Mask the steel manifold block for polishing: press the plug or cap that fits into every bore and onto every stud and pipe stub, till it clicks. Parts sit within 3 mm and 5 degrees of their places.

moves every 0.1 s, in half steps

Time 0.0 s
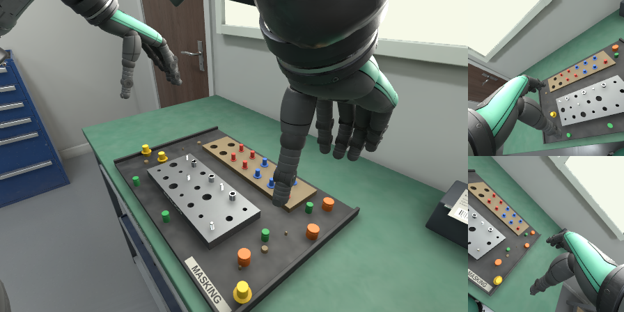C532 R520538304500600499565501576096t515488623i521606624m504606625r487607622l472604602e514500201 L459534372500600501434501425096t515512623i521394624m504394625r487393622l472396602e367519379

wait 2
Li501500500r500511501l500502501
Li502500500m501500500r500542494l502524507
Lm502500500r502564467l506554496
Li502500500r503552448l507562468
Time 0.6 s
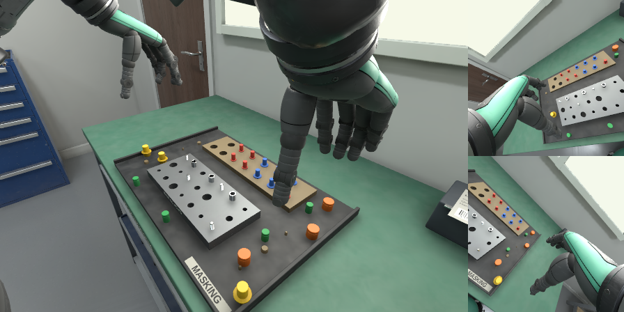C532 R520538304500600499565501576096t515488623i521606624m504606625r487607622l472604602e514500201 L459534372500600501434501425096t515512623i523395624m505394625r488435615l474421609e367519379

Lr502525453l504539454
Ll502513465
Ll501500485
Li500502501r500499497l501500494
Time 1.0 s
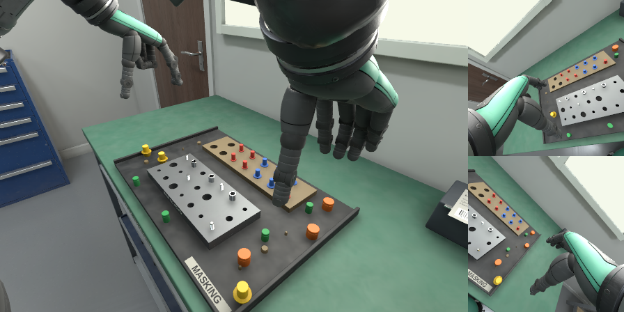C532 R520538304500600499565501576096t515488623i521606624m504606625r487607622l472604602e514500201 L459534372500600501434501425096t515512623i524395624m506394625r490460568l479462564e367519379

R511498490 L487502501t500494501i500509501m500506500
R527498476 L469506501500502500500t500489501i500514501m500512500
R538498464 L454516501500508498500t500488501i500512500m500512500
R541500461 L448532502502512499500t500487500i500510499m500512500
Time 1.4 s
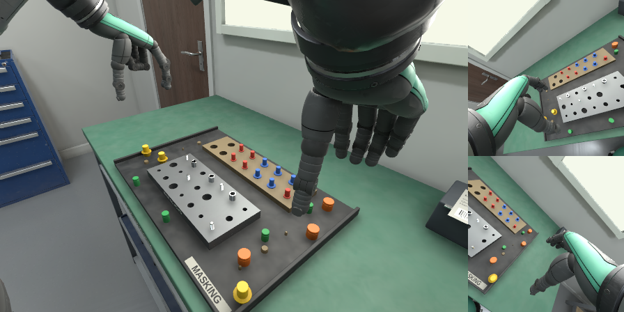C532 R525538300499600500565501576096t515488623i521606624m504606625r487607622l472604602e515506198 L454535372501600501432501426081t515502624i524408626m506404625r490459566l479461560e361522378

R540498463 L450546502502514499500t500487500i500511500m500512500
R540498465 L458556502500514498500t500487500i500512500m500512500
R540500463 L465560502500514500500t500487500i500513500m500512500
R540500463 L471564501500516500500t500489500i500512500m500512500
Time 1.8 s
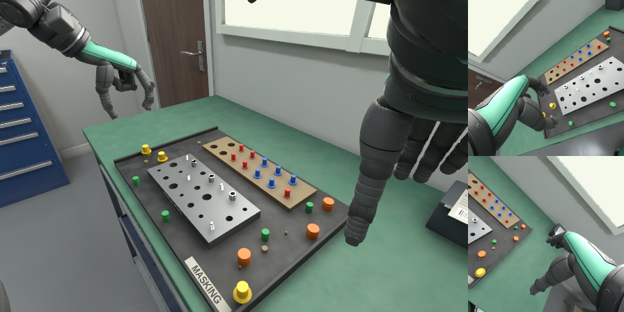C532 R533538292499600500565501576096t515488623i521606624m504606625r487607622l472604602e518518193 L444547372502600502425503434052t515487624i524422625m506418625r490459566l479461560e346529374

R542498463 L477564501502516499500t500490500i500511500m500512500
R540498463 L479566501502514499500t500491500i500505500m500511500
R540498463 L481568501500514498500t500496500i500504500m500505500
R540498465 L485568501500514498500t500497500m500503500
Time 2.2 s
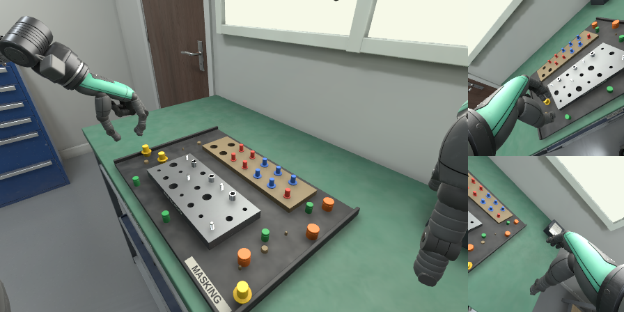C532 R541538285499600500565501576096t515488623i521606624m504606625r487607622l472604602e520531192 L440560373503600503419504442031t515477624i524431625m506431625r490459566l479461560e335535367

R540500463 L487568501500514498500t500501500i500501500
R540500463 L491568502500514498500t500495499i500503499m500504499r500500499l500499498
R540498463 L495568503500516498500t500498500i500501500m500501500r500501500l500500499
R540498463 L495568503500516498500t500496500i500502500m500501500l500500499
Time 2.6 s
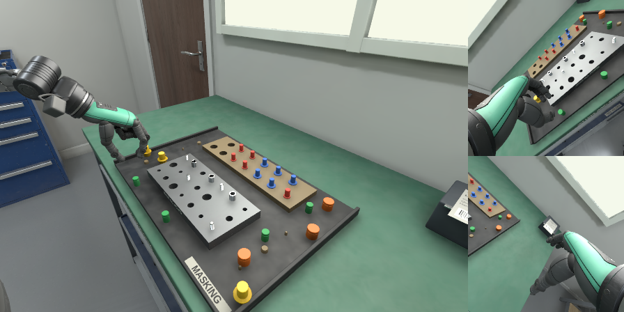C532 R551538276499600500565501576096t515488623i521606624m504606625r487607622l472604602e522542194 L438577373504600503412505453025t515474624i524434625m506434625r490460566l479461559e328537362

R540498463 L496560501500510498500t500494499i499503500m500502499r500500498l500500498
R540500465 L498548500502506499500t500501500i500499500m500499500r500499500l500500501
R530500472 L498530500t500502500
R514500487 Lr500500501
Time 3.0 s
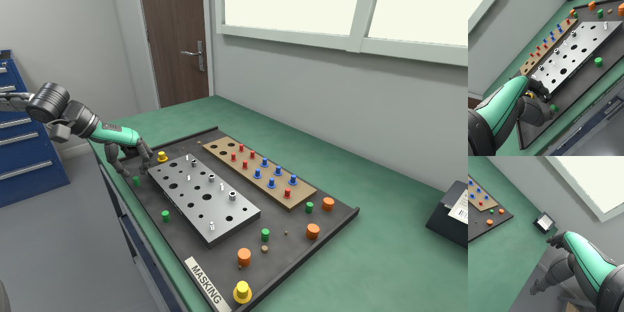C532 R559538269499600500565501576096t515488623i521606624m504606625r487607622l472604602e522547195 L437587373505600504409506458024t515472624i524434625m506434625r490459565l478461559e327538360

Ll501500500
L500498500
hold
hold
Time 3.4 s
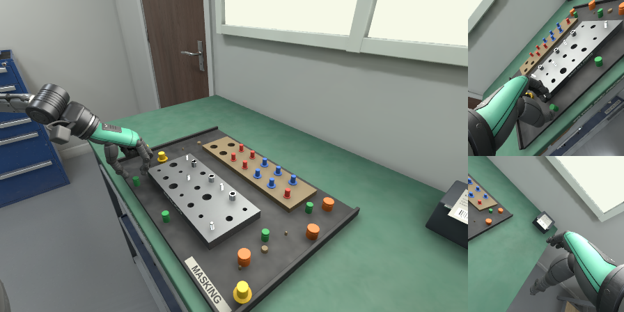C532 R560538269499600499565501576096t515488623i521606624m504606625r487607622l472604602e522547195 L437587373505600504409506458026t515474624i524433625m506433625r490460566l479461560e326538360

L500516500t500497500i500503500m500503500
L498530500t500496500i500504500m500505500
L496526499t500496500i500505500
L498512500t500496500i500505500m500505500
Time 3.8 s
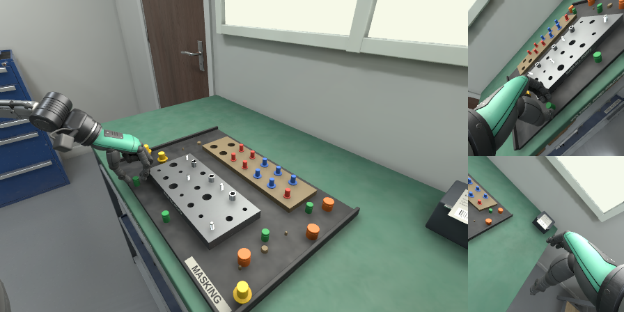C532 R560538269499600499565501576096t515488623i521606624m504606625r487607622l472604602e522547195 L437591373505600504409506458020t515471624i524436625m506436625r490460566l479461560e326539360

L500504500t500497500i500505500m500505500
Lt500497500i500505500
Lt500497500i500505500m500505500
Lt500496500i500505500m500505500
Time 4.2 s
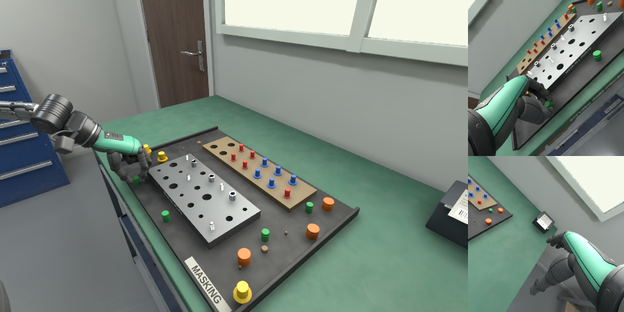C532 R560538269499600499565501576096t515488623i521606624m504606625r487607622l472604602e522547195 L437593373505600504409506458010t515467624i524442625m506442625r490460566l479461560e326539360

Lt500501500i500505500m500505500
Lt500498499i499501499m500501499
Lt500493498i499502499m500502498r500500499l500500499
Lt501487496i499502498m500502497r500500497l500500497
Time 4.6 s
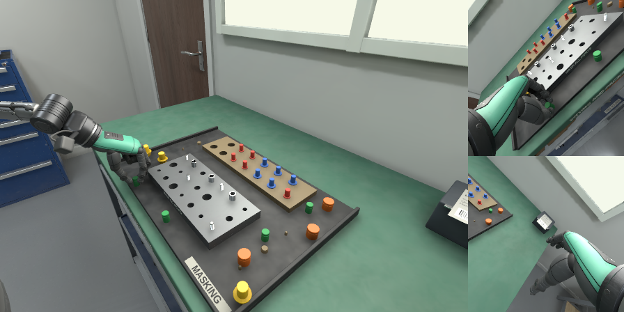C532 R560538269499600499565501576096t515488623i521606624m504606625r487607622l472604602e522547195 L437592373505600504409506458009t515468624i524444625m506444625r490460566l479461559e326539360

L500486500500498500500i499504499m500503498l501500497
L502462500t501490497i499505498m500504498r500500497
L519446499500494498500t501492498r500500497l501499497
L547440493500490500500
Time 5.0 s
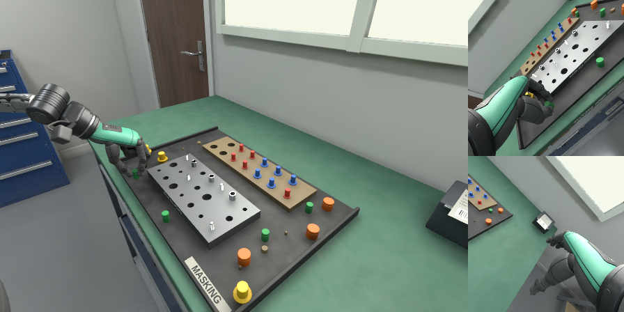C532 R560538269499600499565501576096t515488623i521606624m504606625r487607622l472604602e522547195 L438587373506600504410507457006t515465624i524444625m506443625r490460562l479461556e328538362

L576448492500488500500r500500497e584496568
L594468494500488500500r500499497l500500498
L600488494500486500500
L603502493498486500500
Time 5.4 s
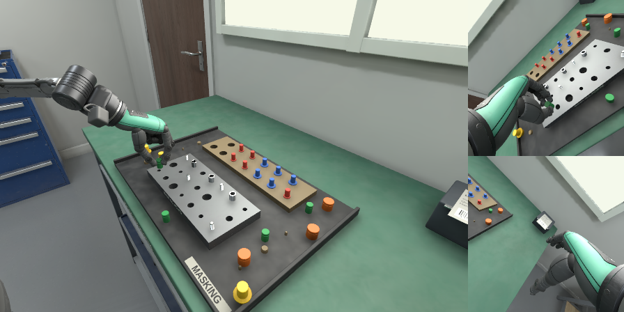C532 R560538269499600499565501576096t515488623i521606624m504606625r487607622l472604602e522547195 L457578372505600504415507448006t515466624i524445625m506444625r490459559l479460553e349538376

L586510493500490498500m500504499r500499498l500499498
L555520495500494498500
L525520498
Lr499499499l500499499
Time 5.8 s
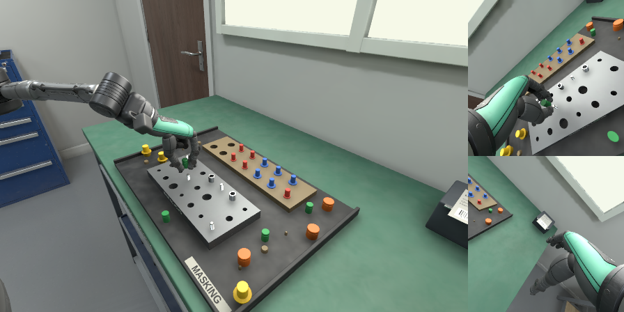C532 R560538269499600499565501576096t515488623i521606624m504606625r487607622l472604602e522547195 L471582371505600504418507443005t516465624i524445625m506444625r490458557l479459551e365539381

L500502500t500492498
Lm500504498r499499499
hold
L500508500
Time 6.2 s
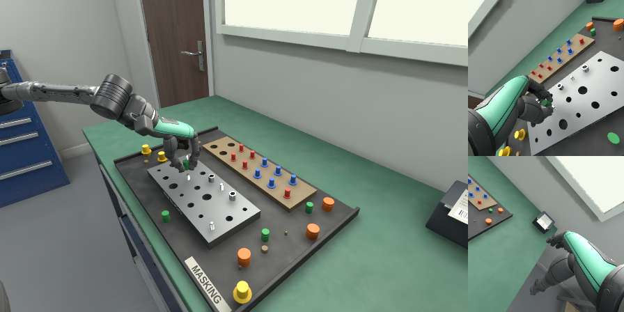C532 R560538269499600499565501576096t515488623i521606624m504606625r487607622l472604602e522547195 L471582371506600504418507443005t515465624i524445625m506444625r490458556l478458551e365540381

L500520498
L500526498
L500518500
L500510502
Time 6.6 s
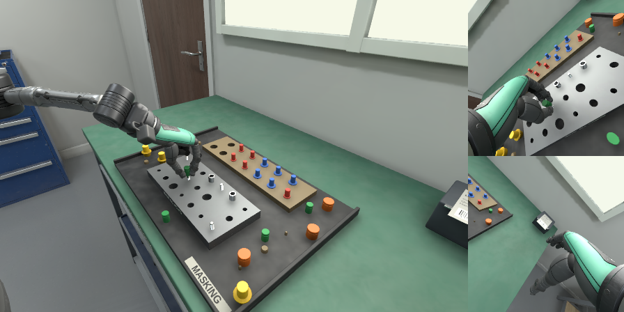C532 R560538269499600499565501576096t515488623i521606624m504606625r487607622l472604602e522547195 L471586371506600504418507443005t515465624i524445625m506445625r489457556l478458551e365541381

L500510502
L500508500e502496500
Re497496495
hold
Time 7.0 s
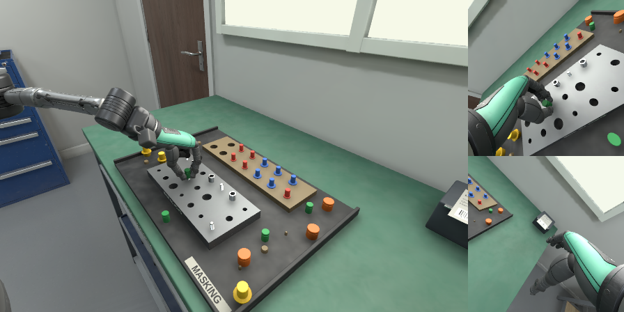C532 R560538269499600499565501576096t515488623i521606624m504606625r487607622l472604602e522547195 L471588371506600504418507443006t515465624i524445625m506445625r489457556l478458551e365541381

hold
L498502500
L500502500t501495499i500502500m500502500
L500504500t500499500i500501500m500501500
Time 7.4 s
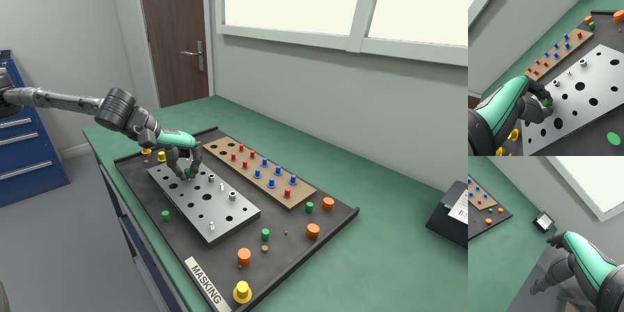C532 R560538269499600499565501576096t515488623i521606624m504606625r487607622l472604602e522547194 L471588371506600504418507443006t515465624i524444625m506444625r489457556l478458551e365541381

L500504500t500501500i500499500m500499500
Lt500502499i499499499m500498499
Lt500502499i500497499m500497499
Lt500503500i500497500m500497500
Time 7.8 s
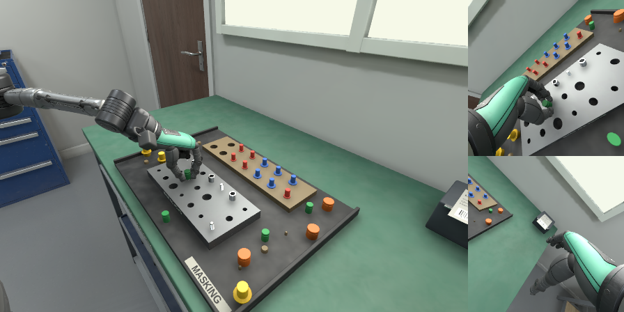C532 R560538269499600499565501576096t515488623i521606624m504606625r487607622l472604602e522547194 L471589371506600504418507443010t515467624i524443625m506443625r489457556l478458551e365541381

L500496500t500508500i500490500m500490500r500500503l500501503
L500492500t500506501r500501504
L500482500i500493500r500502507l501502506
L499468498l501501503
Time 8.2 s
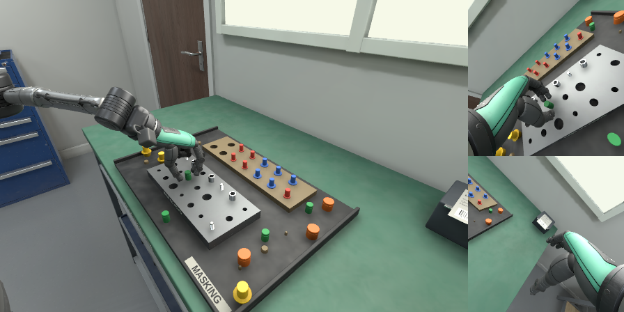C532 R560538269499600499565501576096t515488623i521606624m504606625r487607622l472604602e522547194 L471588371506600504418507443025t515474624i524434625m506434625r490458559l478459553e365541381

L496460484500498500500m500500501r500500504
L490466465500496500500t500499500r500500502l500500502
L482478440500492502500r500500502
L477490418500486502500r500500502
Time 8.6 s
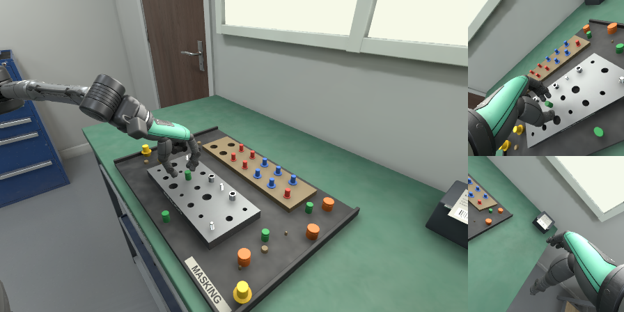C532 R560538269499600499565501576096t515488623i521606624m504606625r487607622l472604602e522547194 L469580364506600504420507441026t515474625i524433625m506433626r490459564l478461557e366538381

L474504407500482500500r500500502l500500502
L474518407500480500500e565500504
L478530424500484502500l501500501e561504503
L487540452500490502500e548514499
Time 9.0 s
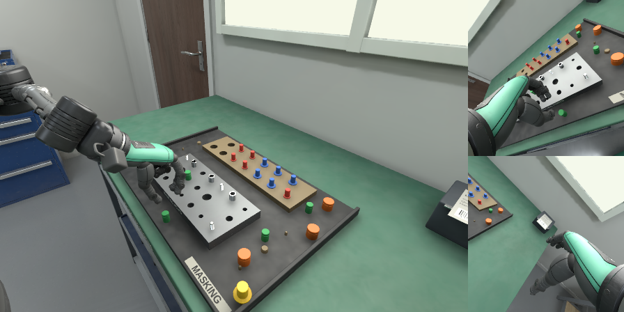C532 R560538269499600499565501576096t515488623i521606624m504606625r487607622l472604602e522547194 L464583345506600505428508431026t515474625i524433625m506433626r490459566l478461559e378539382

L496534476
L498518491
hold
hold
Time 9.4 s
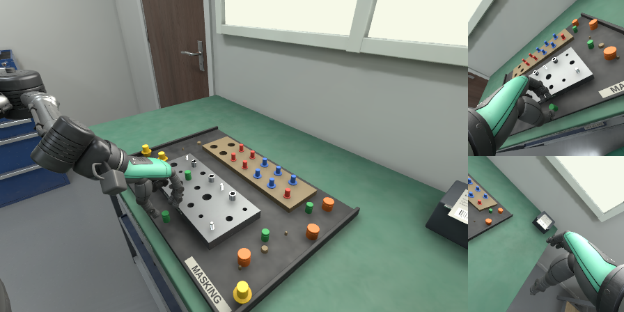C532 R560538269499600499565501576096t515488623i521606624m504606625r487607622l472604602e522547194 L463588342505600505430507429026t515474625i524433625m506433626r490459566l479461559e381541382

hold
hold
L500514500t500496500i500501501m500503500
L498526500t500494500i500504501m500506500
L498524500
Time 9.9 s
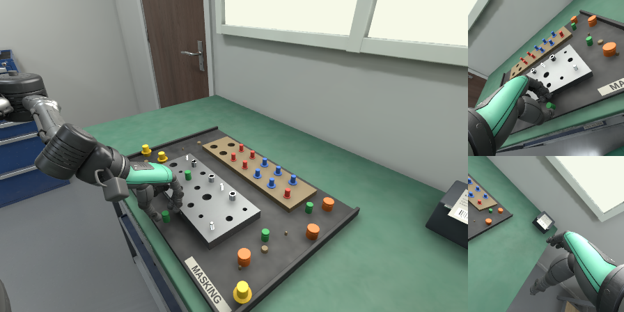C532 R560538269499600499565501576096t515488623i521606624m504606625r487607622l472604602e522547194 L463591342505600505429507430021t515471625i524434626m506435626r490459566l479461559e381542382

L498514500t500495500i500507500m500506500
Lt500495500i500507500m500506500
Lt500495500i500507500m500505500
Lt500499499i500507499m500501499
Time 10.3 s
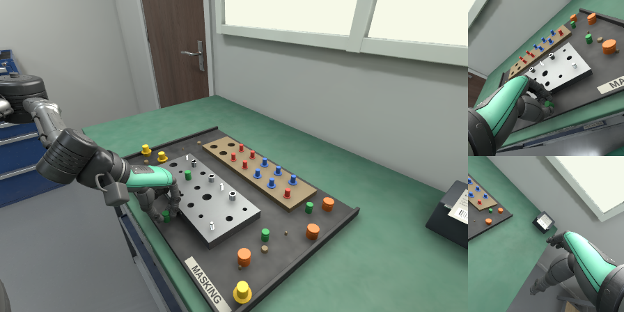C532 R560538269499600499565501576096t515488623i521606624m504606625r487607622l472604602e522547194 L463592342505600505429507430009t515466625i524442626m506442626r490459566l479461559e381543382

Lt500500499i500508499m500500499
Lt500495499i499503499m500503499
Lt501489498i499502499m500505499r500500498l500500499
L500494500t501488497r500500497l500500497
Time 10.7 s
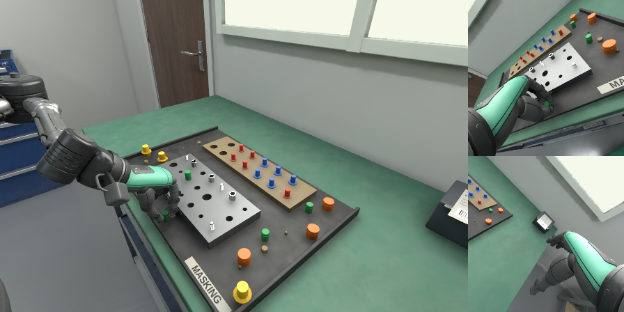C532 R560538269499600499565501576096t515488623i521606624m504606625r487607622l472604602e522547194 L463592342505600505429507430007t515465625i524444626m507442626r490459565l479461559e381543382

L502478500500502500500t501490497i499502499m499505498
L507458498502506500500t501492498i499504499r500500497
L521446489502514500500m499506497r500500497l501499498
L542442480500520500500t500493498l501499498e531468499
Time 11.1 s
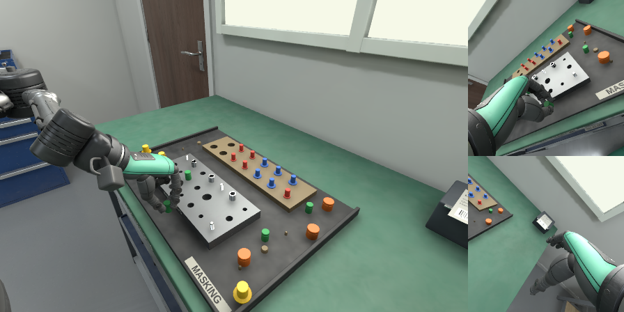C532 R559538269499600499565501576096t515488623i521606624m504606625r487607622l472604602e522547194 L466583340505600505425507435006t515464625i524444626m506443626r490459562l479460555e382540382

L563456472500522500500r500500497l501499498e553472495
L574474467500524500500l500500498e564484489
L579492466500524500500e567498486
L576504467499522498500t500490497i499504498r500499498l500499498e562504484
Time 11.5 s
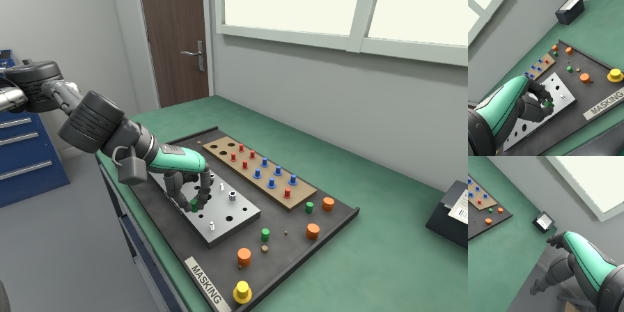C532 R560538269499600499565501576096t515488623i521606624m504606625r487607622l472604602e522547194 L482579334505600505414507449006t515464625i524445626m506443625r490459559l479460553e395536380

L553516476499514498500i499505498m500506498r500499498
L530520487500506498500t500489497r500499498l500499498
L512516495500502498500t501491497i499504499r500499498
Lt500492498i499503499m500505498
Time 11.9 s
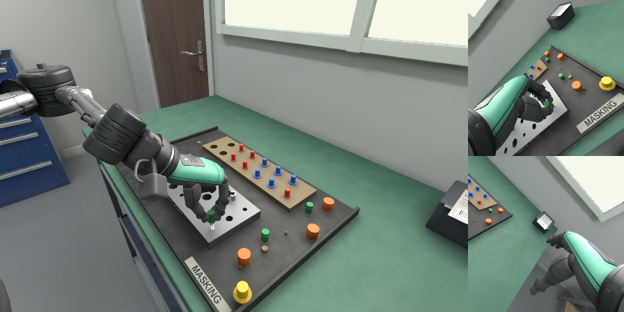C532 R560538269499600499565501576096t515488623i521606624m504606625r487607622l472604602e522547194 L488582331506600504412507453006t515464625i524445626m506443626r490458557l478458551e402538379

hold
Lr500499500l500500501
hold
L500502500
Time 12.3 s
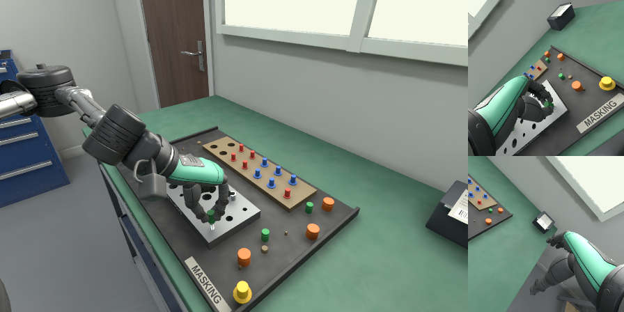C532 R560538269499600499565501576096t515488623i521606624m504606625r487607622l472604602e522547194 L488582331506600504412508453006t515465625i524445626m506443626r490457557l478458552e402538379

L500504498
L500506500
L500508502
L500510502
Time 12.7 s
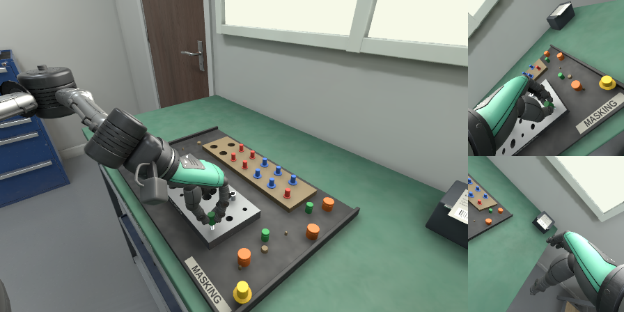C532 R560538269499600499565501576096t515488623i521606624m504606625r487607622l472604602e522547194 L488584331507600504412508453006t515465625i524445626m506443626r490457557l478458552e402539379

L498512500
hold
L500502500
hold
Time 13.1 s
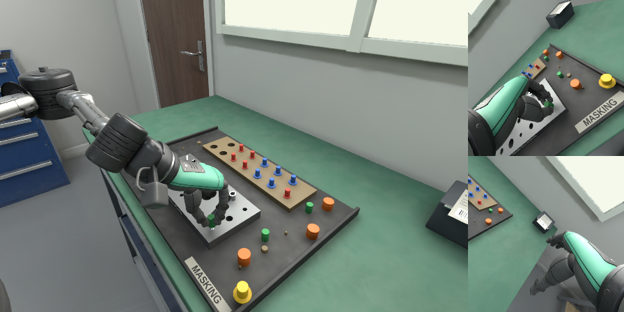C532 R560538269499600499565501576096t515488623i521606624m504606625r487607622l472604602e522547194 L488585331506600504412508453006t515465625i524445626m506443626r490457557l478458552e402540379

hold
L500506500t500496499i500501500m500503499
L500512500t501500500i500500501m500501500
L500510500t500501500i500499500m500499500
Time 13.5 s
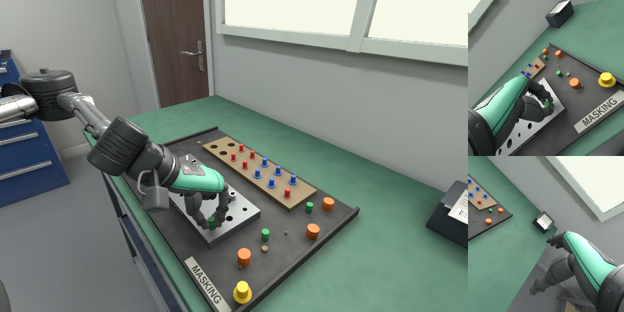C532 R560538269499600499565501576096t515488623i521606624m504606625r487607622l472604602e522547194 L488587331506600504412508453007t515465625i524444626m506442626r490457557l478458552e402540379

Lt500502500i500499500m500498500
Lt499502500i500498499m500497500
L500498500t500503500i500497500m500497500
L500494500t500507499i500491499m500493499r500501502l500500501
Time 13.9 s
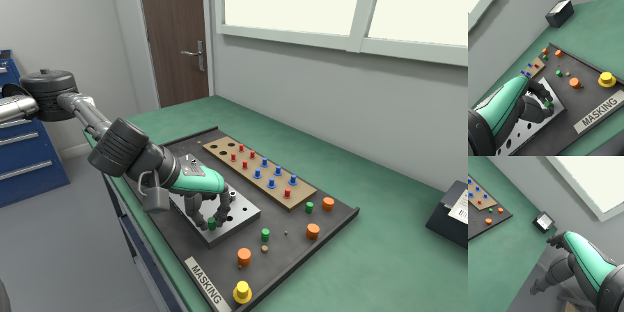C532 R560538269499600499565501576096t515488623i521606624m504606625r487607622l472604602e522547194 L488587331506600504412508453013t515469625i524441626m506439626r490457557l478458552e402541379

L500488500t500511499i500486500m500488499r500500504l501503503
L498474500t500509499m500490499r500502506l501503504
L501462496t500505500r500501503l500501502
L519470480500502500500m500499500r500500502l500500502
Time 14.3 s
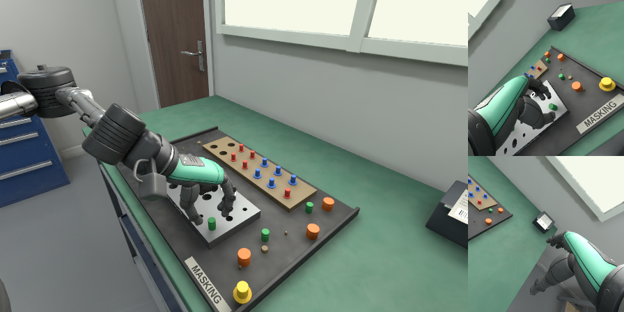C532 R560538269499600499565501576096t515488623i521606624m504606625r487607622l472604602e522547194 L489582331507600504412508453034t515478624i524429626m506428625r490459562l478461555e402539379

L543486459500506500500r500500502e555486477
L559506445500508500500l501501503e573494464
L562520439500510500500r500500502e571506462
L547534452500510500500r500500502e553516470
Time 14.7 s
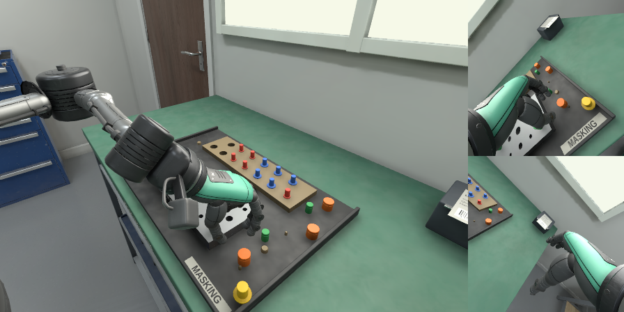C532 R560538269499600499565501576096t515488623i521606624m504606625r487607622l472604602e522547194 L501583319506600504409507459035t515478625i524428626m506429625r490459564l479462558e416538373

L527538474l500500501e530518481
L511526490r500501501
Lr500501501l500499501
hold
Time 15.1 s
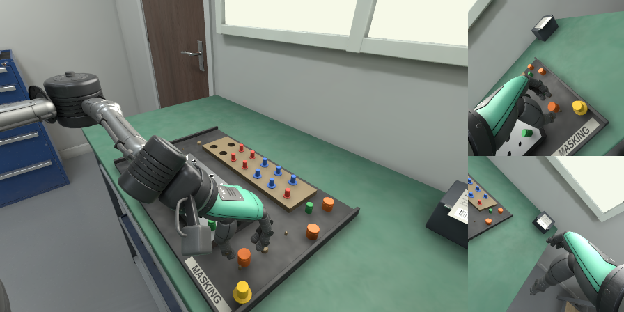C532 R560538269499600499565501576096t515488623i521606624m504606625r487607622l472604602e522547194 L503588317506600504409508460035t515478625i524428626m506429625r490460566l479461559e420540370

hold
L500514500t500497500i500504500m500503500
L498528500t500494500i500506500m500505500
L498524500i500506500
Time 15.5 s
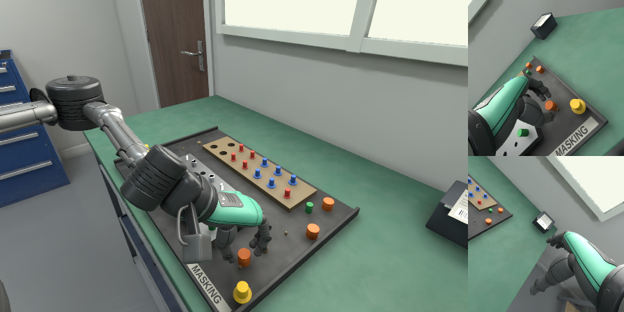C532 R560538269499600499565501576096t515488623i521606624m504606625r487607622l472604602e522547194 L503591317506600504409508460027t515474625i524433626m506432625r490460566l479461559e420542370

L498514500t500495500i500507500m500505500
L500506500t500495500i500506500m500505500
Lt500495500i500507500m500505500
Lt499500500i500507500m500505500
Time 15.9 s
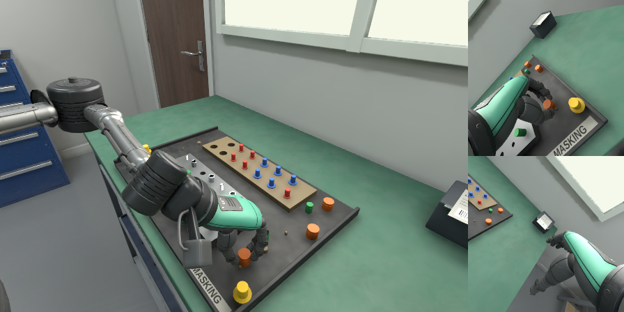C532 R560538269499600499565501576096t515488623i521606624m504606625r487607622l472604602e522547194 L503593317507600504409508460018t515470625i525439626m506437626r490460566l479461559e420543370

Lt500498499i499503499m500501500
Lt501493498i499503498m500502499r500500499l500500499
Lt502487497i499503498m500502498r500500497l500500497
L500494500i499505498m500504498l501500497
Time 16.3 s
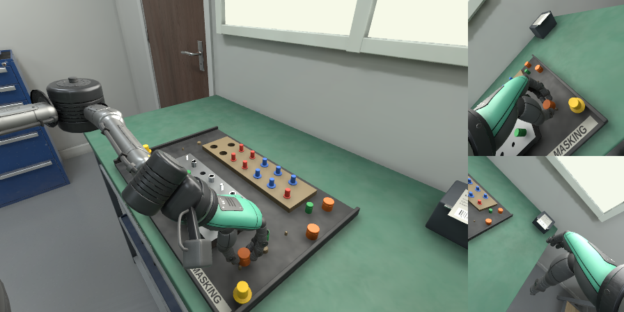C532 R560538269499600499565501576096t515488623i521606624m504606625r487607622l472604602e522547194 L503593317507600504409508460016t515469624i524440626m506438625r490460564l478461558e420543370

L500472502500498500500t501489497r500500497
L498450508500496500500r500500497l501499498
L493440535500494500500l501499498e480470514
L491442568500490500500i499506498r500500497l500500498e458470527
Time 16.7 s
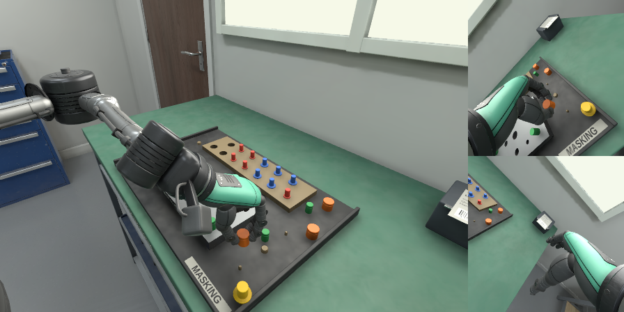C532 R560538269499600499565501576096t515488623i521606624m504606625r487607622l472604602e522547194 L503582322507600504410508456014t515468624i524440625m506438625r490460561l479460555e418539371

L488460592500488500500r500500497l500500498e445482532
L487482604500488500500e438494532
L486498606500488500500m500505498r500499497l500499498e437502530
L487506602500488500500e443506523
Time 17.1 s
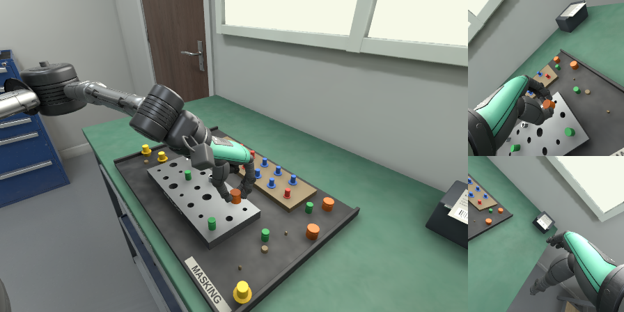C532 R560538269499600499565501576096t515488623i521606624m504606625r487607622l472604602e522547194 L500579344506600505415508449014t515468624i524440625m506438625r491459558l479460553e405537378

L490514574500492500500
L494522542500496500500r499499499l500499499
L498516518
L499506504
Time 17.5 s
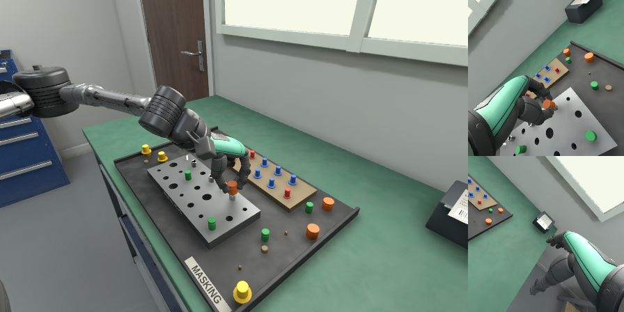C532 R560538269499600499565501576096t515488623i521606624m504606625r487607622l472604602e522547194 L498582352506600504416507446015t515469624i524440625m506438625r490458557l478458552e399539380

Lr500499499
hold
hold
L499500498
L499502496
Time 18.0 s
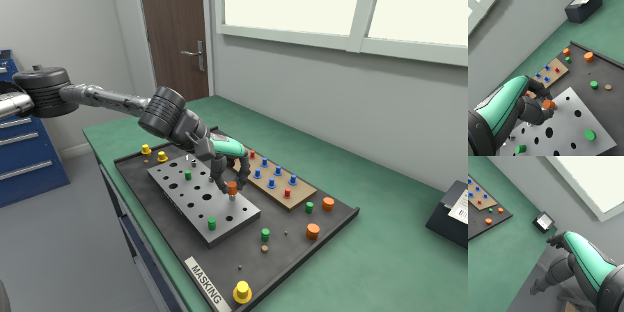C532 R560538269499600499565501576096t515488623i521606624m504606625r487607622l472604602e522547194 L498583352506600505416508446015t515469624i524440625m506438625r490458556l478458551e399539380

L500506498
L500508502
L500510502
L500510500
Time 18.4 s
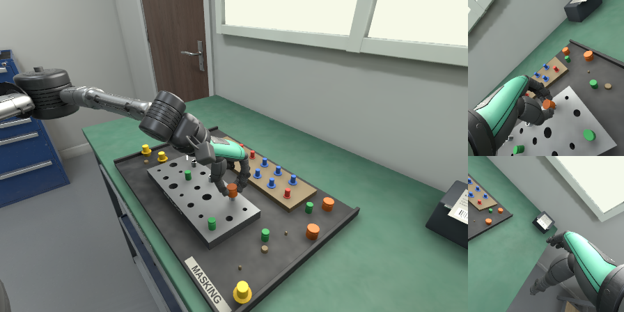C532 R560538269499600499565501576096t515488623i521606624m504606625r487607622l472604602e522547194 L498585352506600505416508446015t515469624i524440625m506438625r490458556l478458551e399540380

L500508498
hold
hold
L498498500
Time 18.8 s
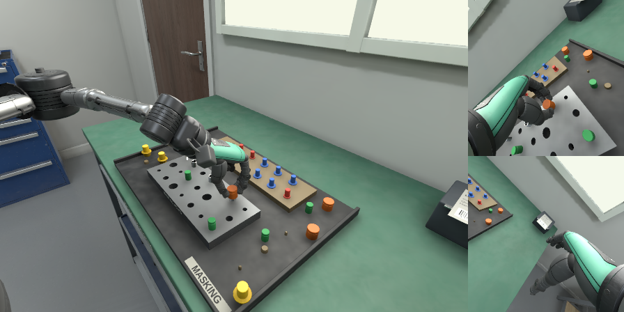C532 R560538269499600499565501576096t515488623i521606624m504606625r487607622l472604602e522547194 L498585352506600505416508446015t515469624i524440625m506438625r490458556l478458551e399540380

hold
hold
L498506500t501495499i499503499m500503499
L498512500t499500500i500501500m500501500
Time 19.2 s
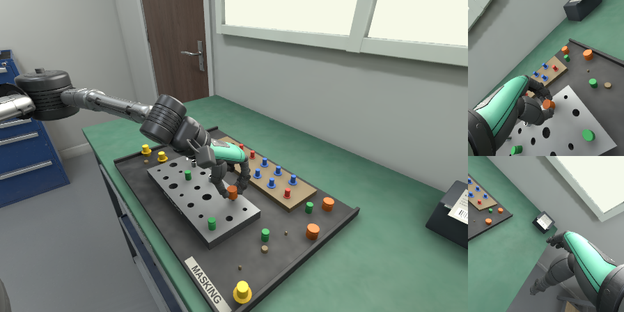C532 R560538269499600499565501576096t515488623i521606624m504606625r487607622l472604602e522547194 L498586352506600505416508446016t515469624i524440625m506437625r490458556l478458551e399541380

L498510500t500501500i500499500m500499500
Lt500502500i500498500m500498500
Lt500502500i500498500m500498500
L500500500t500503500i500497500m500497500
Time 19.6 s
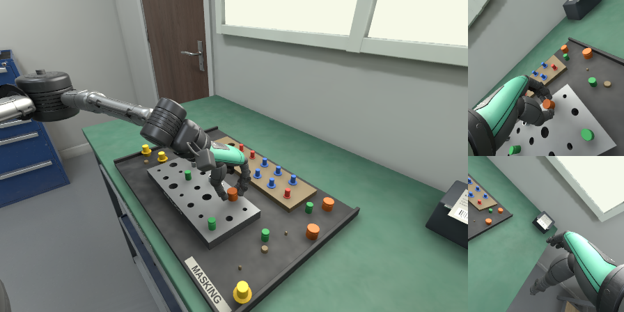C532 R560538269499600499565501576096t515488623i521606624m504606625r487607622l472604602e522547194 L498587352506600505416508446021t515472624i525437626m506435625r490458556l478458551e399541380

L500494500t500504500i499493500m500495500r500500503l500501501
L500488500m500496500r500501504l501503503
L500472500i499496500m500498500r500503504l501502505
L503462497r500501505l500501503
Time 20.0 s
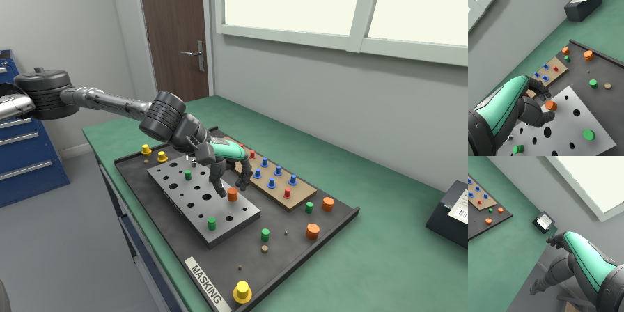C532 R560538269499600499565501576096t515488623i521606624m504606625r487607622l472604602e522547194 L498583352506600505416508446029t515475624i524431626m506431625r490460560l479461555e399540380

L514468477l500500502e522480493
L528484455500504500500r500500504l500500502e543484484
L542494438500508500500r500500502
L548500430500510500500r500500502
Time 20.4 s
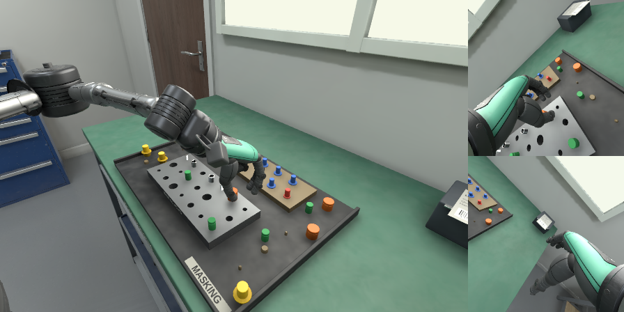C532 R560538269499600499565501576096t515488623i521606624m504606625r487607622l472604602e522547194 L505580342506600504414507449029t515475624i524431626m506431625r490460564l478461557e407537377

L549512426500512500500r500500502l500500502
L546524431500512500500
L533534450500508500500e541510475
L517536473
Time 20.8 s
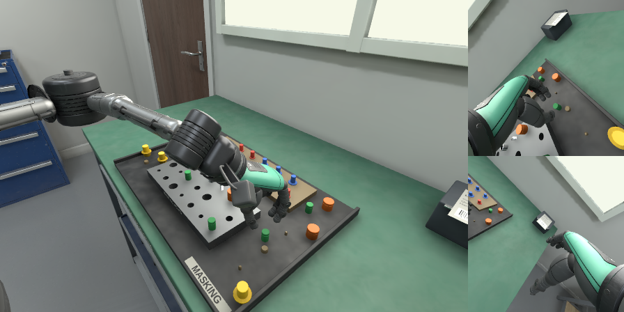C532 R560538269499600499565501576096t515488623i521606624m504606625r487607622l472604602e522547194 L514586329506600504411507455029t515475624i524431626m506431625r490460566l478461559e419539370

L506524491
L501508496
hold
hold
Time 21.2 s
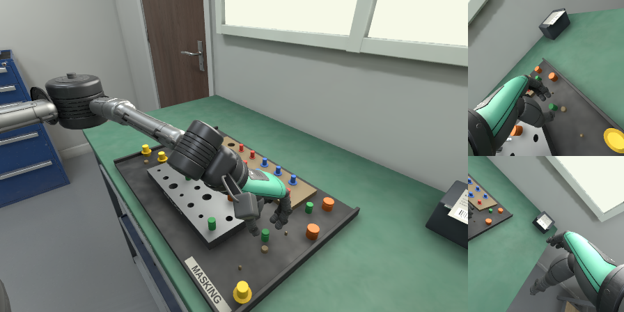C532 R560538269499600499565501576096t515488623i521606624m504606625r487607622l472604602e522547194 L514588328506600504411507455029t515475624i524431626m506431625r490460566l478461559e421541369

L500514502t500497500i500503500m500503500
L500526502t500495500i500506500m500505500
L498524500m500505500
L498514500t500495500i500506500m500505500
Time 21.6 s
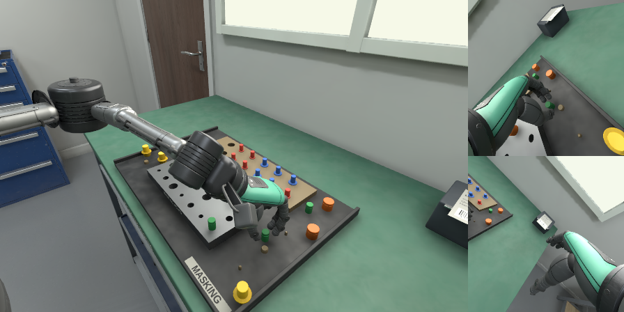C532 R560538269499600499565501576096t515488623i521606624m504606625r487607622l472604602e522547194 L514592328506600504411507455021t515471624i524436626m506435625r490460566l478461559e420543369

Lt500496500i500506500m500505500
Lt500496500i500506500m500505500
Lt500496500i500506500m500505500
Lt500496500i500506500m500505500
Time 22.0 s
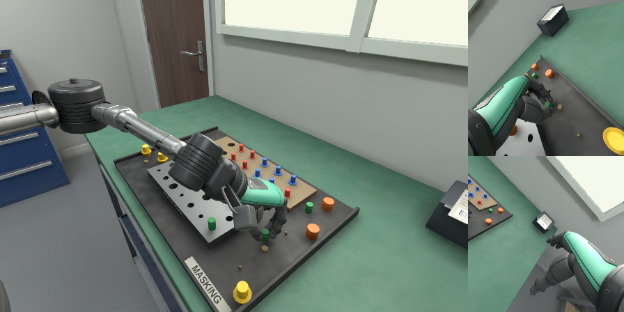C532 R560538269499600499565501576096t515488623i521606624m504606625r487607622l472604602e522547194 L514592328506600504411507455011t515467624i524442626m506441625r490460566l478461559e420543369

Lt500499500i500507500m500505500
Lt500496499i499503499m500501499
L500494500t501491497i499503498m500502498r500500498l501500499
L500478500t502487496i499503498m500503498r500500497l501499497
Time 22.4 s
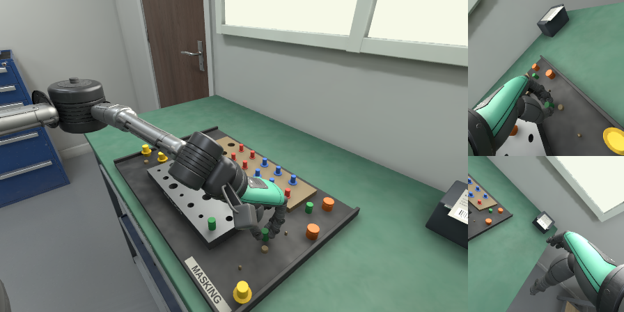C532 R560538269499600499565501576096t515488623i521606624m504606625r487607622l472604602e522547194 L514592328506600504411507455008t515466625i524445626m506442625r490460566l478461559e420543369

L497458503500498500500t501491497i499503498
L484444523500494500500t501494498m500503498r500500497e483470512
L469442544500492500500r500500497l500500498e463468524
L456456561500492500500l500500498e447480532
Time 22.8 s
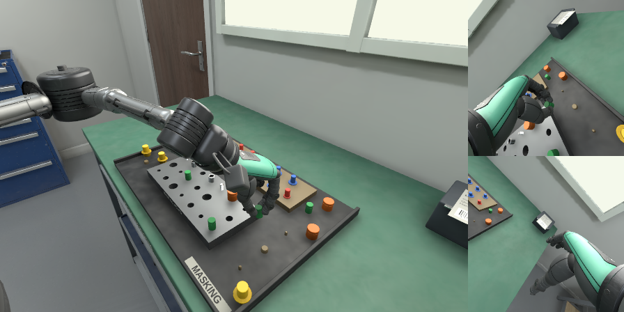C532 R560538269499600499565501576096t515488623i521606624m504606625r487607622l472604602e522547194 L510580335506600504413508451007t515465624i524445625m507442625r490460562l479460555e416538372

L452476570500492500500t501493498r500500497l500500498e438492534
L451490574500490500500t501492498m499504499r500500497l500499498e432498533
L449498574500490500500t501491498i499504499l500499498e429500528
L449504574500490500500t500494498i499503499m500503499r500499498l500499498
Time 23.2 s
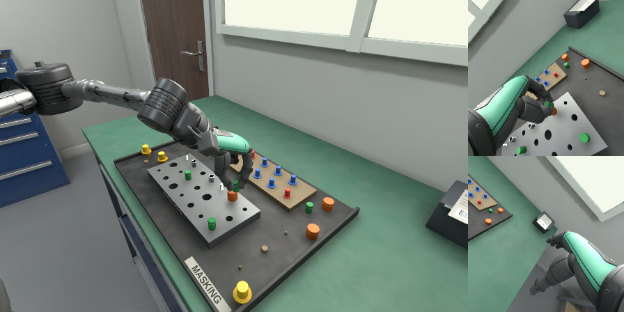C532 R560538269499600499565501576096t515488623i521606624m504606625r487607622l472604602e522547194 L499578351507600505417508445006t515465624i524444626m506442625r490460559l478459553e402537379

L452508570500492500500
L465516551500494502500
L481520528r499498499
L493516513
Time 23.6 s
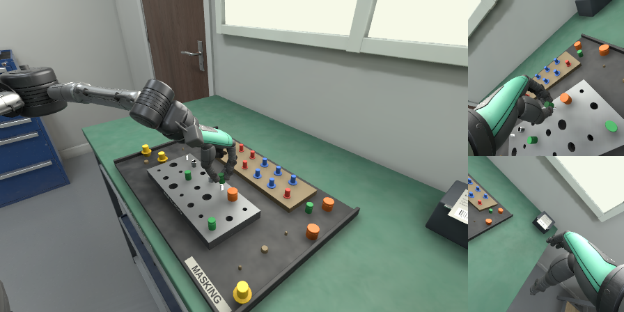C532 R560538269499600499565501576096t515488623i521606624m504606625r487607622l472604602e522547194 L492582360506600504419507443007t515465624i523445625m507442625r490458557l478459552e391539381

hold
hold
hold
L500500498503500503500
L500504498506500508500
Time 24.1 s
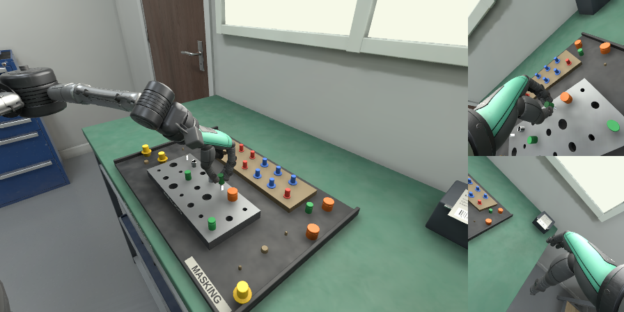C532 R560538269499600499565501576096t515488623i521606624m504606625r487607622l472604602e522547194 L492582360505600505419507443007t515465624i523445625m507442625r490457557l478459552e391539381

L500506500
L501508502
L500510500
L499510498
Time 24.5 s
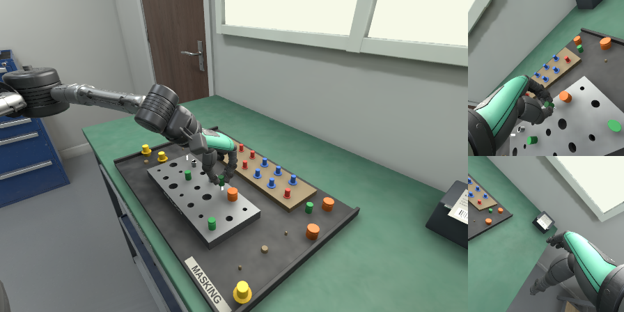C532 R560538269499600499565501576096t515488623i521606624m504606625r487607622l472604602e522547194 L492584361502600507418506443007t515465624i523445625m507442625r490457557l478459552e392540381

L499506498
L500502500
hold
hold
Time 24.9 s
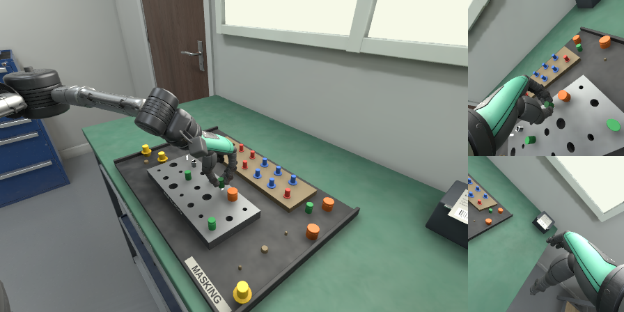C532 R560538269499600499565501576096t515488623i521606624m504606625r487607622l472604602e522547194 L492585360502600507418506443007t515465624i523445625m507442625r490457557l478459552e392540381

L500506500t500495499i500502499m500502499
L500512500t500498500i500501500m500501500
Lt500501500i500499500m500499500
Lt500501500i500499500m500499500
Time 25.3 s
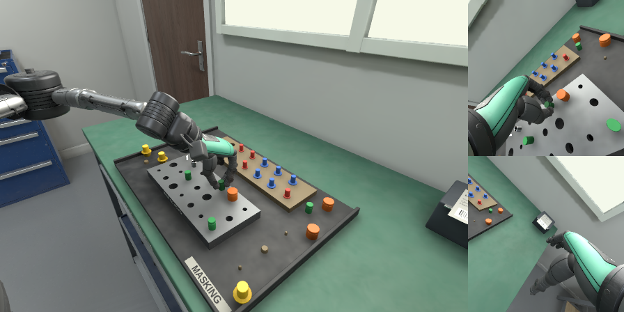C532 R560538269499600499565501576096t515488623i521606624m504606625r487607622l472604602e522547194 L492587361502600507418506443009t515467624i524444626m507441625r490457557l478459552e392541381

Lt500502500i500498500m500498500
Lt500502500i500497500m500497500
L500496500t500506500i500493500m500494500r500501501l500501501
L500488500t500504500i500492500r500502503l501502503
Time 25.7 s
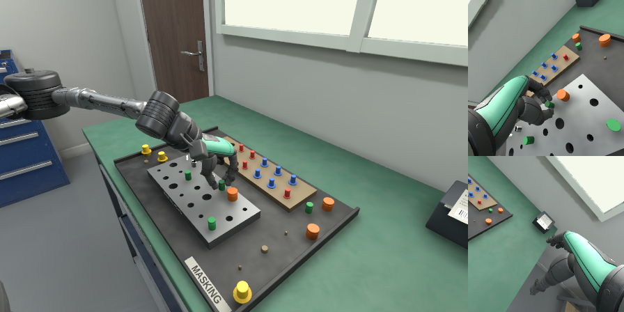C532 R560538269499600499565501576096t515488623i521606624m504606625r487607622l472604602e522547194 L492586361502600507418506443018t515471624i524439625m507437625r490458558l478459552e392541381

L500474500r500502504e502482500
L502462500r501503504l501501505
L520468511r500500505
L539482526500500498500r500500504l500500503
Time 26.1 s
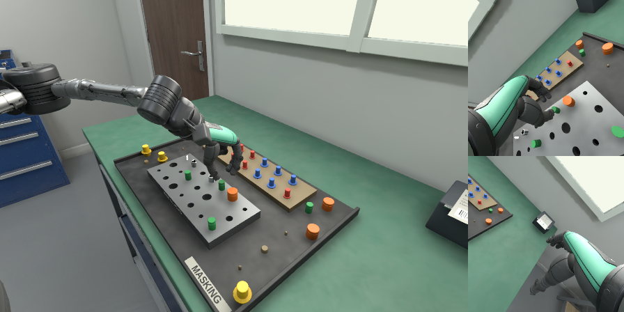C532 R559538269499600499565501576096t515488623i521606624m504606625r487607622l472604602e522547194 L495580362502600507418506443023t515472624i524434626m507434625r490460563l479461557e394538381

L556494539499498498500r500499503l500500502
L566500543497498497500r500500502l500500502
L569504546497498495500e543502486
L567510545e541502485
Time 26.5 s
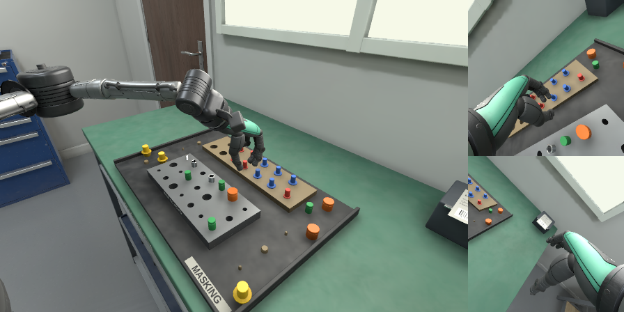C532 R560538269499600499565501576096t515488623i521606624m504606625r487607622l472604602e522547194 L507580370504600505419506442023t515472624i524434626m507434625r490460566l479461559e402538379

L550518533499498496500
L530528520
L514518510
hold
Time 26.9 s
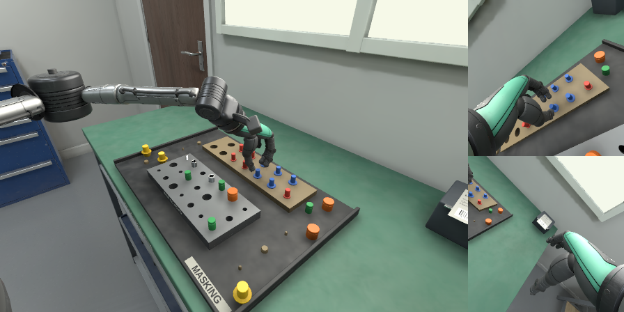C532 R560538269499600499565501576096t515488623i521606624m504606625r487607622l472604602e522547194 L515585375505600505419507441023t515472624i524434626m507434625r490460566l479461560e407540377

hold
L498500500
L500504500t500497500i500503500m500503500
L500514500t500495500i500506500m500505500
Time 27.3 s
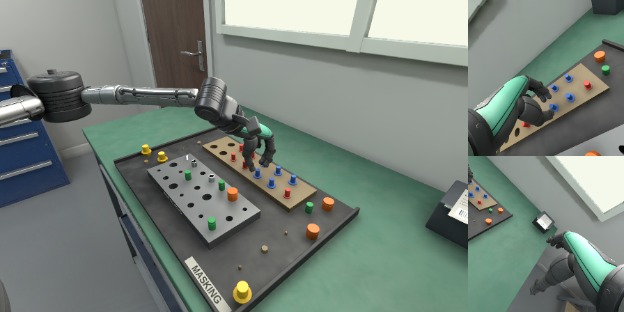C532 R560538269499600499565501576096t515488623i521606624m504606625r487607622l472604602e522547194 L515585375505600505420507441020t515471624i524435626m507436625r490460566l479461560e407541377

L498524500
L498522500t500496500i500506500m500505500
L500514500t500496500i500506500m500505500
Lt500496500i500506500m500505500
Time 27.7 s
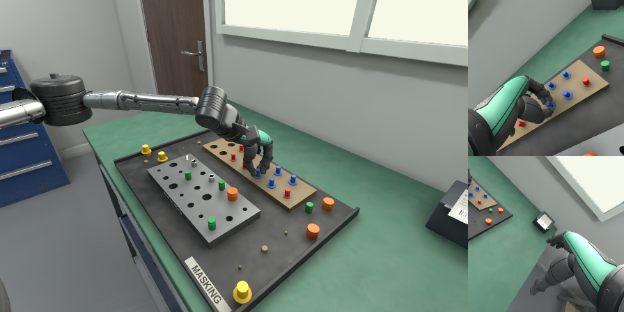C532 R560538269499600499565501576096t515488623i521606624m504606625r487607622l472604602e522547194 L515589375505600505419507441010t515466624i524442626m507441625r490460566l479461560e407543377

Lt500496500i500506500m500505500
Lt501500500i500505500m500501500
Lt501496499i499502499m499502499r500500499l500500499
Lt501491497i499503498m499504498r500500497l500500497
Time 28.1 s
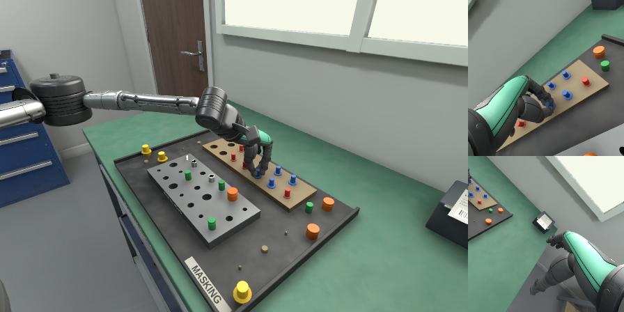C532 R560538269499600499565501576096t515488623i521606624m504606625r487607622l472604602e522547194 L515589375505600505420507441005t515465625i524446626m506444626r490460565l479461559e407543377

Ll501500497
L498494500i499504499r500500497
L496472501500498500500t500493498r500500497l501499498
L489448501500494500500m500504498l500500498
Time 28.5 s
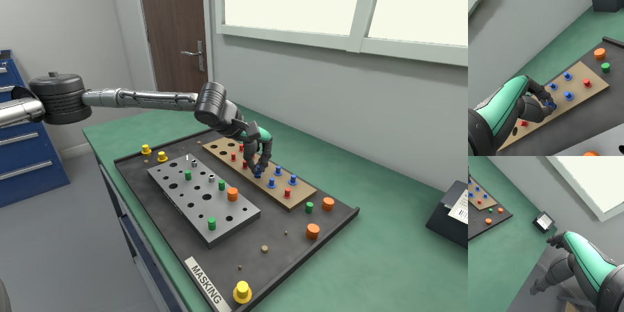C532 R560538269499600499565501576096t515488623i521606624m504606625r487607622l472604602e522547194 L514585376505600505420507440004t515463624i524446626m506444625r490460562l479460556e407542377

L458438502500488500500i499504498r500500497l500500498e472468512
L423444504500482500500l500500498e443470521
L398464506500478500500e422482524
L387488505500478500500t500492497i499504498m500504498r500499498l500499498e415494520
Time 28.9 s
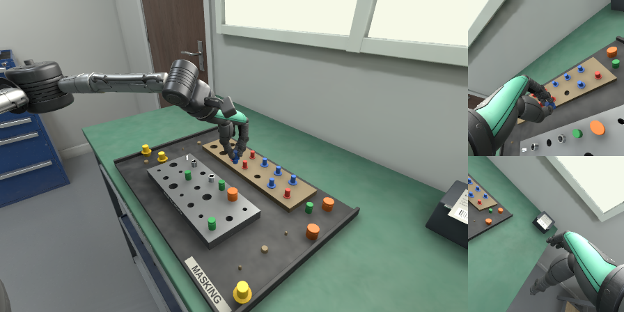C532 R560538269499600499565501576096t515488623i521606624m504606625r487607622l472604602e522547194 L497576376506600506429508430004t515464624i524446625m506444625r490460559l479460554e396537380

L387508505500478502500t500491497i499505498m500505498e412502515
L398524506500480502500t500490497r500499498l500499498e419508509
L434536502500486502500r500499498
L471540501l500499499
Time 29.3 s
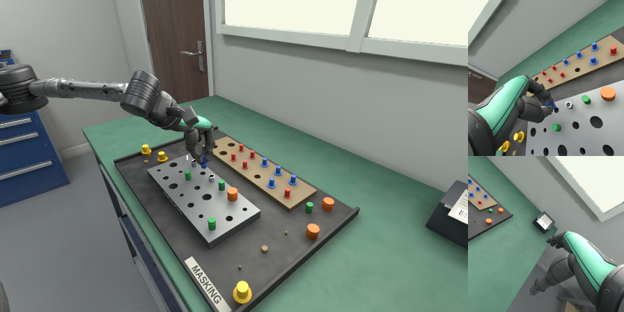C532 R559538269499600499565501576096t515488623i521606624m504606625r487607622l472604602e522547194 L480581377506600507438509422003t515463624i524446625m506444625r490459557l478459552e379538382

L492528500r499499499l500499499
L498512500499498504500
L500500500500498502500
Lr500498499
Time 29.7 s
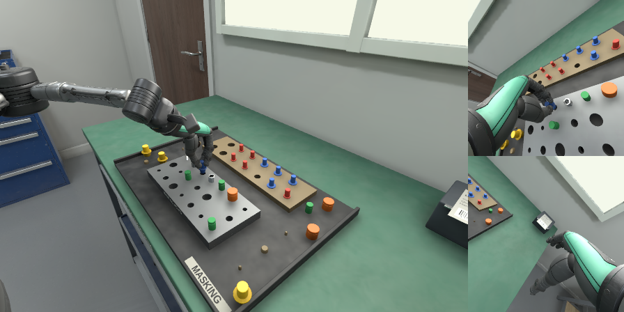C532 R560538269499600499565501576096t515488623i521606624m504606625r487607622l472604602e522547194 L479583377504600506439508421003t515463624i524446625m506444625r490458556l478458551e379539382

hold
hold
L500502500
hold
L498506500
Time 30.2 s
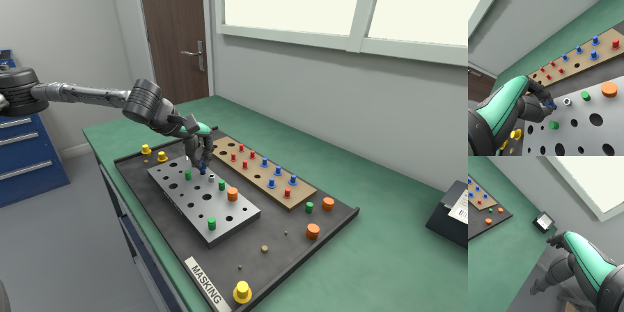C532 R560538269499600499565501576096t515488623i521606624m504606625r487607622l472604602e522547194 L479584377504600506439508421003t515463624i524446625m506444625r490457556l478458551e379540382

L498508501
L500510502
L500510500
hold
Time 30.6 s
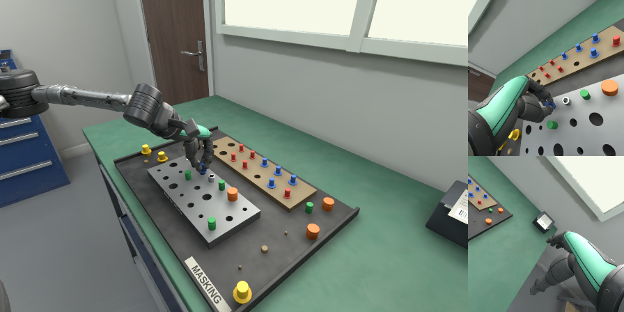C532 R560538269499600499565501576096t515488623i521606624m504606625r487607622l472604602e522547194 L479586377504600506439508421003t515463624i524446625m506444625r490457556l478458551e379540382

hold
L500500500
hold
Lt500493498i499503499m500505498
L500502500t500498499i500501499m500502499
L500504500t500501500i500499500m500499500
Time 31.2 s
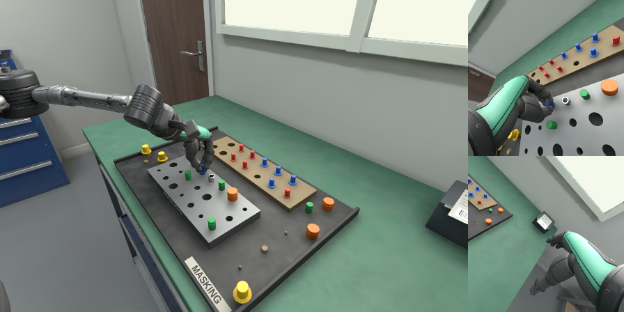C532 R560538269499600499565501576096t515488623i521606624m504606625r487607622l472604602e522547194 L479587377504600506439508421004t515464624i524446625m507444625r490457556l478458551e379541382

L498504500t500501500i500499500m500498500
Lt500501500i500498500m500498500
Lt500502500i500497500m500497500
L500498500t500506500i500492500m500494500r500501501l500501501
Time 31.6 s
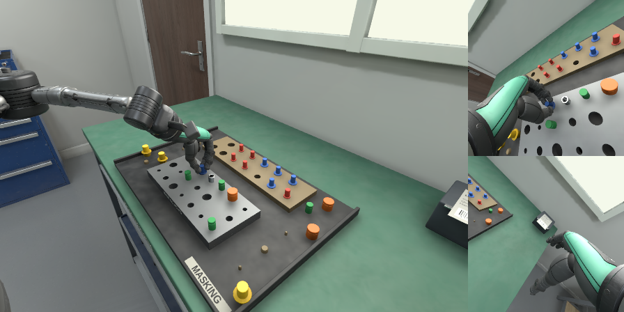C532 R560538269499600499565501576096t515488623i521606624m504606625r487607622l472604602e522547194 L479587377504600506439508421009t515466624i524443625m507441625r490457556l478458551e379541382

L500494500t500508500i500490500m500492500r500501502
L500488500t500505500m500494500r500502506l501502505
L500474500r500501504l501501503
L501462502i499499500r500502507l501501506
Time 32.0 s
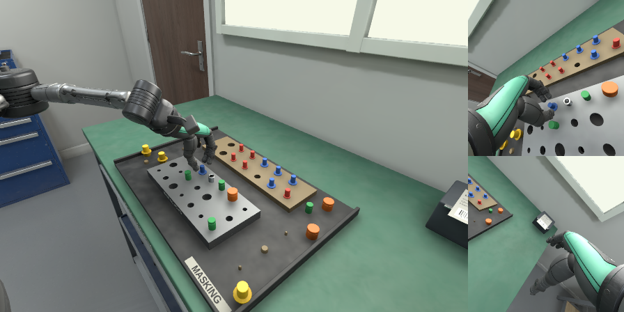C532 R560538269499600499565501576096t515488623i521606624m504606625r487607622l472604602e522547194 L479583377504600506439508421023t515472624i524434625m507434625r490459561l478460555e379540382

L517468515500504500500r500501505
L536482530500506500500r500501505l500501504e521488499
L552492546500512500500r500500502l500500502e527492498
L561498552500518500500l500500501e532498498
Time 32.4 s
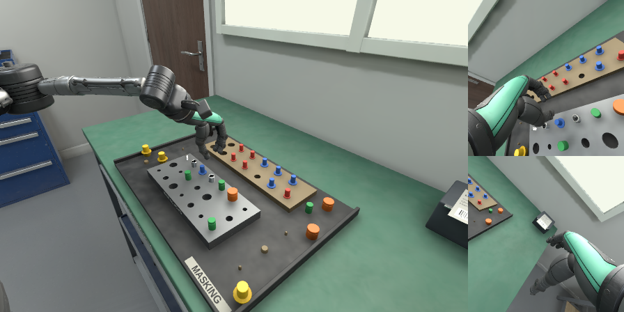C532 R560538269499600499565501576096t515488623i521606624m504606625r487607622l472604602e522547194 L487580385504600506434507425023t515472624i523434625m507434626r490460566l478461559e383538382

L562506557500520498500e536506497
L559510554500518498500e534508496
L544520540500514498500
L527526523
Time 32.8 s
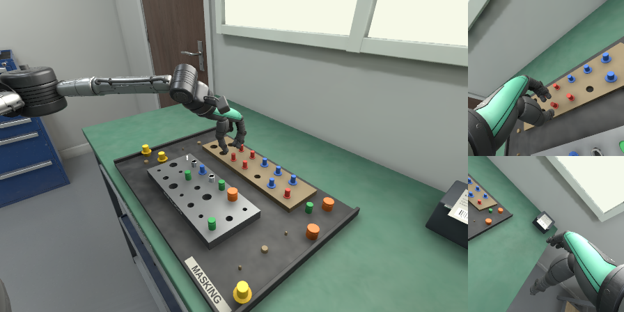C532 R560538269499600499565501576096t515488623i521606624m504606625r487607622l472604602e522547194 L498583394504600505425506434023t515472624i523434625m507434626r490460566l478461559e391539381

L512518511
L503506505
hold
hold
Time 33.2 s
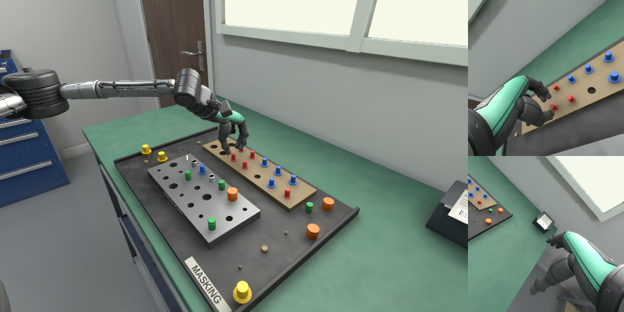C532 R560538269499600499565501576096t515488623i521606624m504606625r487607622l472604602e522547194 L499584395505600505425507434023t515472624i523434625m507434626r490460566l478461559e392540381

L498516500t500498500i500502500m500503500
L498528500t500496500i500504500m500506500
L500524500t500496500
L500512500t500496500i500504500m500506499
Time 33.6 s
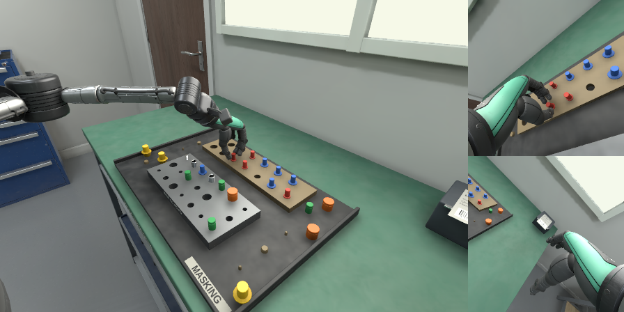C532 R560538269499600499565501576096t515488623i521606624m504606625r487607622l472604602e522547194 L499589395505600505425507434016t515469624i523437625m507439626r490460566l478461559e391542381

Lt500496500i500504500m500506499
Li500504500m500505500
L500500500t500496500i500504500m500504500
Lt500501500i500504500
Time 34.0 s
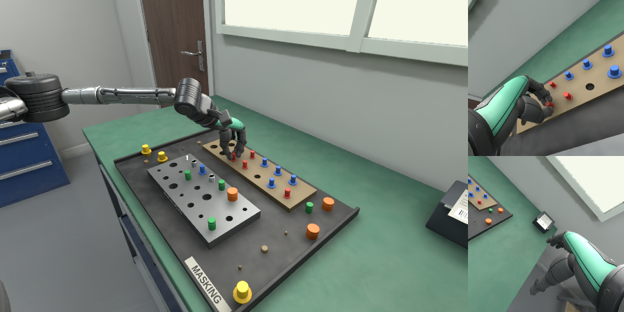C532 R560538269499600499565501576096t515488623i521606624m504606625r487607622l472604602e522547194 L499589395505600505425507434007t515466625i523442625m507444625r490460566l478461559e391543381

Li500504500m500499500
Li500505500
L500494498i500505500
L499476498t500497499i500501499m499502499
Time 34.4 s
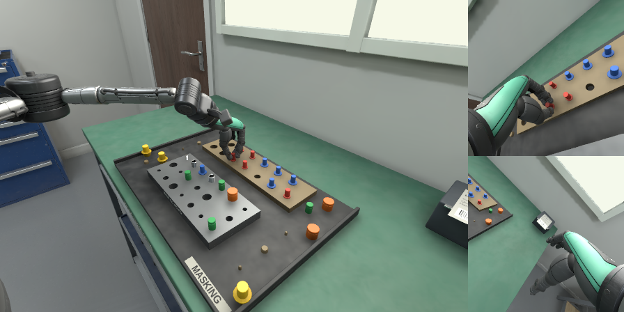C532 R560538269499600499565501576096t515488623i521606624m504606625r487607622l472604602e522547194 L499589395505600505425507434008t515468624i524447626m507443625r490460566l478461559e392543381

L493454496t501493499i499501499m499504499r500500498l501500498
L470442488r500500497e476472504
L446444476500498500500t500495499i500501499l501500497e453472507
L426460467t500495499i500503499m500504499r500500497e435482506
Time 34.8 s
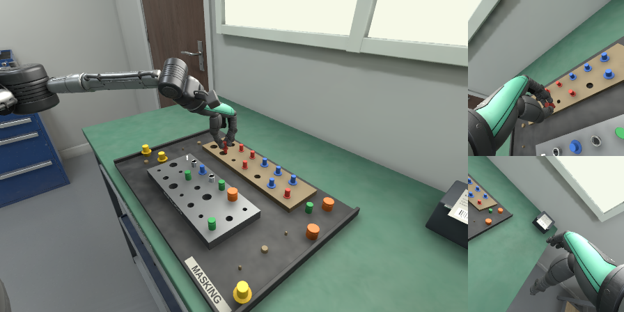C532 R560538269499600499565501576096t515488623i521606624m504606625r487607622l472604602e522547194 L494578393505600506426508433005t516465624i523446625m506444626r490460563l479461557e386538382

L417480461500498500500t500494498m500504498r500500497l500500498e425492504
L413492460t500493498i499503499m500505498l500500498
L411502459500498502500t500492497i499503499m500505497r500500497l500500498
L413516460t499491497l500499498
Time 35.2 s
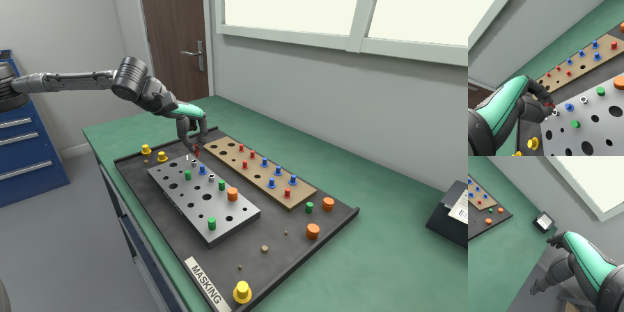C532 R560538269499600499565501576096t515488623i521606624m504606625r487607622l472604602e522547194 L473576383506600506427509432003t516465624i523447625m506445625r490460560l479460554e369537382

L422528464500498502500m500505497r500499497l500499498
L450536477l500499498
L480536491l500499498
L496524499r500499498
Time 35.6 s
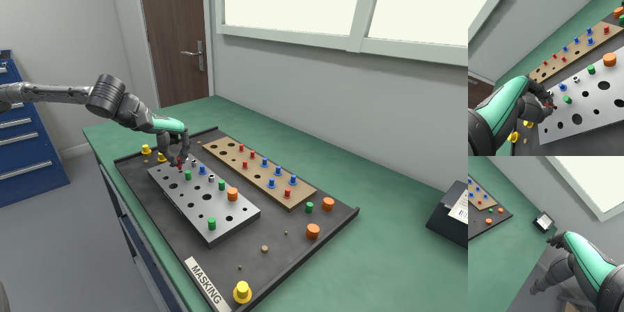C532 R559538269499600499565501576096t515488623i521606624m504606625r487607622l472604602e522547194 L464583379506600506427508432003t515464624i523447625m506445625r490459557l478459552e359540380

L500508500498500501500
hold
Lr499498499l500499499
L500500500
hold
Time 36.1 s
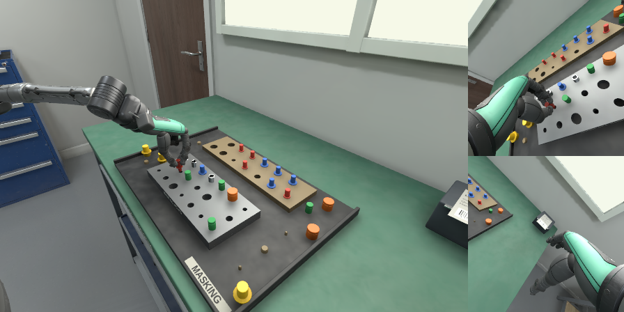C532 R560538269499600499565501576096t515488623i521606624m504606625r487607622l472604602e522547194 L464584379505600505427507432003t515464624i523447625m506445625r490458556l478458551e359540380

hold
L500502500
L500504500
L500506502
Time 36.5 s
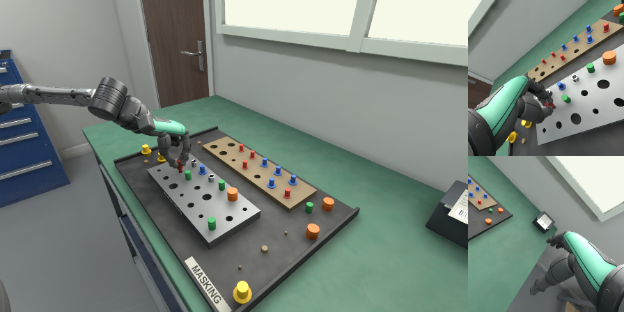C532 R560538269499600499565501576096t515488623i521606624m504606625r487607622l472604602e522547194 L464584379505600505427507432003t515464624i523447625m506445625r490457556l478458551e359540380

L500508502
L500512502
L500510500
hold
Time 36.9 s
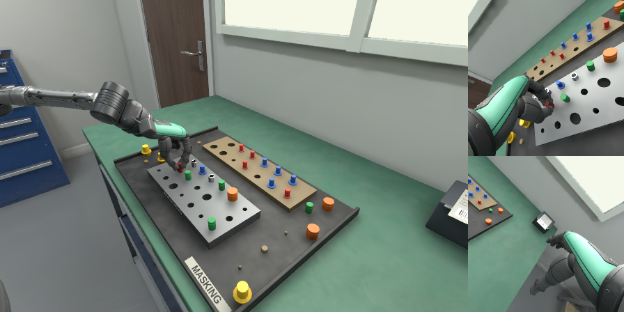C532 R560538269499600499565501576096t515488623i521606624m504606625r487607622l472604602e522547194 L464586379505600505427507432003t515464624i523447625m506445625r490457556l478458551e359541380

hold
hold
L500502500t499496499i500501500m500503499
L500506500t501500500i500501500m500501500
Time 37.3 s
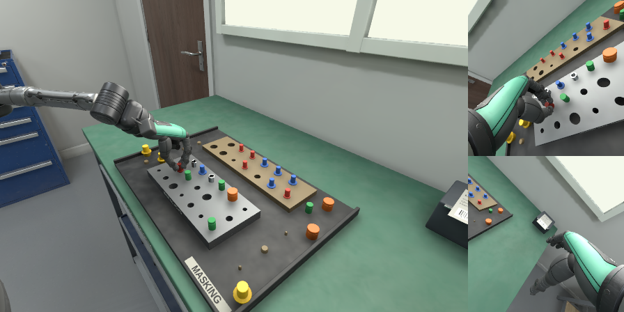C532 R560538269499600499565501576096t515488623i521606624m504606625r487607622l472604602e522547194 L465587379505600505427507432004t515465624i524447625m507444625r490457556l478458551e359541380

Lt500501500i500499500m500499500
Lt500502500i500498500m500498500
L498500500t499502500i500497500m500497500
Lt500503500i500497500m500497500
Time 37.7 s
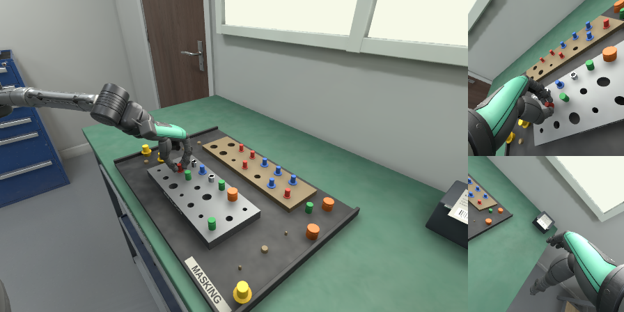C532 R560538269499600499565501576096t515488623i521606624m504606625r487607622l472604602e522547194 L464587379505600505427507432009t515467624i524445625m507442625r490457556l478458551e359542380

L500494500t500508500i501488500m500490500r500502504l500502503
L500488500t500507500i500488500r500501504l500501503
L500474500t500505500r500502507l501502506e502484500
L498462501l501501502
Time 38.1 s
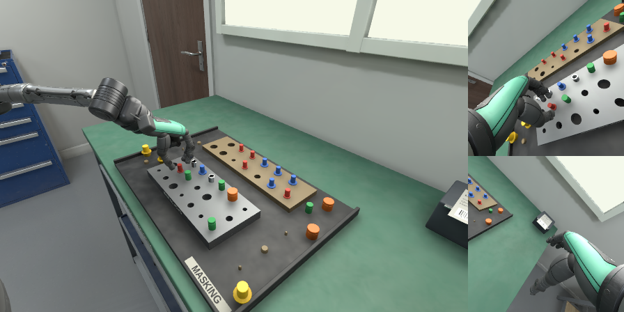C532 R560538269499600499565501576096t515488623i521606624m504606625r487607622l472604602e522547194 L464585379505600505427507432026t515474624i524433625m507433625r490459560l478459554e359540380

L485468517500498500500r500500504l501502504
L469482534500496500500r500500502l501501503
L457492549500492500500r500500502
L451500556500488500500r500500502l500500502
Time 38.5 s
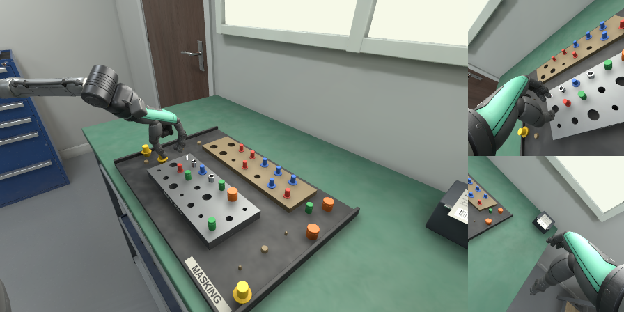C532 R560538269499600499565501576096t515488623i521606624m504606625r487607622l472604602e522547194 L459580386505600506430508429027t515474624i524432625m507433625r490459564l479461558e353539378

L448508559500486500500r500500502
L451514556500488500500r500501501
L465520543500492500500
L479526526502496500500
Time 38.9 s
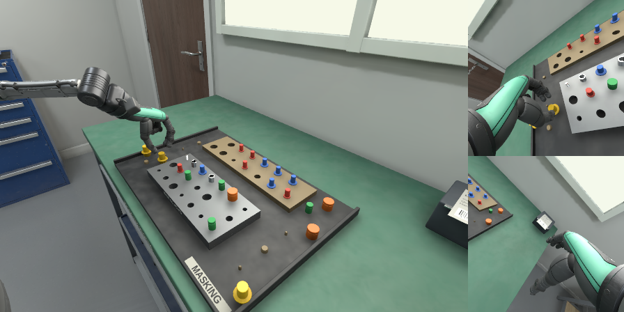C532 R559538269499600499565501576096t515488623i521606624m504606625r487607622l472604602e522547194 L448584398505600506436507423027t515474624i524432625m507433625r490460566l478461559e344540373

L491518510
L498508501500498500500
hold
hold
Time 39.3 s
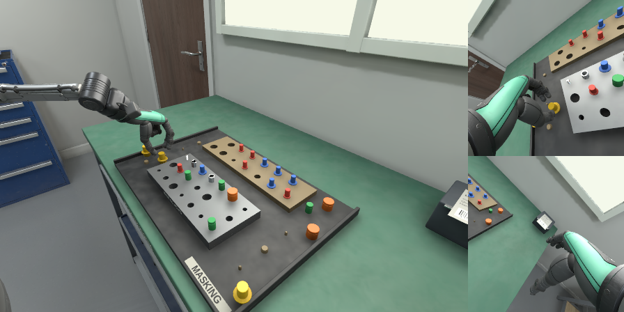C532 R560538269499600499565501576096t515488623i521606624m504606625r487607622l472604602e522547194 L448585398505600506437508423027t515474624i524432625m507433625r490460566l478461559e343540373

L500514500t500498500i500502500m500503500
L500526500t500495500i500504500m500505500
L500524500m500505500
L500512500t500496500i500504500m500505500
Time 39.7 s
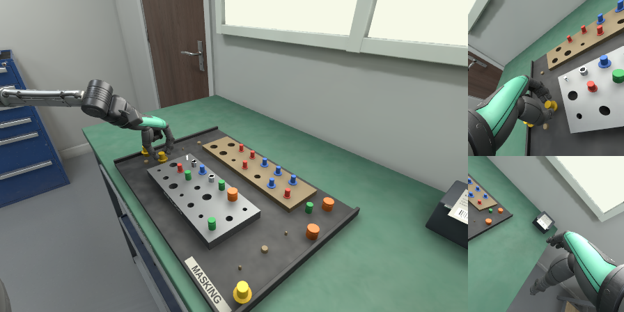C532 R560538269499600499565501576096t515488623i521606624m504606625r487607622l472604602e522547194 L448590399504600506437508423019t515470624i524436625m507437625r490460566l478461559e343541373

L500504500t500496500i500504500m500505500
Li500504500m500505500
L500500500t500496500i500504500m500506500
Lt500501500i500504500m500500499
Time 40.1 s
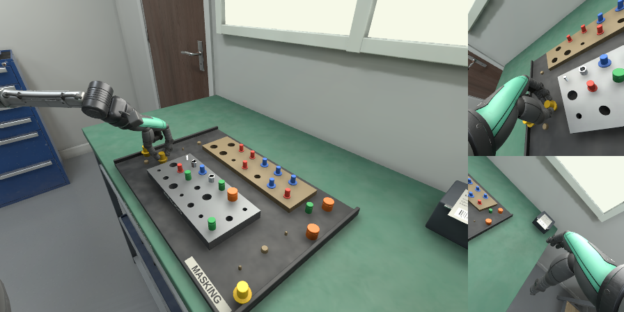C532 R560538269499600499565501576096t515488623i521606624m504606625r487607622l472604602e522547194 L448590399505600506437508423013t515469625i524440625m507442626r490460566l478461559e343541373

Li500504500
Li500505500
L500494500t500493498i499500499m500504499
L500476500500502500500t500489498i499501499m499506499r500500497l501499498
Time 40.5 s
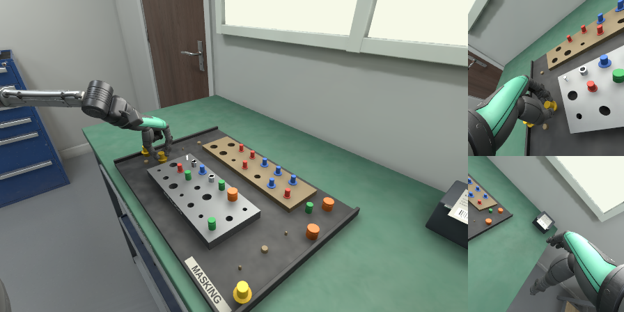C532 R560538269499600499565501576096t515488623i521606624m504606625r487607622l472604602e522547194 L448589399505600506437508423012t515469624i524442625m507441625r490460566l478461559e343541373

L503456497t500492498i499499499m500504499
L515440481500504500500i500502500m500504499r500500497l501500497e513480507
L531438465500508500500t500493498i500503499m500505498r500500497l500500498
L543468451500508502500l500500498
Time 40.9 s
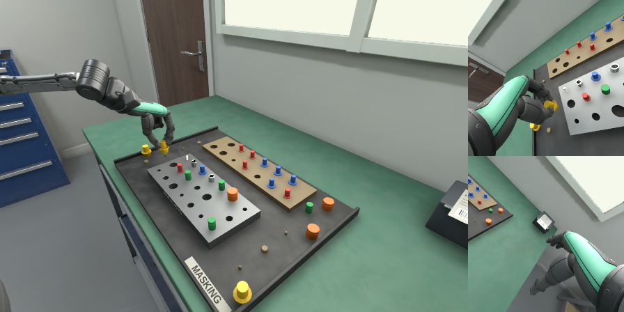C532 R559538269499600499565501576096t515488623i521606624m504606625r487607622l472604602e522547194 L452577394505600506434508426011t515468624i524442625m507442626r490460562l479461556e346538374

L546508448500508502500t500492498i499503499m499506498r500500497l500500498
L531532465r500499497l501499498
L512536486l501499498
L501522496r500499498l500499498
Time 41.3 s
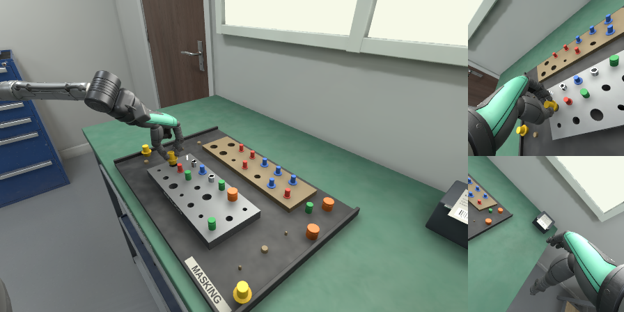C532 R560538269499600499565501576096t515488623i521606624m504606625r487607622l472604602e522547194 L458584387504600506432507427011t515468624i523442625m506442626r490459559l479459554e352539378

Lt500491498r500499498
Ll500499498
hold
Lm500506497r500499499
L501500504502502500500i500503499
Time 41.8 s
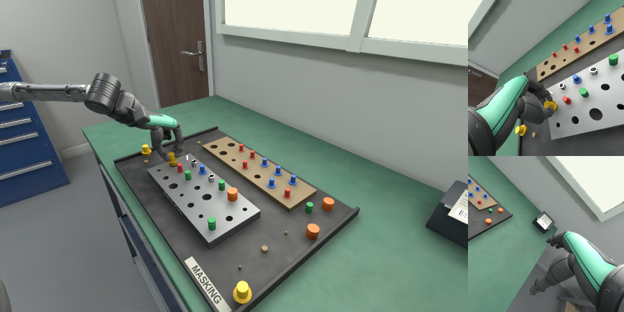C532 R560538269499600499565501576096t515488623i521606624m504606625r487607622l472604602e522547194 L458584387504600506432507427011t515468625i523442625m506442626r490459557l479458552e352540377

L501500504504502501500
L501502502504500501500t500490497r499499499
L500502500
L500504500i499503499m500507497
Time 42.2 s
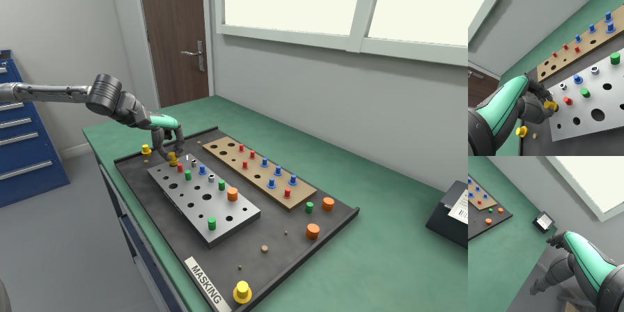C532 R560538269499600499565501576096t515488623i521606624m504606625r487607622l472604602e522547194 L458584388504600508431508428011t515468625i524442625m506442625r490458556l479458551e353540378

L500508502
L500510502
L498510500m499507497
L500508500
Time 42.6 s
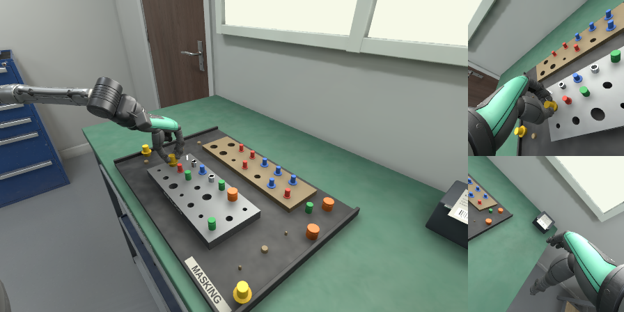C532 R559538269499600499565501576096t515488623i521606624m504606625r487607622l472604602e522547194 L458586388504600508431508428011t515468625i524442625m507442625r490457556l478458551e353540378

hold
L500500500
hold
Lt500492498i500502499m500505498
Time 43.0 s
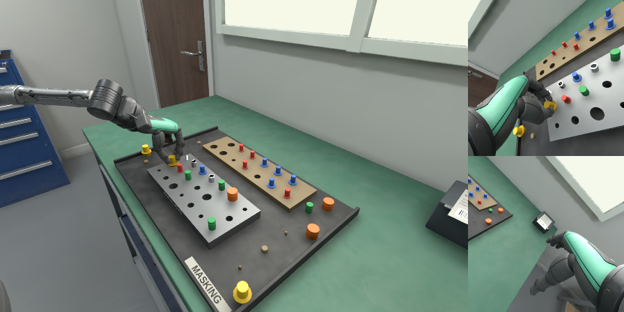C532 R560538269499600499565501576096t515488623i521606624m504606625r487607622l472604602e522547194 L458587388504600508431508428011t515468625i523442625m506443625r490457556l478458551e353541378

L500502500t500497499i500501499m500502499
L500504500t500501500i500499500m500499500
Lt500501500i500498500
Lt500502500i500498500m500498500
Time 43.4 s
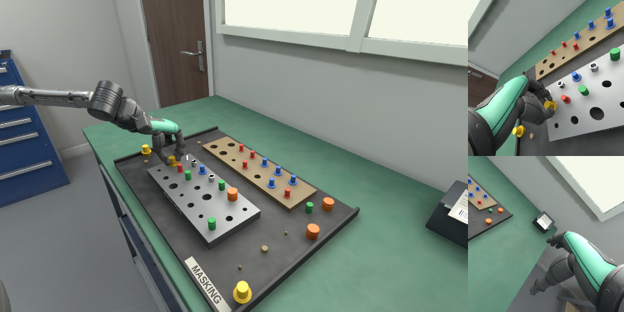C532 R560538269499600499565501576096t515488623i521606624m504606625r487607622l472604602e522547194 L458587388504600508431508428014t516470625i524441625m506441626r490457556l478458551e353541378

Lt500502500i500497500m500497500
Lt500505500i500494501m500493500r500501501l500501501
L500494500t500505500i500493501m500492500r500501504l500502504
L500488500t500503500l500501503
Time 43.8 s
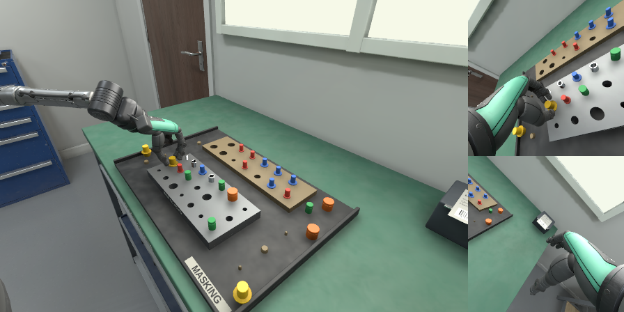C532 R560538269499600499565501576096t515488623i521606624m504606625r487607622l472604602e522547194 L458587388504600508431508428021t516473625i524437625m506437625r490458557l478459552e353541378

L500474500i500497500r500501507l501502504
L495464503l501501504
L477468517500498500500r500501505l501501504
L458482535500494500500
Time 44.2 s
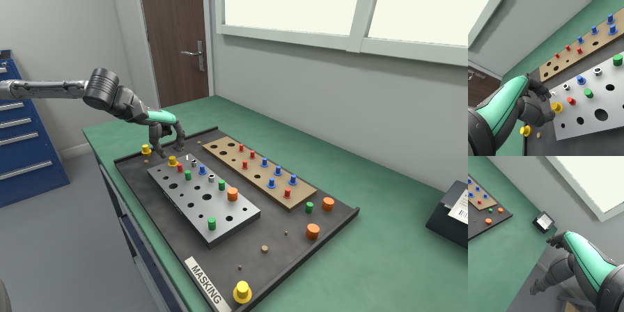C532 R560538269499600499565501576096t515488623i521606624m504606625r487607622l472604602e522547194 L456581390504600508432509427028t515475625i524432626m506432625r490460564l479461558e351539377

L439492553498490500500l500500502
L426498564496486499500
L422504567496482499500
L427512562498484500500
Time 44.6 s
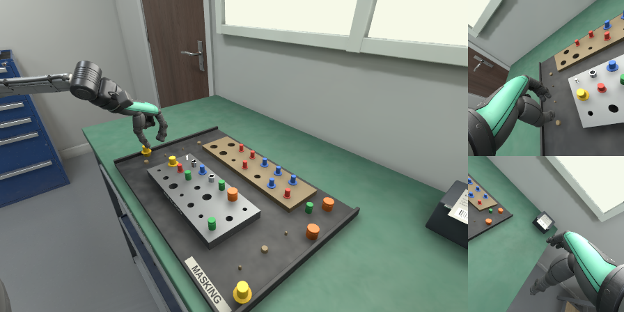C532 R560538269499600499565501576096t515488623i521606624m504606625r487607622l472604602e522547194 L443580400504600507438508422028t515475625i524432626m506432625r490460566l478461560e338539370

L445520546500488500500
L466528529500494500500
L484522515
L495508505
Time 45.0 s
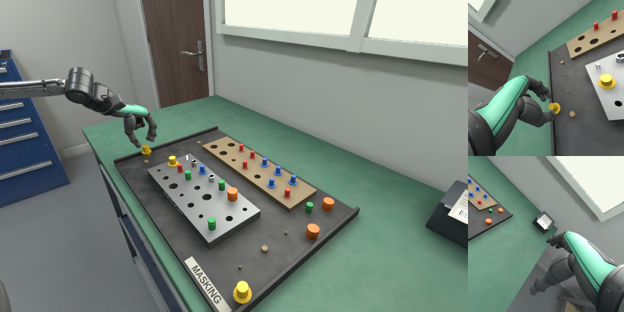C532 R560538269499600499565501576096t515488623i521606624m504606625r487607622l472604602e522547194 L433585409504600506444507418028t515475625i524432626m506432625r490460566l478461560e333539366

hold
hold
hold
L500514498t500496500i500503500m500503500
L500526498t500494500i500506500m500505500
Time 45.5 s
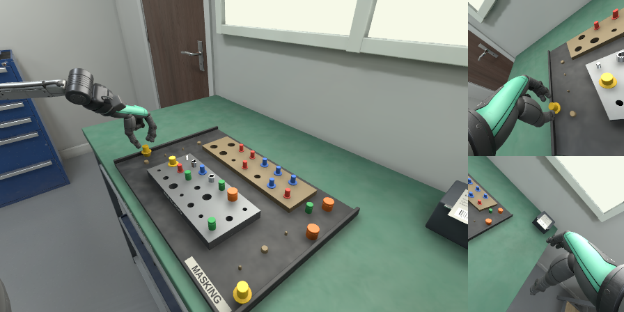C532 R560538269499600499565501576096t515488623i521606624m504606625r487607622l472604602e522547194 L433586409504600506444507418027t515474625i524433626m506433625r490460566l478461560e333539366

L502524499t500494500m500505500
L500512500t499495500i500506500m500506500
L500506500t499495500i500506500m500505500
Lt500495500i500506500m500506500
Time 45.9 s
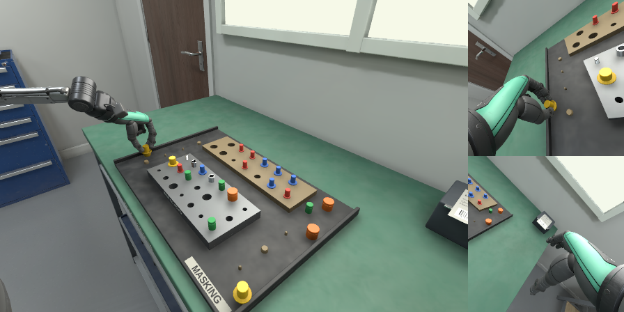C532 R560538269499600499565501576096t515488623i521606624m504606625r487607622l472604602e522547194 L433590409504600506444507418014t515468625i524439626m506439626r490460566l478461560e333540366

Lt500499500i500506500m500501500
Lt500496499i499502499m500502499
Lt501491497i499503498m500504498r500500499l501500499
Lt501486496i499504498m500506498r500500497l501500497
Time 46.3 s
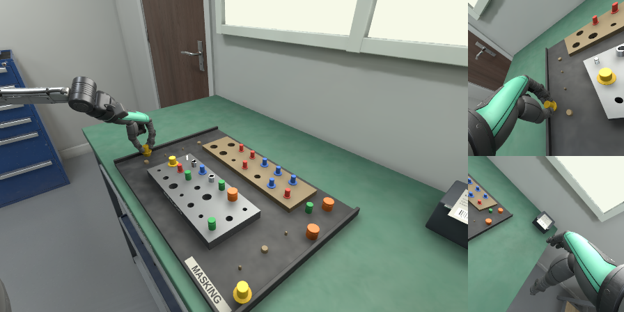C532 R560538269499600499565501576096t515488623i521606624m504606625r487607622l472604602e522547194 L433590409504600506444507418011t515468625i524442626m506440626r490460566l479461560e333540366

L500494500t501489497m500505498
L500474498r500500497
L504452493500504500500r500500497l501499497
L518440469500508500500m499506497
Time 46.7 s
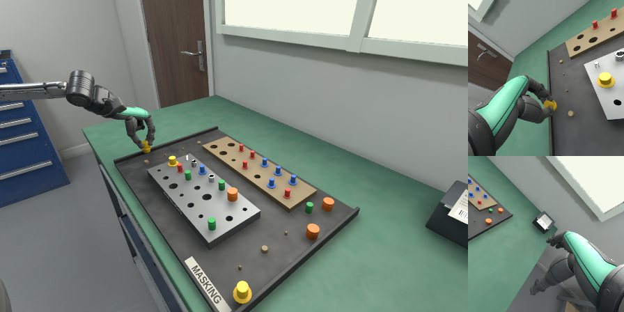C532 R560538269499600499565501576096t515488623i521606624m504606625r487607622l472604602e522547194 L433585409504600506443507418010t515466625i524442626m507440626r490460562l479461556e333539366

L534440445500512500500r500500497
L547460425500514500500t501489497r500499497l500500498e526488521
L554480416500514500500i499505498l500500498
L556492415500512500500r500499497l500500498
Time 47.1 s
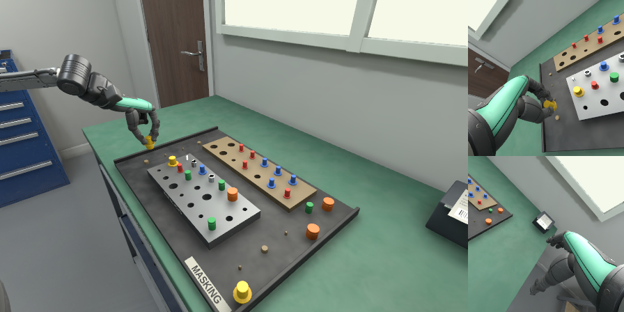C532 R560538269499600499565501576096t515488623i521606624m504606625r487607622l472604602e522547194 L443576394505600507435508424010t515466625i524443626m506441625r490459559l479460553e338537370

L557500413498512501500l500499498
L557500413498514500500
L555502413500514500500
L552512414500514500500r500499499l500499499e572496526
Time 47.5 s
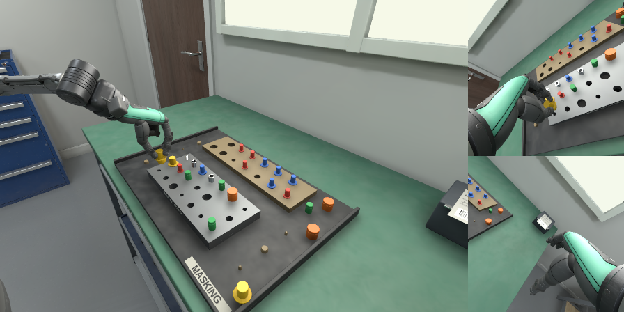C532 R560538269499600499565501576096t515488623i521606624m504606625r487607622l472604602e522547194 L455576375505600506428507431010t515467625i524443625m506441625r490459557l478459551e351537377

L550526424500512500500
L532534452498508500500
L511536480498504500500r499498499
L501522496
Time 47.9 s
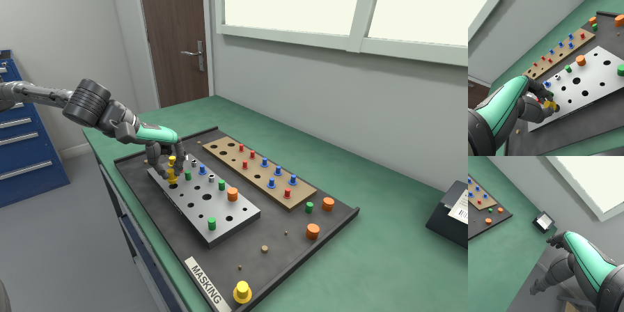C532 R560538269499600499565501576096t515488623i521606624m504606625r487607622l472604602e522547194 L463582364505600505424507435010t515467625i524443625m506441625r490458556l478458551e361539380

hold
hold
hold
L500502498
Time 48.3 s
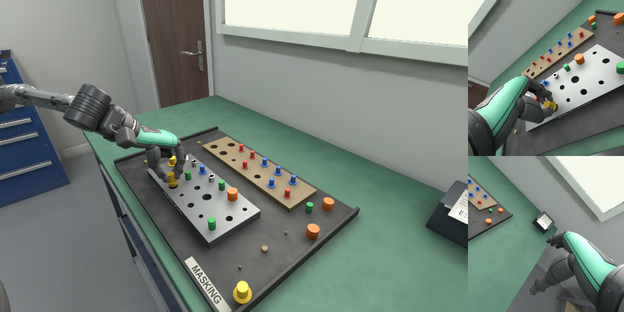C532 R560538269499600499565501576096t515488623i521606624m504606625r487607622l472604602e522547194 L463584364505600505424507435010t515467625i524443625m506441625r489457555l478458550e361539380

hold
L500504500
L500508502
L500510502
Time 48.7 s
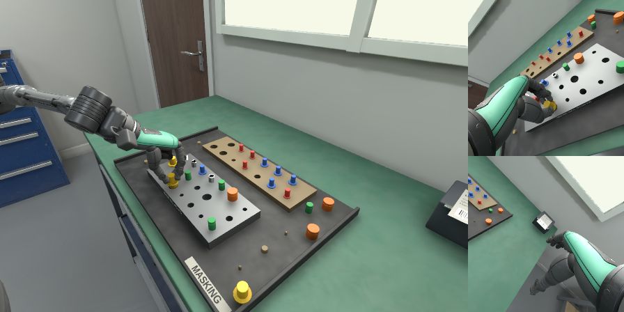C532 R560538269499600499565501576096t515488623i521606624m504606625r487607622l472604602e522547194 L463584364505600505424507435010t515467625i524443625m506441625r489457555l478458550e361540380

L500510500
hold
hold
L500500500
hold
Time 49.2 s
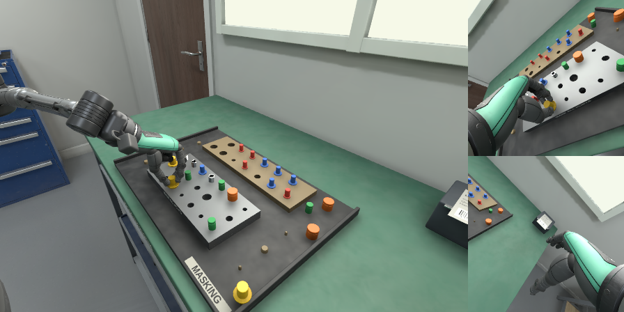C532 R560538269499600499565501576096t515488623i521606624m504606625r487607622l472604602e522547194 L463586364506600505424507435010t515467625i524443625m506441625r489457555l478458550e361540380

Lt500491498i499504499m500504499
L500502500t500497499i500501499m500501499
L500504500t500501500i500499500m500499500
Lt500501500i500499500m500499500
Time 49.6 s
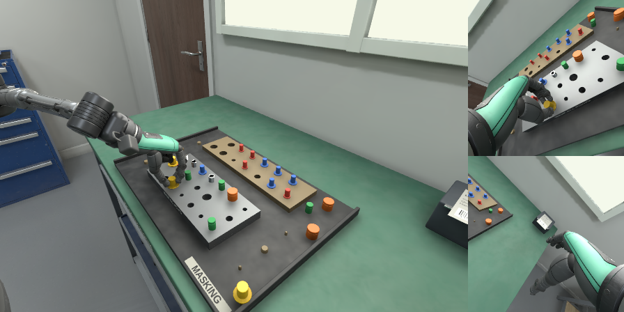C532 R560538269499600499565501576096t515488623i521606624m504606625r487607622l472604602e522547194 L463587364505600505424507435012t515468625i525442625m506440625r489457555l478458550e361541380

Lt500502500i500498500m500498500
Lt500502500i500497500m500498500
Lt500505500i500493500m500494500r500501501l500501501
L498494500m500496500l501503503
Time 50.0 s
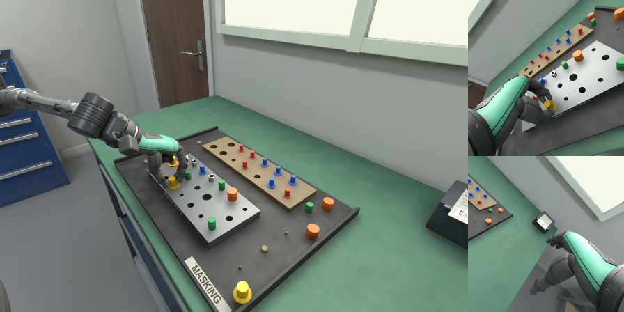C532 R560538269499600499565501576096t515488623i521606624m504606625r487607622l472604602e522547194 L463587364505600505424507435018t515470625i525439625m506437626r489457556l478459551e361541380

L498488500t500502500i499496500r500502506l500501504
L500474500t500500499r500501504l501501503
L506464501r500502507l501500506
L530470514
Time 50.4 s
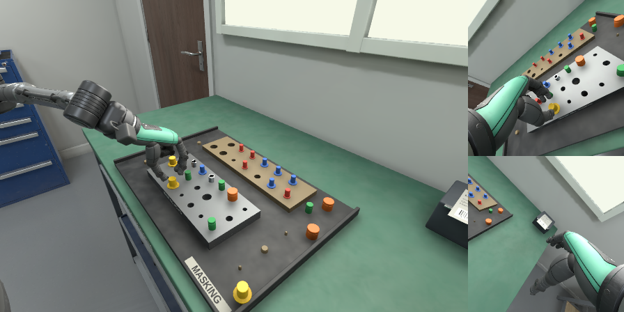C532 R559538269499600499565501576096t515488623i521606624m504606625r487607622l472604602e522547194 L464581365506600505424507435023t515472624i524435625m506434626r490460562l479461557e362539380

L557482527500502500500r500501505
L582492537l500500502e570492509
L596498544e579492507
L603500548502502500500
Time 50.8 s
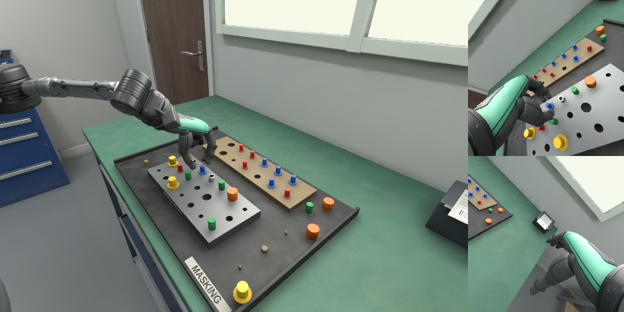C532 R560538269499600499565501576096t515488623i521606624m504606625r487607622l472604602e522547194 L482580373505600505423506436023t515472624i524435625m506434626r490460566l478461560e375538382

L603500548
L603502548500502498500
L598506545e580502487
L576520535
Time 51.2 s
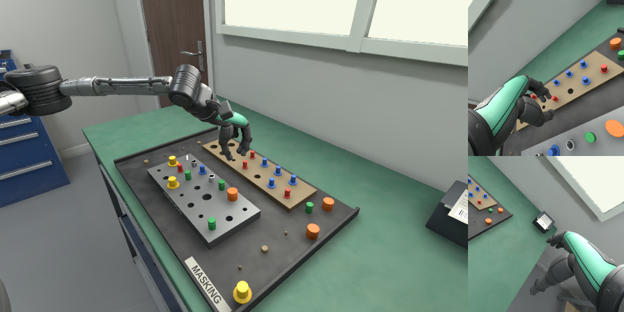C532 R560538269499600499565501576096t515488623i521606624m504606625r487607622l472604602e522547194 L501581382504600504422506437023t515472624i524435625m506434626r490460566l478461560e394538381

L548528522
L522522512
hold
hold
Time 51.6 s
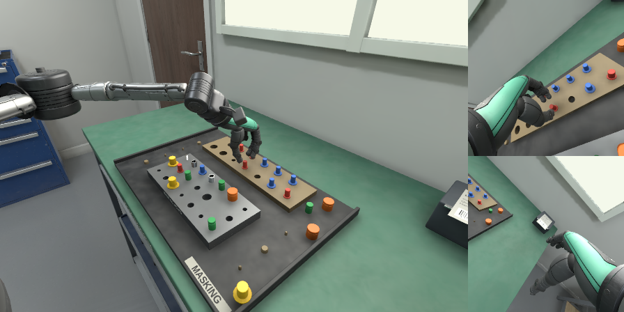C532 R560538269499600499565501576096t515488623i521606624m504606625r487607622l472604602e522547194 L507585385505600505422507437023t515472624i524435625m506434626r490460566l478461560e400540379

hold
L500514500t500498500i500503500m500503500
L498528500t500496500i500505500m500505500
L498524500i500505500m500505500
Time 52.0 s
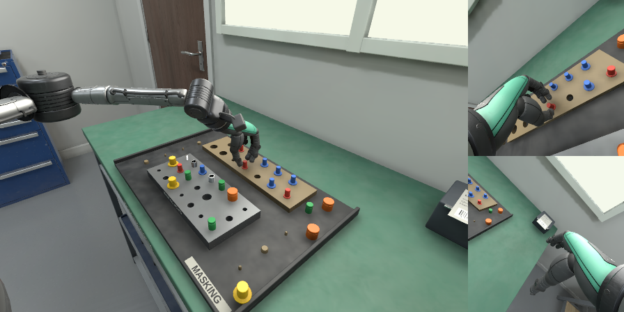C532 R560538269499600499565501576096t515488623i521606624m504606625r487607622l472604602e522547194 L507588385505600505423507437017t515470624i524438625m506438626r490460566l478461560e399542380

L500514500t500496500i500505500m500506500
Lt500496500i500505500m500506500
Li500505500m500506500
Lt500496501i500505500m500506500
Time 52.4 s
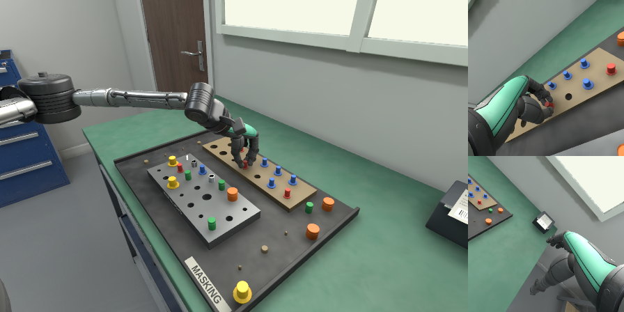C532 R560538269499600499565501576096t515488623i521606624m504606625r487607622l472604602e522547194 L507589385505600505423507437007t515466624i524444626m506444626r490460566l478461560e399543379

Lt500496500i500506500m500506499
Lt500499500i500503500m500502499
Lt501495498i499502499m500503498r500500499l501500499
L498494500500502500500t501490496i499502498m500505497r500500497l501500497
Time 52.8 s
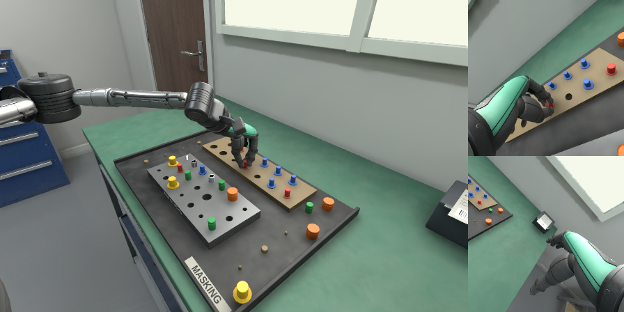C532 R560538269499600499565501576096t515488623i521606624m504606625r487607622l472604602e522547194 L507589385505600505422507437005t515466625i524446626m506446626r490460566l479461559e399542379

L498474500t500492497i499501499m500504498
L500452494500502500500r500500497
L498442465500506500500i499503499r500500497l501500498e500472500
L496446433500508500500t499494499l501500498e502470499
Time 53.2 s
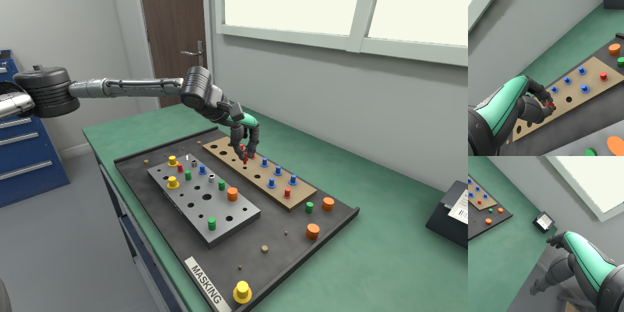C532 R560538269499600499565501576096t515488623i521606624m504606625r487607622l472604602e522547194 L507580380505600505420507440004t516465624i523446625m506446626r490460562l479461556e399539380

L493462412500508500500r500500497l500500498
L493482402500510500500l500500498
L492494399500510500500t500493498r500499498l500499498
L494500400500508500500t500492497r500499498l500499498
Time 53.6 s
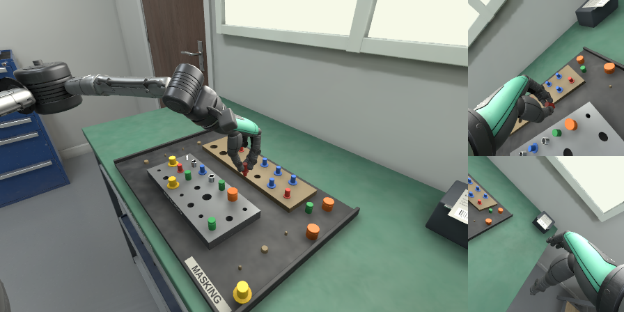C532 R560538269499600499565501576096t515488623i521606624m504606625r487607622l472604602e522547194 L506576360506600505417508445004t516465624i523446625m506446626r490460559l479460553e402536379

L493514402500508502500t500491496i500504498m500505497r500499498e530498489
L493528412500508502500t500491497r500499498l500499498e530502489
L496534443500506500500
L498536477t499493498i499502499m499504498r500499499
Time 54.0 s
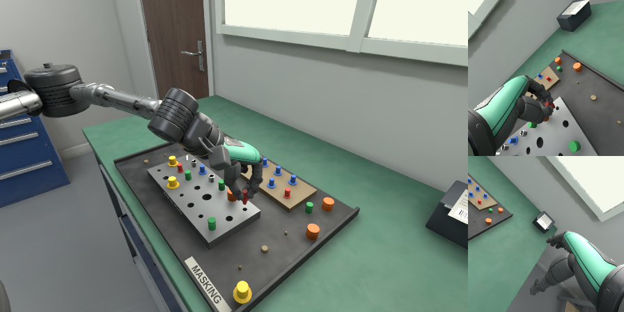C532 R560538269499600499565501576096t515488623i521606624m504606625r487607622l472604602e522547194 L505582344506600505414508449004t516464624i524446625m507446625r490459557l478459551e407537377

L499522496t499494498r500499499l500499499
Lr500498500
Ll501500500
Lm500503499l501500501
hold
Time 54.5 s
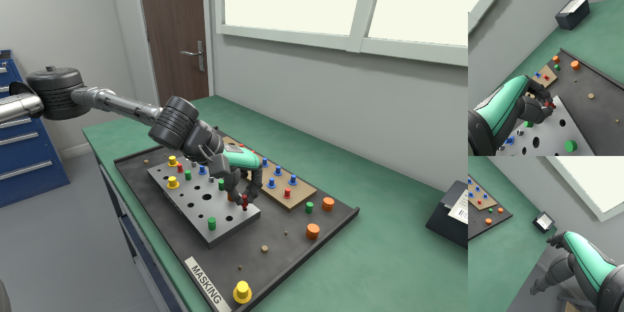C532 R560538269499600499565501576096t515488623i521606624m504606625r487607622l472604602e522547194 L505584344506600505414508449004t515465624i524446625m506446625r490457557l479458551e407539377

L500502500
L502504500
L502506500
L500506502
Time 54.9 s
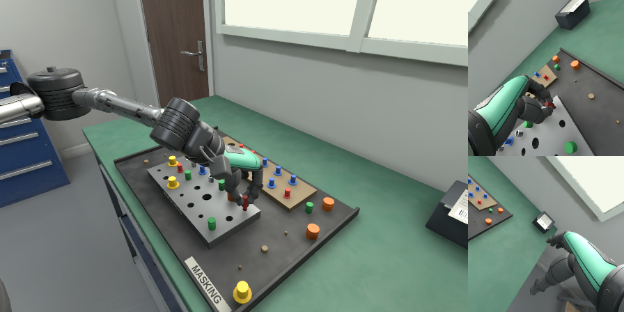C532 R560538269499600499565501576096t515488623i521606624m504606625r487607622l472604602e522547194 L505585344506600505414508449004t515464624i524446625m506445626r490457557l479458552e407539377

L500510500
L500510500
L498506500
hold
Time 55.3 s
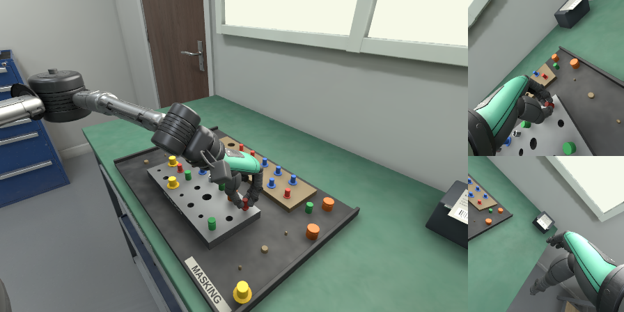C532 R560538269499600499565501576096t515488623i521606624m504606625r487607622l472604602e522547194 L505587344506600505414508450004t515464624i524446625m506445626r490457557l479458552e407540377

hold
hold
L500502500t499497499i500501500m500502499
L500506500t500499500i500501500m500501500
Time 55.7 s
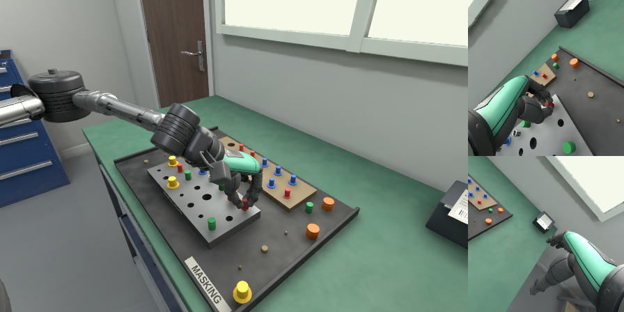C532 R560538269499600499565501576096t515488623i521606624m504606625r487607622l472604602e522547194 L505587344506600505414508449004t515465624i524446625m506445626r490457557l479458552e407540377

Lt500501500i500499500m500499500
Lt500502500i500498500m500498500
Lt500502500i500497500m500497500
L500498500t500503500i500497500m500497500
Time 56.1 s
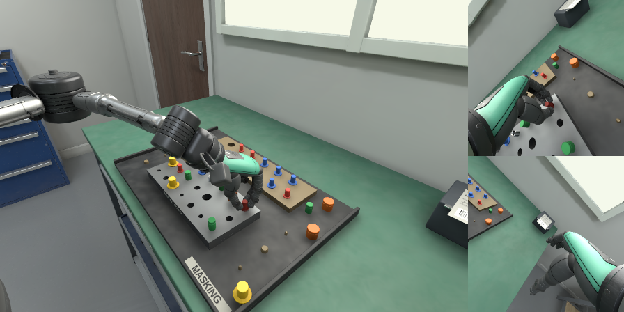C532 R560538269499600499565501576096t515488623i521606624m504606625r487607622l472604602e522547194 L505587344506600505414508449008t515467624i524444625m506443626r490457557l479458552e407541377

L500494500t500506500i500492500m500490500r500501502l500501501
L500486500t500505500i500492500r500503504l500502505
L500474500m500494499r500503504l500501504
L504462501r500501502l500501502
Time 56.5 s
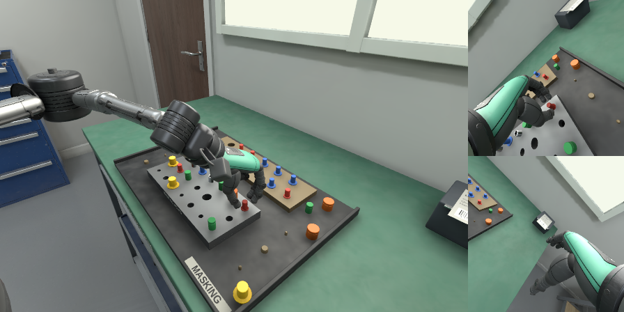C532 R560538269499600499565501576096t515488623i521606624m504606625r487607622l472604602e522547194 L505584344507600505414508449022t515472624i524436625m506434626r490460561l478460555e407540377

L521468507r500500502l500500502
L543480519r500500502e524486487
L563492528e535490482
L574498533r500500502l500500502e545498476
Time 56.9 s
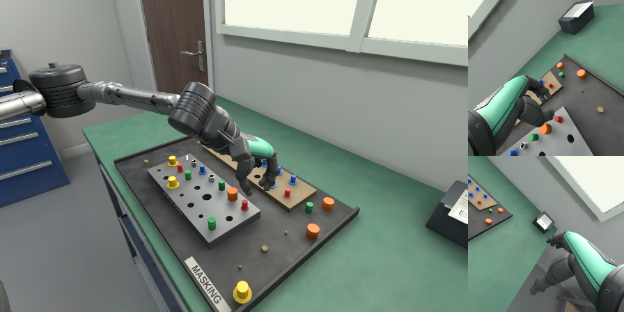C532 R560538269499600499565501576096t515488623i521606624m504606625r487607622l472604602e522547194 L511580347506600505414508449023t515472624i524435625m506434625r490460563l478460557e412537374

L578508536500498500500r500500502e548506471
L576510535e547506468
L555520526r500500502
L534528514l501501501
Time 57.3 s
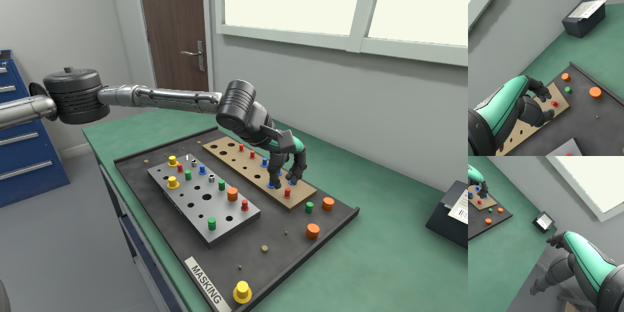C532 R560538269499600499565501576096t515488623i521606624m504606625r487607622l472604602e522547194 L527581354505600505414507449023t515472624i524435625m506434625r490460565l478460559e422538368

L515518508
hold
hold
hold
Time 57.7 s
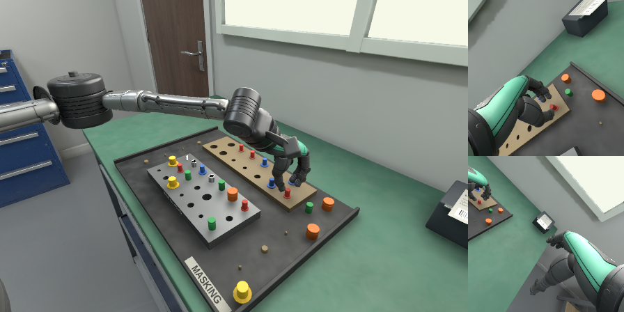C532 R560538269499600499565501576096t515488623i521606624m504606625r487607622l472604602e522547194 L530585356506600505414508449023t515472624i524435625m506434625r490460566l479461560e423540367

L500516500t500496500i500504500m500504500
L500528500
L498526500i500504500
L498512500t500497500i500504500m500504500
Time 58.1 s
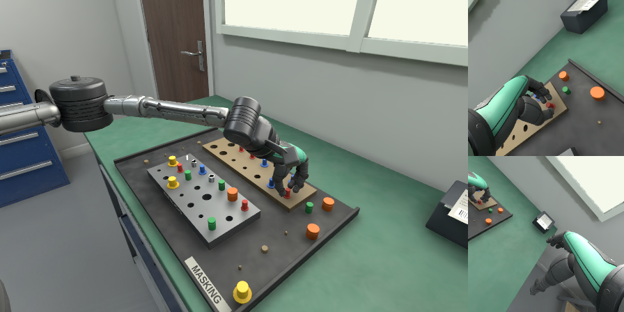C532 R560538269499600499565501576096t515488623i521606624m504606625r487607622l472604602e522547194 L530588356506600505414508449017t515469624i524438625m506438625r490460566l479461560e423542367

L500504500t500497500i500504500m500504500
L500500500t500497500i500504500m500504500
Lt500497500i500505500m500504500
Lt500497500i500505500m500504500
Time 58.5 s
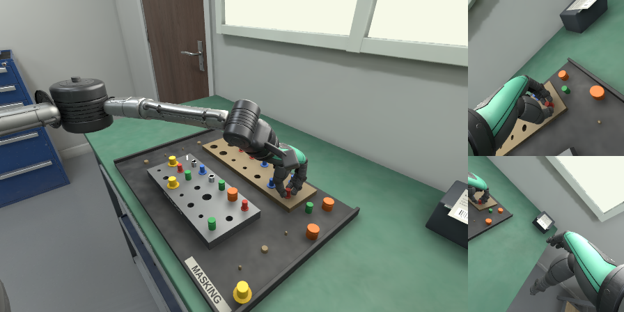C532 R560538269499600499565501576096t515488623i521606624m504606625r487607622l472604602e522547194 L530589356506600505414508449008t515466624i524443625m506442625r490460566l479461560e423542367

Lt500497500i500505500m500504500
Lt500501500m500504500
Lt500497499i499502499m500501499
L500494500t501492497i499503498m500502498r500500498l500500498
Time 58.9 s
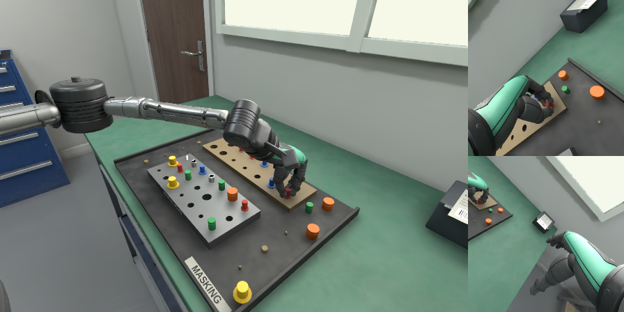C532 R560538269499600499565501576096t515488623i521606624m504606625r487607622l472604602e522547194 L530589356506600505414508449005t515466624i524447626m506446625r490460566l479461560e423542367

L498476500t501488496i499503498m500502498r500500497
L492454498t501490497l501500497
L467444490i499504499m500504499r500500497e477470517
L441442479m500504498r500500497l501499497e460468527
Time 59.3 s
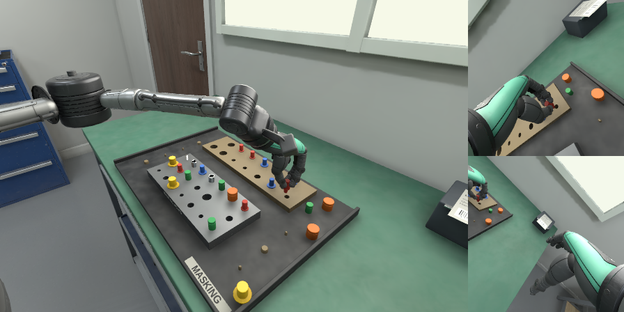C532 R560538269499600499565501576096t515488623i521606624m504606625r487607622l472604602e522547194 L527581355506600505415508449003t516463623i524446625m506444625r491460563l479461557e421538369

L420460474t500493498e446478534
L408480471i498505498r500500497l500500498
L404494470r499500497l500500498
L405498468
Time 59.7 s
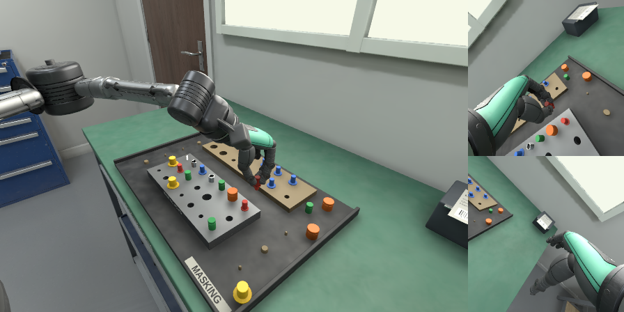C532 R560538269499600499565501576096t515488623i521606624m504606625r487607622l472604602e522547194 L509576349507600505415509449003t515464624i523446625m506445624r491460559l479460554e409536376

L405500468e440496524
L405502468t500492498r500499498l500499498e441496520
L407514469e444504517
L417528471e449512514
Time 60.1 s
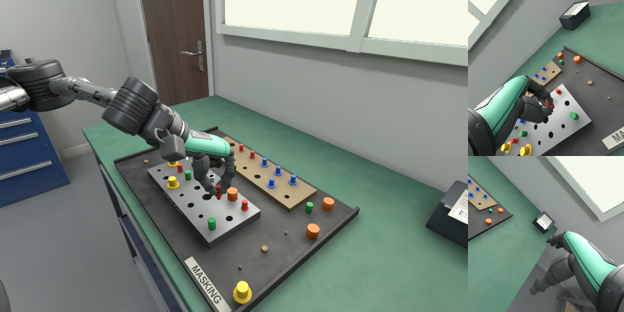C532 R560538269499600499565501576096t515488623i521606624m504606625r487607622l472604602e522547194 L489577342507600505415509449003t515464624i523446625m506445624r490460557l479459552e396536380

L447538483e469516507
L477538492r500498499l500499499e487516503
L495526497
hold
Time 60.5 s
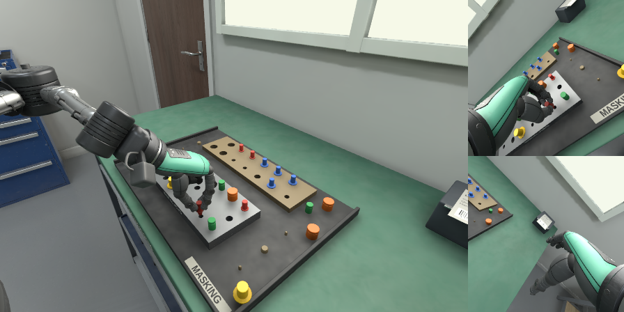C532 R560538269499600499565501576096t515488623i521606624m504606625r487607622l472604602e522547194 L482584339507600505415508449003t515464624i523446625m506445624r490458556l478458551e391539381

hold
hold
L499500498
L501504496
L500506498
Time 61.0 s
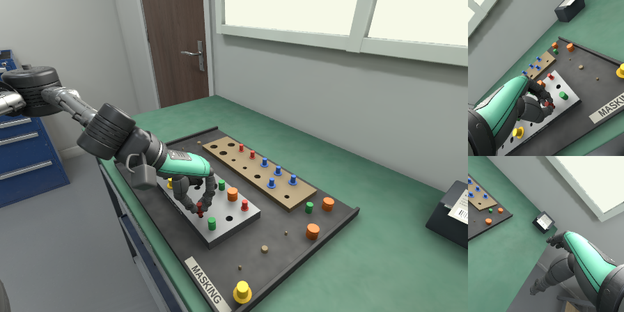C532 R560538269499600499565501576096t515488623i521606624m504606625r487607622l472604602e522547194 L482584339506600505415508449003t515464624i523446625m506445624r490458556l478458551e392539381

L501508502
L500510502
L500510500
hold
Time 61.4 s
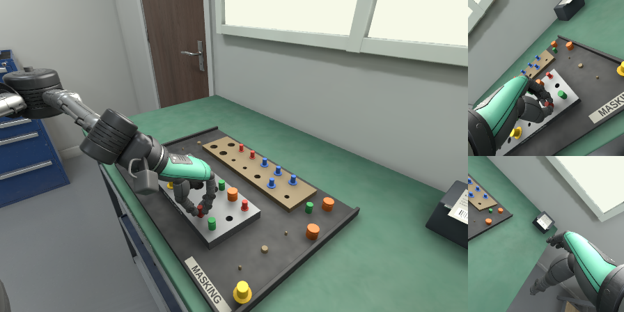C532 R560538269499600499565501576096t515488623i521606624m504606625r487607622l472604602e522547194 L482586339506600505414508449003t515464624i523446625m506445624r490458556l478458551e392540381

hold
hold
L498502500t500496499i500502500m500502500
L498506500t500499500i500501500m500501500
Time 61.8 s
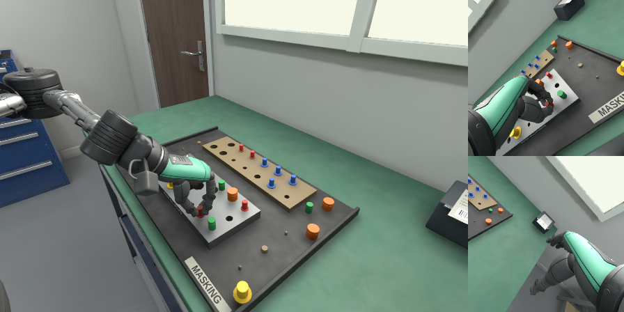C532 R560538269499600499565501576096t515488623i521606624m504606625r487607622l472604602e522547194 L482587339506600505414508449004t515464624i524446626m506444625r490458556l478458551e392540381

Lt500501500i500499500m500499500
Lt500502500i499498499m500498499
L500500500t500502500i500497500m500497500
L500498500t500503500i500497500m500497500
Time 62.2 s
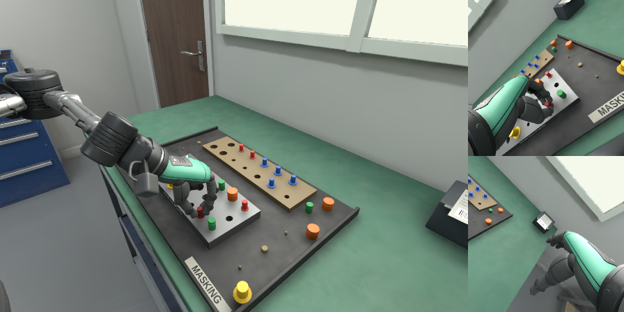C532 R560538269499600499565501576096t515488623i521606624m504606625r487607622l472604602e522547194 L482587339506600505414508449009t515466624i523443625m506442625r490458556l478458551e392541381

L500494500t500508500i500489500m500491500r500500503l500501503
L500488500i500489500m500491500r500501504
L500474500r500502507l501502506
L501462494l500501503
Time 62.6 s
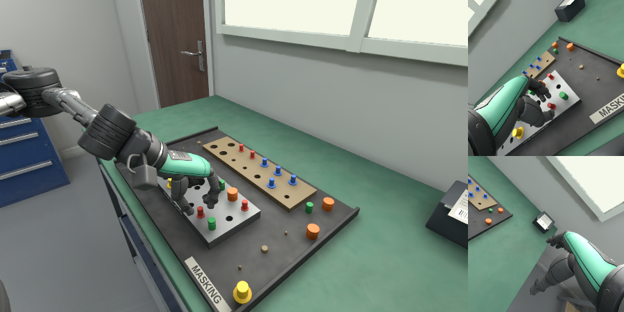C532 R560538269499600499565501576096t515488623i521606624m504606625r487607622l472604602e522547194 L482584339506600505415508449025t515473624i523433625m506433625r490459560l478460554e392540381

L513468474500502500500r500500504
L525482450500506500500r500500502l500500502e553486486
L536494429500510500500r500500502e574488477
L544498414500512500500e584494469
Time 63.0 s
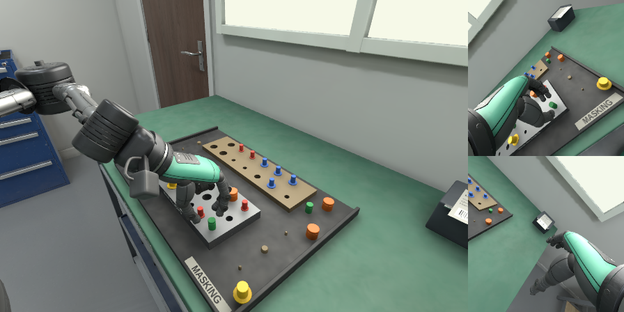C532 R560538269499600499565501576096t515488623i521606624m504606625r487607622l472604602e522547194 L488580327506600504412508453027t515474624i524432625m506433625r490459565l478460558e402537379

L545498408500514500500r500500502l500500502e586498461
L545498408500516500500e580498458
L545504410498516500500e576500453
L542512416498514500500e568504451
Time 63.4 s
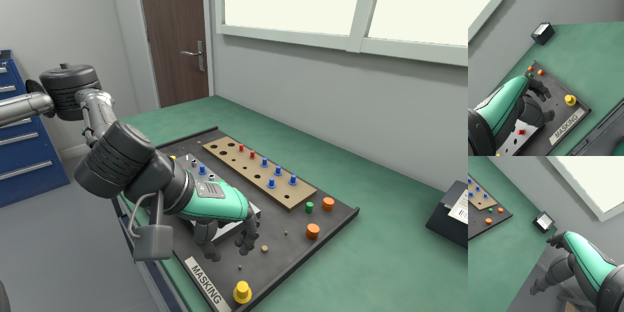C532 R560538269499600499565501576096t515488623i521606624m504606625r487607622l472604602e522547194 L498581308506600504407507463027t515474624i524432625m506433625r490459566l478460559e420536370

L532522436500510498500l501501500
L518530459
L506520483
L501506496498500500500
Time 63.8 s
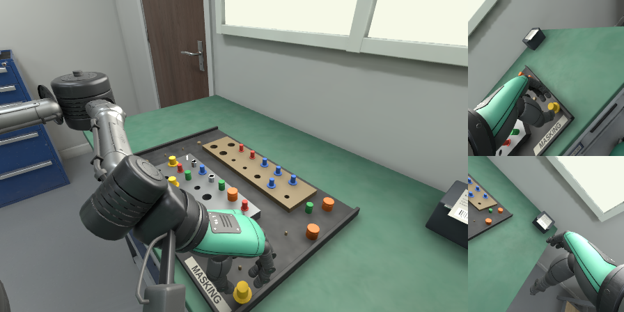C532 R560538269499600499565501576096t515488623i521606624m504606625r487607622l472604602e522547194 L502585300507600504406508466027t515474624i524432625m506433625r490459566l479461559e428538363

hold
hold
L500514502t500498500i500503500m500502500
L500528502t500495500i500505500m500504500
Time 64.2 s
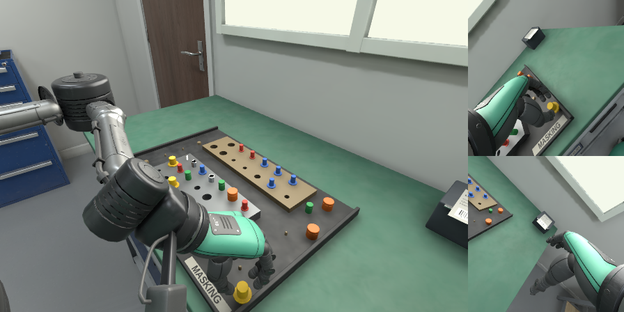C532 R560538269499600499565501576096t515488623i521606624m504606625r487607622l472604602e522547194 L502587300507600503406507466025t515473624i524433625m506434625r490459566l479461559e428539363

L500524502i500505500
L500512500t500496500i500505500m500504500
L500506500t500496500i500505500m500504500
Li500505500m500504500
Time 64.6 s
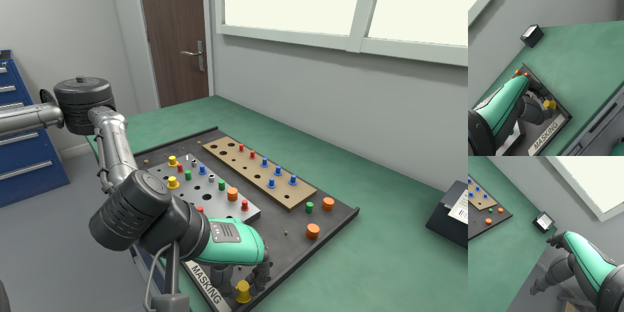C532 R560538269499600499565501576096t515488623i521606624m504606625r487607622l472604602e522547194 L502590300507600503406508466014t515468624i524440626m506439625r490459566l479461559e428541364

Lt500496500i500506500m500504500
Lt500501500i500506500m500504500
Lt500496499i500502499m500501500
Lt501491497i499502498m500502498r500500498l500499498
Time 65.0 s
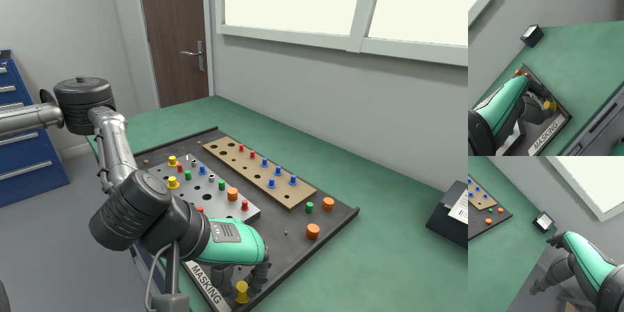C532 R560538269499600499565501576096t515488623i521606624m504606625r487607622l472604602e522547194 L502590300507600503406508466012t515469625i524443626m506441625r490459566l479461559e428541364

L500494500t501487496i499502498r500500497l501500497
L500472502t501489497i499504498m500503498
L496450507500496500500i499506499m500504499r500500497l501500497
L487440536500492500500m500505499r499500497e479468519
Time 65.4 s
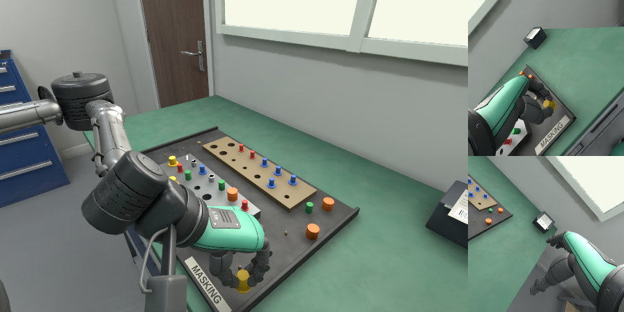C532 R560538269499600499565501576096t515488623i521606624m504606625r487607622l472604602e522547194 L502585301507600503407508465010t515466624i524442625m506440625r491460563l480461556e428539364

L477442567500490500500i499506498l500500498e454468538
L470460589500488500500r500500497l500500498
L467480599500488500500
L466496603500488500500
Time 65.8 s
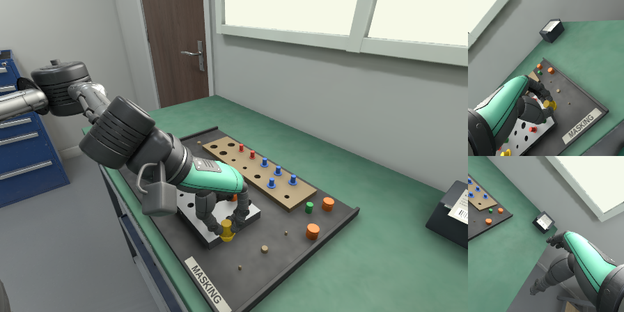C532 R560538269499600499565501576096t515488623i521606624m504606625r487607622l472604602e522547194 L495576321507600504410508457010t515466624i524442625m507440625r491460559l479461553e414535373

L466498603500486500500r500499497l500499498e418502539
L467500601500486500500e418498531
L467502601501486502500
L465512599501488502500
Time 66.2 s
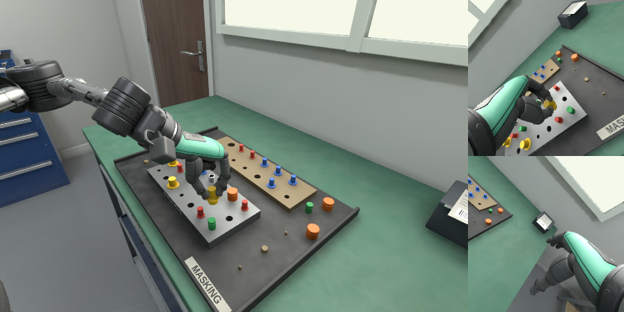C532 R560538269499600500565501576096t515488623i521606624m504606625r487607622l472604602e522547194 L488576343506600504415507448010t515466624i524442625m507440625r490459557l479460552e396536380

L469526591500488500500r499499499l500499499
L481534559500492500500
L492536525502496500500
L499524506502498500500t502491498m499505498r500498499l500499500
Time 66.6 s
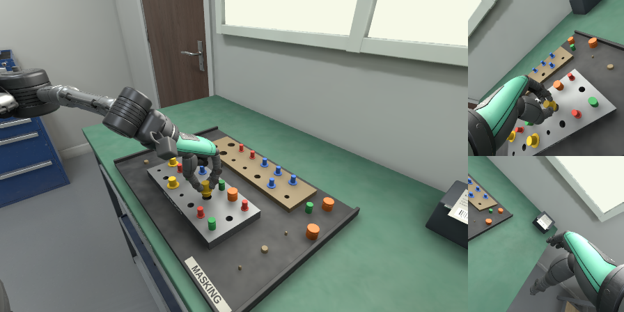C532 R560538269499600499565501576096t515488623i521606624m504606625r487607622l472604602e522547194 L484584354506600505418507444010t515466624i524442625m506440625r490458556l478459551e386540382

hold
hold
hold
L498502500
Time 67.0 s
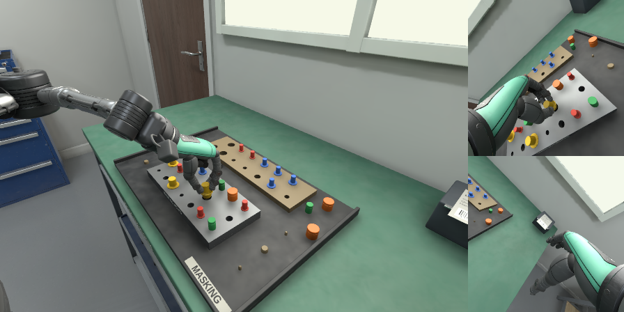C532 R560538269499600499565501576096t515488623i521606624m504606625r487607622l472604602e522547194 L484584354506600505418507443010t516467624i524442625m506441625r490457556l478458551e386541382

hold
L500506500
L500508500
L500510500
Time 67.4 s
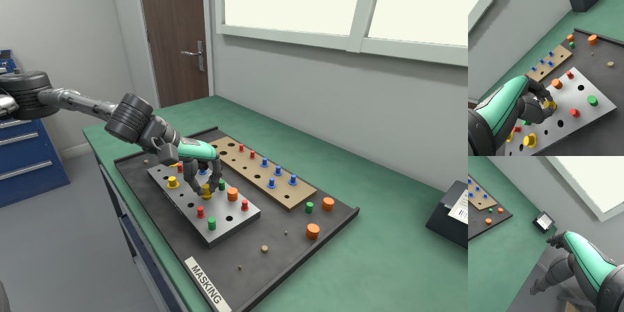C532 R560538269499600499565501576096t515488623i521606624m504606625r487607622l472604602e522547194 L484585354505600505418507443010t516467625i524442625m506441625r490457556l478458551e385541382

L500510500
hold
hold
Lt501490497i499504499
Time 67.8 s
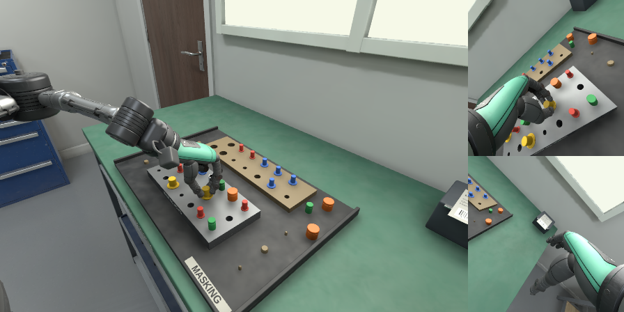C532 R560538269499600499565501576096t515488623i521606624m504606625r487607622l472604602e522547194 L484587354506600505418507443010t516467625i524442625m506441625r490457556l478458551e385542382

hold
L500500500t500492498i499503499m500503499
L500502500t500498499i500502499m500501499e500494502
L500504500t500501500i500500499m500499500
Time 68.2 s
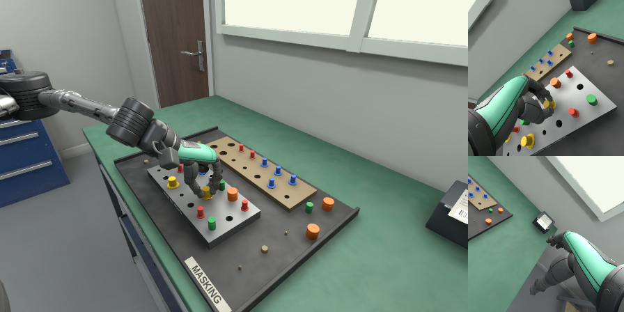C532 R560538269499600499565501576096t515488623i521606624m504606625r487607622l472604602e522547194 L484587354506600505418507443011t516467624i524442625m506440625r490457556l478458551e386541382

L500504500t500502500i500499500m500499500
Lt500502500i500498500m500498500
L498500500t500502500i500497500m500497500
L498498500t500504500i500494500m500495500r500501501l500501501
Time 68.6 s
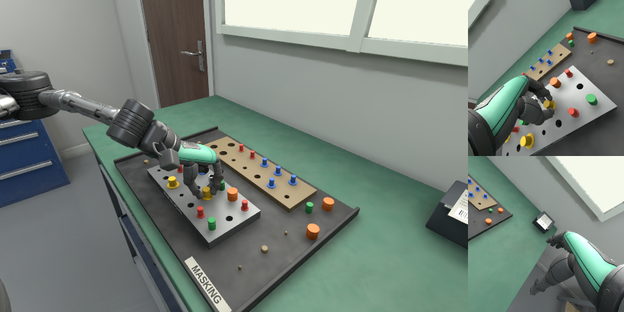C532 R560538269499600499565501576096t515488623i521606624m504606625r487607622l472604602e522547194 L484587354506600505418507443016t515470625i524439625m506438625r490457556l478458551e386541382

L500494500t500503500r500501502
L500488500r500502506l501502505
L500474500m501499500r500501504l501501504
L504462501r500502507l501501506
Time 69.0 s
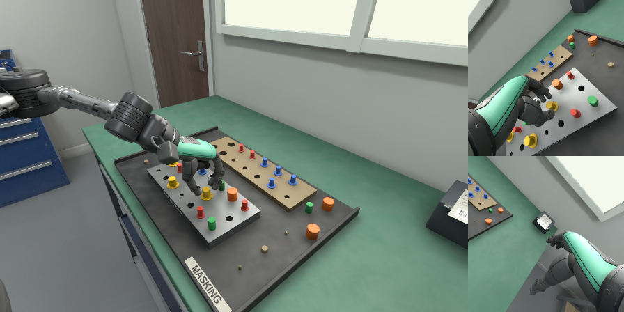C532 R560538269499600499565501576096t515488623i521606624m504606625r487607622l472604602e522547194 L484584354506600505418507443023t515472624i524435625m506435625r490459561l479460555e386540382

L525466506
L548480514r500501504l500501504
L571492520r500500502l500500502
L585496523500502498500l500500501e561494486
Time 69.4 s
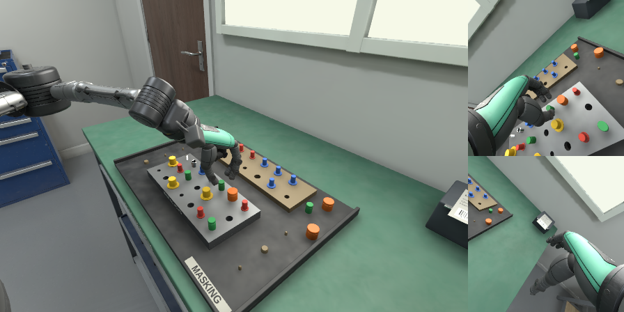C532 R560538269499600499565501576096t515488623i521606624m504606625r487607622l472604602e522547194 L496580357505600505418507444023t515473624i524435625m507435625r490460566l478461559e393539381

L591500525e564494481
L590500526e565498477
L590504526e566502473
L584510525500502498500
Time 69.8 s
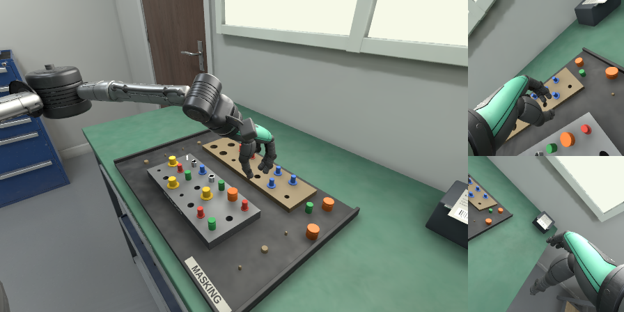C532 R560538269499600499565501576096t515488623i521606624m504606625r487607622l472604602e522547194 L515580363505600505417507444023t515473624i524435625m507435625r490460566l478461559e408538376

L566520518
L540528512500500498500
L517520506
hold
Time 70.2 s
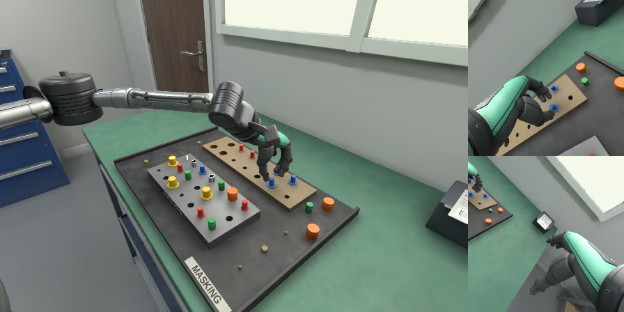C532 R560538269499600499565501576096t515488623i521606624m504606625r487607622l472604602e522547194 L523585366505600505417507445023t515473624i524435625m507435625r490460566l478461559e415540373

hold
hold
L500516500t500497500i499503500m500502500
L498528500t500495500i499505500m500504500
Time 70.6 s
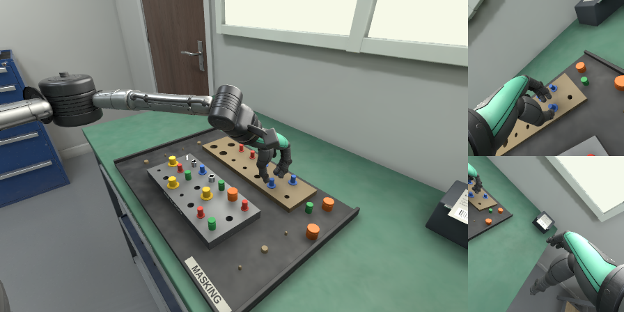C532 R560538269499600499565501576096t515488623i521606624m504606625r487607622l472604602e522547194 L522586366506600505417508445022t515472624i524435625m507435625r490460566l478461559e415541373

L498524501t500495500m500504500
L500512502t500495500i500505500m500505500
L500504500t500495500i500505500m500505500
Lt500495500i500505500m500505500
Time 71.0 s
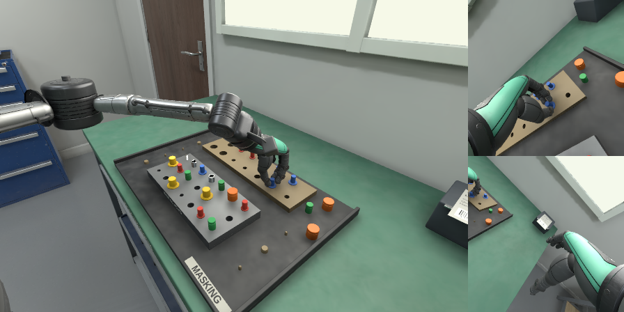C532 R560538269499600499565501576096t515488623i521606624m504606625r487607622l472604602e522547194 L522589366506600505417508445008t515465625i523442626m507442625r490460566l478461559e415543373

Lt500495500i500505500m500505500
Lt499500500i500506500m500505500
Lt500496498i500502499m500501499
Lt500492497i499503498m499502498r500500498l501500498
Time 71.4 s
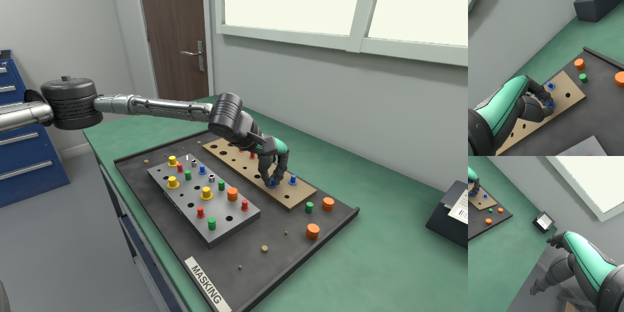C532 R560538269499600499565501576096t515488623i521606624m504606625r487607622l472604602e522547194 L522589366506600505417508445005t515465625i524446626m507444625r490460566l478461559e415543373

L500496500t501487496i499502498m499503498r500500497
L498476500500502500500l501500497
L495454495t501490497i499504498m500504498r500500497
L479444478500506500500t501492497i499505498m500505497r500500497l500500498e487470509
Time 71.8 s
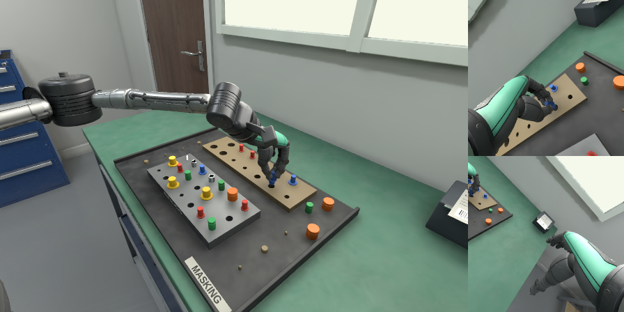C532 R560538269499600499565501576096t515488623i521606624m504606625r487607622l472604602e522547194 L522583365506600505416508446003t515462624i524444625m506443625r490460562l479461556e415541373

L459444457500510500500l500500498e473470516
L445460441500510500500m500505498r500500497l500500498e467480517
L438478433500510500500e465490516
L435492430500512502500r500499497l500499498e468494515
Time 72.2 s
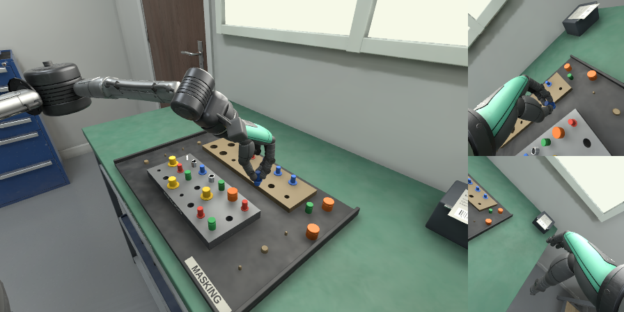C532 R560538269499600499565501576096t515488623i521606624m504606625r487607622l472604602e522547194 L512576354507600505413509452003t516462624i524445625m506444625r490460560l479461554e408536376

L433502430500512502500e470500513
L436514433500510502500e475506510
L443528439498510501500r499499498l500499498e480512507
L463536460
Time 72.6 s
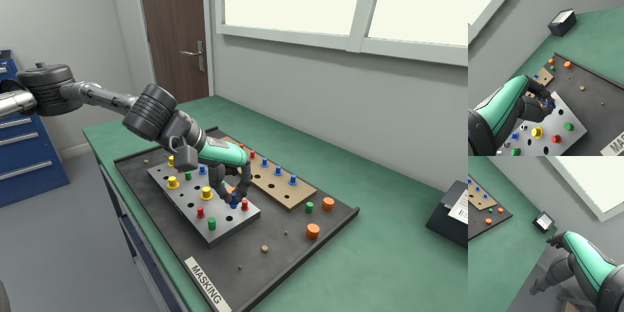C532 R560538269499600499565501576096t515488623i521606624m504606625r487607622l472604602e522547194 L497580338507600504409508459003t516462624i524445625m506444625r490459557l478459552e402538379

L483536484500504502500
L497524495r500498499l500499499
hold
hold
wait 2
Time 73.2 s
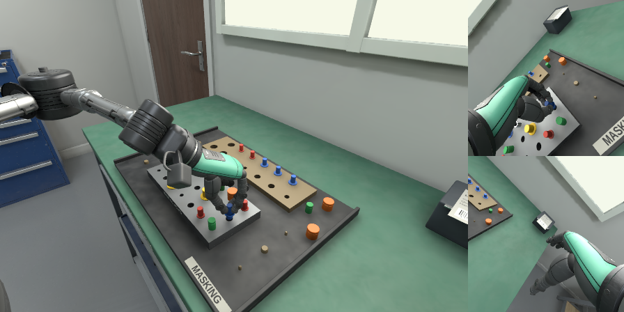C532 R560538269499600499565501576096t515488623i521606624m504606625r487607622l472604602e522547194 L497584337507600504408508460003t516462624i524445625m506444625r490457556l478458551e402540379

L500500500
L498502500
L498506501
L500508502
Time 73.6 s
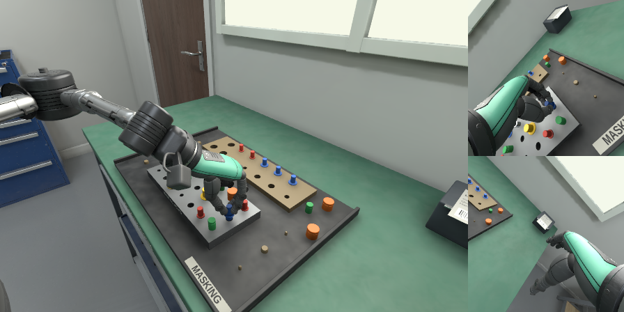C532 R560538269499600499565501576096t515488623i521606624m504606625r487607622l472604602e522547194 L496585337506600504408508460003t516462624i524445625m506444625r490457556l478458551e401540379

L501510502
L500510500
L499508498
hold
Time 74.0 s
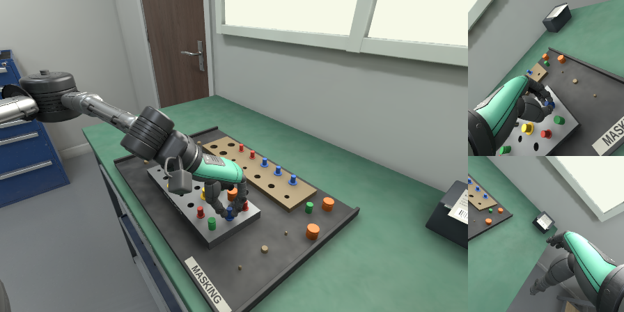C532 R560538269499600499565501576096t515488623i521606624m504606625r487607622l472604602e522547194 L496586337507600504408508460003t516462624i524445625m506444625r490457556l478458551e401541379

Lt499492498
L500498500
hold
hold
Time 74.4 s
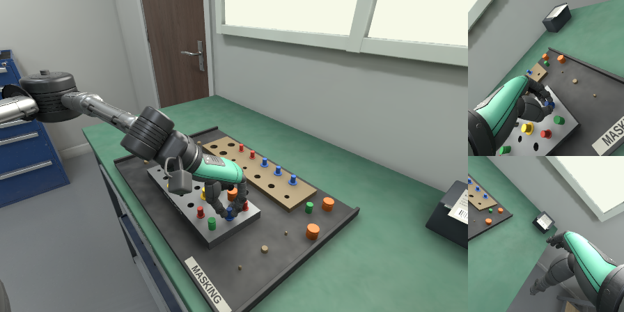C532 R560538269499600499565501576096t515488623i521606624m504606625r487607622l472604602e522547194 L496587337507600504408508460003t515463624i524445625m506444625r490457556l478458551e401541379

L500502500t500496499i499502499m500502499
L500506500t500500499i500499500m500501500
Lt500501500m500499500
Lt500501500i500498500m500498500
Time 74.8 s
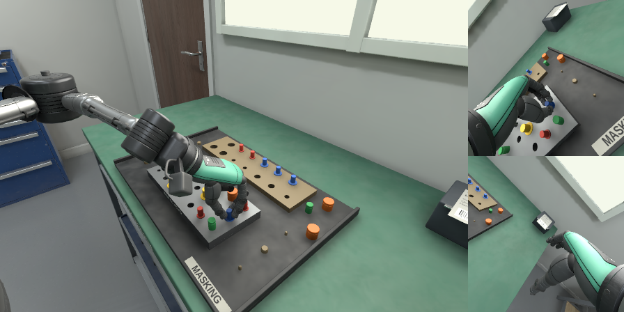C532 R560538269499600499565501576096t515488623i521606624m504606625r487607622l472604602e522547194 L497587337507600504408508460006t515464624i524444625m506443625r490457556l478458551e401542379

Lt500502500i500498500m500497500
L500498500t500502500i500497500m500497500
L500494500t500508500i500491500m500491500r500502504l500502503
L500488500t500508500r500501504l500501503
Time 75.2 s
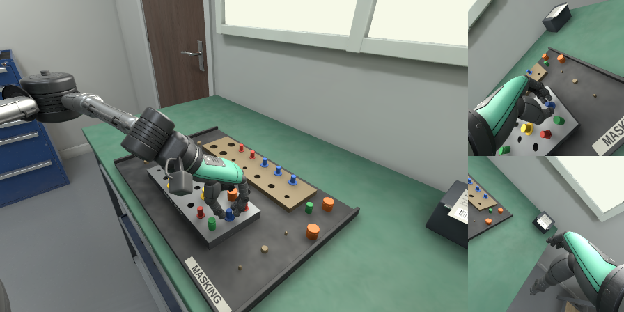C532 R560538269499600499565501576096t515488623i521606624m504606625r487607622l472604602e522547194 L497587337507600504408508460017t515469624i524438625m506437625r490458557l478459552e401542379

L498474500i500493500r500502507l501502506
L504462501l501501503
L530466505500498500500r500500504
L557480510r500500502l500500502e541486483
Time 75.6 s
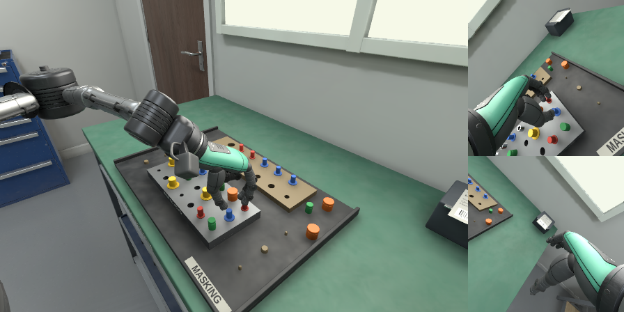C532 R559538269499600499565501576096t515488623i521606624m504606625r487607622l472604602e522547194 L501580338506600504409507460026t515473624i524433625m506433625r490459563l478460556e403539378

L584492517500496500500r500500502e558490475
L600498521500494500500e568496467
L606500522500492500500r500500502l500500502e574500459
L606500522500492498500r500501501e572500452
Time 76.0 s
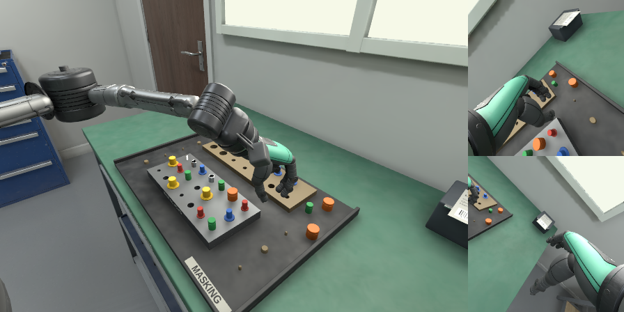C532 R560538269499600499565501576096t515488623i521606624m504606625r487607622l472604602e522547194 L522580343505600504411506456026t515474624i524433625m506433625r490459565l478460559e418538371

L604510520501492496500e571504446
L596522520500492498500l501501501e568510441
L570536515500494498500e549518452
L541540508e526520471
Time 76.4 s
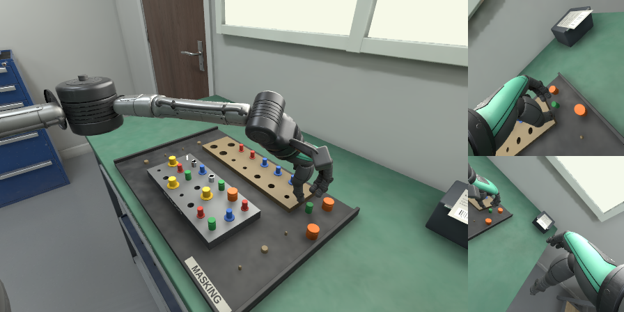C532 R560538269499600499565501576096t515488623i521606624m504606625r487607622l472604602e522547194 L538584346505600504413506452026t515474624i524433625m506433625r490460566l479461560e432539360

L517528504
hold
hold
hold
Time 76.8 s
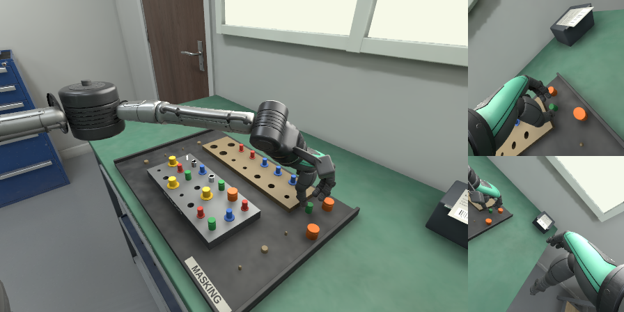C532 R560538269499600499565501576096t515488623i521606624m504606625r487607622l472604602e522547194 L541587347506600504413507452026t515474624i524433625m506433625r490460566l479461560e433541358

L500516500t500498500i500502500m500502500
L498528501t500495500i500504500m500504500
L498526501m500504500
L500512500t500496500i500504500m500504500
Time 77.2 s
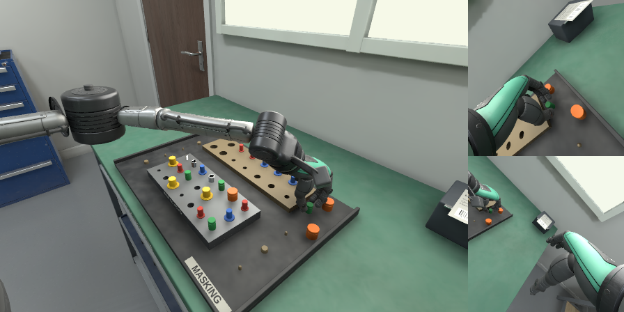C532 R560538269499600499565501576096t515488623i521606624m504606625r487607622l472604602e522547194 L540592347506600505413507452018t515469624i524436625m506436625r490460566l479461560e433543358

L500504498t500496500i500504500m500505500
Lt500496500i500504500
Lt500496500i500504500m500505500
Lt500496500i500504500m500505500
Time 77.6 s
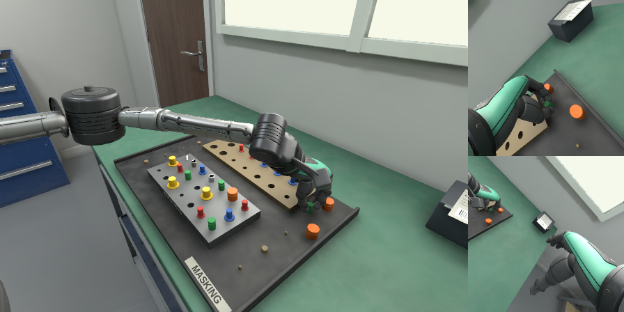C532 R560538269499600499565501576096t515488623i521606624m504606625r487607622l472604602e522547194 L541592347506600505413507452010t515466625i524441625m506441625r490460566l479461560e433544358

Lt500501500i500504500m500499500
Li500504501m500499500
L500494502i500505500
L498472501500498500500t500495499i499501499m500503499
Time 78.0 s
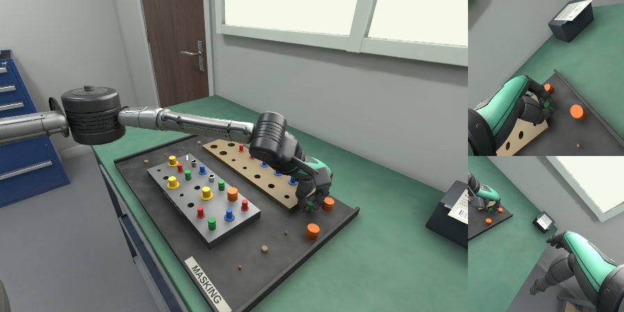C532 R560538269499600499565501576096t515488623i521606624m504606625r487607622l472604602e522547194 L541591347506600505413507452010t515468625i524446626m506440626r490460566l479461560e433544358

L490448506500494500500t500492498i499501498m500504498r500499498l500499498
L464438522500490500500t500493499i499499499m500503499r500500497l500500497e474466529
L435442539500486500500i500501500m500503499
L414462555500482500500i500502500m500504499r500500497l500500497
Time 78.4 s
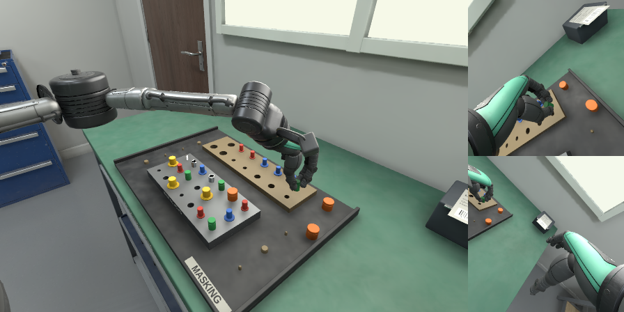C532 R560538269499600500565501576096t515488623i521606624m504606625r487607622l472604602e522547194 L531579353506600505417508444007t516465625i524444625m507441626r490460563l479461557e427538364

L407482561500482502500t500494498i499503499m499505498r500500497
L404496563500482502500t500493498i499503499m499506498l501499498e419494554
L403500560500482502500t500492497r500500497l501499498e414494549
L403500560500482502500t500491497i500503499l501499498e411498542
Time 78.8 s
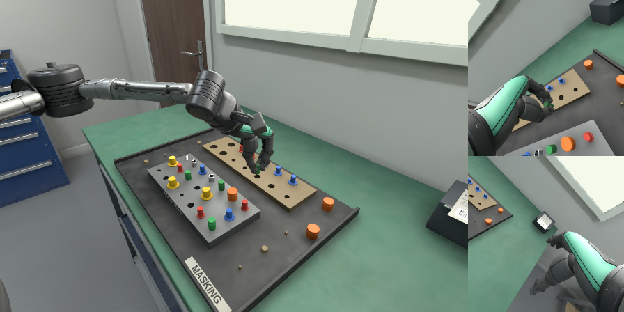C532 R560538269499600499565501576096t515488623i521606624m504606625r487607622l472604602e522547194 L510578366506600506426508433006t516464624i523445625m506442626r490460560l479460554e410537376

L402500562500482502500r500499497l500499498e411502534
L402500562500482502500t499491497i499504498m500507497l500500498e411502527
L402502562500482502500i499503499l500499498e406500522
L402502562500482502500r499499499e408502514
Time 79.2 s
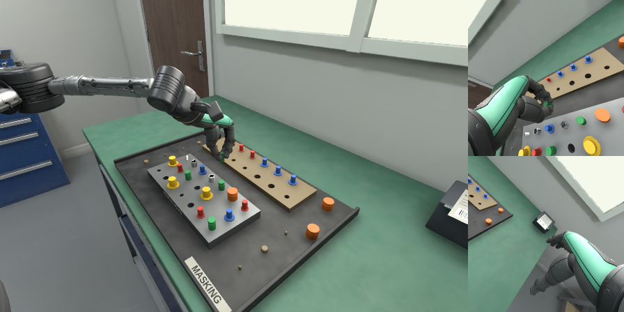C532 R560538269499600499565501576096t515488623i521606624m504606625r487607622l472604602e522547194 L489578379505600506435508424005t516464624i523446624m506442626r490459557l479459552e390537382

L402502562500482502500e407502508
L402504562500482502500e407502502
L409508560500484502500r500499499e415504495
L434514543500488502500e434504494
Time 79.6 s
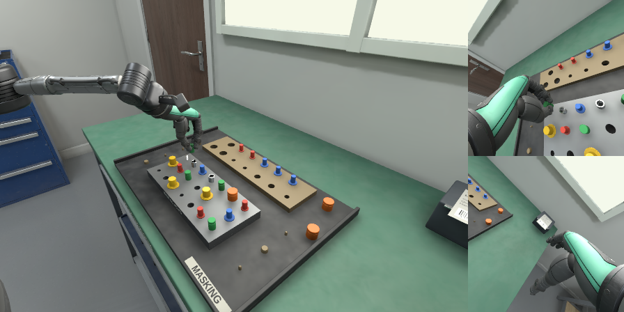C532 R560538269499600499565501576096t515488623i521606624m504606625r487607622l472604602e522547194 L470580392504600506445508417005t516464624i523446625m506442626r490458557l479459551e370538382

L461522523
L485518509
hold
L500500500
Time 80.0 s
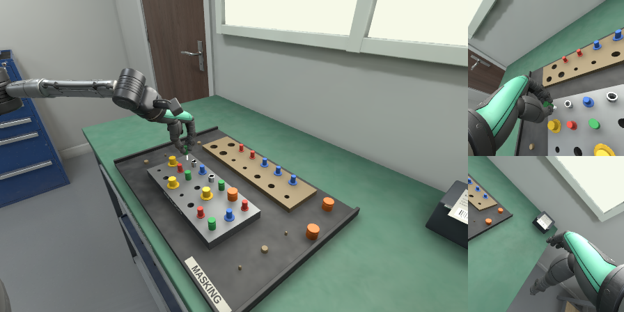C532 R560538269499600499565501576096t515488623i521606624m504606625r487607622l472604602e522547194 L466582394504600506446507416005t516464624i523446625m506441626r490458556l479459551e365539381

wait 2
Lt498491497i500502499r500499499
L500502498504498501500
L503504497508498502500
L503504497510500500500
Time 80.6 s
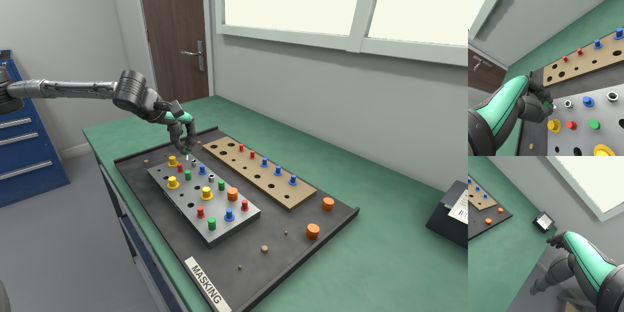C532 R560538269499600499565501576096t515488623i521606624m504606625r487607622l472604602e522547194 L467583394503600509447509416005t515464624i524446624m506441626r490457556l479459551e366539381

L502506500
L500508502i500501500m500508496
L500510502
L500508500t498493498i499500500m500507497
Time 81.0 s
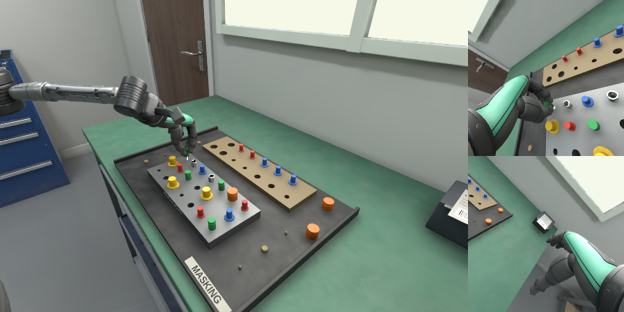C532 R560538269499600499565501576096t515488623i521606624m504606625r487607622l472604602e522547194 L467584394503599512447511416005t515464624i524446625m506441626r490457556l479459551e366540381

Lt498494498m500506497
Lm500507497r500500501
Ll500500501
hold
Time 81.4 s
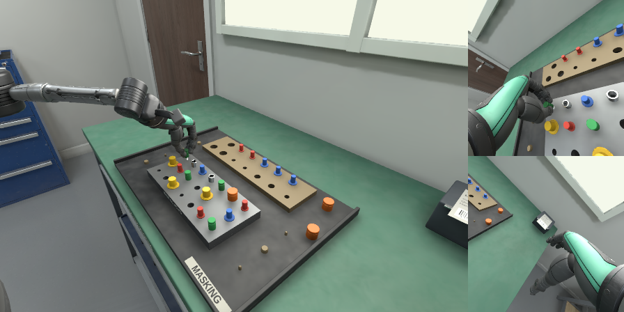C532 R560538269499600499565501576096t515488623i521606624m504606625r487607622l472604602e522547194 L467585394503599512447512416006t515465624i523446625m507441626r490457556l479459551e366540381

L500504500t499496499m499503499
L500510500t500499500m499500500r500500499l500500499
L498512500t500501500i500499500m500499500
Lt500502500i500498500m501498500
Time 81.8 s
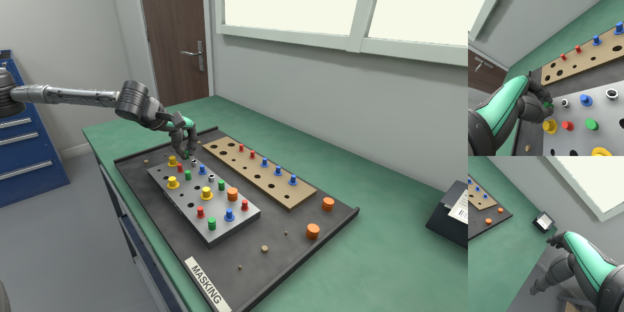C532 R560538269499600499565501576096t515488623i521606624m504606625r487607622l472604602e522547194 L467587394503599512447511416008t515466624i523446625m506440626r490457556l478458551e366541381

Lt500502500i500497500m501498500
L500500500t500503500i500496500m500497500
L500496500t500506500i500490501m500495500r500500503l501501503
L500492500t500504500r500501504
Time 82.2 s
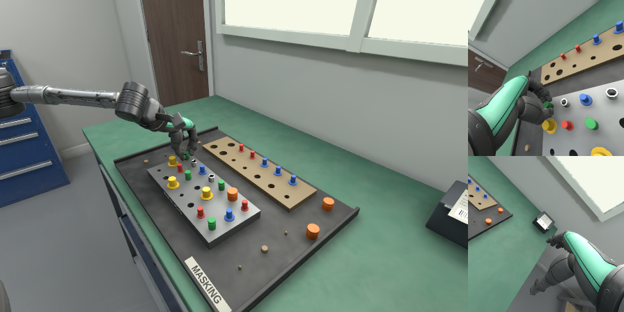C532 R560538269499600499565501576096t515488623i521606624m504606625r487607622l472604602e522547194 L467587394503599512447511416014t514468624i523442625m507438626r490457556l478459551e366541381

L500480500r500503504l501502506
L500466500i501498500r500502505
L514464503500502500500r500500504l500500503
L538476514500504500500m499500499r500500504l500500502
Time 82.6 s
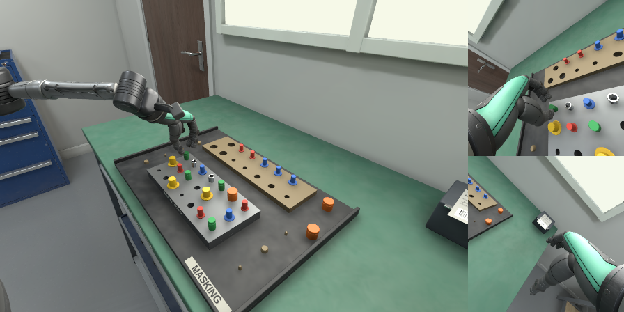C532 R560538269499600499565501576096t515488623i521606624m504606625r487607622l472604602e522547194 L467582394503599512447512416023t514472624i523434626m507434626r490460562l479461557e367539381

L563490522498508501500l500500502e554492505
L579496530496514501500r500500502e559494504
L587498532496520499500e564498501
L591500533497520497500l500500501e566502498
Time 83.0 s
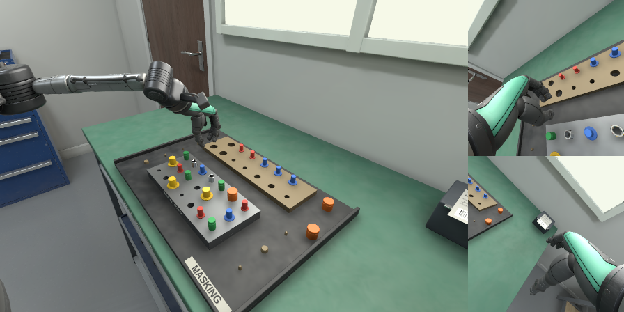C532 R560538269499600499565501576096t515488623i521606624m504606625r487607622l472604602e522547194 L481580399503600509440509421023t514472624i524434625m506434625r490460565l479461559e380538382

L591500533497520497500r500500501
L589504532499520498500
L576514527499516498500
L553524519499510498500
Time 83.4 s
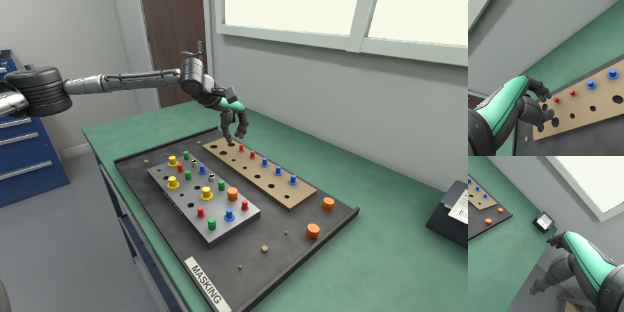C532 R560538269499600499565501576096t515488623i521606624m504606625r487607622l472604602e522547194 L502581406504600506428507431023t514472624i524434625m506434625r490460566l478461560e396539381

L528524511
L509512504
hold
hold
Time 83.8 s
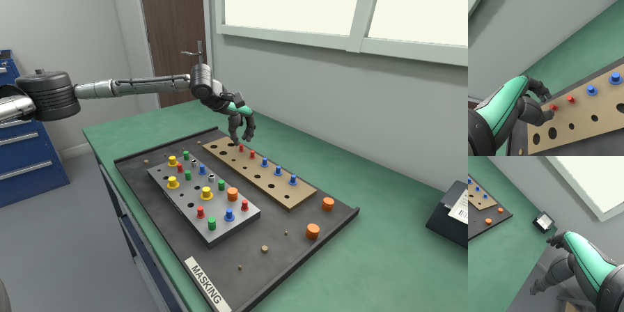C532 R560538269499600499565501576096t515488623i521606624m504606625r487607622l472604602e522547194 L505584408505600505427507432023t514472624i524434625m506434625r490460566l478461560e399541380

hold
L500516500t501495500i500505500m500504500
L500528500
L498524500t500495500i500505500m500504500
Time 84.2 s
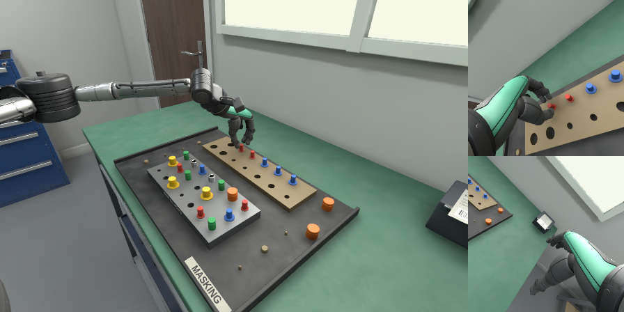C532 R560538269499600499565501576096t515488623i521606624m504606625r487607622l472604602e522547194 L505588408505600505427507432017t515469624i524437626m506437625r490460566l478461560e399543380

L500512500t500495500i500506500m500504500
Lt500496500i500505500m500504500
Lt500495500i500506500m500504500
Lt500495500i500506500m500504500
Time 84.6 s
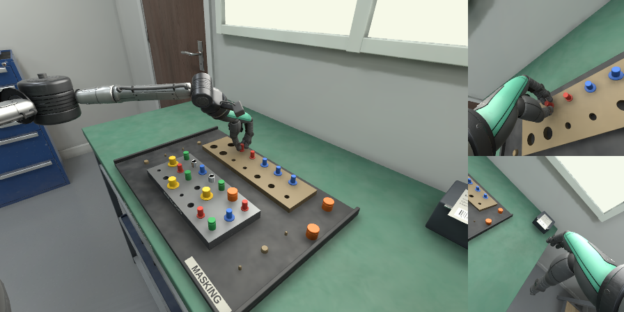C532 R560538269499600499565501576096t515488623i521606624m504606625r487607622l472604602e522547194 L505589408505600505427507432007t515464625i524443626m506441625r490460566l478461560e399543380

Lt500500499i500506500m500505500
Lt500496498i499502499m500501499
Lt501491497i499502498m500502498r500500498l501500498
L498494500t501487496m500502498r500500497
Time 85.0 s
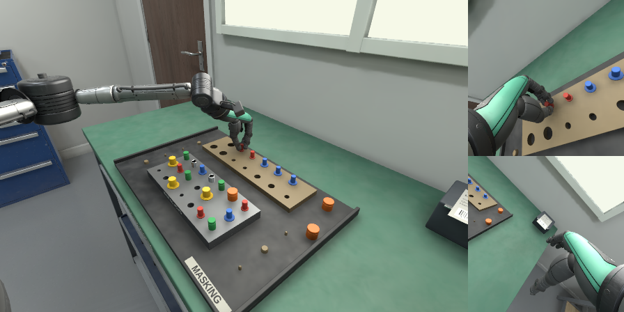C532 R560538269499600499565501576096t515488623i521606624m504606625r487607622l472604602e522547194 L505589408505600505427507432004t515464624i524447626m506443625r490460566l478461560e399543380

L498476500t501489497i499503499l501500497e498484501
L493454496t501491497i499505498m500505498r500500497e493474502
L468442486500502500500i498505498r500500497l500500497
L443444473
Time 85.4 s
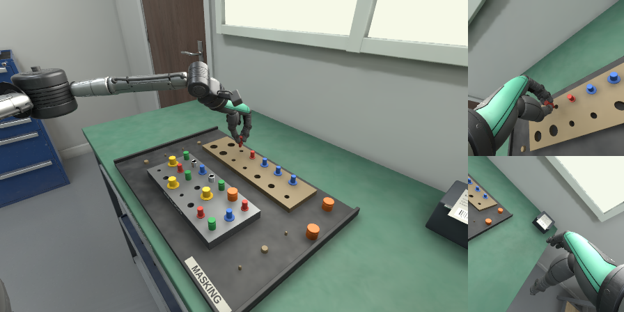C532 R560538269499600499565501576096t515488623i521606624m504606625r487607622l472604602e522547194 L503581407505600506427507432003t515461624i524446625m506442625r491460562l479461556e396539380

L422460464r500500497l500500498
L414480458l500499498
L410494457500502502500r500500497l500499498
L408500457e414496499
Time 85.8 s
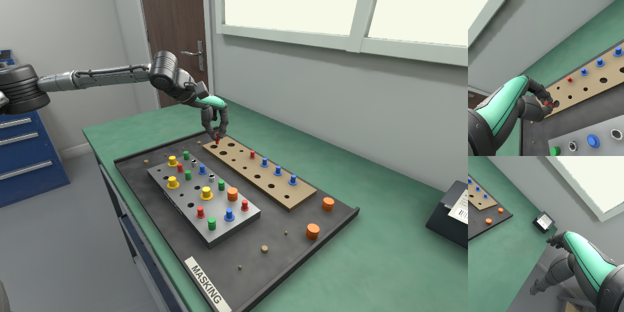C532 R560538269499600499565501576096t515488623i521606624m504606625r487607622l472604602e522547194 L485576398506600506426508433003t515462624i523445625m506442625r491460559l479460553e378538382

L408502457r499499498l500499498e411494494
L408500457498502501500e410498488
L408500457e410502482
L410502455r500499499l500499499e416496475
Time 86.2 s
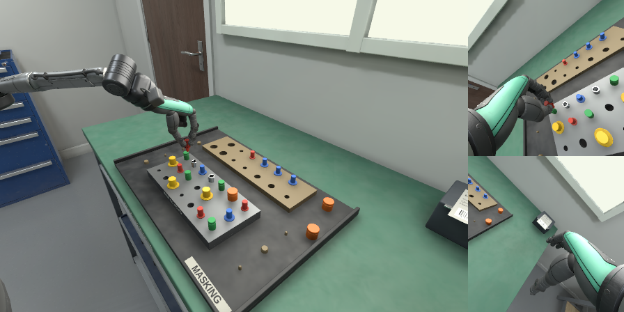C532 R560538269499600499565501576096t515488623i521606624m504606625r487607622l472604602e522547194 L466576389506600506426508434003t515462624i523445625m506442625r490459557l478459552e358538380

L412516458500502502500
L421528462
L449538475r500498499
L480536491
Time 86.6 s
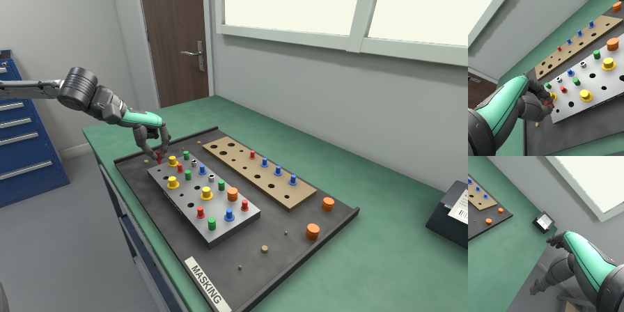C532 R559538269499600499565501576096t515488623i521606624m504606625r487607622l472604602e522547194 L450581381506600506425508434003t515462624i523445625m506442625r490458556l478458551e343538373

L497524497
hold
hold
hold
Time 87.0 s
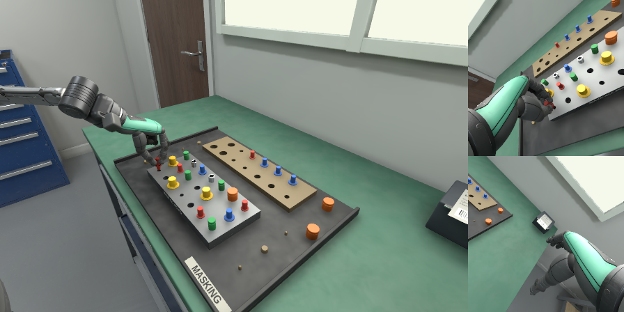C532 R560538269499600499565501576096t515488623i521606624m504606625r487607622l472604602e522547194 L450584381505600505425507434003t515462624i523445625m506442625r490457556l478458551e342539373

hold
L500502500502500499500
L499504498504500499500
L499506498502500499500
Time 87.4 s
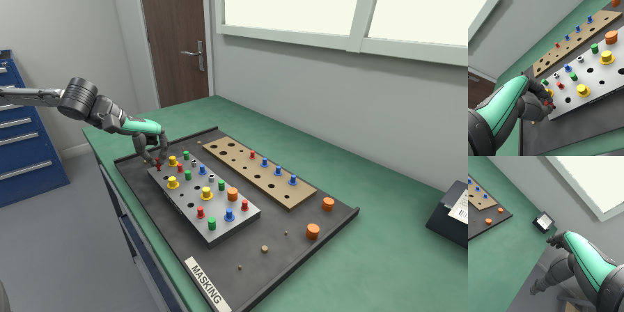C532 R560538269499600499565501576096t515488623i521606624m504606625r487607622l472604602e522547194 L450584381506600507425509435003t515462624i523445625m506442625r490457556l478458551e342539372

L500506500
L500510502
L500510500
L500506500
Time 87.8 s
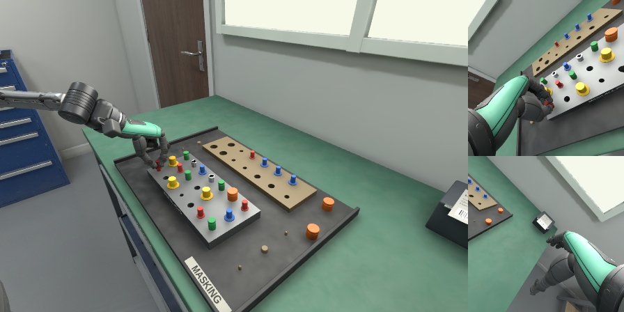C532 R560538269499600499565501576096t515488623i521606624m504606625r487607622l472604602e522547194 L450586381506600507425509435003t515462624i523445625m506442625r490457556l478458551e342540372

hold
hold
L500504500t500494498i500503499m500504498
L500506500t500498500i500501500m500501500
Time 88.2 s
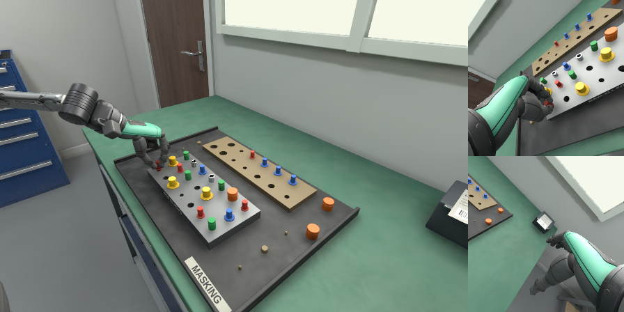C532 R560538269499600499565501576096t515488623i521606624m504606625r487607622l472604602e522547194 L450587381506600507425509435003t515462624i524446625m506442625r490457556l478458551e342540372

Lt500501500i500499500m500499500
Lt500501500i499498500m500498500
Lt500501500i500497500m500498500
Lt500502500i500497500m500497500
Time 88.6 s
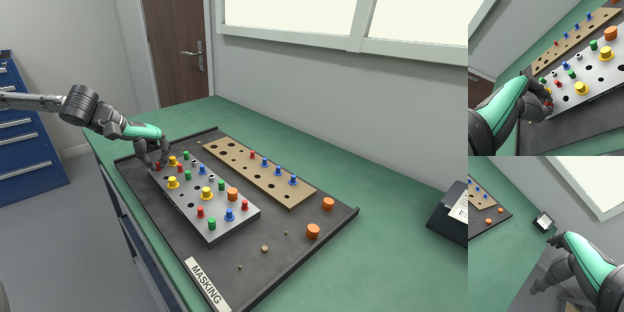C532 R560538269499600499565501576096t515488623i521606624m504606625r487607622l472604602e522547194 L450587381506600507425509435007t515464624i523444625m506440625r490457556l478458551e342540372

L500496500t500505500i500492500m500494500r500501501l500501501
L498488500t500509499i500492500m500494500r500501502l500500503
L499472498t500507500m500496500r500502506l500501504
L504462499t500504500r500501504l501502506
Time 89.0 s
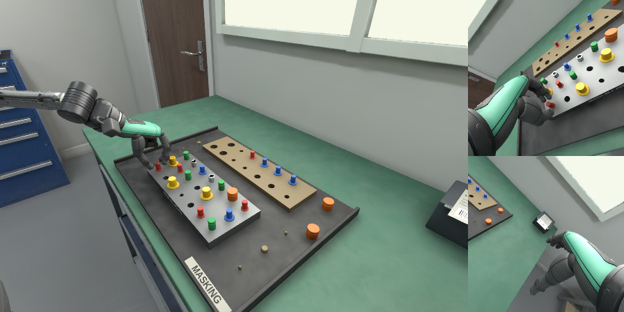C532 R560538269499600499565501576096t515488623i521606624m504606625r487607622l472604602e522547194 L449585381506600507425509434022t515471624i523436625m506434625r490458558l478458553e342540372

L527468507i500499500r500502506
L554480515r500501505l500501502
L579490522l500500502
L593498525e593498533
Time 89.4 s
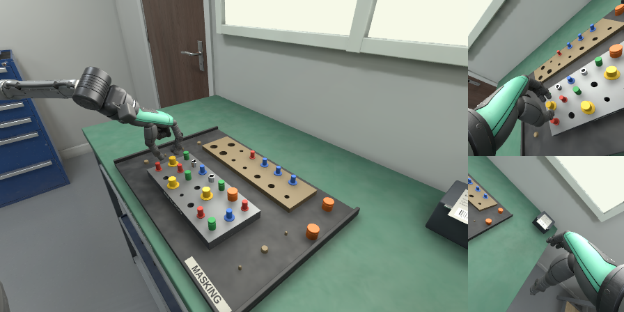C532 R559538269499600499565501576096t515488623i521606624m504606625r487607622l472604602e522547194 L457580383506600507425509435023t515473624i524435625m506434625r490460564l478460557e353539377

L599500526500500500500r500500501e599496526
L599498526500502500500e599498518
L599498525l501501501e594500511
L597500524e594500505
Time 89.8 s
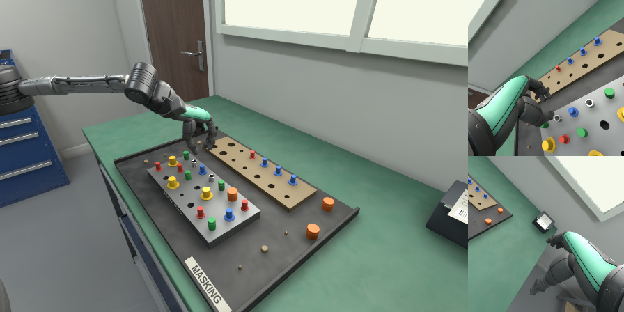C532 R560538269499600499565501576096t515488623i521606624m504606625r487607622l472604602e522547194 L478580389505600506424508435023t515472624i524435625m506434625r490460566l478460559e374539382

L599500526500500498500e591500498
L598500528498500500500
L599504526
L595510524
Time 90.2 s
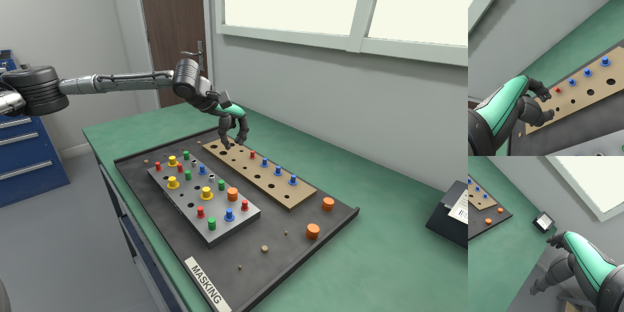C532 R560538269499600499565501576096t515488623i521606624m504606625r487607622l472604602e522547194 L502580395504600505424506435023t515472624i524435625m506434625r490460566l479461560e395539381

L571520520
L544528513
L518522509
L503508503
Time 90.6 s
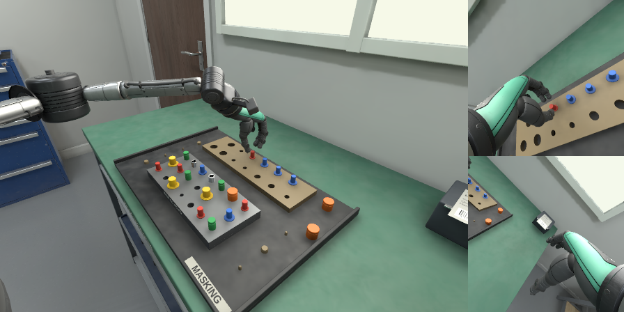C532 R560538269499600499565501576096t515488623i521606624m504606625r487607622l472604602e522547194 L513585398504600505424507435023t515472624i524435625m506434625r490460566l479461560e405541377

hold
hold
L500514500t500497500i500502500m500502500
L500526500t500495500i500505500m500504500
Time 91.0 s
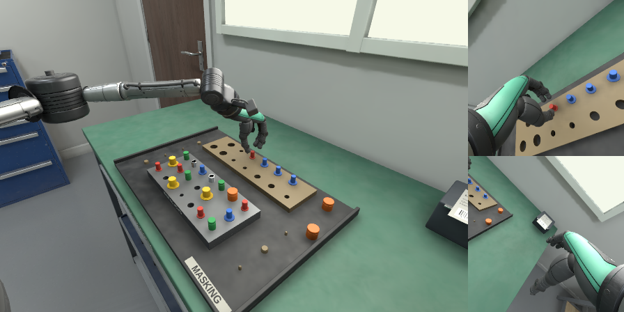C532 R560538269499600499565501576096t515488623i521606624m504606625r487607622l472604602e522547194 L513586398505600506424507435022t515472624i524435625m506434625r490460566l479461560e405542377

L498524500m500504500
L498512500t500496500i500505500m500505500e496498501
L500506500t500496500i500505500m500505500
L500500500t500496500i500505500m500505500
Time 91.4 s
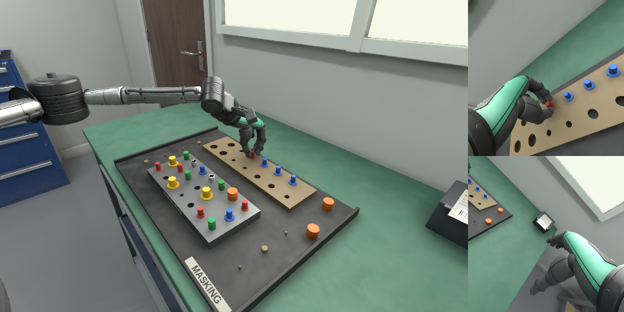C532 R560538269499600499565501576096t515488623i521606624m504606625r487607622l472604602e522547194 L513589398505600506424507435012t515467624i524440625m506439625r490460566l479461560e405542377

Lt500496500i500505500m500505500
Lt500496500i500505500m500505500
Lt500501500i500506500m500501500
Lt500496499i500502499m500501499
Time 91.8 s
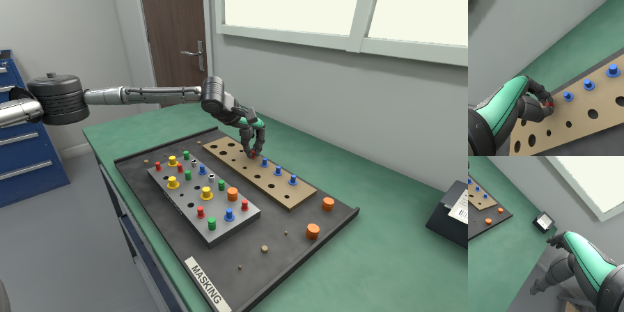C532 R560538269499600499565501576096t515488623i521606624m504606625r487607622l472604602e522547194 L513589398505600506424507435005t515465625i524445626m506444626r490460566l479461560e405542377

Lt501491497i499502498m500503498r500500498l500499498
L500498500t501489496r500500497l501500497
L500486500t501492498
L499464498i499504499m500504498r500500497l500500497
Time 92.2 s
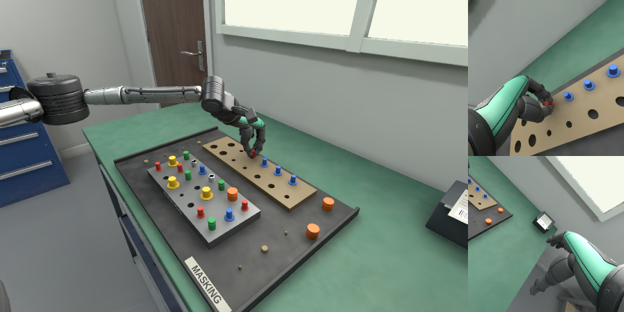C532 R560538269499600499565501576096t515488623i521606624m504606625r487607622l472604602e522547194 L513588398505600506424507435004t515463624i524445625m506443625r490460563l479461557e405542377

L485448486500502500500r500500497
L465442469l500500498
L447452450500502500500t501492497m499505498r500500497l500499498
L433470438500504500500t501491497i499504498l501499498e442484517
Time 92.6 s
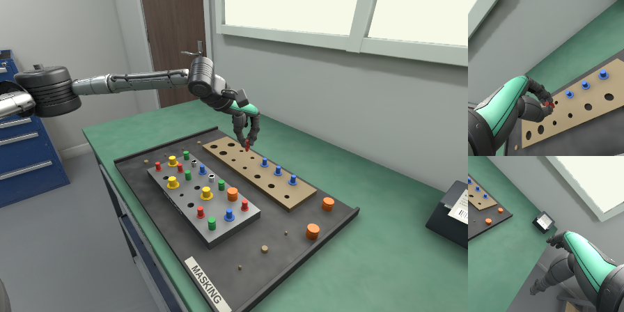C532 R560538269499600499565501576096t515488623i521606624m504606625r487607622l472604602e522547194 L507577392506600506424508436004t515463624i524446625m507444625r491460560l479461555e398538380

L428488435t501490497i499505498r500499497l500499498e441488514
L426496432m500505498l500499498e442494510
L427502430498502501500e447500507
L427502430498504501500r499499499e447500505
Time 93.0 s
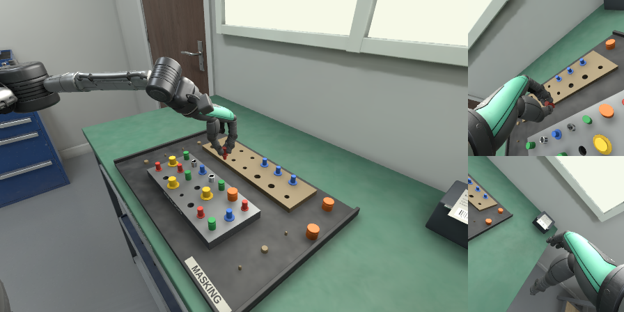C532 R560538269499600499565501576096t515488623i521606624m504606625r487607622l472604602e522547194 L491576377507600506423509437003t515463624i524446625m506444625r491459558l479459552e385537382

L426502432499504504500e454500503
L426500432e454498501
L428510433500502502500r500499499l500499499e457500500
L431524436498504501500
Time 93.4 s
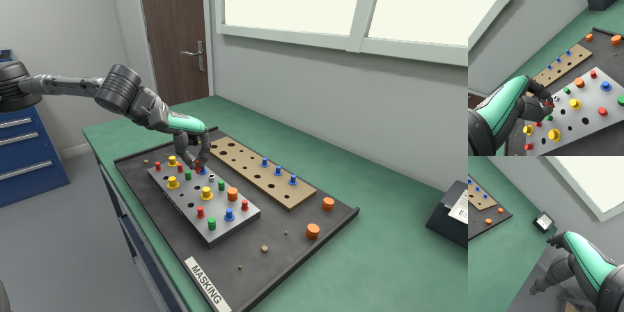C532 R560538269499600499565501576096t515488623i521606624m504606625r487607622l472604602e522547194 L478576365506600506421509439003t515463624i524446625m506444625r490459557l478459552e375537382

L447534450
L473538475
L492532492500500502500
L499516498
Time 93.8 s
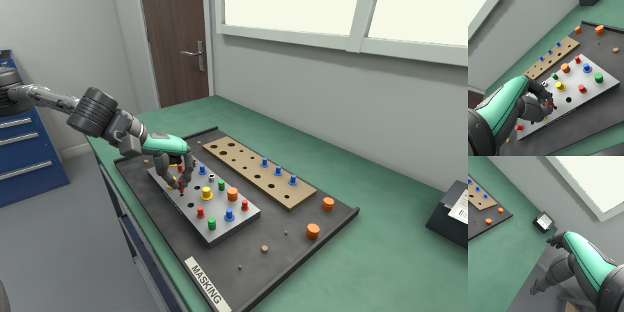C532 R559538269499600499565501576096t515488623i521606624m504606625r487607622l472604602e522547194 L469583356506600505420508440003t515463624i524446625m506444625r490458556l478458551e371540382

hold
hold
hold
L498502500
L499504498
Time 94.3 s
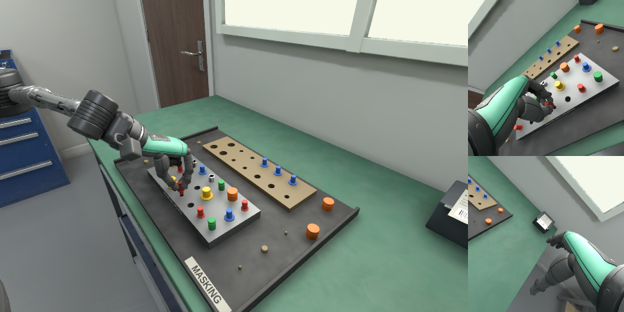C532 R560538269499600499565501576096t515488623i521606624m504606625r487607622l472604602e522547194 L469584356506600505420508440003t515463624i524446625m506444625r490458556l478458551e371540382

L498506500
L500508502
L500510502
L500510500
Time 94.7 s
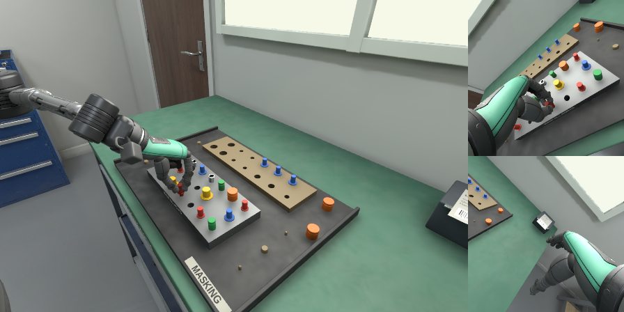C532 R560538269499600499565501576096t515488623i521606624m504606625r487607622l472604602e522547194 L469586356506600505420507440003t515463624i524446625m506444625r490458556l478458551e371541382

hold
hold
hold
L500502500t500495499i499502500m500503499
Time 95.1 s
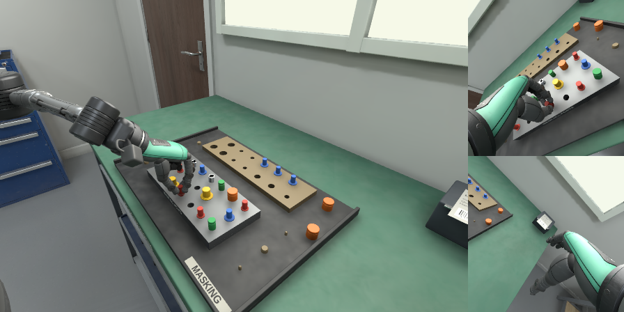C532 R560538269499600499565501576096t515488623i521606624m504606625r487607622l472604602e522547194 L469587356506600505420508440003t515463624i524446625m506444625r490458556l478458551e370541382

L500506500t501500500i500501500m500501500
Lt500501500i500499500m500499500
Lt500501500i500498500m500498500
L498500500t500502500i500497500m500497500
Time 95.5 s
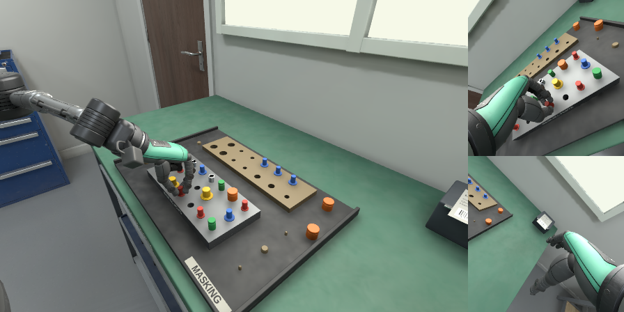C532 R560538269499600499565501576096t515488623i521606624m504606625r487607622l472604602e522547194 L469587356506600505420508440006t515465625i524444626m506443625r490458556l478458551e371542382

Lt500503500i500497500m500497500
L500494500t500508500i500490500m500492500r500500503l501502502
L500488500t500506500r500501504l500501503
L500474498i500494500r500503505l501502506
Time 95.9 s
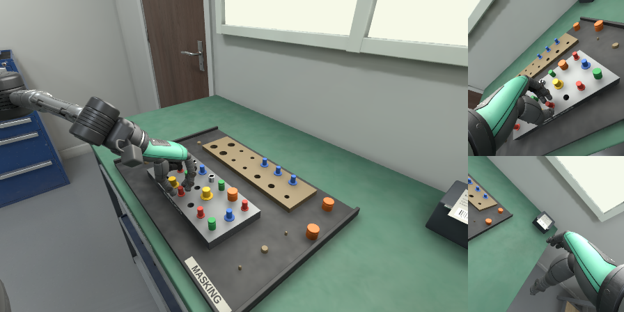C532 R560538269499600499565501576096t515488623i521606624m504606625r487607622l472604602e522547194 L469587356506600505420508440017t515469625i524438626m506437625r490458558l479459552e370541382

L504462501r500501506l500500504
L527468517l500501502e518480502
L553480534r500499503l500500502
L577490546r500500502
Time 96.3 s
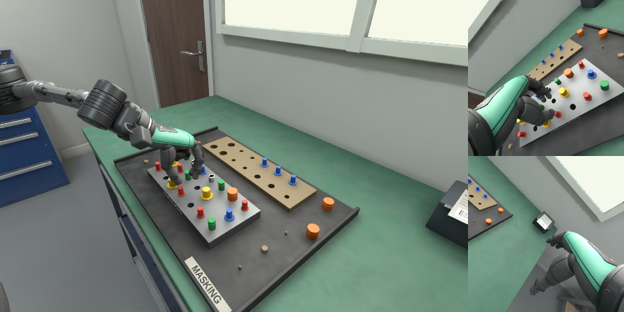C532 R559538269499600499565501576096t515488623i521606624m504606625r487607622l472604602e522547194 L474580360506600505420507440023t515472625i524434626m506434625r490460564l478460557e375538382

L590496553
L595500558r500500501l500500501e567500496
L597500559500498498500e572496491
L599498559e573498487
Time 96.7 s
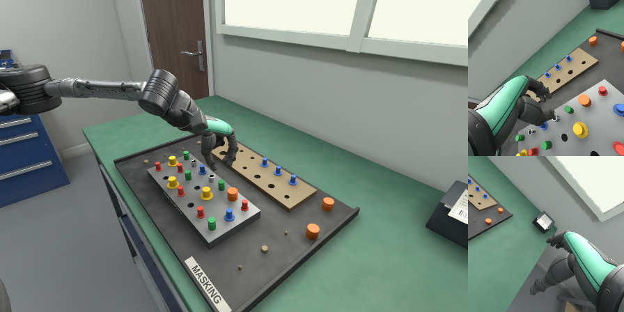C532 R560538269499600499565501576096t515488623i521606624m504606625r487607622l472604602e522547194 L494580372505600505421506440023t515472625i524434626m506434625r490460566l478460558e390538382

L597500559l501500501e577502482
L597504559e580504477
L593508556500498498500e577504472
L570520542l500501501
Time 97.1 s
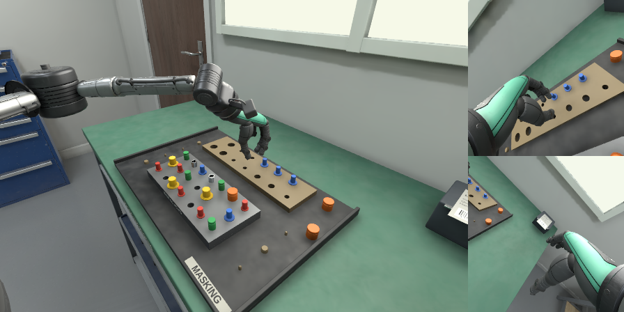C532 R560538269499600499565501576096t515488623i521606624m504606625r487607622l472604602e522547194 L515581384504600504421506439023t515472625i524434626m506434625r490460566l479460559e407538377

L545528528
L519522513
L505508505
hold
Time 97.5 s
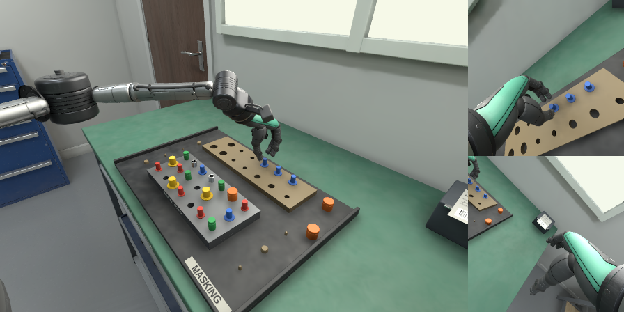C532 R560538269499600499565501576096t515488623i521606624m504606625r487607622l472604602e522547194 L521585388505600505421507439023t515472625i524434626m506434625r490460566l479461560e412540374

hold
L500514500t500497500i499504500m500503500
L500528500t500494500i499506500m500505500
L500526500i500506500m500505500
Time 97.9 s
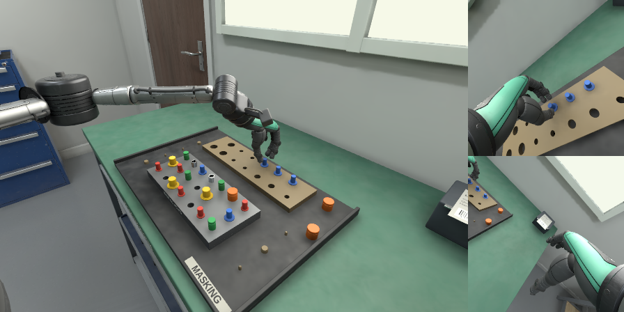C532 R560538269499600499565501576096t515488623i521606624m504606625r487607622l472604602e522547194 L521587388505600505421507439020t515471625i524436626m506435626r490460566l479461560e412542374

L500514500t500495500i500506500m500506500
Lt500495500i500506500m500506500
Lt500495500i500506500m500506500
Lt500497500i500507500m500506500
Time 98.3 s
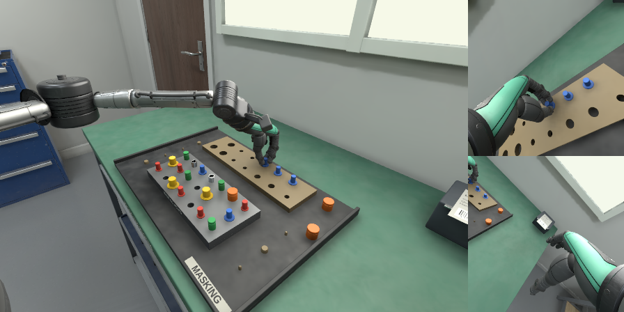C532 R560538269499600499565501576096t515488623i521606624m504606625r487607622l472604602e522547194 L521589388505600505421507439006t515465625i524444626m506443626r490460566l479461560e412543374

Lt500497499i500503499m500501499
Lt500492497i499503498m500503498r500500499l500500499
Lt501487496i498504497m500504497r500500497l501500497
L498494500t501489497
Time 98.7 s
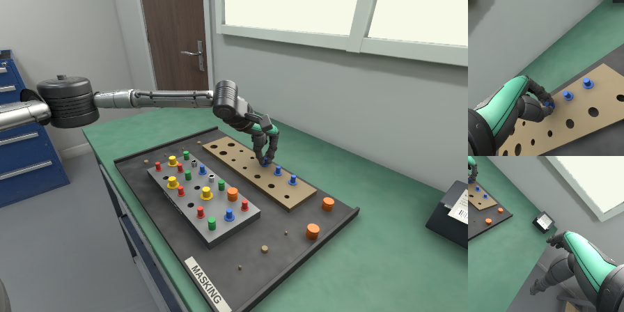C532 R560538269499600499565501576096t515488623i521606624m504606625r487607622l472604602e522547194 L521589388505600505421507439004t515464625i524446626m507444626r490460565l479461559e412543374

L498474500t501492497i499503498m499504498r500500497
L495454497t501493498r500500497l501500497
L471444483
L446444468m500504498r500500497e451472523
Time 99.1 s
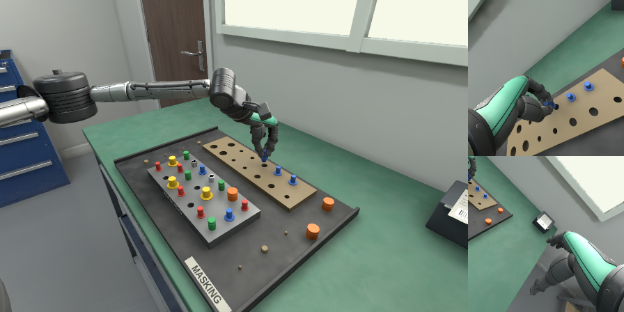C532 R560538269499600499565501576096t515488623i521606624m504606625r487607622l472604602e522547194 L520583388505600505421507439003t515463624i524446625m506444625r490460562l479461556e410540376

L426458459t501492498i499504499r500500497l500500498e436476525
L417480453t501491497i499505499m500505498e430488524
L414494450t501490497r500499498l500499498e431496520
L414502450500502502500i499505498r499499498e432500516
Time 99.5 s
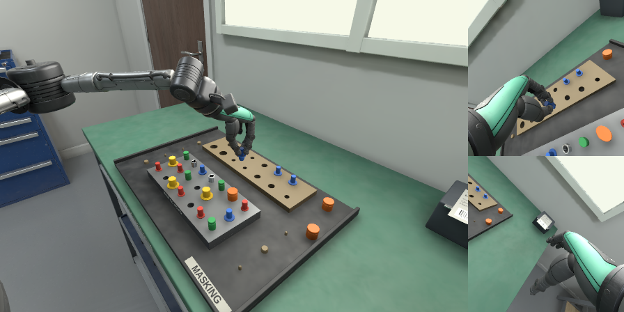C532 R559538269499600499565501576096t515488623i521606624m504606625r487607622l472604602e522547194 L502576377506600505421508439003t515463624i524446626m506444625r491460558l479461553e395537381

L414500450l500499499
L414504450
L415518450r500499499l500499499
L424530457
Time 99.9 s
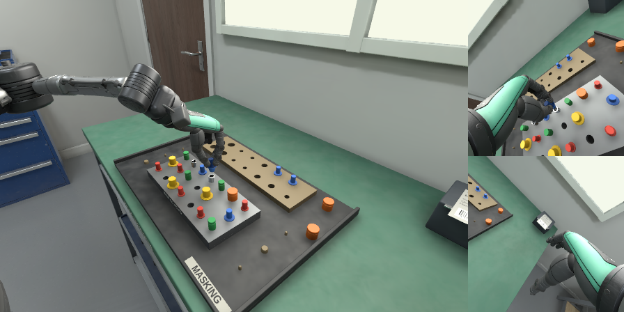C532 R560538269499600499565501576096t515488623i521606624m504606625r487607622l472604602e522547194 L484577366506600506421508439003t515462624i524446625m506444625r490459557l478460552e381538382

L451536471
L479536486r500499499l500499499e485508501
L495524497
L500508500
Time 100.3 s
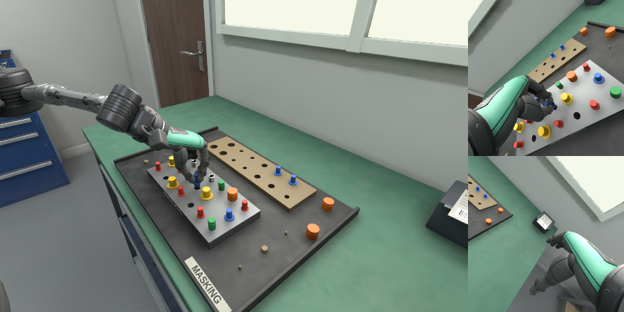C532 R560538269499600499565501576096t515488623i521606624m504606625r487607622l472604602e522547194 L477584362506600505421508439003t515462624i524446625m506444625r490458556l478458551e376540382

hold
hold
L498502500
L498504500
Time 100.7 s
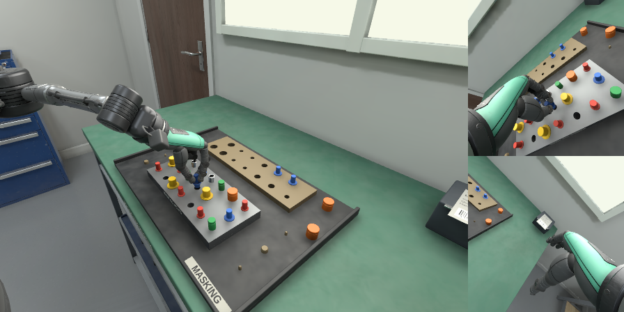C532 R560538269499600499565501576096t515488623i521606624m504606625r487607622l472604602e522547194 L477584362506600505421508439003t515462624i524446625m506444625r490458556l478458551e376540382

L500506502
L501508502
L500510502
L498510500
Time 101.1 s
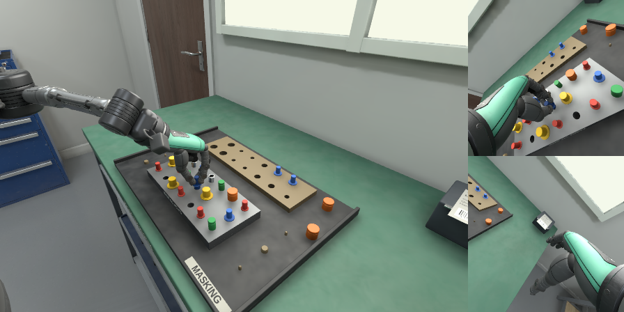C532 R560538269499600499565501576096t515488623i521606624m504606625r487607622l472604602e522547194 L477586363506600505421507440003t515462624i524446625m506444625r490458556l478458551e376541382

L498508500
hold
hold
hold
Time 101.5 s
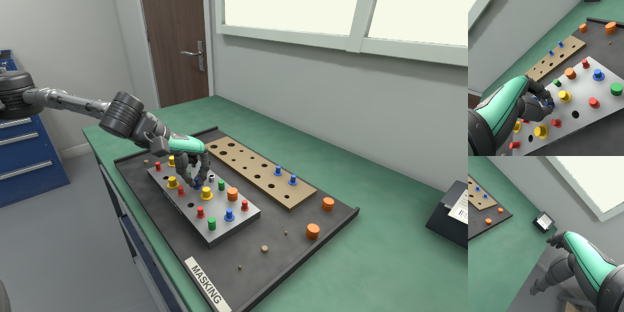C532 R560538269499600499565501576096t515488623i521606624m504606625r487607622l472604602e522547194 L477587363506600505421507439003t515462624i524446625m506444625r490458556l478458551e376541382

L500502500t501495499i499503499m500503499
L500504500t500501500i500501500m500501500
L500504500i500499500m500499500
Lt500501500i500498500m500498500
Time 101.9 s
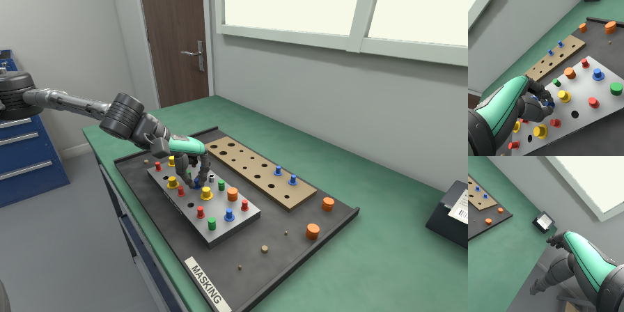C532 R560538269499600499565501576096t515488623i521606624m504606625r487607622l472604602e522547194 L477587362506600505421507439005t515464625i524445626m506443626r490458556l478458551e376541382

Lt500502500i500497500m500497500
Lt500503500i500497500m500496500
L500494500t500508500i500489500m500492500r500500503l500501503
L500488500i500491500r500501504
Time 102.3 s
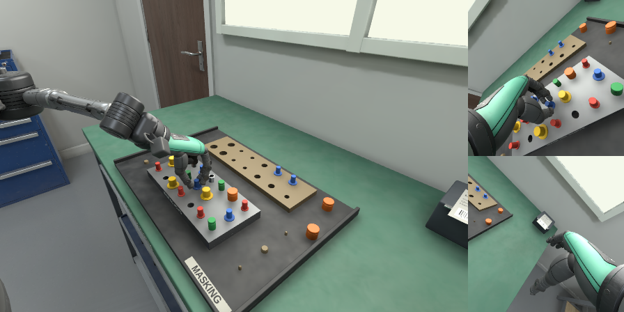C532 R560538269499600499565501576096t515488623i521606624m504606625r487607622l472604602e522547194 L477587363506600505421507439017t515469625i524438626m506437626r490458557l478459552e376541382

L500472500t500505500r500502507l501502506
L504462501l500501503
L525468506i499500500r500500504l500500503
L552480515r500500502l500500502
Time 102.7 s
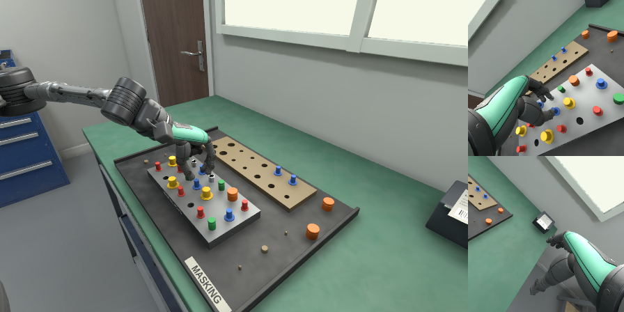C532 R559538269499600499565501576096t515488623i521606624m504606625r487607622l472604602e522547194 L481581364506600505421507439024t515473625i524434626m506434626r490459563l478460557e378539382

L577490523r500500502e563490497
L590496526500502500500r500500502e574492492
L595498526r500500502l501500501e575498488
L596498528500502498500e574500483
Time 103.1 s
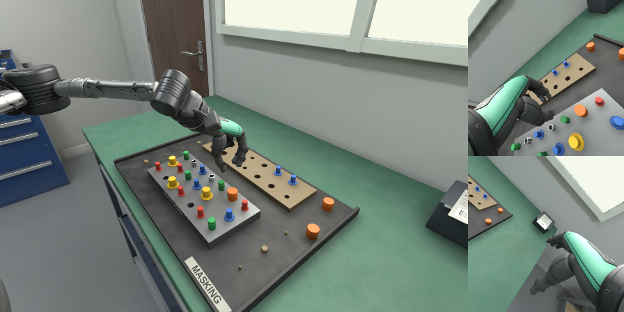C532 R560538269499600499565501576096t515488623i521606624m504606625r487607622l472604602e522547194 L500580369505600504420506440024t515473625i523434626m506434626r490460566l479460558e393538381

L596500528e578500478
L596500528502502499500l500501501e577502472
L596504528e579504466
L590510526500502498500e573504462
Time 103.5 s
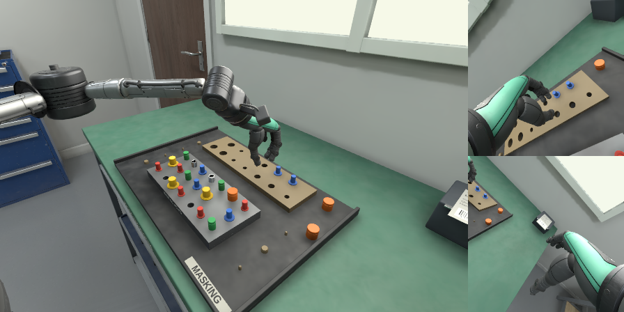C532 R560538269499600499565501576096t515488623i521606624m504606625r487607622l472604602e522547194 L520580376504600505419506441024t515473625i523434626m506434626r490460566l479461559e411538375

L569522521
L542526514
L519520507
hold
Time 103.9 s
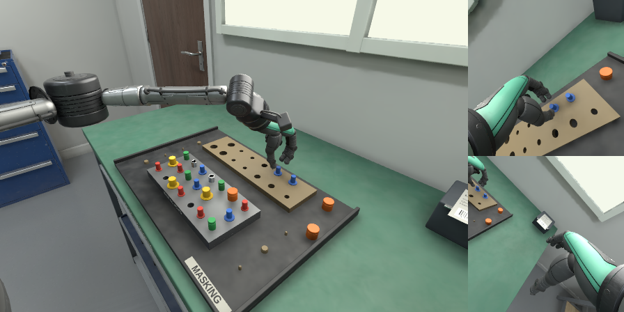C532 R560538269499600499565501576096t515488623i521606624m504606625r487607622l472604602e522547194 L528585378504600505419506442024t515473625i523434626m506434626r490460566l479461560e420540370

hold
hold
L500514500t500496500i500504500m500503500
L500528502t500494500i500506500m500506500
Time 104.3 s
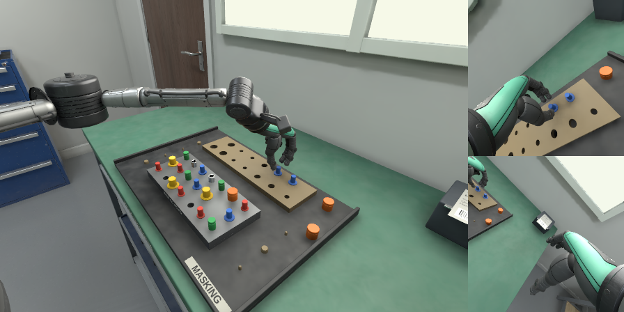C532 R560538269499600499565501576096t515488623i521606624m504606625r487607622l472604602e522547194 L528587378505600505419507442020t515471625i523436626m506435626r490460566l479461560e420541370

L498526501t500494500i500506500
L498514500t500494500i500506500m500506500
Lt500495500i500506500m500506500
L500500500t500495500i500506500m500506500
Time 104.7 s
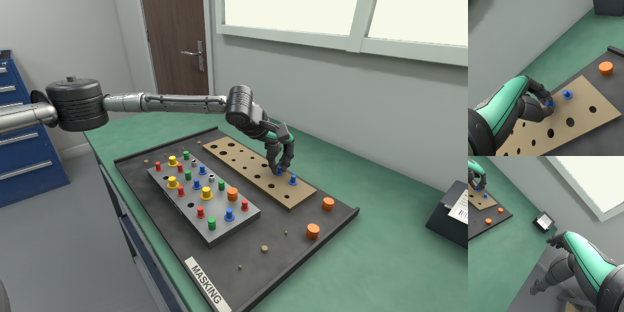C532 R560538269499600499565501576096t515488623i521606624m504606625r487607622l472604602e522547194 L528589378505600505419507442007t515465625i524443626m506443626r490460566l479461560e419543370

Lt500494499i500507499m500506499
Lt500497499i500503499m500502499
Lt501492497i499504498m500503498r500500499l500500499
L500498500t501488496i498505498m500504497r500500497l501500497
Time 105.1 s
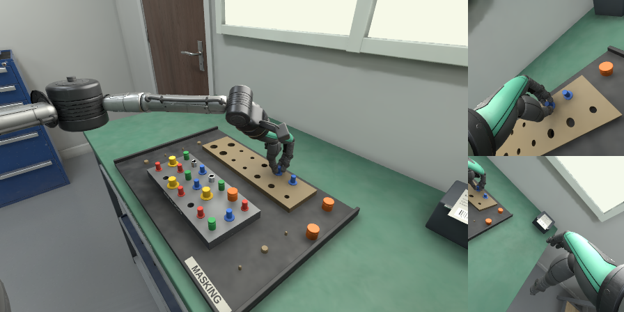C532 R560538269499600499565501576096t515488623i521606624m504606625r487607622l472604602e522547194 L528589378505600505419507442004t515464625i524445626m506445626r490460566l479461559e419543370

L500494500
L498474500i499506498m500505498r500500497l501499497
L493454496r500500497l501499497
L471442483500502498500
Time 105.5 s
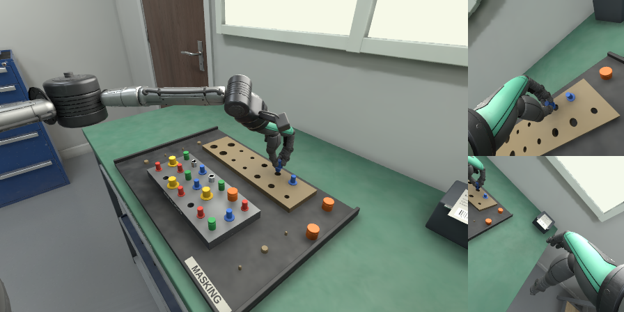C532 R560538269499600499565501576096t515488623i521606624m504606625r487607622l472604602e522547194 L527583378505600505419507442003t515463624i524445626m506445626r490460562l479460555e419541370

L446444470r500500497l500500498e456472528
L426460459r500500497l500500498e445476532
L417482453500502502500e435488531
L413494452r500499497l500499498e436496527
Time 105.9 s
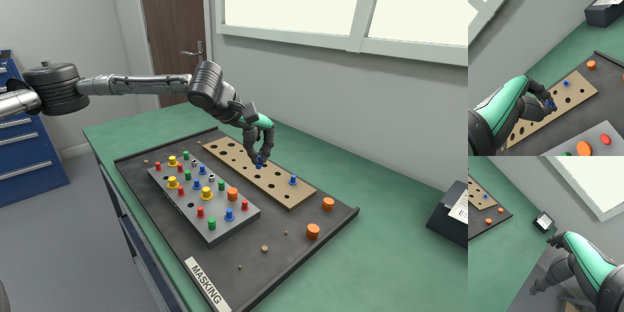C532 R560538269499600499565501576096t515488623i521606624m504606625r487607622l472604602e522547194 L512576369507600506418509443003t515463624i524445626m506445626r491460559l479460553e407536377

L413498452e439498522
L411500451e442500519
L412502449500502502500r499499499l500499499e443500515
L414502450e448500512
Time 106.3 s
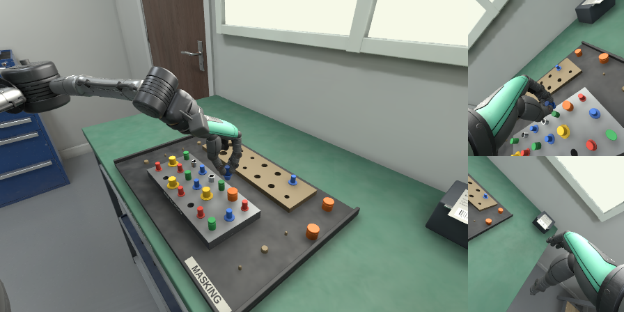C532 R560538269499600499565501576096t515488623i521606624m504606625r487607622l472604602e522547194 L493576358507600506418509444003t515463624i524445626m506445626r490459557l479459551e394536381

L414502450e446498509
L415518452t502489497r500499499e449506508
L424528458500502502500e456510503
L451538471e472516503
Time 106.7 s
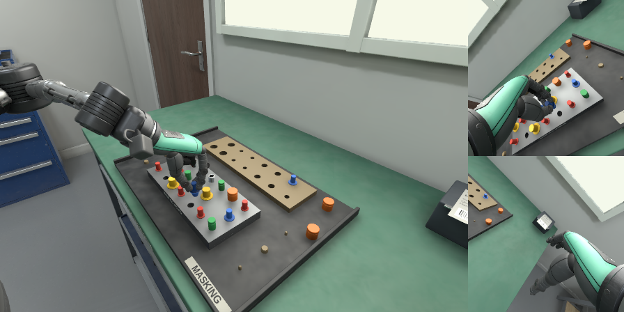C532 R560538269499600499565501576096t515488623i521606624m504606625r487607622l472604602e522547194 L478579349507600505417509444003t515463625i524445626m506445626r490458556l478458551e382537382

L480536489e487514501
L495524497
hold
L500502498500500502500
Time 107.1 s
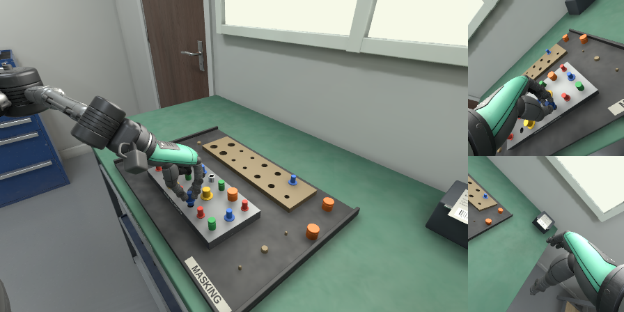C532 R560538269499600499565501576096t515488623i521606624m504606625r487607622l472604602e522547194 L475584348506600505417508445003t515463625i524445626m506445626r490458556l478458551e381539382

L500500500
hold
L498500500
L499502498
L498506500
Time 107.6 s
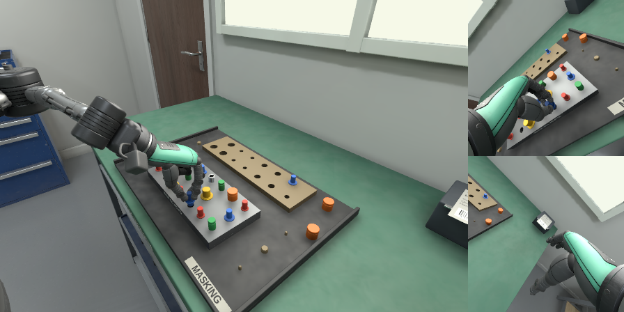C532 R560538269499600499565501576096t515488623i521606624m504606625r487607622l472604602e522547194 L475584348506600505417508444003t515463625i524445626m506445626r490458556l478458551e381539382

L500508502
L500510502
L500510500
hold
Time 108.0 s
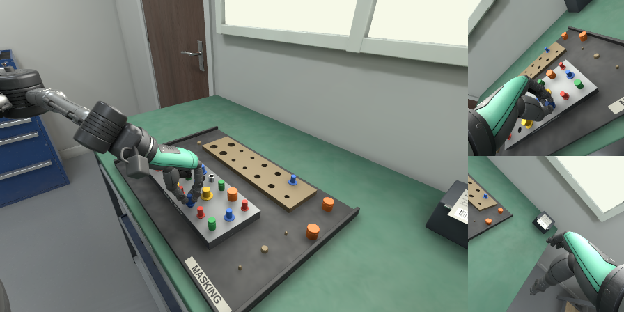C532 R560538269499600499565501576096t515488623i521606624m504606625r487607622l472604602e522547194 L475586348506600505417508444003t515463625i524445626m506445626r490458556l478458551e381541382

hold
hold
L500504500t501495498i499503499m500502499
L500506500t500499500i500501500m500501500
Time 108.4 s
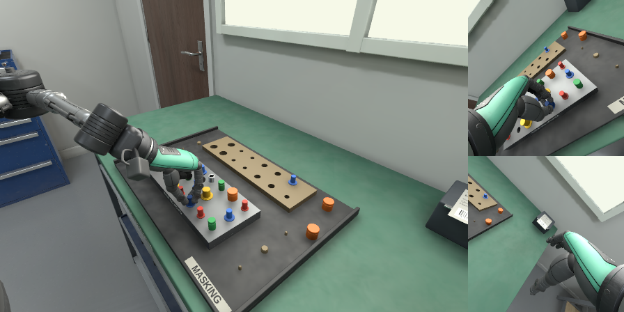C532 R560538269499600499565501576096t515488623i521606624m504606625r487607622l472604602e522547194 L475587348506600505417508445003t515463625i524445626m506445626r490458556l478458551e381541382

Lt500501500i500499500m500499500
Lt500501500i500498500m500498500
Lt500502500i500497500m500497500
Lt500503500i500497500m500497500
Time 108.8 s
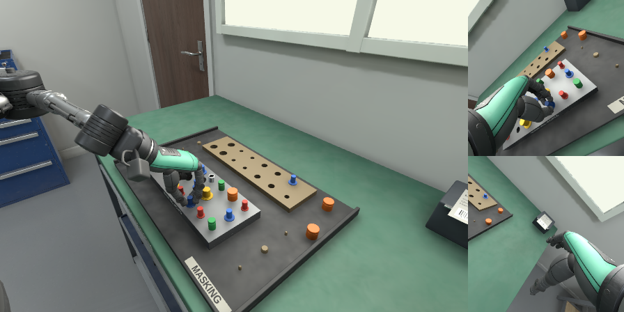C532 R560538269499600499565501576096t515488623i521606624m504606625r487607622l472604602e522547194 L475587348506600505417508445008t515465625i525442626m506442626r490458556l478458551e381541382

L500496500t500508499i500491499m500491499r500500503l500500502
L498488500i499491499r500501504l500501503
L498472500i499494500m500494500r500503504l501502506
L504462501t500502500r500501505
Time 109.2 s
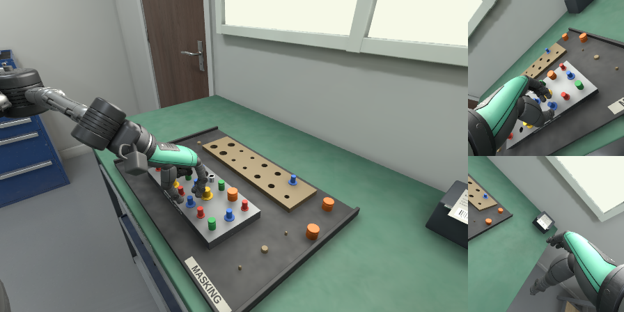C532 R560538269499600499565501576096t515488623i521606624m504606625r487607622l472604602e522547194 L475583348506600505417508445023t515472624i524434625m506434625r490460560l479460555e381540382

L527468509l500500503
L551480517r500500504l500500502
L574492525r500500502l500500502e553492495
L590498528r500500502l500501502e562494491
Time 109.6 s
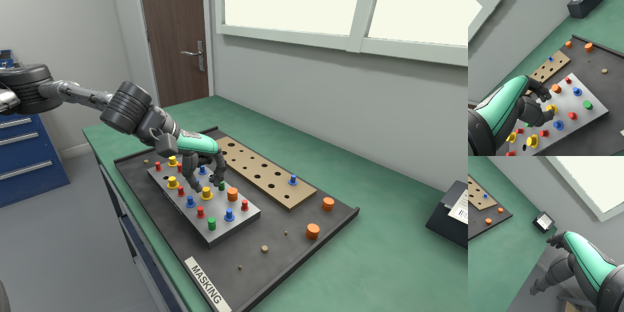C532 R560538269499600499565501576096t515488623i521606624m504606625r487607622l472604602e522547194 L488580352505600505417507444024t515473624i524434626m506434625r490460564l479460558e388538382

L594498529r500500502e565498487
L593498531e564500483
L593500531500502498500e565502479
L595500532e566502475
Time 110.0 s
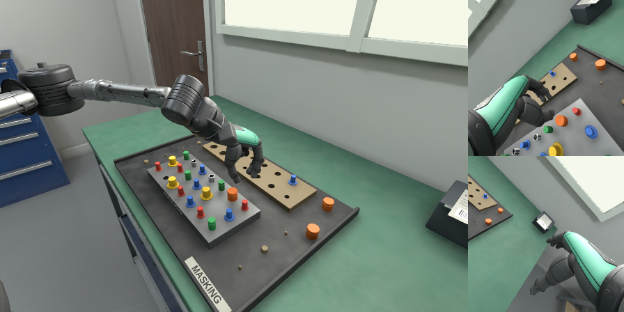C532 R560538269499600499565501576096t515488623i521606624m504606625r487607622l472604602e522547194 L508580359505600505417507445024t515473624i524434626m506434625r490460566l478461559e403537378

L595500532e567502471
L595500532e568502465
L595504532e570504458
L589510530e569506453
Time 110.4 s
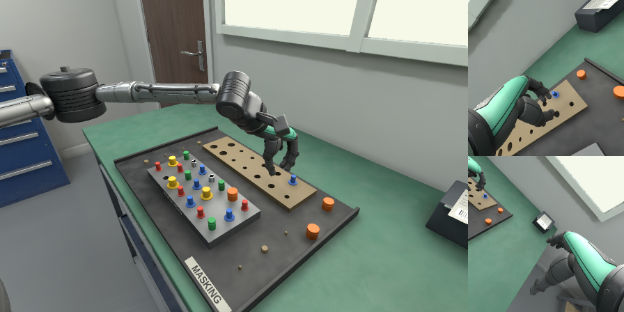C532 R560538269499600499565501576096t515488623i521606624m504606625r487607622l472604602e522547194 L526580365505600505417506445024t515473624i524434626m506434625r490460566l478461559e419538371

L567520523
L542528514
L519520507
L505508503
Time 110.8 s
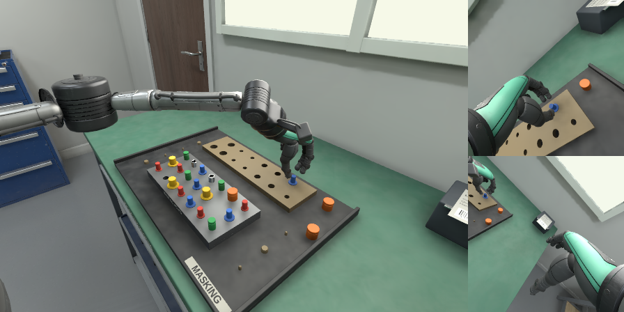C532 R560538269499600499565501576096t515488623i521606624m504606625r487607622l472604602e522547194 L536585368505600505417507445024t515473624i524434626m506434625r490460566l478461559e427540364

hold
hold
L500514500t500498500i500504500m500503500
L500526502t500495500i500506500m500505500
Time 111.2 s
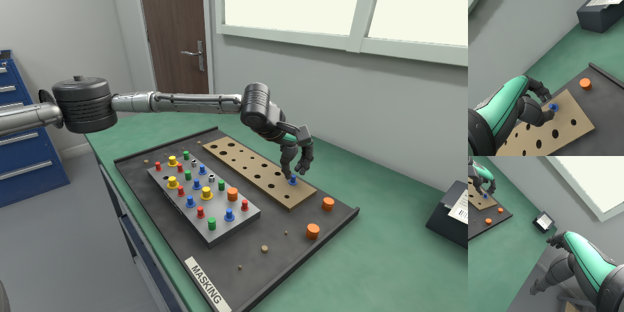C532 R560538269499600499565501576096t515488623i521606624m504606625r487607622l472604602e522547194 L536586368506600506417508445023t515472624i524435626m506434625r490460566l478461559e427541365

L500524502i500507500m500505500
L500514500t500496500i500507500m500505500
Lt500496500i500507500m500505500
Lt500496500i500507499m500505500
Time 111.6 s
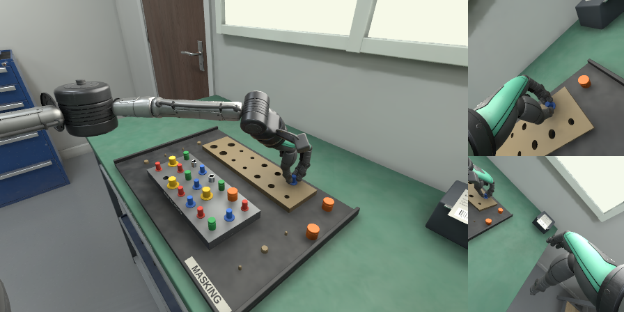C532 R560538269499600499565501576096t515488623i521606624m504606625r487607622l472604602e522547194 L536589369506600505417508445009t515467624i524444626m506442626r490460566l478461559e427543364

Lt500496500i500506499m500506500
Lt500501500i500502499m500506500
Lm500506500
Lt501494498i499503499m500501498r500500499
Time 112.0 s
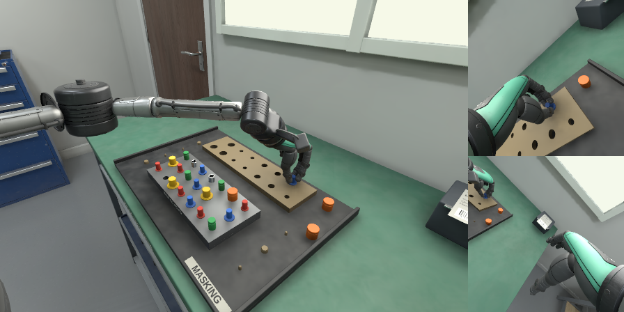C532 R560538269499600499565501576096t515488623i521606624m504606625r487607622l472604602e522547194 L536589369506600505417508445006t515468625i524447625m507447626r490460566l478461559e427543364

L498494500t501489497i499504499m500500498r500500497l501499498
L498472500
L489450501500498500500t500492498m499502499r500500497l501499497
L460442503500496500500i498505498m499504498r500500497e469470527
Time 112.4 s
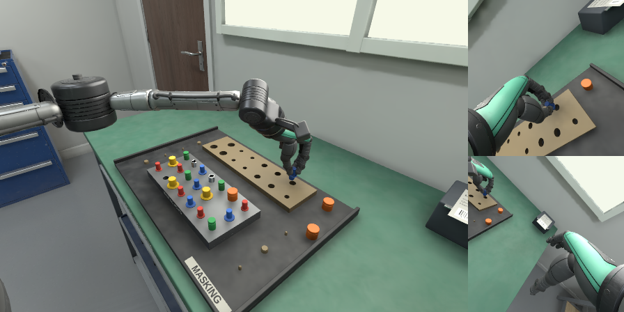C532 R560538269499600499565501576096t515488623i521606624m504606625r487607622l472604602e522547194 L534583369506600506417508444004t515464624i524447626m506444625r490460563l479460557e426540365

L427446503500494500500r500500497l500500498e441470545
L404462505500494500500r500500497l500500498e421482553
L393482507498494501500t501492498i499505498r500500497l500500498e411492550
L389496508498494501500t501491497i499506498m500504498l500499498
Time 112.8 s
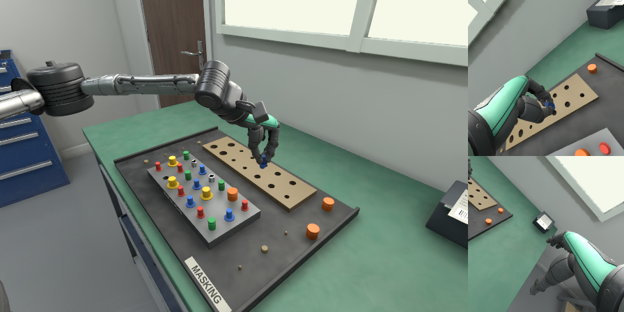C532 R560538269499600499565501576096t515488623i521606624m504606625r487607622l472604602e522547194 L514576370506600506420508441003t515464624i524448625m506445625r490460559l479460554e410536375

L389500506500494502500r500499497l500499498
L391502506499494504500l500499498
L391502506499494504500l500499498
L389502506500494502500r499499499e402498515
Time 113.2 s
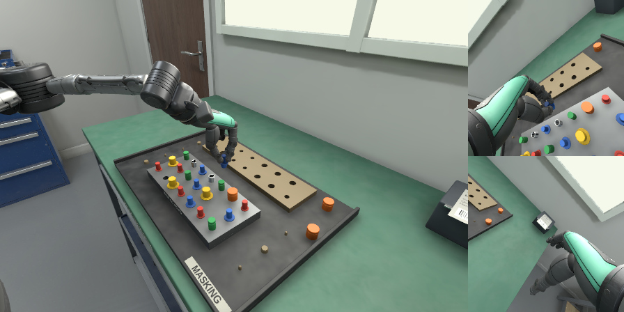C532 R560538269499600499565501576096t515488623i521606624m504606625r487607622l472604602e522547194 L494576371506600506423508437002t515464624i524448625m506445625r490459557l478458552e390537382

L389502506500494502500e395496509
L389500506498494501500e397500499
L391504506498494501500r500498499e395504491
L394516505500494502500e395504482
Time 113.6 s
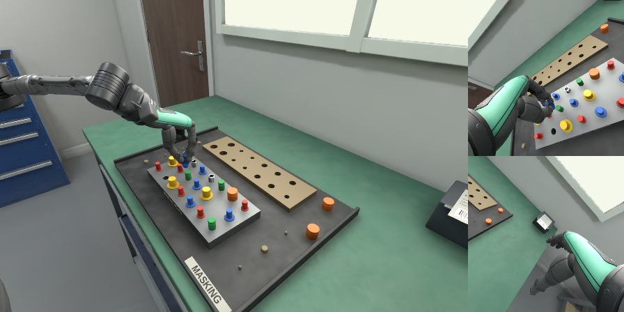C532 R560538269499600499565501576096t515488623i521606624m504606625r487607622l472604602e522547194 L467576372506600506426509433002t515464624i524448625m506445625r490457556l478458551e367537381

L402526505500494502500
L437536503
L473538502499498504500
L494526500t501493498m500503499
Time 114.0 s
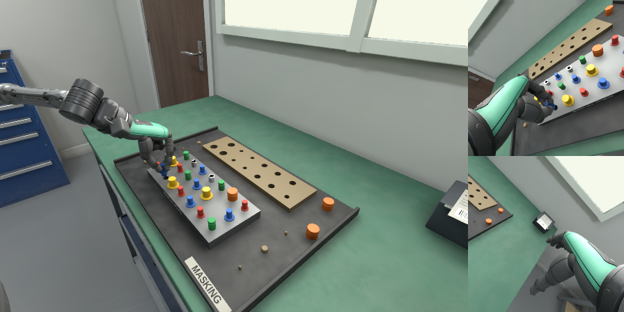C532 R559538269499600499565501576096t515488623i521606624m504606625r487607622l472604602e522547194 L456584373505600506428508431002t515464624i524448625m506445625r490457556l478458551e352539377

Lt501494499i499504498
Lr500501501
Ll500501501
hold
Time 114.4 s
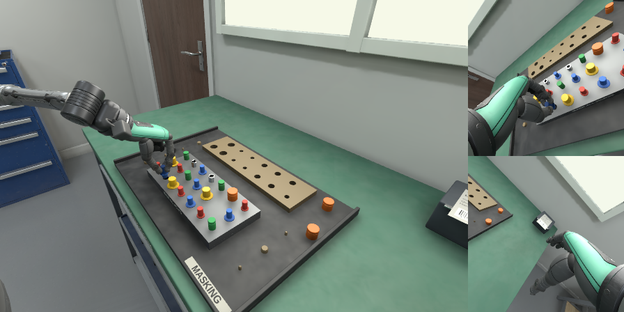C532 R560538269499600499565501576096t515488623i521606624m504606625r487607622l472604602e522547194 L456584373505600506428507431003t515464624i524448625m506445625r490458557l478458551e352540377

L502502499
L504504499
L502506500
L500508502
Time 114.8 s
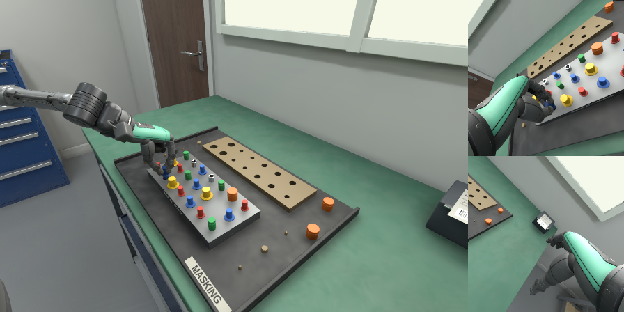C532 R560538269499600499565501576096t515488623i521606624m504606625r487607622l472604602e522547194 L457585373505600506428507432003t515464624i524448625m506445625r490458557l478459552e353540378

L500510500
L500510500
L500506500
hold
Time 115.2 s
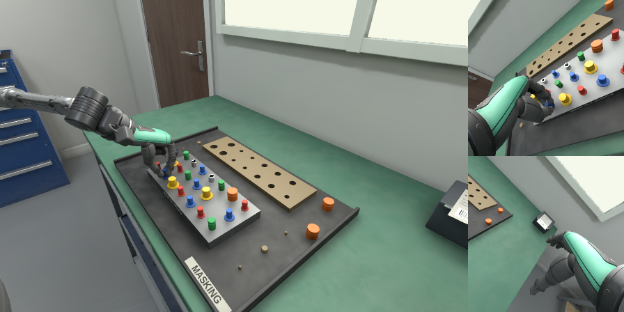C532 R560538269499600499565501576096t515488623i521606624m504606625r487607622l472604602e522547194 L457587373505600506428507431003t515464624i524448625m506445625r490458557l478459552e353541378

hold
L500502500t500497499i499502499m500501499
L500506500t500501500i500501500m500501500
Li500499500m500499500
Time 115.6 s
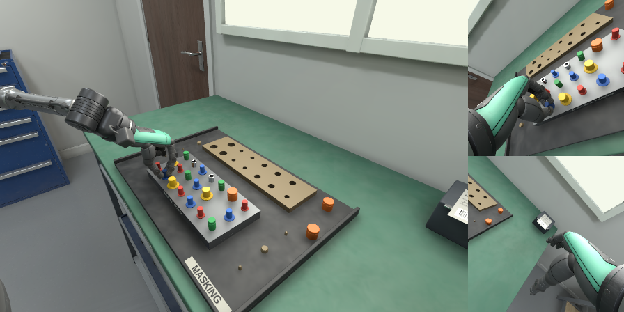C532 R560538269499600499565501576096t515488623i521606624m504606625r487607622l472604602e522547194 L457587373505600506428507431004t515465625i524448625m506445625r490458557l478459552e353541378

Lt500501500i500498500m500498500
Lt500502500i500497500m500497500
L500498500t500503500i500496500m500497500
L500494500t500508500i500488500m500491500r500502502l500500502
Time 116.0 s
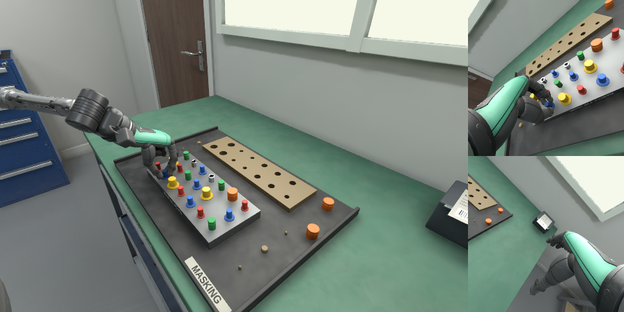C532 R560538269499600499565501576096t515488623i521606624m504606625r487607622l472604602e522547194 L457587373505600506428507431010t514468625i524444625m506441625r490458557l478459552e353541378

L500488500t500512500i500484500m500487500r500501504l500500503
L498474500t501509500l500501504
L503462497r500500502l500500503
L526466486r500499504l501502504
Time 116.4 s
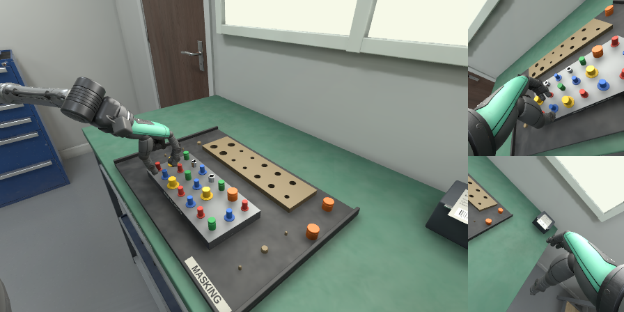C532 R559538269499600499565501576096t515488623i521606624m504606625r487607622l472604602e522547194 L457581372505600506428508431034t515478625i524429625m506429625r490459561l478460556e353540378

L552480474i499499500e569490519
L576492461500502500500l501501503e594492521
L590496452500504500500r500500502e611496517
L595500449500504500500t500499500r500501501e617500508
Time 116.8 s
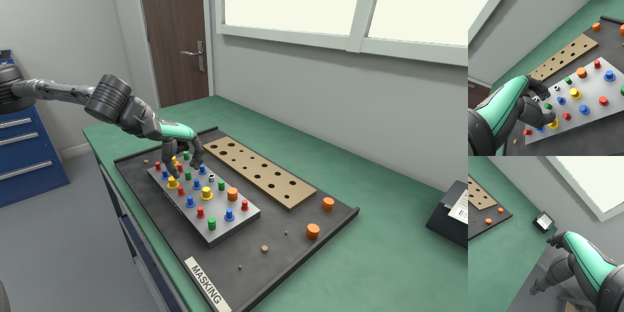C532 R560538269499600499565501576096t515488623i521606624m504606625r487607622l472604602e522547194 L474580363504600505426507433035t515478625i523429625m506429625r490458565l479461560e372538382

L595500449500504498500e614498497
L595498449500504498500r500501501e610496488
L593498449500504498500e606498479
L593498449500504498500e602500472
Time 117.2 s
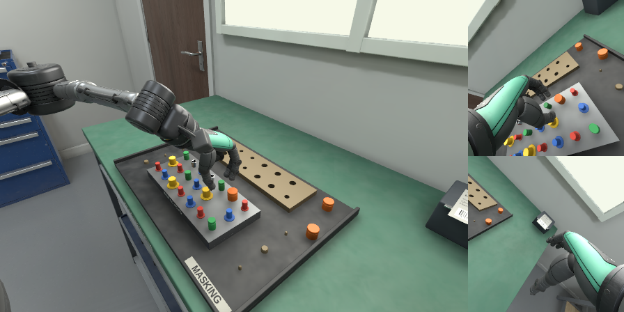C532 R560538269499600499565501576096t515488623i521606624m504606625r487607622l472604602e522547194 L495580353505600506425507435034t515477625i523429625m506429625r490459566l479461560e397538380

L595498449500504498500e597498464
L595500449500504498500e595500458
L595500449500504498500e588498452
L595500449500504498500e584500445
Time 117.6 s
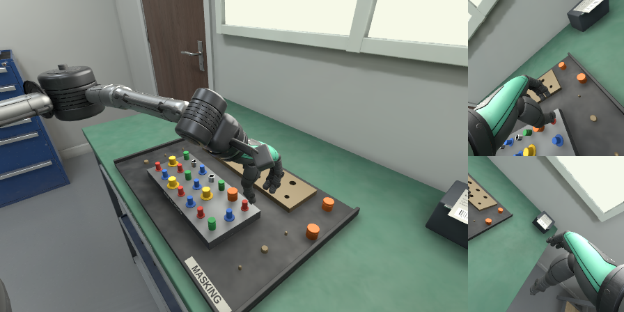C532 R560538269499600499565501576096t515488623i521606624m504606625r487607622l472604602e522547194 L513580343505600506423507437034t515477625i523429625m506429625r490459566l479461560e418537371

L594500451500504498500e579500437
L593510451499504498500e575504432
L588522454499504498500
L563534468
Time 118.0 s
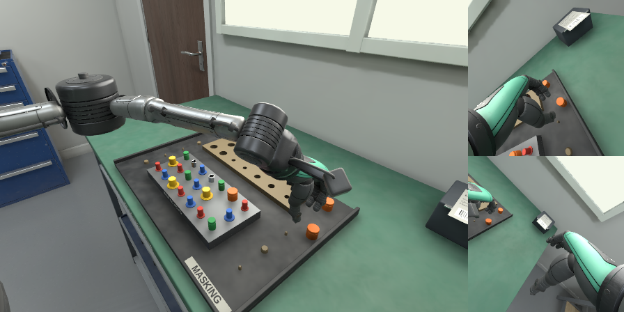C532 R560538269499600499565501576096t515488623i521606624m504606625r487607622l472604602e522547194 L535583331505600505421507439034t515477625i523429625m506429625r490459566l479461560e434538357

L537540484
L514528495
hold
hold
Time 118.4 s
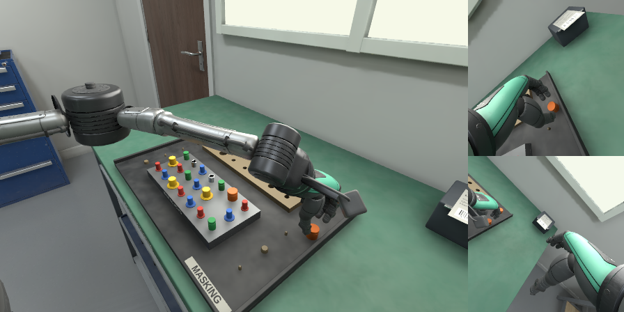C532 R560538269499600499565501576096t515488623i521606624m504606625r487607622l472604602e522547194 L538587330506600505421508439034t515477625i523429625m506429625r490459566l479461560e438541353

hold
L501514502t500497500i500502500m500503500
L501528502t500494500i500504500m500505500
L500524502
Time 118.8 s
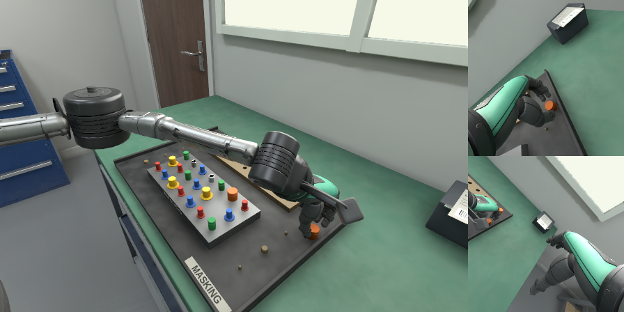C532 R560538269499600499565501576096t515488623i521606624m504606625r487607622l472604602e522547194 L538590330506600505421508439029t515475625i523430625m506431625r490459566l479461560e438542353

L500512502t500495500i500504500m500505500
Lt500495500i500504500m500505500
L498502500i500504500m500505500
Lt499495500i500504500m500505500
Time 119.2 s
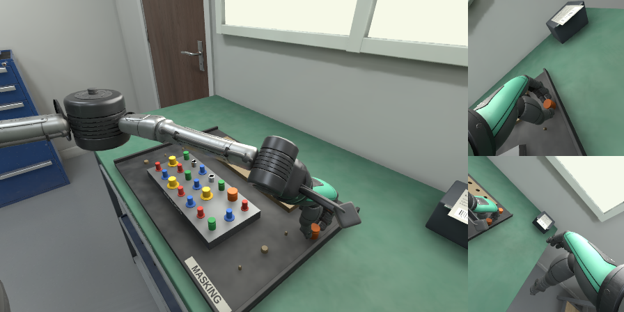C532 R560538269499600499565501576096t515488623i521606624m504606625r487607622l472604602e522547194 L538592331506600505421508439018t516470625i523436625m506437626r490459566l479461560e438543353

Lt499500499i500504500m500500499
Li500504500
L500498500t500494499i500501500m500503499
L500494500t501489498i500501499m500505499r500500498l500500498
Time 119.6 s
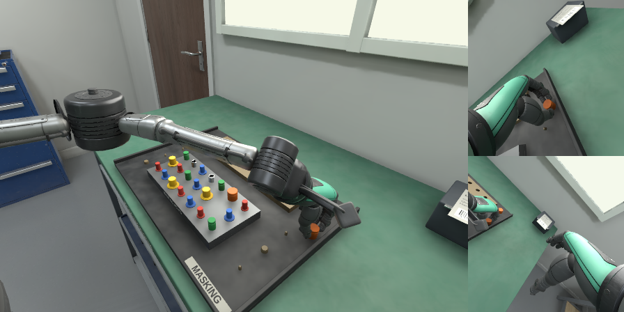C532 R560538269499600499565501576096t515488623i521606624m504606625r487607622l472604602e522547194 L538592331506600505421508439018t515470624i524438626m506437625r490459566l479461560e438543353

L500474500r500500497l501500497
L493454504500496500500i499503499e499474506
L472442520500492500500t501492498m500505498r500500497l501499497e484466525
L450442535500490500500m500506498r500500497
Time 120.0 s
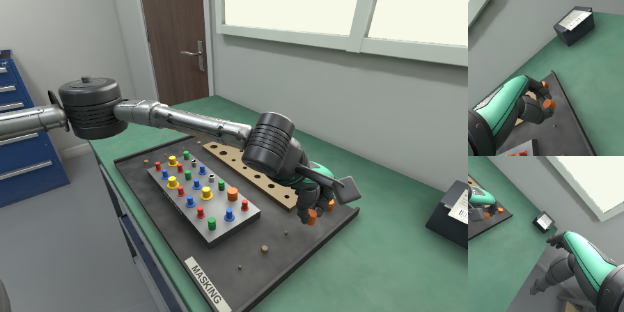C532 R560538269499600499565501576096t515488623i521606624m504606625r487607622l472604602e522547194 L534583333506600505424508436015t515468625i523437625m506438625r490459562l479460556e436539355

L434456550500488500500l500500498
L424478557500488502500t501491497i500504499r500500497l500500498
L419492560500486502500t501489497m500506498l500500498e437496556
L417498560500486502500r500499497l500499498e431496553
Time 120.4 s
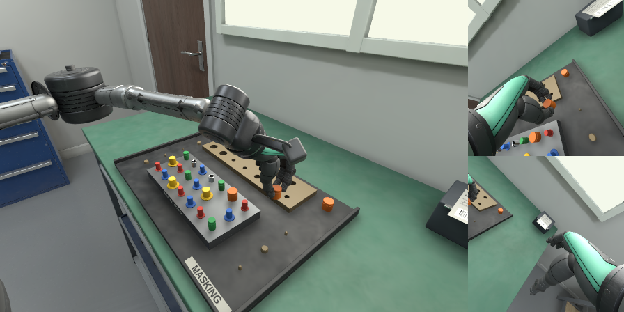C532 R560538269499600499565501576096t515488623i521606624m504606625r487607622l472604602e522547194 L518578345506600506430508429015t516467624i524437625m506438625r490460559l479460554e424537367

L417500560500488502500l500499498e430498549
L419502560500488502500t500490497l500499498e427502544
L419502560500486502500i499504498r499499498e424502539
L419500560500486502500e421502534
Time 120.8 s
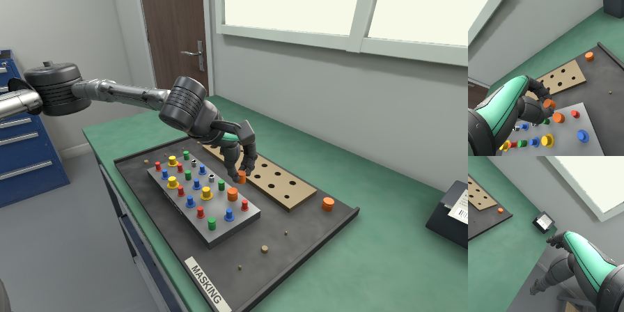C532 R560538269499600499565501576096t515488623i521606624m504606625r487607622l472604602e522547194 L503578356506600506436508423014t516467624i524437625m506438626r490459557l478459552e408536376

L417506560500488502500e419504529
L422510557500488502500
L444516542
L469522523502496500500
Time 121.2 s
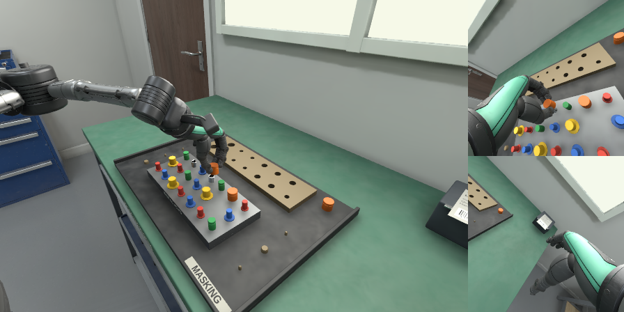C532 R559538269499600499565501576096t515488623i521606624m504606625r487607622l472604602e522547194 L486581368505600506442508419014t516467624i523437624m506438625r490458556l478459551e392538381

L488516507
L498506501500498502500
L500500500
Li499504500m499507497r500499500l500499500
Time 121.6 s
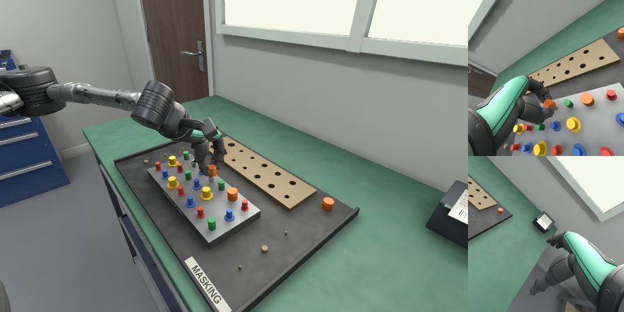C532 R560538269499600499565501576096t515488623i521606624m504606625r487607622l472604602e522547194 L486582369504600506443508418015t515468624i524437624m506438626r490458556l478459551e390539381

hold
L498500500502500500500
L498504500
L498506501
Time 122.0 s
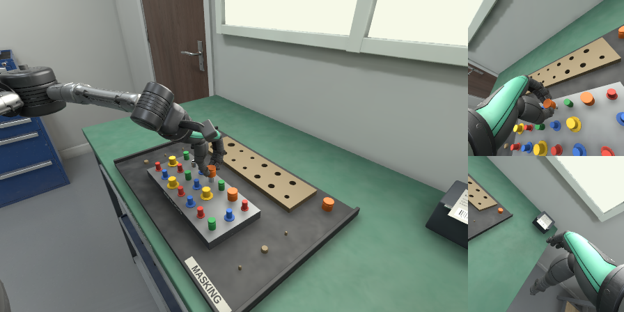C532 R560538269499600499565501576096t515488623i521606624m504606625r487607622l472604602e522547194 L485583369504600507443508418015t515468625i523437626m506438625r490457556l478458551e390539381

L500508502
L500508502
L500510500
hold
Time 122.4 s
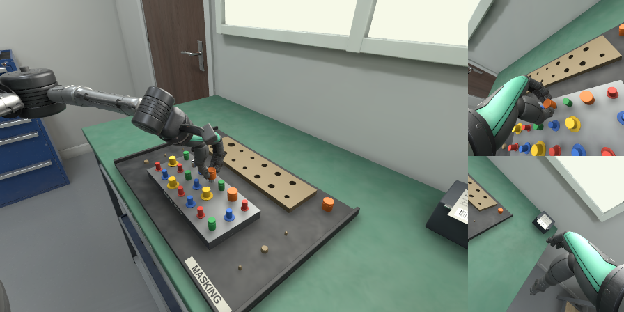C532 R560538269499600499565501576096t515488623i521606624m504606625r487607622l472604602e522547194 L485585369504600507443508418016t516468625i523437626m506438625r490457556l478458551e390540382

L500502500
hold
hold
L500508500t500495499i500502499m500504498
L500514500t500501500i500501500m500501500
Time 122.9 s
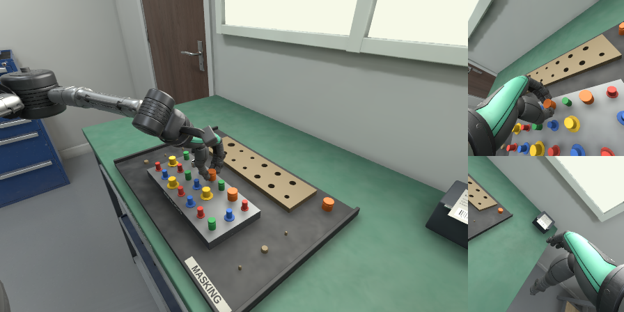C532 R560538269499600499565501576096t515488623i521606624m504606625r487607622l472604602e522547194 L485586369504600507443508418016t516469625i523437625m506438625r490457556l478458551e390541381

Li500499500m500499500
Lt500501500i500498500m500498500
Lt500501500i500497500m500497500
Lt500502500i500496500m500497500
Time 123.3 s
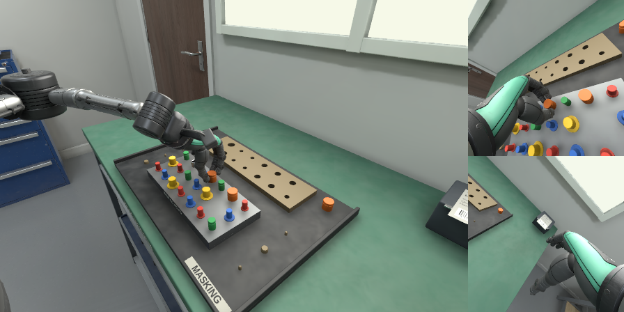C532 R560538269499600499565501576096t515488623i521606624m504606625r487607622l472604602e522547194 L485587369504600507443508418020t516471625i523435625m506436626r490457556l478458551e390541381

L498494500t500508499i500492500m500492500r500501502l501502502
L498488500i500495500r500502506l500501503
L500474500t500505500r500501505l501502505
L505462497m501498500l500501503e506480500
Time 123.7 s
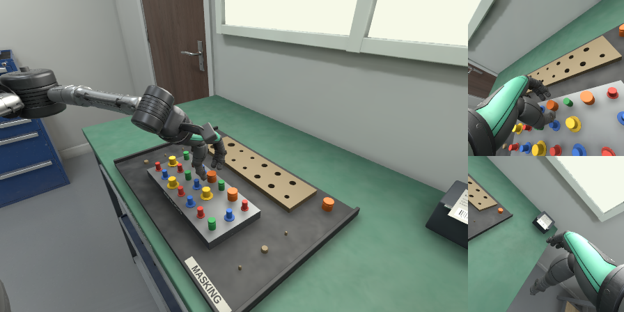C532 R560538269499600499565501576096t515488623i521606624m504606625r487607622l472604602e522547194 L485583369504600507443508418034t515478624i524429626m506429626r490459561l478460555e390540382

L529468491500504500500r500500502l500500502e528480495
L558484481500508500500r500500502l500500502e552490488
L582494475500512500500r500500502e571496480
L598498471500518500500r500500502e579498474
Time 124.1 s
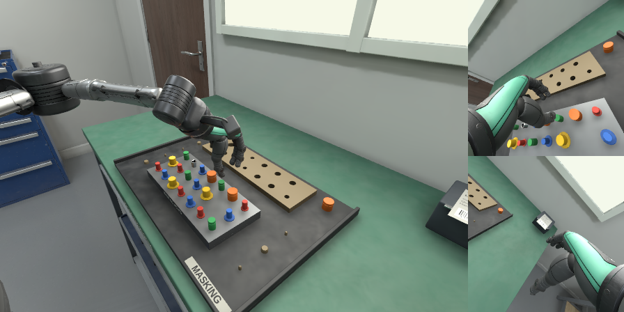C532 R560538269499600499565501576096t515488623i521606624m504606625r487607622l472604602e522547194 L499580365504600507438508422034t515478625i524429626m507428626r490459564l478460557e400537379

L605500468500522498500r500500502l501500501e580500468
L605500468500524498500l501500501e577502463
L603498468500522498500e577502457
L603498468500522498500r500501501l500501501e576502451
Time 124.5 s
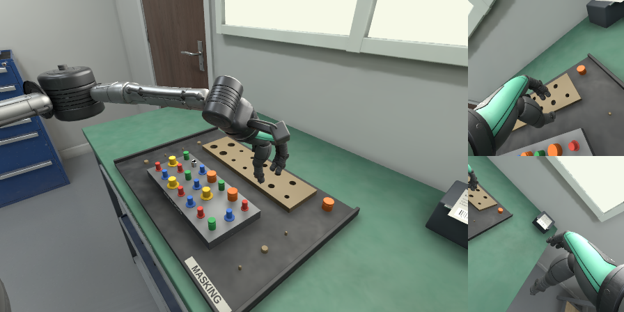C532 R560538269499600499565501576096t515488623i521606624m504606625r487607622l472604602e522547194 L522580358504600506425507434034t515478625i524429626m507428626r490459565l479460558e417537371

L605500468500522498500e574502444
L605500468500524498500e574504436
L603510468501524496500e572508427
L596522470501520496500
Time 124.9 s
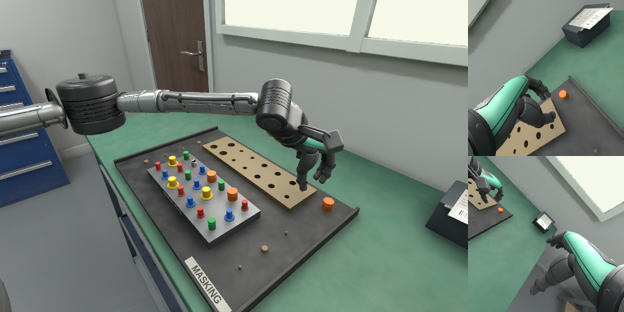C532 R560538269499600499565501576096t515488623i521606624m504606625r487607622l472604602e522547194 L544581352505600505415507447034t515478625i524429626m507428626r490460566l478461559e434538357

L569534480501514496500
L540542487
L517528498500502498500
hold
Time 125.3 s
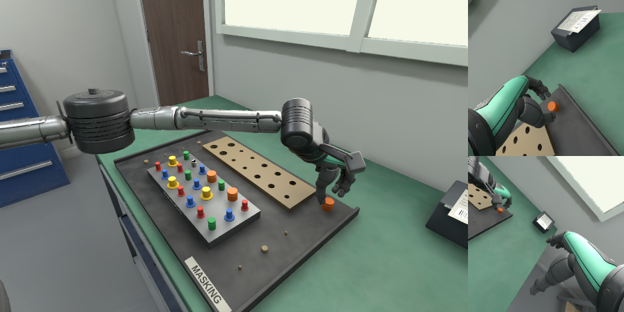C532 R560538269499600499565501576096t515488623i521606624m504606625r487607622l472604602e522547194 L551587349505600505413507452034t515478625i524429626m507428626r490460566l478461559e442542347

L500500500
hold
L500502500t500496500i500503500m500503500
L500514500t500494500i500505500m500506500
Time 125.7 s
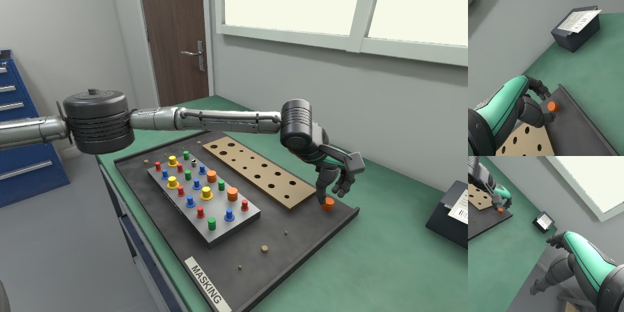C532 R560538269499600499565501576096t515488623i521606624m504606625r487607622l472604602e522547194 L552588349506600505413507452031t515476625i523430626m507430626r490460566l478461559e442542347

L500526500t500494500i500506500
L500524500t500494500i500506500m500506500
L500514500t499495500i500506500m500506500
Lt499495500i500506500m500506500
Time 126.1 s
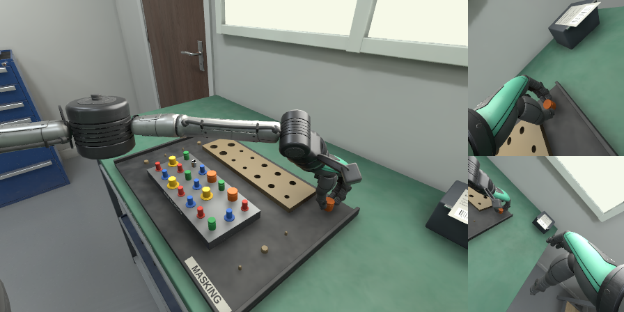C532 R560538269499600499565501576096t515488623i521606624m504606625r487607622l472604602e522547194 L552592349506600505413507452018t515471625i524437626m507437626r490460566l478461559e442544346

Lt500500499i500506500m500503500
Lt500496499i500502499m500502499
Lt501491498i499503499m500504498r500500499l501500499
Lt501489497r500500497l501500497
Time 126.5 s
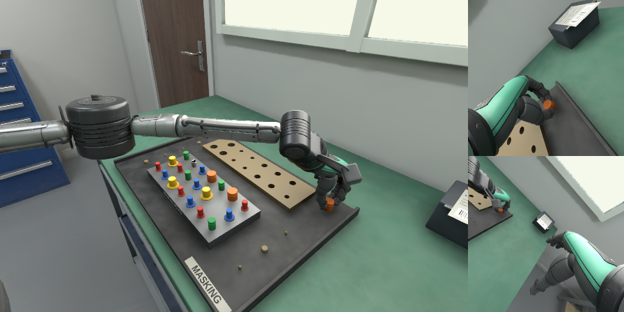C532 R560538269499600499565501576096t515488623i521606624m504606625r487607622l472604602e522547194 L552592349506600505413507452016t515470625i524439626m507438626r490460565l479461559e442544346

Li499503499
L498494500t501492498r500500497
L498472501500498500500r500500497l501500498
L491448504500496500500m499504498l501499498
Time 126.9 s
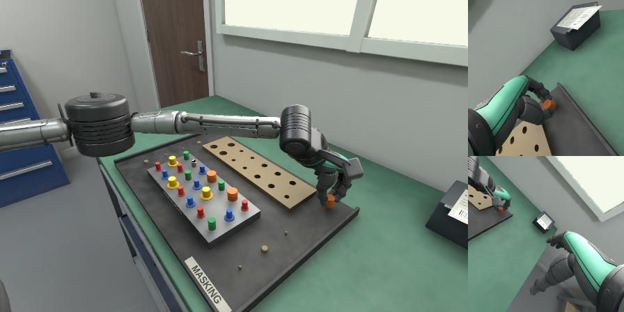C532 R560538269499600499565501576096t515488623i521606624m504606625r487607622l472604602e522547194 L551588350506600505413507451015t515469624i523439626m507438626r490460562l479461556e442543347

L461438515500490500500r500500497l500499498e472468547
L430440532500486500500e446468577
L408462545498484500500t500492498i500504499r500499498l500499498e431480586
L399482549498484500500t500491498r500499498e422492582
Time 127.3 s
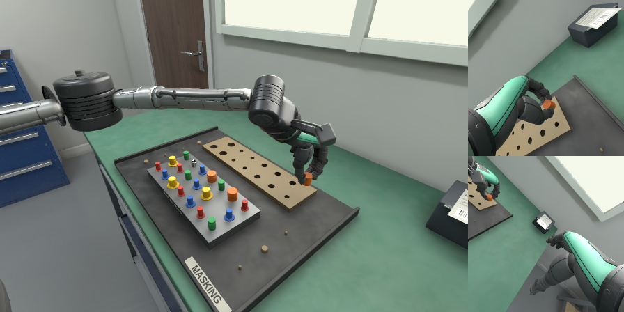C532 R560538269499600500565501576096t515488623i521606624m504606625r487607622l472604602e522547194 L536578357507600506419509442015t515469624i524439626m506438625r490460559l479460553e432537360

L395494548500484502500t500490497i499505498m500504498r500499498l500499498e416498572
L395500548499484504500m500505498r500499498e417500562
L395502548500484502500e414500555
L395502548500484502500r500499499l500499499e412500548
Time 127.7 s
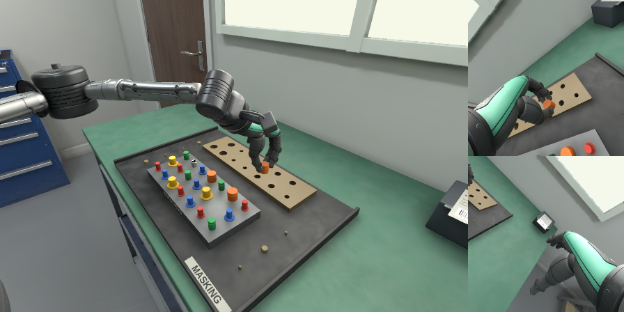C532 R560538269499600499565501576096t515488623i521606624m504606625r487607622l472604602e522547194 L517578365506600506425509434014t515468624i523439625m506438625r490459557l478459552e413537374

L395500548500484502500e410500539
L395500548498484501500e410500531
L395502548497484503500r499499499e407502524
L395504548499484504500e407502518
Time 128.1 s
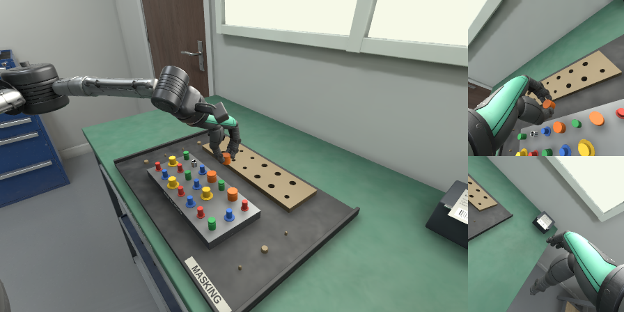C532 R560538269499600499565501576096t515488623i521606624m504606625r487607622l472604602e522547194 L492578377505600506435508425014t515468624i523439625m506438625r490458556l478458551e393538381

L397504549500484502500e404502511
L402508546500484502500e406504506
L428516534500488502500
L458524520
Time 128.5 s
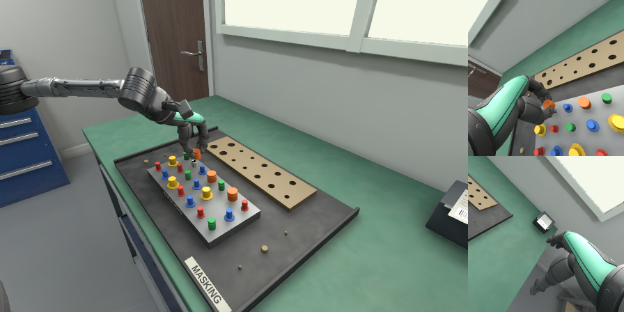C532 R559538269499600499565501576096t515488623i521606624m504606625r487607622l472604602e522547194 L475580384505600507442508419014t515468624i523439625m506438625r490457556l478458551e374538382

L482518508t501492498m500504499
Lt500494498i500504499m500503499
L500500500r500500501
Ll501501501
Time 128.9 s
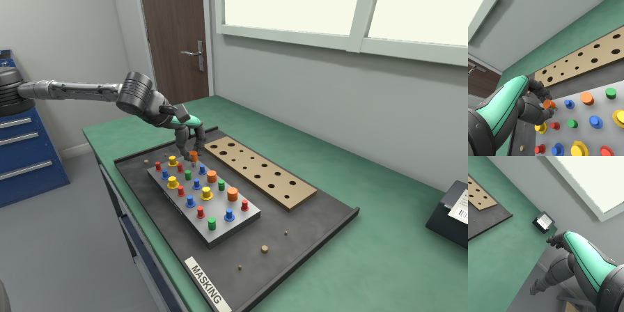C532 R560538269499600499565501576096t515488623i521606624m504606625r487607622l472604602e522547194 L473582386504600507442508419016t515469624i524439625m506438625r490457556l478458551e371539382

hold
L500502500
L502504499
L502506500
L500508502
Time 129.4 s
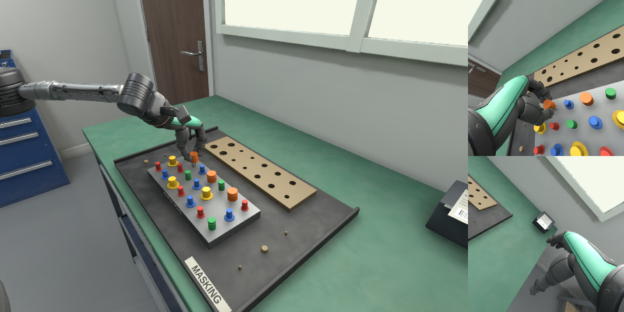C532 R560538269499600499565501576096t515488623i521606624m504606625r487607622l472604602e522547194 L473583386504600507442508419016t514469624i524439625m506438625r490458557l479459552e372540382

L498510501
L498510500
Lt501492499
L500502498
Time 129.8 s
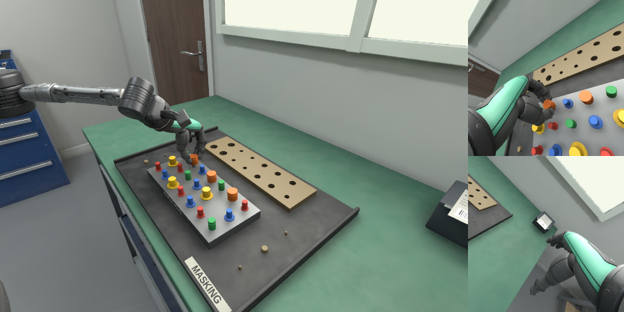C532 R560538269499600499565501576096t515488623i521606624m504606625r487607622l472604602e522547194 L473585386504600506442508419016t514470624i524439625m506438625r490458557l479459552e371540382

hold
L500500500
L500502500t501494498i499503499m500503499
L500506500t500498500i500501500m500501500
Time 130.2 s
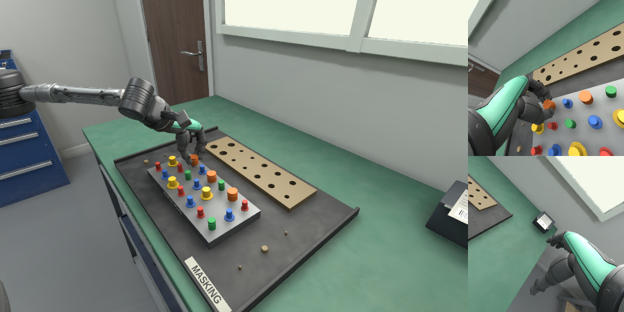C532 R560538269499600499565501576096t515488623i521606624m504606625r487607622l472604602e522547194 L473585386504600507442508419016t515470625i524439625m506438625r490458557l479459552e372541382

L500512500t500501500i500499500m500499500
Lt500501500i500499500m500498500
Lt500502500i500498500m500498500
Lt500502500i500497500m500497500
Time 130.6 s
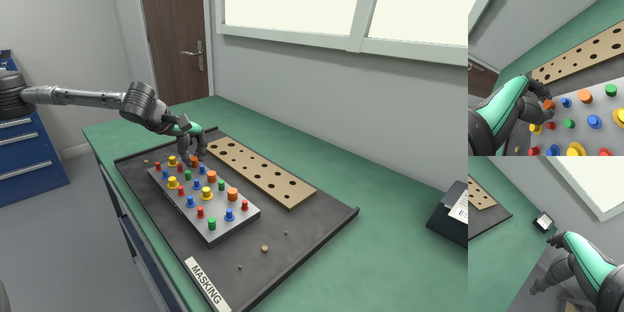C532 R560538269499600499565501576096t515488623i521606624m504606625r487607622l472604602e522547194 L473587386504600507442508419020t514472625i524438625m506436626r490458557l479459552e372541382

Lt500505500i500494500m500495500r500501501l500500501
L498494500t500505500i500493500m500494500r500502504l500501502
L498488500r500501504l500502505
L500474500
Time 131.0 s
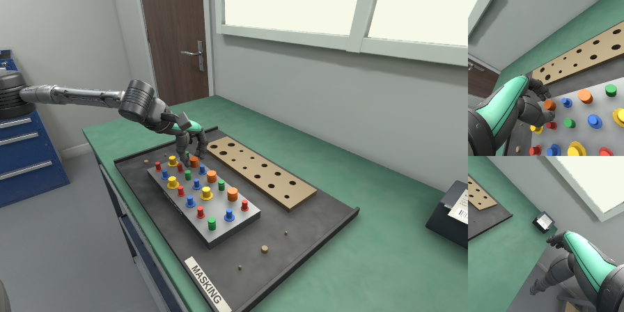C532 R560538269499600499565501576096t515488623i521606624m504606625r487607622l472604602e522547194 L473586386504600507442508419031t514477625i524431625m506430626r490459560l478460554e371541382

L503464497r500500502l500500503
L515472481500502500500r500500502l500500503
L529490460500506500500r500500502l501500502e533490502
L544498441500514500500r500500502e547492501
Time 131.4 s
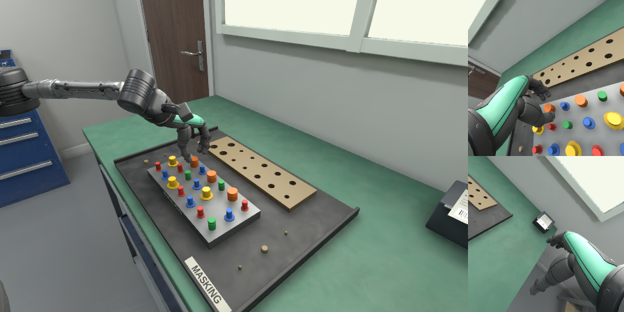C532 R559538269499600499565501576096t515488623i521606624m504606625r487607622l472604602e522547194 L475581383504600506441508419033t514477625i524430625m506430626r490459563l478461558e375539382

L549498434500520500500r500500502l501500501
L532500454500516500500
Lr500500502
L500500500r500501501
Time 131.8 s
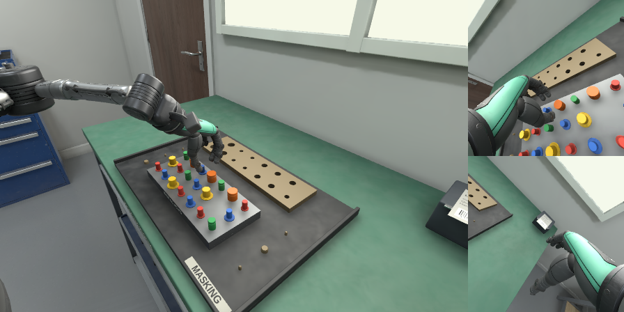C532 R560538269499600499565501576096t515488623i521606624m504606625r487607622l472604602e522547194 L483581372505600506433508426033t514477625i524430625m506430626r490459565l479461559e383539382

hold
L501500496t501495500i500503500m500503500
L513500483500502500500t501492500i500505500m500506500
L525498467500506500500i500505500
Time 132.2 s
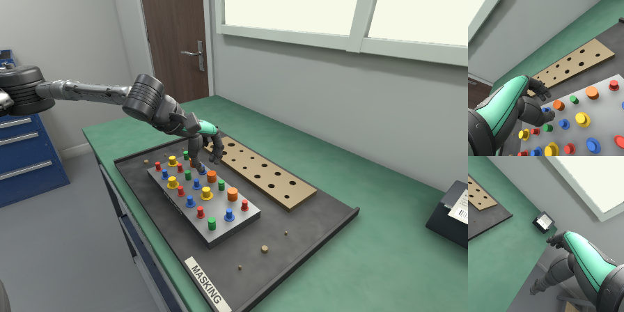C532 R560538269499600499565501576096t515488623i521606624m504606625r487607622l472604602e522547194 L484581371505600506432508427026t515473625i524432625m506432626r490460566l479461559e384539382

L537498449500514500500t500494500i500505500m500506500
L546500439500520500500t500494500i500505500m500506500e551496492
L549500434500524500500t500494500i500505500m500506500e552494490
L547498433500524500500t500494500i500506500m500506500
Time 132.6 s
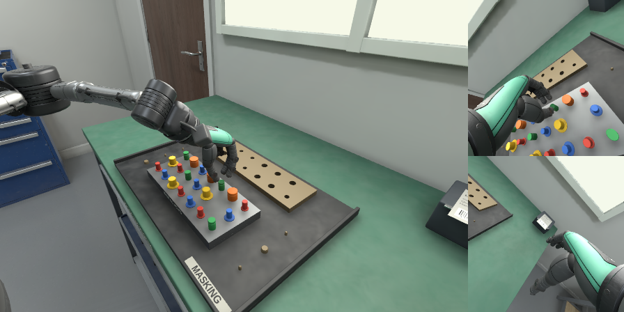C532 R560538269499600499565501576096t515488623i521606624m504606625r487607622l472604602e522547194 L493581359505600505423508436012t515466625i524438626m506440626r490460566l479461559e395538381

L547498433500522500500t500494500i499506500m500506500
L546502437500522500500t500493500i499506500m500506500
L535506451500516500500t500494499i500506499m500506499
L522508468i500506499m500505499
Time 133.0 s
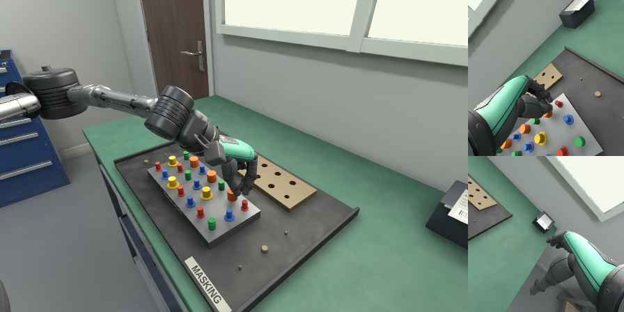C532 R560538269499600499565501576096t515488623i521606624m504606625r487607622l472604602e522547194 L503581346505600505414507449000t515458625i524445626m506447626r490460566l479461559e405539377

L510504484499502498500t500496498i500502499m500502499
L503500495r500500498l500500498
hold
Lr500499498
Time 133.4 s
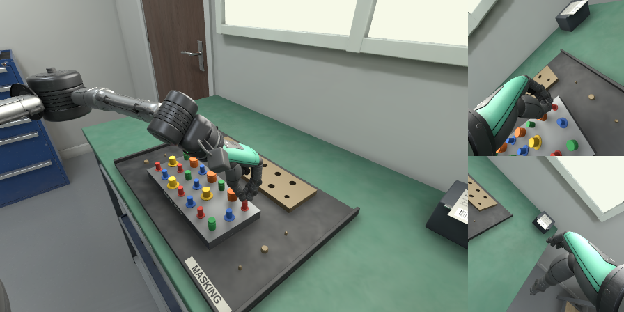C532 R560538269499600499565501576096t515488623i521606624m504606625r487607622l472604602e522547194 L505582344506600504414508450000t515457624i524447625m506448625r490460564l479461558e407540377

L500502500r500499498l500500499
L500508500
L500516500e500500500
L500530500
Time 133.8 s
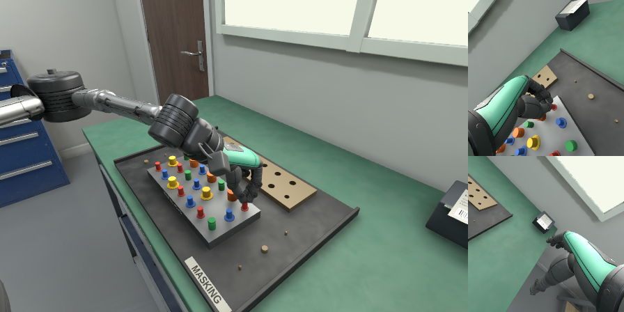C532 R560538269499600499565501576096t515488623i521606624m504606625r487607622l472604602e522547194 L505583344506600504414508450000t515457624i524447625m506448625r490459563l478461557e407540377

L498534500
L496512499
L494488507t500498500
L475482535500496502500
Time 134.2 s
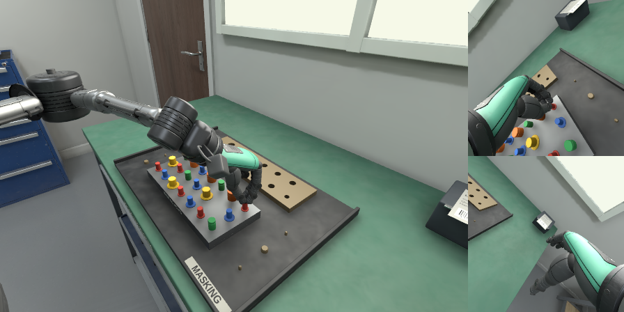C532 R560538269499600499565501576096t515488623i521606624m504606625r487607622l472604602e522547194 L504584344506600505414508450000t515457624i524447625m506447625r490459563l478461557e407540377

L457486557500492500500e443490521
R496496499500500498500 L463502542500494500500
R496496499 L486514515
L500530500
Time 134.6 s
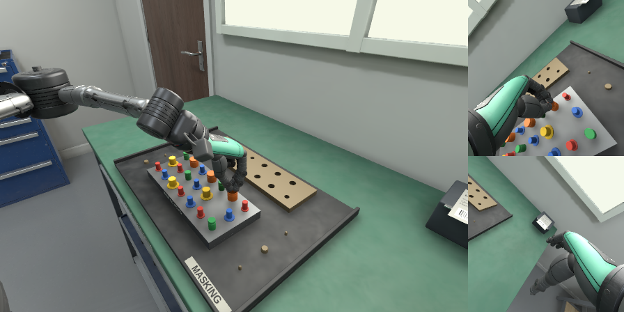C532 R559538269500600500565500576096t515488623i521606624m504606625r487607622l472604602e522547194 L498583352507600505416508446000t515457624i524447625m506448625r490459563l478461557e398540380

L502536500
L500516502
R505504505 L498492510499498504500
L481486534500494502500
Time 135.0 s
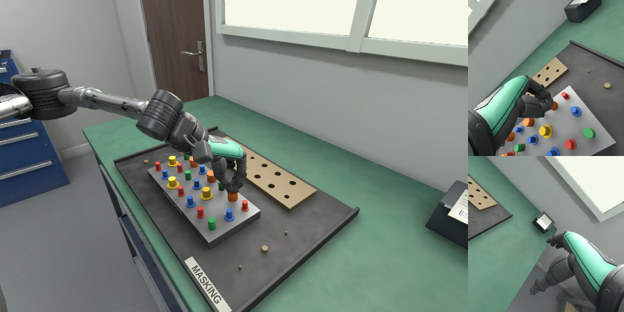C532 R559538269500600500565501576096t515488623i521606624m504606625r487607622l472604602e522547194 L498583352506600505416507446000t515456624i524446625m506447625r490459563l478461557e398540380

L459490556500490500500e445492513
L463502540
L484512515
L500530502
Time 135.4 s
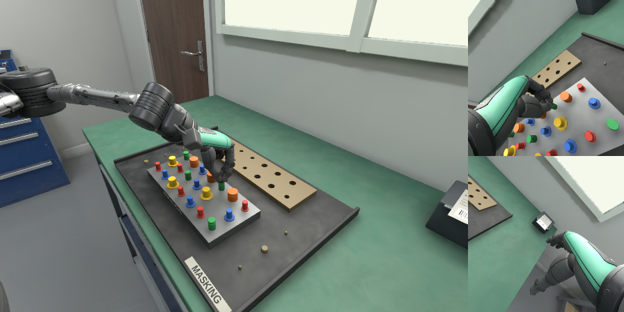C532 R559538269500600500565500576096t515488623i521606624m504606625r487607622l472604602e522547194 L491583360506600505419508442000t515456624i524446625m506447625r490459563l478461557e390540382

L504534499
L500512498
L495488505
L477484534500494502500
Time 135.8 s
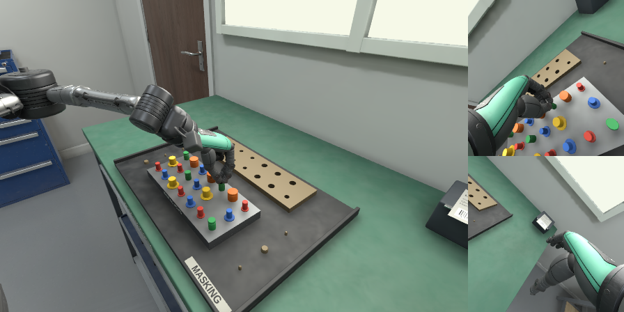C532 R560538269500600500565501576096t515488623i521606624m504606625r487607622l472604602e522547194 L491583361505600505419507442000t515456624i524447625m506447625r490459563l478461557e390540382

L457488555500490500500e445490507
L465502541
L486514515
L500530502
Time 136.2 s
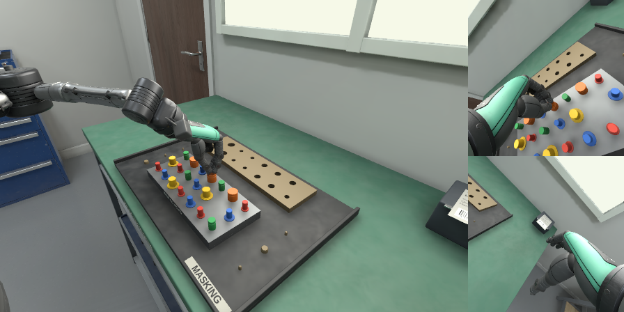C532 R559538269500600500565500576096t515488623i521606624m504606625r487607622l472604602e522547194 L485583369506600505421508439000t515456624i524447625m506448625r490459563l478461557e382540382

L502536500
L500516502
L496492509500498502500
L479488536500494502500
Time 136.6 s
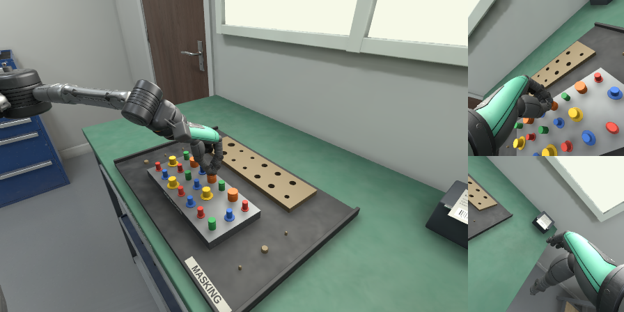C532 R559538268500600500565500576096t515488623i521606624m504606625r487607622l472604602e522547194 L485583368506600505421508439000t515455624i524446625m506447625r490459563l478461557e381540382

L459492556500490500500e449492500
L465502541
L484512515
L500530500
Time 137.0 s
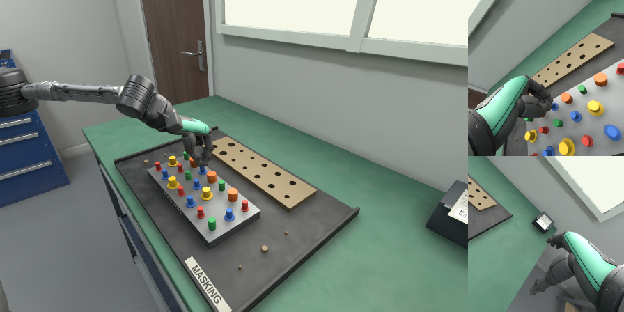C532 R559538269500600500565500576096t515488623i521606624m504606625r487607622l472604602e522547194 L478583377506600505424508435000t515456624i524446625m506447625r490459563l478461557e374540382

L504536501
L500514498
L495488505497498503500
L477484534498494501500
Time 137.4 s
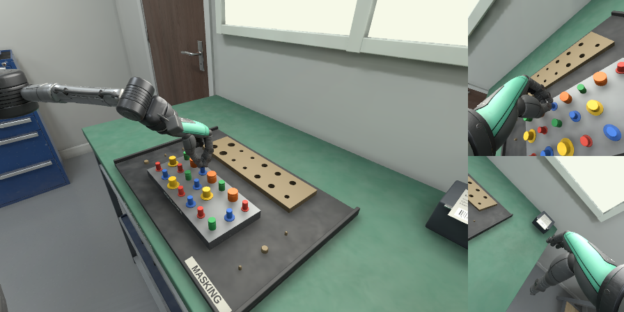C532 R560538269500600500565501576096t515488623i521606624m504606625r487607622l472604602e522547194 L478584377505600505424507435000t515456624i524447625m506447625r490459563l478461557e373540382

L457486557500490500500
L463502540
L486514515
L500530502e498502500
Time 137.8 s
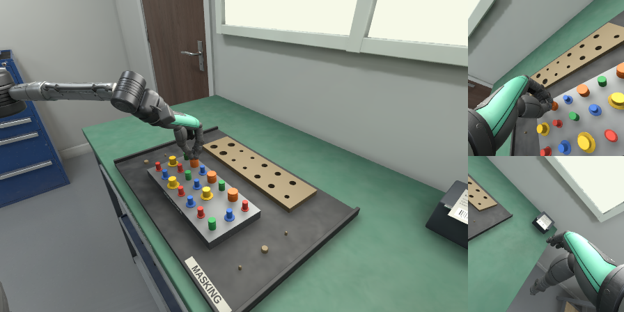C532 R559538269500600500565500576096t515488623i521606624m504606625r487607622l472604602e522547194 L472583385505600505427507432000t515456624i524447625m506448625r490459563l478461557e366541381

L502536500
L500516502
L496492509
L479486536500494502500
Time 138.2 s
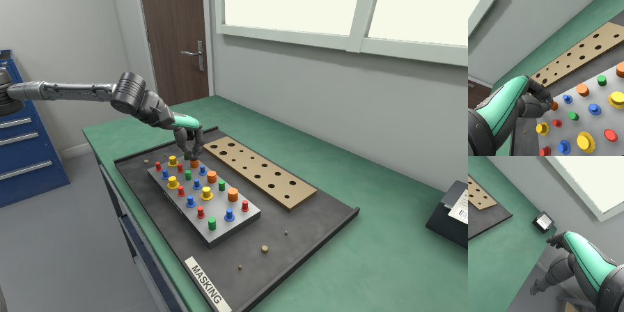C532 R560538269500600500565501576096t515488623i521606624m504606625r487607622l472604602e522547194 L472583386505600505427507432000t515456624i524446625m506447625r490459563l478461557e366540381

L459490556500490498500
L465502541500492498500
L484514515
L500530502
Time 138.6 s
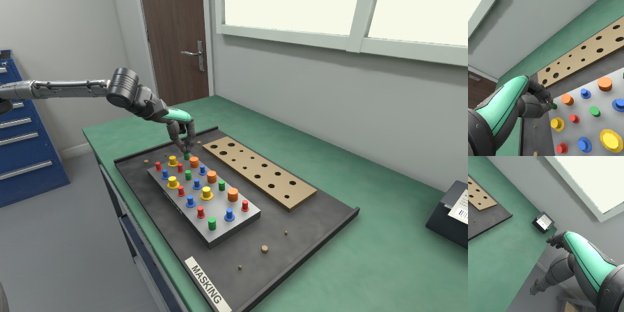C532 R559538269500600500565500576096t515488623i521606624m504606625r487607622l472604602e522547194 L466583394505600506431508428000t515456624i524446625m506447625r490459563l478461557e360540380

L502534499
L500512498
L498488500
L500484500
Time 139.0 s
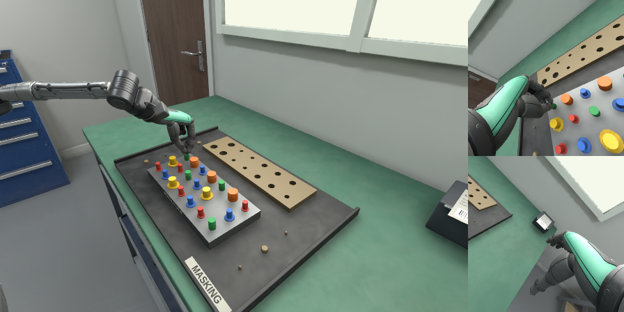C532 R560538269500600500565501576096t515488623i521606624m504606625r487607622l472604602e522547194 L466583394505600506431507428000t515456624i524447625m506447625r490459563l478461557e360541380

hold
hold
hold
hold
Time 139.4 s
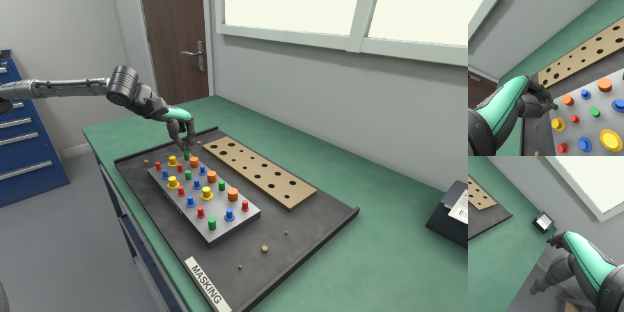C532 R560538269500600500565500576096t515488623i521606624m504606625r487607622l472604602e522547194 L466582393505600506431508428000t515456624i524447625m506448625r490459563l478461557e360540380

hold
L469500476e469492492
L441502455e449492483
L453508464
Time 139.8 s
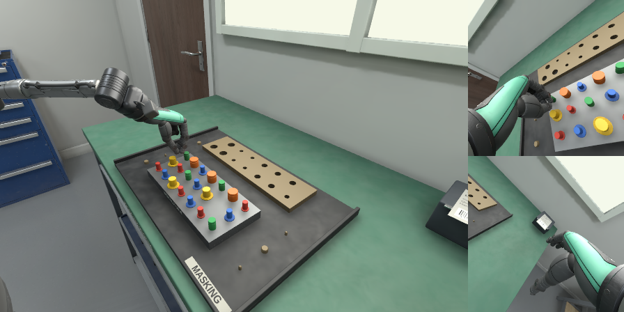C532 R560538269499600499565501576096t515488623i521606624m504606625r487607622l472604602e522547195 L462582390505600506431508428000t515456624i524447625m506448625r490459563l478461557e354539378

L483516487
L498532500
L502536500
L500514500
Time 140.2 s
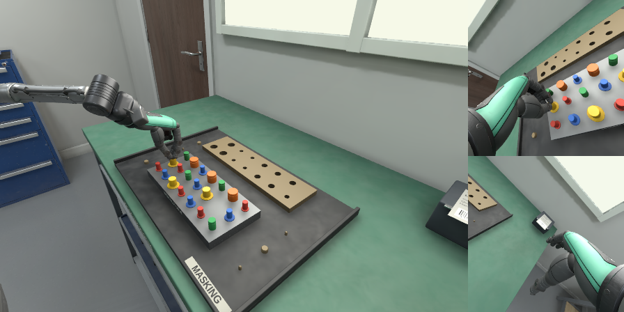C532 R559538268500600500565500576096t515488623i521606624m504606625r487607622l472604602e522547194 L458584387506600507431509428000t515457624i524447624m506449624r490459563l478461557e352540377

L503490497
L526484469498506501500
L543488443500510500500
L532502454
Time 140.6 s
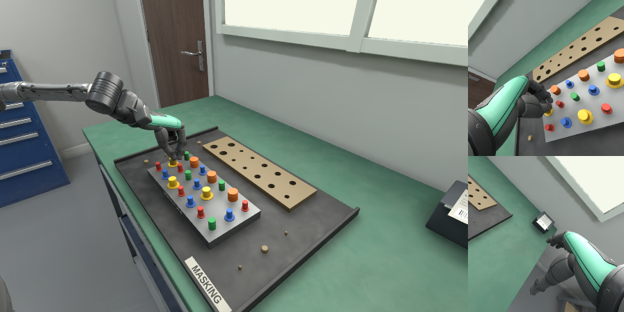C532 R560538269500600499565501576096t515488623i521606624m504606625r487607622l472604602e522547195 L463582381505600505428507431000t515457624i524447625m506448625r490459563l478461557e357540379

L513514483500502500500e516498504
L500530498
L498534501
L496512501
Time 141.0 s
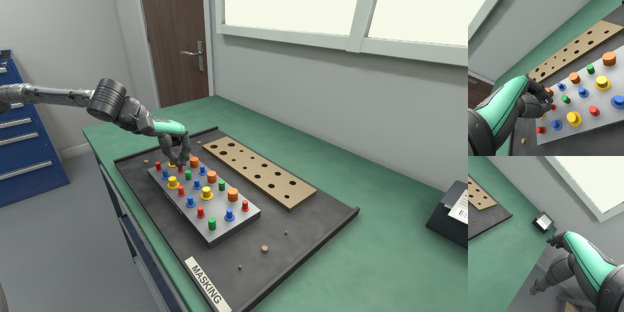C532 R559538268500600500565500576096t515488623i521606624m504606625r487607622l472604602e522547194 L465584379506600506428509431000t515456624i524447625m506448624r490459563l478461557e359540380

L501488496497502503500
L524484471498506501500
L542486447500510500500
L532502454
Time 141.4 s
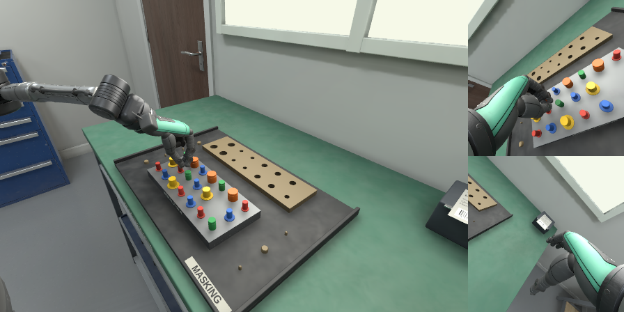C532 R560538269500600499565501576096t515488623i521606624m504606625r487607622l472604602e522547194 L469582373505600505425507434000t515456624i524446625m506448625r490459563l478461557e365540381

L511514482
L500530498e500504500
L498534501
L498512501
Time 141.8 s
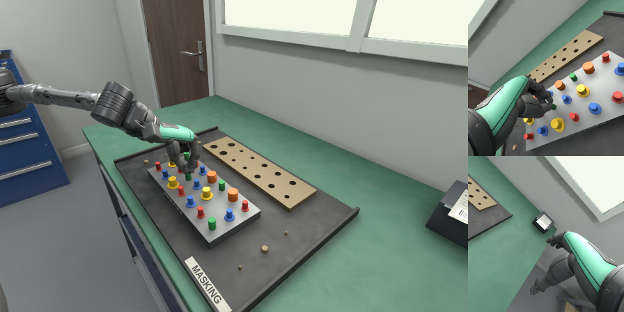C532 R559538268500600500565500576096t515488623i521606624m504606625r487607622l472604602e522547194 L471584370507600507424509435000t515457624i524447625m506448624r490459563l478461557e367540381

L503488497497502503500
L524484471498506501500
L543490445500510500500
L532504454500508500500
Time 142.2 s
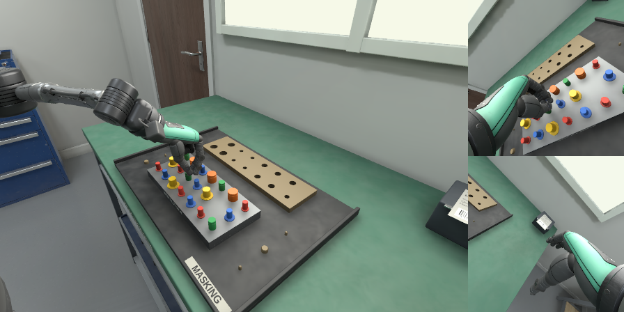C532 R560538269500600499565501576096t515488623i521606624m504606625r487607622l472604602e522547194 L476582365505600505422507438000t515456624i524446625m506448625r490459563l478461557e374540382

L511516480
L500530498e500506500
L498534501
L498512501
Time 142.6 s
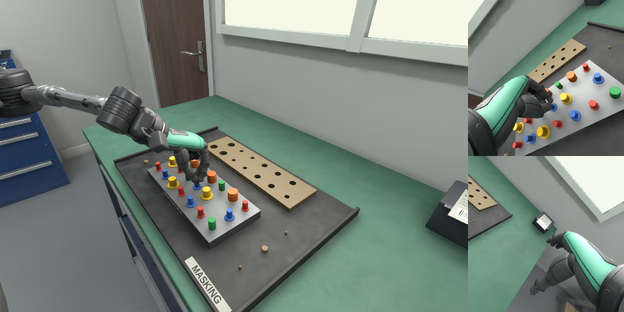C532 R559538268500600500565500576096t515488623i521606624m504606625r487607622l472604602e522547194 L477584362507600506421509439000t515456624i524446625m506448624r490459563l478461557e376540382

L500488498
L524484471500506502500
L543488445500510500500
L532502454
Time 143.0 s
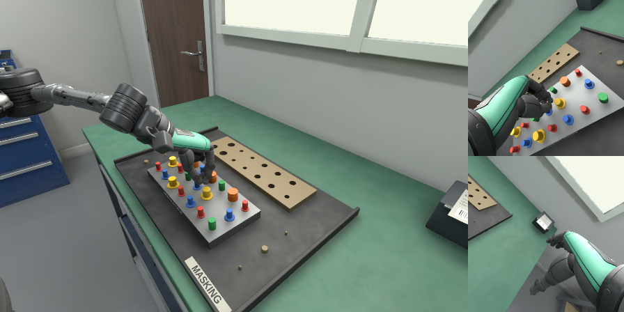C532 R560538269500600499565501576096t515488623i521606624m504606625r487607622l472604602e522547194 L481582358505600505419507442000t515456624i524446625m506448625r490459563l478461557e383540382

L511514482500502500500e515500499
L500530500
L497536503
L499516504
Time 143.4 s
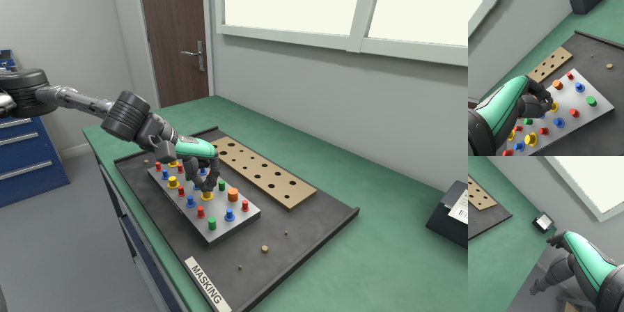C532 R559537268500600500565500576096t515488623i521606624m504606625r487607622l472604602e522547194 L483584353507600505418509443000t515455624i524446625m506447625r490459563l478461557e386540382

L504490499500502502500
R505502505 L525486473500506502500
L545488441500510500500e567490488
L556494423500512500500e583492481
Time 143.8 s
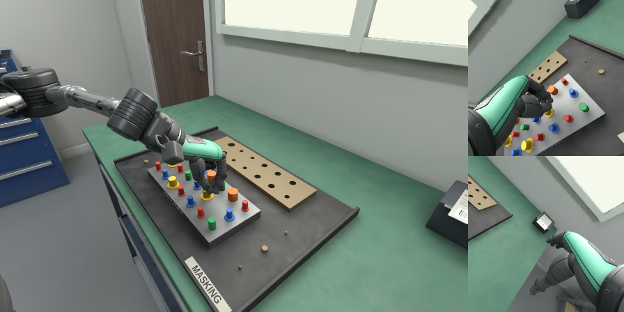C532 R560538269500600499565501576096t515488623i521606624m504606625r487607622l472604602e522547195 L489582348505600504416507446000t515456624i524446625m506448625r490459563l478461557e393539381

L554498425500512498500e578496478
L534508453
L512516484
L500530500
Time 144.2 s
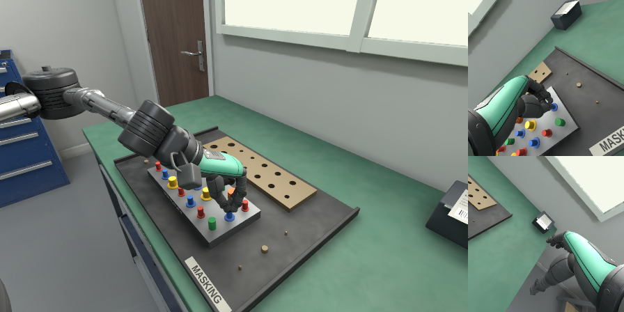C532 R560538269500600500565501576096t515488623i521606624m504606625r487607622l472604602e522547194 L497584337506600505413508451000t515456624i524446625m506448625r490459563l478461557e404540378

L496534501
L496512501
L498488501
L500484502
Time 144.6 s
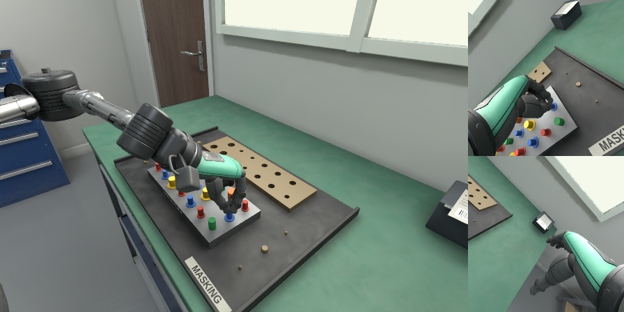C532 R559538268500600500565500576096t515488623i521606624m504606625r487607622l472604602e522547194 L496584337507600505413508451000t515456624i524446625m506447625r490459563l478461557e404540378

L498486501
hold
hold
L469500476500502500500e489494503
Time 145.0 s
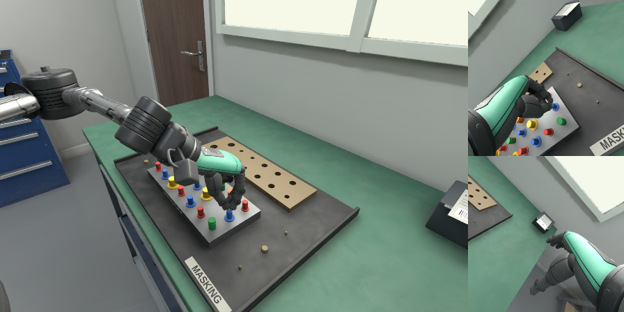C532 R559538269500600500565500576096t515488623i521606624m504606625r487607622l472604602e522547194 L496582337507600504413508451000t515456624i524446625m506448625r490459563l478461557e404539378

L441500456500504502500e482494506
L453504466500504500500e486500505
L483516487
L499532498
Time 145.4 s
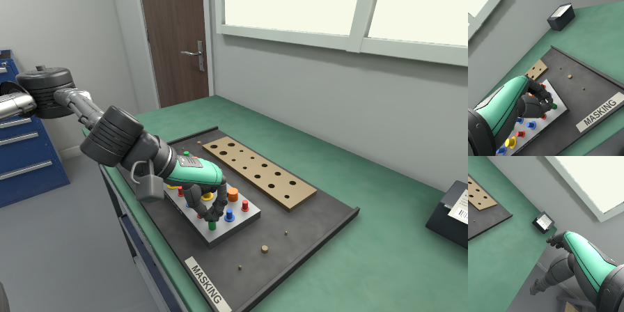C532 R559538269500600500565501576096t515488623i521606624m504606625r487607622l472604602e522547194 L488583331507600504412508453000t515456624i524446625m506448625r490459563l478461557e401540379

L500534500500500502500
L498510500
L494488507
L477484534500496502500
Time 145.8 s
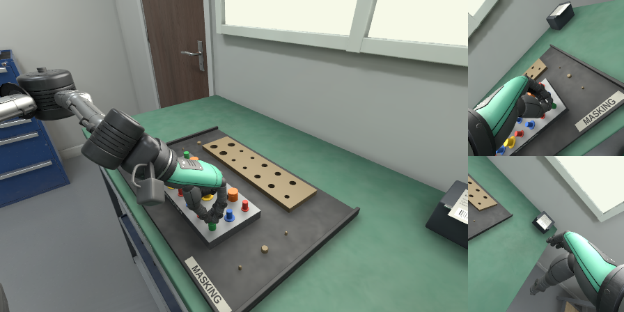C532 R560538269500600500565501576096t515488623i521606624m504606625r487607622l472604602e522547194 L488583331506600504412507453000t515456624i524446625m506448625r490459563l478461557e401540379

L457490557500490500500e432492518
L463504542e445496513
L486514515
L500532502
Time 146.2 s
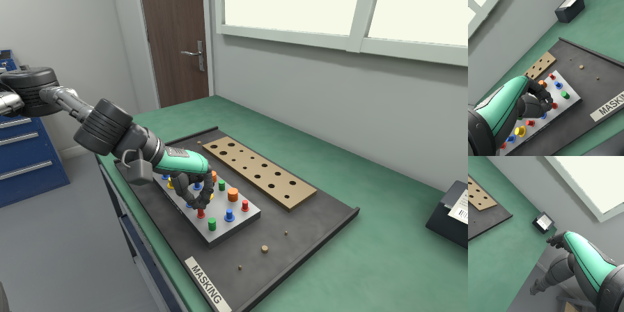C532 R559538269500600500565500576096t515488623i521606624m504606625r487607622l472604602e522547194 L481583339506600504414508449000t515456624i524446625m506448625r490459563l478461557e391540381

L504534501
L498510500
L493486504497498503500i500499501
L478482532500494502500
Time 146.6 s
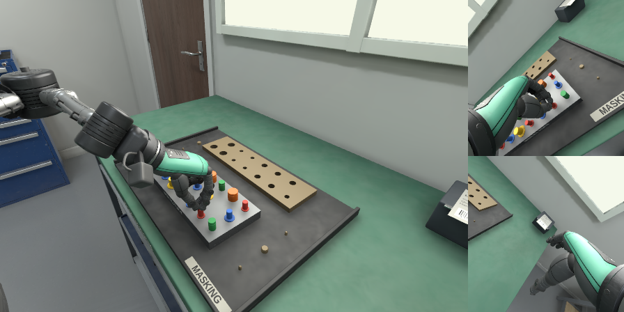C532 R559538269500600500565501576096t515488623i521606624m504606625r487607622l472604602e522547194 L481583340506600504415507449000t515457624i524447625m506448625r490459563l478461557e390540381

L459488556500490500500e432490508
L465504543500492500500
L484514515
L500530502
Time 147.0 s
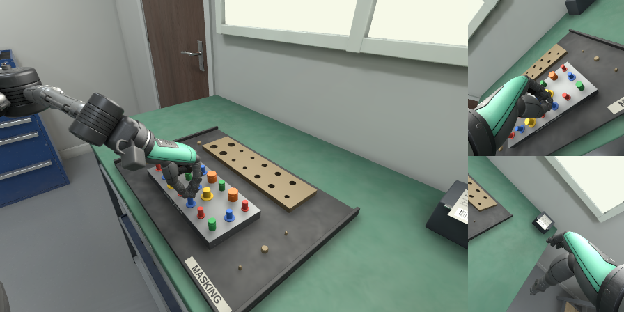C532 R559538269500600500565500576096t515488623i521606624m504606625r487607622l472604602e522547194 L475583348506600504417508445000t515457624i524447625m506448625r490459563l478461557e381540382

L504534501
L498512500
L493488504
L478484532499494504500
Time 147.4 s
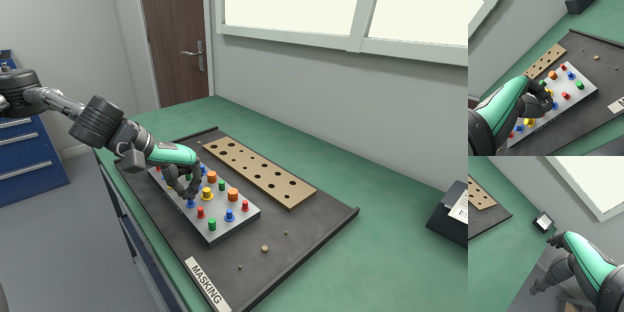C532 R559538269500600500565501576096t515488623i521606624m504606625r487607622l472604602e522547194 L474583348506600504417508444000t515457624i524447625m506448625r490459563l478461557e380540382

L459488556500490500500
L465502541500492500500e447496497
L484514515
L500530502
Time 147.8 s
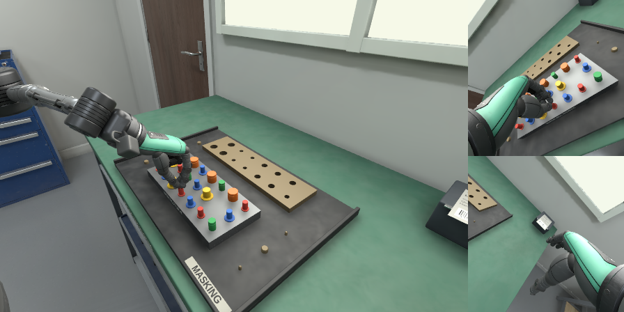C532 R559537269500600500565500576096t515488623i521606624m504606625r487607622l472604602e522547194 L468583356506600505420507440000t515457624i524447625m506448625r490459563l478461557e370540382

L502536500
L500510498
L495486505
L477482534498494501500
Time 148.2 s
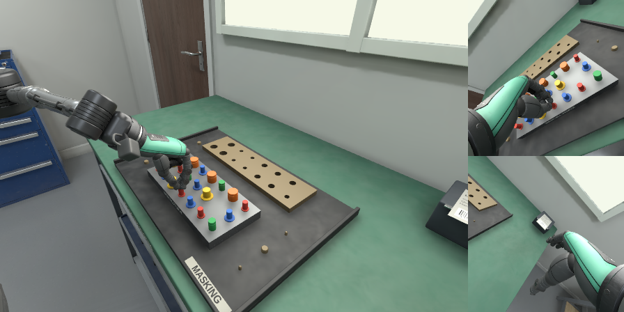C532 R560538269500600500565501576096t515488623i521606624m504606625r487607622l472604602e522547194 L468583356505600505420507440000t515457624i524447625m506448625r490459563l478461557e370540382

L459488556500488498500
L465504541
L484514515500498500500
L500530502e498504500
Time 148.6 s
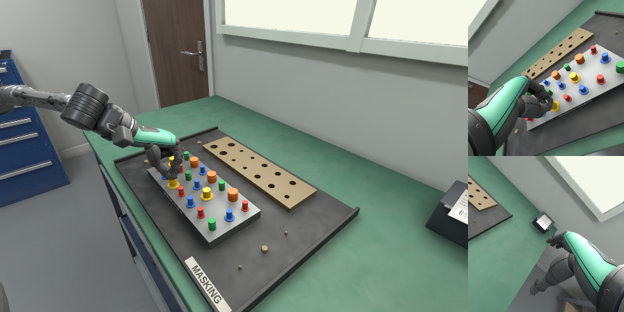C532 R559538269500600500565500576096t515488623i521606624m504606625r487607622l472604602e522547194 L462583364506600505424508436000t515457624i524447625m506448625r490459563l478461557e360540380

L504534501e502504500
L500512500
L495488505497498503500
L477484534500492502500
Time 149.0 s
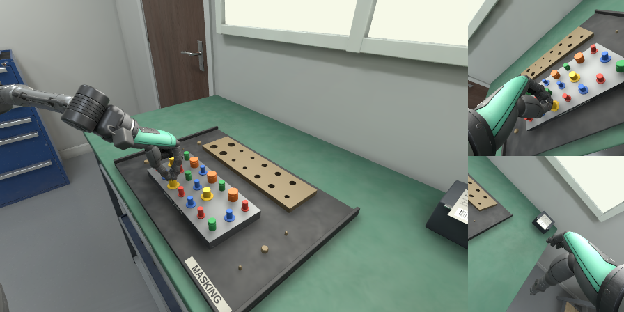C532 R560538269500600500565501576096t515488623i521606624m504606625r487607622l472604602e522547194 L462583365505600505424507436000t515457624i523447625m506448625r490459563l478461557e360540380

L459488556500488500500
L465502541
L484514515
L500530502
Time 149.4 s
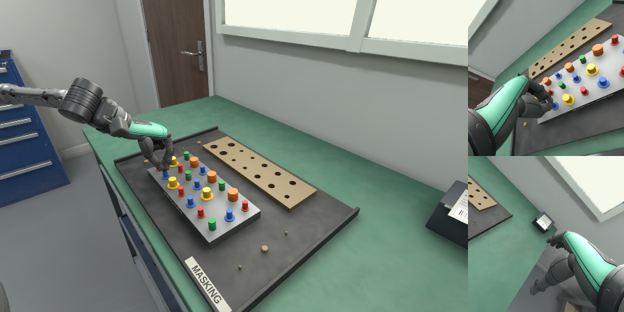C532 R559538269500600500565500576096t515488623i521606624m504606625r487607622l472604602e522547194 L455583373505600505427507432000t515457624i524447625m506448625r490459563l478461557e351540377

L504536501
L498512500
L493488504497498503500
L478484532500494502500
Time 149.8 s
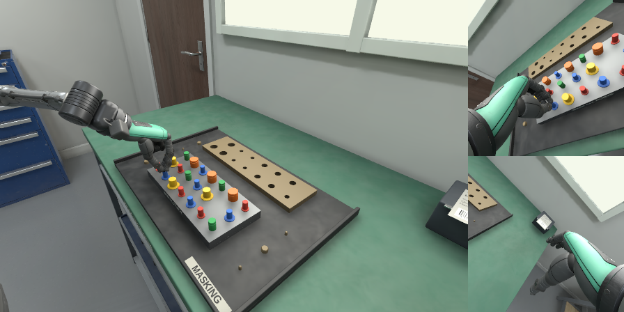C532 R559538269500600500565501576096t515488623i521606624m504606625r487607622l472604602e522547194 L455583373505600505428507431000t515457624i523447625m506448625r490459563l478461557e351540377

L459488556500488500500
L465502541
L486514515
L500530502
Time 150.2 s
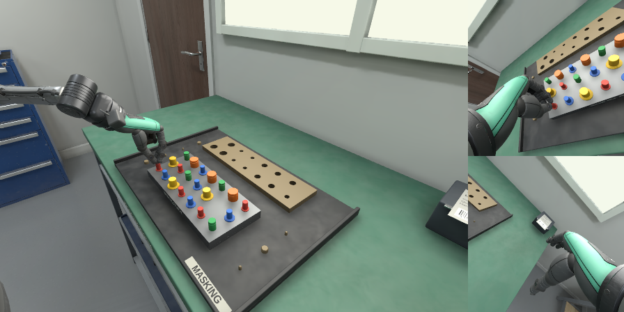C532 R559538269500600500565500576096t515488623i521606624m504606625r487607622l472604602e522547194 L449583381505600505432507427000t515457624i523447625m506448625r490459563l478461557e344540374

L502534500e504502499
L500510500e502494500
L500484500
L502480500500500502500
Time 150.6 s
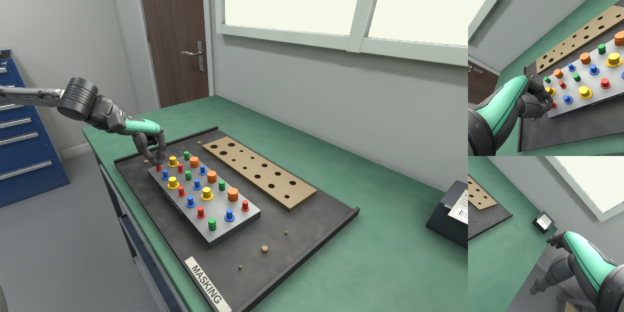C532 R559538269500600500565501576096t515488623i521606624m504606625r487607622l472604602e522547194 L449584381505600505432507427000t515457624i524447625m506448625r490459563l478461557e344539373

hold
hold
hold
hold
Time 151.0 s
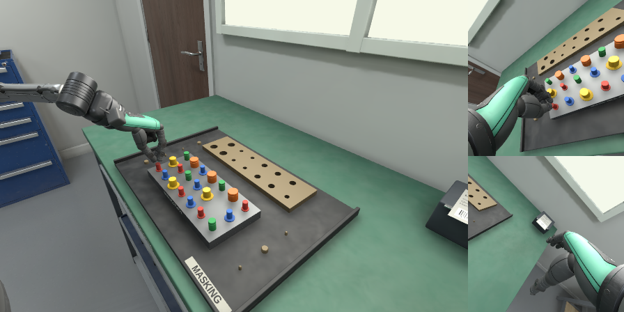C532 R560538269500600500565500576096t515488623i521606624m504606625r487607622l472604602e522547194 L449582381505600506432507427000t515457624i524447625m506448625r490459563l478461557e344539374

hold
L501500502
hold
L500500500
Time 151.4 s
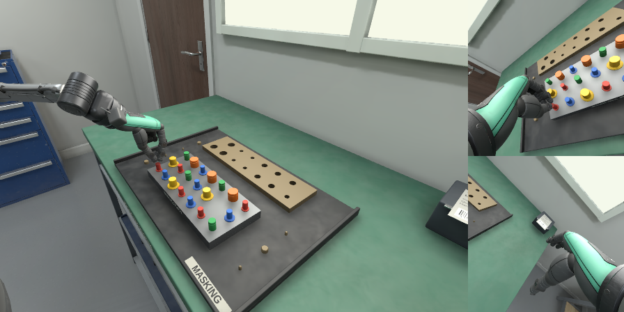C532 R560538269500600500565501576096t515488623i521606624m504606625r487607622l472604602e522547194 L449582381504600506432507427000t515457624i524447625m506448625r490459563l478461557e344539374

hold
hold
L498478500500502500500t500500499i500499500m500499500
L496454499500506500500t500507500i500493500m500493500r500500501l501500501
L486436499500514500500t500516500i501487500m500486500r500500502l501500502
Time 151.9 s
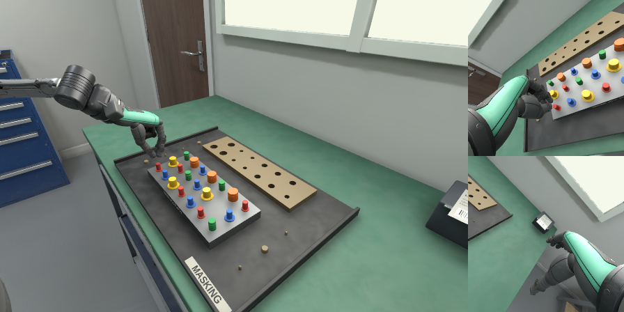C532 R560538269500600500565501576096t515488623i521606624m504606625r487607622l472604602e522547194 L449577381504600506430507429000t515458624i524445625m506446625r490459563l478461557e344538373

L473428500500520500500t500518500i500486500m500484500r500501503
L454434501500524500500t500513500r500500502l500500502
L440448500500524500500r500500502
L445470499500516500500r500500501
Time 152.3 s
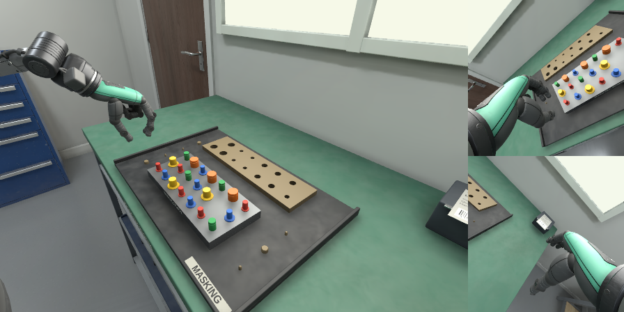C532 R560538269500600500565501576096t515488623i521606624m504606625r487607622l472604602e522547194 L440564381505600505420507441029t515475624i524431625m506431625r490459566l479461560e333536366

L459488500
L479498501
L494500500
hold
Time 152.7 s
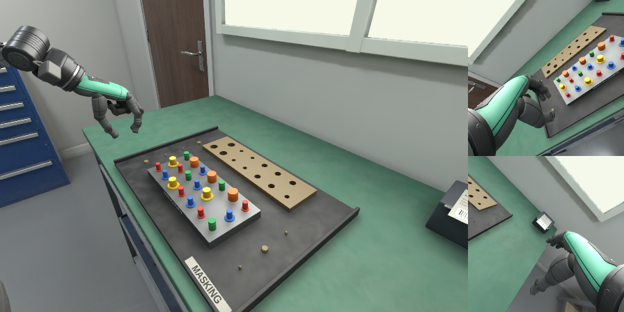C532 R560538269500600500565501576096t515488623i521606624m504606625r487607622l472604602e522547194 L435562381505600505418507443030t515476624i524431625m506430625r490460566l479461560e328536362

hold
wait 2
L498500500500502500500
hold
hold
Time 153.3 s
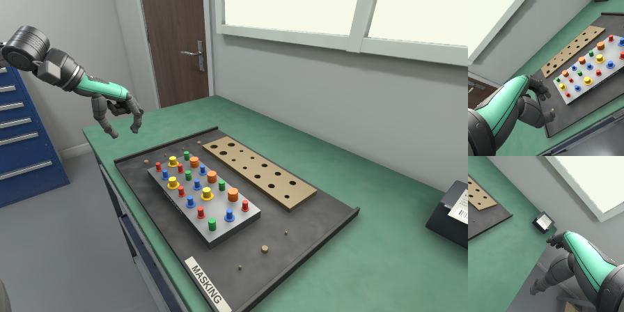C532 R560538269500600500565501576096t515488623i521606624m504606625r487607622l472604602e522547194 L434562381505600505418507444030t515476624i524431625m506430625r490460566l479461560e328536362

L500498498
hold
hold
hold
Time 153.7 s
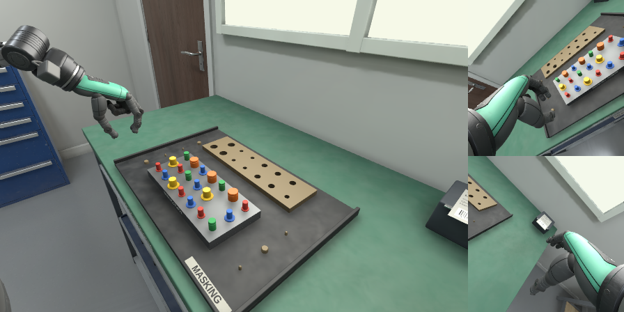C532 R560538269500600500565501576096t515488623i521606624m504606625r487607622l472604602e522547194 L434562381505600505418507444030t515476624i524431625m506430625r490460566l479461560e328536362

hold
hold
hold
hold
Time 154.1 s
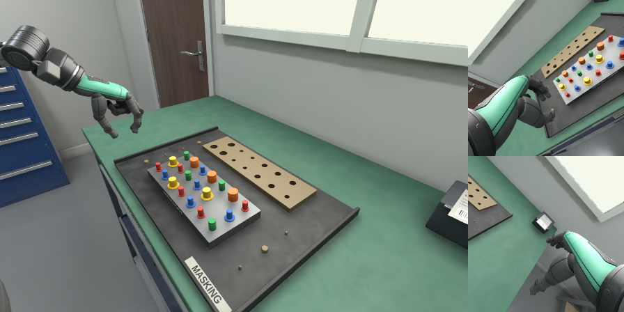C532 R560538269500600500565501576096t515488623i521606624m504606625r487607622l472604602e522547194 L434562381505600505418507444030t515476624i524431625m506430625r490460566l479461560e328536362

hold
hold
hold
hold
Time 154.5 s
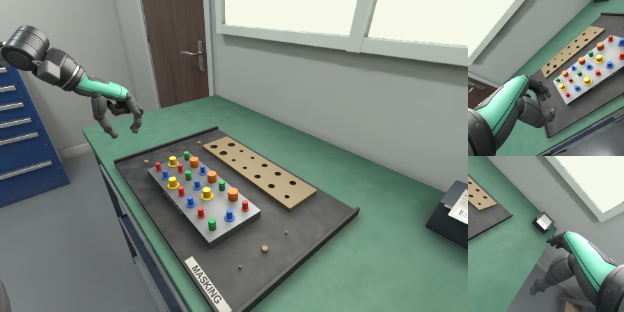C532 R560538269500600500565501576096t515488623i521606624m504606625r487607622l472604602e522547194 L434562381505600505418507444030t515476624i524431625m506430625r490460566l479461560e328536362

done
